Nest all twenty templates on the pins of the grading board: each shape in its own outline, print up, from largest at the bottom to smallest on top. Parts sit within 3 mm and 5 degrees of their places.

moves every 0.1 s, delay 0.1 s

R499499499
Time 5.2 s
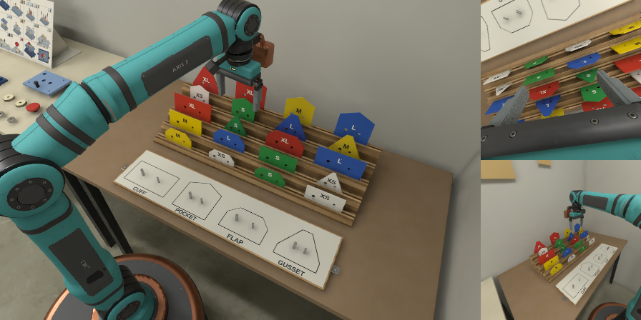C547 R499639434500600500420500560110

B500496500
B500486500
B501471500
B501457500
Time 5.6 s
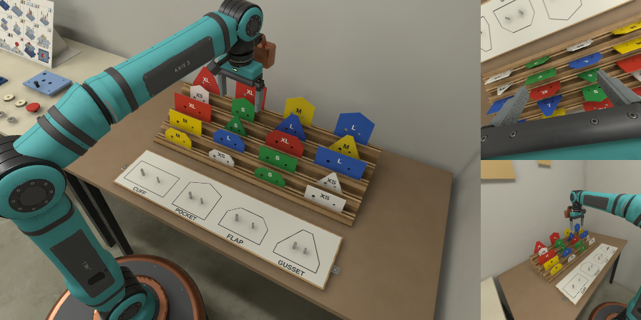C547 R503639431500600500420500560110

B502446501
B502440501
B502436500
B501436500
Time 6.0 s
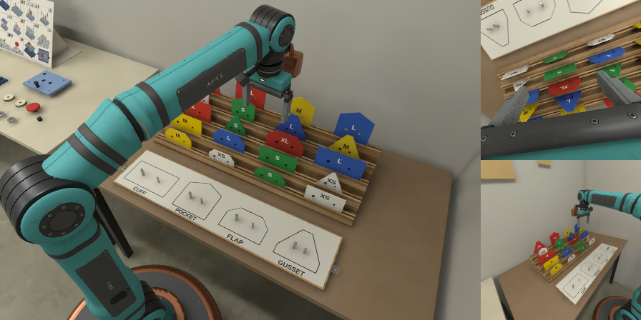C547 R523639417500600500420500560110

B501440500
B501448500
B501458500
B501472500
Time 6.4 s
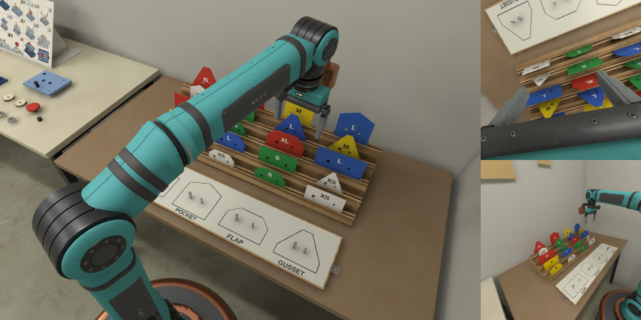C547 R541639404500600500420500560110

B501487500
hold
hold
hold
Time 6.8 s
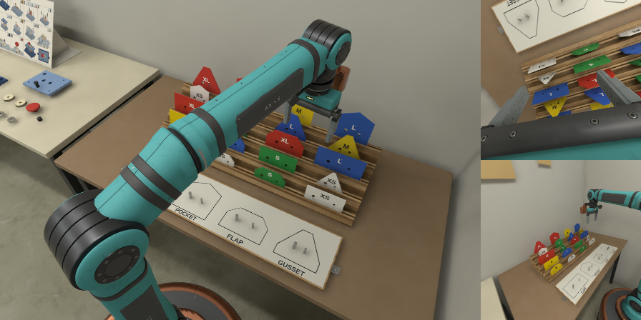C547 R543639403500600500420500560110

hold
R496499506500496500460
R492499513500492501460
R488499523500485502460
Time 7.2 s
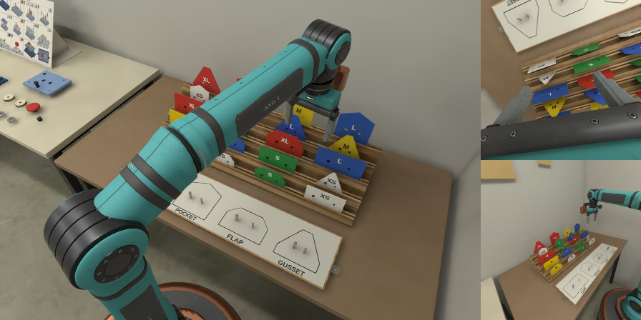C547 R542639404500600500418500557078

R485499530500481502460
R484499534500477502461
R483499535499475503500
R483499534499475503500
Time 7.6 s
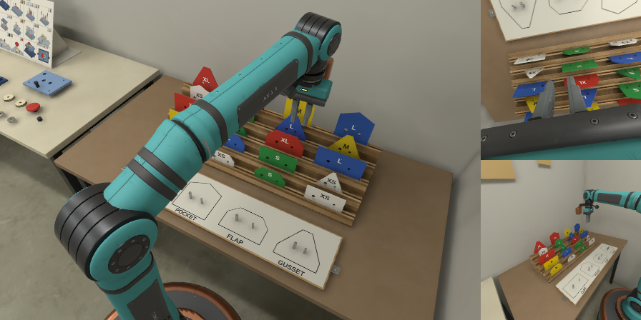C547 R538639414498600499407498537020

R483499534499474503500
R483499533500475503500
R483498532500474503500
R484499532500475503500
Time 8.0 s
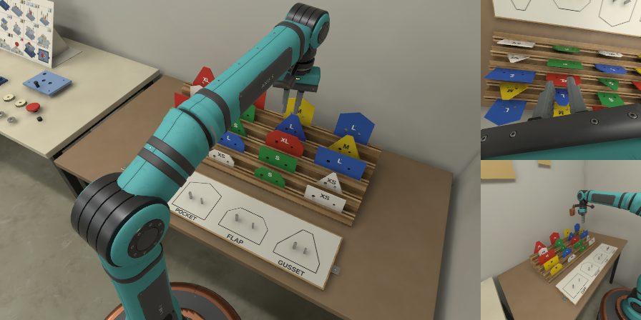C547 R533639425495600497401495510020

R484499532500475503500
R484499532500475503500
R484499532500474503500
R484499532500474503500
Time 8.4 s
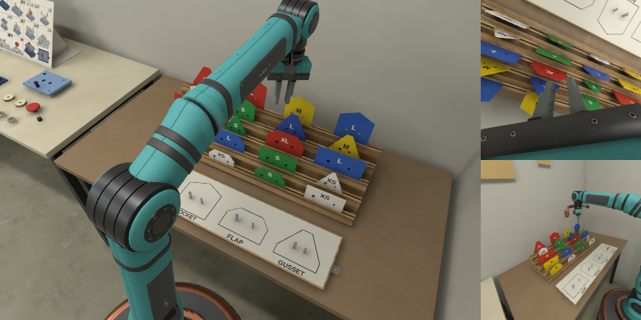C547 R528639435493600495402493482020

R484499533499474503500
R484499534499475503500
R483499534499475503500
R482499535500475504500
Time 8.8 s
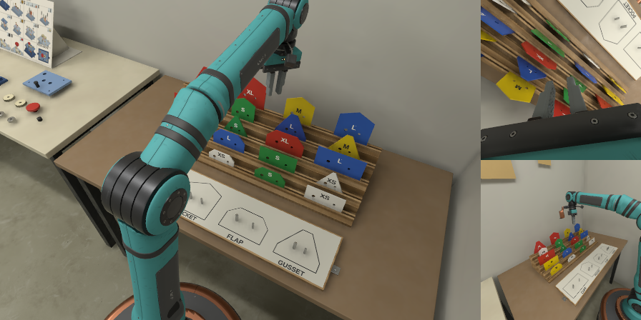C547 R524639446492599492411489456020

R482499536500475504500
R481499539500474503500
R480499542500475503500
R477500547499474503500
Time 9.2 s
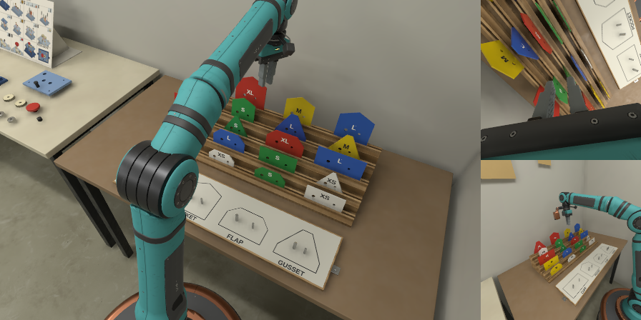C547 R518639458492599489427486433020

R475499552499475503500
R473500556499478503500
R474501557500482502500
R481505547500488502500
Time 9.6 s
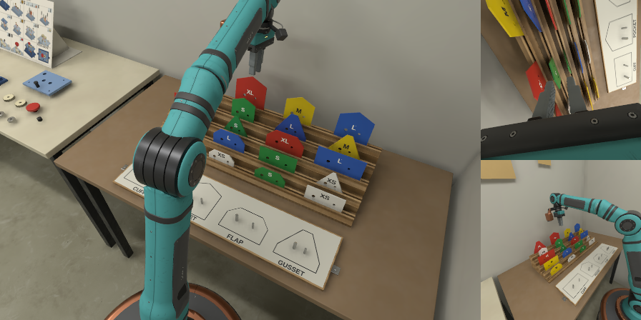C547 R510639476492599486447484417020

R489509536
R496508520
hold
hold
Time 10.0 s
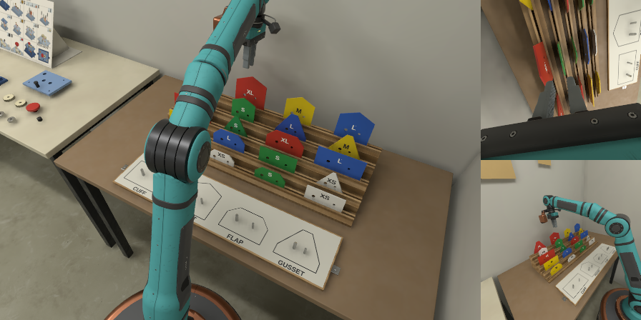C547 R507642485492599485452483414020

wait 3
R501498498
R501498497
hold
hold
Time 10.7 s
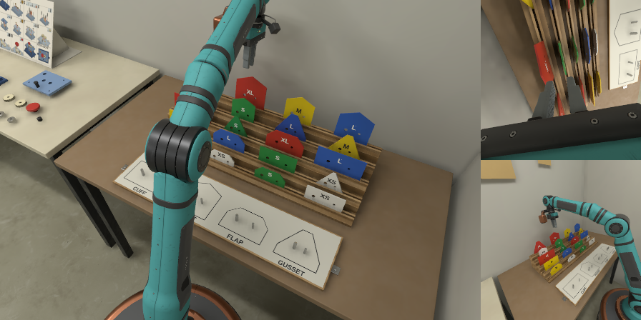C547 R508642485492599485451483414020

R500498498
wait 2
R504502505
R508508512
R512518518
R513528520
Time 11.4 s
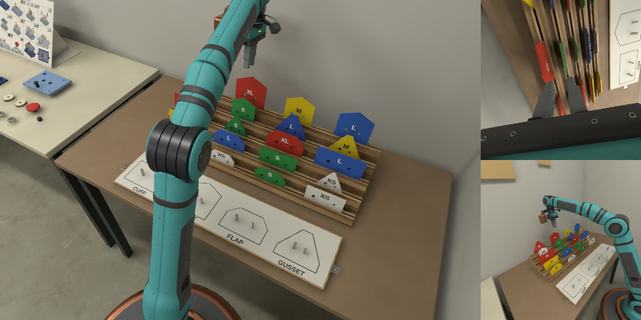C547 R509643487492599486451483414020

R509534514
R504536506
R500532499
R499526497
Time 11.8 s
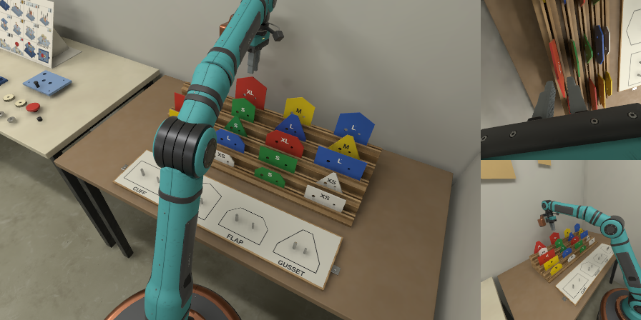C547 R511653492492599485451483414020

R499516497
hold
hold
hold
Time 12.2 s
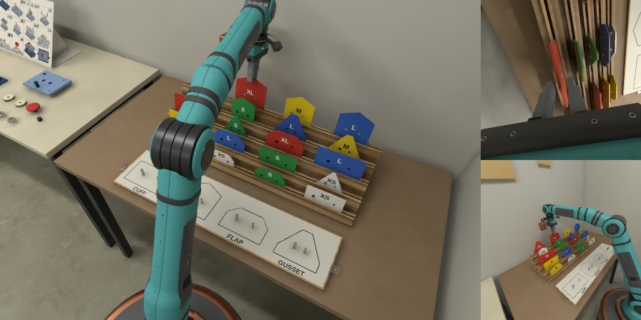C547 R511659491492599485451483414020

hold
R500499498500500500480
hold
hold
hold
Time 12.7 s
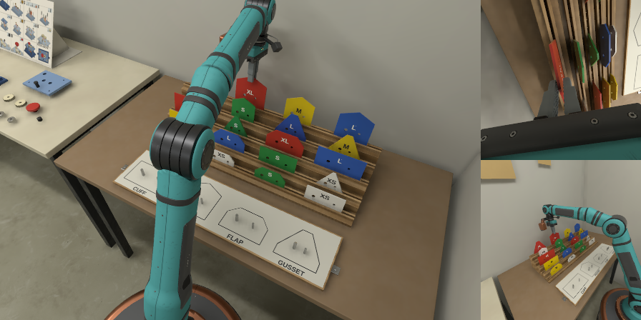C547 R511659491492599485451483414003

R501493499
R501484501500500500500
R502469501
R501453499
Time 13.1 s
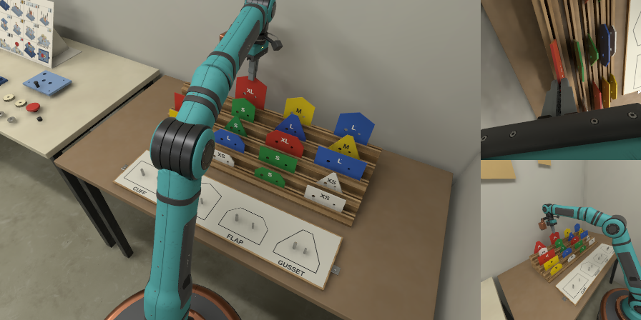C547 R511654492492599486451483414003

R497447491
R491452479
R483468465
R476487451
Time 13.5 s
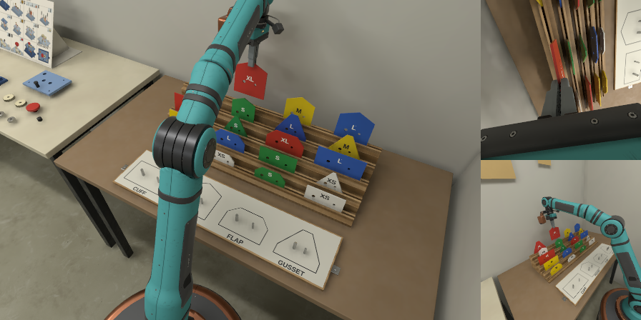C547 R509642487492599486451484414003

R471503441
R469515436
R468522435499500501500
R468526436497500502500
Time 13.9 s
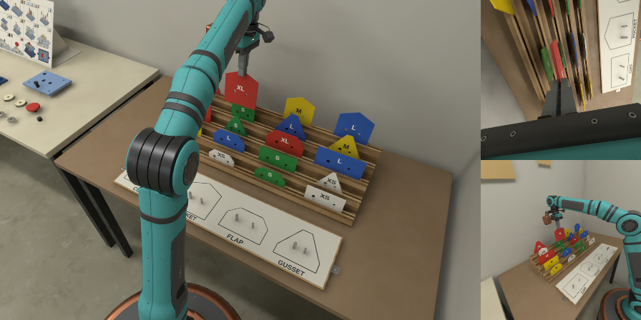C547 R499646467492599485451483414003

R468529436494500504500
R468531436490500506500
R469533437487500508500
R469535437484500509500
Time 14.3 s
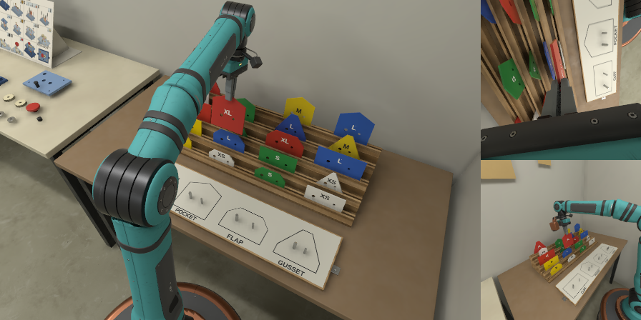C547 R490654449487597477452474416003

R470536438483500510500
R470537438481500510500
R471540440481500511500
R472542443482500510500
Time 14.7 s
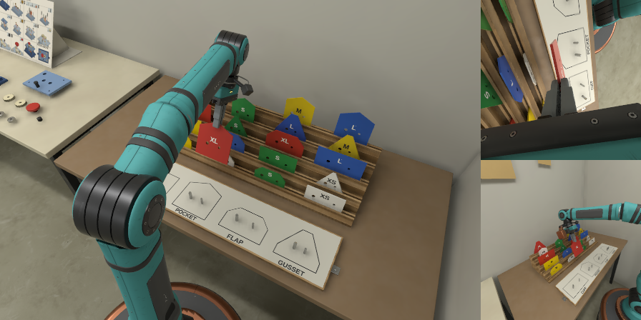C547 R480667430477589460456454423003

R473546447483500510500
R475548452485500508500
R479546460488501507500
R484539469491501505500
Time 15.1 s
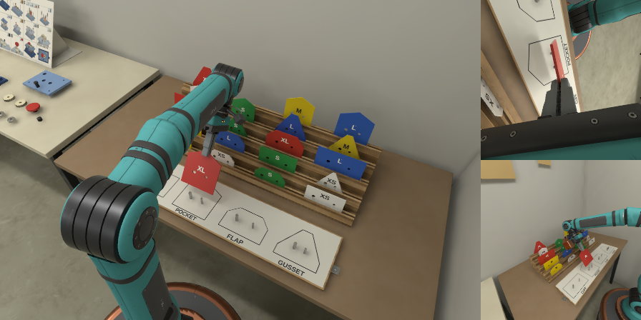C547 R472682415469578445462437432003

R490527480
R495514488497500502500
R498505495
hold
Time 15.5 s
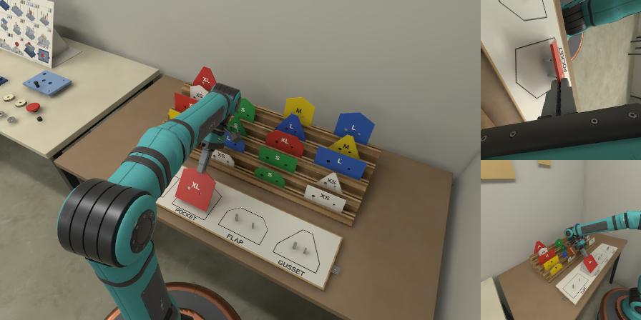C547 R469689410467574442463433435003

R500499499500500500500
R500499499
R500500499
R500503499
R500508499
R500511499
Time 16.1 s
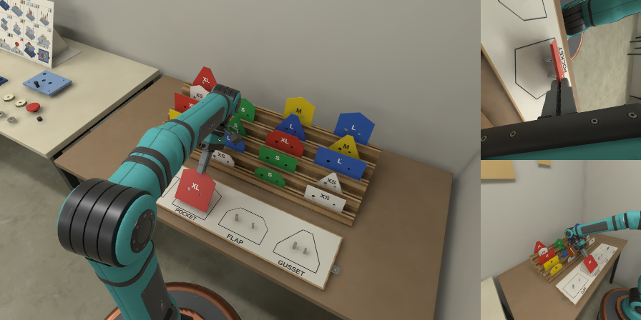C547 R469690410467574442463433435003

R500512499500499499500
hold
hold
R500501499500500500500
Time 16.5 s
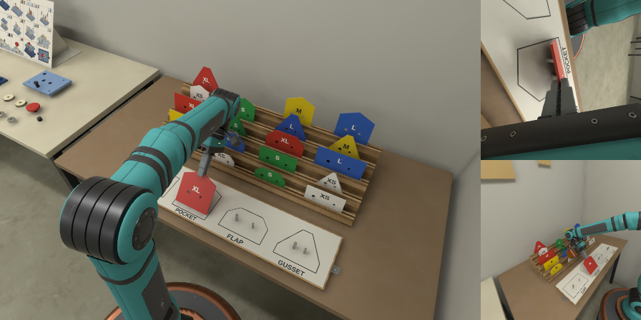C547 R469693410468574442463433435003

hold
hold
hold
hold
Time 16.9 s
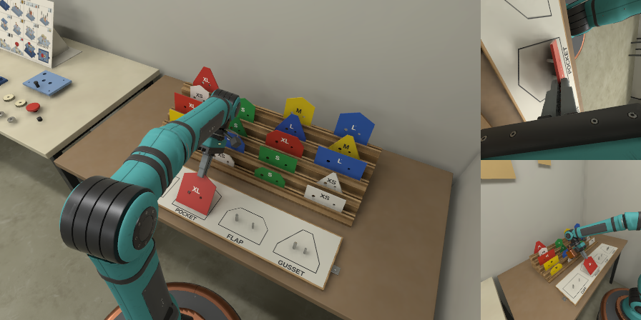C547 R469694410468574442463433435003

R499499499500500500517
hold
hold
hold
R501500499
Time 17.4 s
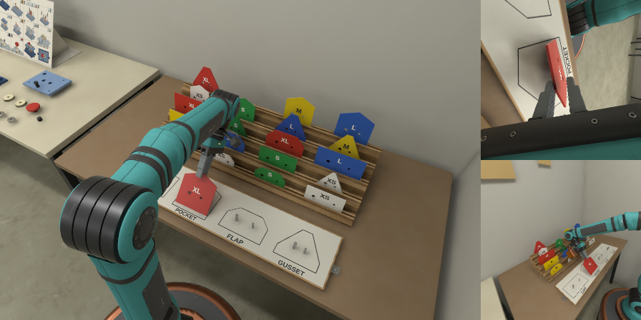C547 R469694410468574442463433435020

R502505502
R504512505501500500500
R505518508502500499500
R505521509
R505523508503500498500
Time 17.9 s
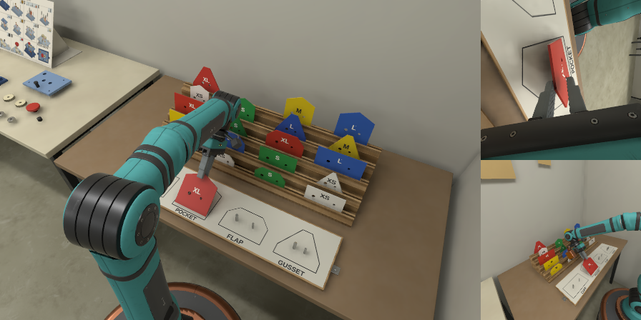C547 R470698412468575442463434435020

R504524507504500498500
R504524506505500497500
R504523506506500497500
R506516510506500497500
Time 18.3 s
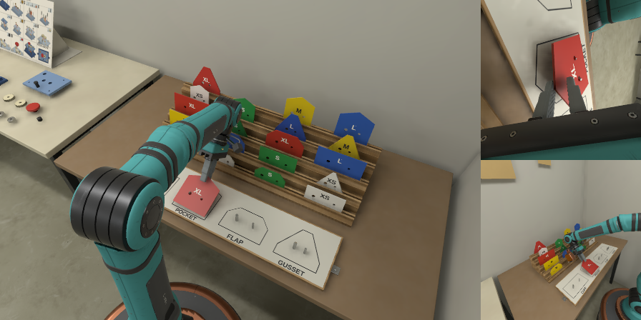C547 R472705414470578445461437432020

R508506514506500497500
R509490517506500497500
R509476520506500496500
R505462529508500496500
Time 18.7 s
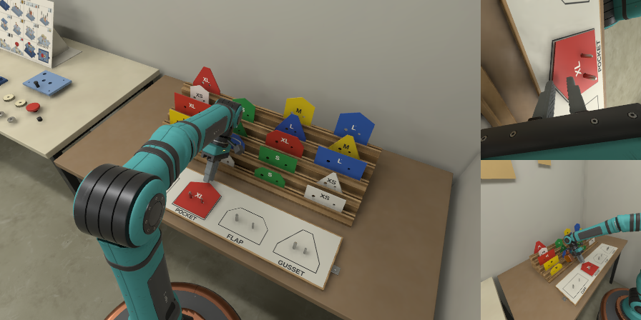C547 R474707419472582450459443429020

R501455539510500495500
R494456552511500494500
R488462560512500493500
R482468565513500493500
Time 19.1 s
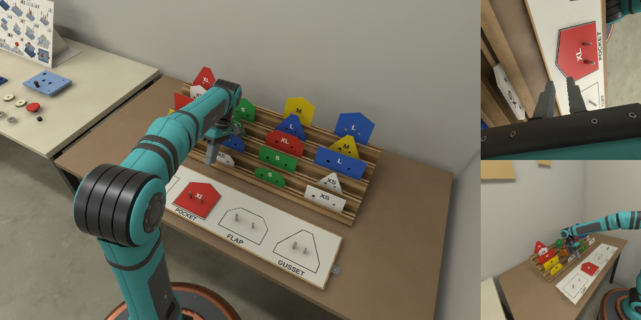C547 R474693434478589460456454423020

R480471567513500493500
R479472568513500494500
R479472569512500494500
R479472569512500494500
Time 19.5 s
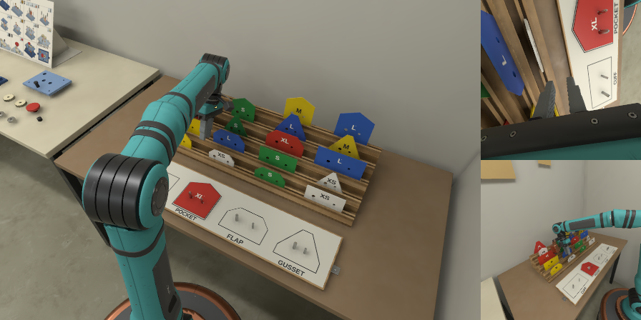C547 R469685453484594471453467418020

R479472569511500495500
R479473568510500496500
R480474567508500496500
R482480560506500497500
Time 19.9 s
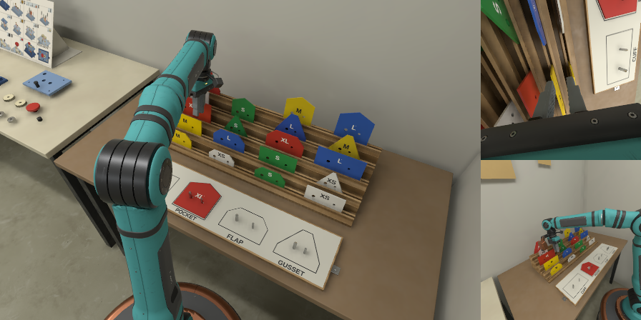C547 R462676477490598482452480415020

R484488550504500498500
R487504533
R490519518
R494527506
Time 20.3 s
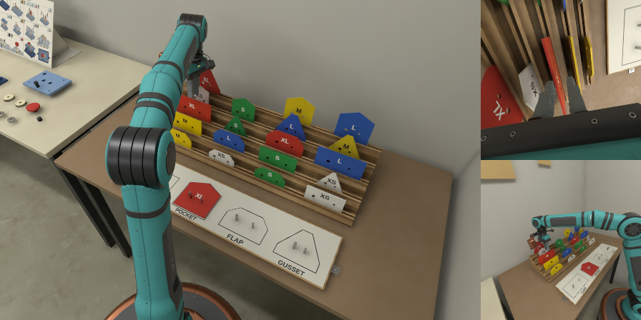C547 R458674490492599485451483414020

R496528500501500500500
R498519497
hold
hold
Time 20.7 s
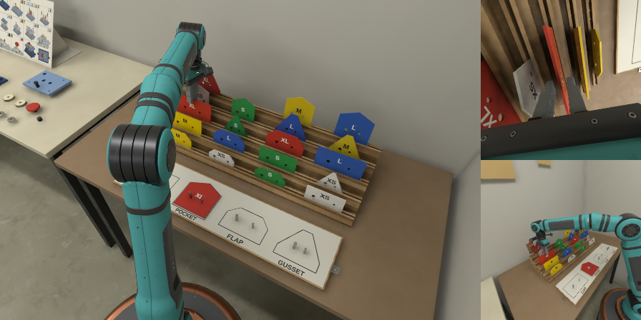C547 R456682491492599485451484414020

R500500499
hold
R500499499
R500498499500500500480
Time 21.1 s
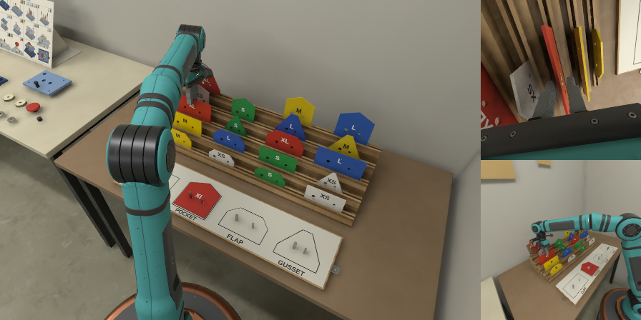C547 R456683491492599486451484414020

hold
hold
hold
R501493499
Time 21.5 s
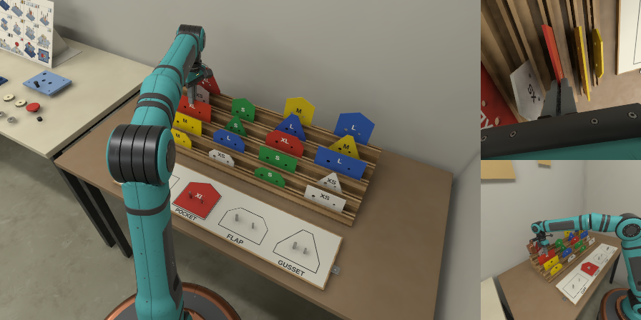C547 R456683491492599486451484414003

R501483501
R501471500499500501500
R500459497498500501500
R495459486496500503500
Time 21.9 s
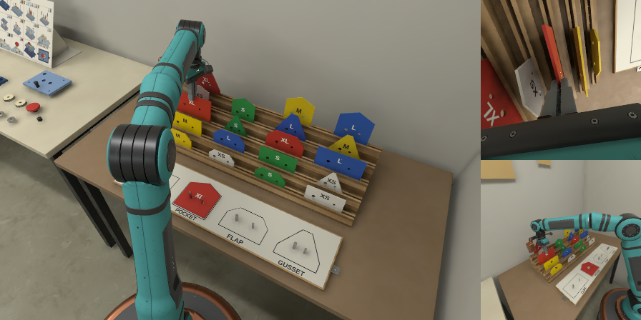C547 R456676491492598485451483414003

R488469471494500503500
R480486456491500505500
R473502443488500507500
R469512435485500509500
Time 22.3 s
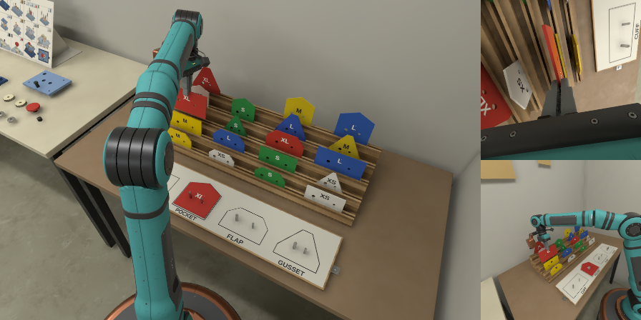C547 R451670481487597477452474416003

R467519431483500510500
R467521430482500510500
R467523430482501510500
R467524430482501510500
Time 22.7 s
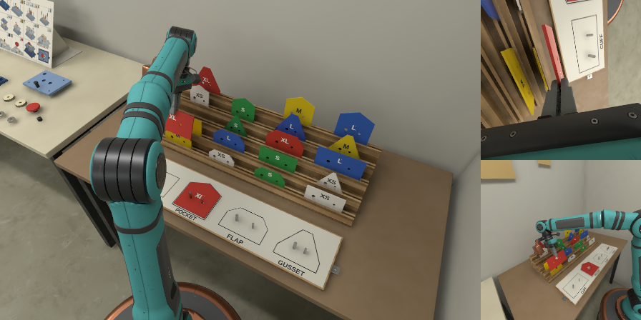C547 R439677457476588458457452424003

R468526431483500509500
R469531435485500508500
R471536440488500507500
R475537450491500506500
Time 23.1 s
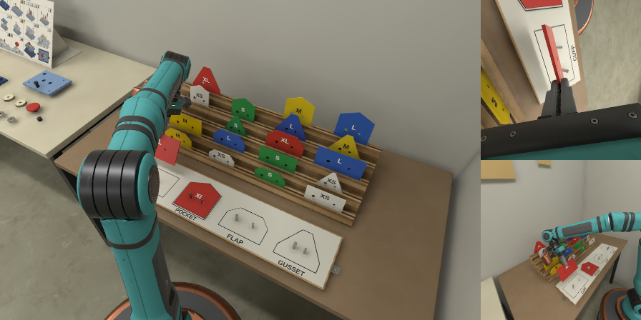C547 R430687437469578445461437432003

R480532461494500504500
R487524474
R493513486498501501500
R497505493
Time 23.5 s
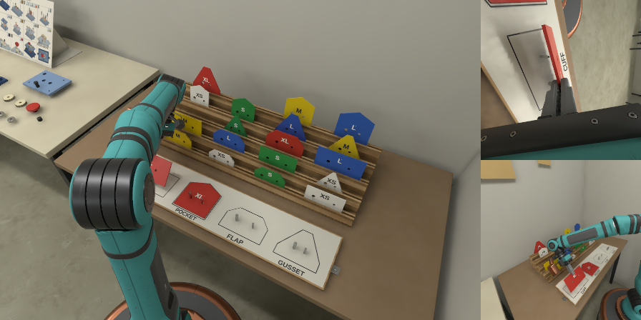C547 R425695429467575442463434435003

hold
hold
hold
R500506498
R500513497
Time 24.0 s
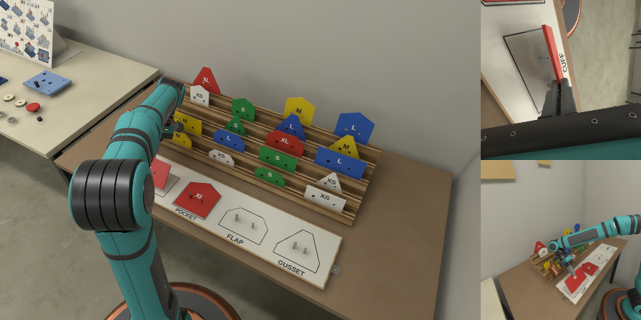C547 R425695429467574442463433436003

R500515497
R500512498500499500500
R501506500
R502503502
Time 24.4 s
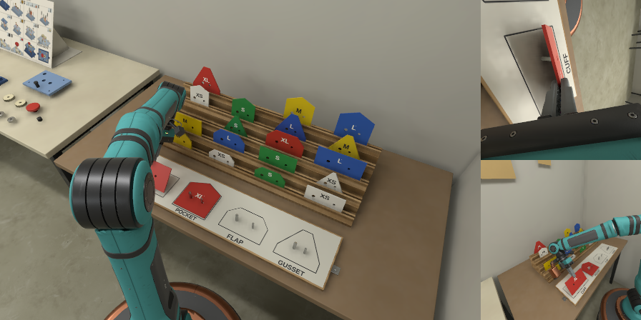C547 R425700429467574442463433435003

hold
hold
hold
R500499499500500500500
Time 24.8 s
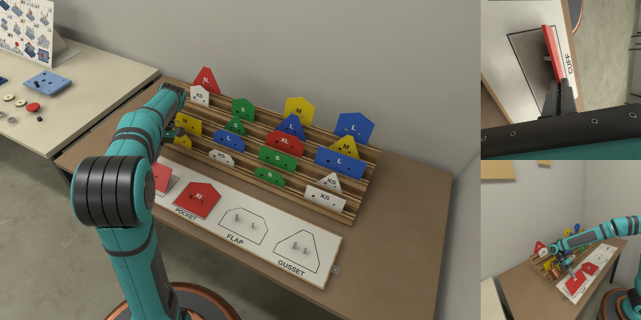C547 R425700429467574441464433436003

hold
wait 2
R500498499500500500517
hold
hold
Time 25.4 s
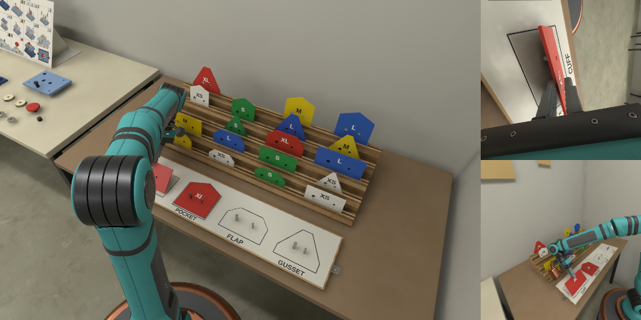C547 R425700429467574441464432436020

hold
R501500499
R502505501502501500500
R504512504503501499500
R504518506505501498500
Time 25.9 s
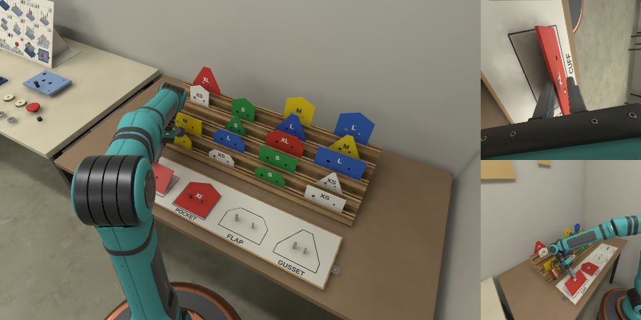C547 R426702430467575442463433435020

R505522507506500497500
R506519509507500496500
R508513512507500496500
R509500514507500496500
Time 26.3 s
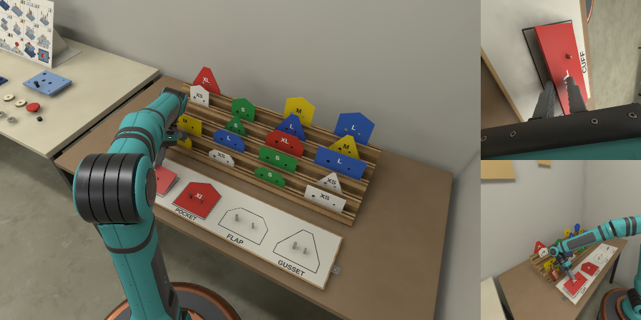C547 R427708433470579447461439431020

R510486516506500497500
R512470521507500496500
R516457528507500496500
R520452538508500495500
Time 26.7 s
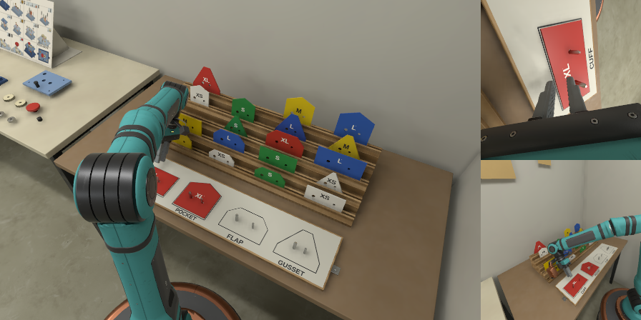C547 R431702439473584453459445427020

R525453547509500495500
R528457554510500495500
R530460557511500494500
R531462558511500494500
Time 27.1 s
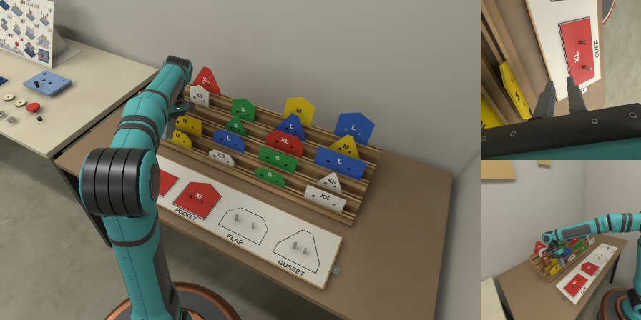C547 R439688455478589461456455422020

R531462559511500494500
R531463559510500494500
R531463560510500494500
R531464560510500494500
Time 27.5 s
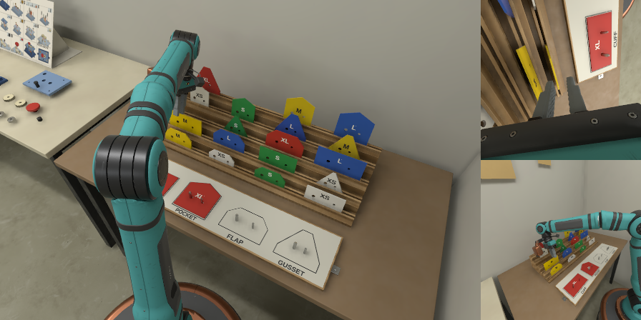C547 R449676474483594471453467418020

R531463560510500495500
R531463559509500495500
R531463559508500496500
R531464559506500496500
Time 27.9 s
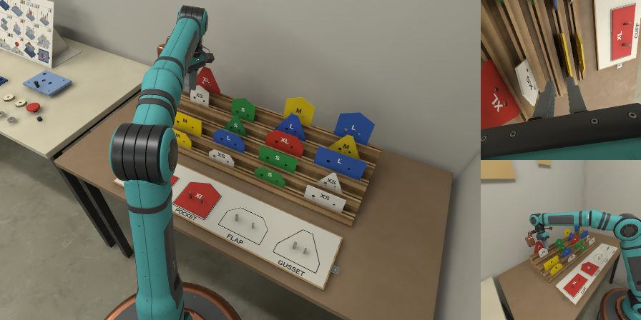C547 R459665493488597481452478415020

R530465558505500497500
R527471552504500498500
R523480544503500498500
R516497529
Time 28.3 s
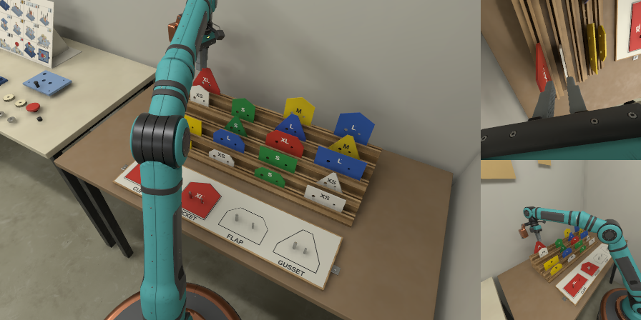C547 R468656510491599486451483414020

R509514516
R503525505
R500527499
R499520497
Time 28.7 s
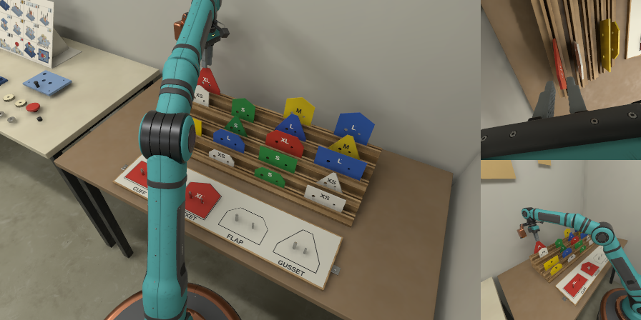C547 R470662515492599486451484414020

R499511497
hold
hold
hold
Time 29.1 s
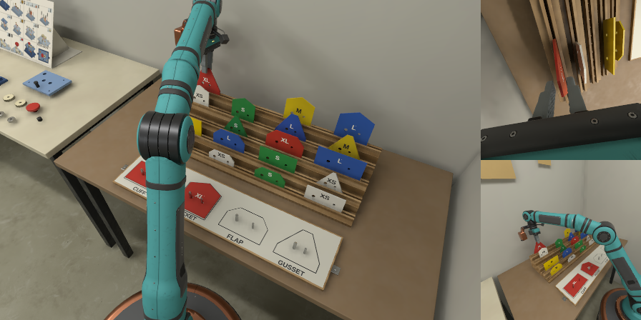C547 R470664514492599486451484414020

hold
R500499499500500500480
hold
hold
hold
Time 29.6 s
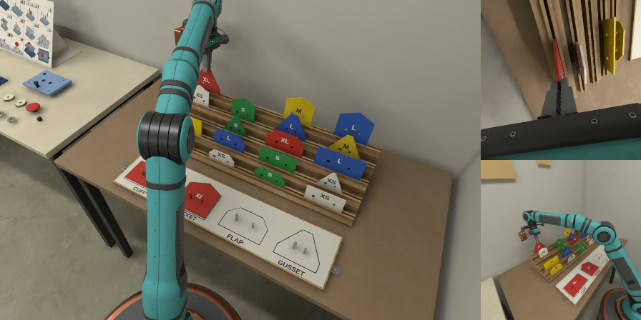C547 R470664514492599486451484414003

R500495499
R501486500
R503473500
R507457498
R512452490
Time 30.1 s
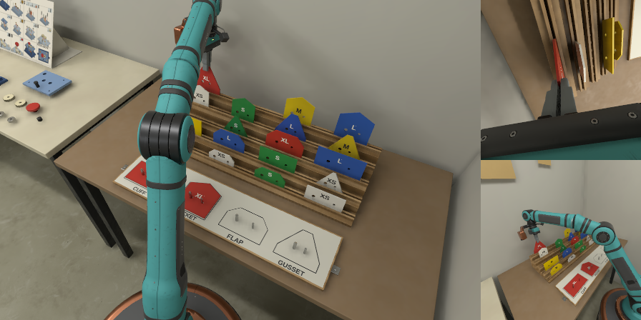C547 R470660515492599486451484414003

R518456476
R524469461
R529485447
R531498439
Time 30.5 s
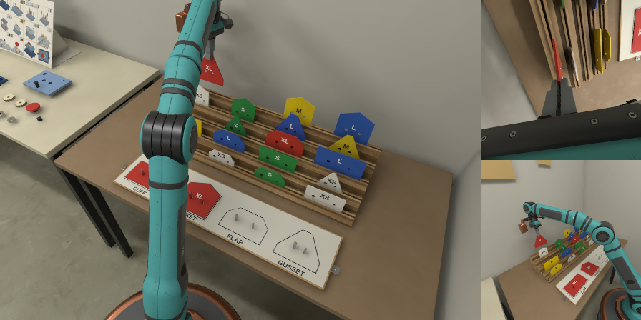C547 R475648508492599486451484414003

R532507435
R532511433
R532512433
R532512432
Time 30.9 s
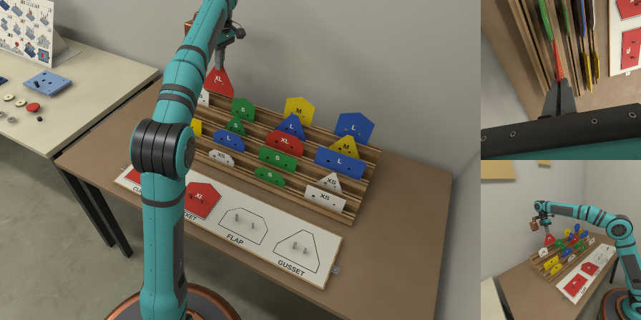C547 R485650488492599486451484414003

R532512433
R533512433499500500500
R534512433498500501500
R534512433497500502500
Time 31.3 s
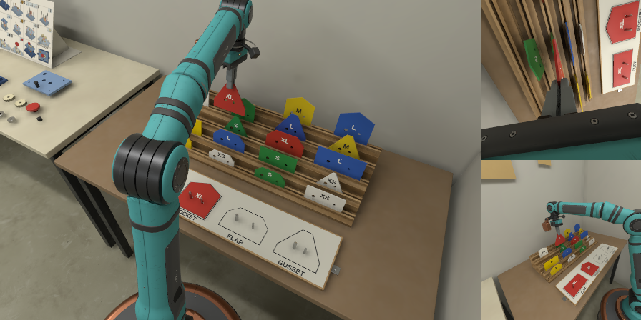C547 R497655465491599486451483414003

R535513434495500503500
R536514434494500503500
R537514435493500503500
R537514435492500504500
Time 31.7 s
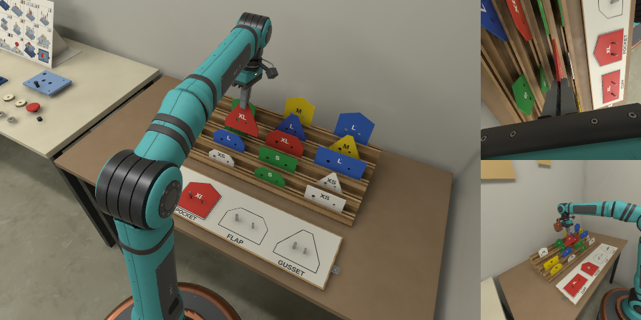C547 R506659447488598481452478415003

R537515435491500504500
R538515436490500505500
R538516436489500505500
R538516437488500506500
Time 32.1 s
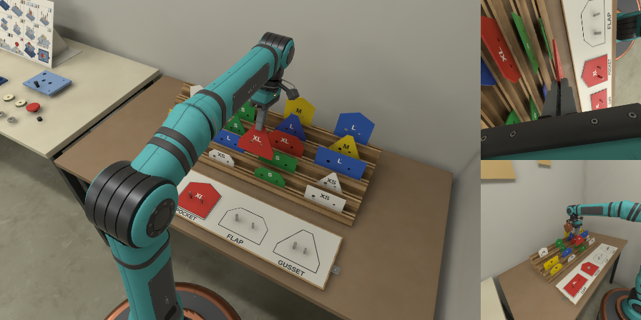C547 R520665424483594472453467418003

R538517436488500506500
R538517437488500506500
R539517437488500506500
R538517437488500506500
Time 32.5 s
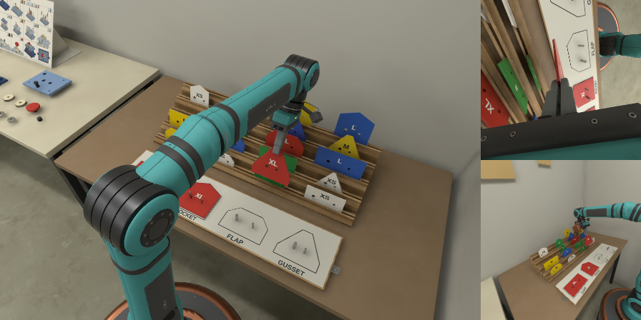C547 R531671405476589461456454423003

R538517437488500506500
R536519437489499506500
R533521437489499505500
R527526437490499505500
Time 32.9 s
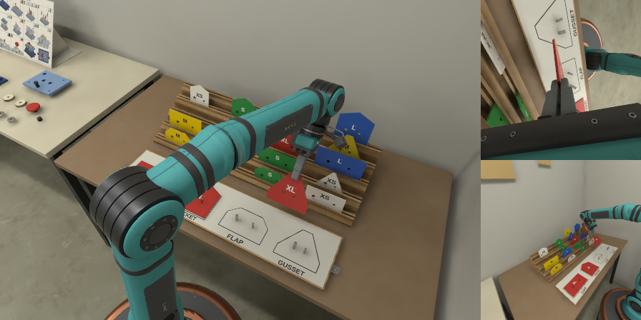C547 R542676387471583452459444428003

R518531440491500504500
R509534447492500503500
R501532459494500502500
R497525472
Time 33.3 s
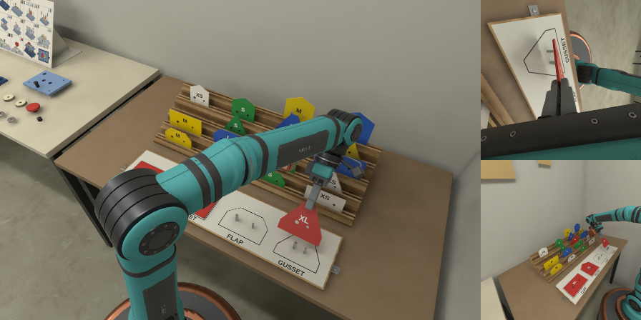C547 R547688367467576444462435434003

R496515485498500501500
hold
hold
hold
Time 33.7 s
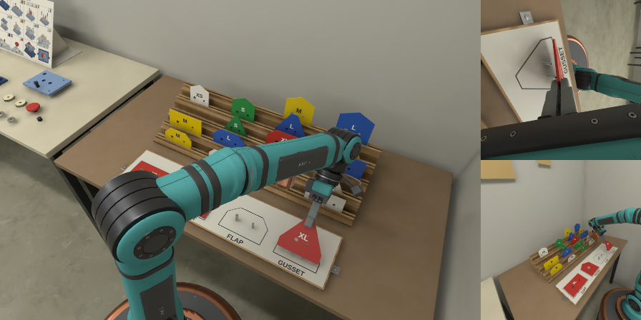C547 R546692364466575442463433435003

hold
hold
hold
R498499501
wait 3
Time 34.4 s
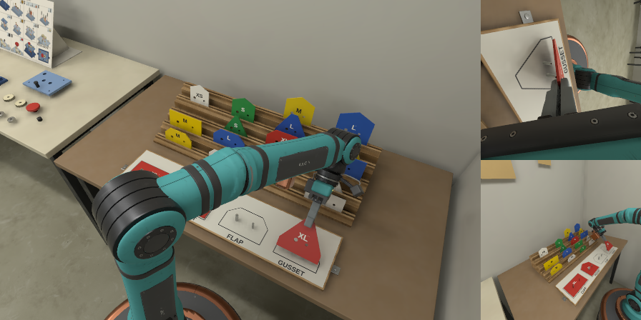C547 R546692364466575442463433435003

hold
R499506499
R499513498
R499515498499499500500
R499512499
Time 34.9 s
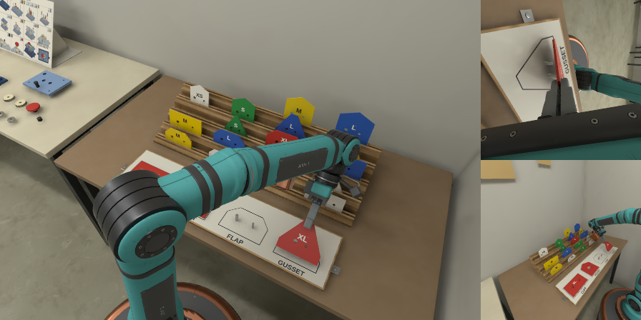C547 R546695364466574442463433436003

R499506501
R500502502
R500500502
hold
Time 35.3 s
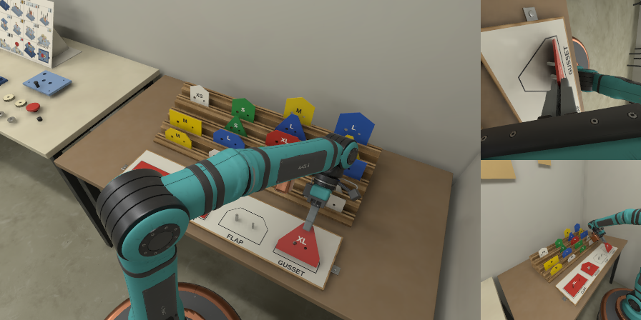C547 R546697364467574441464433436003

hold
R500499501
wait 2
R500499501501500499517
hold
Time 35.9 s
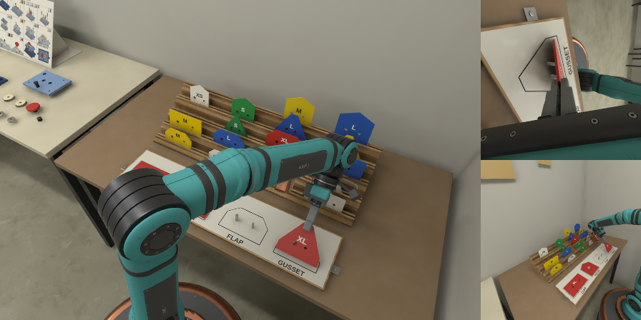C547 R546697364466573441464432436003

hold
R499499499
R500502501
R501509504501500500500
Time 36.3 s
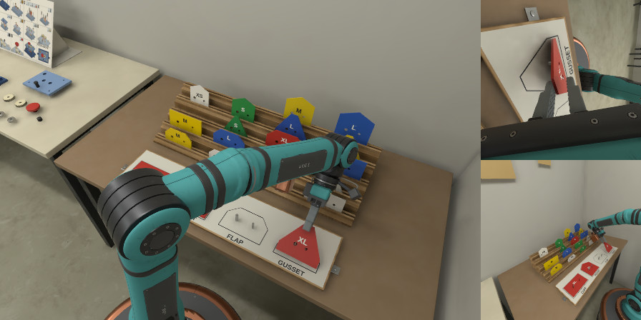C547 R547697364467574442463433436020

R503515507502500499500
R504520508503500498500
R504522508504500498500
R503524507505500497500
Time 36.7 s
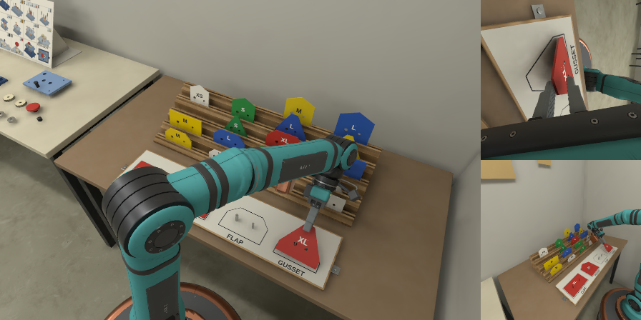C547 R548702367468576443463434434020

R503521508506500497500
R505516511506500497500
R507505514506500497500
R508492516506500497500
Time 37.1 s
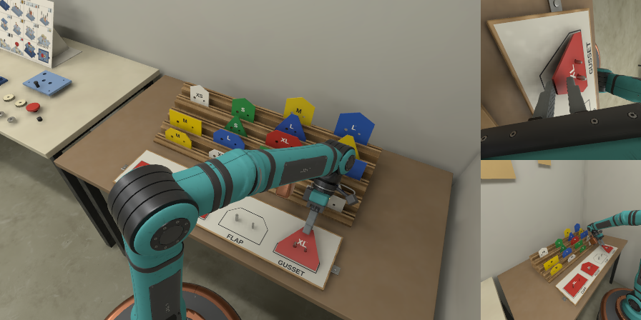C547 R549708369470580447461439431020

R511476519506500496500
R513461524507500496500
R518453533508500495500
R523451542509500495500
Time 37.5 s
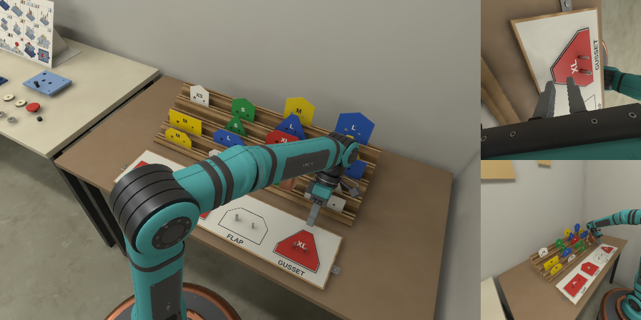C547 R553701376473584453459446427020

R527454548510500494500
R530457552510500494500
R531459555511500494500
R532460556511500494500
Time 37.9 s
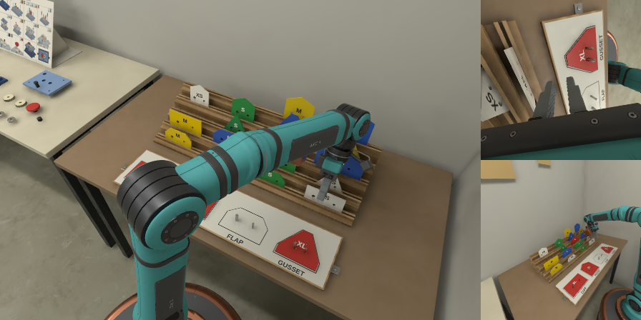C547 R562687391478590462456456422020

R532461556511500494500
R532461556510500494500
R532461556510500494500
R532461556509500495500
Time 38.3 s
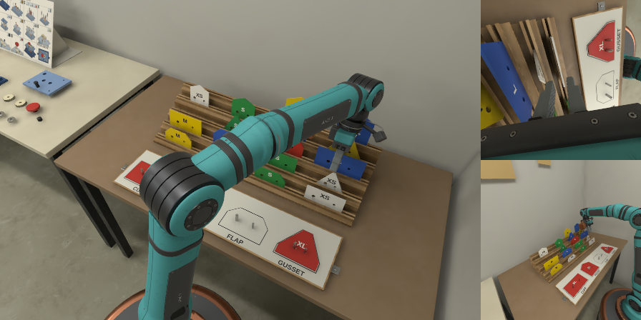C547 R574673411485595474453470417020

R532460556509500495500
R532461556508500496500
R532461556507500496500
R531462555506500496500
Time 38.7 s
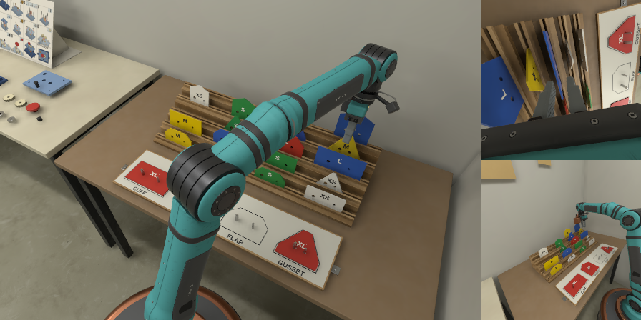C547 R583662426489598481452478415020

R529467551
R524475543503500498500
R517491531
R510510518
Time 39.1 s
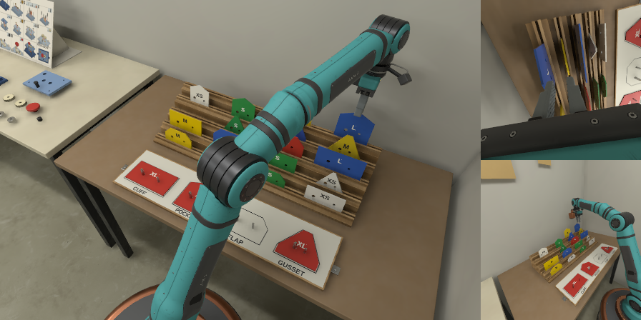C547 R593653443492599486451484414020

R503522507
R500528501
R498522498
R498514498
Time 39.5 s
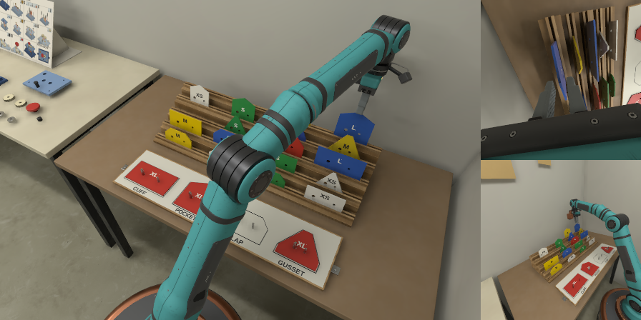C547 R594659444492599486451484414020

hold
hold
hold
hold
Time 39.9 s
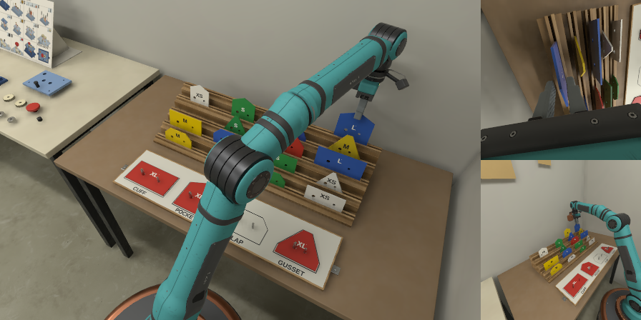C547 R594662444492599486451484414020

R499498500500500500480
hold
hold
hold
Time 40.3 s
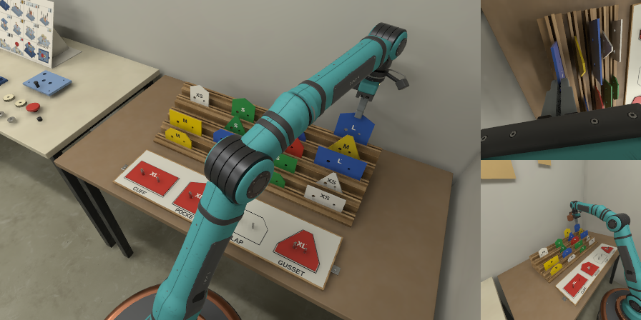C547 R594662444492599486451484414003

R499493500
R500484501
R498469503
R495455504
R486449502
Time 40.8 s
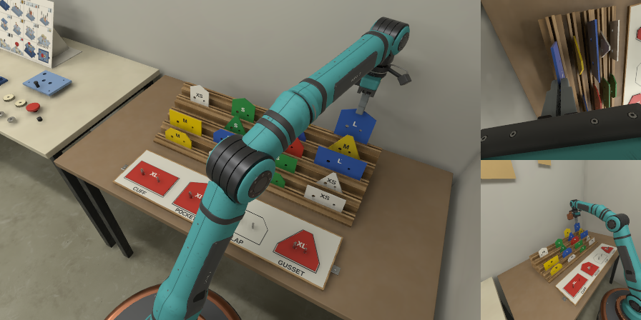C547 R593653445492599486451484414003

R473453497
R457467491
R443484485
R435499481
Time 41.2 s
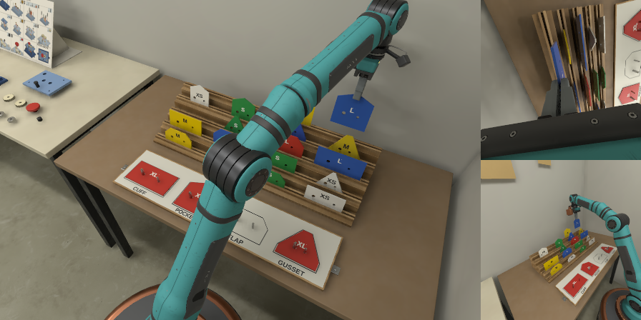C547 R583643443492599486451484414003

R431509479
R431515478
R430517478
R430518478499500501500
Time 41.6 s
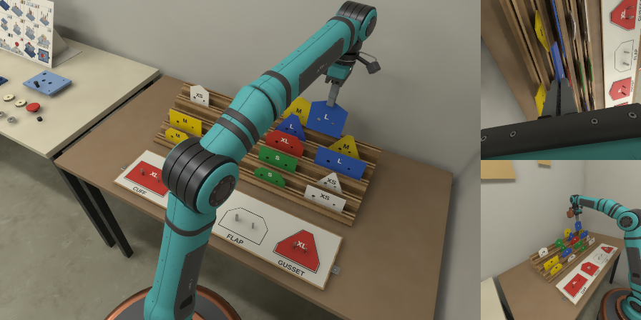C547 R562647437492599486451484414003

R429518478498500502500
R430519479496500503500
R429520481494500504500
R429521482492500505500
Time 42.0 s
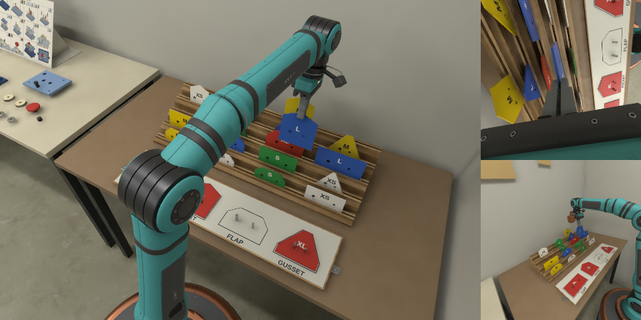C547 R540654431490598482452480415003

R429522484490500506500
R429522484489500507500
R429523485488501508500
R429524485487501508500
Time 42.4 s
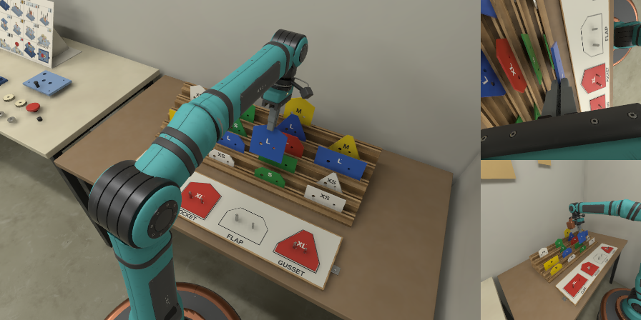C547 R518661426484595472453468418003

R430525485486501508500
R430525485486500509500
R431526485486500509500
R432527484486500509500
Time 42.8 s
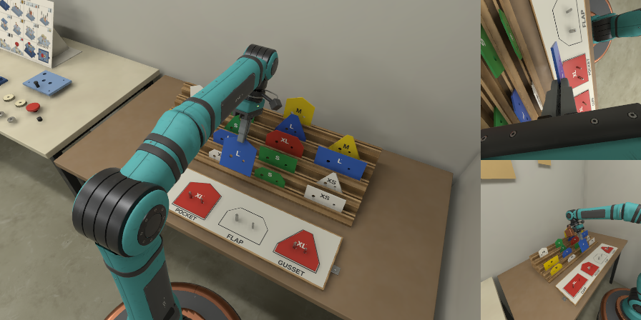C547 R496670422476588458456452424003

R434530482487500508500
R439534479488500507500
R447539475490501506500
R458539474492501506500
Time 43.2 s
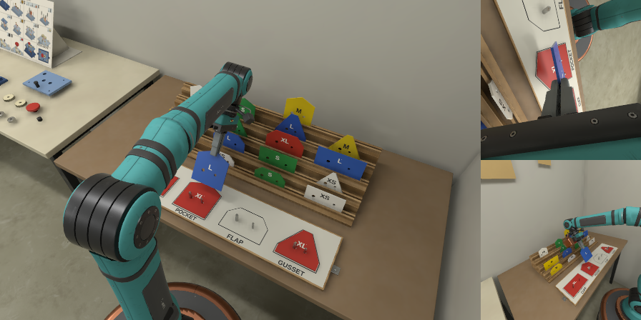C547 R476680416470579447461439431003

R471534477494501504500
R483524483496500503500
R492513490
hold
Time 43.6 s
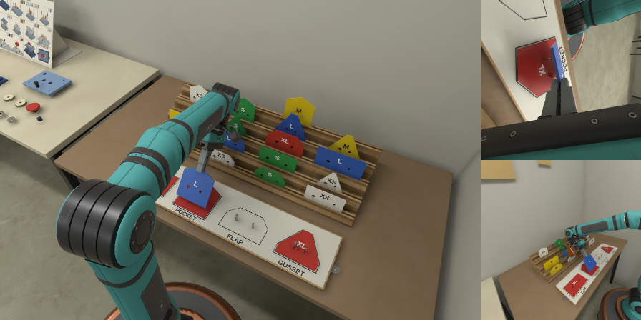C547 R468690410467575442463434435003

hold
hold
R500499499
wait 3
R501499498
hold
hold
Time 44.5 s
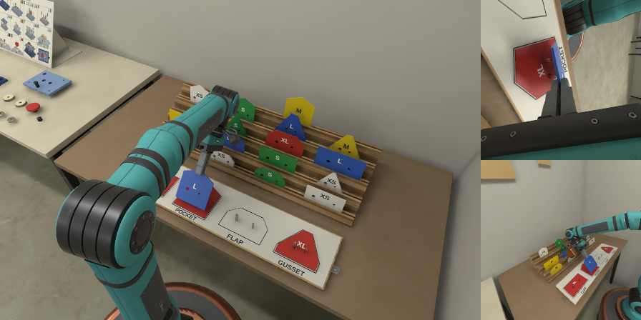C547 R469690409467575442463434435003

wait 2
R500503499
R500508499
R500511499
R500512499
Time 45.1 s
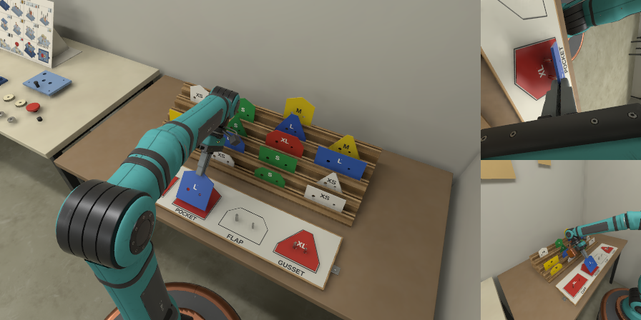C547 R469692409467575442463434435003

R500508499501500499500
hold
hold
hold
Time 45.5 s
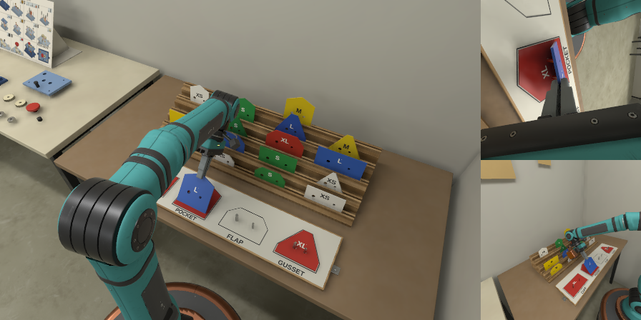C547 R469694409468575443462434435003

R500499499500500500517
hold
hold
hold
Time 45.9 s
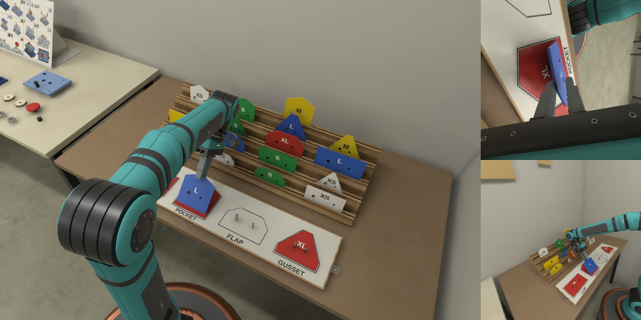C547 R469695409468575443462434435020

R500500499
R502505502
R503512505501500500500
R505518508502500499500
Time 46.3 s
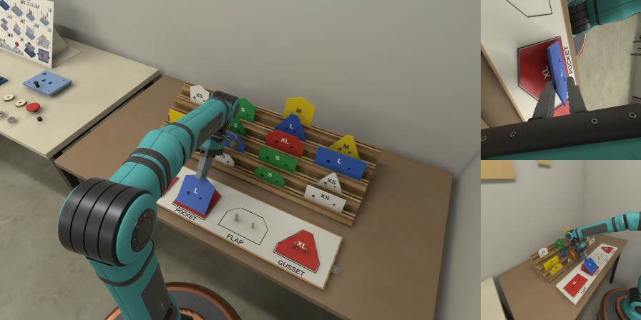C547 R469696410468575443462434435020

R505522509503500499500
R505524508504500498500
R505524508505500497500
R505522508505500497500
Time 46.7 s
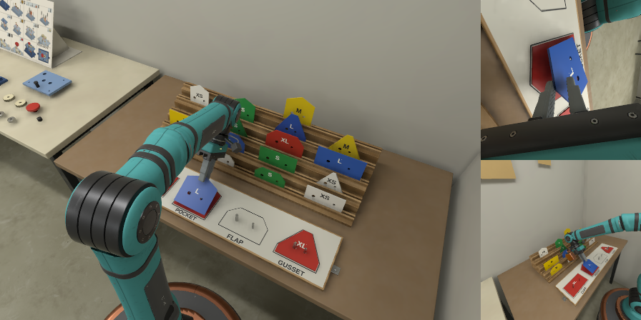C547 R471703413469578445461437433020

R506517510506500497500
R508507513506500497500
R510493516506500497500
R515475519507500496500
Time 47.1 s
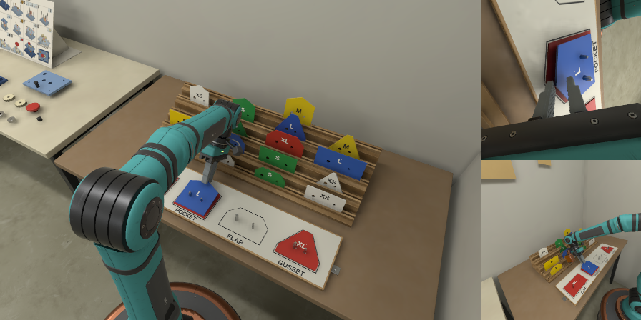C547 R473707417472582450459443429020

R522461521509500495500
R534455523511500494500
R547456524512500494500
R557462525512500493500
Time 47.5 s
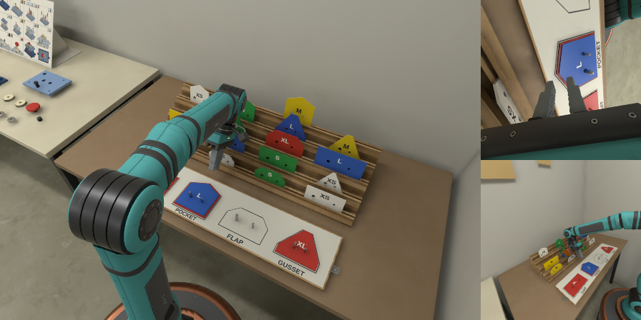C547 R482695424476588459456453424020

R565467525513500493500
R568471524513500492500
R569472524513500492500
R569473524512500492500
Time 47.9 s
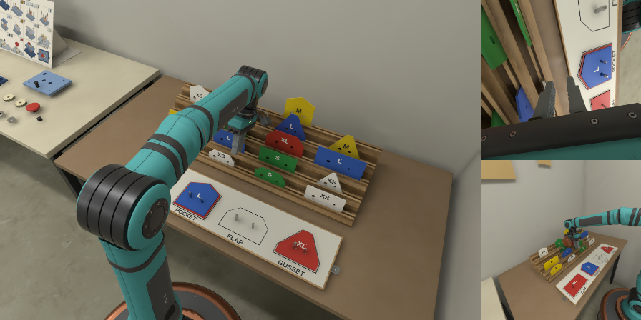C547 R503685432483594472453467418020

R569472525511500493500
R569473524510500494500
R568474524508500495500
R562479521506499496500
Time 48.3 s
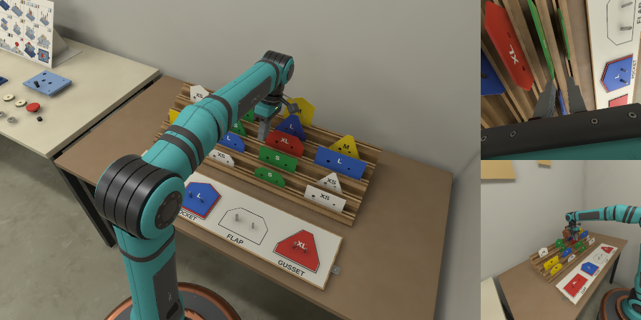C547 R524677440489598482451479415020

R553487518504499497500
R537504511
R522519504
R509528499501500499500
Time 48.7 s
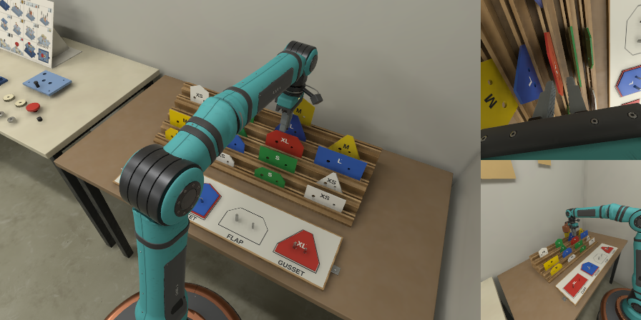C547 R539677444491599486451483414020

R502528496
R499519497
R499510498
hold
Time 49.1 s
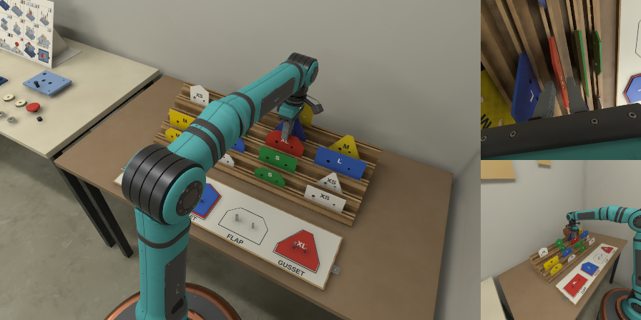C547 R539684444492599486451484414020

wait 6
R499498499
hold
hold
R499499499500500500480
hold
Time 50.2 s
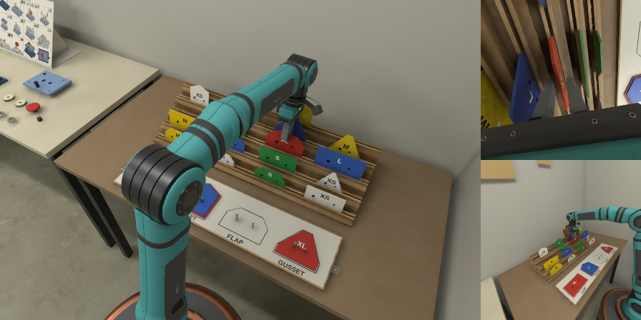C547 R539684444492599486451484414013

hold
hold
R500494500
R501484502
R500472501499500500500
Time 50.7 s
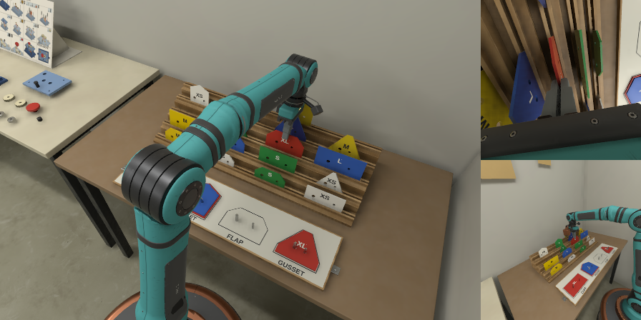C547 R539683444492599486451484414003

R499461497498500501500
R493463486496500502500
R485472472494500503500
R477488456491500505500
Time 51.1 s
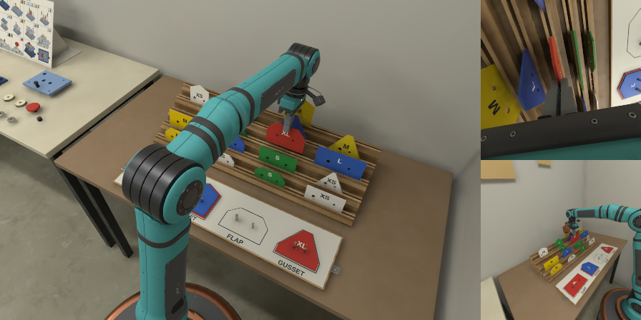C547 R538673442490598484451481415003

R470502444488500507500
R466512436485500509500
R464518433483500510500
R463520432482500510500
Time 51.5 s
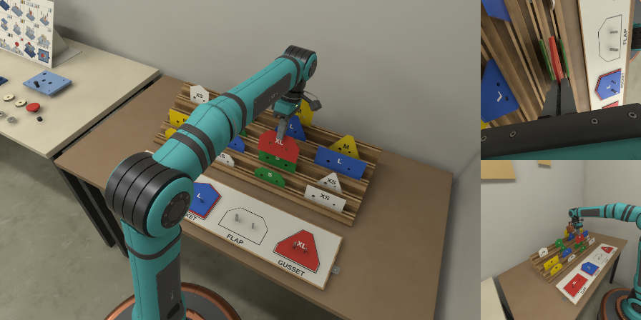C547 R528674423482594470454465418003

R463521432481501510500
R463522433482501510500
R464525434483500509500
R466529437485500508500
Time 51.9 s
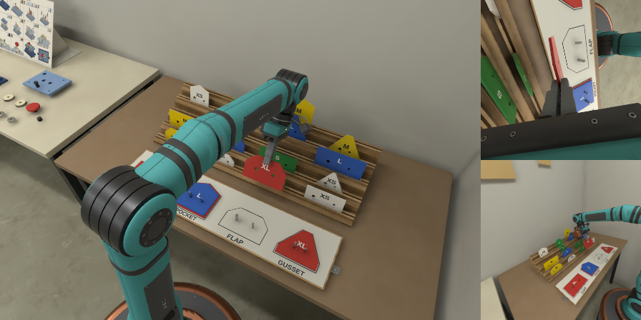C547 R516681402473584453458446427003

R468534442487500507500
R473535451490500506500
R479532462493500504500
R486523474
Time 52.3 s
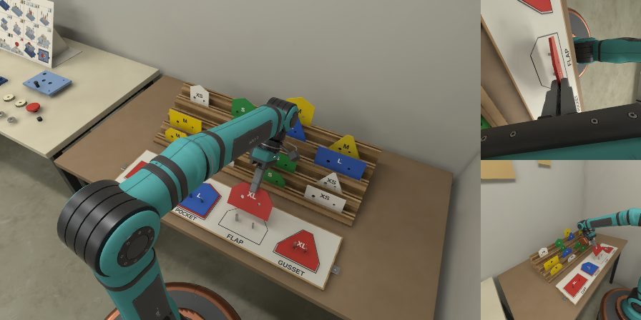C547 R507692386468576443463435434003

R492513486
hold
hold
hold
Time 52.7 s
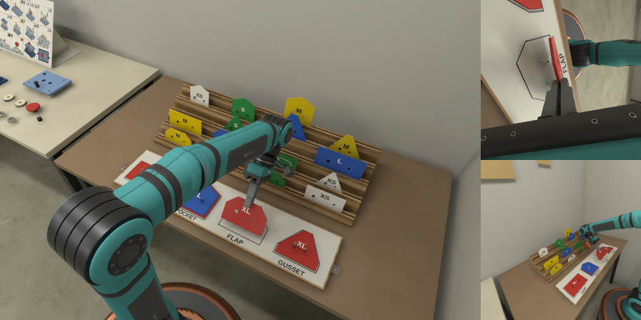C547 R505696383467575442463433435003

hold
R499507498
R499514497
R499516497
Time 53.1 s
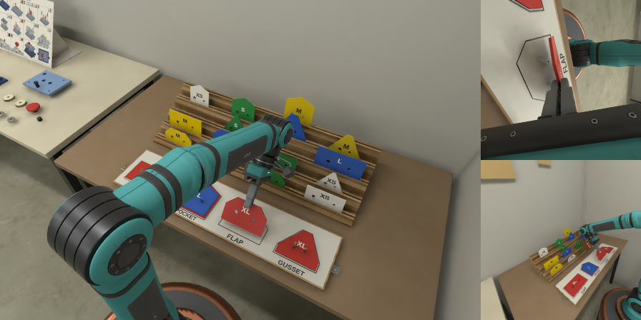C547 R505697383467575442463433435003

R500512498
R500506501500500500500
R501503502
hold
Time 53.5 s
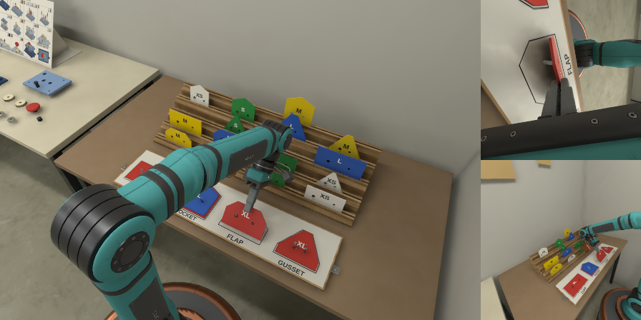C547 R505701383467574442463433435003

hold
R500499500
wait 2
R500499500500500500517
hold
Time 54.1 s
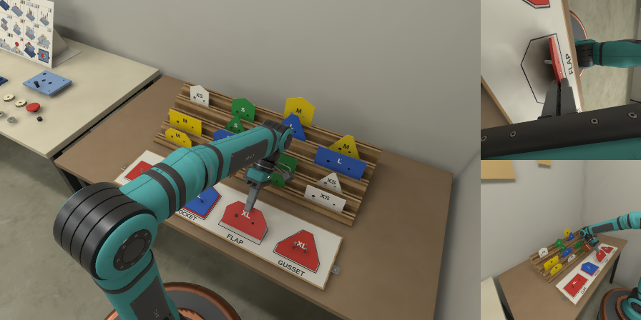C547 R506701383467574442463433436003

hold
hold
R500502501501500500500
R501509503502500499500
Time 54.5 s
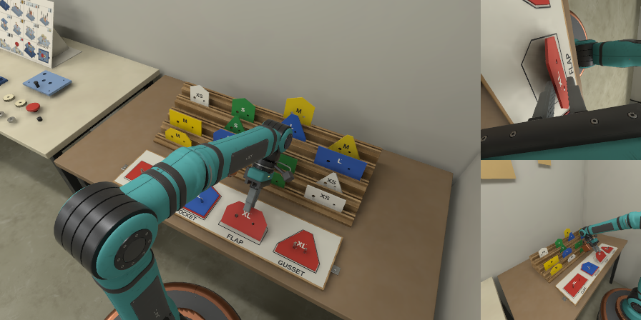C547 R506701383467574442463433435020

R503516505504500498500
R504522506505500497500
R505520509507500496500
R506514512507500496500
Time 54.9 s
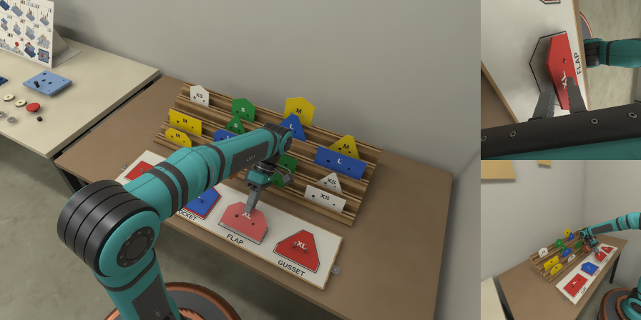C547 R507708386469578446461438432020

R508502515507500496500
R509487516506500496500
R512472521506500496500
R515459527507500496500
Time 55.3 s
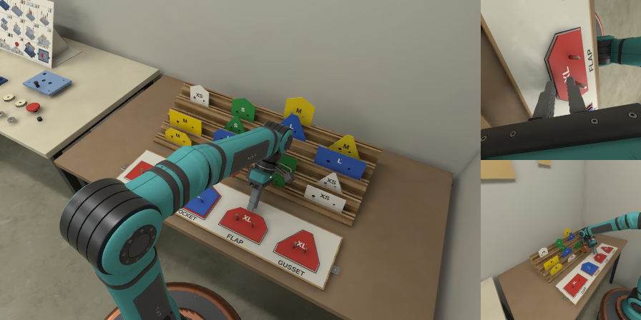C547 R510705390472582451459443429020

R520453537508500496500
R525453546509500495500
R528457552510500495500
R530460556510500494500
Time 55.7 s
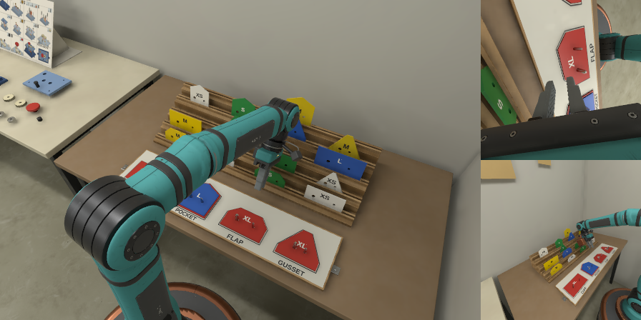C547 R517691403476588458457452424020

R531462558511500494500
R532463558511500494500
R532463559511500494500
R532463559510500494500
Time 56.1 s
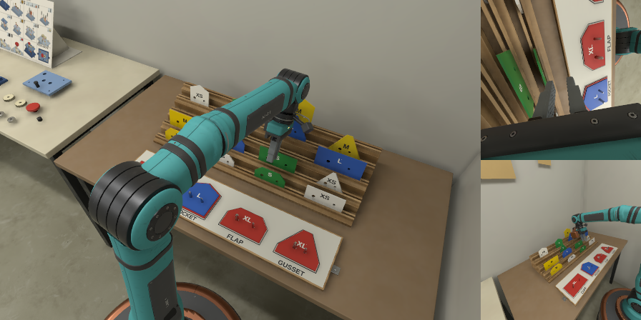C547 R527680422482593469454464419020

R532464559510500494500
R532464559509500495500
R531464559509500495500
R531464559508500496500
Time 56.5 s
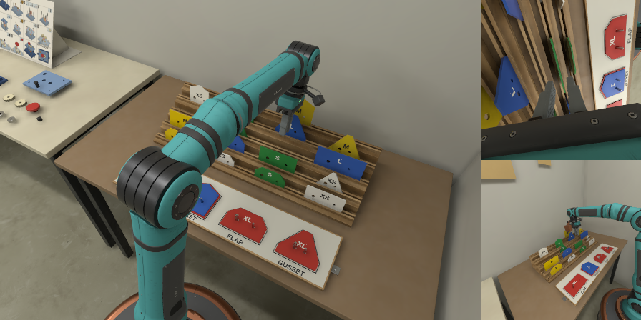C547 R538668440487597478452475416020

R531464558507500496500
R531464558505500497500
R529469554504500497500
R525477546
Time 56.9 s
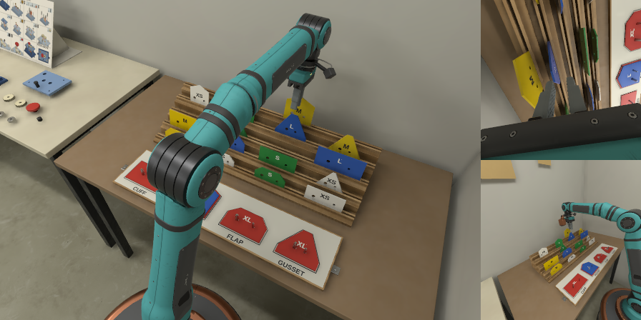C547 R547657459491598484451482415020

R519492534502500499500
R511510519
R505523508
R501527500
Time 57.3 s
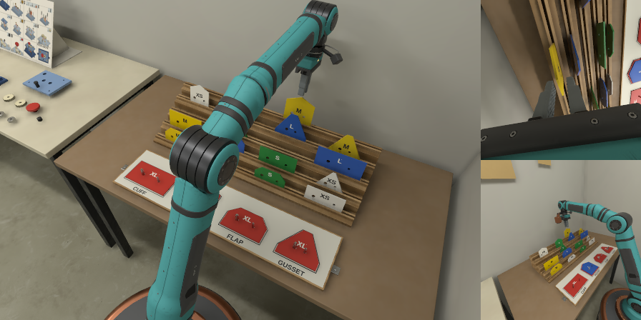C547 R552658468491599486451483414020

R499523498
R499514498
R499506498
hold
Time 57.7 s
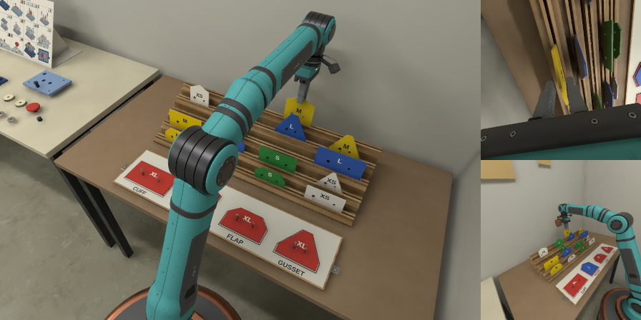C547 R552664467492599486451483414020

hold
R500499499500500500480
hold
hold
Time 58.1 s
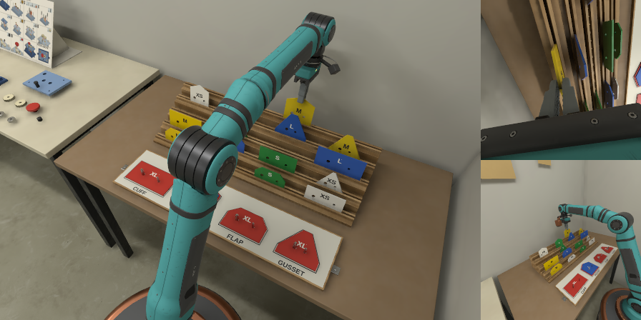C547 R552664467492599486451483414003

hold
R499497499
R500489500
R500478501
R499461502
R496450501
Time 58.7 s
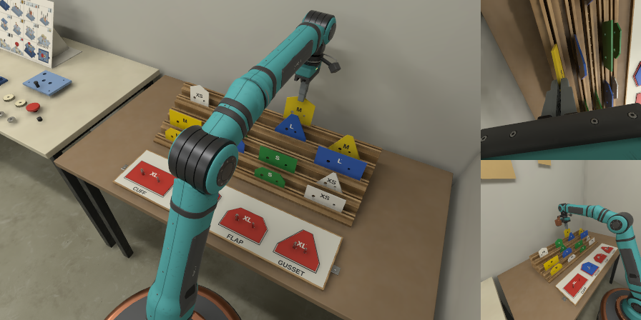C547 R552661468492599486451484414002

R487449494
R476457486
R462475475
R452491466
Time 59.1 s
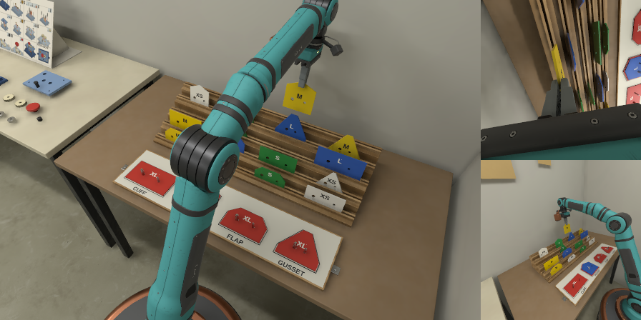C547 R548646466492599486451483414002

R446507461
R444516458
R444521458499500501500
R443523458498500502500
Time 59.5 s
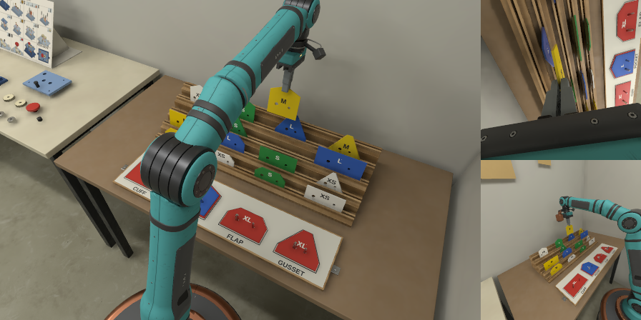C547 R532648454492599486451483414002

R443525459495500503500
R442526460493500505500
R442528461490500506500
R442529461487500508500
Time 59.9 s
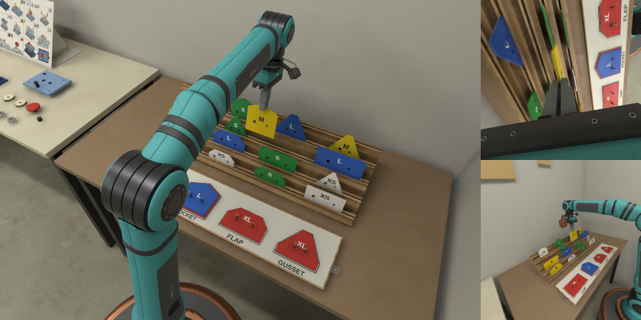C547 R514657442489597481452478415002

R442530461485500508500
R442531462484500509500
R442531463483500510500
R442532463483500510500
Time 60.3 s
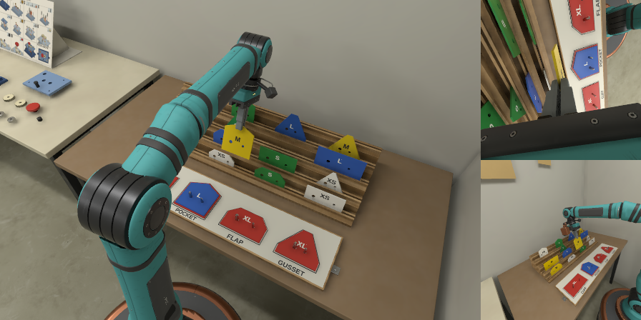C547 R495667430481592466454461420002

R445535463483501510500
R448537462484501509500
R454539462486501509500
R460541463488500508500
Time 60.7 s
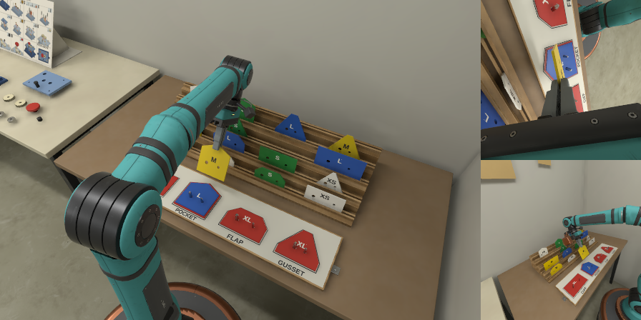C547 R476680417471581449459441430002

R471536469491500506500
R480529476494500504500
R489517485
R495509492
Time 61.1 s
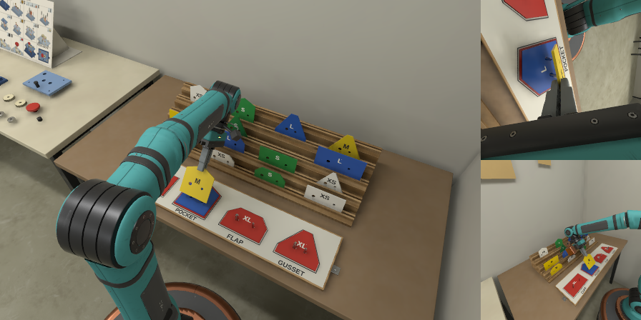C547 R468690409467575442463434435002

hold
hold
hold
hold
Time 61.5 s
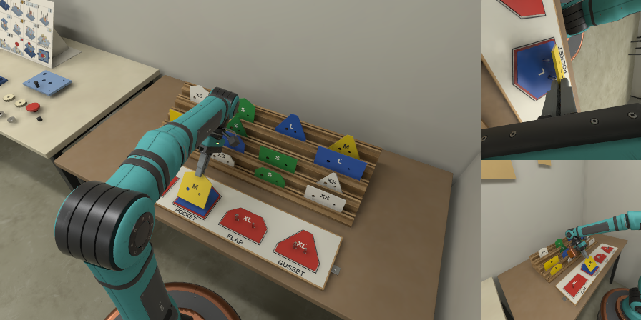C547 R468691409467575442463434435002

R500503499
R500507499
R500510498
R500511498
R500508498501500499500
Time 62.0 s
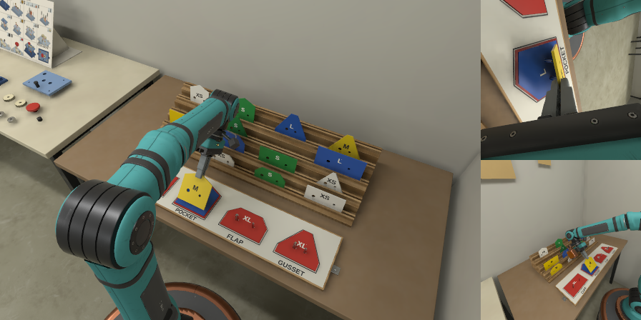C547 R468694408467575442463433435002

R500504499
hold
hold
R500499499500500500517
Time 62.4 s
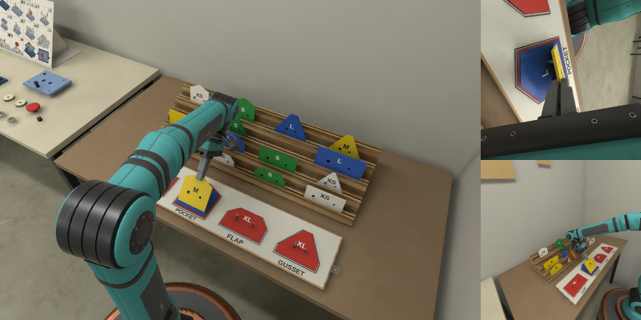C547 R468695408468575443462434435002

hold
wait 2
R500500500
R502506502
R504512506501500500500
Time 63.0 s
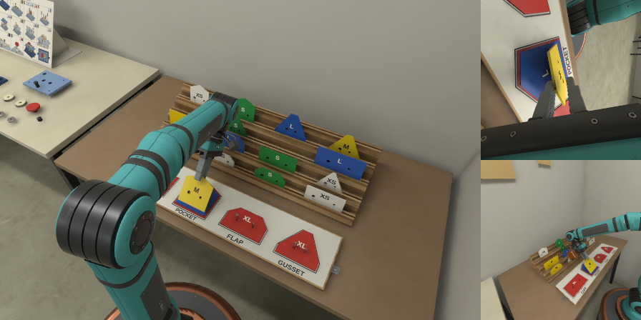C547 R468695408468575443462434435020

R505518508502500499500
R506522509503500498500
R505524509505500497500
R506524509506500497500
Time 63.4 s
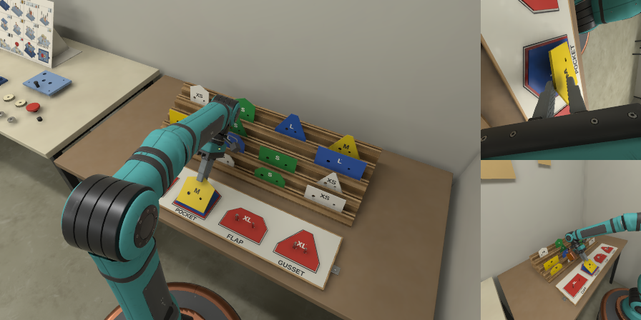C547 R470701411468577444462436434020

R507517511507500497500
R509508514507500496500
R510492517508500496500
R511478520509500495500
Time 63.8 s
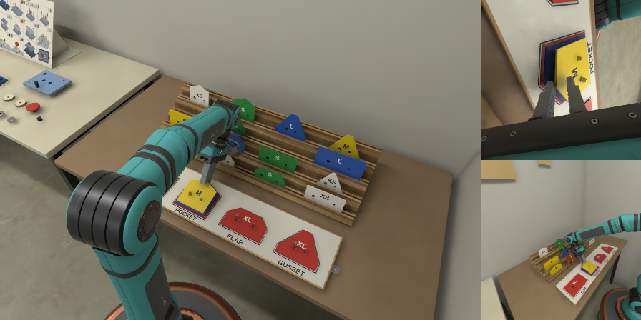C547 R472706415471581449460442430019

R514463527512500493500
R519455537515500491500
R524455550518500490500
R528460559520500489500
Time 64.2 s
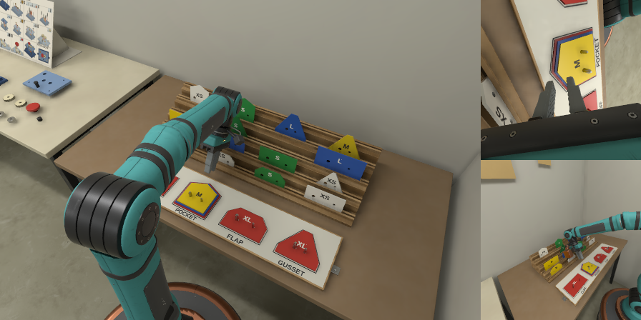C547 R477696424478589460456454423019

R530466565519500490500
R530470566518500490500
R527476561514500492500
R523485552510500494500
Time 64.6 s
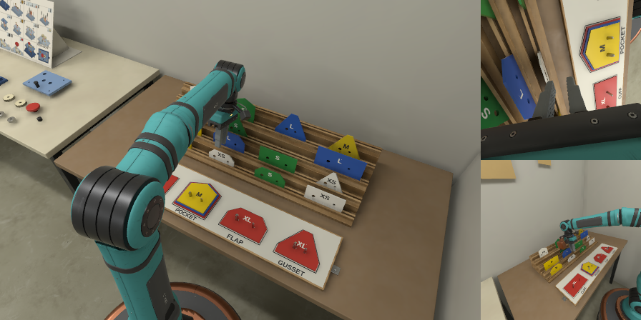C547 R486685444488597479452475416019

R516502536
R509519520503500498500
R503528507
R500528500
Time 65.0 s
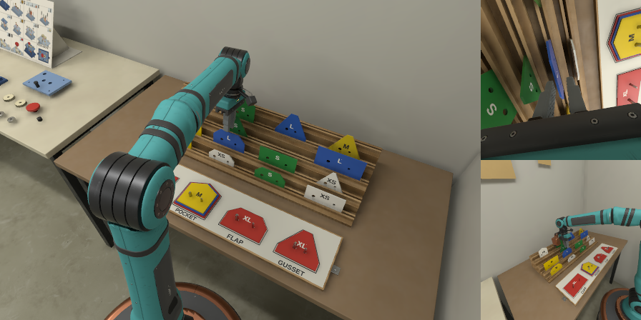C547 R491686456492598485451483415019

R499519497
hold
R500503498
hold
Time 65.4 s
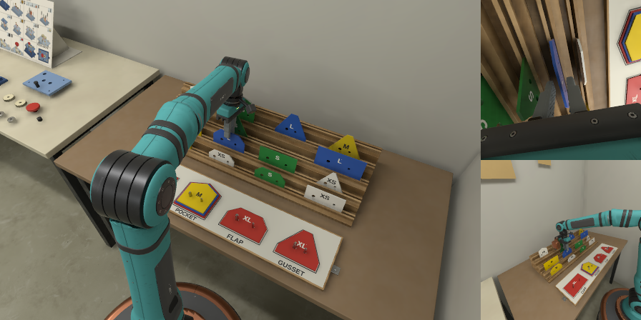C547 R491692456492599485451483415019

hold
hold
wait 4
R501499498501500500480
hold
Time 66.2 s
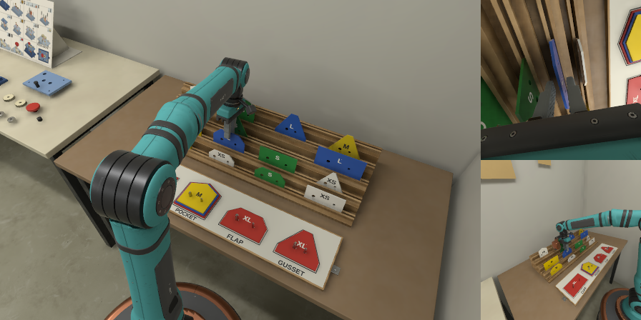C547 R491693456492599485451483415007

hold
R500499499
R500493500
R501484501
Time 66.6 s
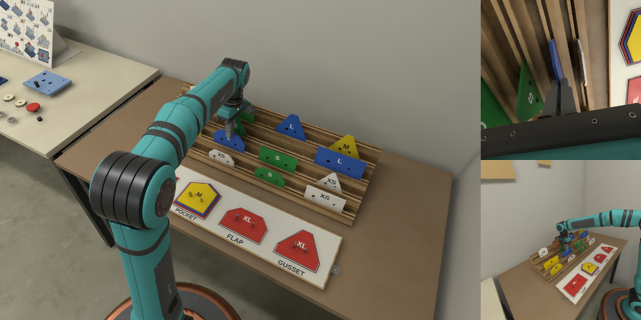C547 R491692456492599486451484414002

R503476498499500501500
R505472491498500501500
R509476476496500502500
R512484458494500503500
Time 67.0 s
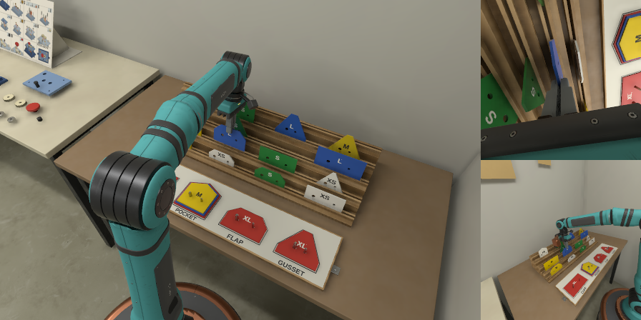C547 R492685454491598484451482415002

R516493441491500505500
R519498431488500507500
R521500426485500508500
R522502425483500509500
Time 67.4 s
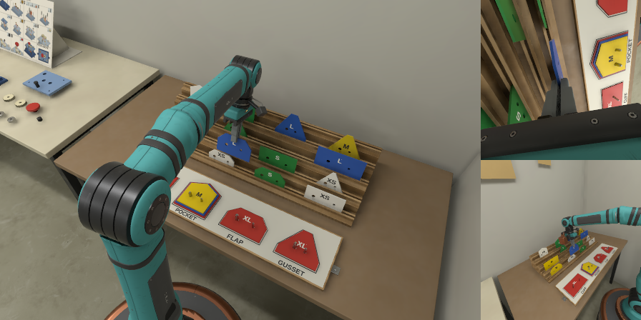C547 R498684435485595474453470417002

R521502424482500510500
R521503424481500510500
R520504424482500510500
R518507424483500509500
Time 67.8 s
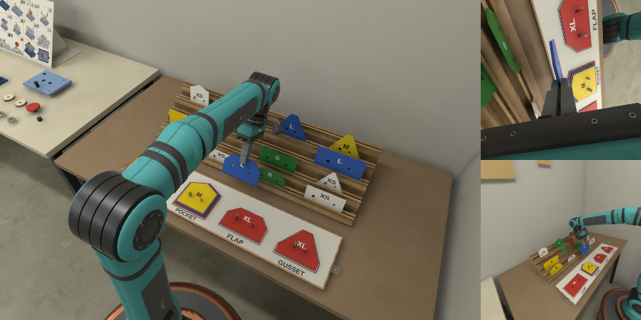C547 R504685411475587457457450425002

R513513426485500508500
R505521430487499507500
R498526440489499505500
R494526455492499503500
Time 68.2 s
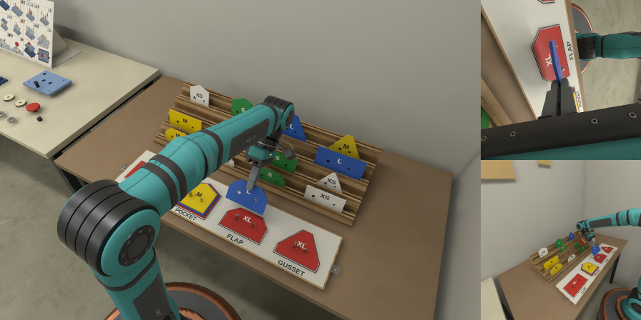C547 R507691389468577445462437433002

R494520471
R496512484498500501500
hold
hold
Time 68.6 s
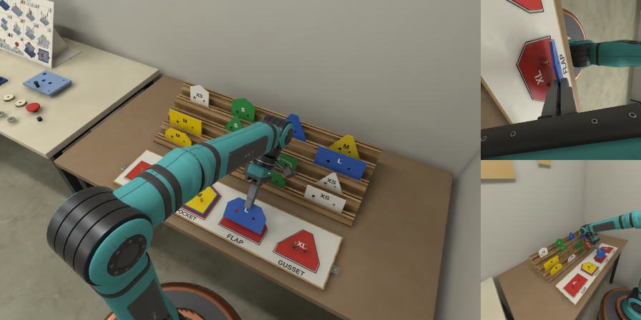C547 R506696382467574442463433435002

hold
R499499500
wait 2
R499499500
R499499500
hold
R499499500
hold
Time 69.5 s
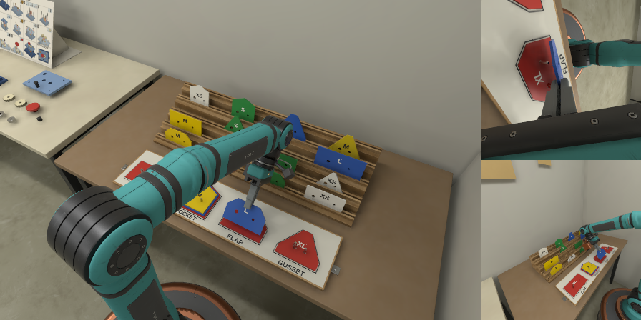C547 R505696382467574442463433435002

hold
R499507499
R499513498
R499516498
R499512498
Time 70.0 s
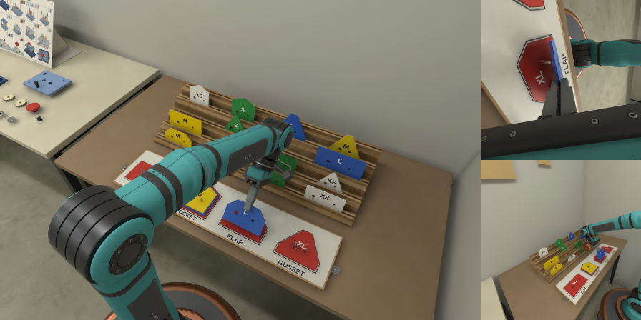C547 R505700382466574442463433436002

R500507500
R500503501
R501500502
hold
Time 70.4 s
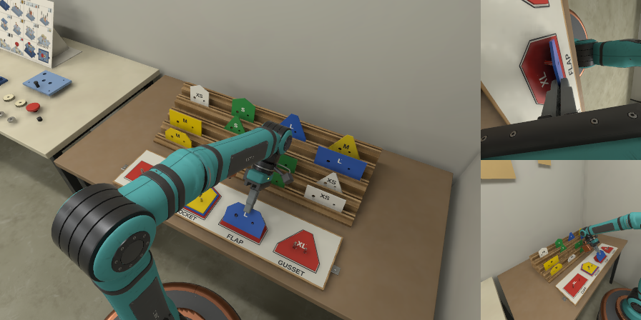C547 R505702382467574442464433436002

hold
R500499499500500500500
hold
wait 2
R499499500500500500517
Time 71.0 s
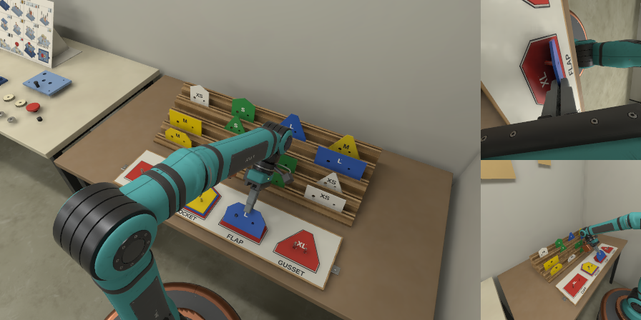C547 R505702382466574442464433436002

hold
hold
hold
hold
R501504501501500499500
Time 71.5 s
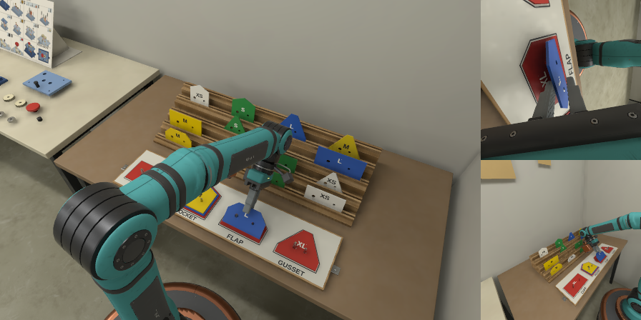C547 R505702382466574442464433436020

R503510504503500498500
R504516507505500497500
R505518509507500496500
R506513512508500495500
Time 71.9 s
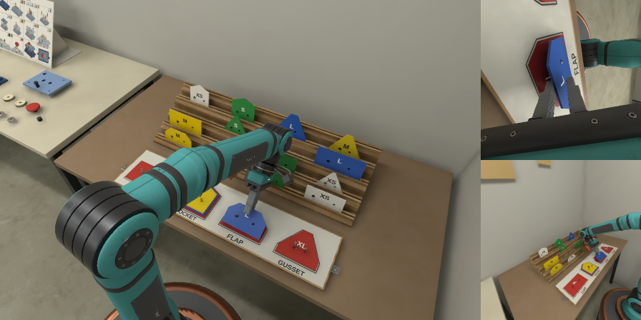C547 R506706384468577444462436433019

R508504515508500495500
R510488519507500496500
R512472521507500496500
R516459529508500495500
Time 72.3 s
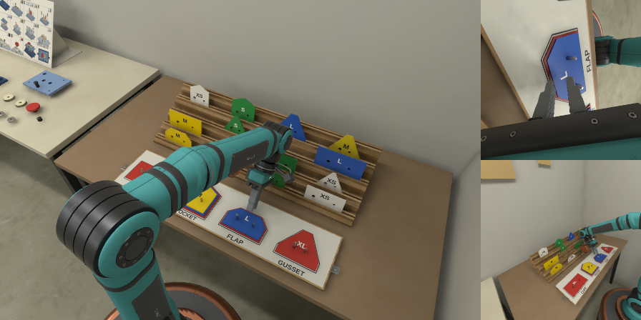C547 R510705390472582451459443429019

R521452538510500494500
R526453548511500494500
R530458555512500494500
R532462560512500493500
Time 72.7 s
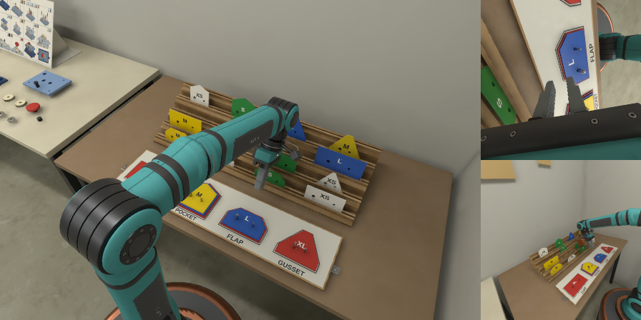C547 R517690403477589460456454423019

R533464562513500493500
R533464563513500493500
R534464563512500493500
R534465563511500493500
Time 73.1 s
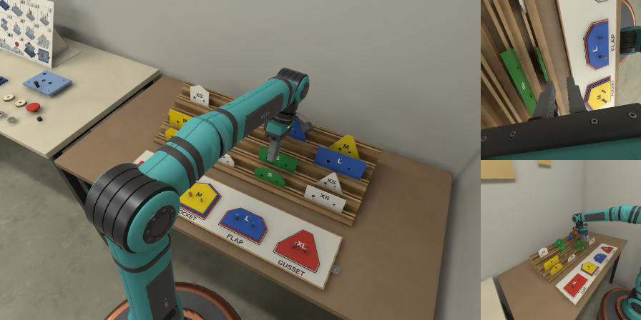C547 R529678425485595474453470417019

R534465563510500494500
R533465563509500495500
R533466562508500495500
R530471556506500496500
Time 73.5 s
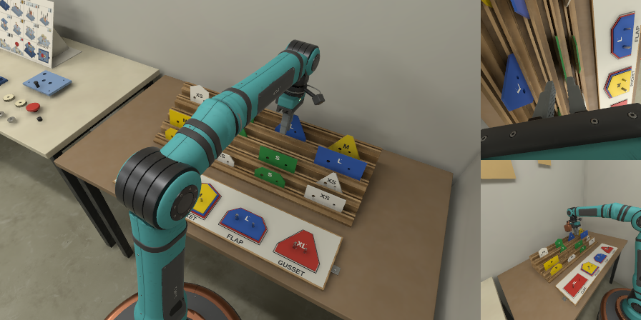C547 R538668443490598482451479415019

R526479548505500497500
R518496534
R511514520
R504525507
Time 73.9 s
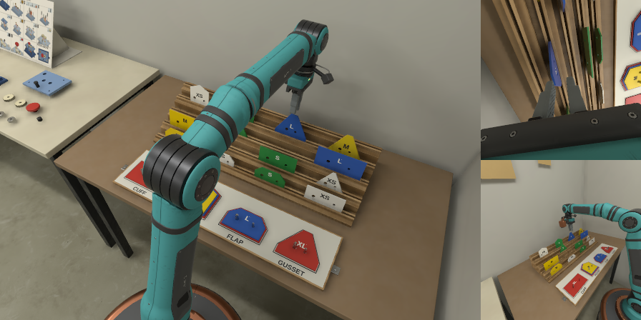C547 R546666456492599486451484414019

R500528500
R499521497
R499512498
hold
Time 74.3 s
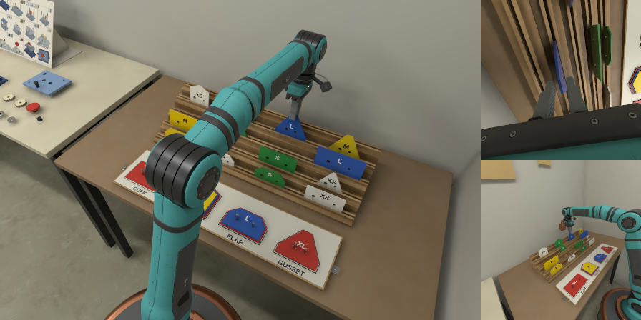C547 R545673456492599486451484414019

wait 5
R500498498
hold
hold
hold
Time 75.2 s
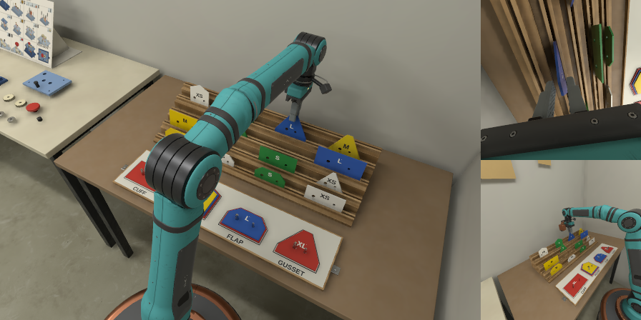C547 R546673456492599486451484414019

R500499499500500500480
hold
hold
hold
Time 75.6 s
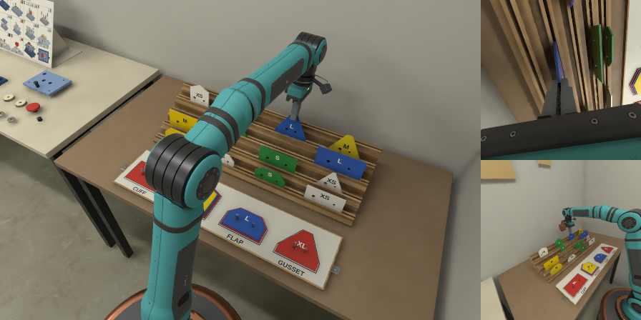C547 R546673456492599486451484414003

hold
R500491500
R501482501
R501475497500500500500
R502475490499500501500
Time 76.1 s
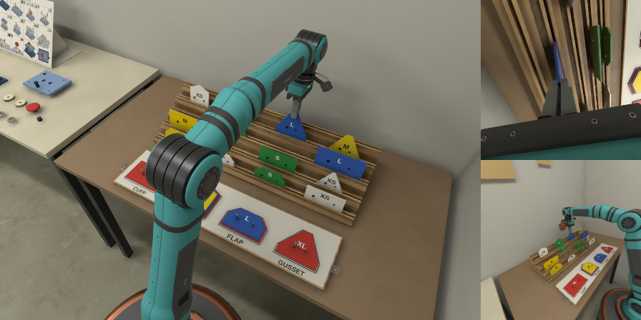C547 R546669456492599486451484414002

R502483474497500502500
R502493457495500502500
R503503442493500503500
R503508432492500504500
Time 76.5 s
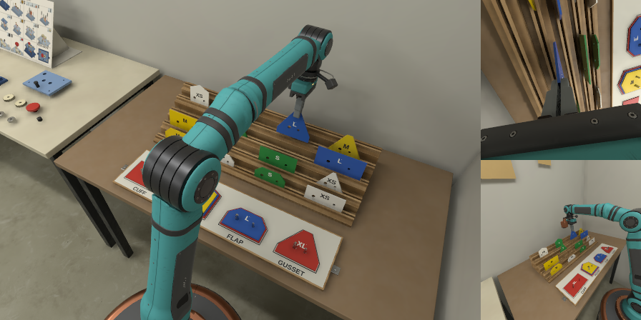C547 R547666445490598482451479415002

R504512428490500506500
R504514426488500507500
R504515426486500508500
R504515425485500508500
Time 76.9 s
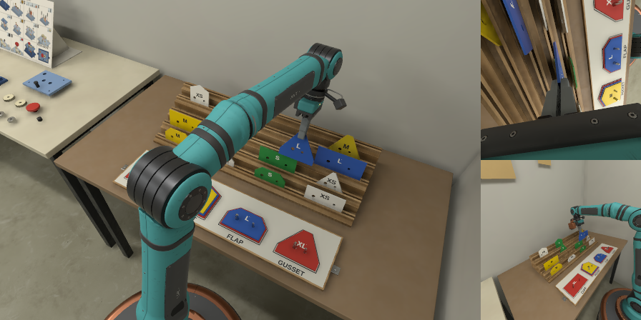C547 R548671423483594471453467418002

R504515426485500508500
R504515425485500508500
R504515426486500508500
R504516426486500507500
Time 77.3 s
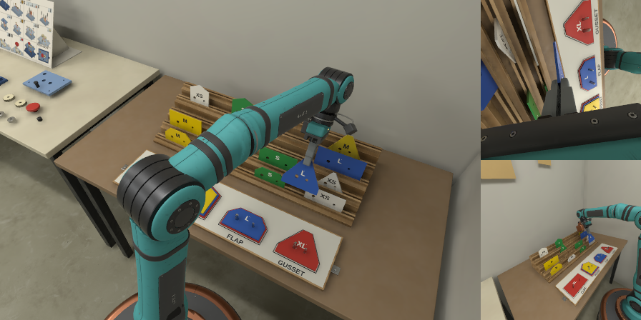C547 R550676400475587457457451424002

R502518427487500507500
R500521428488500506500
R495526433490500505500
R491530439491500504500
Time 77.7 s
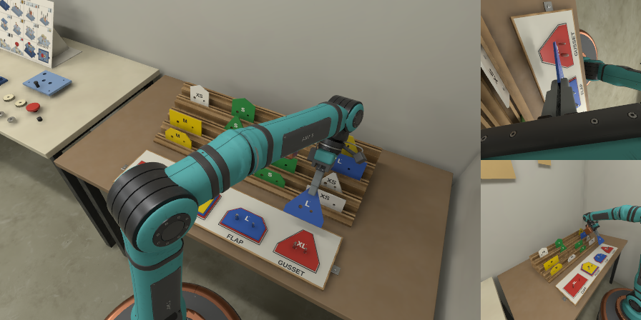C547 R550683377469579447461439431002

R489530451494500503500
R489526464496500502500
R492518478
hold
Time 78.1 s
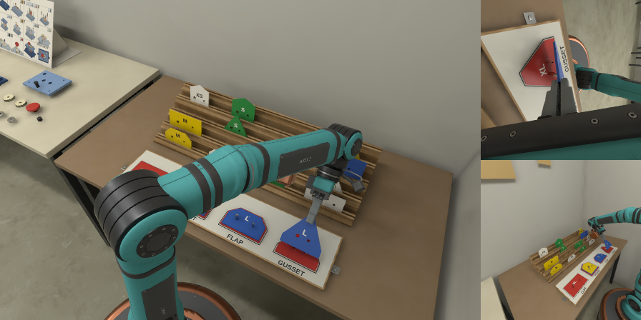C547 R547691364467575443463434435002

hold
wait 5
R498499500
hold
hold
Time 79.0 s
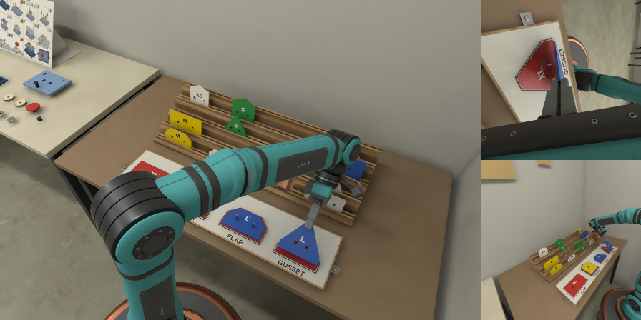C547 R546692363467575442463434435002

R499499500
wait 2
R500497502499500501500
R501494503
hold
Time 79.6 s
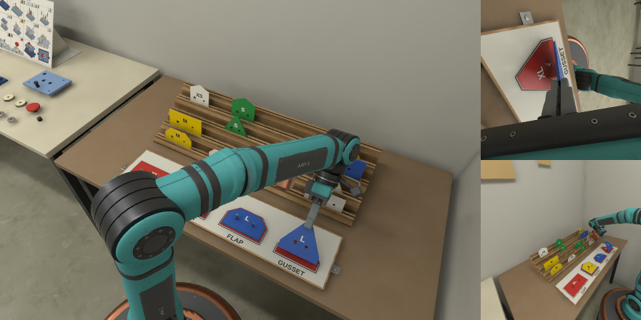C547 R547692364467574442463433435002

R501495502
hold
hold
R499499500
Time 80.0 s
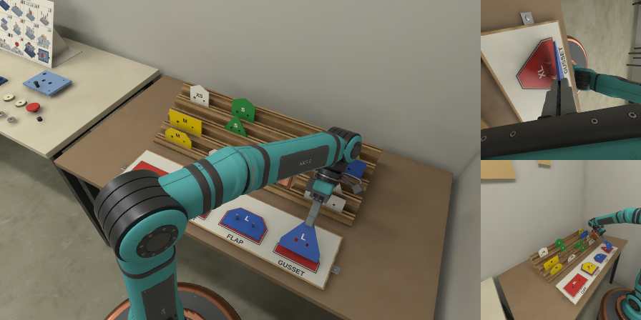C547 R547691364466574442463433436002

hold
R499503499
R498510498
R498514498
R498514498
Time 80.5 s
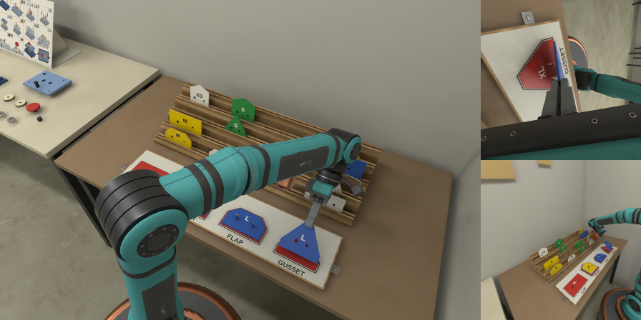C547 R547694364466574442463433436002

R499509500
R500505502
hold
R500500502
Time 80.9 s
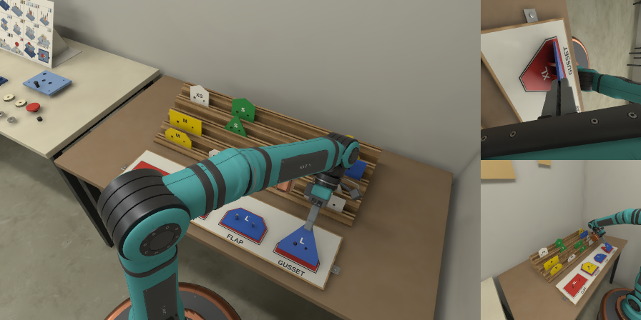C547 R547696364466574442463433436002

hold
R500499501501500500500
hold
hold
R500499500501500500517
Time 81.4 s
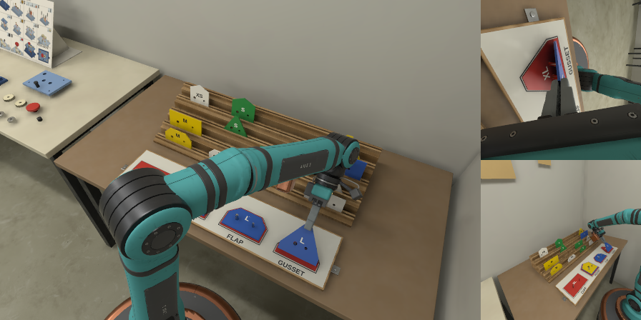C547 R547696364466574442464432436003

hold
hold
hold
R499500500500500499500
R500505502
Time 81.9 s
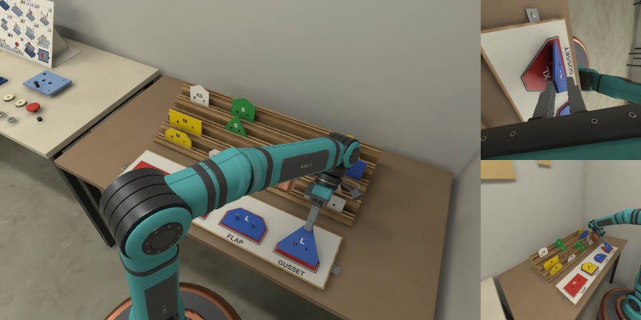C547 R547696365466574442464433435020

R501512505501500499500
R502519506503500498500
R502523506504500498500
R502524505505500497500
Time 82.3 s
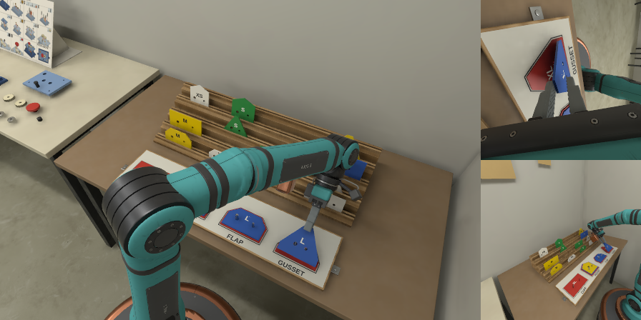C547 R548700366467575443463434434020

R502523505506500497500
R504516509506500496500
R507506513506500496500
R509490517506500496500
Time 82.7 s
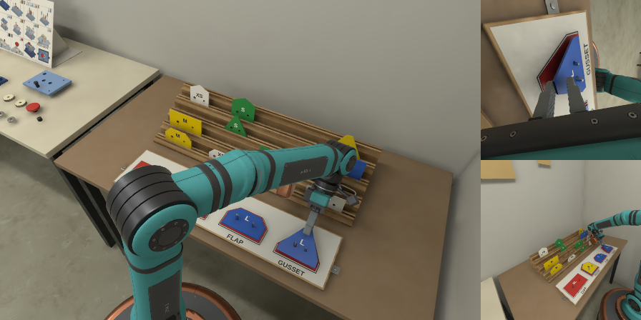C547 R549707368470579447461439431020

R511476520507500496500
R514462526508500496500
R519454534510500494500
R525453544511500494500
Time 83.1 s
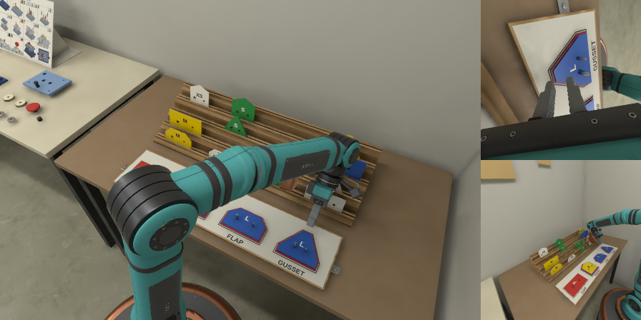C547 R553700375473584453458446427020

R529457552512500493500
R532461556513500493500
R533464559513500492500
R534464559513500492500
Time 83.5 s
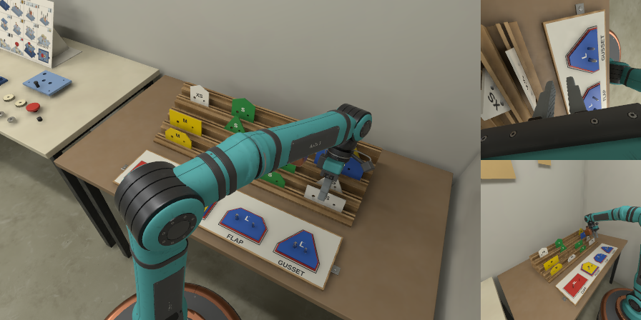C547 R563687391479591465455459421020

R534465560512500493500
R534465560512500493500
R534466560511500494500
R533466559509500494500
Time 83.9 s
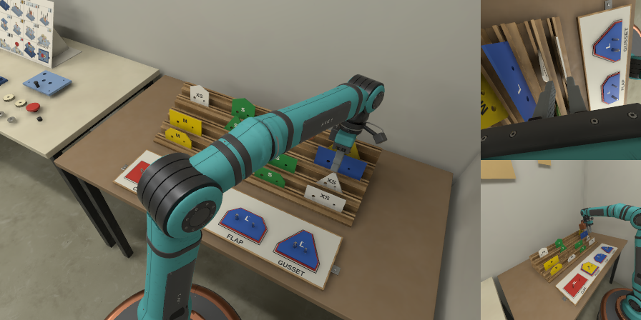C547 R574676409487596477452473416020

R533468558508500496500
R529474551505500497500
R524484543504500498500
R515502528
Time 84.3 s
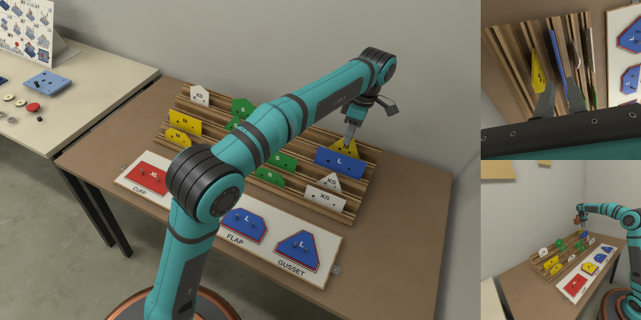C547 R584667427491598484451482415020

R508518515
R502527504
R499527499
R498518498
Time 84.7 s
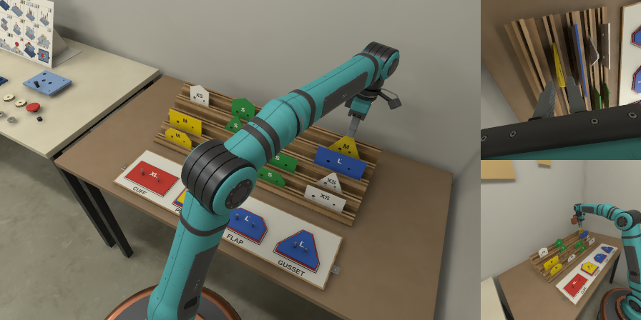C547 R587673432491599486451483414020

hold
hold
hold
hold
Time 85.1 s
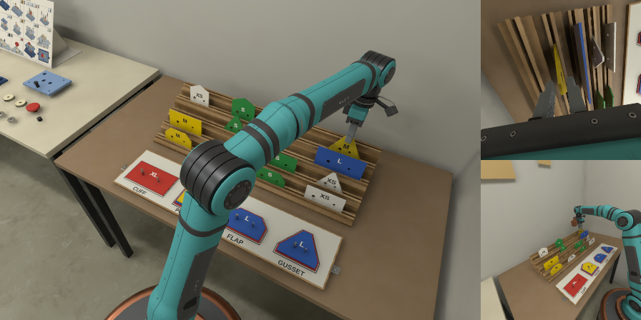C547 R587675432492599486451484414020

R499499500500500499480
hold
hold
hold
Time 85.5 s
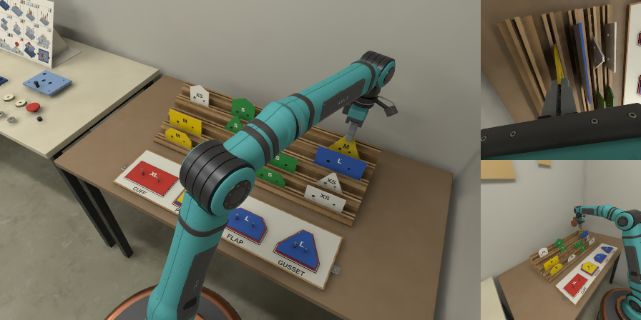C547 R587675432492599486451484414003

R499497500
R500489501
R500478502500500500500
R499464500499500501500
R496455495498500502500
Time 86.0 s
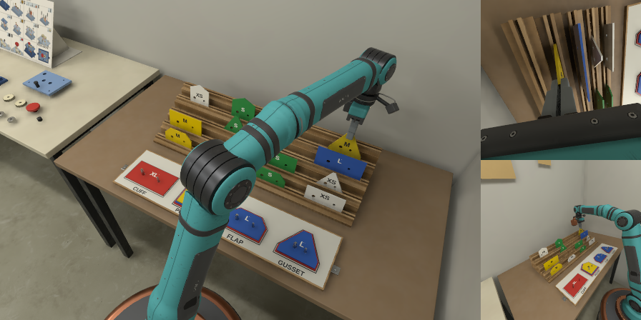C547 R587669432492599485451483414002

R488461482496500503500
R480475468494500503500
R472495453491500505500
R466510443489500506500
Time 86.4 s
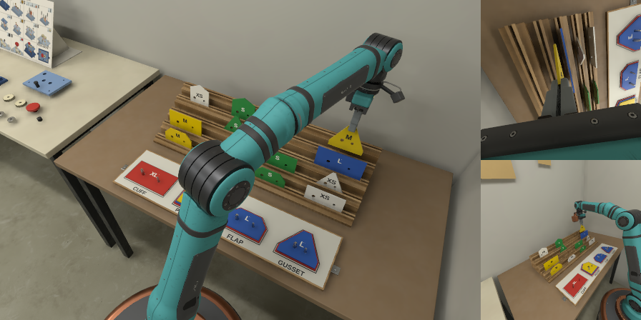C547 R582661425489597480452477415002

R463520438487500507500
R461525436485500508500
R460527435484500509500
R461528435484500509500
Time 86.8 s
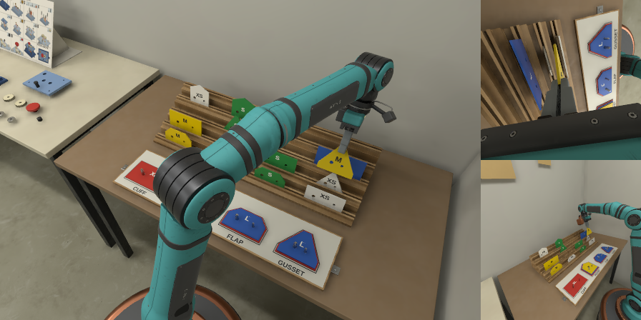C547 R571669405481592467454462420002

R461528435484500509500
R461528436485500508500
R461528437486500508500
R462530438487500507500
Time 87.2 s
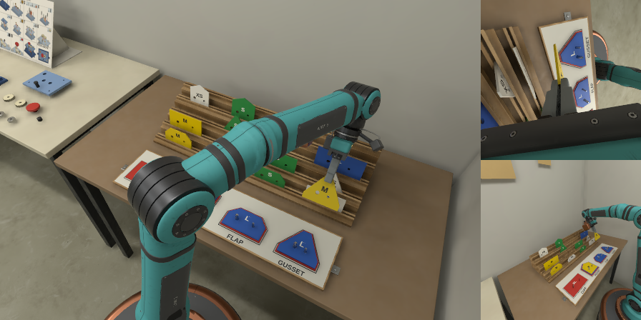C547 R559678385473584452459445427002

R464534440489500506500
R468536444491500505500
R473533455493500504500
R480527467
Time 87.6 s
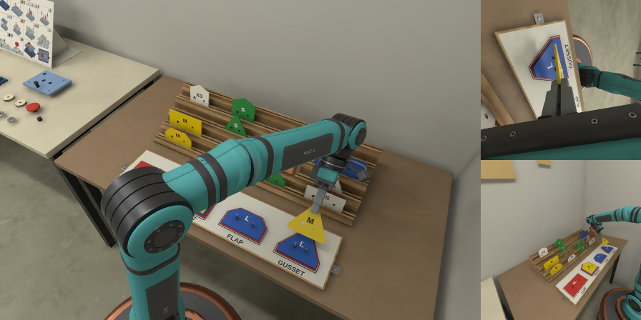C547 R549689367468576444462435434002

R488517481
R494508490499500501500
hold
hold
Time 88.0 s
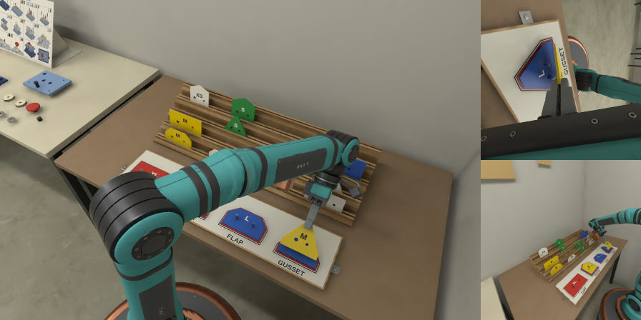C547 R546693363467575442463433435002

hold
hold
R498507499
R498514498
R498516498
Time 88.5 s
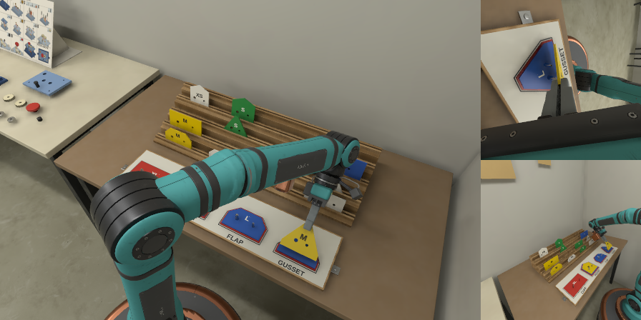C547 R546695362467574442463433435002

R499512499
R500506501
R500503503
hold
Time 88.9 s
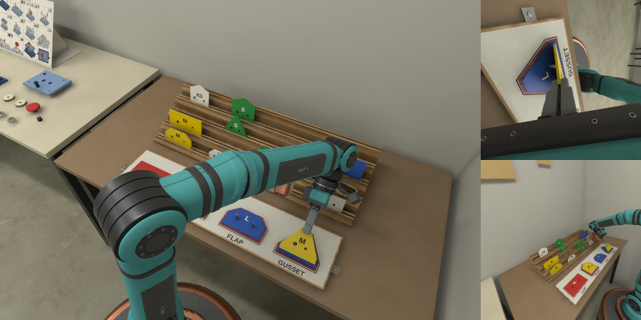C547 R546698363467574442464433435002

hold
R500499501500500499500
hold
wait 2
R499499500500500500500
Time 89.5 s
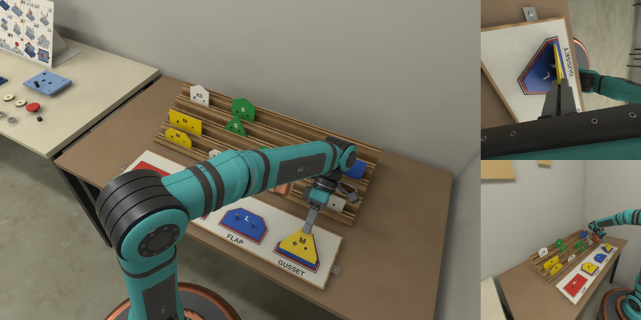C547 R546699363467574441464432436002

hold
hold
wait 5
R499499500500500500517
hold
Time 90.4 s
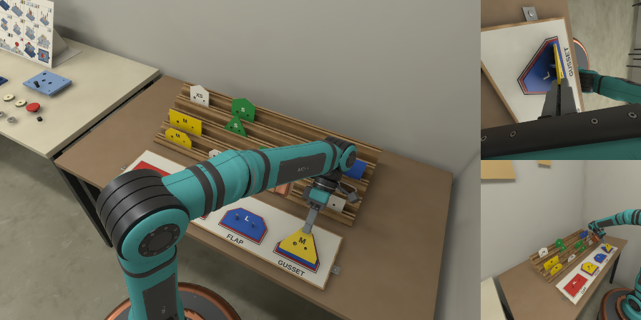C547 R546699363467574441464432436019

hold
hold
R499500500
R501506503502500499500
R504512506503500498500
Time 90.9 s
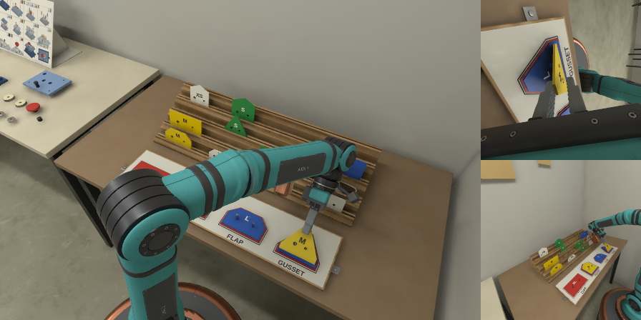C547 R546699363467574441464432436020

R505518509505500497500
R505521510506500496500
R506518512507500496500
R507512513507500496500
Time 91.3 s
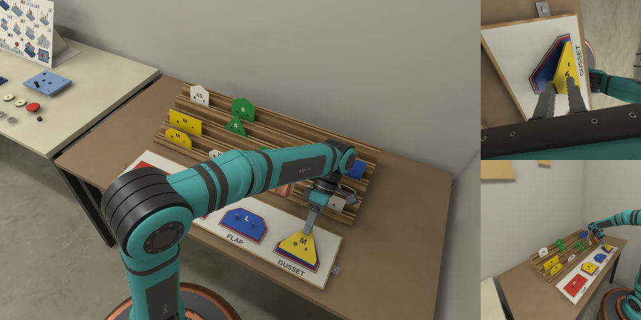C547 R548705366470578445462437432020

R508499515507500496500
R509486517507500496500
R512469523509500495500
R516458530511500494500
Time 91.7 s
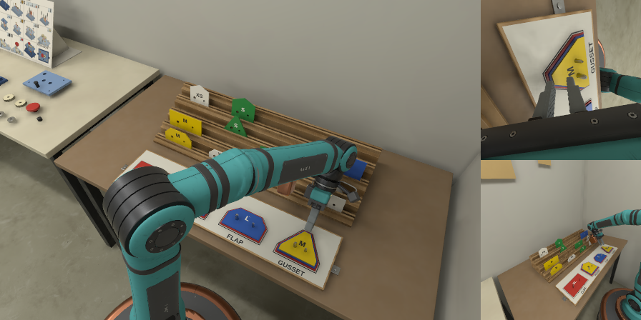C547 R551703371473583451459444428019

R523454541513500493500
R528457549515500492500
R532462556515500491500
R534466560516500491500
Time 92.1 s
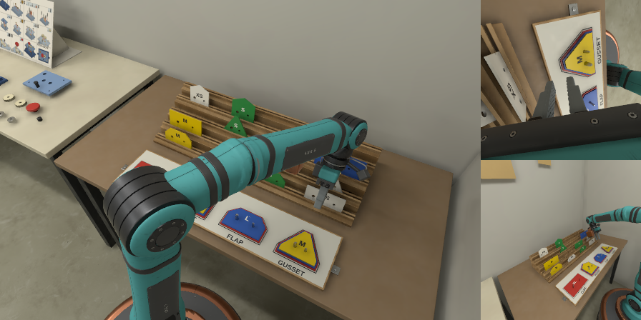C547 R559690385480591464455459421019

R535467561515500491500
R536469562514500492500
R536469561512500493500
R534471559511500494500
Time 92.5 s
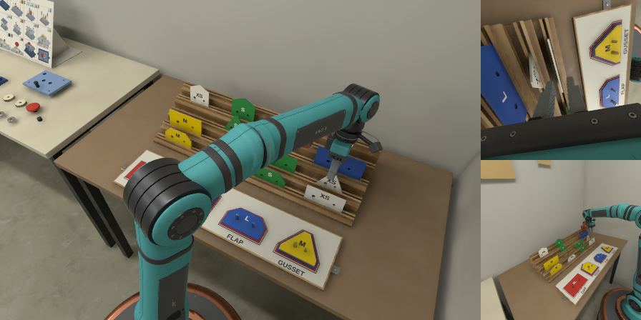C547 R572679407489597480452477416019

R530478553508500496500
R524488543506500497500
R516505528
R508520514
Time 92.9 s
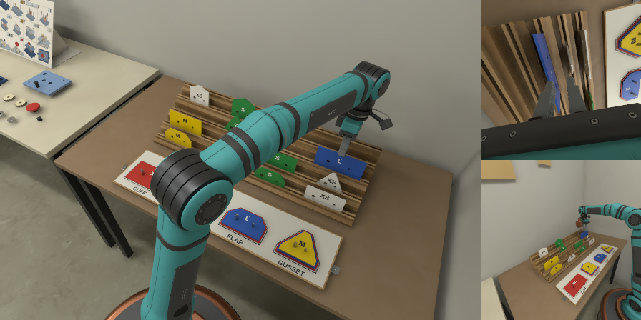C547 R580675419492599486451483414019

R502527504
R498527499
R498517498
R498509499
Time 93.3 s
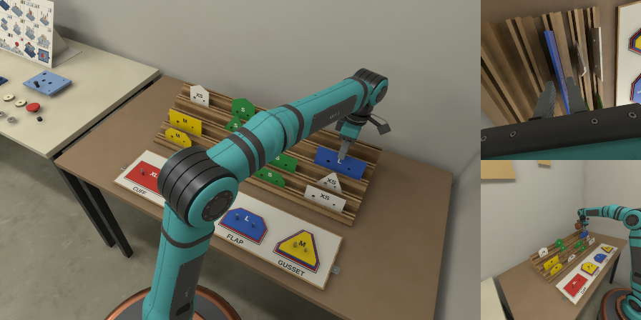C547 R580684420492599486451484414019

hold
hold
hold
R499499499500500500480
hold
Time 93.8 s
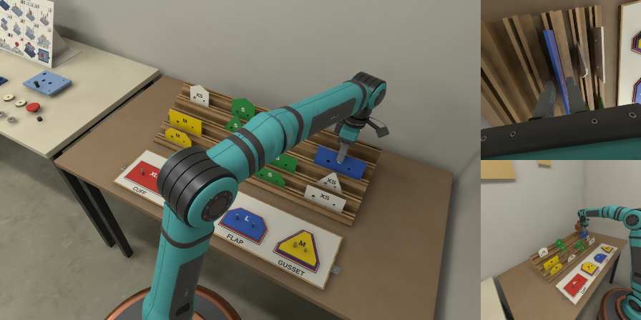C547 R580684420492599486451484414019

hold
hold
hold
R499492501
R500483502
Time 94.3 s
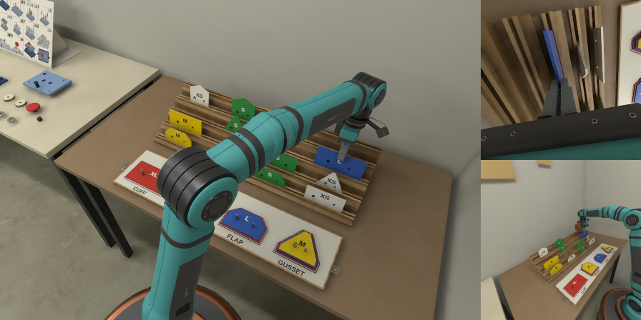C547 R580684420492599486451484414003

R496471505
R490461507499500500500
R475463507498500501500
R458472507497500501500
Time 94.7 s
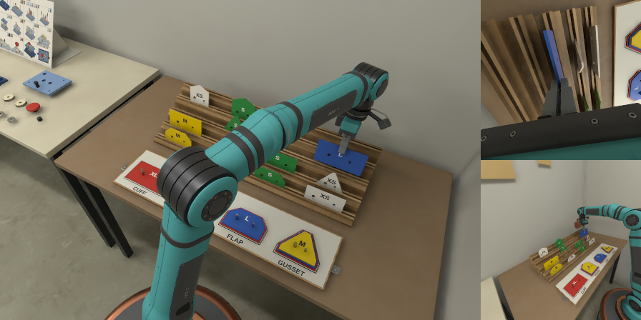C547 R576673422491598485451483414003

R441486506496500502500
R431496506495500502500
R425502506495500503500
R423505507494500504500
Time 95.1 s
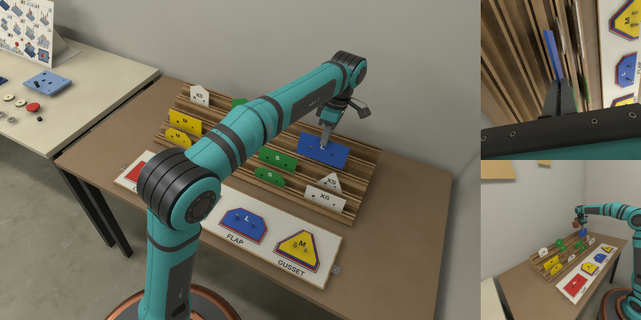C547 R556672425490597480452477415003

R423506506494500505500
R423507507493500505500
R423507507493500505500
R423507507492500505500
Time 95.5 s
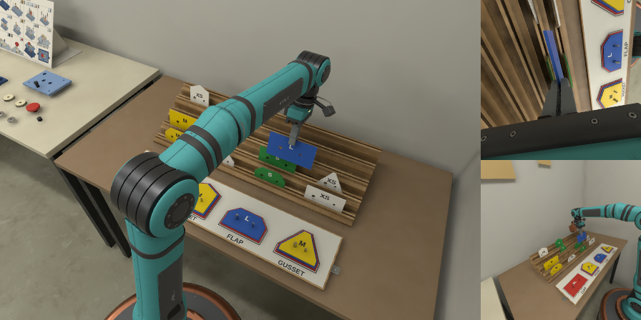C547 R535674427486595474453470417003

R422507507492500505500
R423507507492500506500
R423507507492501506500
R423507506491501506500
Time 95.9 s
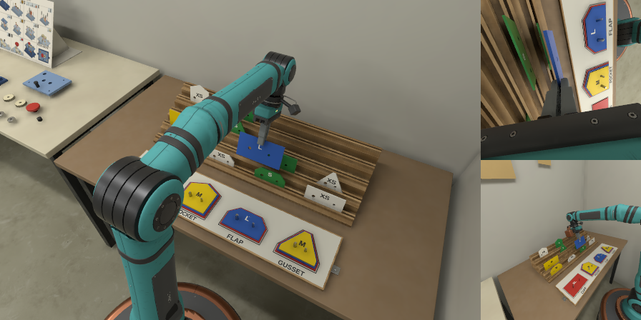C547 R511677429481592465455461420003

R423507507491501506500
R423508507491500506500
R423508507492500505500
R423508506492500505500
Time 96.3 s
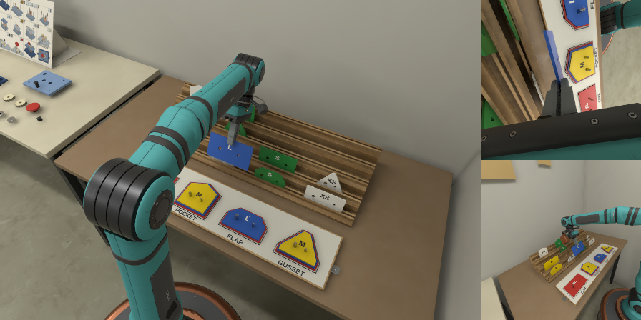C547 R487679432477587457457451424003

R423508506492501505500
R424508506493501505500
R424508506493501505500
R424508505493500505500
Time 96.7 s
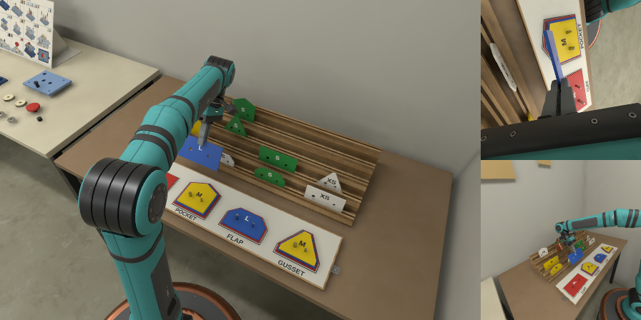C547 R463682434473582450459443429003

R424509504494500505500
R424511501494500505500
R428517495495501504500
R434525487496501503500
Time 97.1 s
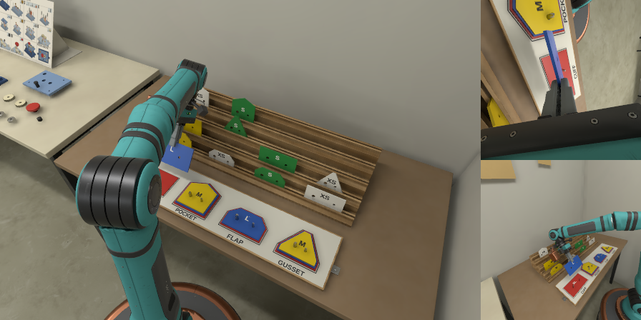C547 R440686435470577444462437433003

R448529481497501503500
R464528480498501502500
R479520484
R490512490
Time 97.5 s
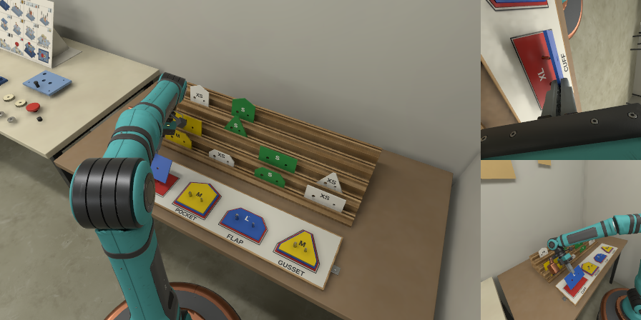C547 R425695429468575442463434435003

hold
hold
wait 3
R501498498
hold
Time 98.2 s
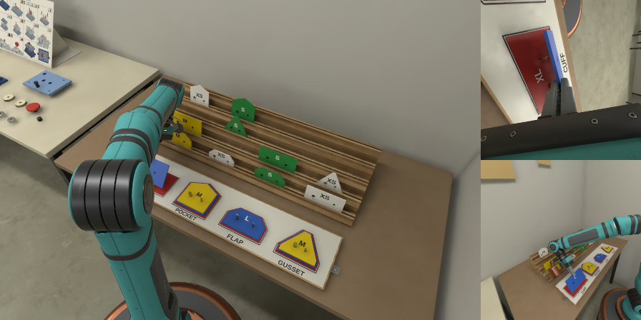C547 R425696429467575442463434435003

hold
hold
R501500498
R501506498
R500512497
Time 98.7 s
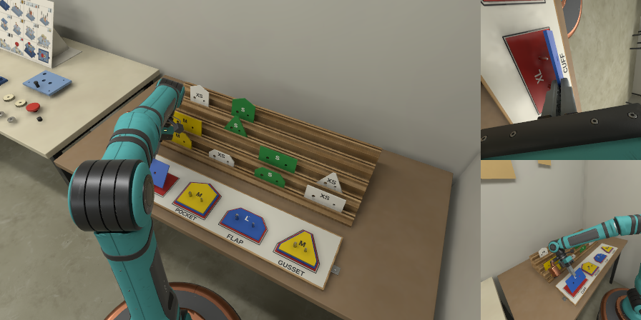C547 R425696428467575442463434435003

R500513497
R500511498500500501500
R501506500
R502502501
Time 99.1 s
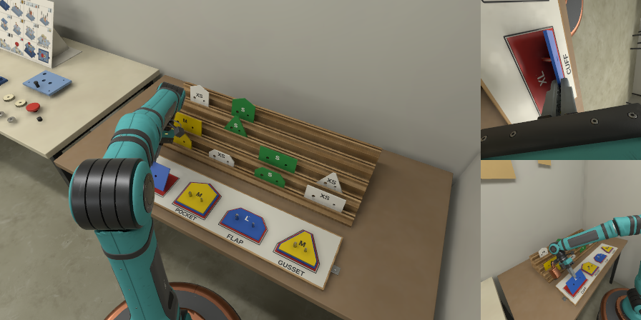C547 R425700428467575442463433435003

R502500501500500500500
hold
R501499500
hold
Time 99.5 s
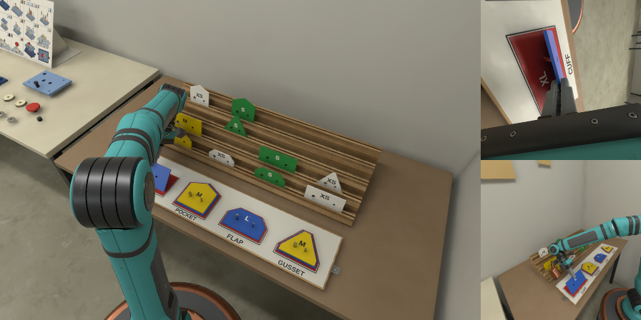C547 R425701428467574442464433435003

hold
R500499500500500500517
hold
hold
hold
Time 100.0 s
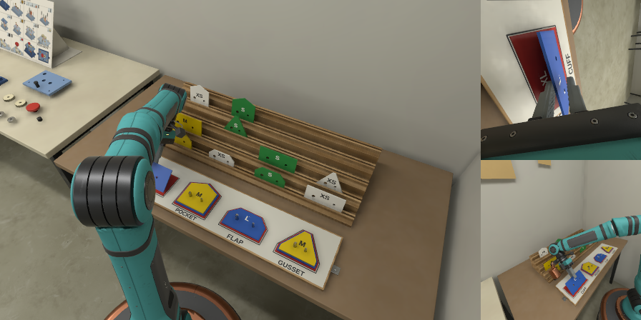C547 R425701429467574441464433436020

R501502500501500499500
R503508502502500499500
R504515505504500498500
R505519506506500497500
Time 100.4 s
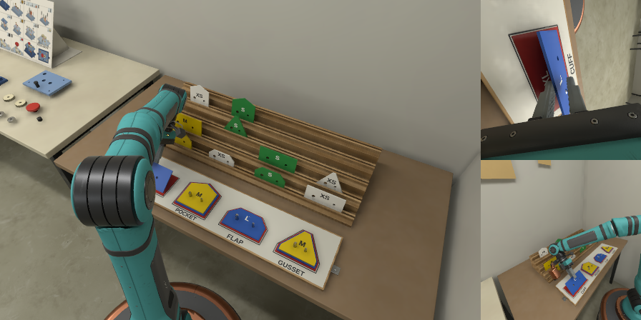C547 R426703430468575442463434435020

R505517509507500496500
R507511511507500496500
R508500514507500496500
R510488515507500496500
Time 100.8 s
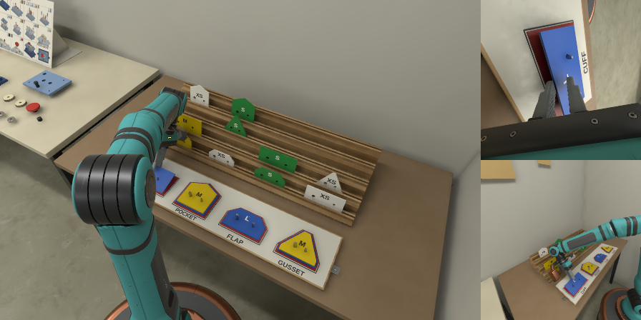C547 R428708433471580448461440430020

R512474520509500495500
R515461528512500493500
R519457539515500492500
R524458549517500491500
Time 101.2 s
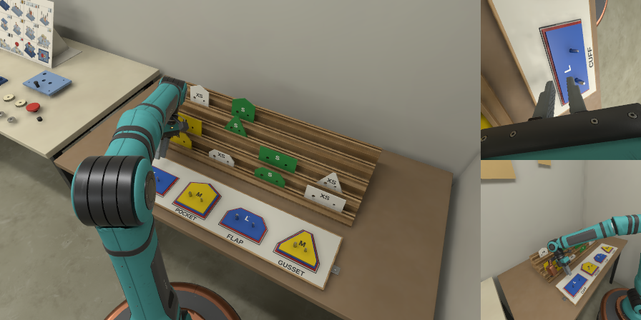C547 R433696443477588459456453423020

R528464557518500490500
R530469561517500490500
R530473564516500490500
R530474564515500492500
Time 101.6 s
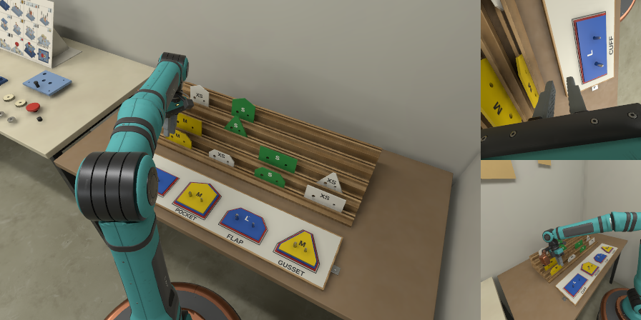C547 R441688460486595474453470417020

R528479559512500493500
R524485550509500495500
R518499537
R510515522
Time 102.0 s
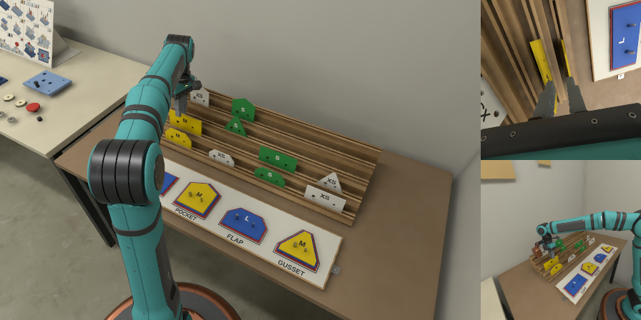C547 R449683477492598484451482415020

R504526509502500499500
R500529501
R499522497
R499513497
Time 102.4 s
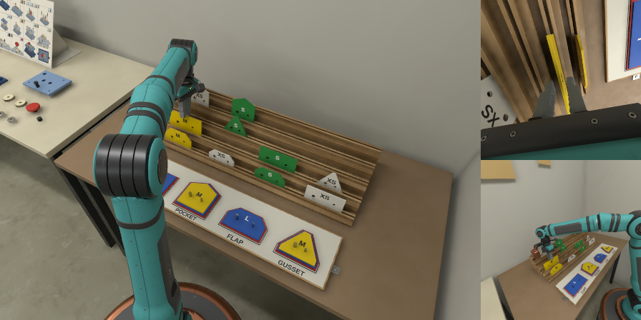C547 R450691479492599486451484414020

hold
hold
hold
hold
R500499499500500500480
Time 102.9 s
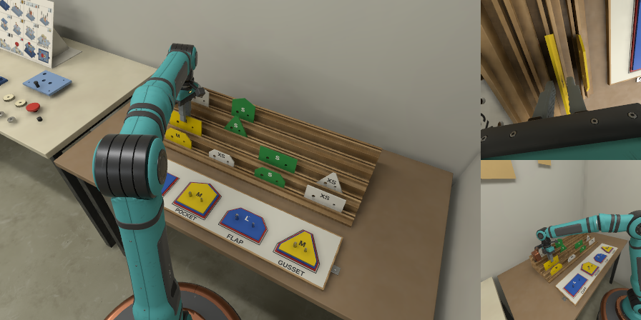C547 R450693479492599486451484414020

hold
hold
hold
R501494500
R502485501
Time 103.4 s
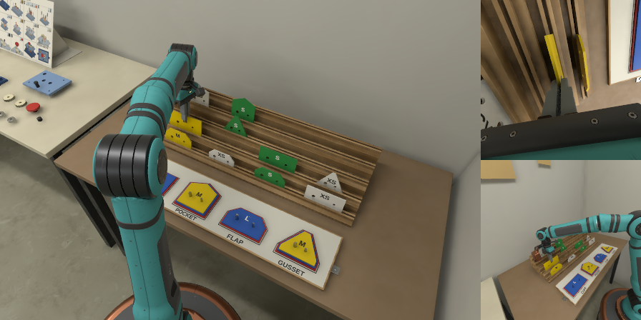C547 R450693479492599486451484414003

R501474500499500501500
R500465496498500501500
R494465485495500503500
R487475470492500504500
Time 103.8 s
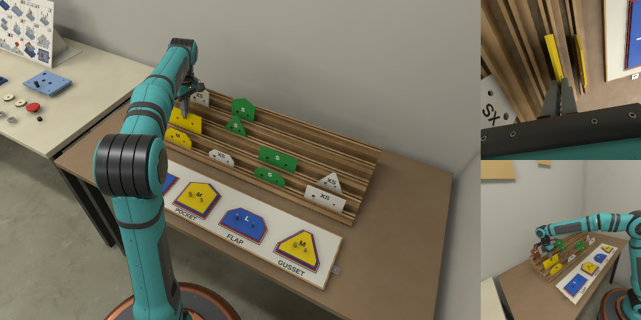C547 R450686479491598484451482415004

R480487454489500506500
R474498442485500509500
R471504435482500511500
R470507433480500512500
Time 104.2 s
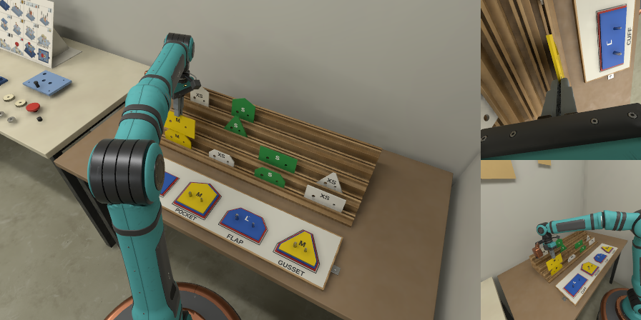C547 R444682466485595473453469417003

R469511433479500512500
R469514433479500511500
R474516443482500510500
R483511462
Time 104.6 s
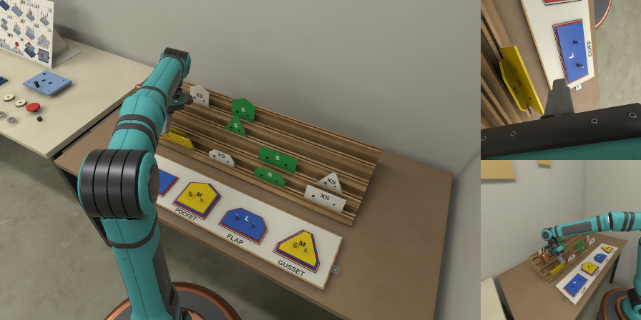C547 R434686445474585454458447426000

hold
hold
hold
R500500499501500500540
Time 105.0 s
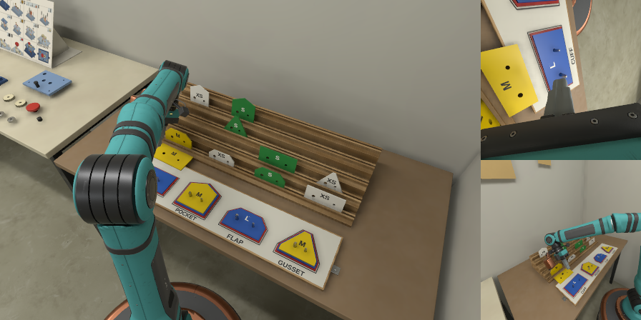C547 R431688439470580448461440430000

R502504502503500498540
R504509506506500496540
R506513510511501493540
R507515511516501491535
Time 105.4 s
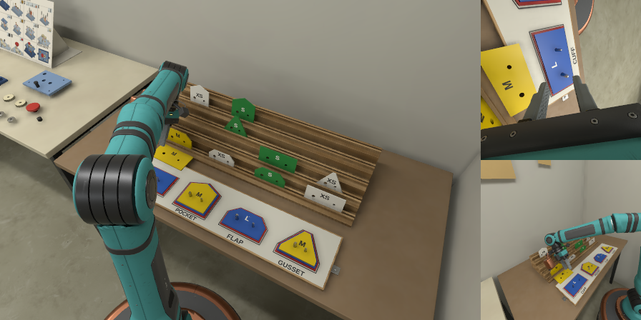C547 R431690440472582450459443428056

R507515512520501489500
R508514512522501488500
R508514512522501488500
R508514512522501487500
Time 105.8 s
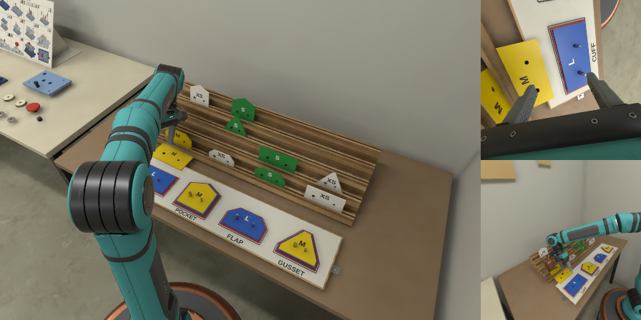C547 R433695444482593468453463420081

R508513512522501487500
R508513513522501488500
R508513513519501490500
R506513511514500493500
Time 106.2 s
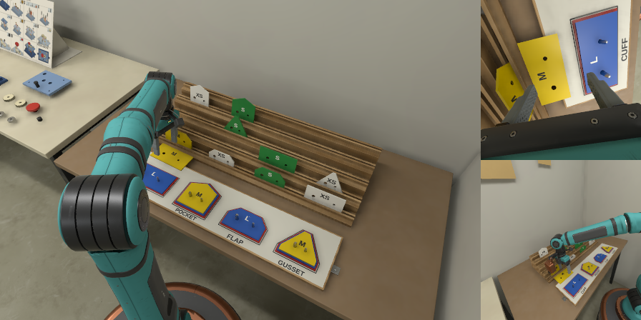C547 R436700448495599490448489415081

R504509507509500495500
hold
hold
R501499499
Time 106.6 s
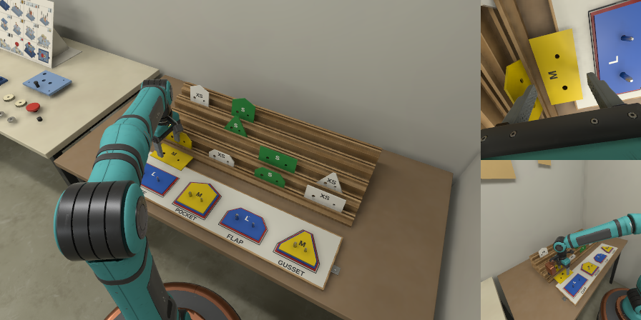C547 R437703451500600500448500415081

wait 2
R500499499
R500500499
R500508499
R500516499
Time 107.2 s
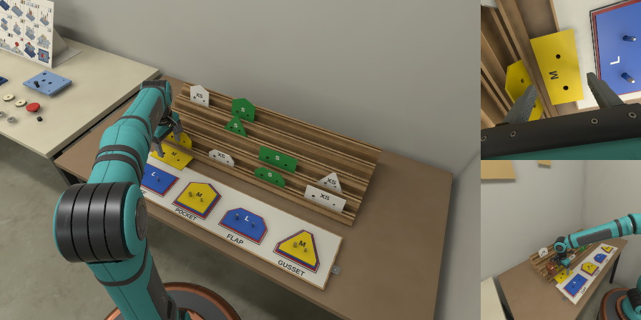C547 R437703451500600500448500415081

R501522499
R501522499
R501515499
R500508499
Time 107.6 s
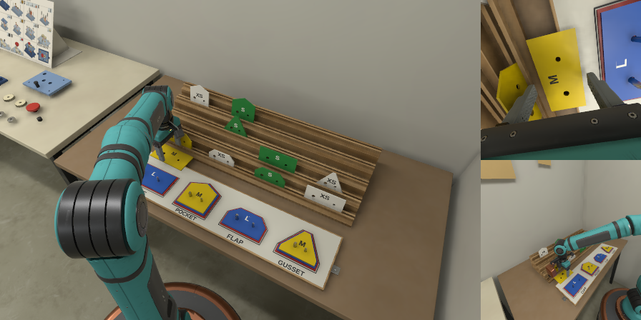C547 R437710451500600500448500415081

hold
R500500499
hold
hold
R500500499
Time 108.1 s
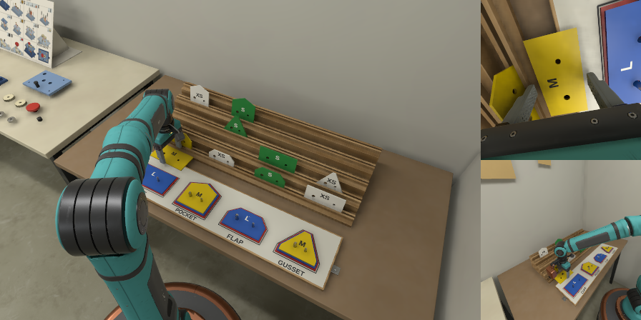C547 R437711451500600500448500415081

R500502499
R500503499
R500504499
R500505499
R500505499
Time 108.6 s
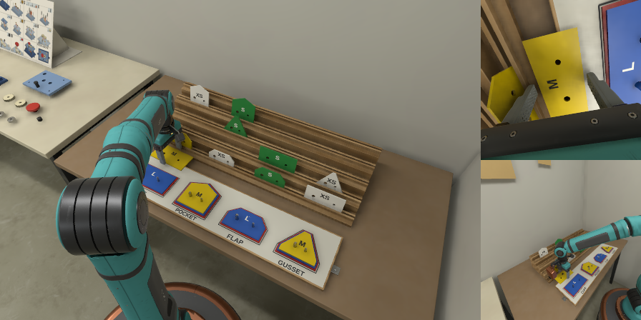C547 R437713451500600500448500415081

R500504499
hold
hold
hold
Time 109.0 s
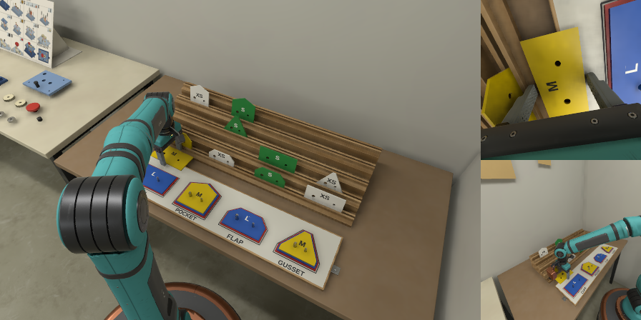C547 R437714451500600500448500415081

hold
R500499499500501500460
R500499499500501500460
R500499499500500500460
R500499499500500500490
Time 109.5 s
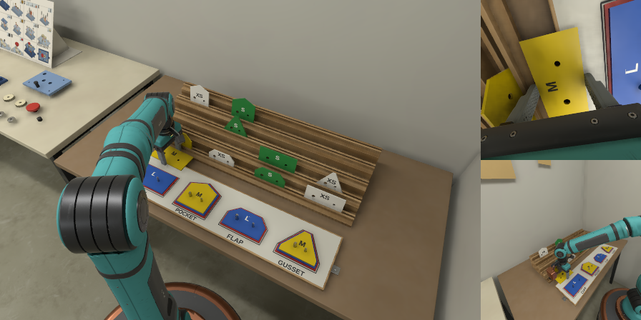C547 R437714451500600500448500415073

R501499499500500500490
R501499498500500500490
hold
hold
R500499499
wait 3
R499489498
R498479496
R495469489
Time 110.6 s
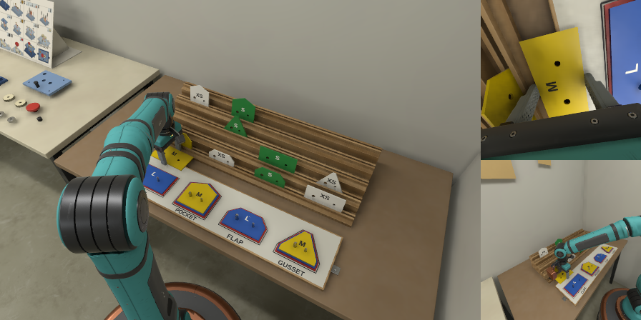C547 R437713451500600500448500415073

R491465481
R483468467500499500500
R477473456500498501500
R472482447500497501500
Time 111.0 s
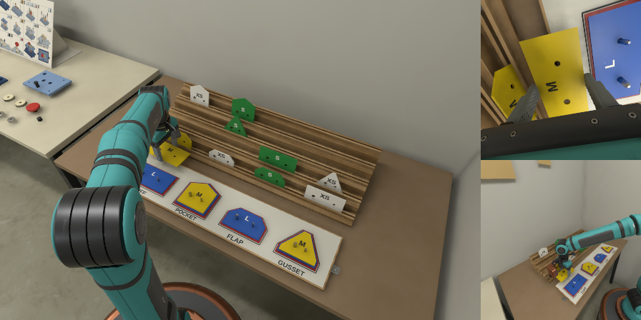C547 R434703445500600500448500415073

R472490446
R476499454
R482505465
R489506479
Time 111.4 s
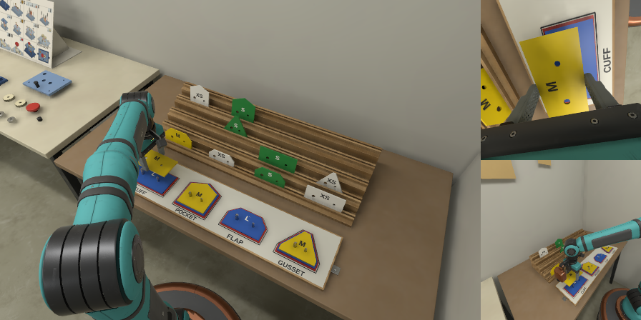C547 R426701429500600501450500413073

hold
hold
hold
hold
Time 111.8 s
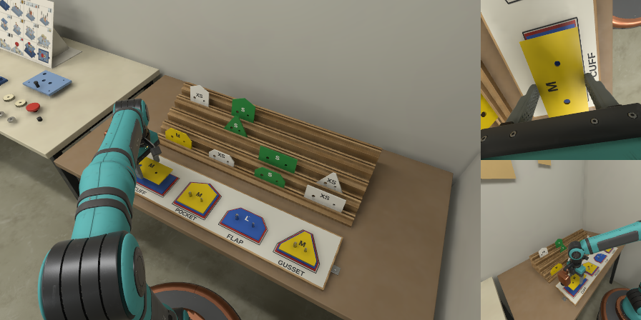C547 R423702426499600500450500413073

R500504499500499499500
R500508499
R500509499
hold
hold
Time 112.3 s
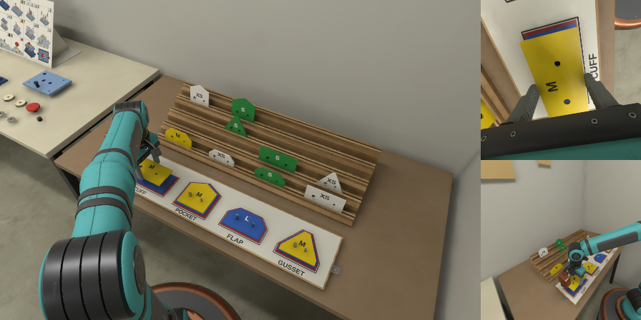C547 R423705426500600500451500413073

hold
hold
R500500499
R500502499
R500504499
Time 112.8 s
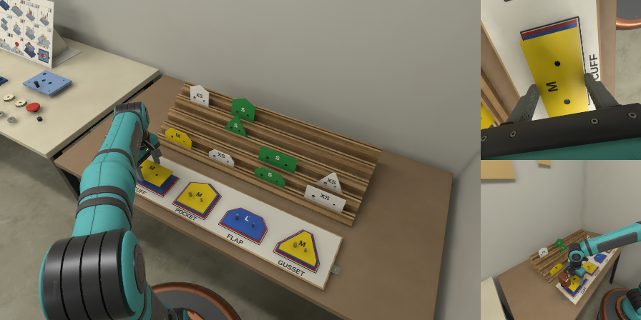C547 R423705426500600500451500413073

R500505499
R500506499
R500506499
R500506499
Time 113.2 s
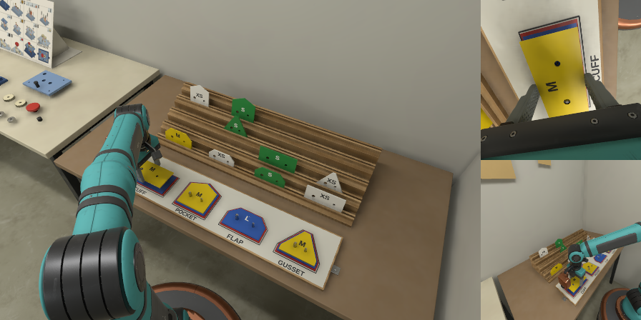C547 R423707426500600500451500413073

R500506499
R500506499
R500506498
R500506498
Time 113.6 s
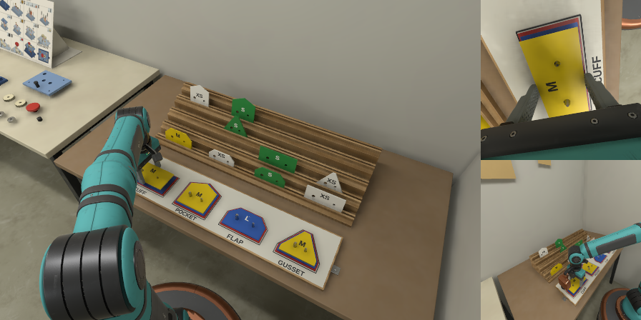C547 R423710426500600500451500413073

R500506499
R500505499
hold
hold
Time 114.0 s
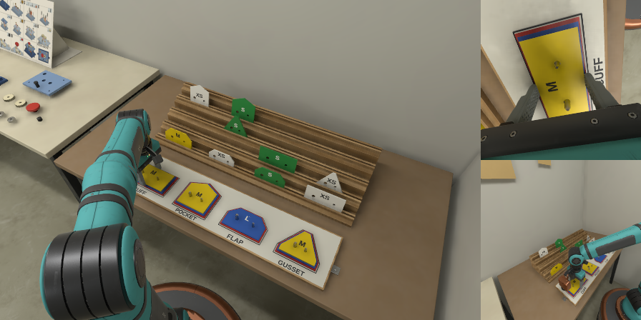C547 R423712426500600500451500413073

hold
hold
R500499499500500500514
hold
hold
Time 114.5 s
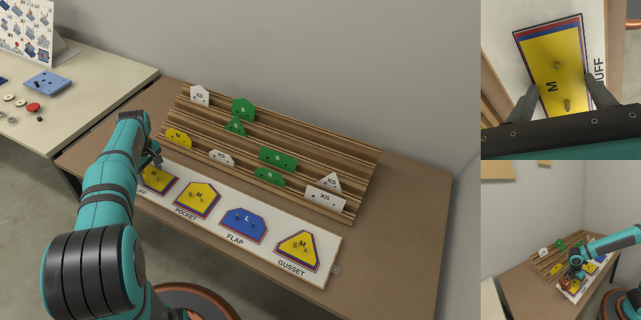C547 R423712426500600500451500413087

hold
R500494499
R500487499
R500476499
R500465499
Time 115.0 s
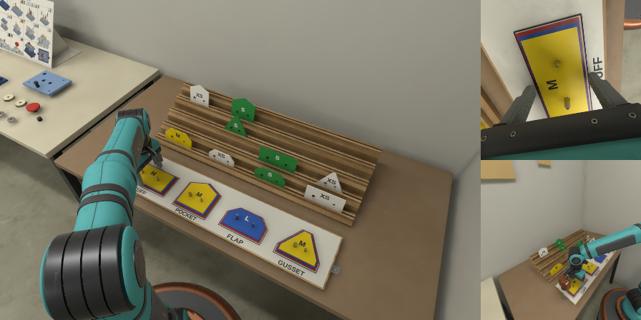C547 R423709426500600500451500413087

R500461499
R500464499
R500474498
hold
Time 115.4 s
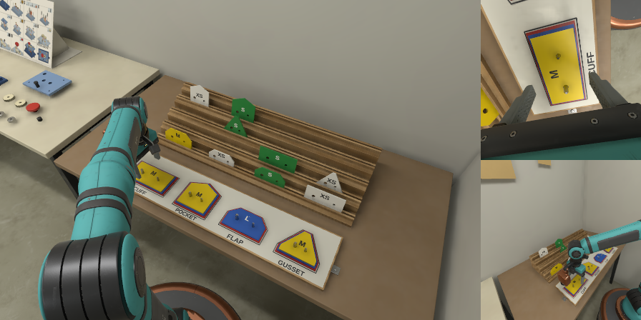C547 R423698426500600500451500413087

R500493499
hold
hold
hold
R505497508499500501460
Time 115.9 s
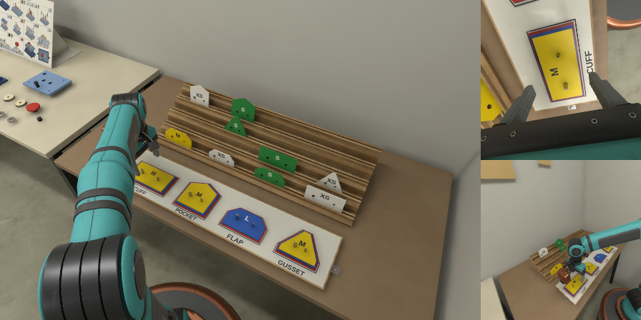C547 R423697426500600500451500413087

R510495519498500501460
R518492536496500502460
R523491549495500503460
R527489558494500504477
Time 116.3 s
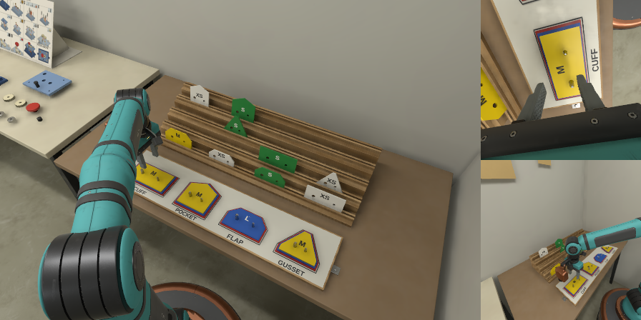C547 R427695432499600497451497413032

R530488562493500504500
R531487563493500504500
R531488563494500503500
R528492558495500503500
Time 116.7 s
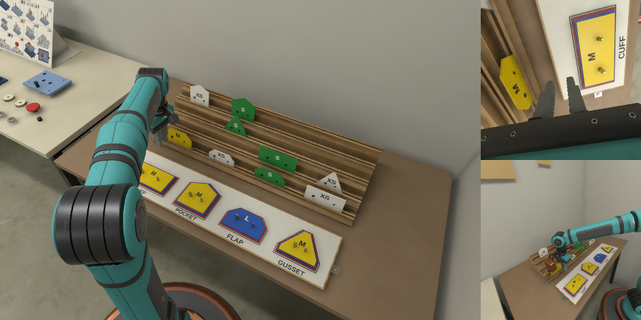C547 R437691455494599489451487414020

R523498549
R516512533
R509524518
R503530505500500500500
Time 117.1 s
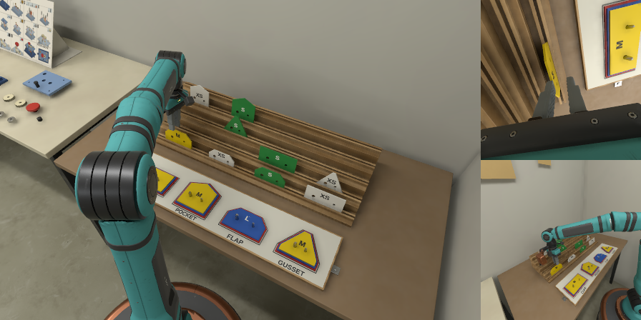C547 R443693467492599486451484414020

R500528499
R499519497
hold
hold
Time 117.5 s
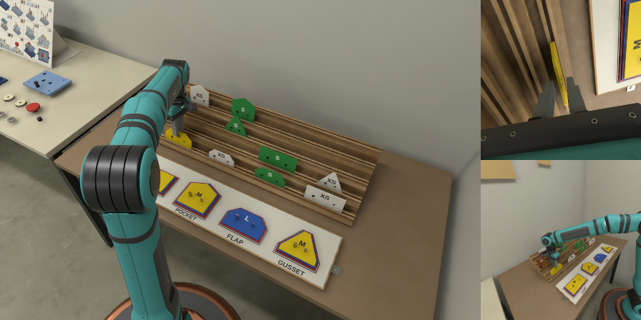C547 R443701468492599486451483414020

hold
hold
R501498499500500500480
hold
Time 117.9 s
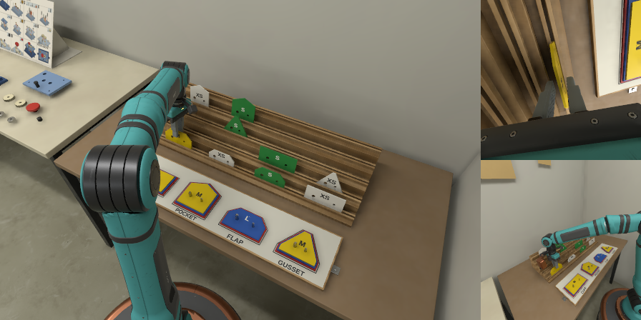C547 R443702468492599486451483414018

hold
R500499499
R500497499
R501490500
R502480500
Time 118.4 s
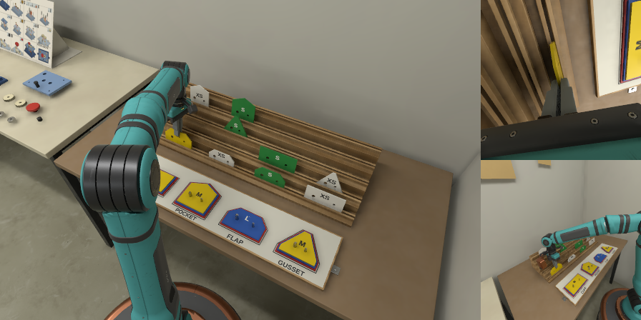C547 R443701468492599485451483414002

R507473496500500500500
R514471489499500501500
R524477474497500502500
R534484461495500503500
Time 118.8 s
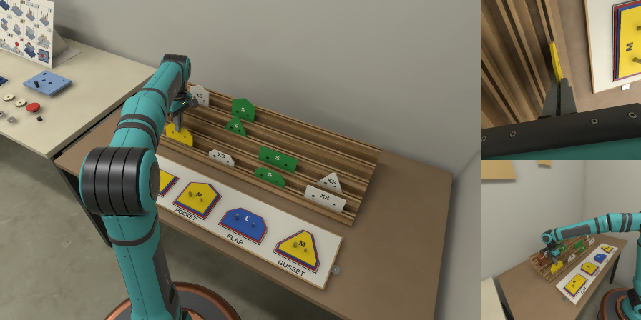C547 R447693465491598485452482414002

R541490450493500503500
R545493445492500504500
R547495443490500505500
R548495443489500505500
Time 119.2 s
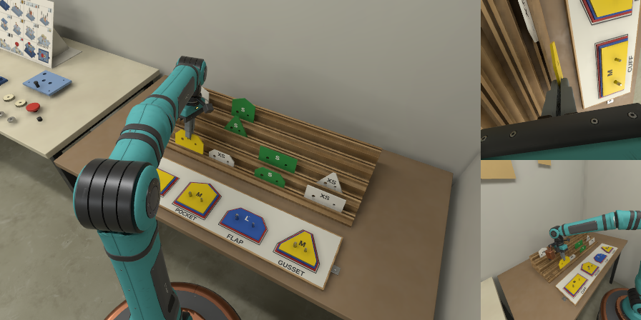C547 R462691447486596476453472416002

R548496443488500506500
R548495442488500506500
R548496442487500506500
R549496442487500506500
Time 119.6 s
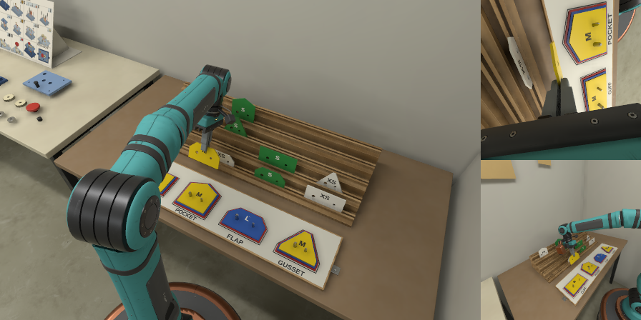C547 R475690432480592466455460420002

R549496442487500506500
R549497442487500507500
R548497442488500506500
R547497442488500506500
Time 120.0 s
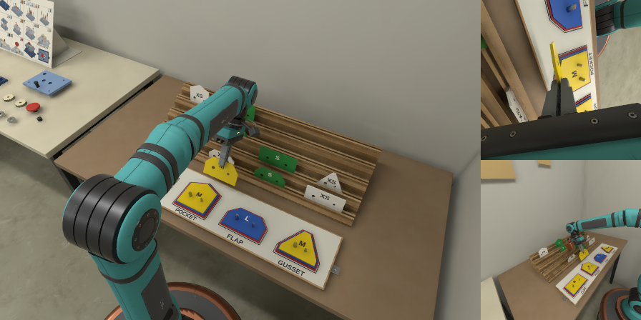C547 R490689414473585454458447426002

R545499441489500505500
R542502439490500505500
R533510438491499504500
R522517440493499503500
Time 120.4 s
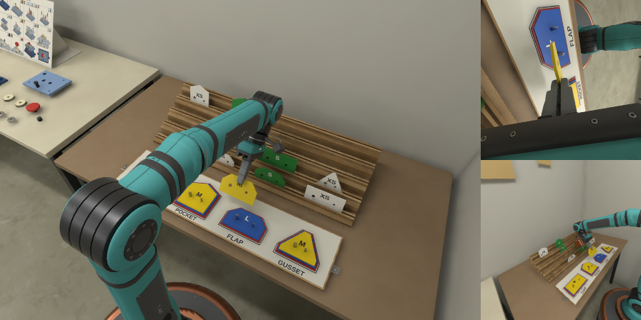C547 R503690396468578446461437432002

R510521451494499502500
R501520464
R498514479
hold
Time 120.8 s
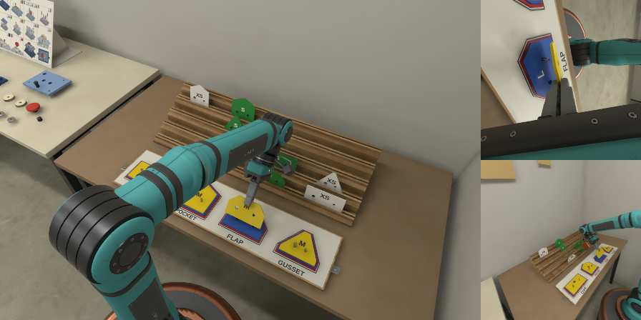C547 R505696383467574442463433435002

hold
hold
R499499499
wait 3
R499499500
hold
hold
R499507499
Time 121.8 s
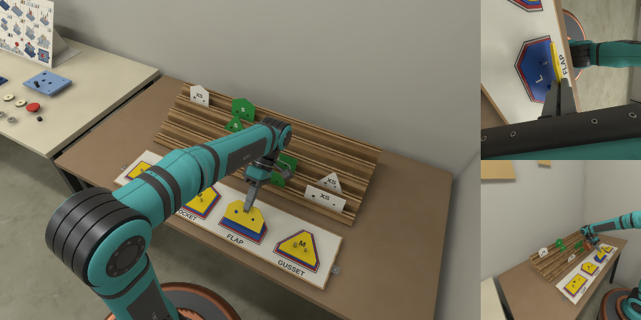C547 R505697382467574442463433435002

R499514498
R499516498
R499512498
R500507500500500500500
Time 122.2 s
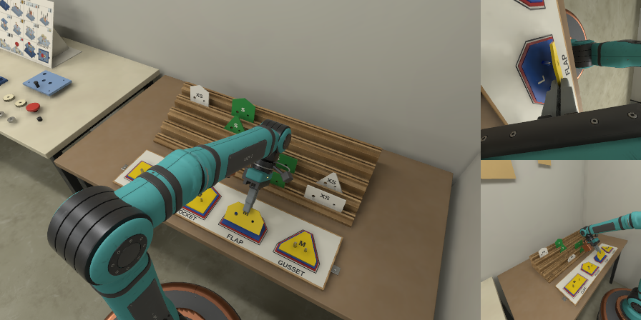C547 R505701381467574442463433436002

R501503501
R501500502
hold
hold
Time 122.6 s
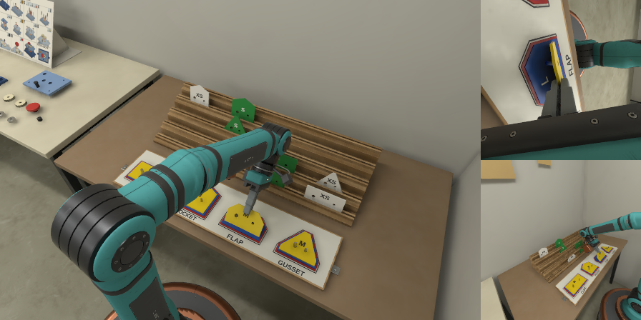C547 R505702382467574441463433436002

R500499500500500500517
hold
hold
hold
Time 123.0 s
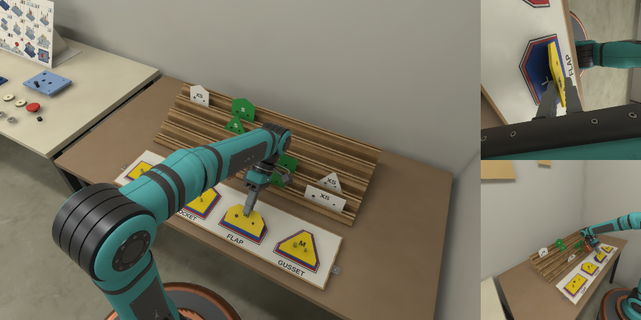C547 R505702382467574441464433436019

R499500500
R500505502502500499500
R502510504504500498500
R504513507507500497500
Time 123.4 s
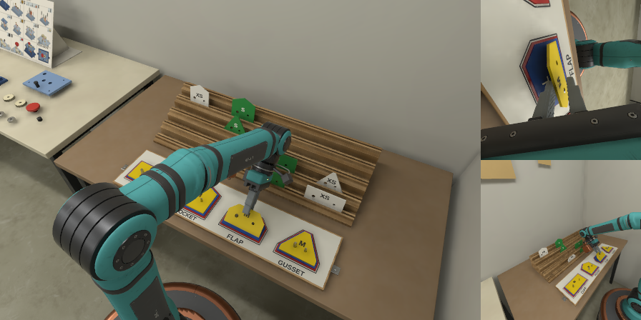C547 R505704383468575442463434435020

R506512510508500496500
R507504513508500495500
R509493516508500495500
R512476522509500494500
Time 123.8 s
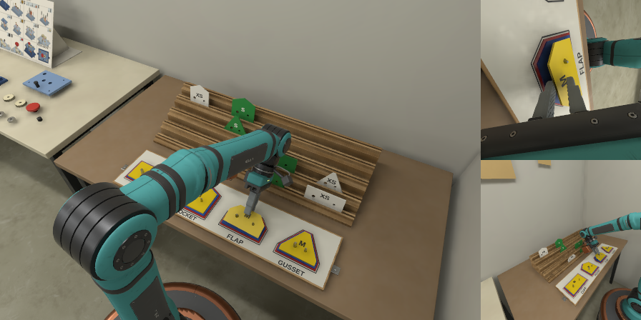C547 R507706386470580448461440430019

R515463528512500494500
R521458539515500492500
R526459550517500491500
R531466559518500490500
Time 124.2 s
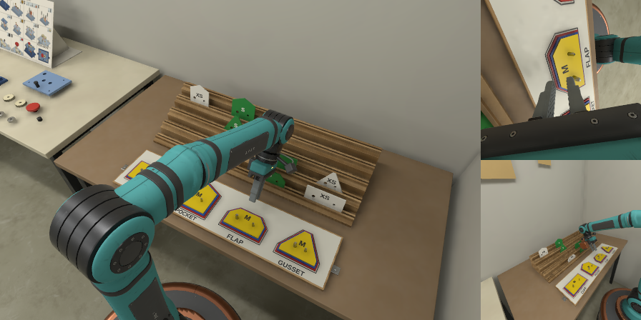C547 R514695397478589461456455422019

R534471565518500490500
R536475567517500490500
R536478567516500491500
R532483562512500493500
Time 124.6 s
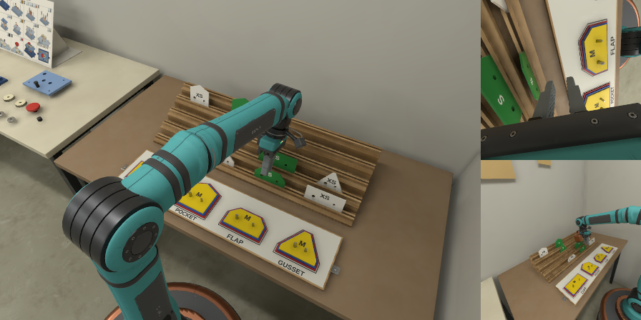C547 R523687415486596476453472417019

R527491553509500495500
R519506537
R511521520503500498500
R504529507502500499500
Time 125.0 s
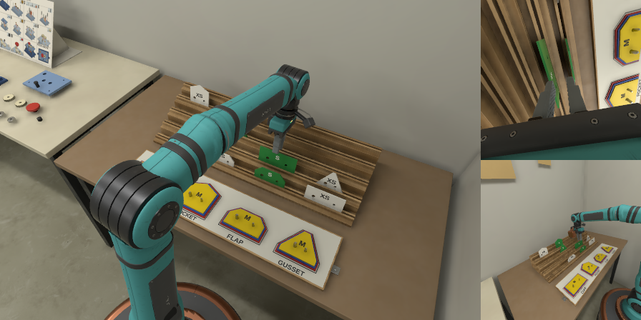C547 R532685431491598484451482414019

R500529500
R498520498
hold
hold
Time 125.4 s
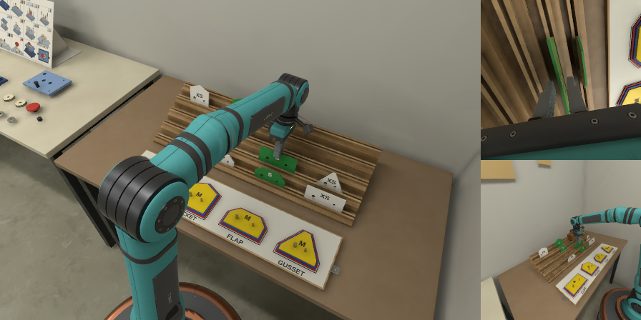C547 R532694432492599486451484414019

hold
hold
R500499499500500500480
hold
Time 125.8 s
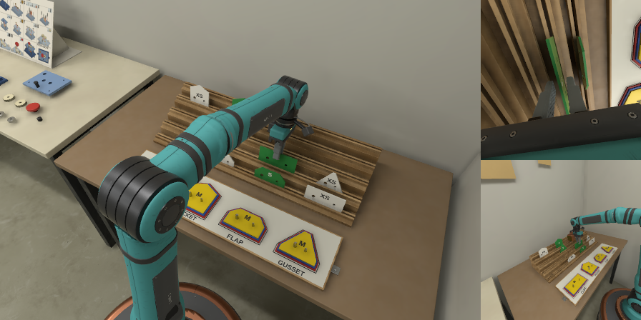C547 R532694432492599486451484414005

hold
hold
R499497499
R500489501
R500480502
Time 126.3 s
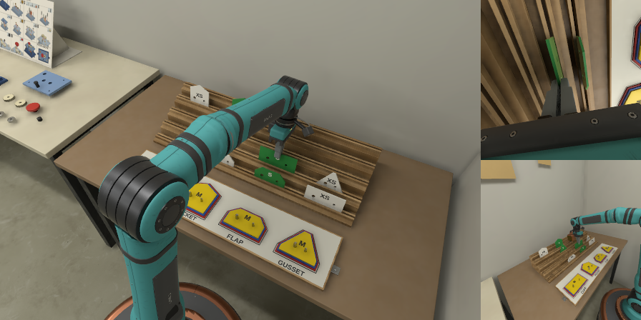C547 R532694432492599486451484414003

R494471504499500501500
R485468504498500501500
R467474503497500502500
R450484501495500502500
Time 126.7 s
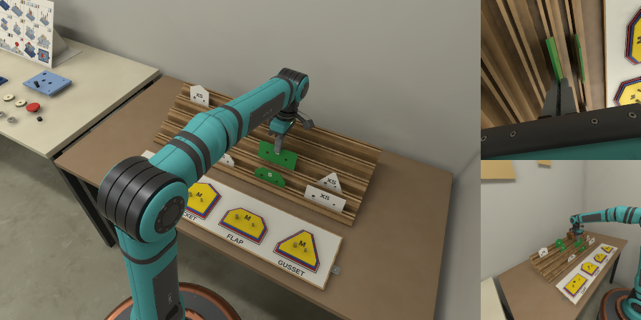C547 R530686433491598485451482414003

R436493500494500504500
R428498500492500505500
R425501501491500506500
R424502501490500506500
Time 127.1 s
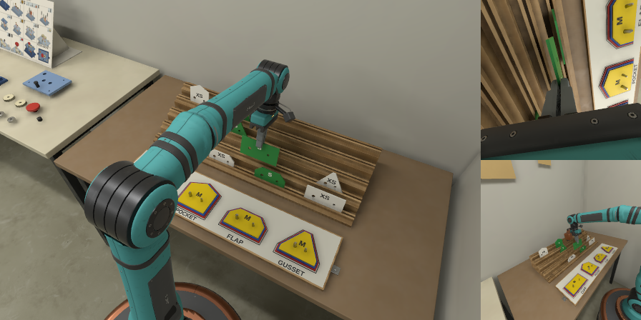C547 R511684434488597478452475416003

R424502501489500507500
R424502501488501507500
R423503501488501508500
R423503501488501508500
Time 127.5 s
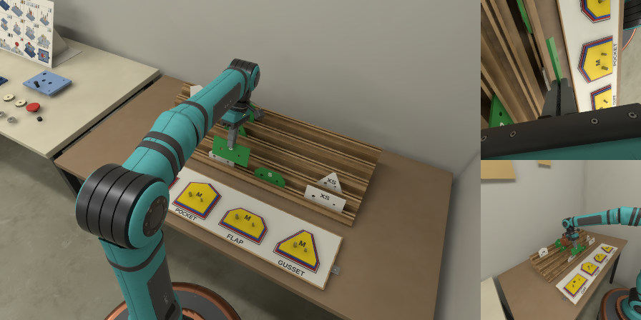C547 R487685435482593467454462420003

R423503501488500508500
R424503500488500508500
R424503500488500507500
R424504500489501507500
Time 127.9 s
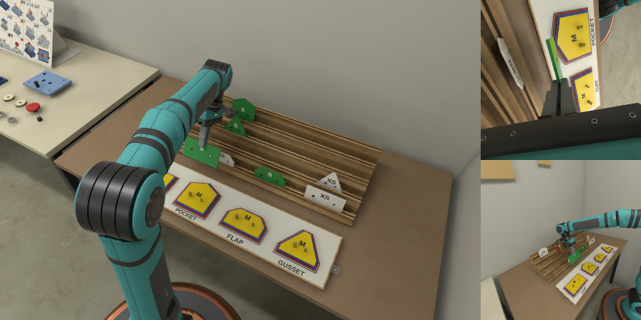C547 R460686436475585454458447426003

R424506498490501507500
R426509494491501507500
R431515487492501506500
R439521480493501505500
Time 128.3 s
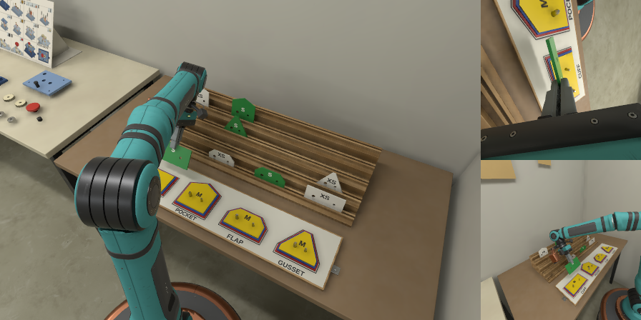C547 R440688435470579446461439431003

R454523477
R469521479497500502500
R483514485
R493508491499500501500
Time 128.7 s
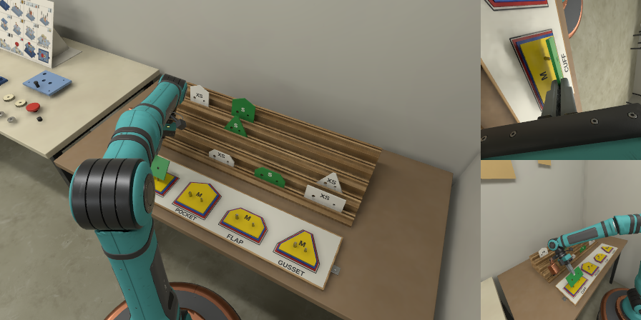C547 R425695429468575442463434435003

hold
R500500498
hold
hold
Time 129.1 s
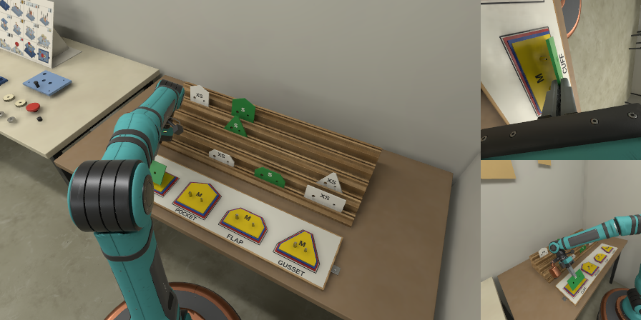C547 R424697428467574442463433435003

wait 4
R501503498
R501507498
R501510498
R500511499
hold
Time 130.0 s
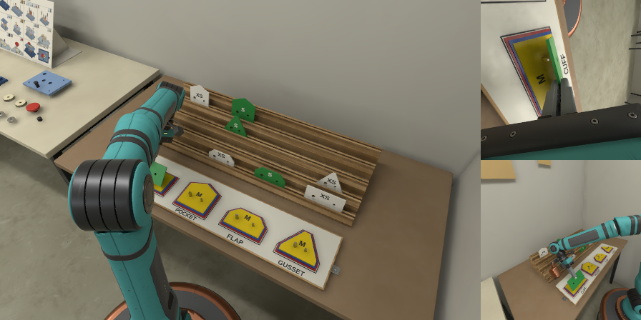C547 R425699428467574442463433436003

R500504499
hold
hold
hold
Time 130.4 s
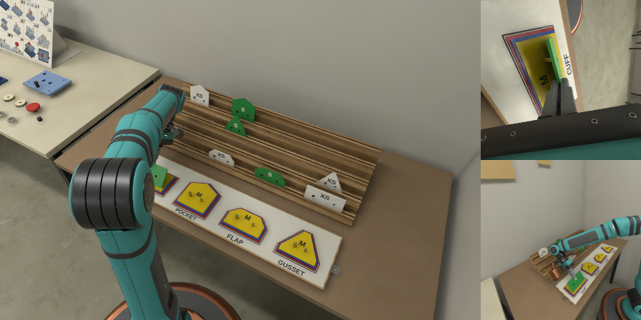C547 R424701428467574442463433435003

R500498499500500500517
hold
hold
R500499498
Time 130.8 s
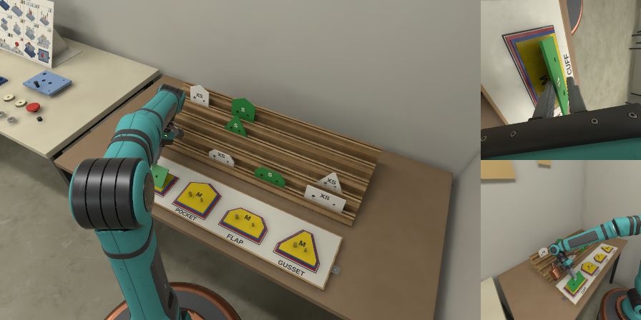C547 R424701428467574442463433436020

R500500499
R502505501501500500500
R503511504503500499500
R505514506505500497500
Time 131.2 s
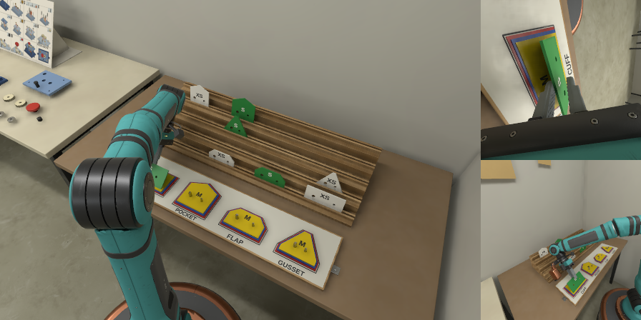C547 R425702428467575442463433435020

R505513508508500496500
R507507511508500496500
R509498515508500496500
R512483518507500496500
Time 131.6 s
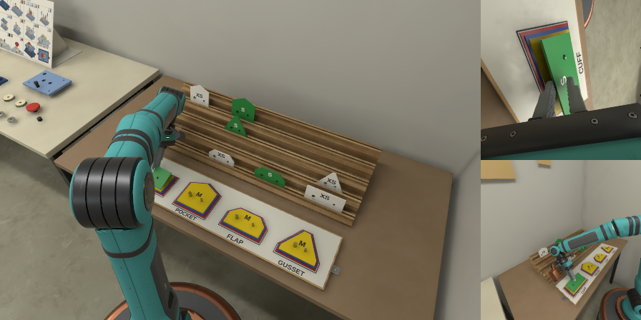C547 R427706432470580448460440430020

R516469520507500496500
R525458524508500496500
R536454528509500495500
R547458532510500495500
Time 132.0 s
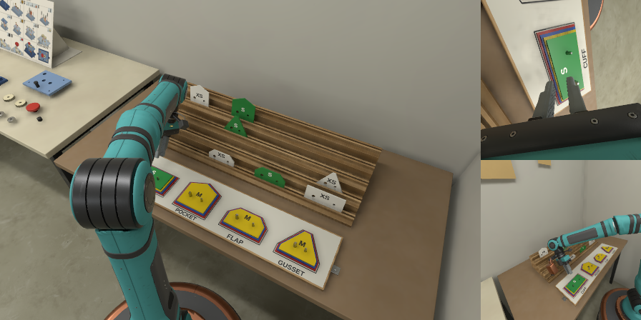C547 R433695439474585455458448426020

R555463534510500494500
R561468535510500494500
R563470535511500493500
R564471535511500493500
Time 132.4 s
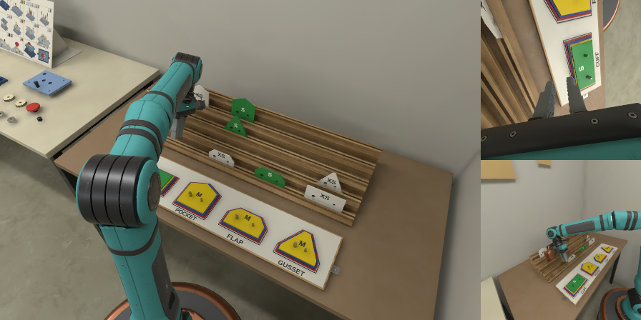C547 R451684450479591465455459421020

R564471535511500493500
R564471535510500494500
R564471535510500494500
R564472536509500494500
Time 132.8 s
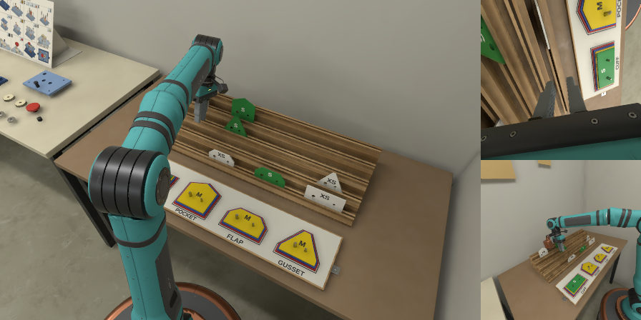C547 R471675462485596475452471417020

R564472535509500495500
R564472535507500495500
R563473534506499496500
R557478531504499497500
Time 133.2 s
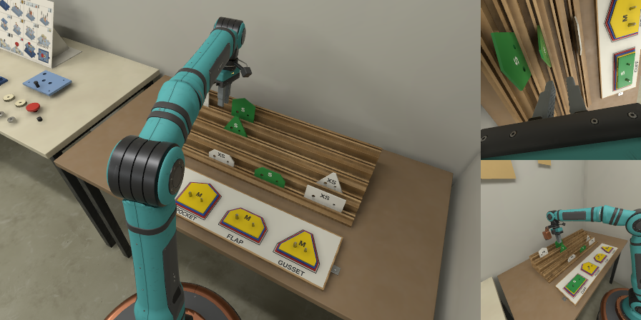C547 R491667473490598483451480415020

R549486526503500498500
R534503516
R520519508501500499500
R508528500
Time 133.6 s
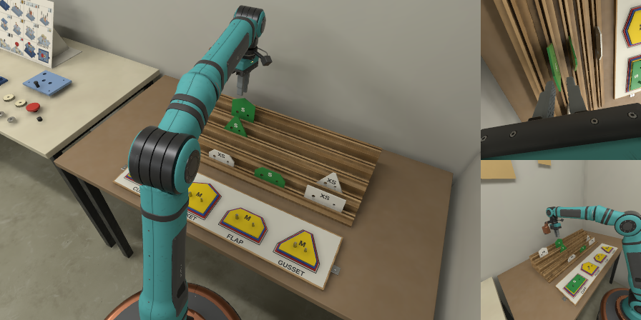C547 R504667480491599486451483414020

R502528497
R501519497
R500510497
hold
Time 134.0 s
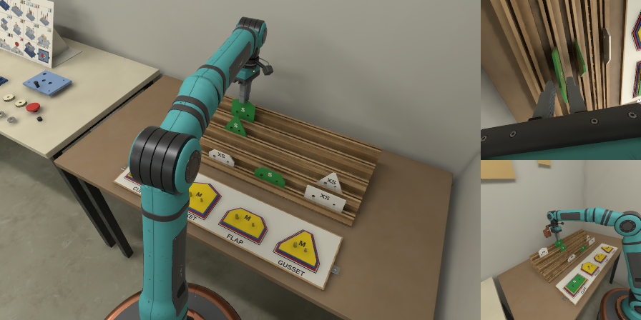C547 R504673479492599485451483414020

hold
hold
R500498499500500500480
hold
hold
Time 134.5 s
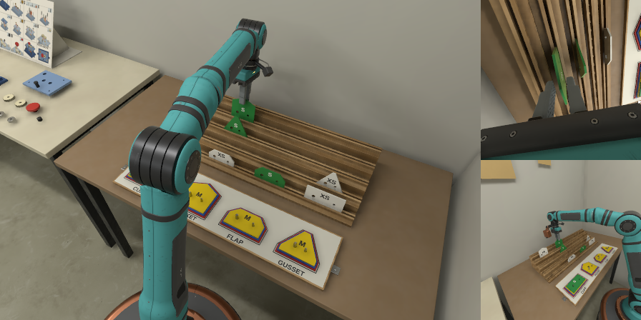C547 R504673479492599486451483414007

hold
R500497498
R501489500
R502477501
R501463499499500501500
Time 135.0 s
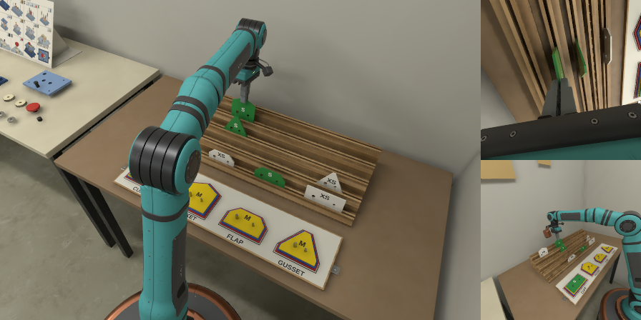C547 R504672479492599486451483414002

R498456494498500502500
R491462480496500503500
R484476466494500503500
R477495450491500504500
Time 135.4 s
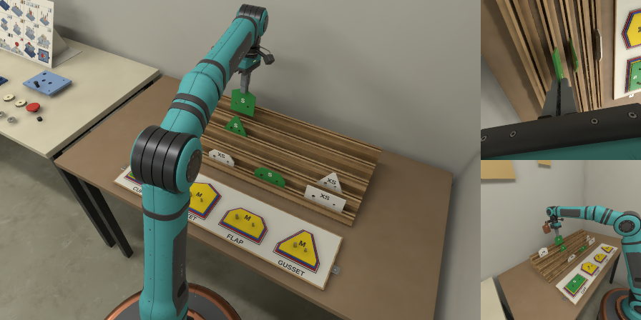C547 R503660477490598483452480415002

R471510440489500506500
R469520434487500508500
R467525432485500509500
R467527432484500509500
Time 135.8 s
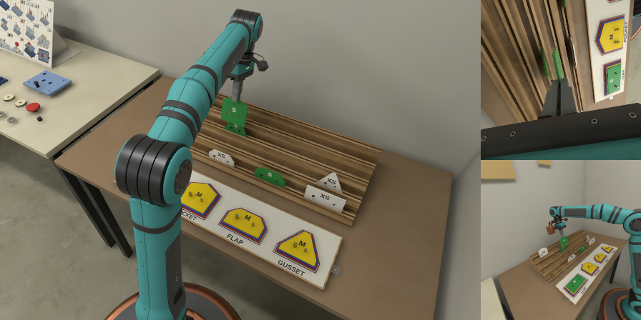C547 R493664457483594470454466418002

R466528432484500509500
R467528432484500509500
R467528432485500508500
R467529433486500508500
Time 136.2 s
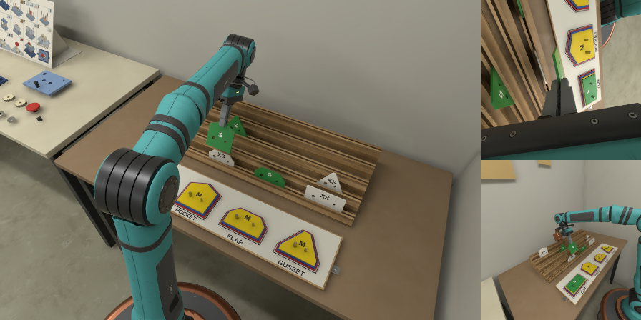C547 R484672438475587457457450425002

R467531435487500507500
R469534438489500506500
R471536442491500505500
R476533453494500504500
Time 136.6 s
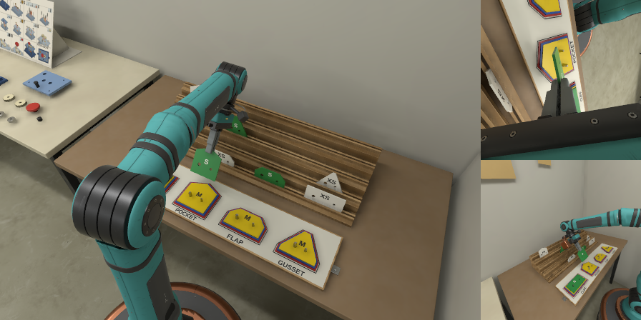C547 R474683418469578445461438432002

R482527465496500503500
R489517479
hold
hold
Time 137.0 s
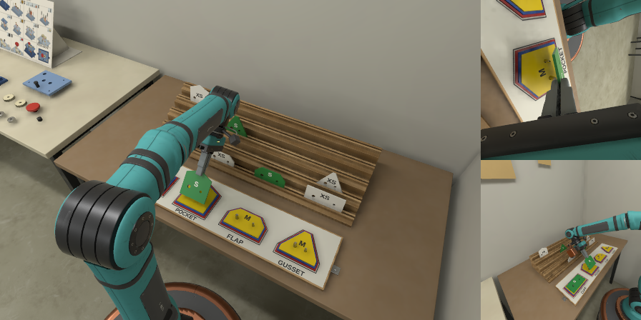C547 R468691408467574442463433435002

hold
hold
R500503499
R500507499
R500511499
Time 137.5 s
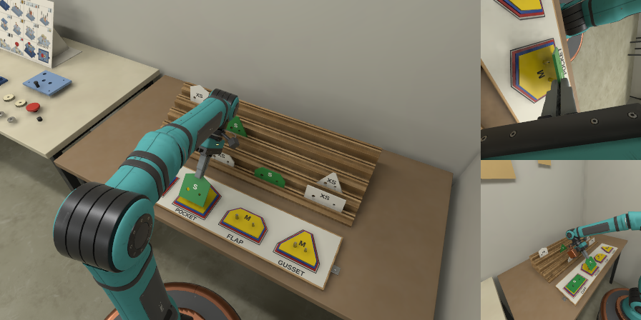C547 R468692407467574442463433435002

R500511499501501500500
R500508499
hold
hold
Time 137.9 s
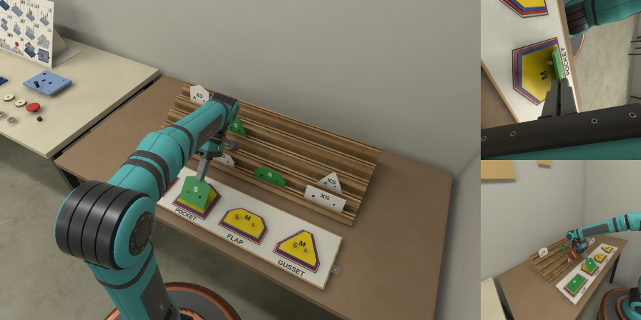C547 R468695407467575443463434435002

hold
hold
R499499499500500500517
hold
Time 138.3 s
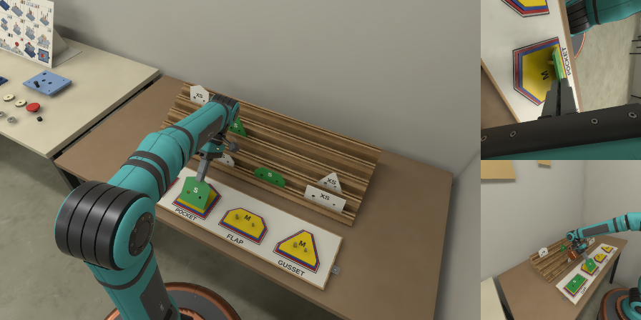C547 R468696407466575443463434435013

hold
R500499499
R501503501
R503509504501500499500
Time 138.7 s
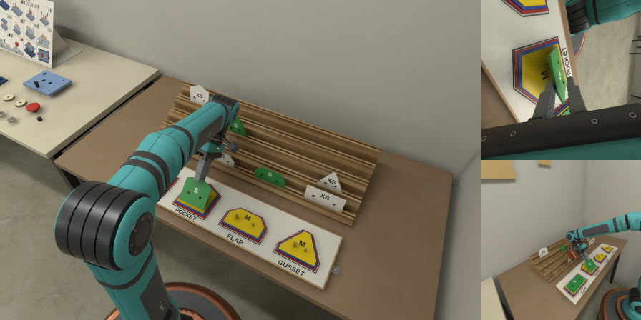C547 R468696407467575443463434435019

R505516508502500498500
R506520510503500498500
R506522510505500497500
R506521510507500497500
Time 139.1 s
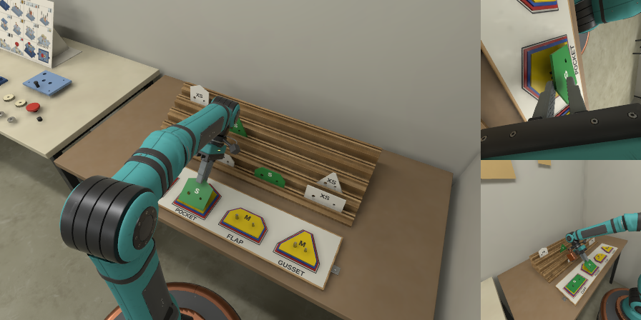C547 R469702410468577445462436434019

R507515512507500496500
R509505515507499496500
R511490519507499496500
R513473522509500495500
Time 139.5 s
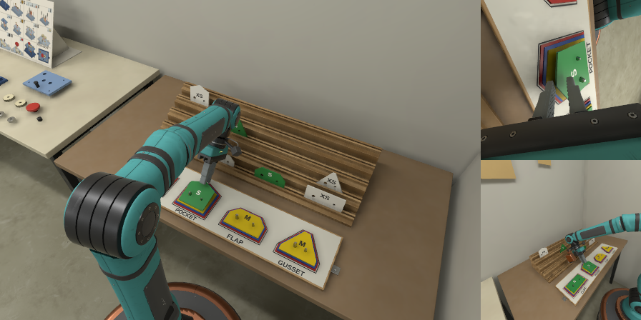C547 R472705415471582450459442429019

R516460529511500494500
R520453539513500493500
R525455550514500492500
R528460558515500491500
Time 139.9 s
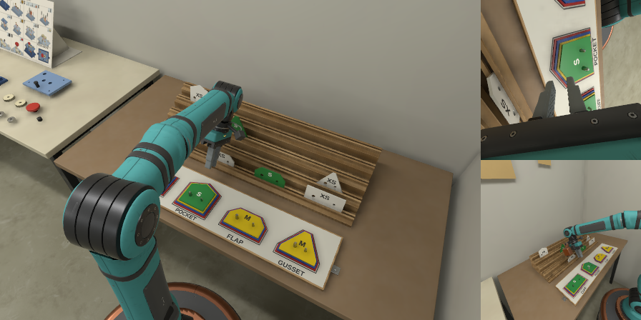C547 R478692426477589461456455423019

R530465563515500491500
R531467565515500491500
R532469566514500492500
R532469566513500493500
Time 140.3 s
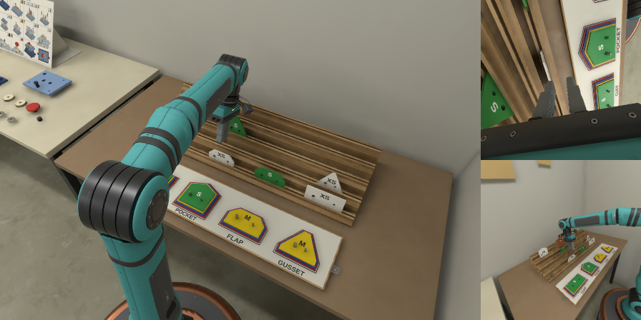C547 R488682446486596475452472417019

R530473562511500494500
R526479554508500496500
R519492541505499497500
R512510525
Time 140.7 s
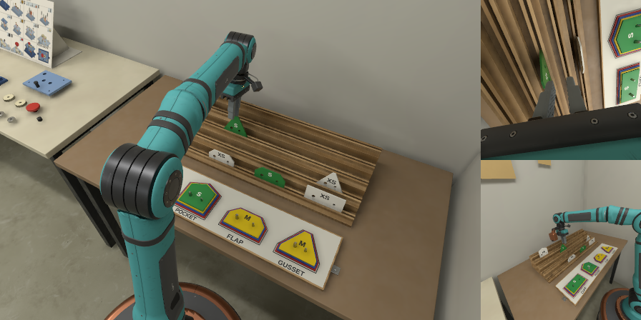C547 R496675465491598485451482415019

R505523512
R501528502
R499524498
R499515497
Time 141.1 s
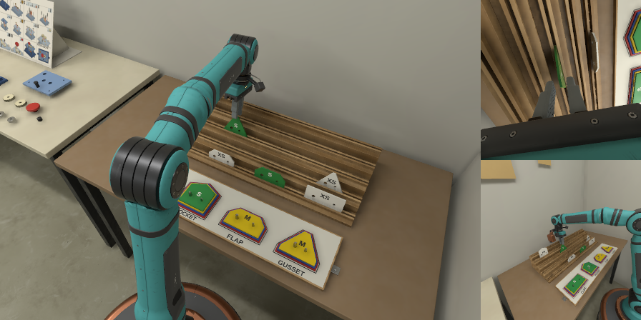C547 R497682467492599485451483414019

hold
hold
hold
hold
R500499499501500500480
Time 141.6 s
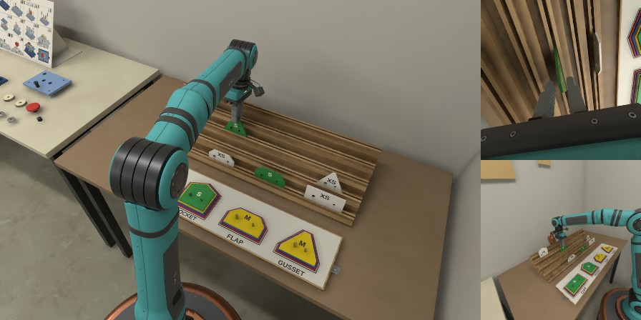C547 R497684467492599485451483414019

hold
hold
hold
R501493499
R502483501
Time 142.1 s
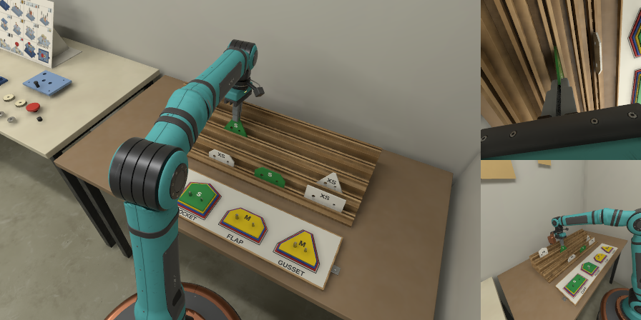C547 R497684467492599486451484414003

R505475497499500500500
R509473490
R516479475497500501500
R523488457496501502500
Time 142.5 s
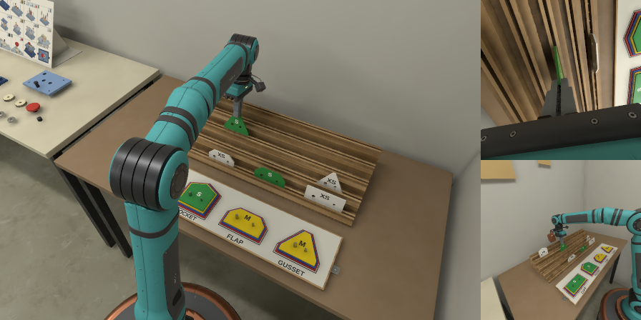C547 R500677465492599485452483414003

R530496443494501504500
R534501434493500504500
R537504430491500505500
R538505429490500505500
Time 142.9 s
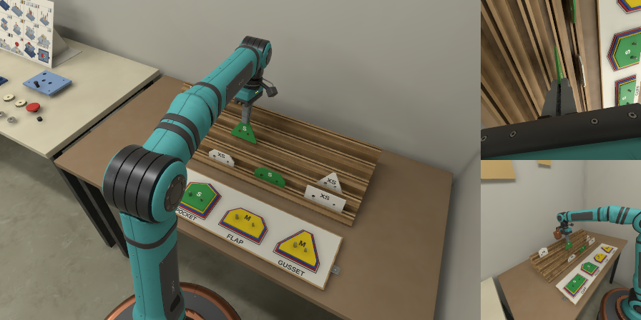C547 R508677450488597480452477416003

R538506428489500506500
R538506429488500506500
R538507429487500506500
R538507429487500506500
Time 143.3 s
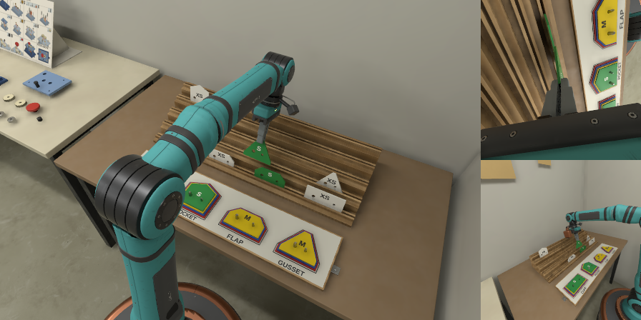C547 R520679428482593469454464419003

R538507429487500506500
R538507428487500507500
R538507429487499506500
R538508429488499506500
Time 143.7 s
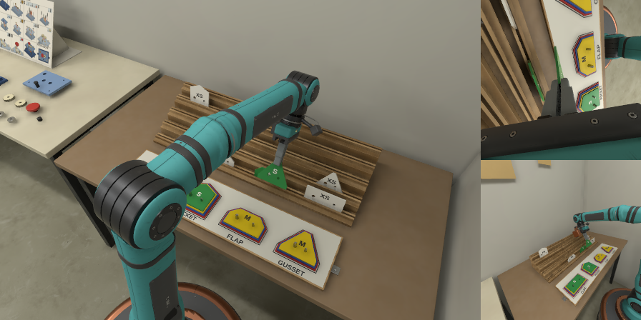C547 R531681406475587458457451424003

R536508429489499506500
R534510428490500505500
R528514428491500505500
R520520429491500504500
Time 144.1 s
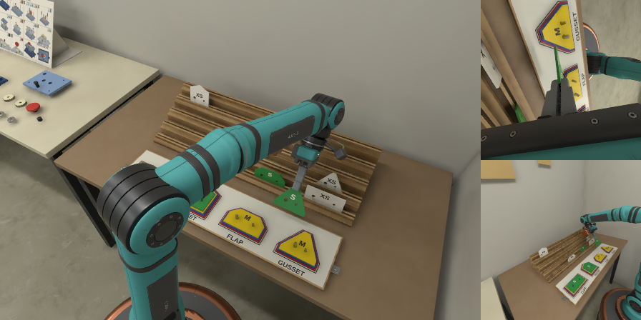C547 R543684384469580448461440430003

R510523438
R501524451495499502500
R496519468
R496511483498499500500
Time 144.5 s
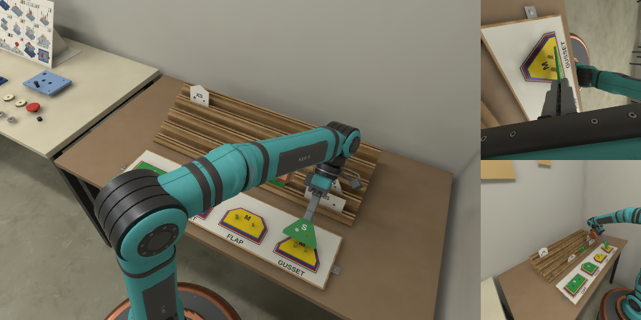C547 R546692365467575443463434435003

R497505493
hold
hold
hold
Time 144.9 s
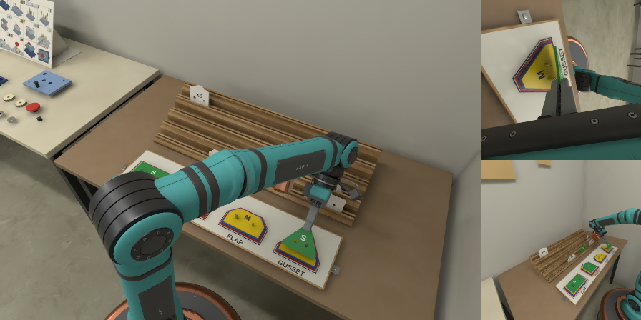C547 R545694362467574442463433435003

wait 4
R498499500
hold
hold
R499498500
hold
R499499500
R500505500
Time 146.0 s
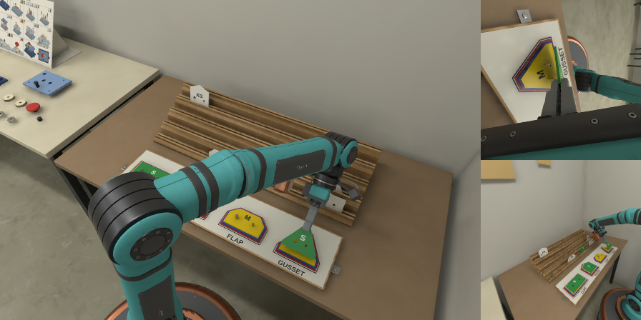C547 R545694362467574442463433435003

R500510500
R500512499
R500510500499499499500
R500506501
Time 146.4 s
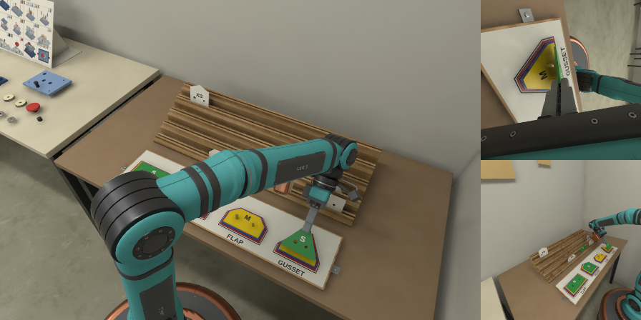C547 R545697362467574442463433435003

R500503502
R500500502500500500500
hold
hold
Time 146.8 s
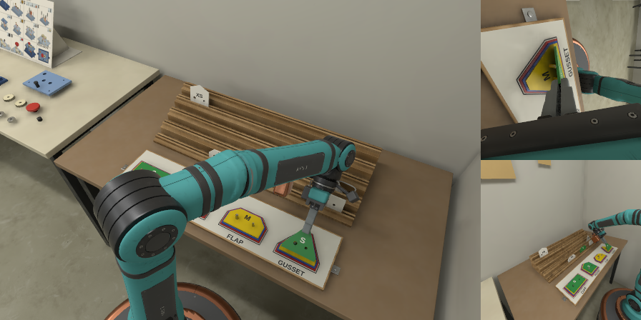C547 R546698363468574441464432436003

hold
R500499501501500499517
hold
hold
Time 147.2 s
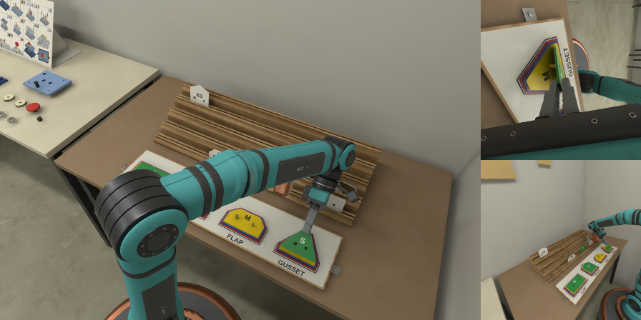C547 R546698363468574441463433436020

R499499499
R499503500
R500510502501500500500
R502517505503500499500
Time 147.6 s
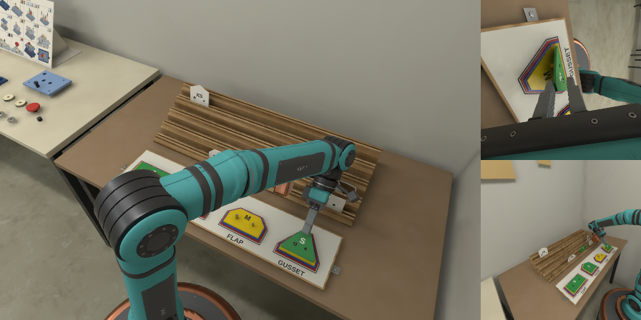C547 R546699363468574441463433435020

R503521507505500497500
R505519510507500496500
R506512513508500495500
R508501516508500496500
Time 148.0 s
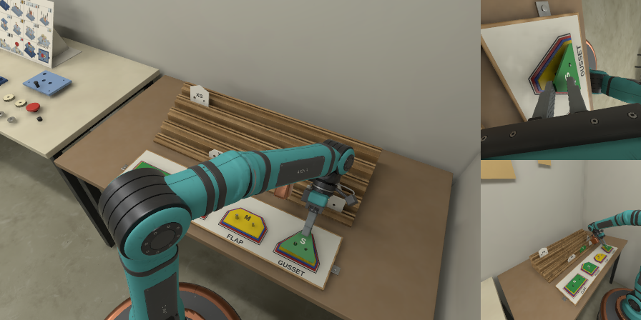C547 R548705366471579446461438432020

R508487517508500496500
R505474523509500495500
R500464533511500494500
R490464545513500493500
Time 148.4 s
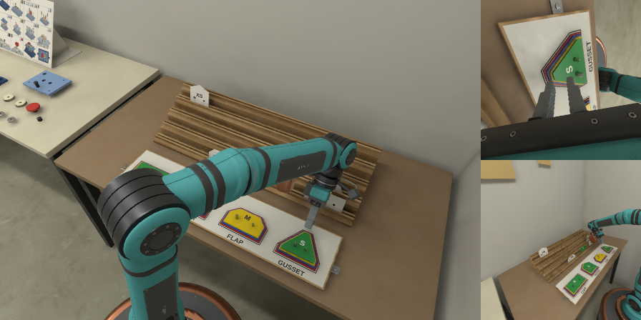C547 R550700373475585453458447426020

R479472556515500492500
R470482564517501491500
R464490568517501491500
R462493570517501491500
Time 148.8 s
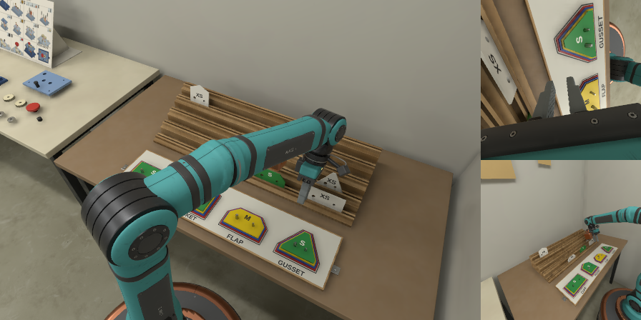C547 R543693392483593468454464419020

R461494570516500492500
R462497567514500494500
R465500561511500496500
R471510548507500497500
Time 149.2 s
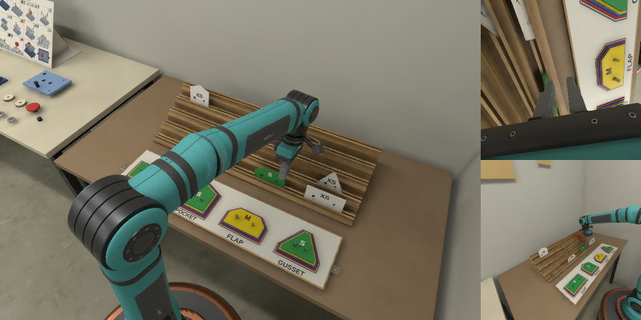C547 R531691413491598482451480415020

R478522531
R485531516503500499500
R491533504
R495526499
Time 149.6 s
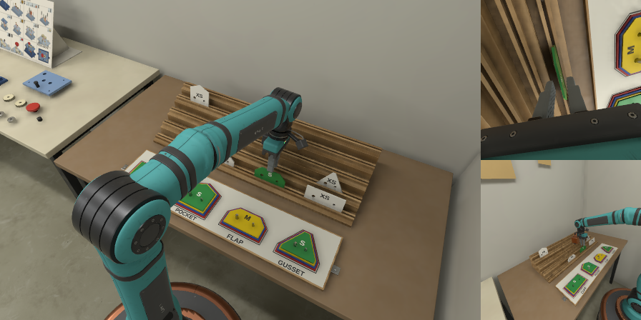C547 R526699421492599485451484414020

R497516497
hold
hold
hold
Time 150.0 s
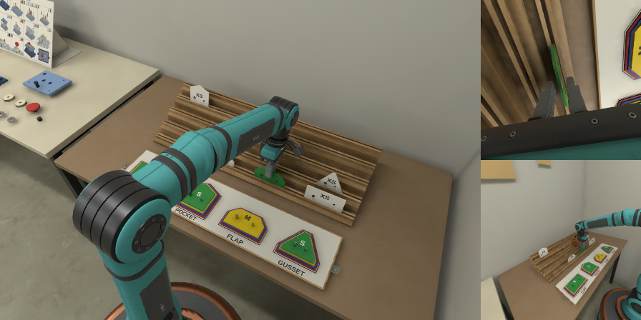C547 R525704420492599486451484414020

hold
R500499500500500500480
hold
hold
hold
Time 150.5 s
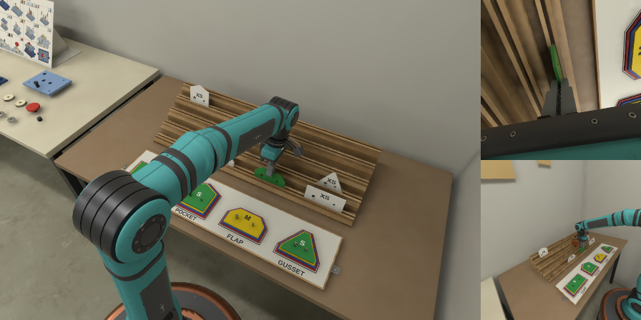C547 R525704420492599486451484414003

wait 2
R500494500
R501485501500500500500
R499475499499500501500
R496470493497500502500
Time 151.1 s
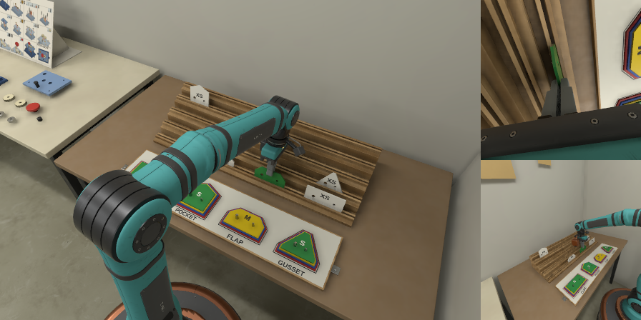C547 R525702421492599486451484414003

R490471480493500504500
R482477465488500506500
R477484455484500509500
R474488450480500511500
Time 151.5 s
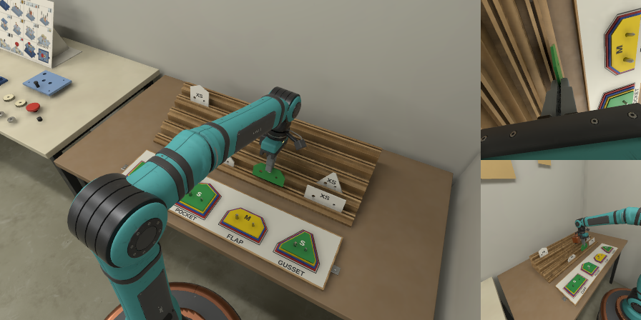C547 R522693415488597478452475416003

R473492449479500512500
R473495448478500513500
R472501446478500512500
R471509444479500512500
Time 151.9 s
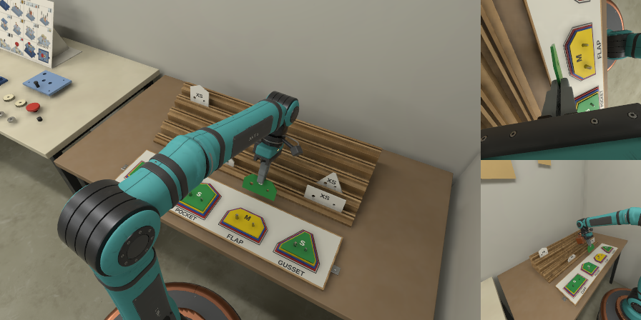C547 R513691397475586456458449425002

R472516449482500510500
R477518459487500507500
R484515472492500504500
R491510485
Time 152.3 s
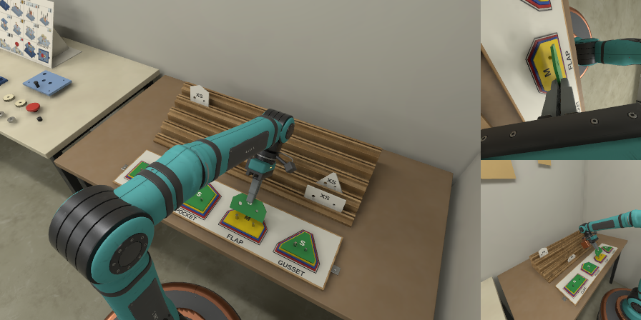C547 R506696384468576444463435434002

hold
hold
hold
hold
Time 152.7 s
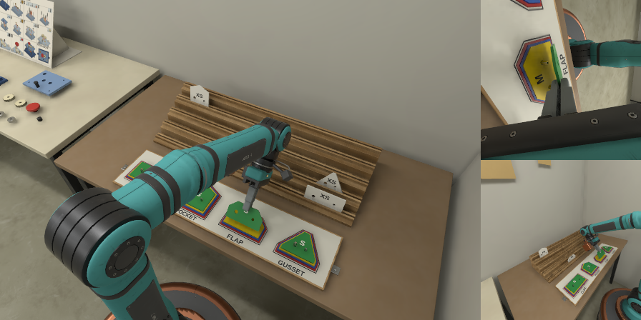C547 R504698382467575442463433435002

R499506498
R499512497
R499515497
R500512498
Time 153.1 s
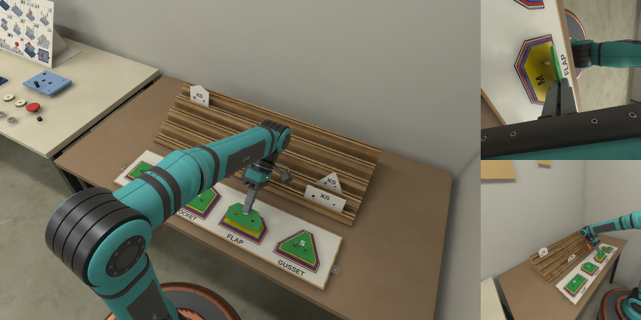C547 R504701381467574442463433435002

R500507500500501500500
R501502502
R501500502
R501499501500500500500
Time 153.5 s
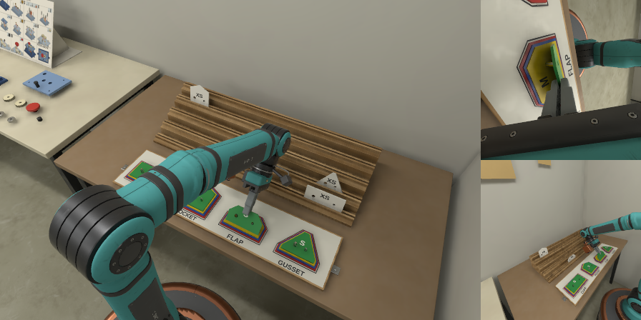C547 R505703381467574442463433436002

R500499500
hold
hold
R500499500500500500517
hold
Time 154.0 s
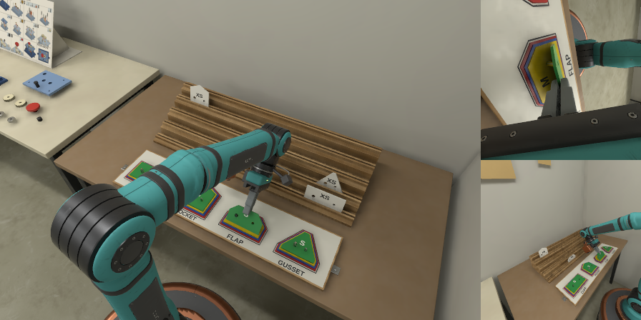C547 R505703381467574442463433436004

hold
hold
R500502500501500499500
R501507502503500498500
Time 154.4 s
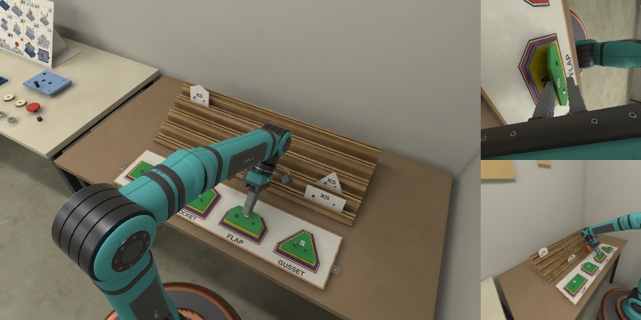C547 R505703382467574442463433436019

R502510504505500497500
R504510507508500496500
R506504510508500496500
R508496514508500496500
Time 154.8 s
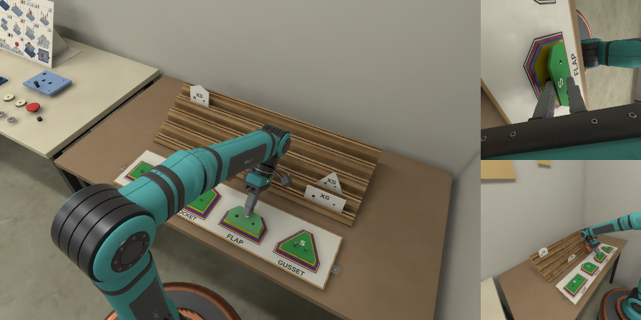C547 R506706384469579447461438432019

R511484517507500496500
R516470519508500495500
R526462521509500494500
R539460522511500494500
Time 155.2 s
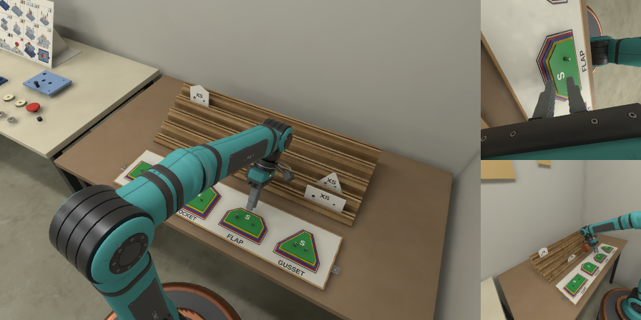C547 R510701389473583452458445428019

R552466523512500493500
R563474522513500493500
R568480522514500492500
R570483521514500492500
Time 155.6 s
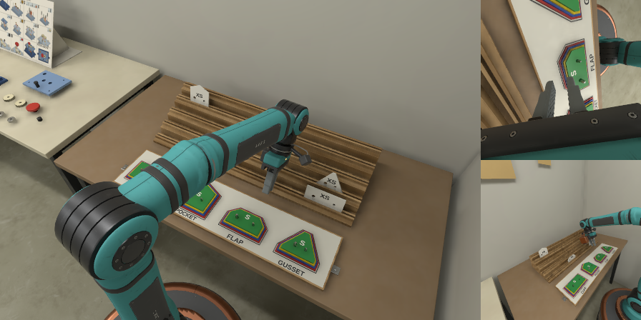C547 R526690396479591464455458421019

R571485521513500492500
R571485520512500492500
R571486520511499493500
R571485520509499494500
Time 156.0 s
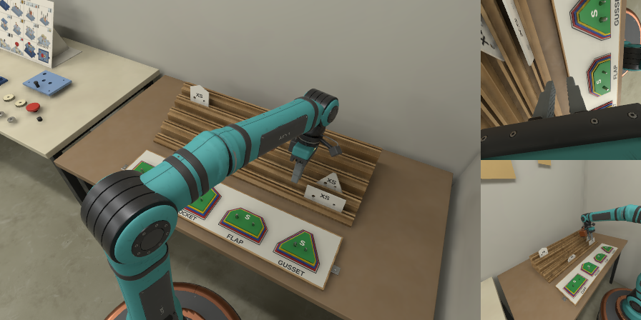C547 R548686403486596477452473417019

R566488519508500495500
R558494517505500496500
R544505511504500497500
R528519505
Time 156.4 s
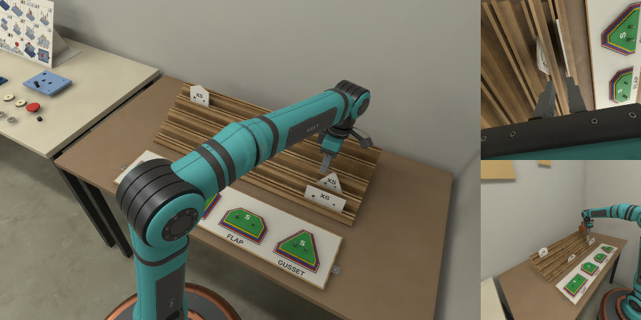C547 R570683409491598485451482415019

R514528500
R504530497
R500524497
hold
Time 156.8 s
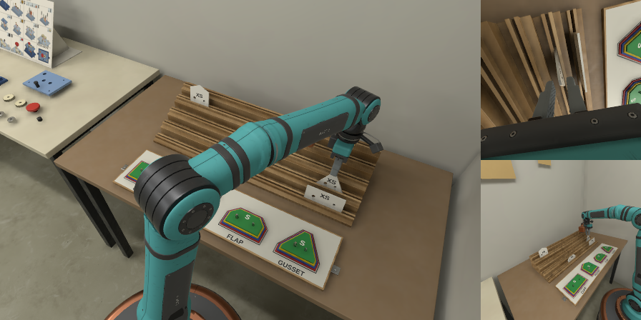C547 R574691409491599486451483414019

hold
hold
hold
hold
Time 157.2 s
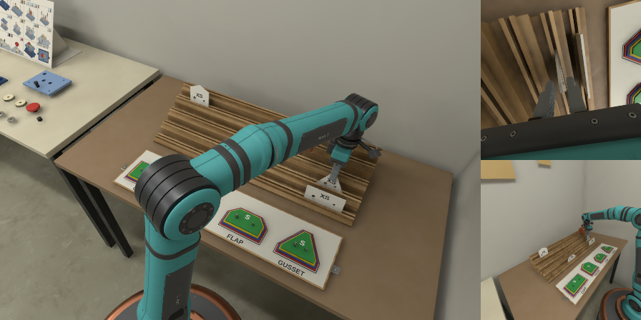C547 R574693408492599486451484414019

R498499500500500500480
hold
hold
hold
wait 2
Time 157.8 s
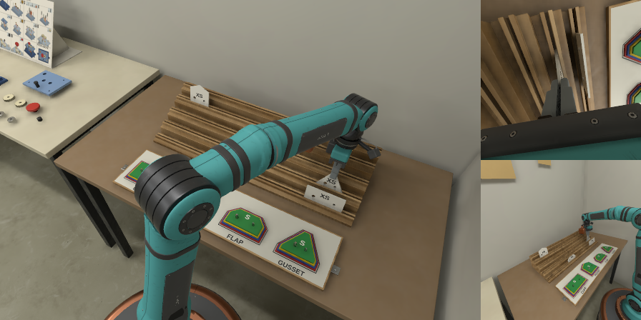C547 R574693409492599486451484414002

R500494500
R500486501
R500476500499500500500
R498467497498500501500
R492468488495500502500
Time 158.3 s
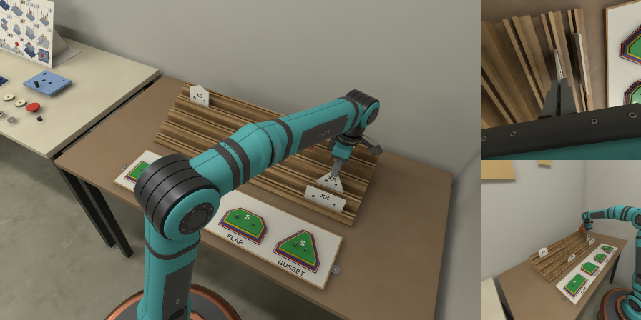C547 R574688409491599485451483414002

R483477474492500504500
R475489460488500506500
R469498449485500508500
R466503444482500510500
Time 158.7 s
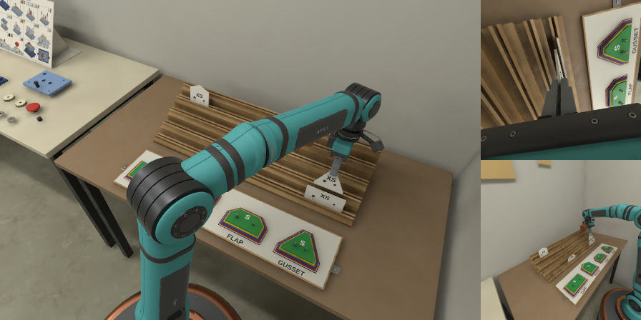C547 R566683397485595473453469417002

R464506442480500511500
R464508441479500512500
R463511440479501512500
R464516441480501511500
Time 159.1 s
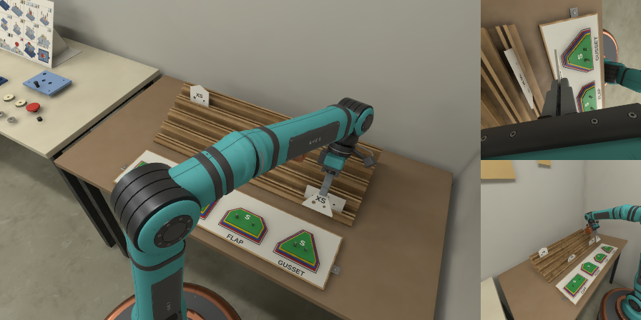C547 R557685381475586456458450425002

R466521443483500509500
R470522451487500507500
R477521462491500505500
R485516474
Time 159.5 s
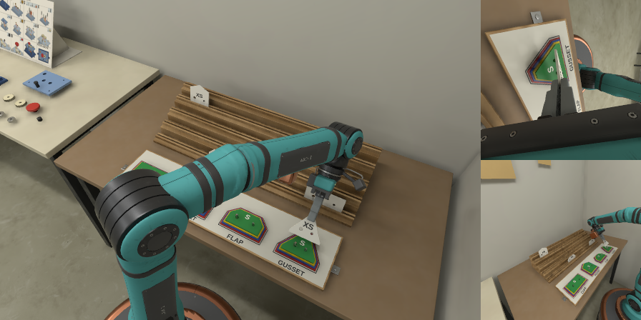C547 R546693364468575443463434435002

R491509486
hold
R498500498
hold
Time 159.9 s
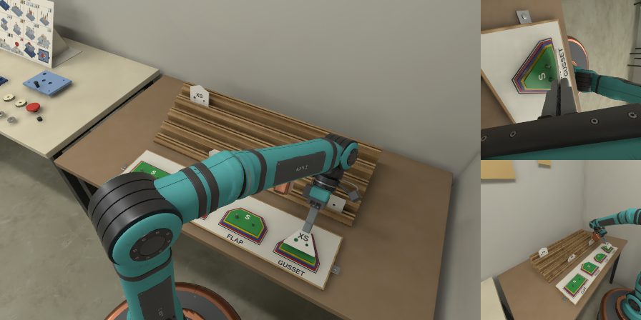C547 R545695361467574442463433435002

hold
R499506499
R499512499499500500500
R499514499
R499511500
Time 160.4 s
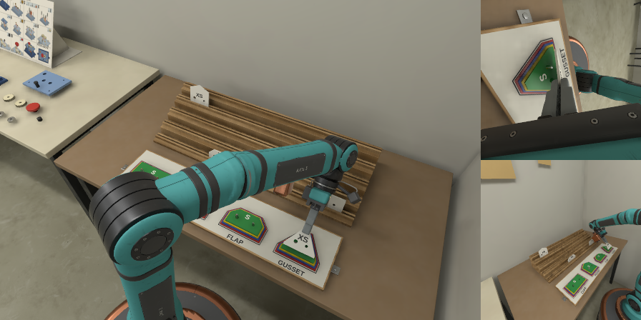C547 R545698361467574441463432436002

hold
R500502501
hold
hold
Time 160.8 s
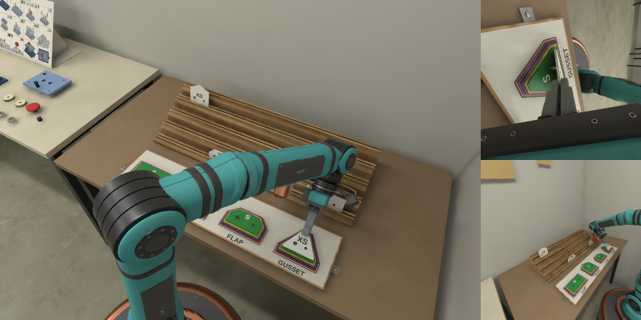C547 R545699361467574441463432436002

hold
R499499500500500500517
hold
hold
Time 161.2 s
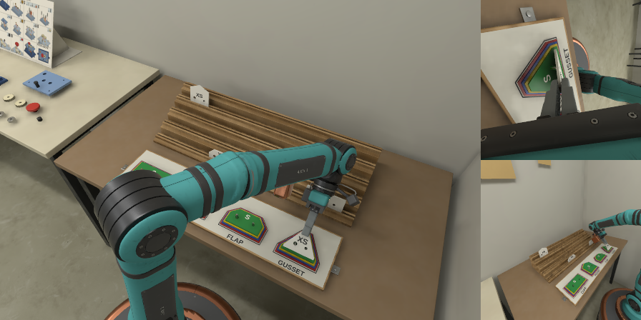C547 R545699362467574441463432436019

hold
R499500500
R501505503501500500500
R503512506502500499500
R504515508505500497500
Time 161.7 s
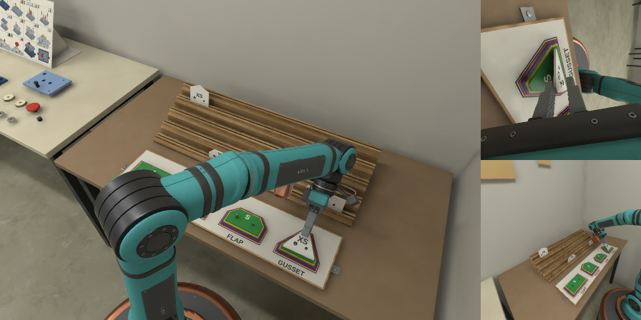C547 R546700362467574441463433436019

R505515510507500496500
R506509513508500495500
R508500516509500495500
R510485520510500494500
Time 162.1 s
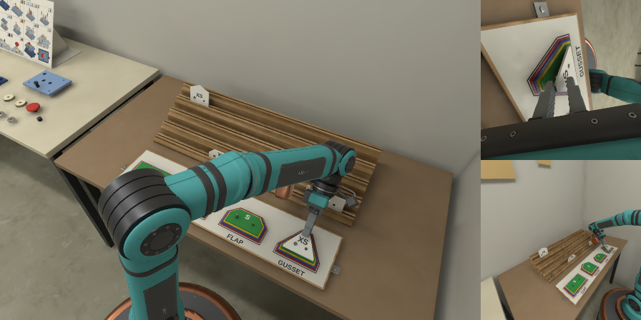C547 R548705366470580447460439431019

R512472522513500493500
R516464530516500491500
R522464538519500489500
R528472548521500488500
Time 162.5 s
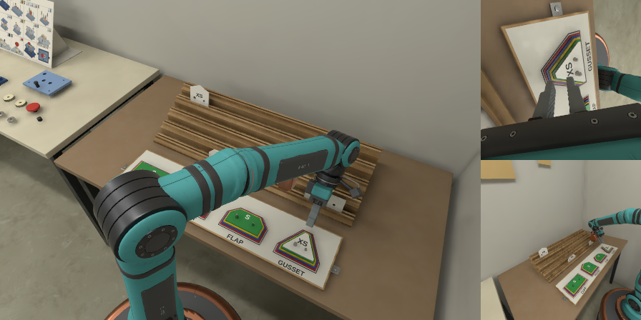C547 R552697373476588458456452424019

R533481555522500488500
R534491556520500489500
R532499552516500491500
R523513538511500494500
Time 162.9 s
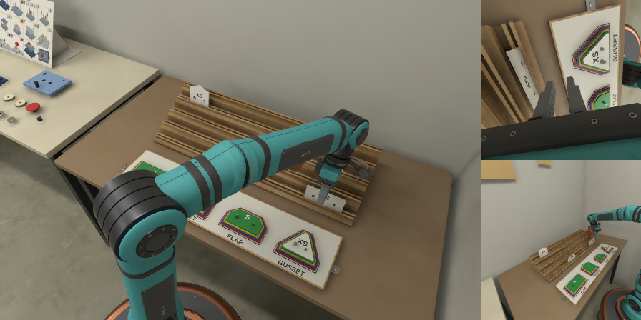C547 R562691390487597478452475416019

R513526523
R505532509503500498500
R500530502
R498520499
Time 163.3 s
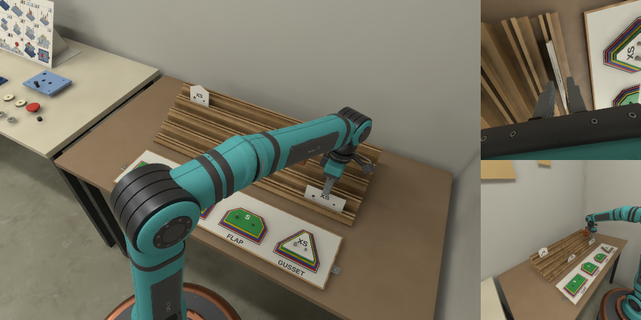C547 R567698397491598485451483415019

R498511499
hold
hold
hold
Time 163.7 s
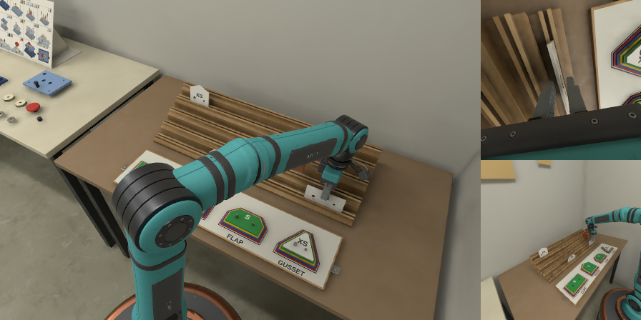C547 R567703397492599485451483415019

hold
R499499499500500500480
hold
hold
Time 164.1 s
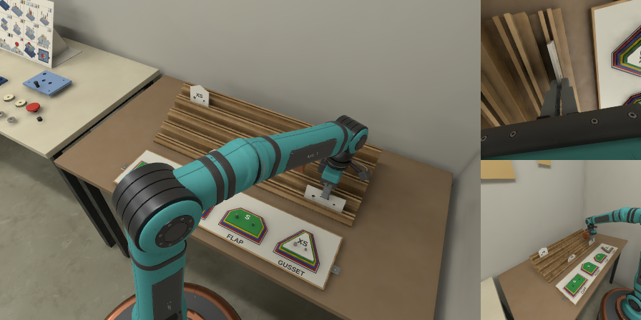C547 R567703397492599486451483414003

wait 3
R499494500500500500500
R500484502
R496475504
R488471507499500500500
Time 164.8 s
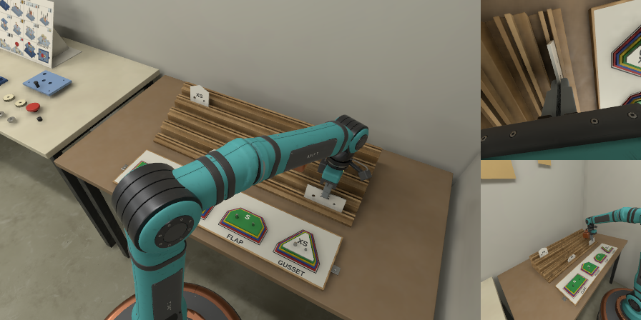C547 R567701397492599486451483414002

R472474510498500501500
R455482513497500501500
R440489515496500502500
R431493517495500503500
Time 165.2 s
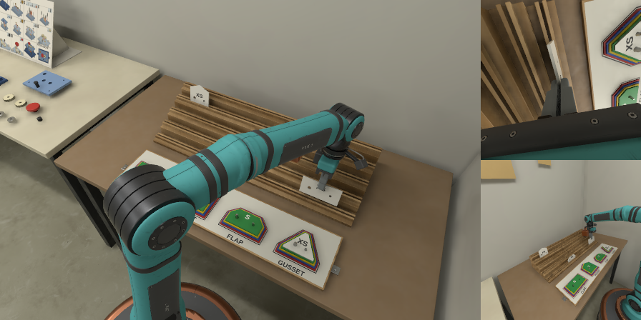C547 R556693401491598483451481415002

R427495518494500504500
R426496519494500504500
R425497519493500505500
R425496519493500505500
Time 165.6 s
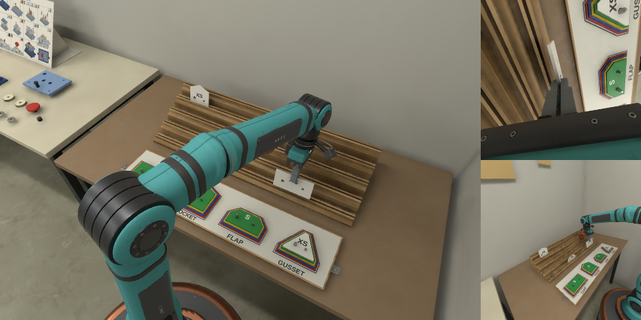C547 R536692406488597477452474416002

R425496519492500506500
R425496519492500506500
R425496519491500506500
R425497519491500506500
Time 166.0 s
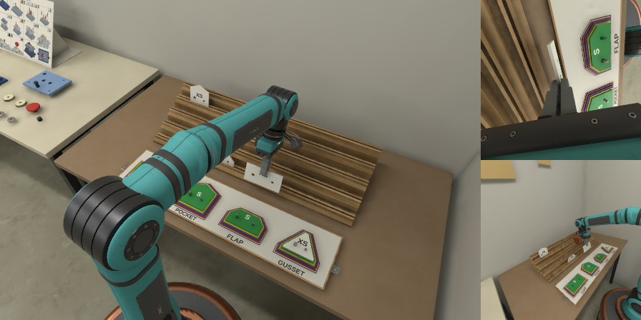C547 R513691413483594469454465419002

R426497519491500506500
R426497519491501506500
R426497519491501506500
R425497518491501506500
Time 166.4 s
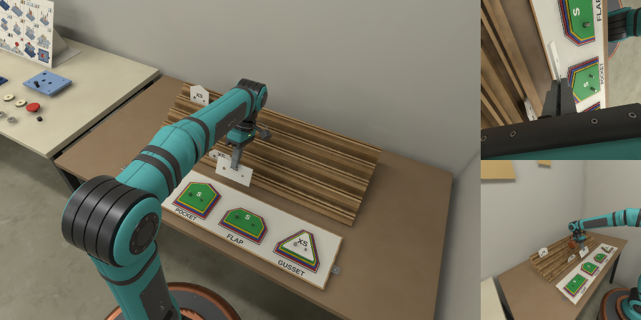C547 R490691419479589460456455423002

R425497518491500506500
R425498518491500506500
R425497519492500506500
R426497518492501506500
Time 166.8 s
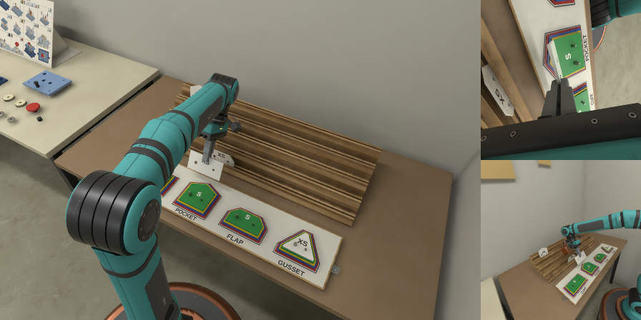C547 R467690425474583451459445427002

R426498517493501505500
R425499515494501505500
R427504509494501504500
R430511499495501504500
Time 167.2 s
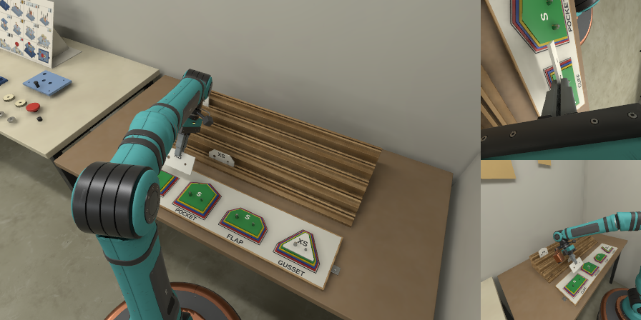C547 R444690431470578445461438432002

R442517490496501503500
R457519484
R474515485499500502500
R487510489
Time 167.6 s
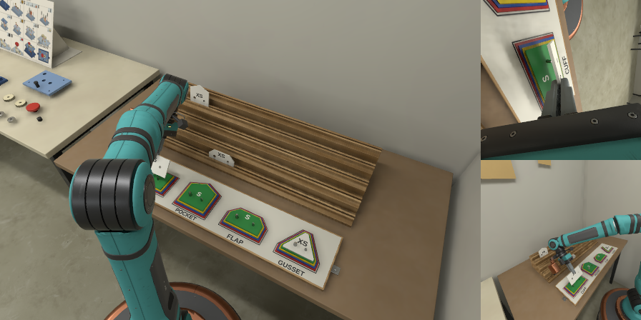C547 R426695429468575442463434435002

hold
hold
hold
hold
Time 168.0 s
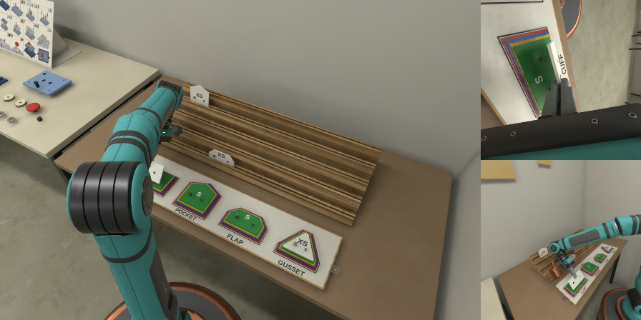C547 R424697427467574442463433435002

hold
hold
R501499499
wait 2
R501503498
R501507498
R501510498
R501510499500501500500
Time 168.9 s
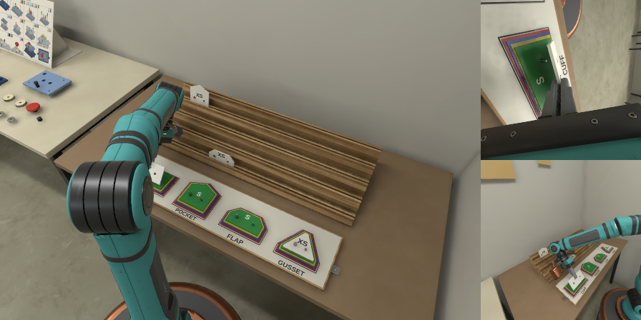C547 R424699427467574442463433435002

R501507499
hold
R500501498500500500500
hold
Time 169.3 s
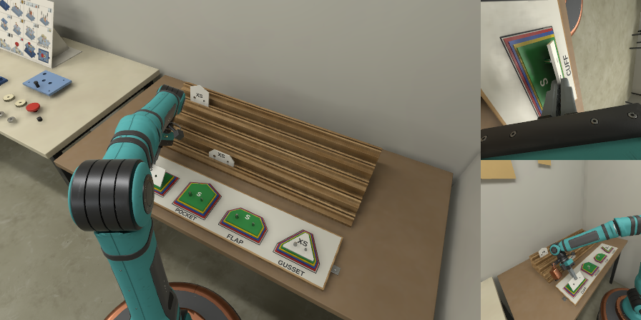C547 R424701427467574442463433436002

hold
hold
R500498499500500500517
hold
hold
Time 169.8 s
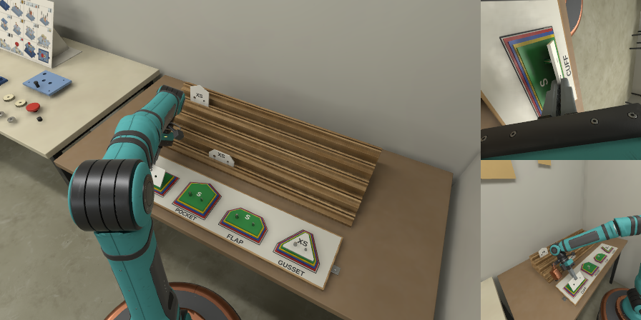C547 R424701427467574442463433436020

hold
R502502500501500500500
R503508503502500499500
R505511506504500498500
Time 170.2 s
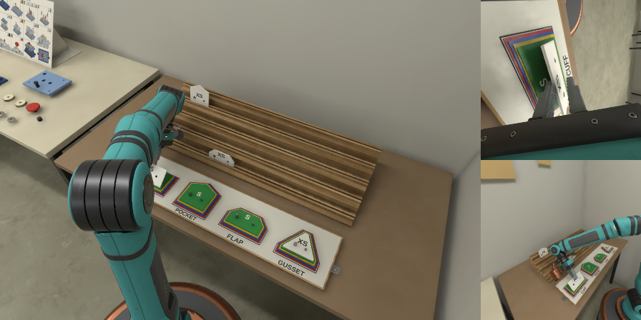C547 R424701427467574442463433435020

R505512508507500496500
R506507510508500496500
R508500513508500496500
R510488517507500496500
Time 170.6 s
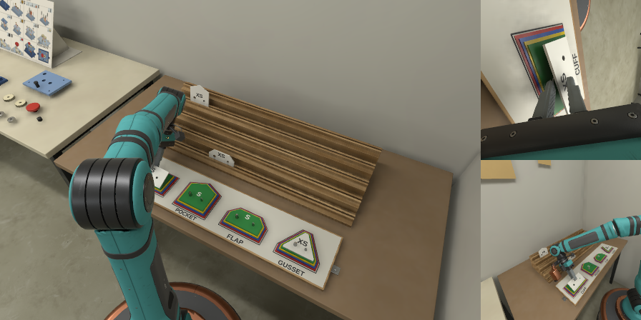C547 R426705430470580448460440431019

R512474520507500496500
R515462527508500496500
R520455535509500495500
R525455547511500494500
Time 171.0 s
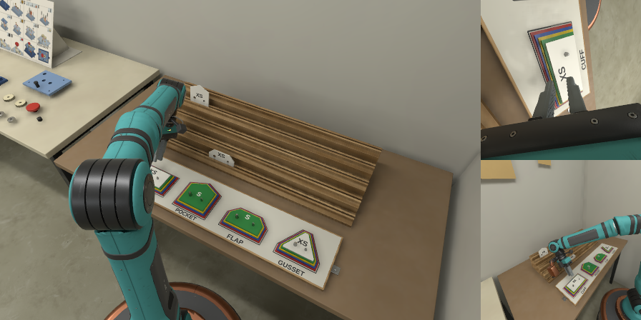C547 R430697437473584453458446427019

R529460555512500493500
R531465560512500493500
R532468563512500493500
R533470564512500493500
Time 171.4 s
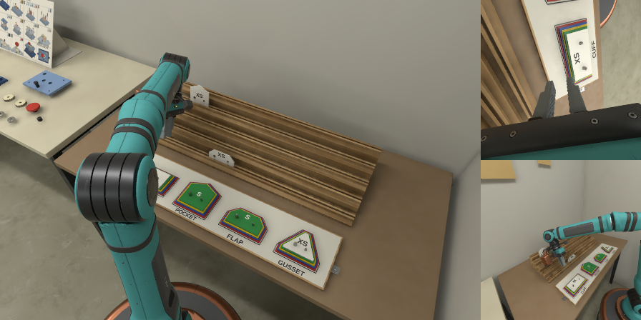C547 R439685454479591464455458421019

R533470565512500493500
R533470564512499493500
R532470565511499494500
R533471564510500494500
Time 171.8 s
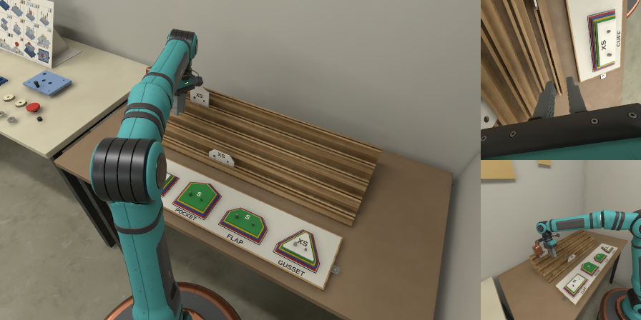C547 R450675477487596477452473416019

R533471564508500495500
R531475560507500496500
R526481553
R520494539
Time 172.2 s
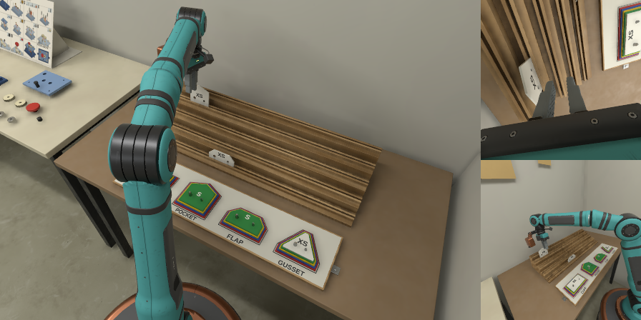C547 R460667496491598484451482415019

R513511524502500499500
R506524511
R501529501
R499524498
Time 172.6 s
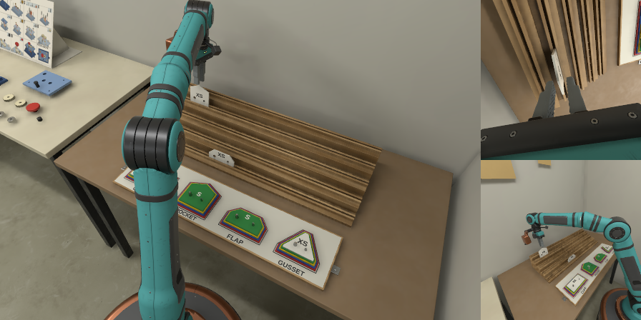C547 R463671503492599486451483414019

R499514497
hold
hold
hold
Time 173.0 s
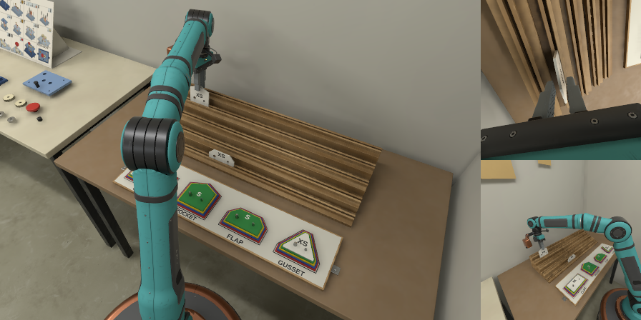C547 R463676502492599486451484414019

R500499499
R500499499500500500480
hold
hold
hold
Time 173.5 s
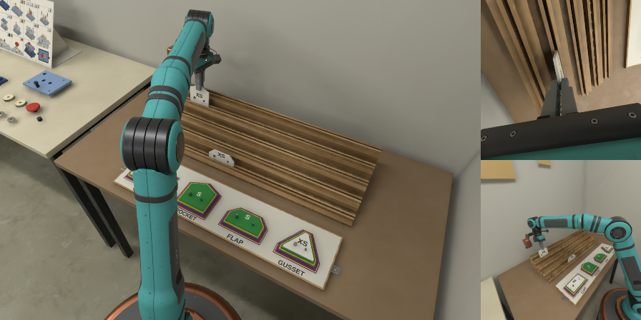C547 R463676502492599486451484414002

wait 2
R500497499
R501489500
R502480500
R503474495500500501500
R504475486498500501500
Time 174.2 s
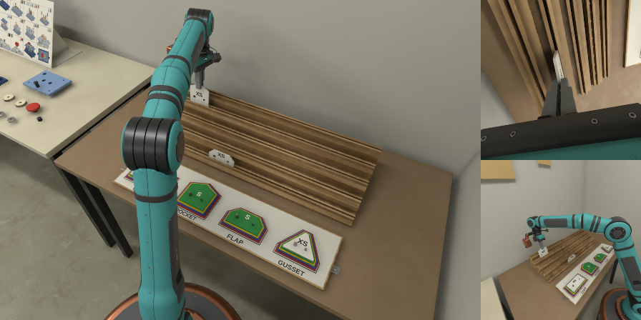C547 R463673503492599486451484414002

R505485468497500502500
R505495451495500503500
R506504437493500504500
R507508429491500505500
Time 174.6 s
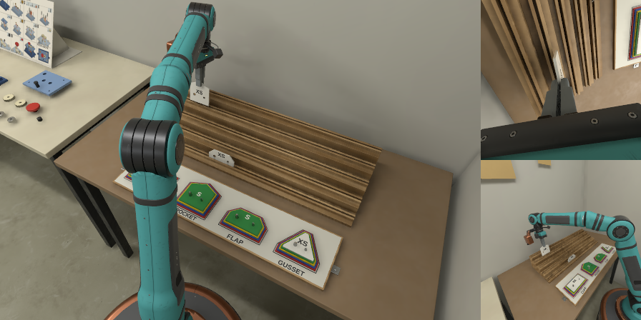C547 R464669493490598482452480415002

R508511426489500506500
R508512425488500507500
R508513424486500507500
R509514424486500507500
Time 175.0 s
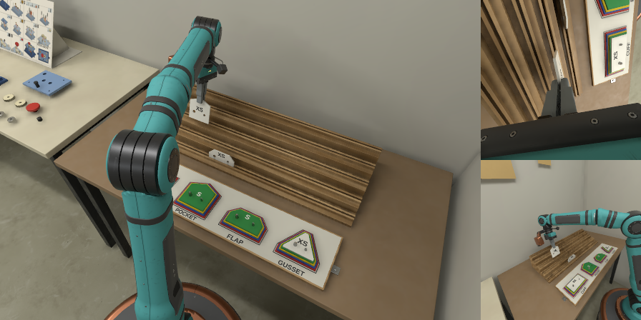C547 R467672470483595472453467418002

R509514424485500508500
R509514424485500508500
R508514424486500508500
R508515424486500507500
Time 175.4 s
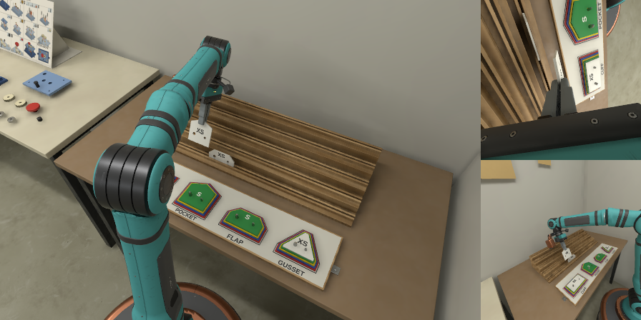C547 R470678444475586456457450425002

R506516425488500507500
R504519426489500506500
R499522430490500505500
R494526435492500504500
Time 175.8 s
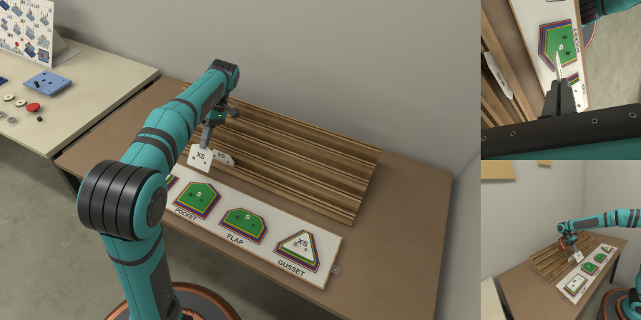C547 R471683424469579447461439431002

R491525448494500503500
R491522462
R493514478498500501500
hold
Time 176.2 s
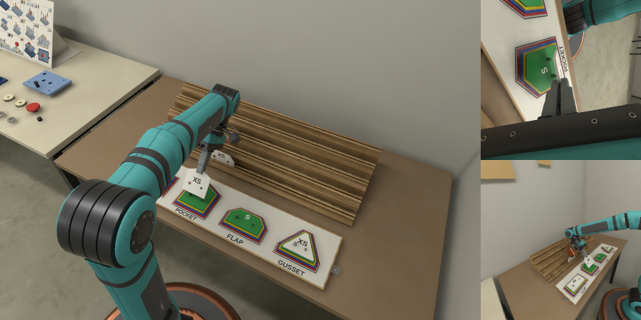C547 R468691408467575442463434435002

hold
hold
hold
R500503499
R500507499
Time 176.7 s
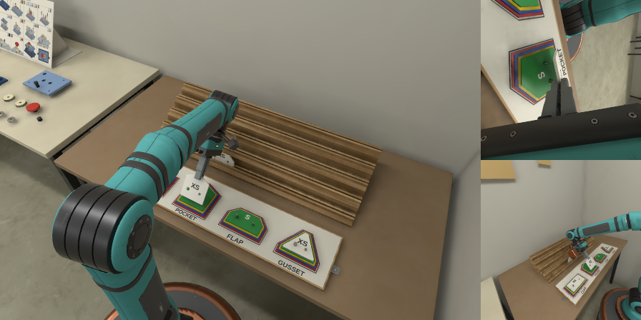C547 R468692407467574442463433436002

R500511499
R500512499501500500500
hold
hold
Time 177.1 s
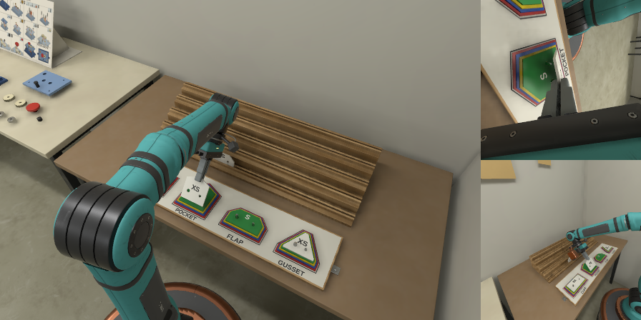C547 R468696407467574442463433435002

hold
hold
R500499499500500500517
hold
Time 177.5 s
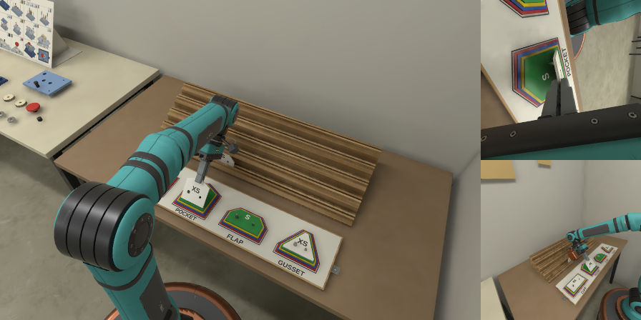C547 R468696407467575442463434435009

hold
hold
R500500500
R502506503
R504512506502500499500
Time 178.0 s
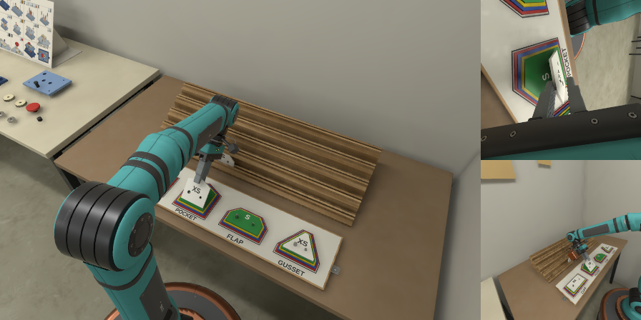C547 R468697407467575442463434435020

R505519509503500498500
R506521510506500497500
R507518512507500496500
R508512513508500496500
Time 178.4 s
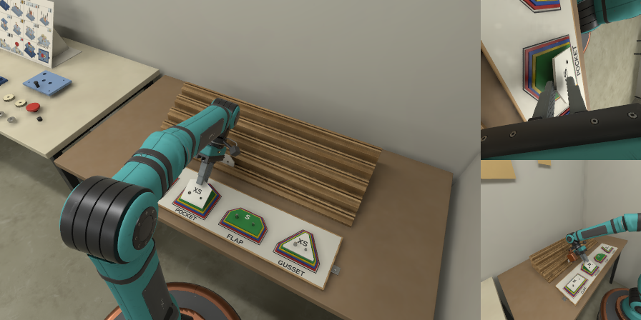C547 R470703410469578446461437432020

R509500515508500495500
R509487516509500495500
R510472518512500493500
R511462521516500491500
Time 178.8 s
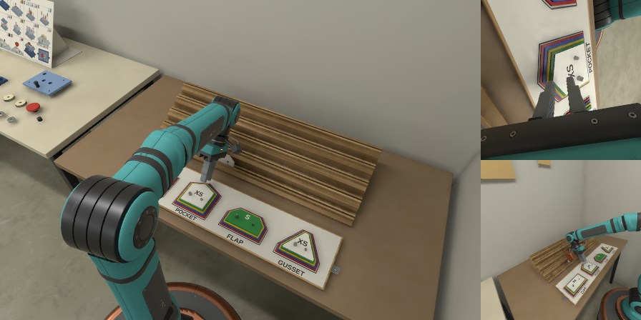C547 R473700416474585455457448426019

R514461528520500489500
R516467536522500488500
R519479546522500487500
R521489552522500487500
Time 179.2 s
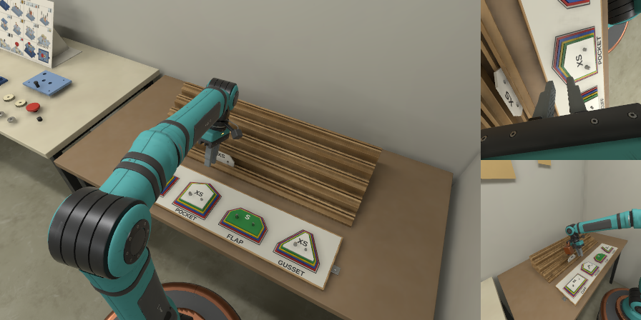C547 R478690428486596475452472417019

R522502554519500489500
R520512551516499491500
R514527537509499495500
R507537522503499499500
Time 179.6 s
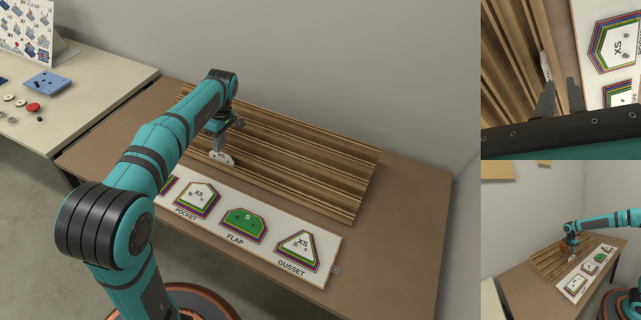C547 R484695443495599490451489414019

R502539507498500502500
R499534500496500503500
R499522497496500502500
R499511498
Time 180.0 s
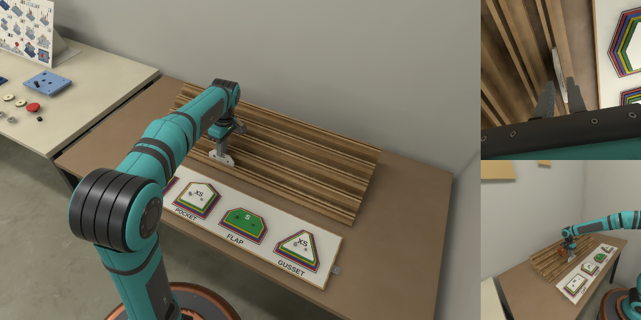C547 R484704444492599487451485414019

hold
hold
hold
hold
R500499499500500500480
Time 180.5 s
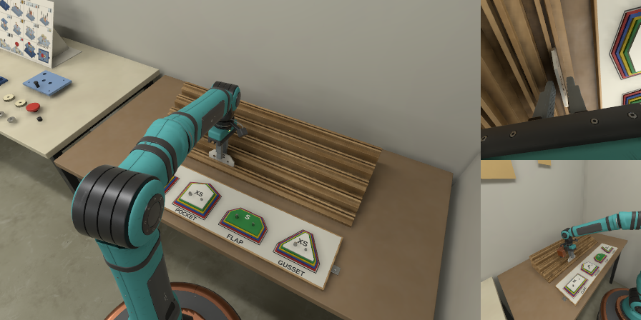C547 R484706444492599486451484414019

hold
hold
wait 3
R500493500
R501484501
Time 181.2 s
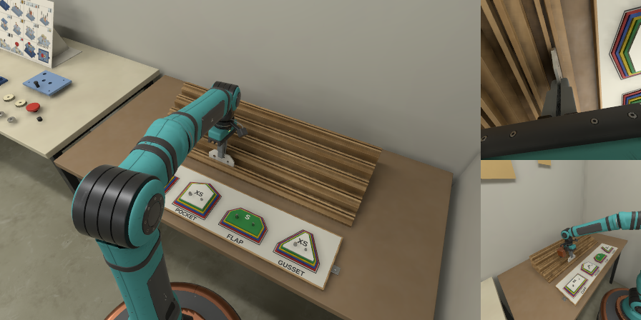C547 R484706444492599486451483414002

R504475497499500501500
R508470490498500501500
R514473475495500503500
R520480457492500505500
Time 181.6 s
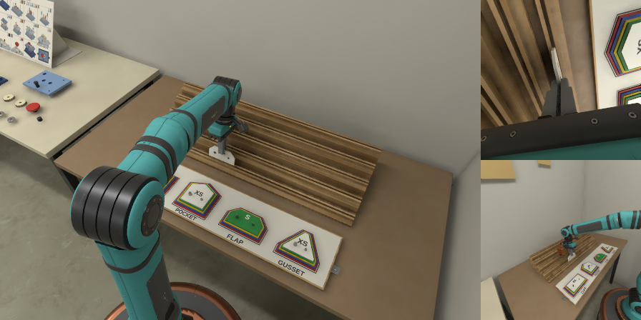C547 R485699443491598484451482414002

R526486442488500507500
R529489432484500509500
R531491428481500510500
R532492426479500510500
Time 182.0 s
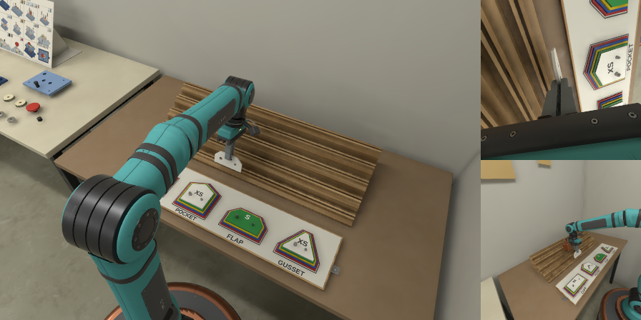C547 R494694423482594471454466418002

R531493426479500510500
R530495425480500510500
R524500425481500510500
R516507427483500509500
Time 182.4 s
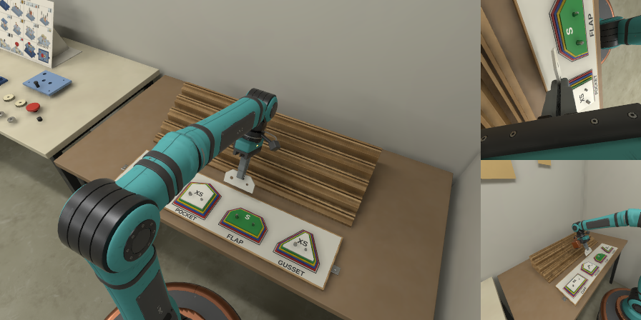C547 R504693400472583452459445427002

R507513435487500507500
R499516449491500504500
R496514466494500502500
R496509482
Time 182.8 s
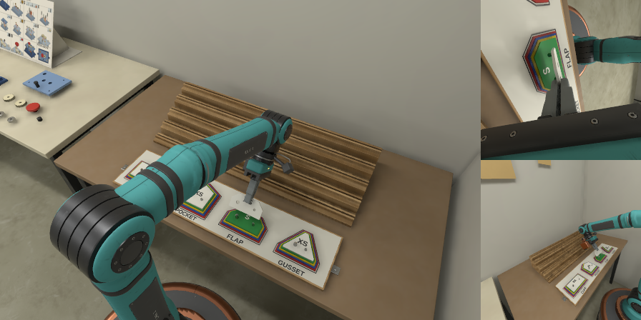C547 R505697382467575443463434435002

R497505492
hold
hold
hold
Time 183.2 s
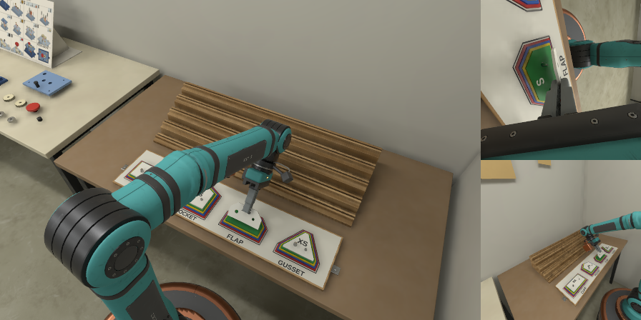C547 R504699380467574442463433436002

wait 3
R499499500
hold
hold
R499506499
R499511499
R499514499
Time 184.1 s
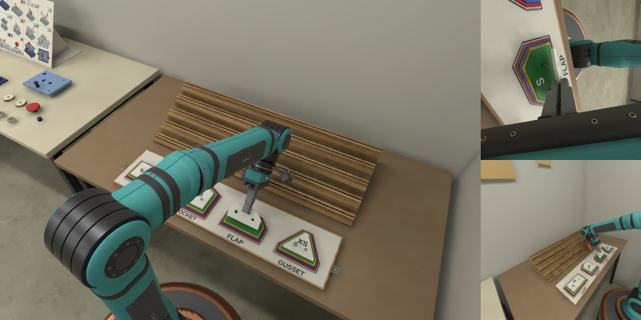C547 R504700380467574442463433436002

R500511499
R500506500
hold
R500500500
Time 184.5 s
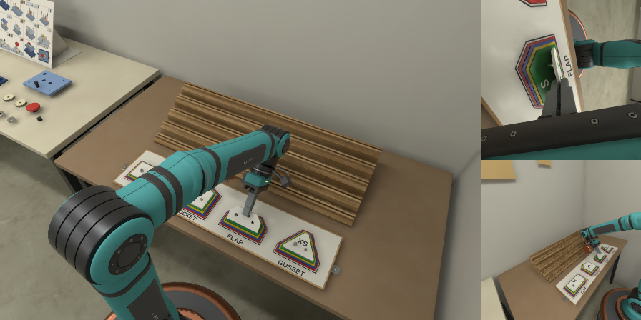C547 R504703381467574442463433436002

hold
hold
R500499500500500500517
hold
hold
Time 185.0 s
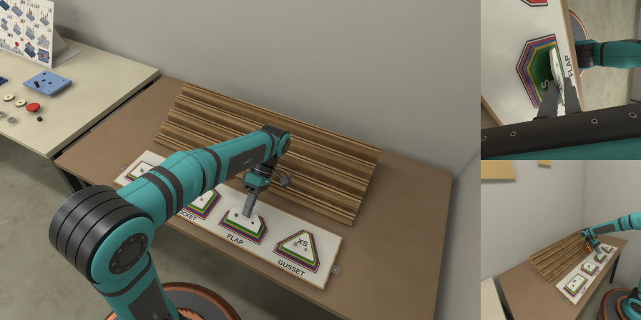C547 R504703381467574441463433436019

hold
R500501500502500500500
R501505502503500499500
R502507504505500497500
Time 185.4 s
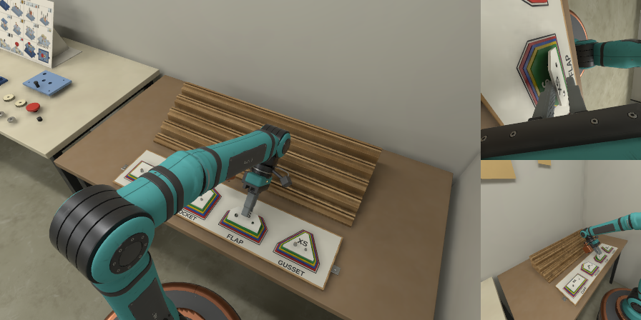C547 R504704381467575442463434435019

R504506507507500496500
R505501509508500495500
R507495513508500496500
R509485515508500496500
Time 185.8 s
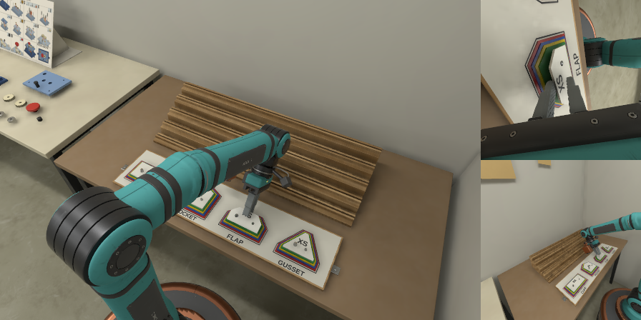C547 R506705384470580448460440430019

R509473517509499495500
R509466515509499495500
R507466513508500495500
R505473509505500497500
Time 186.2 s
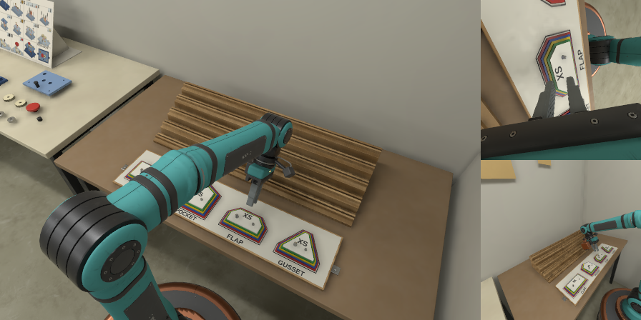C547 R509696389475586456458449425019

hold
hold
R500497500
hold
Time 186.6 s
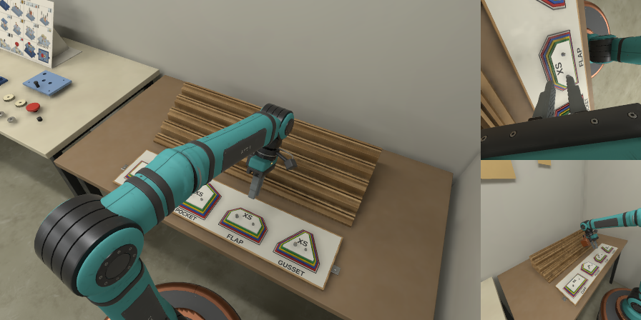C547 R510693390476587457457451424019

hold
R500491500503500499540
R500482501506500497540
R500467502510500494540
R501456502513500492540
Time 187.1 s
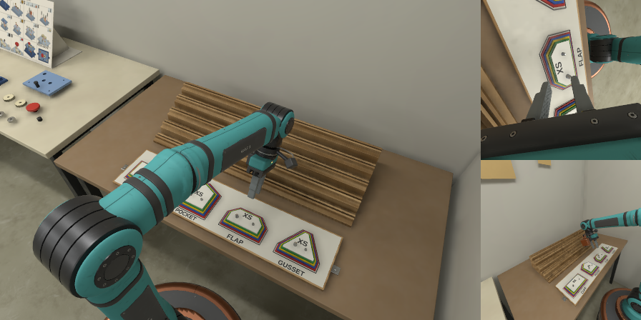C547 R510690391477589460456454423054

R501449502515500491540
R502447503516500491528
R501455502514500493500
R501465502510500494500
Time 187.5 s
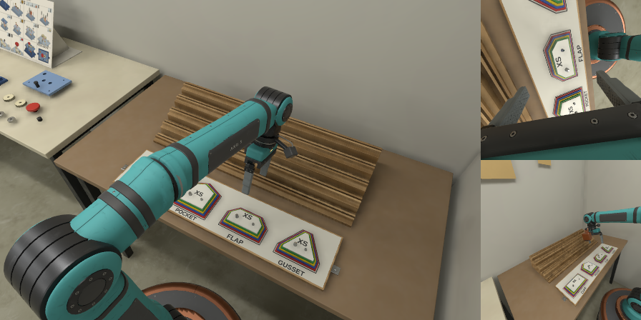C547 R511675392486596475453471417110

R501479501506500496500
R500489500503500498500
hold
R499498499
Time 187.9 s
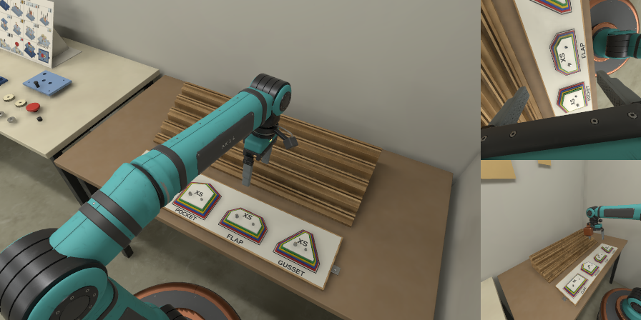C547 R511668392490598482452479415110

hold
hold
hold
hold
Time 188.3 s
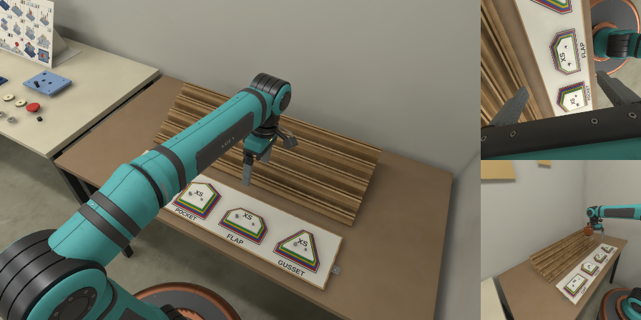C547 R511668392490598482452479415110

hold
hold
hold
hold
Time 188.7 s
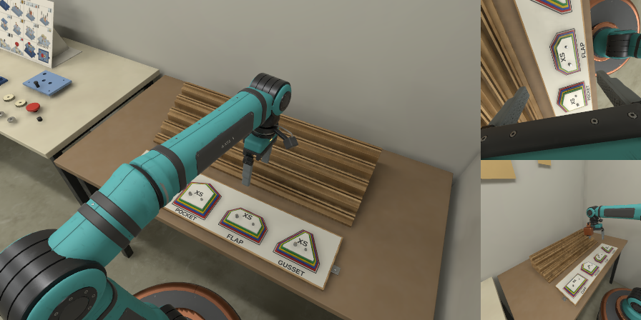C547 R511668392490598482452479415110

done
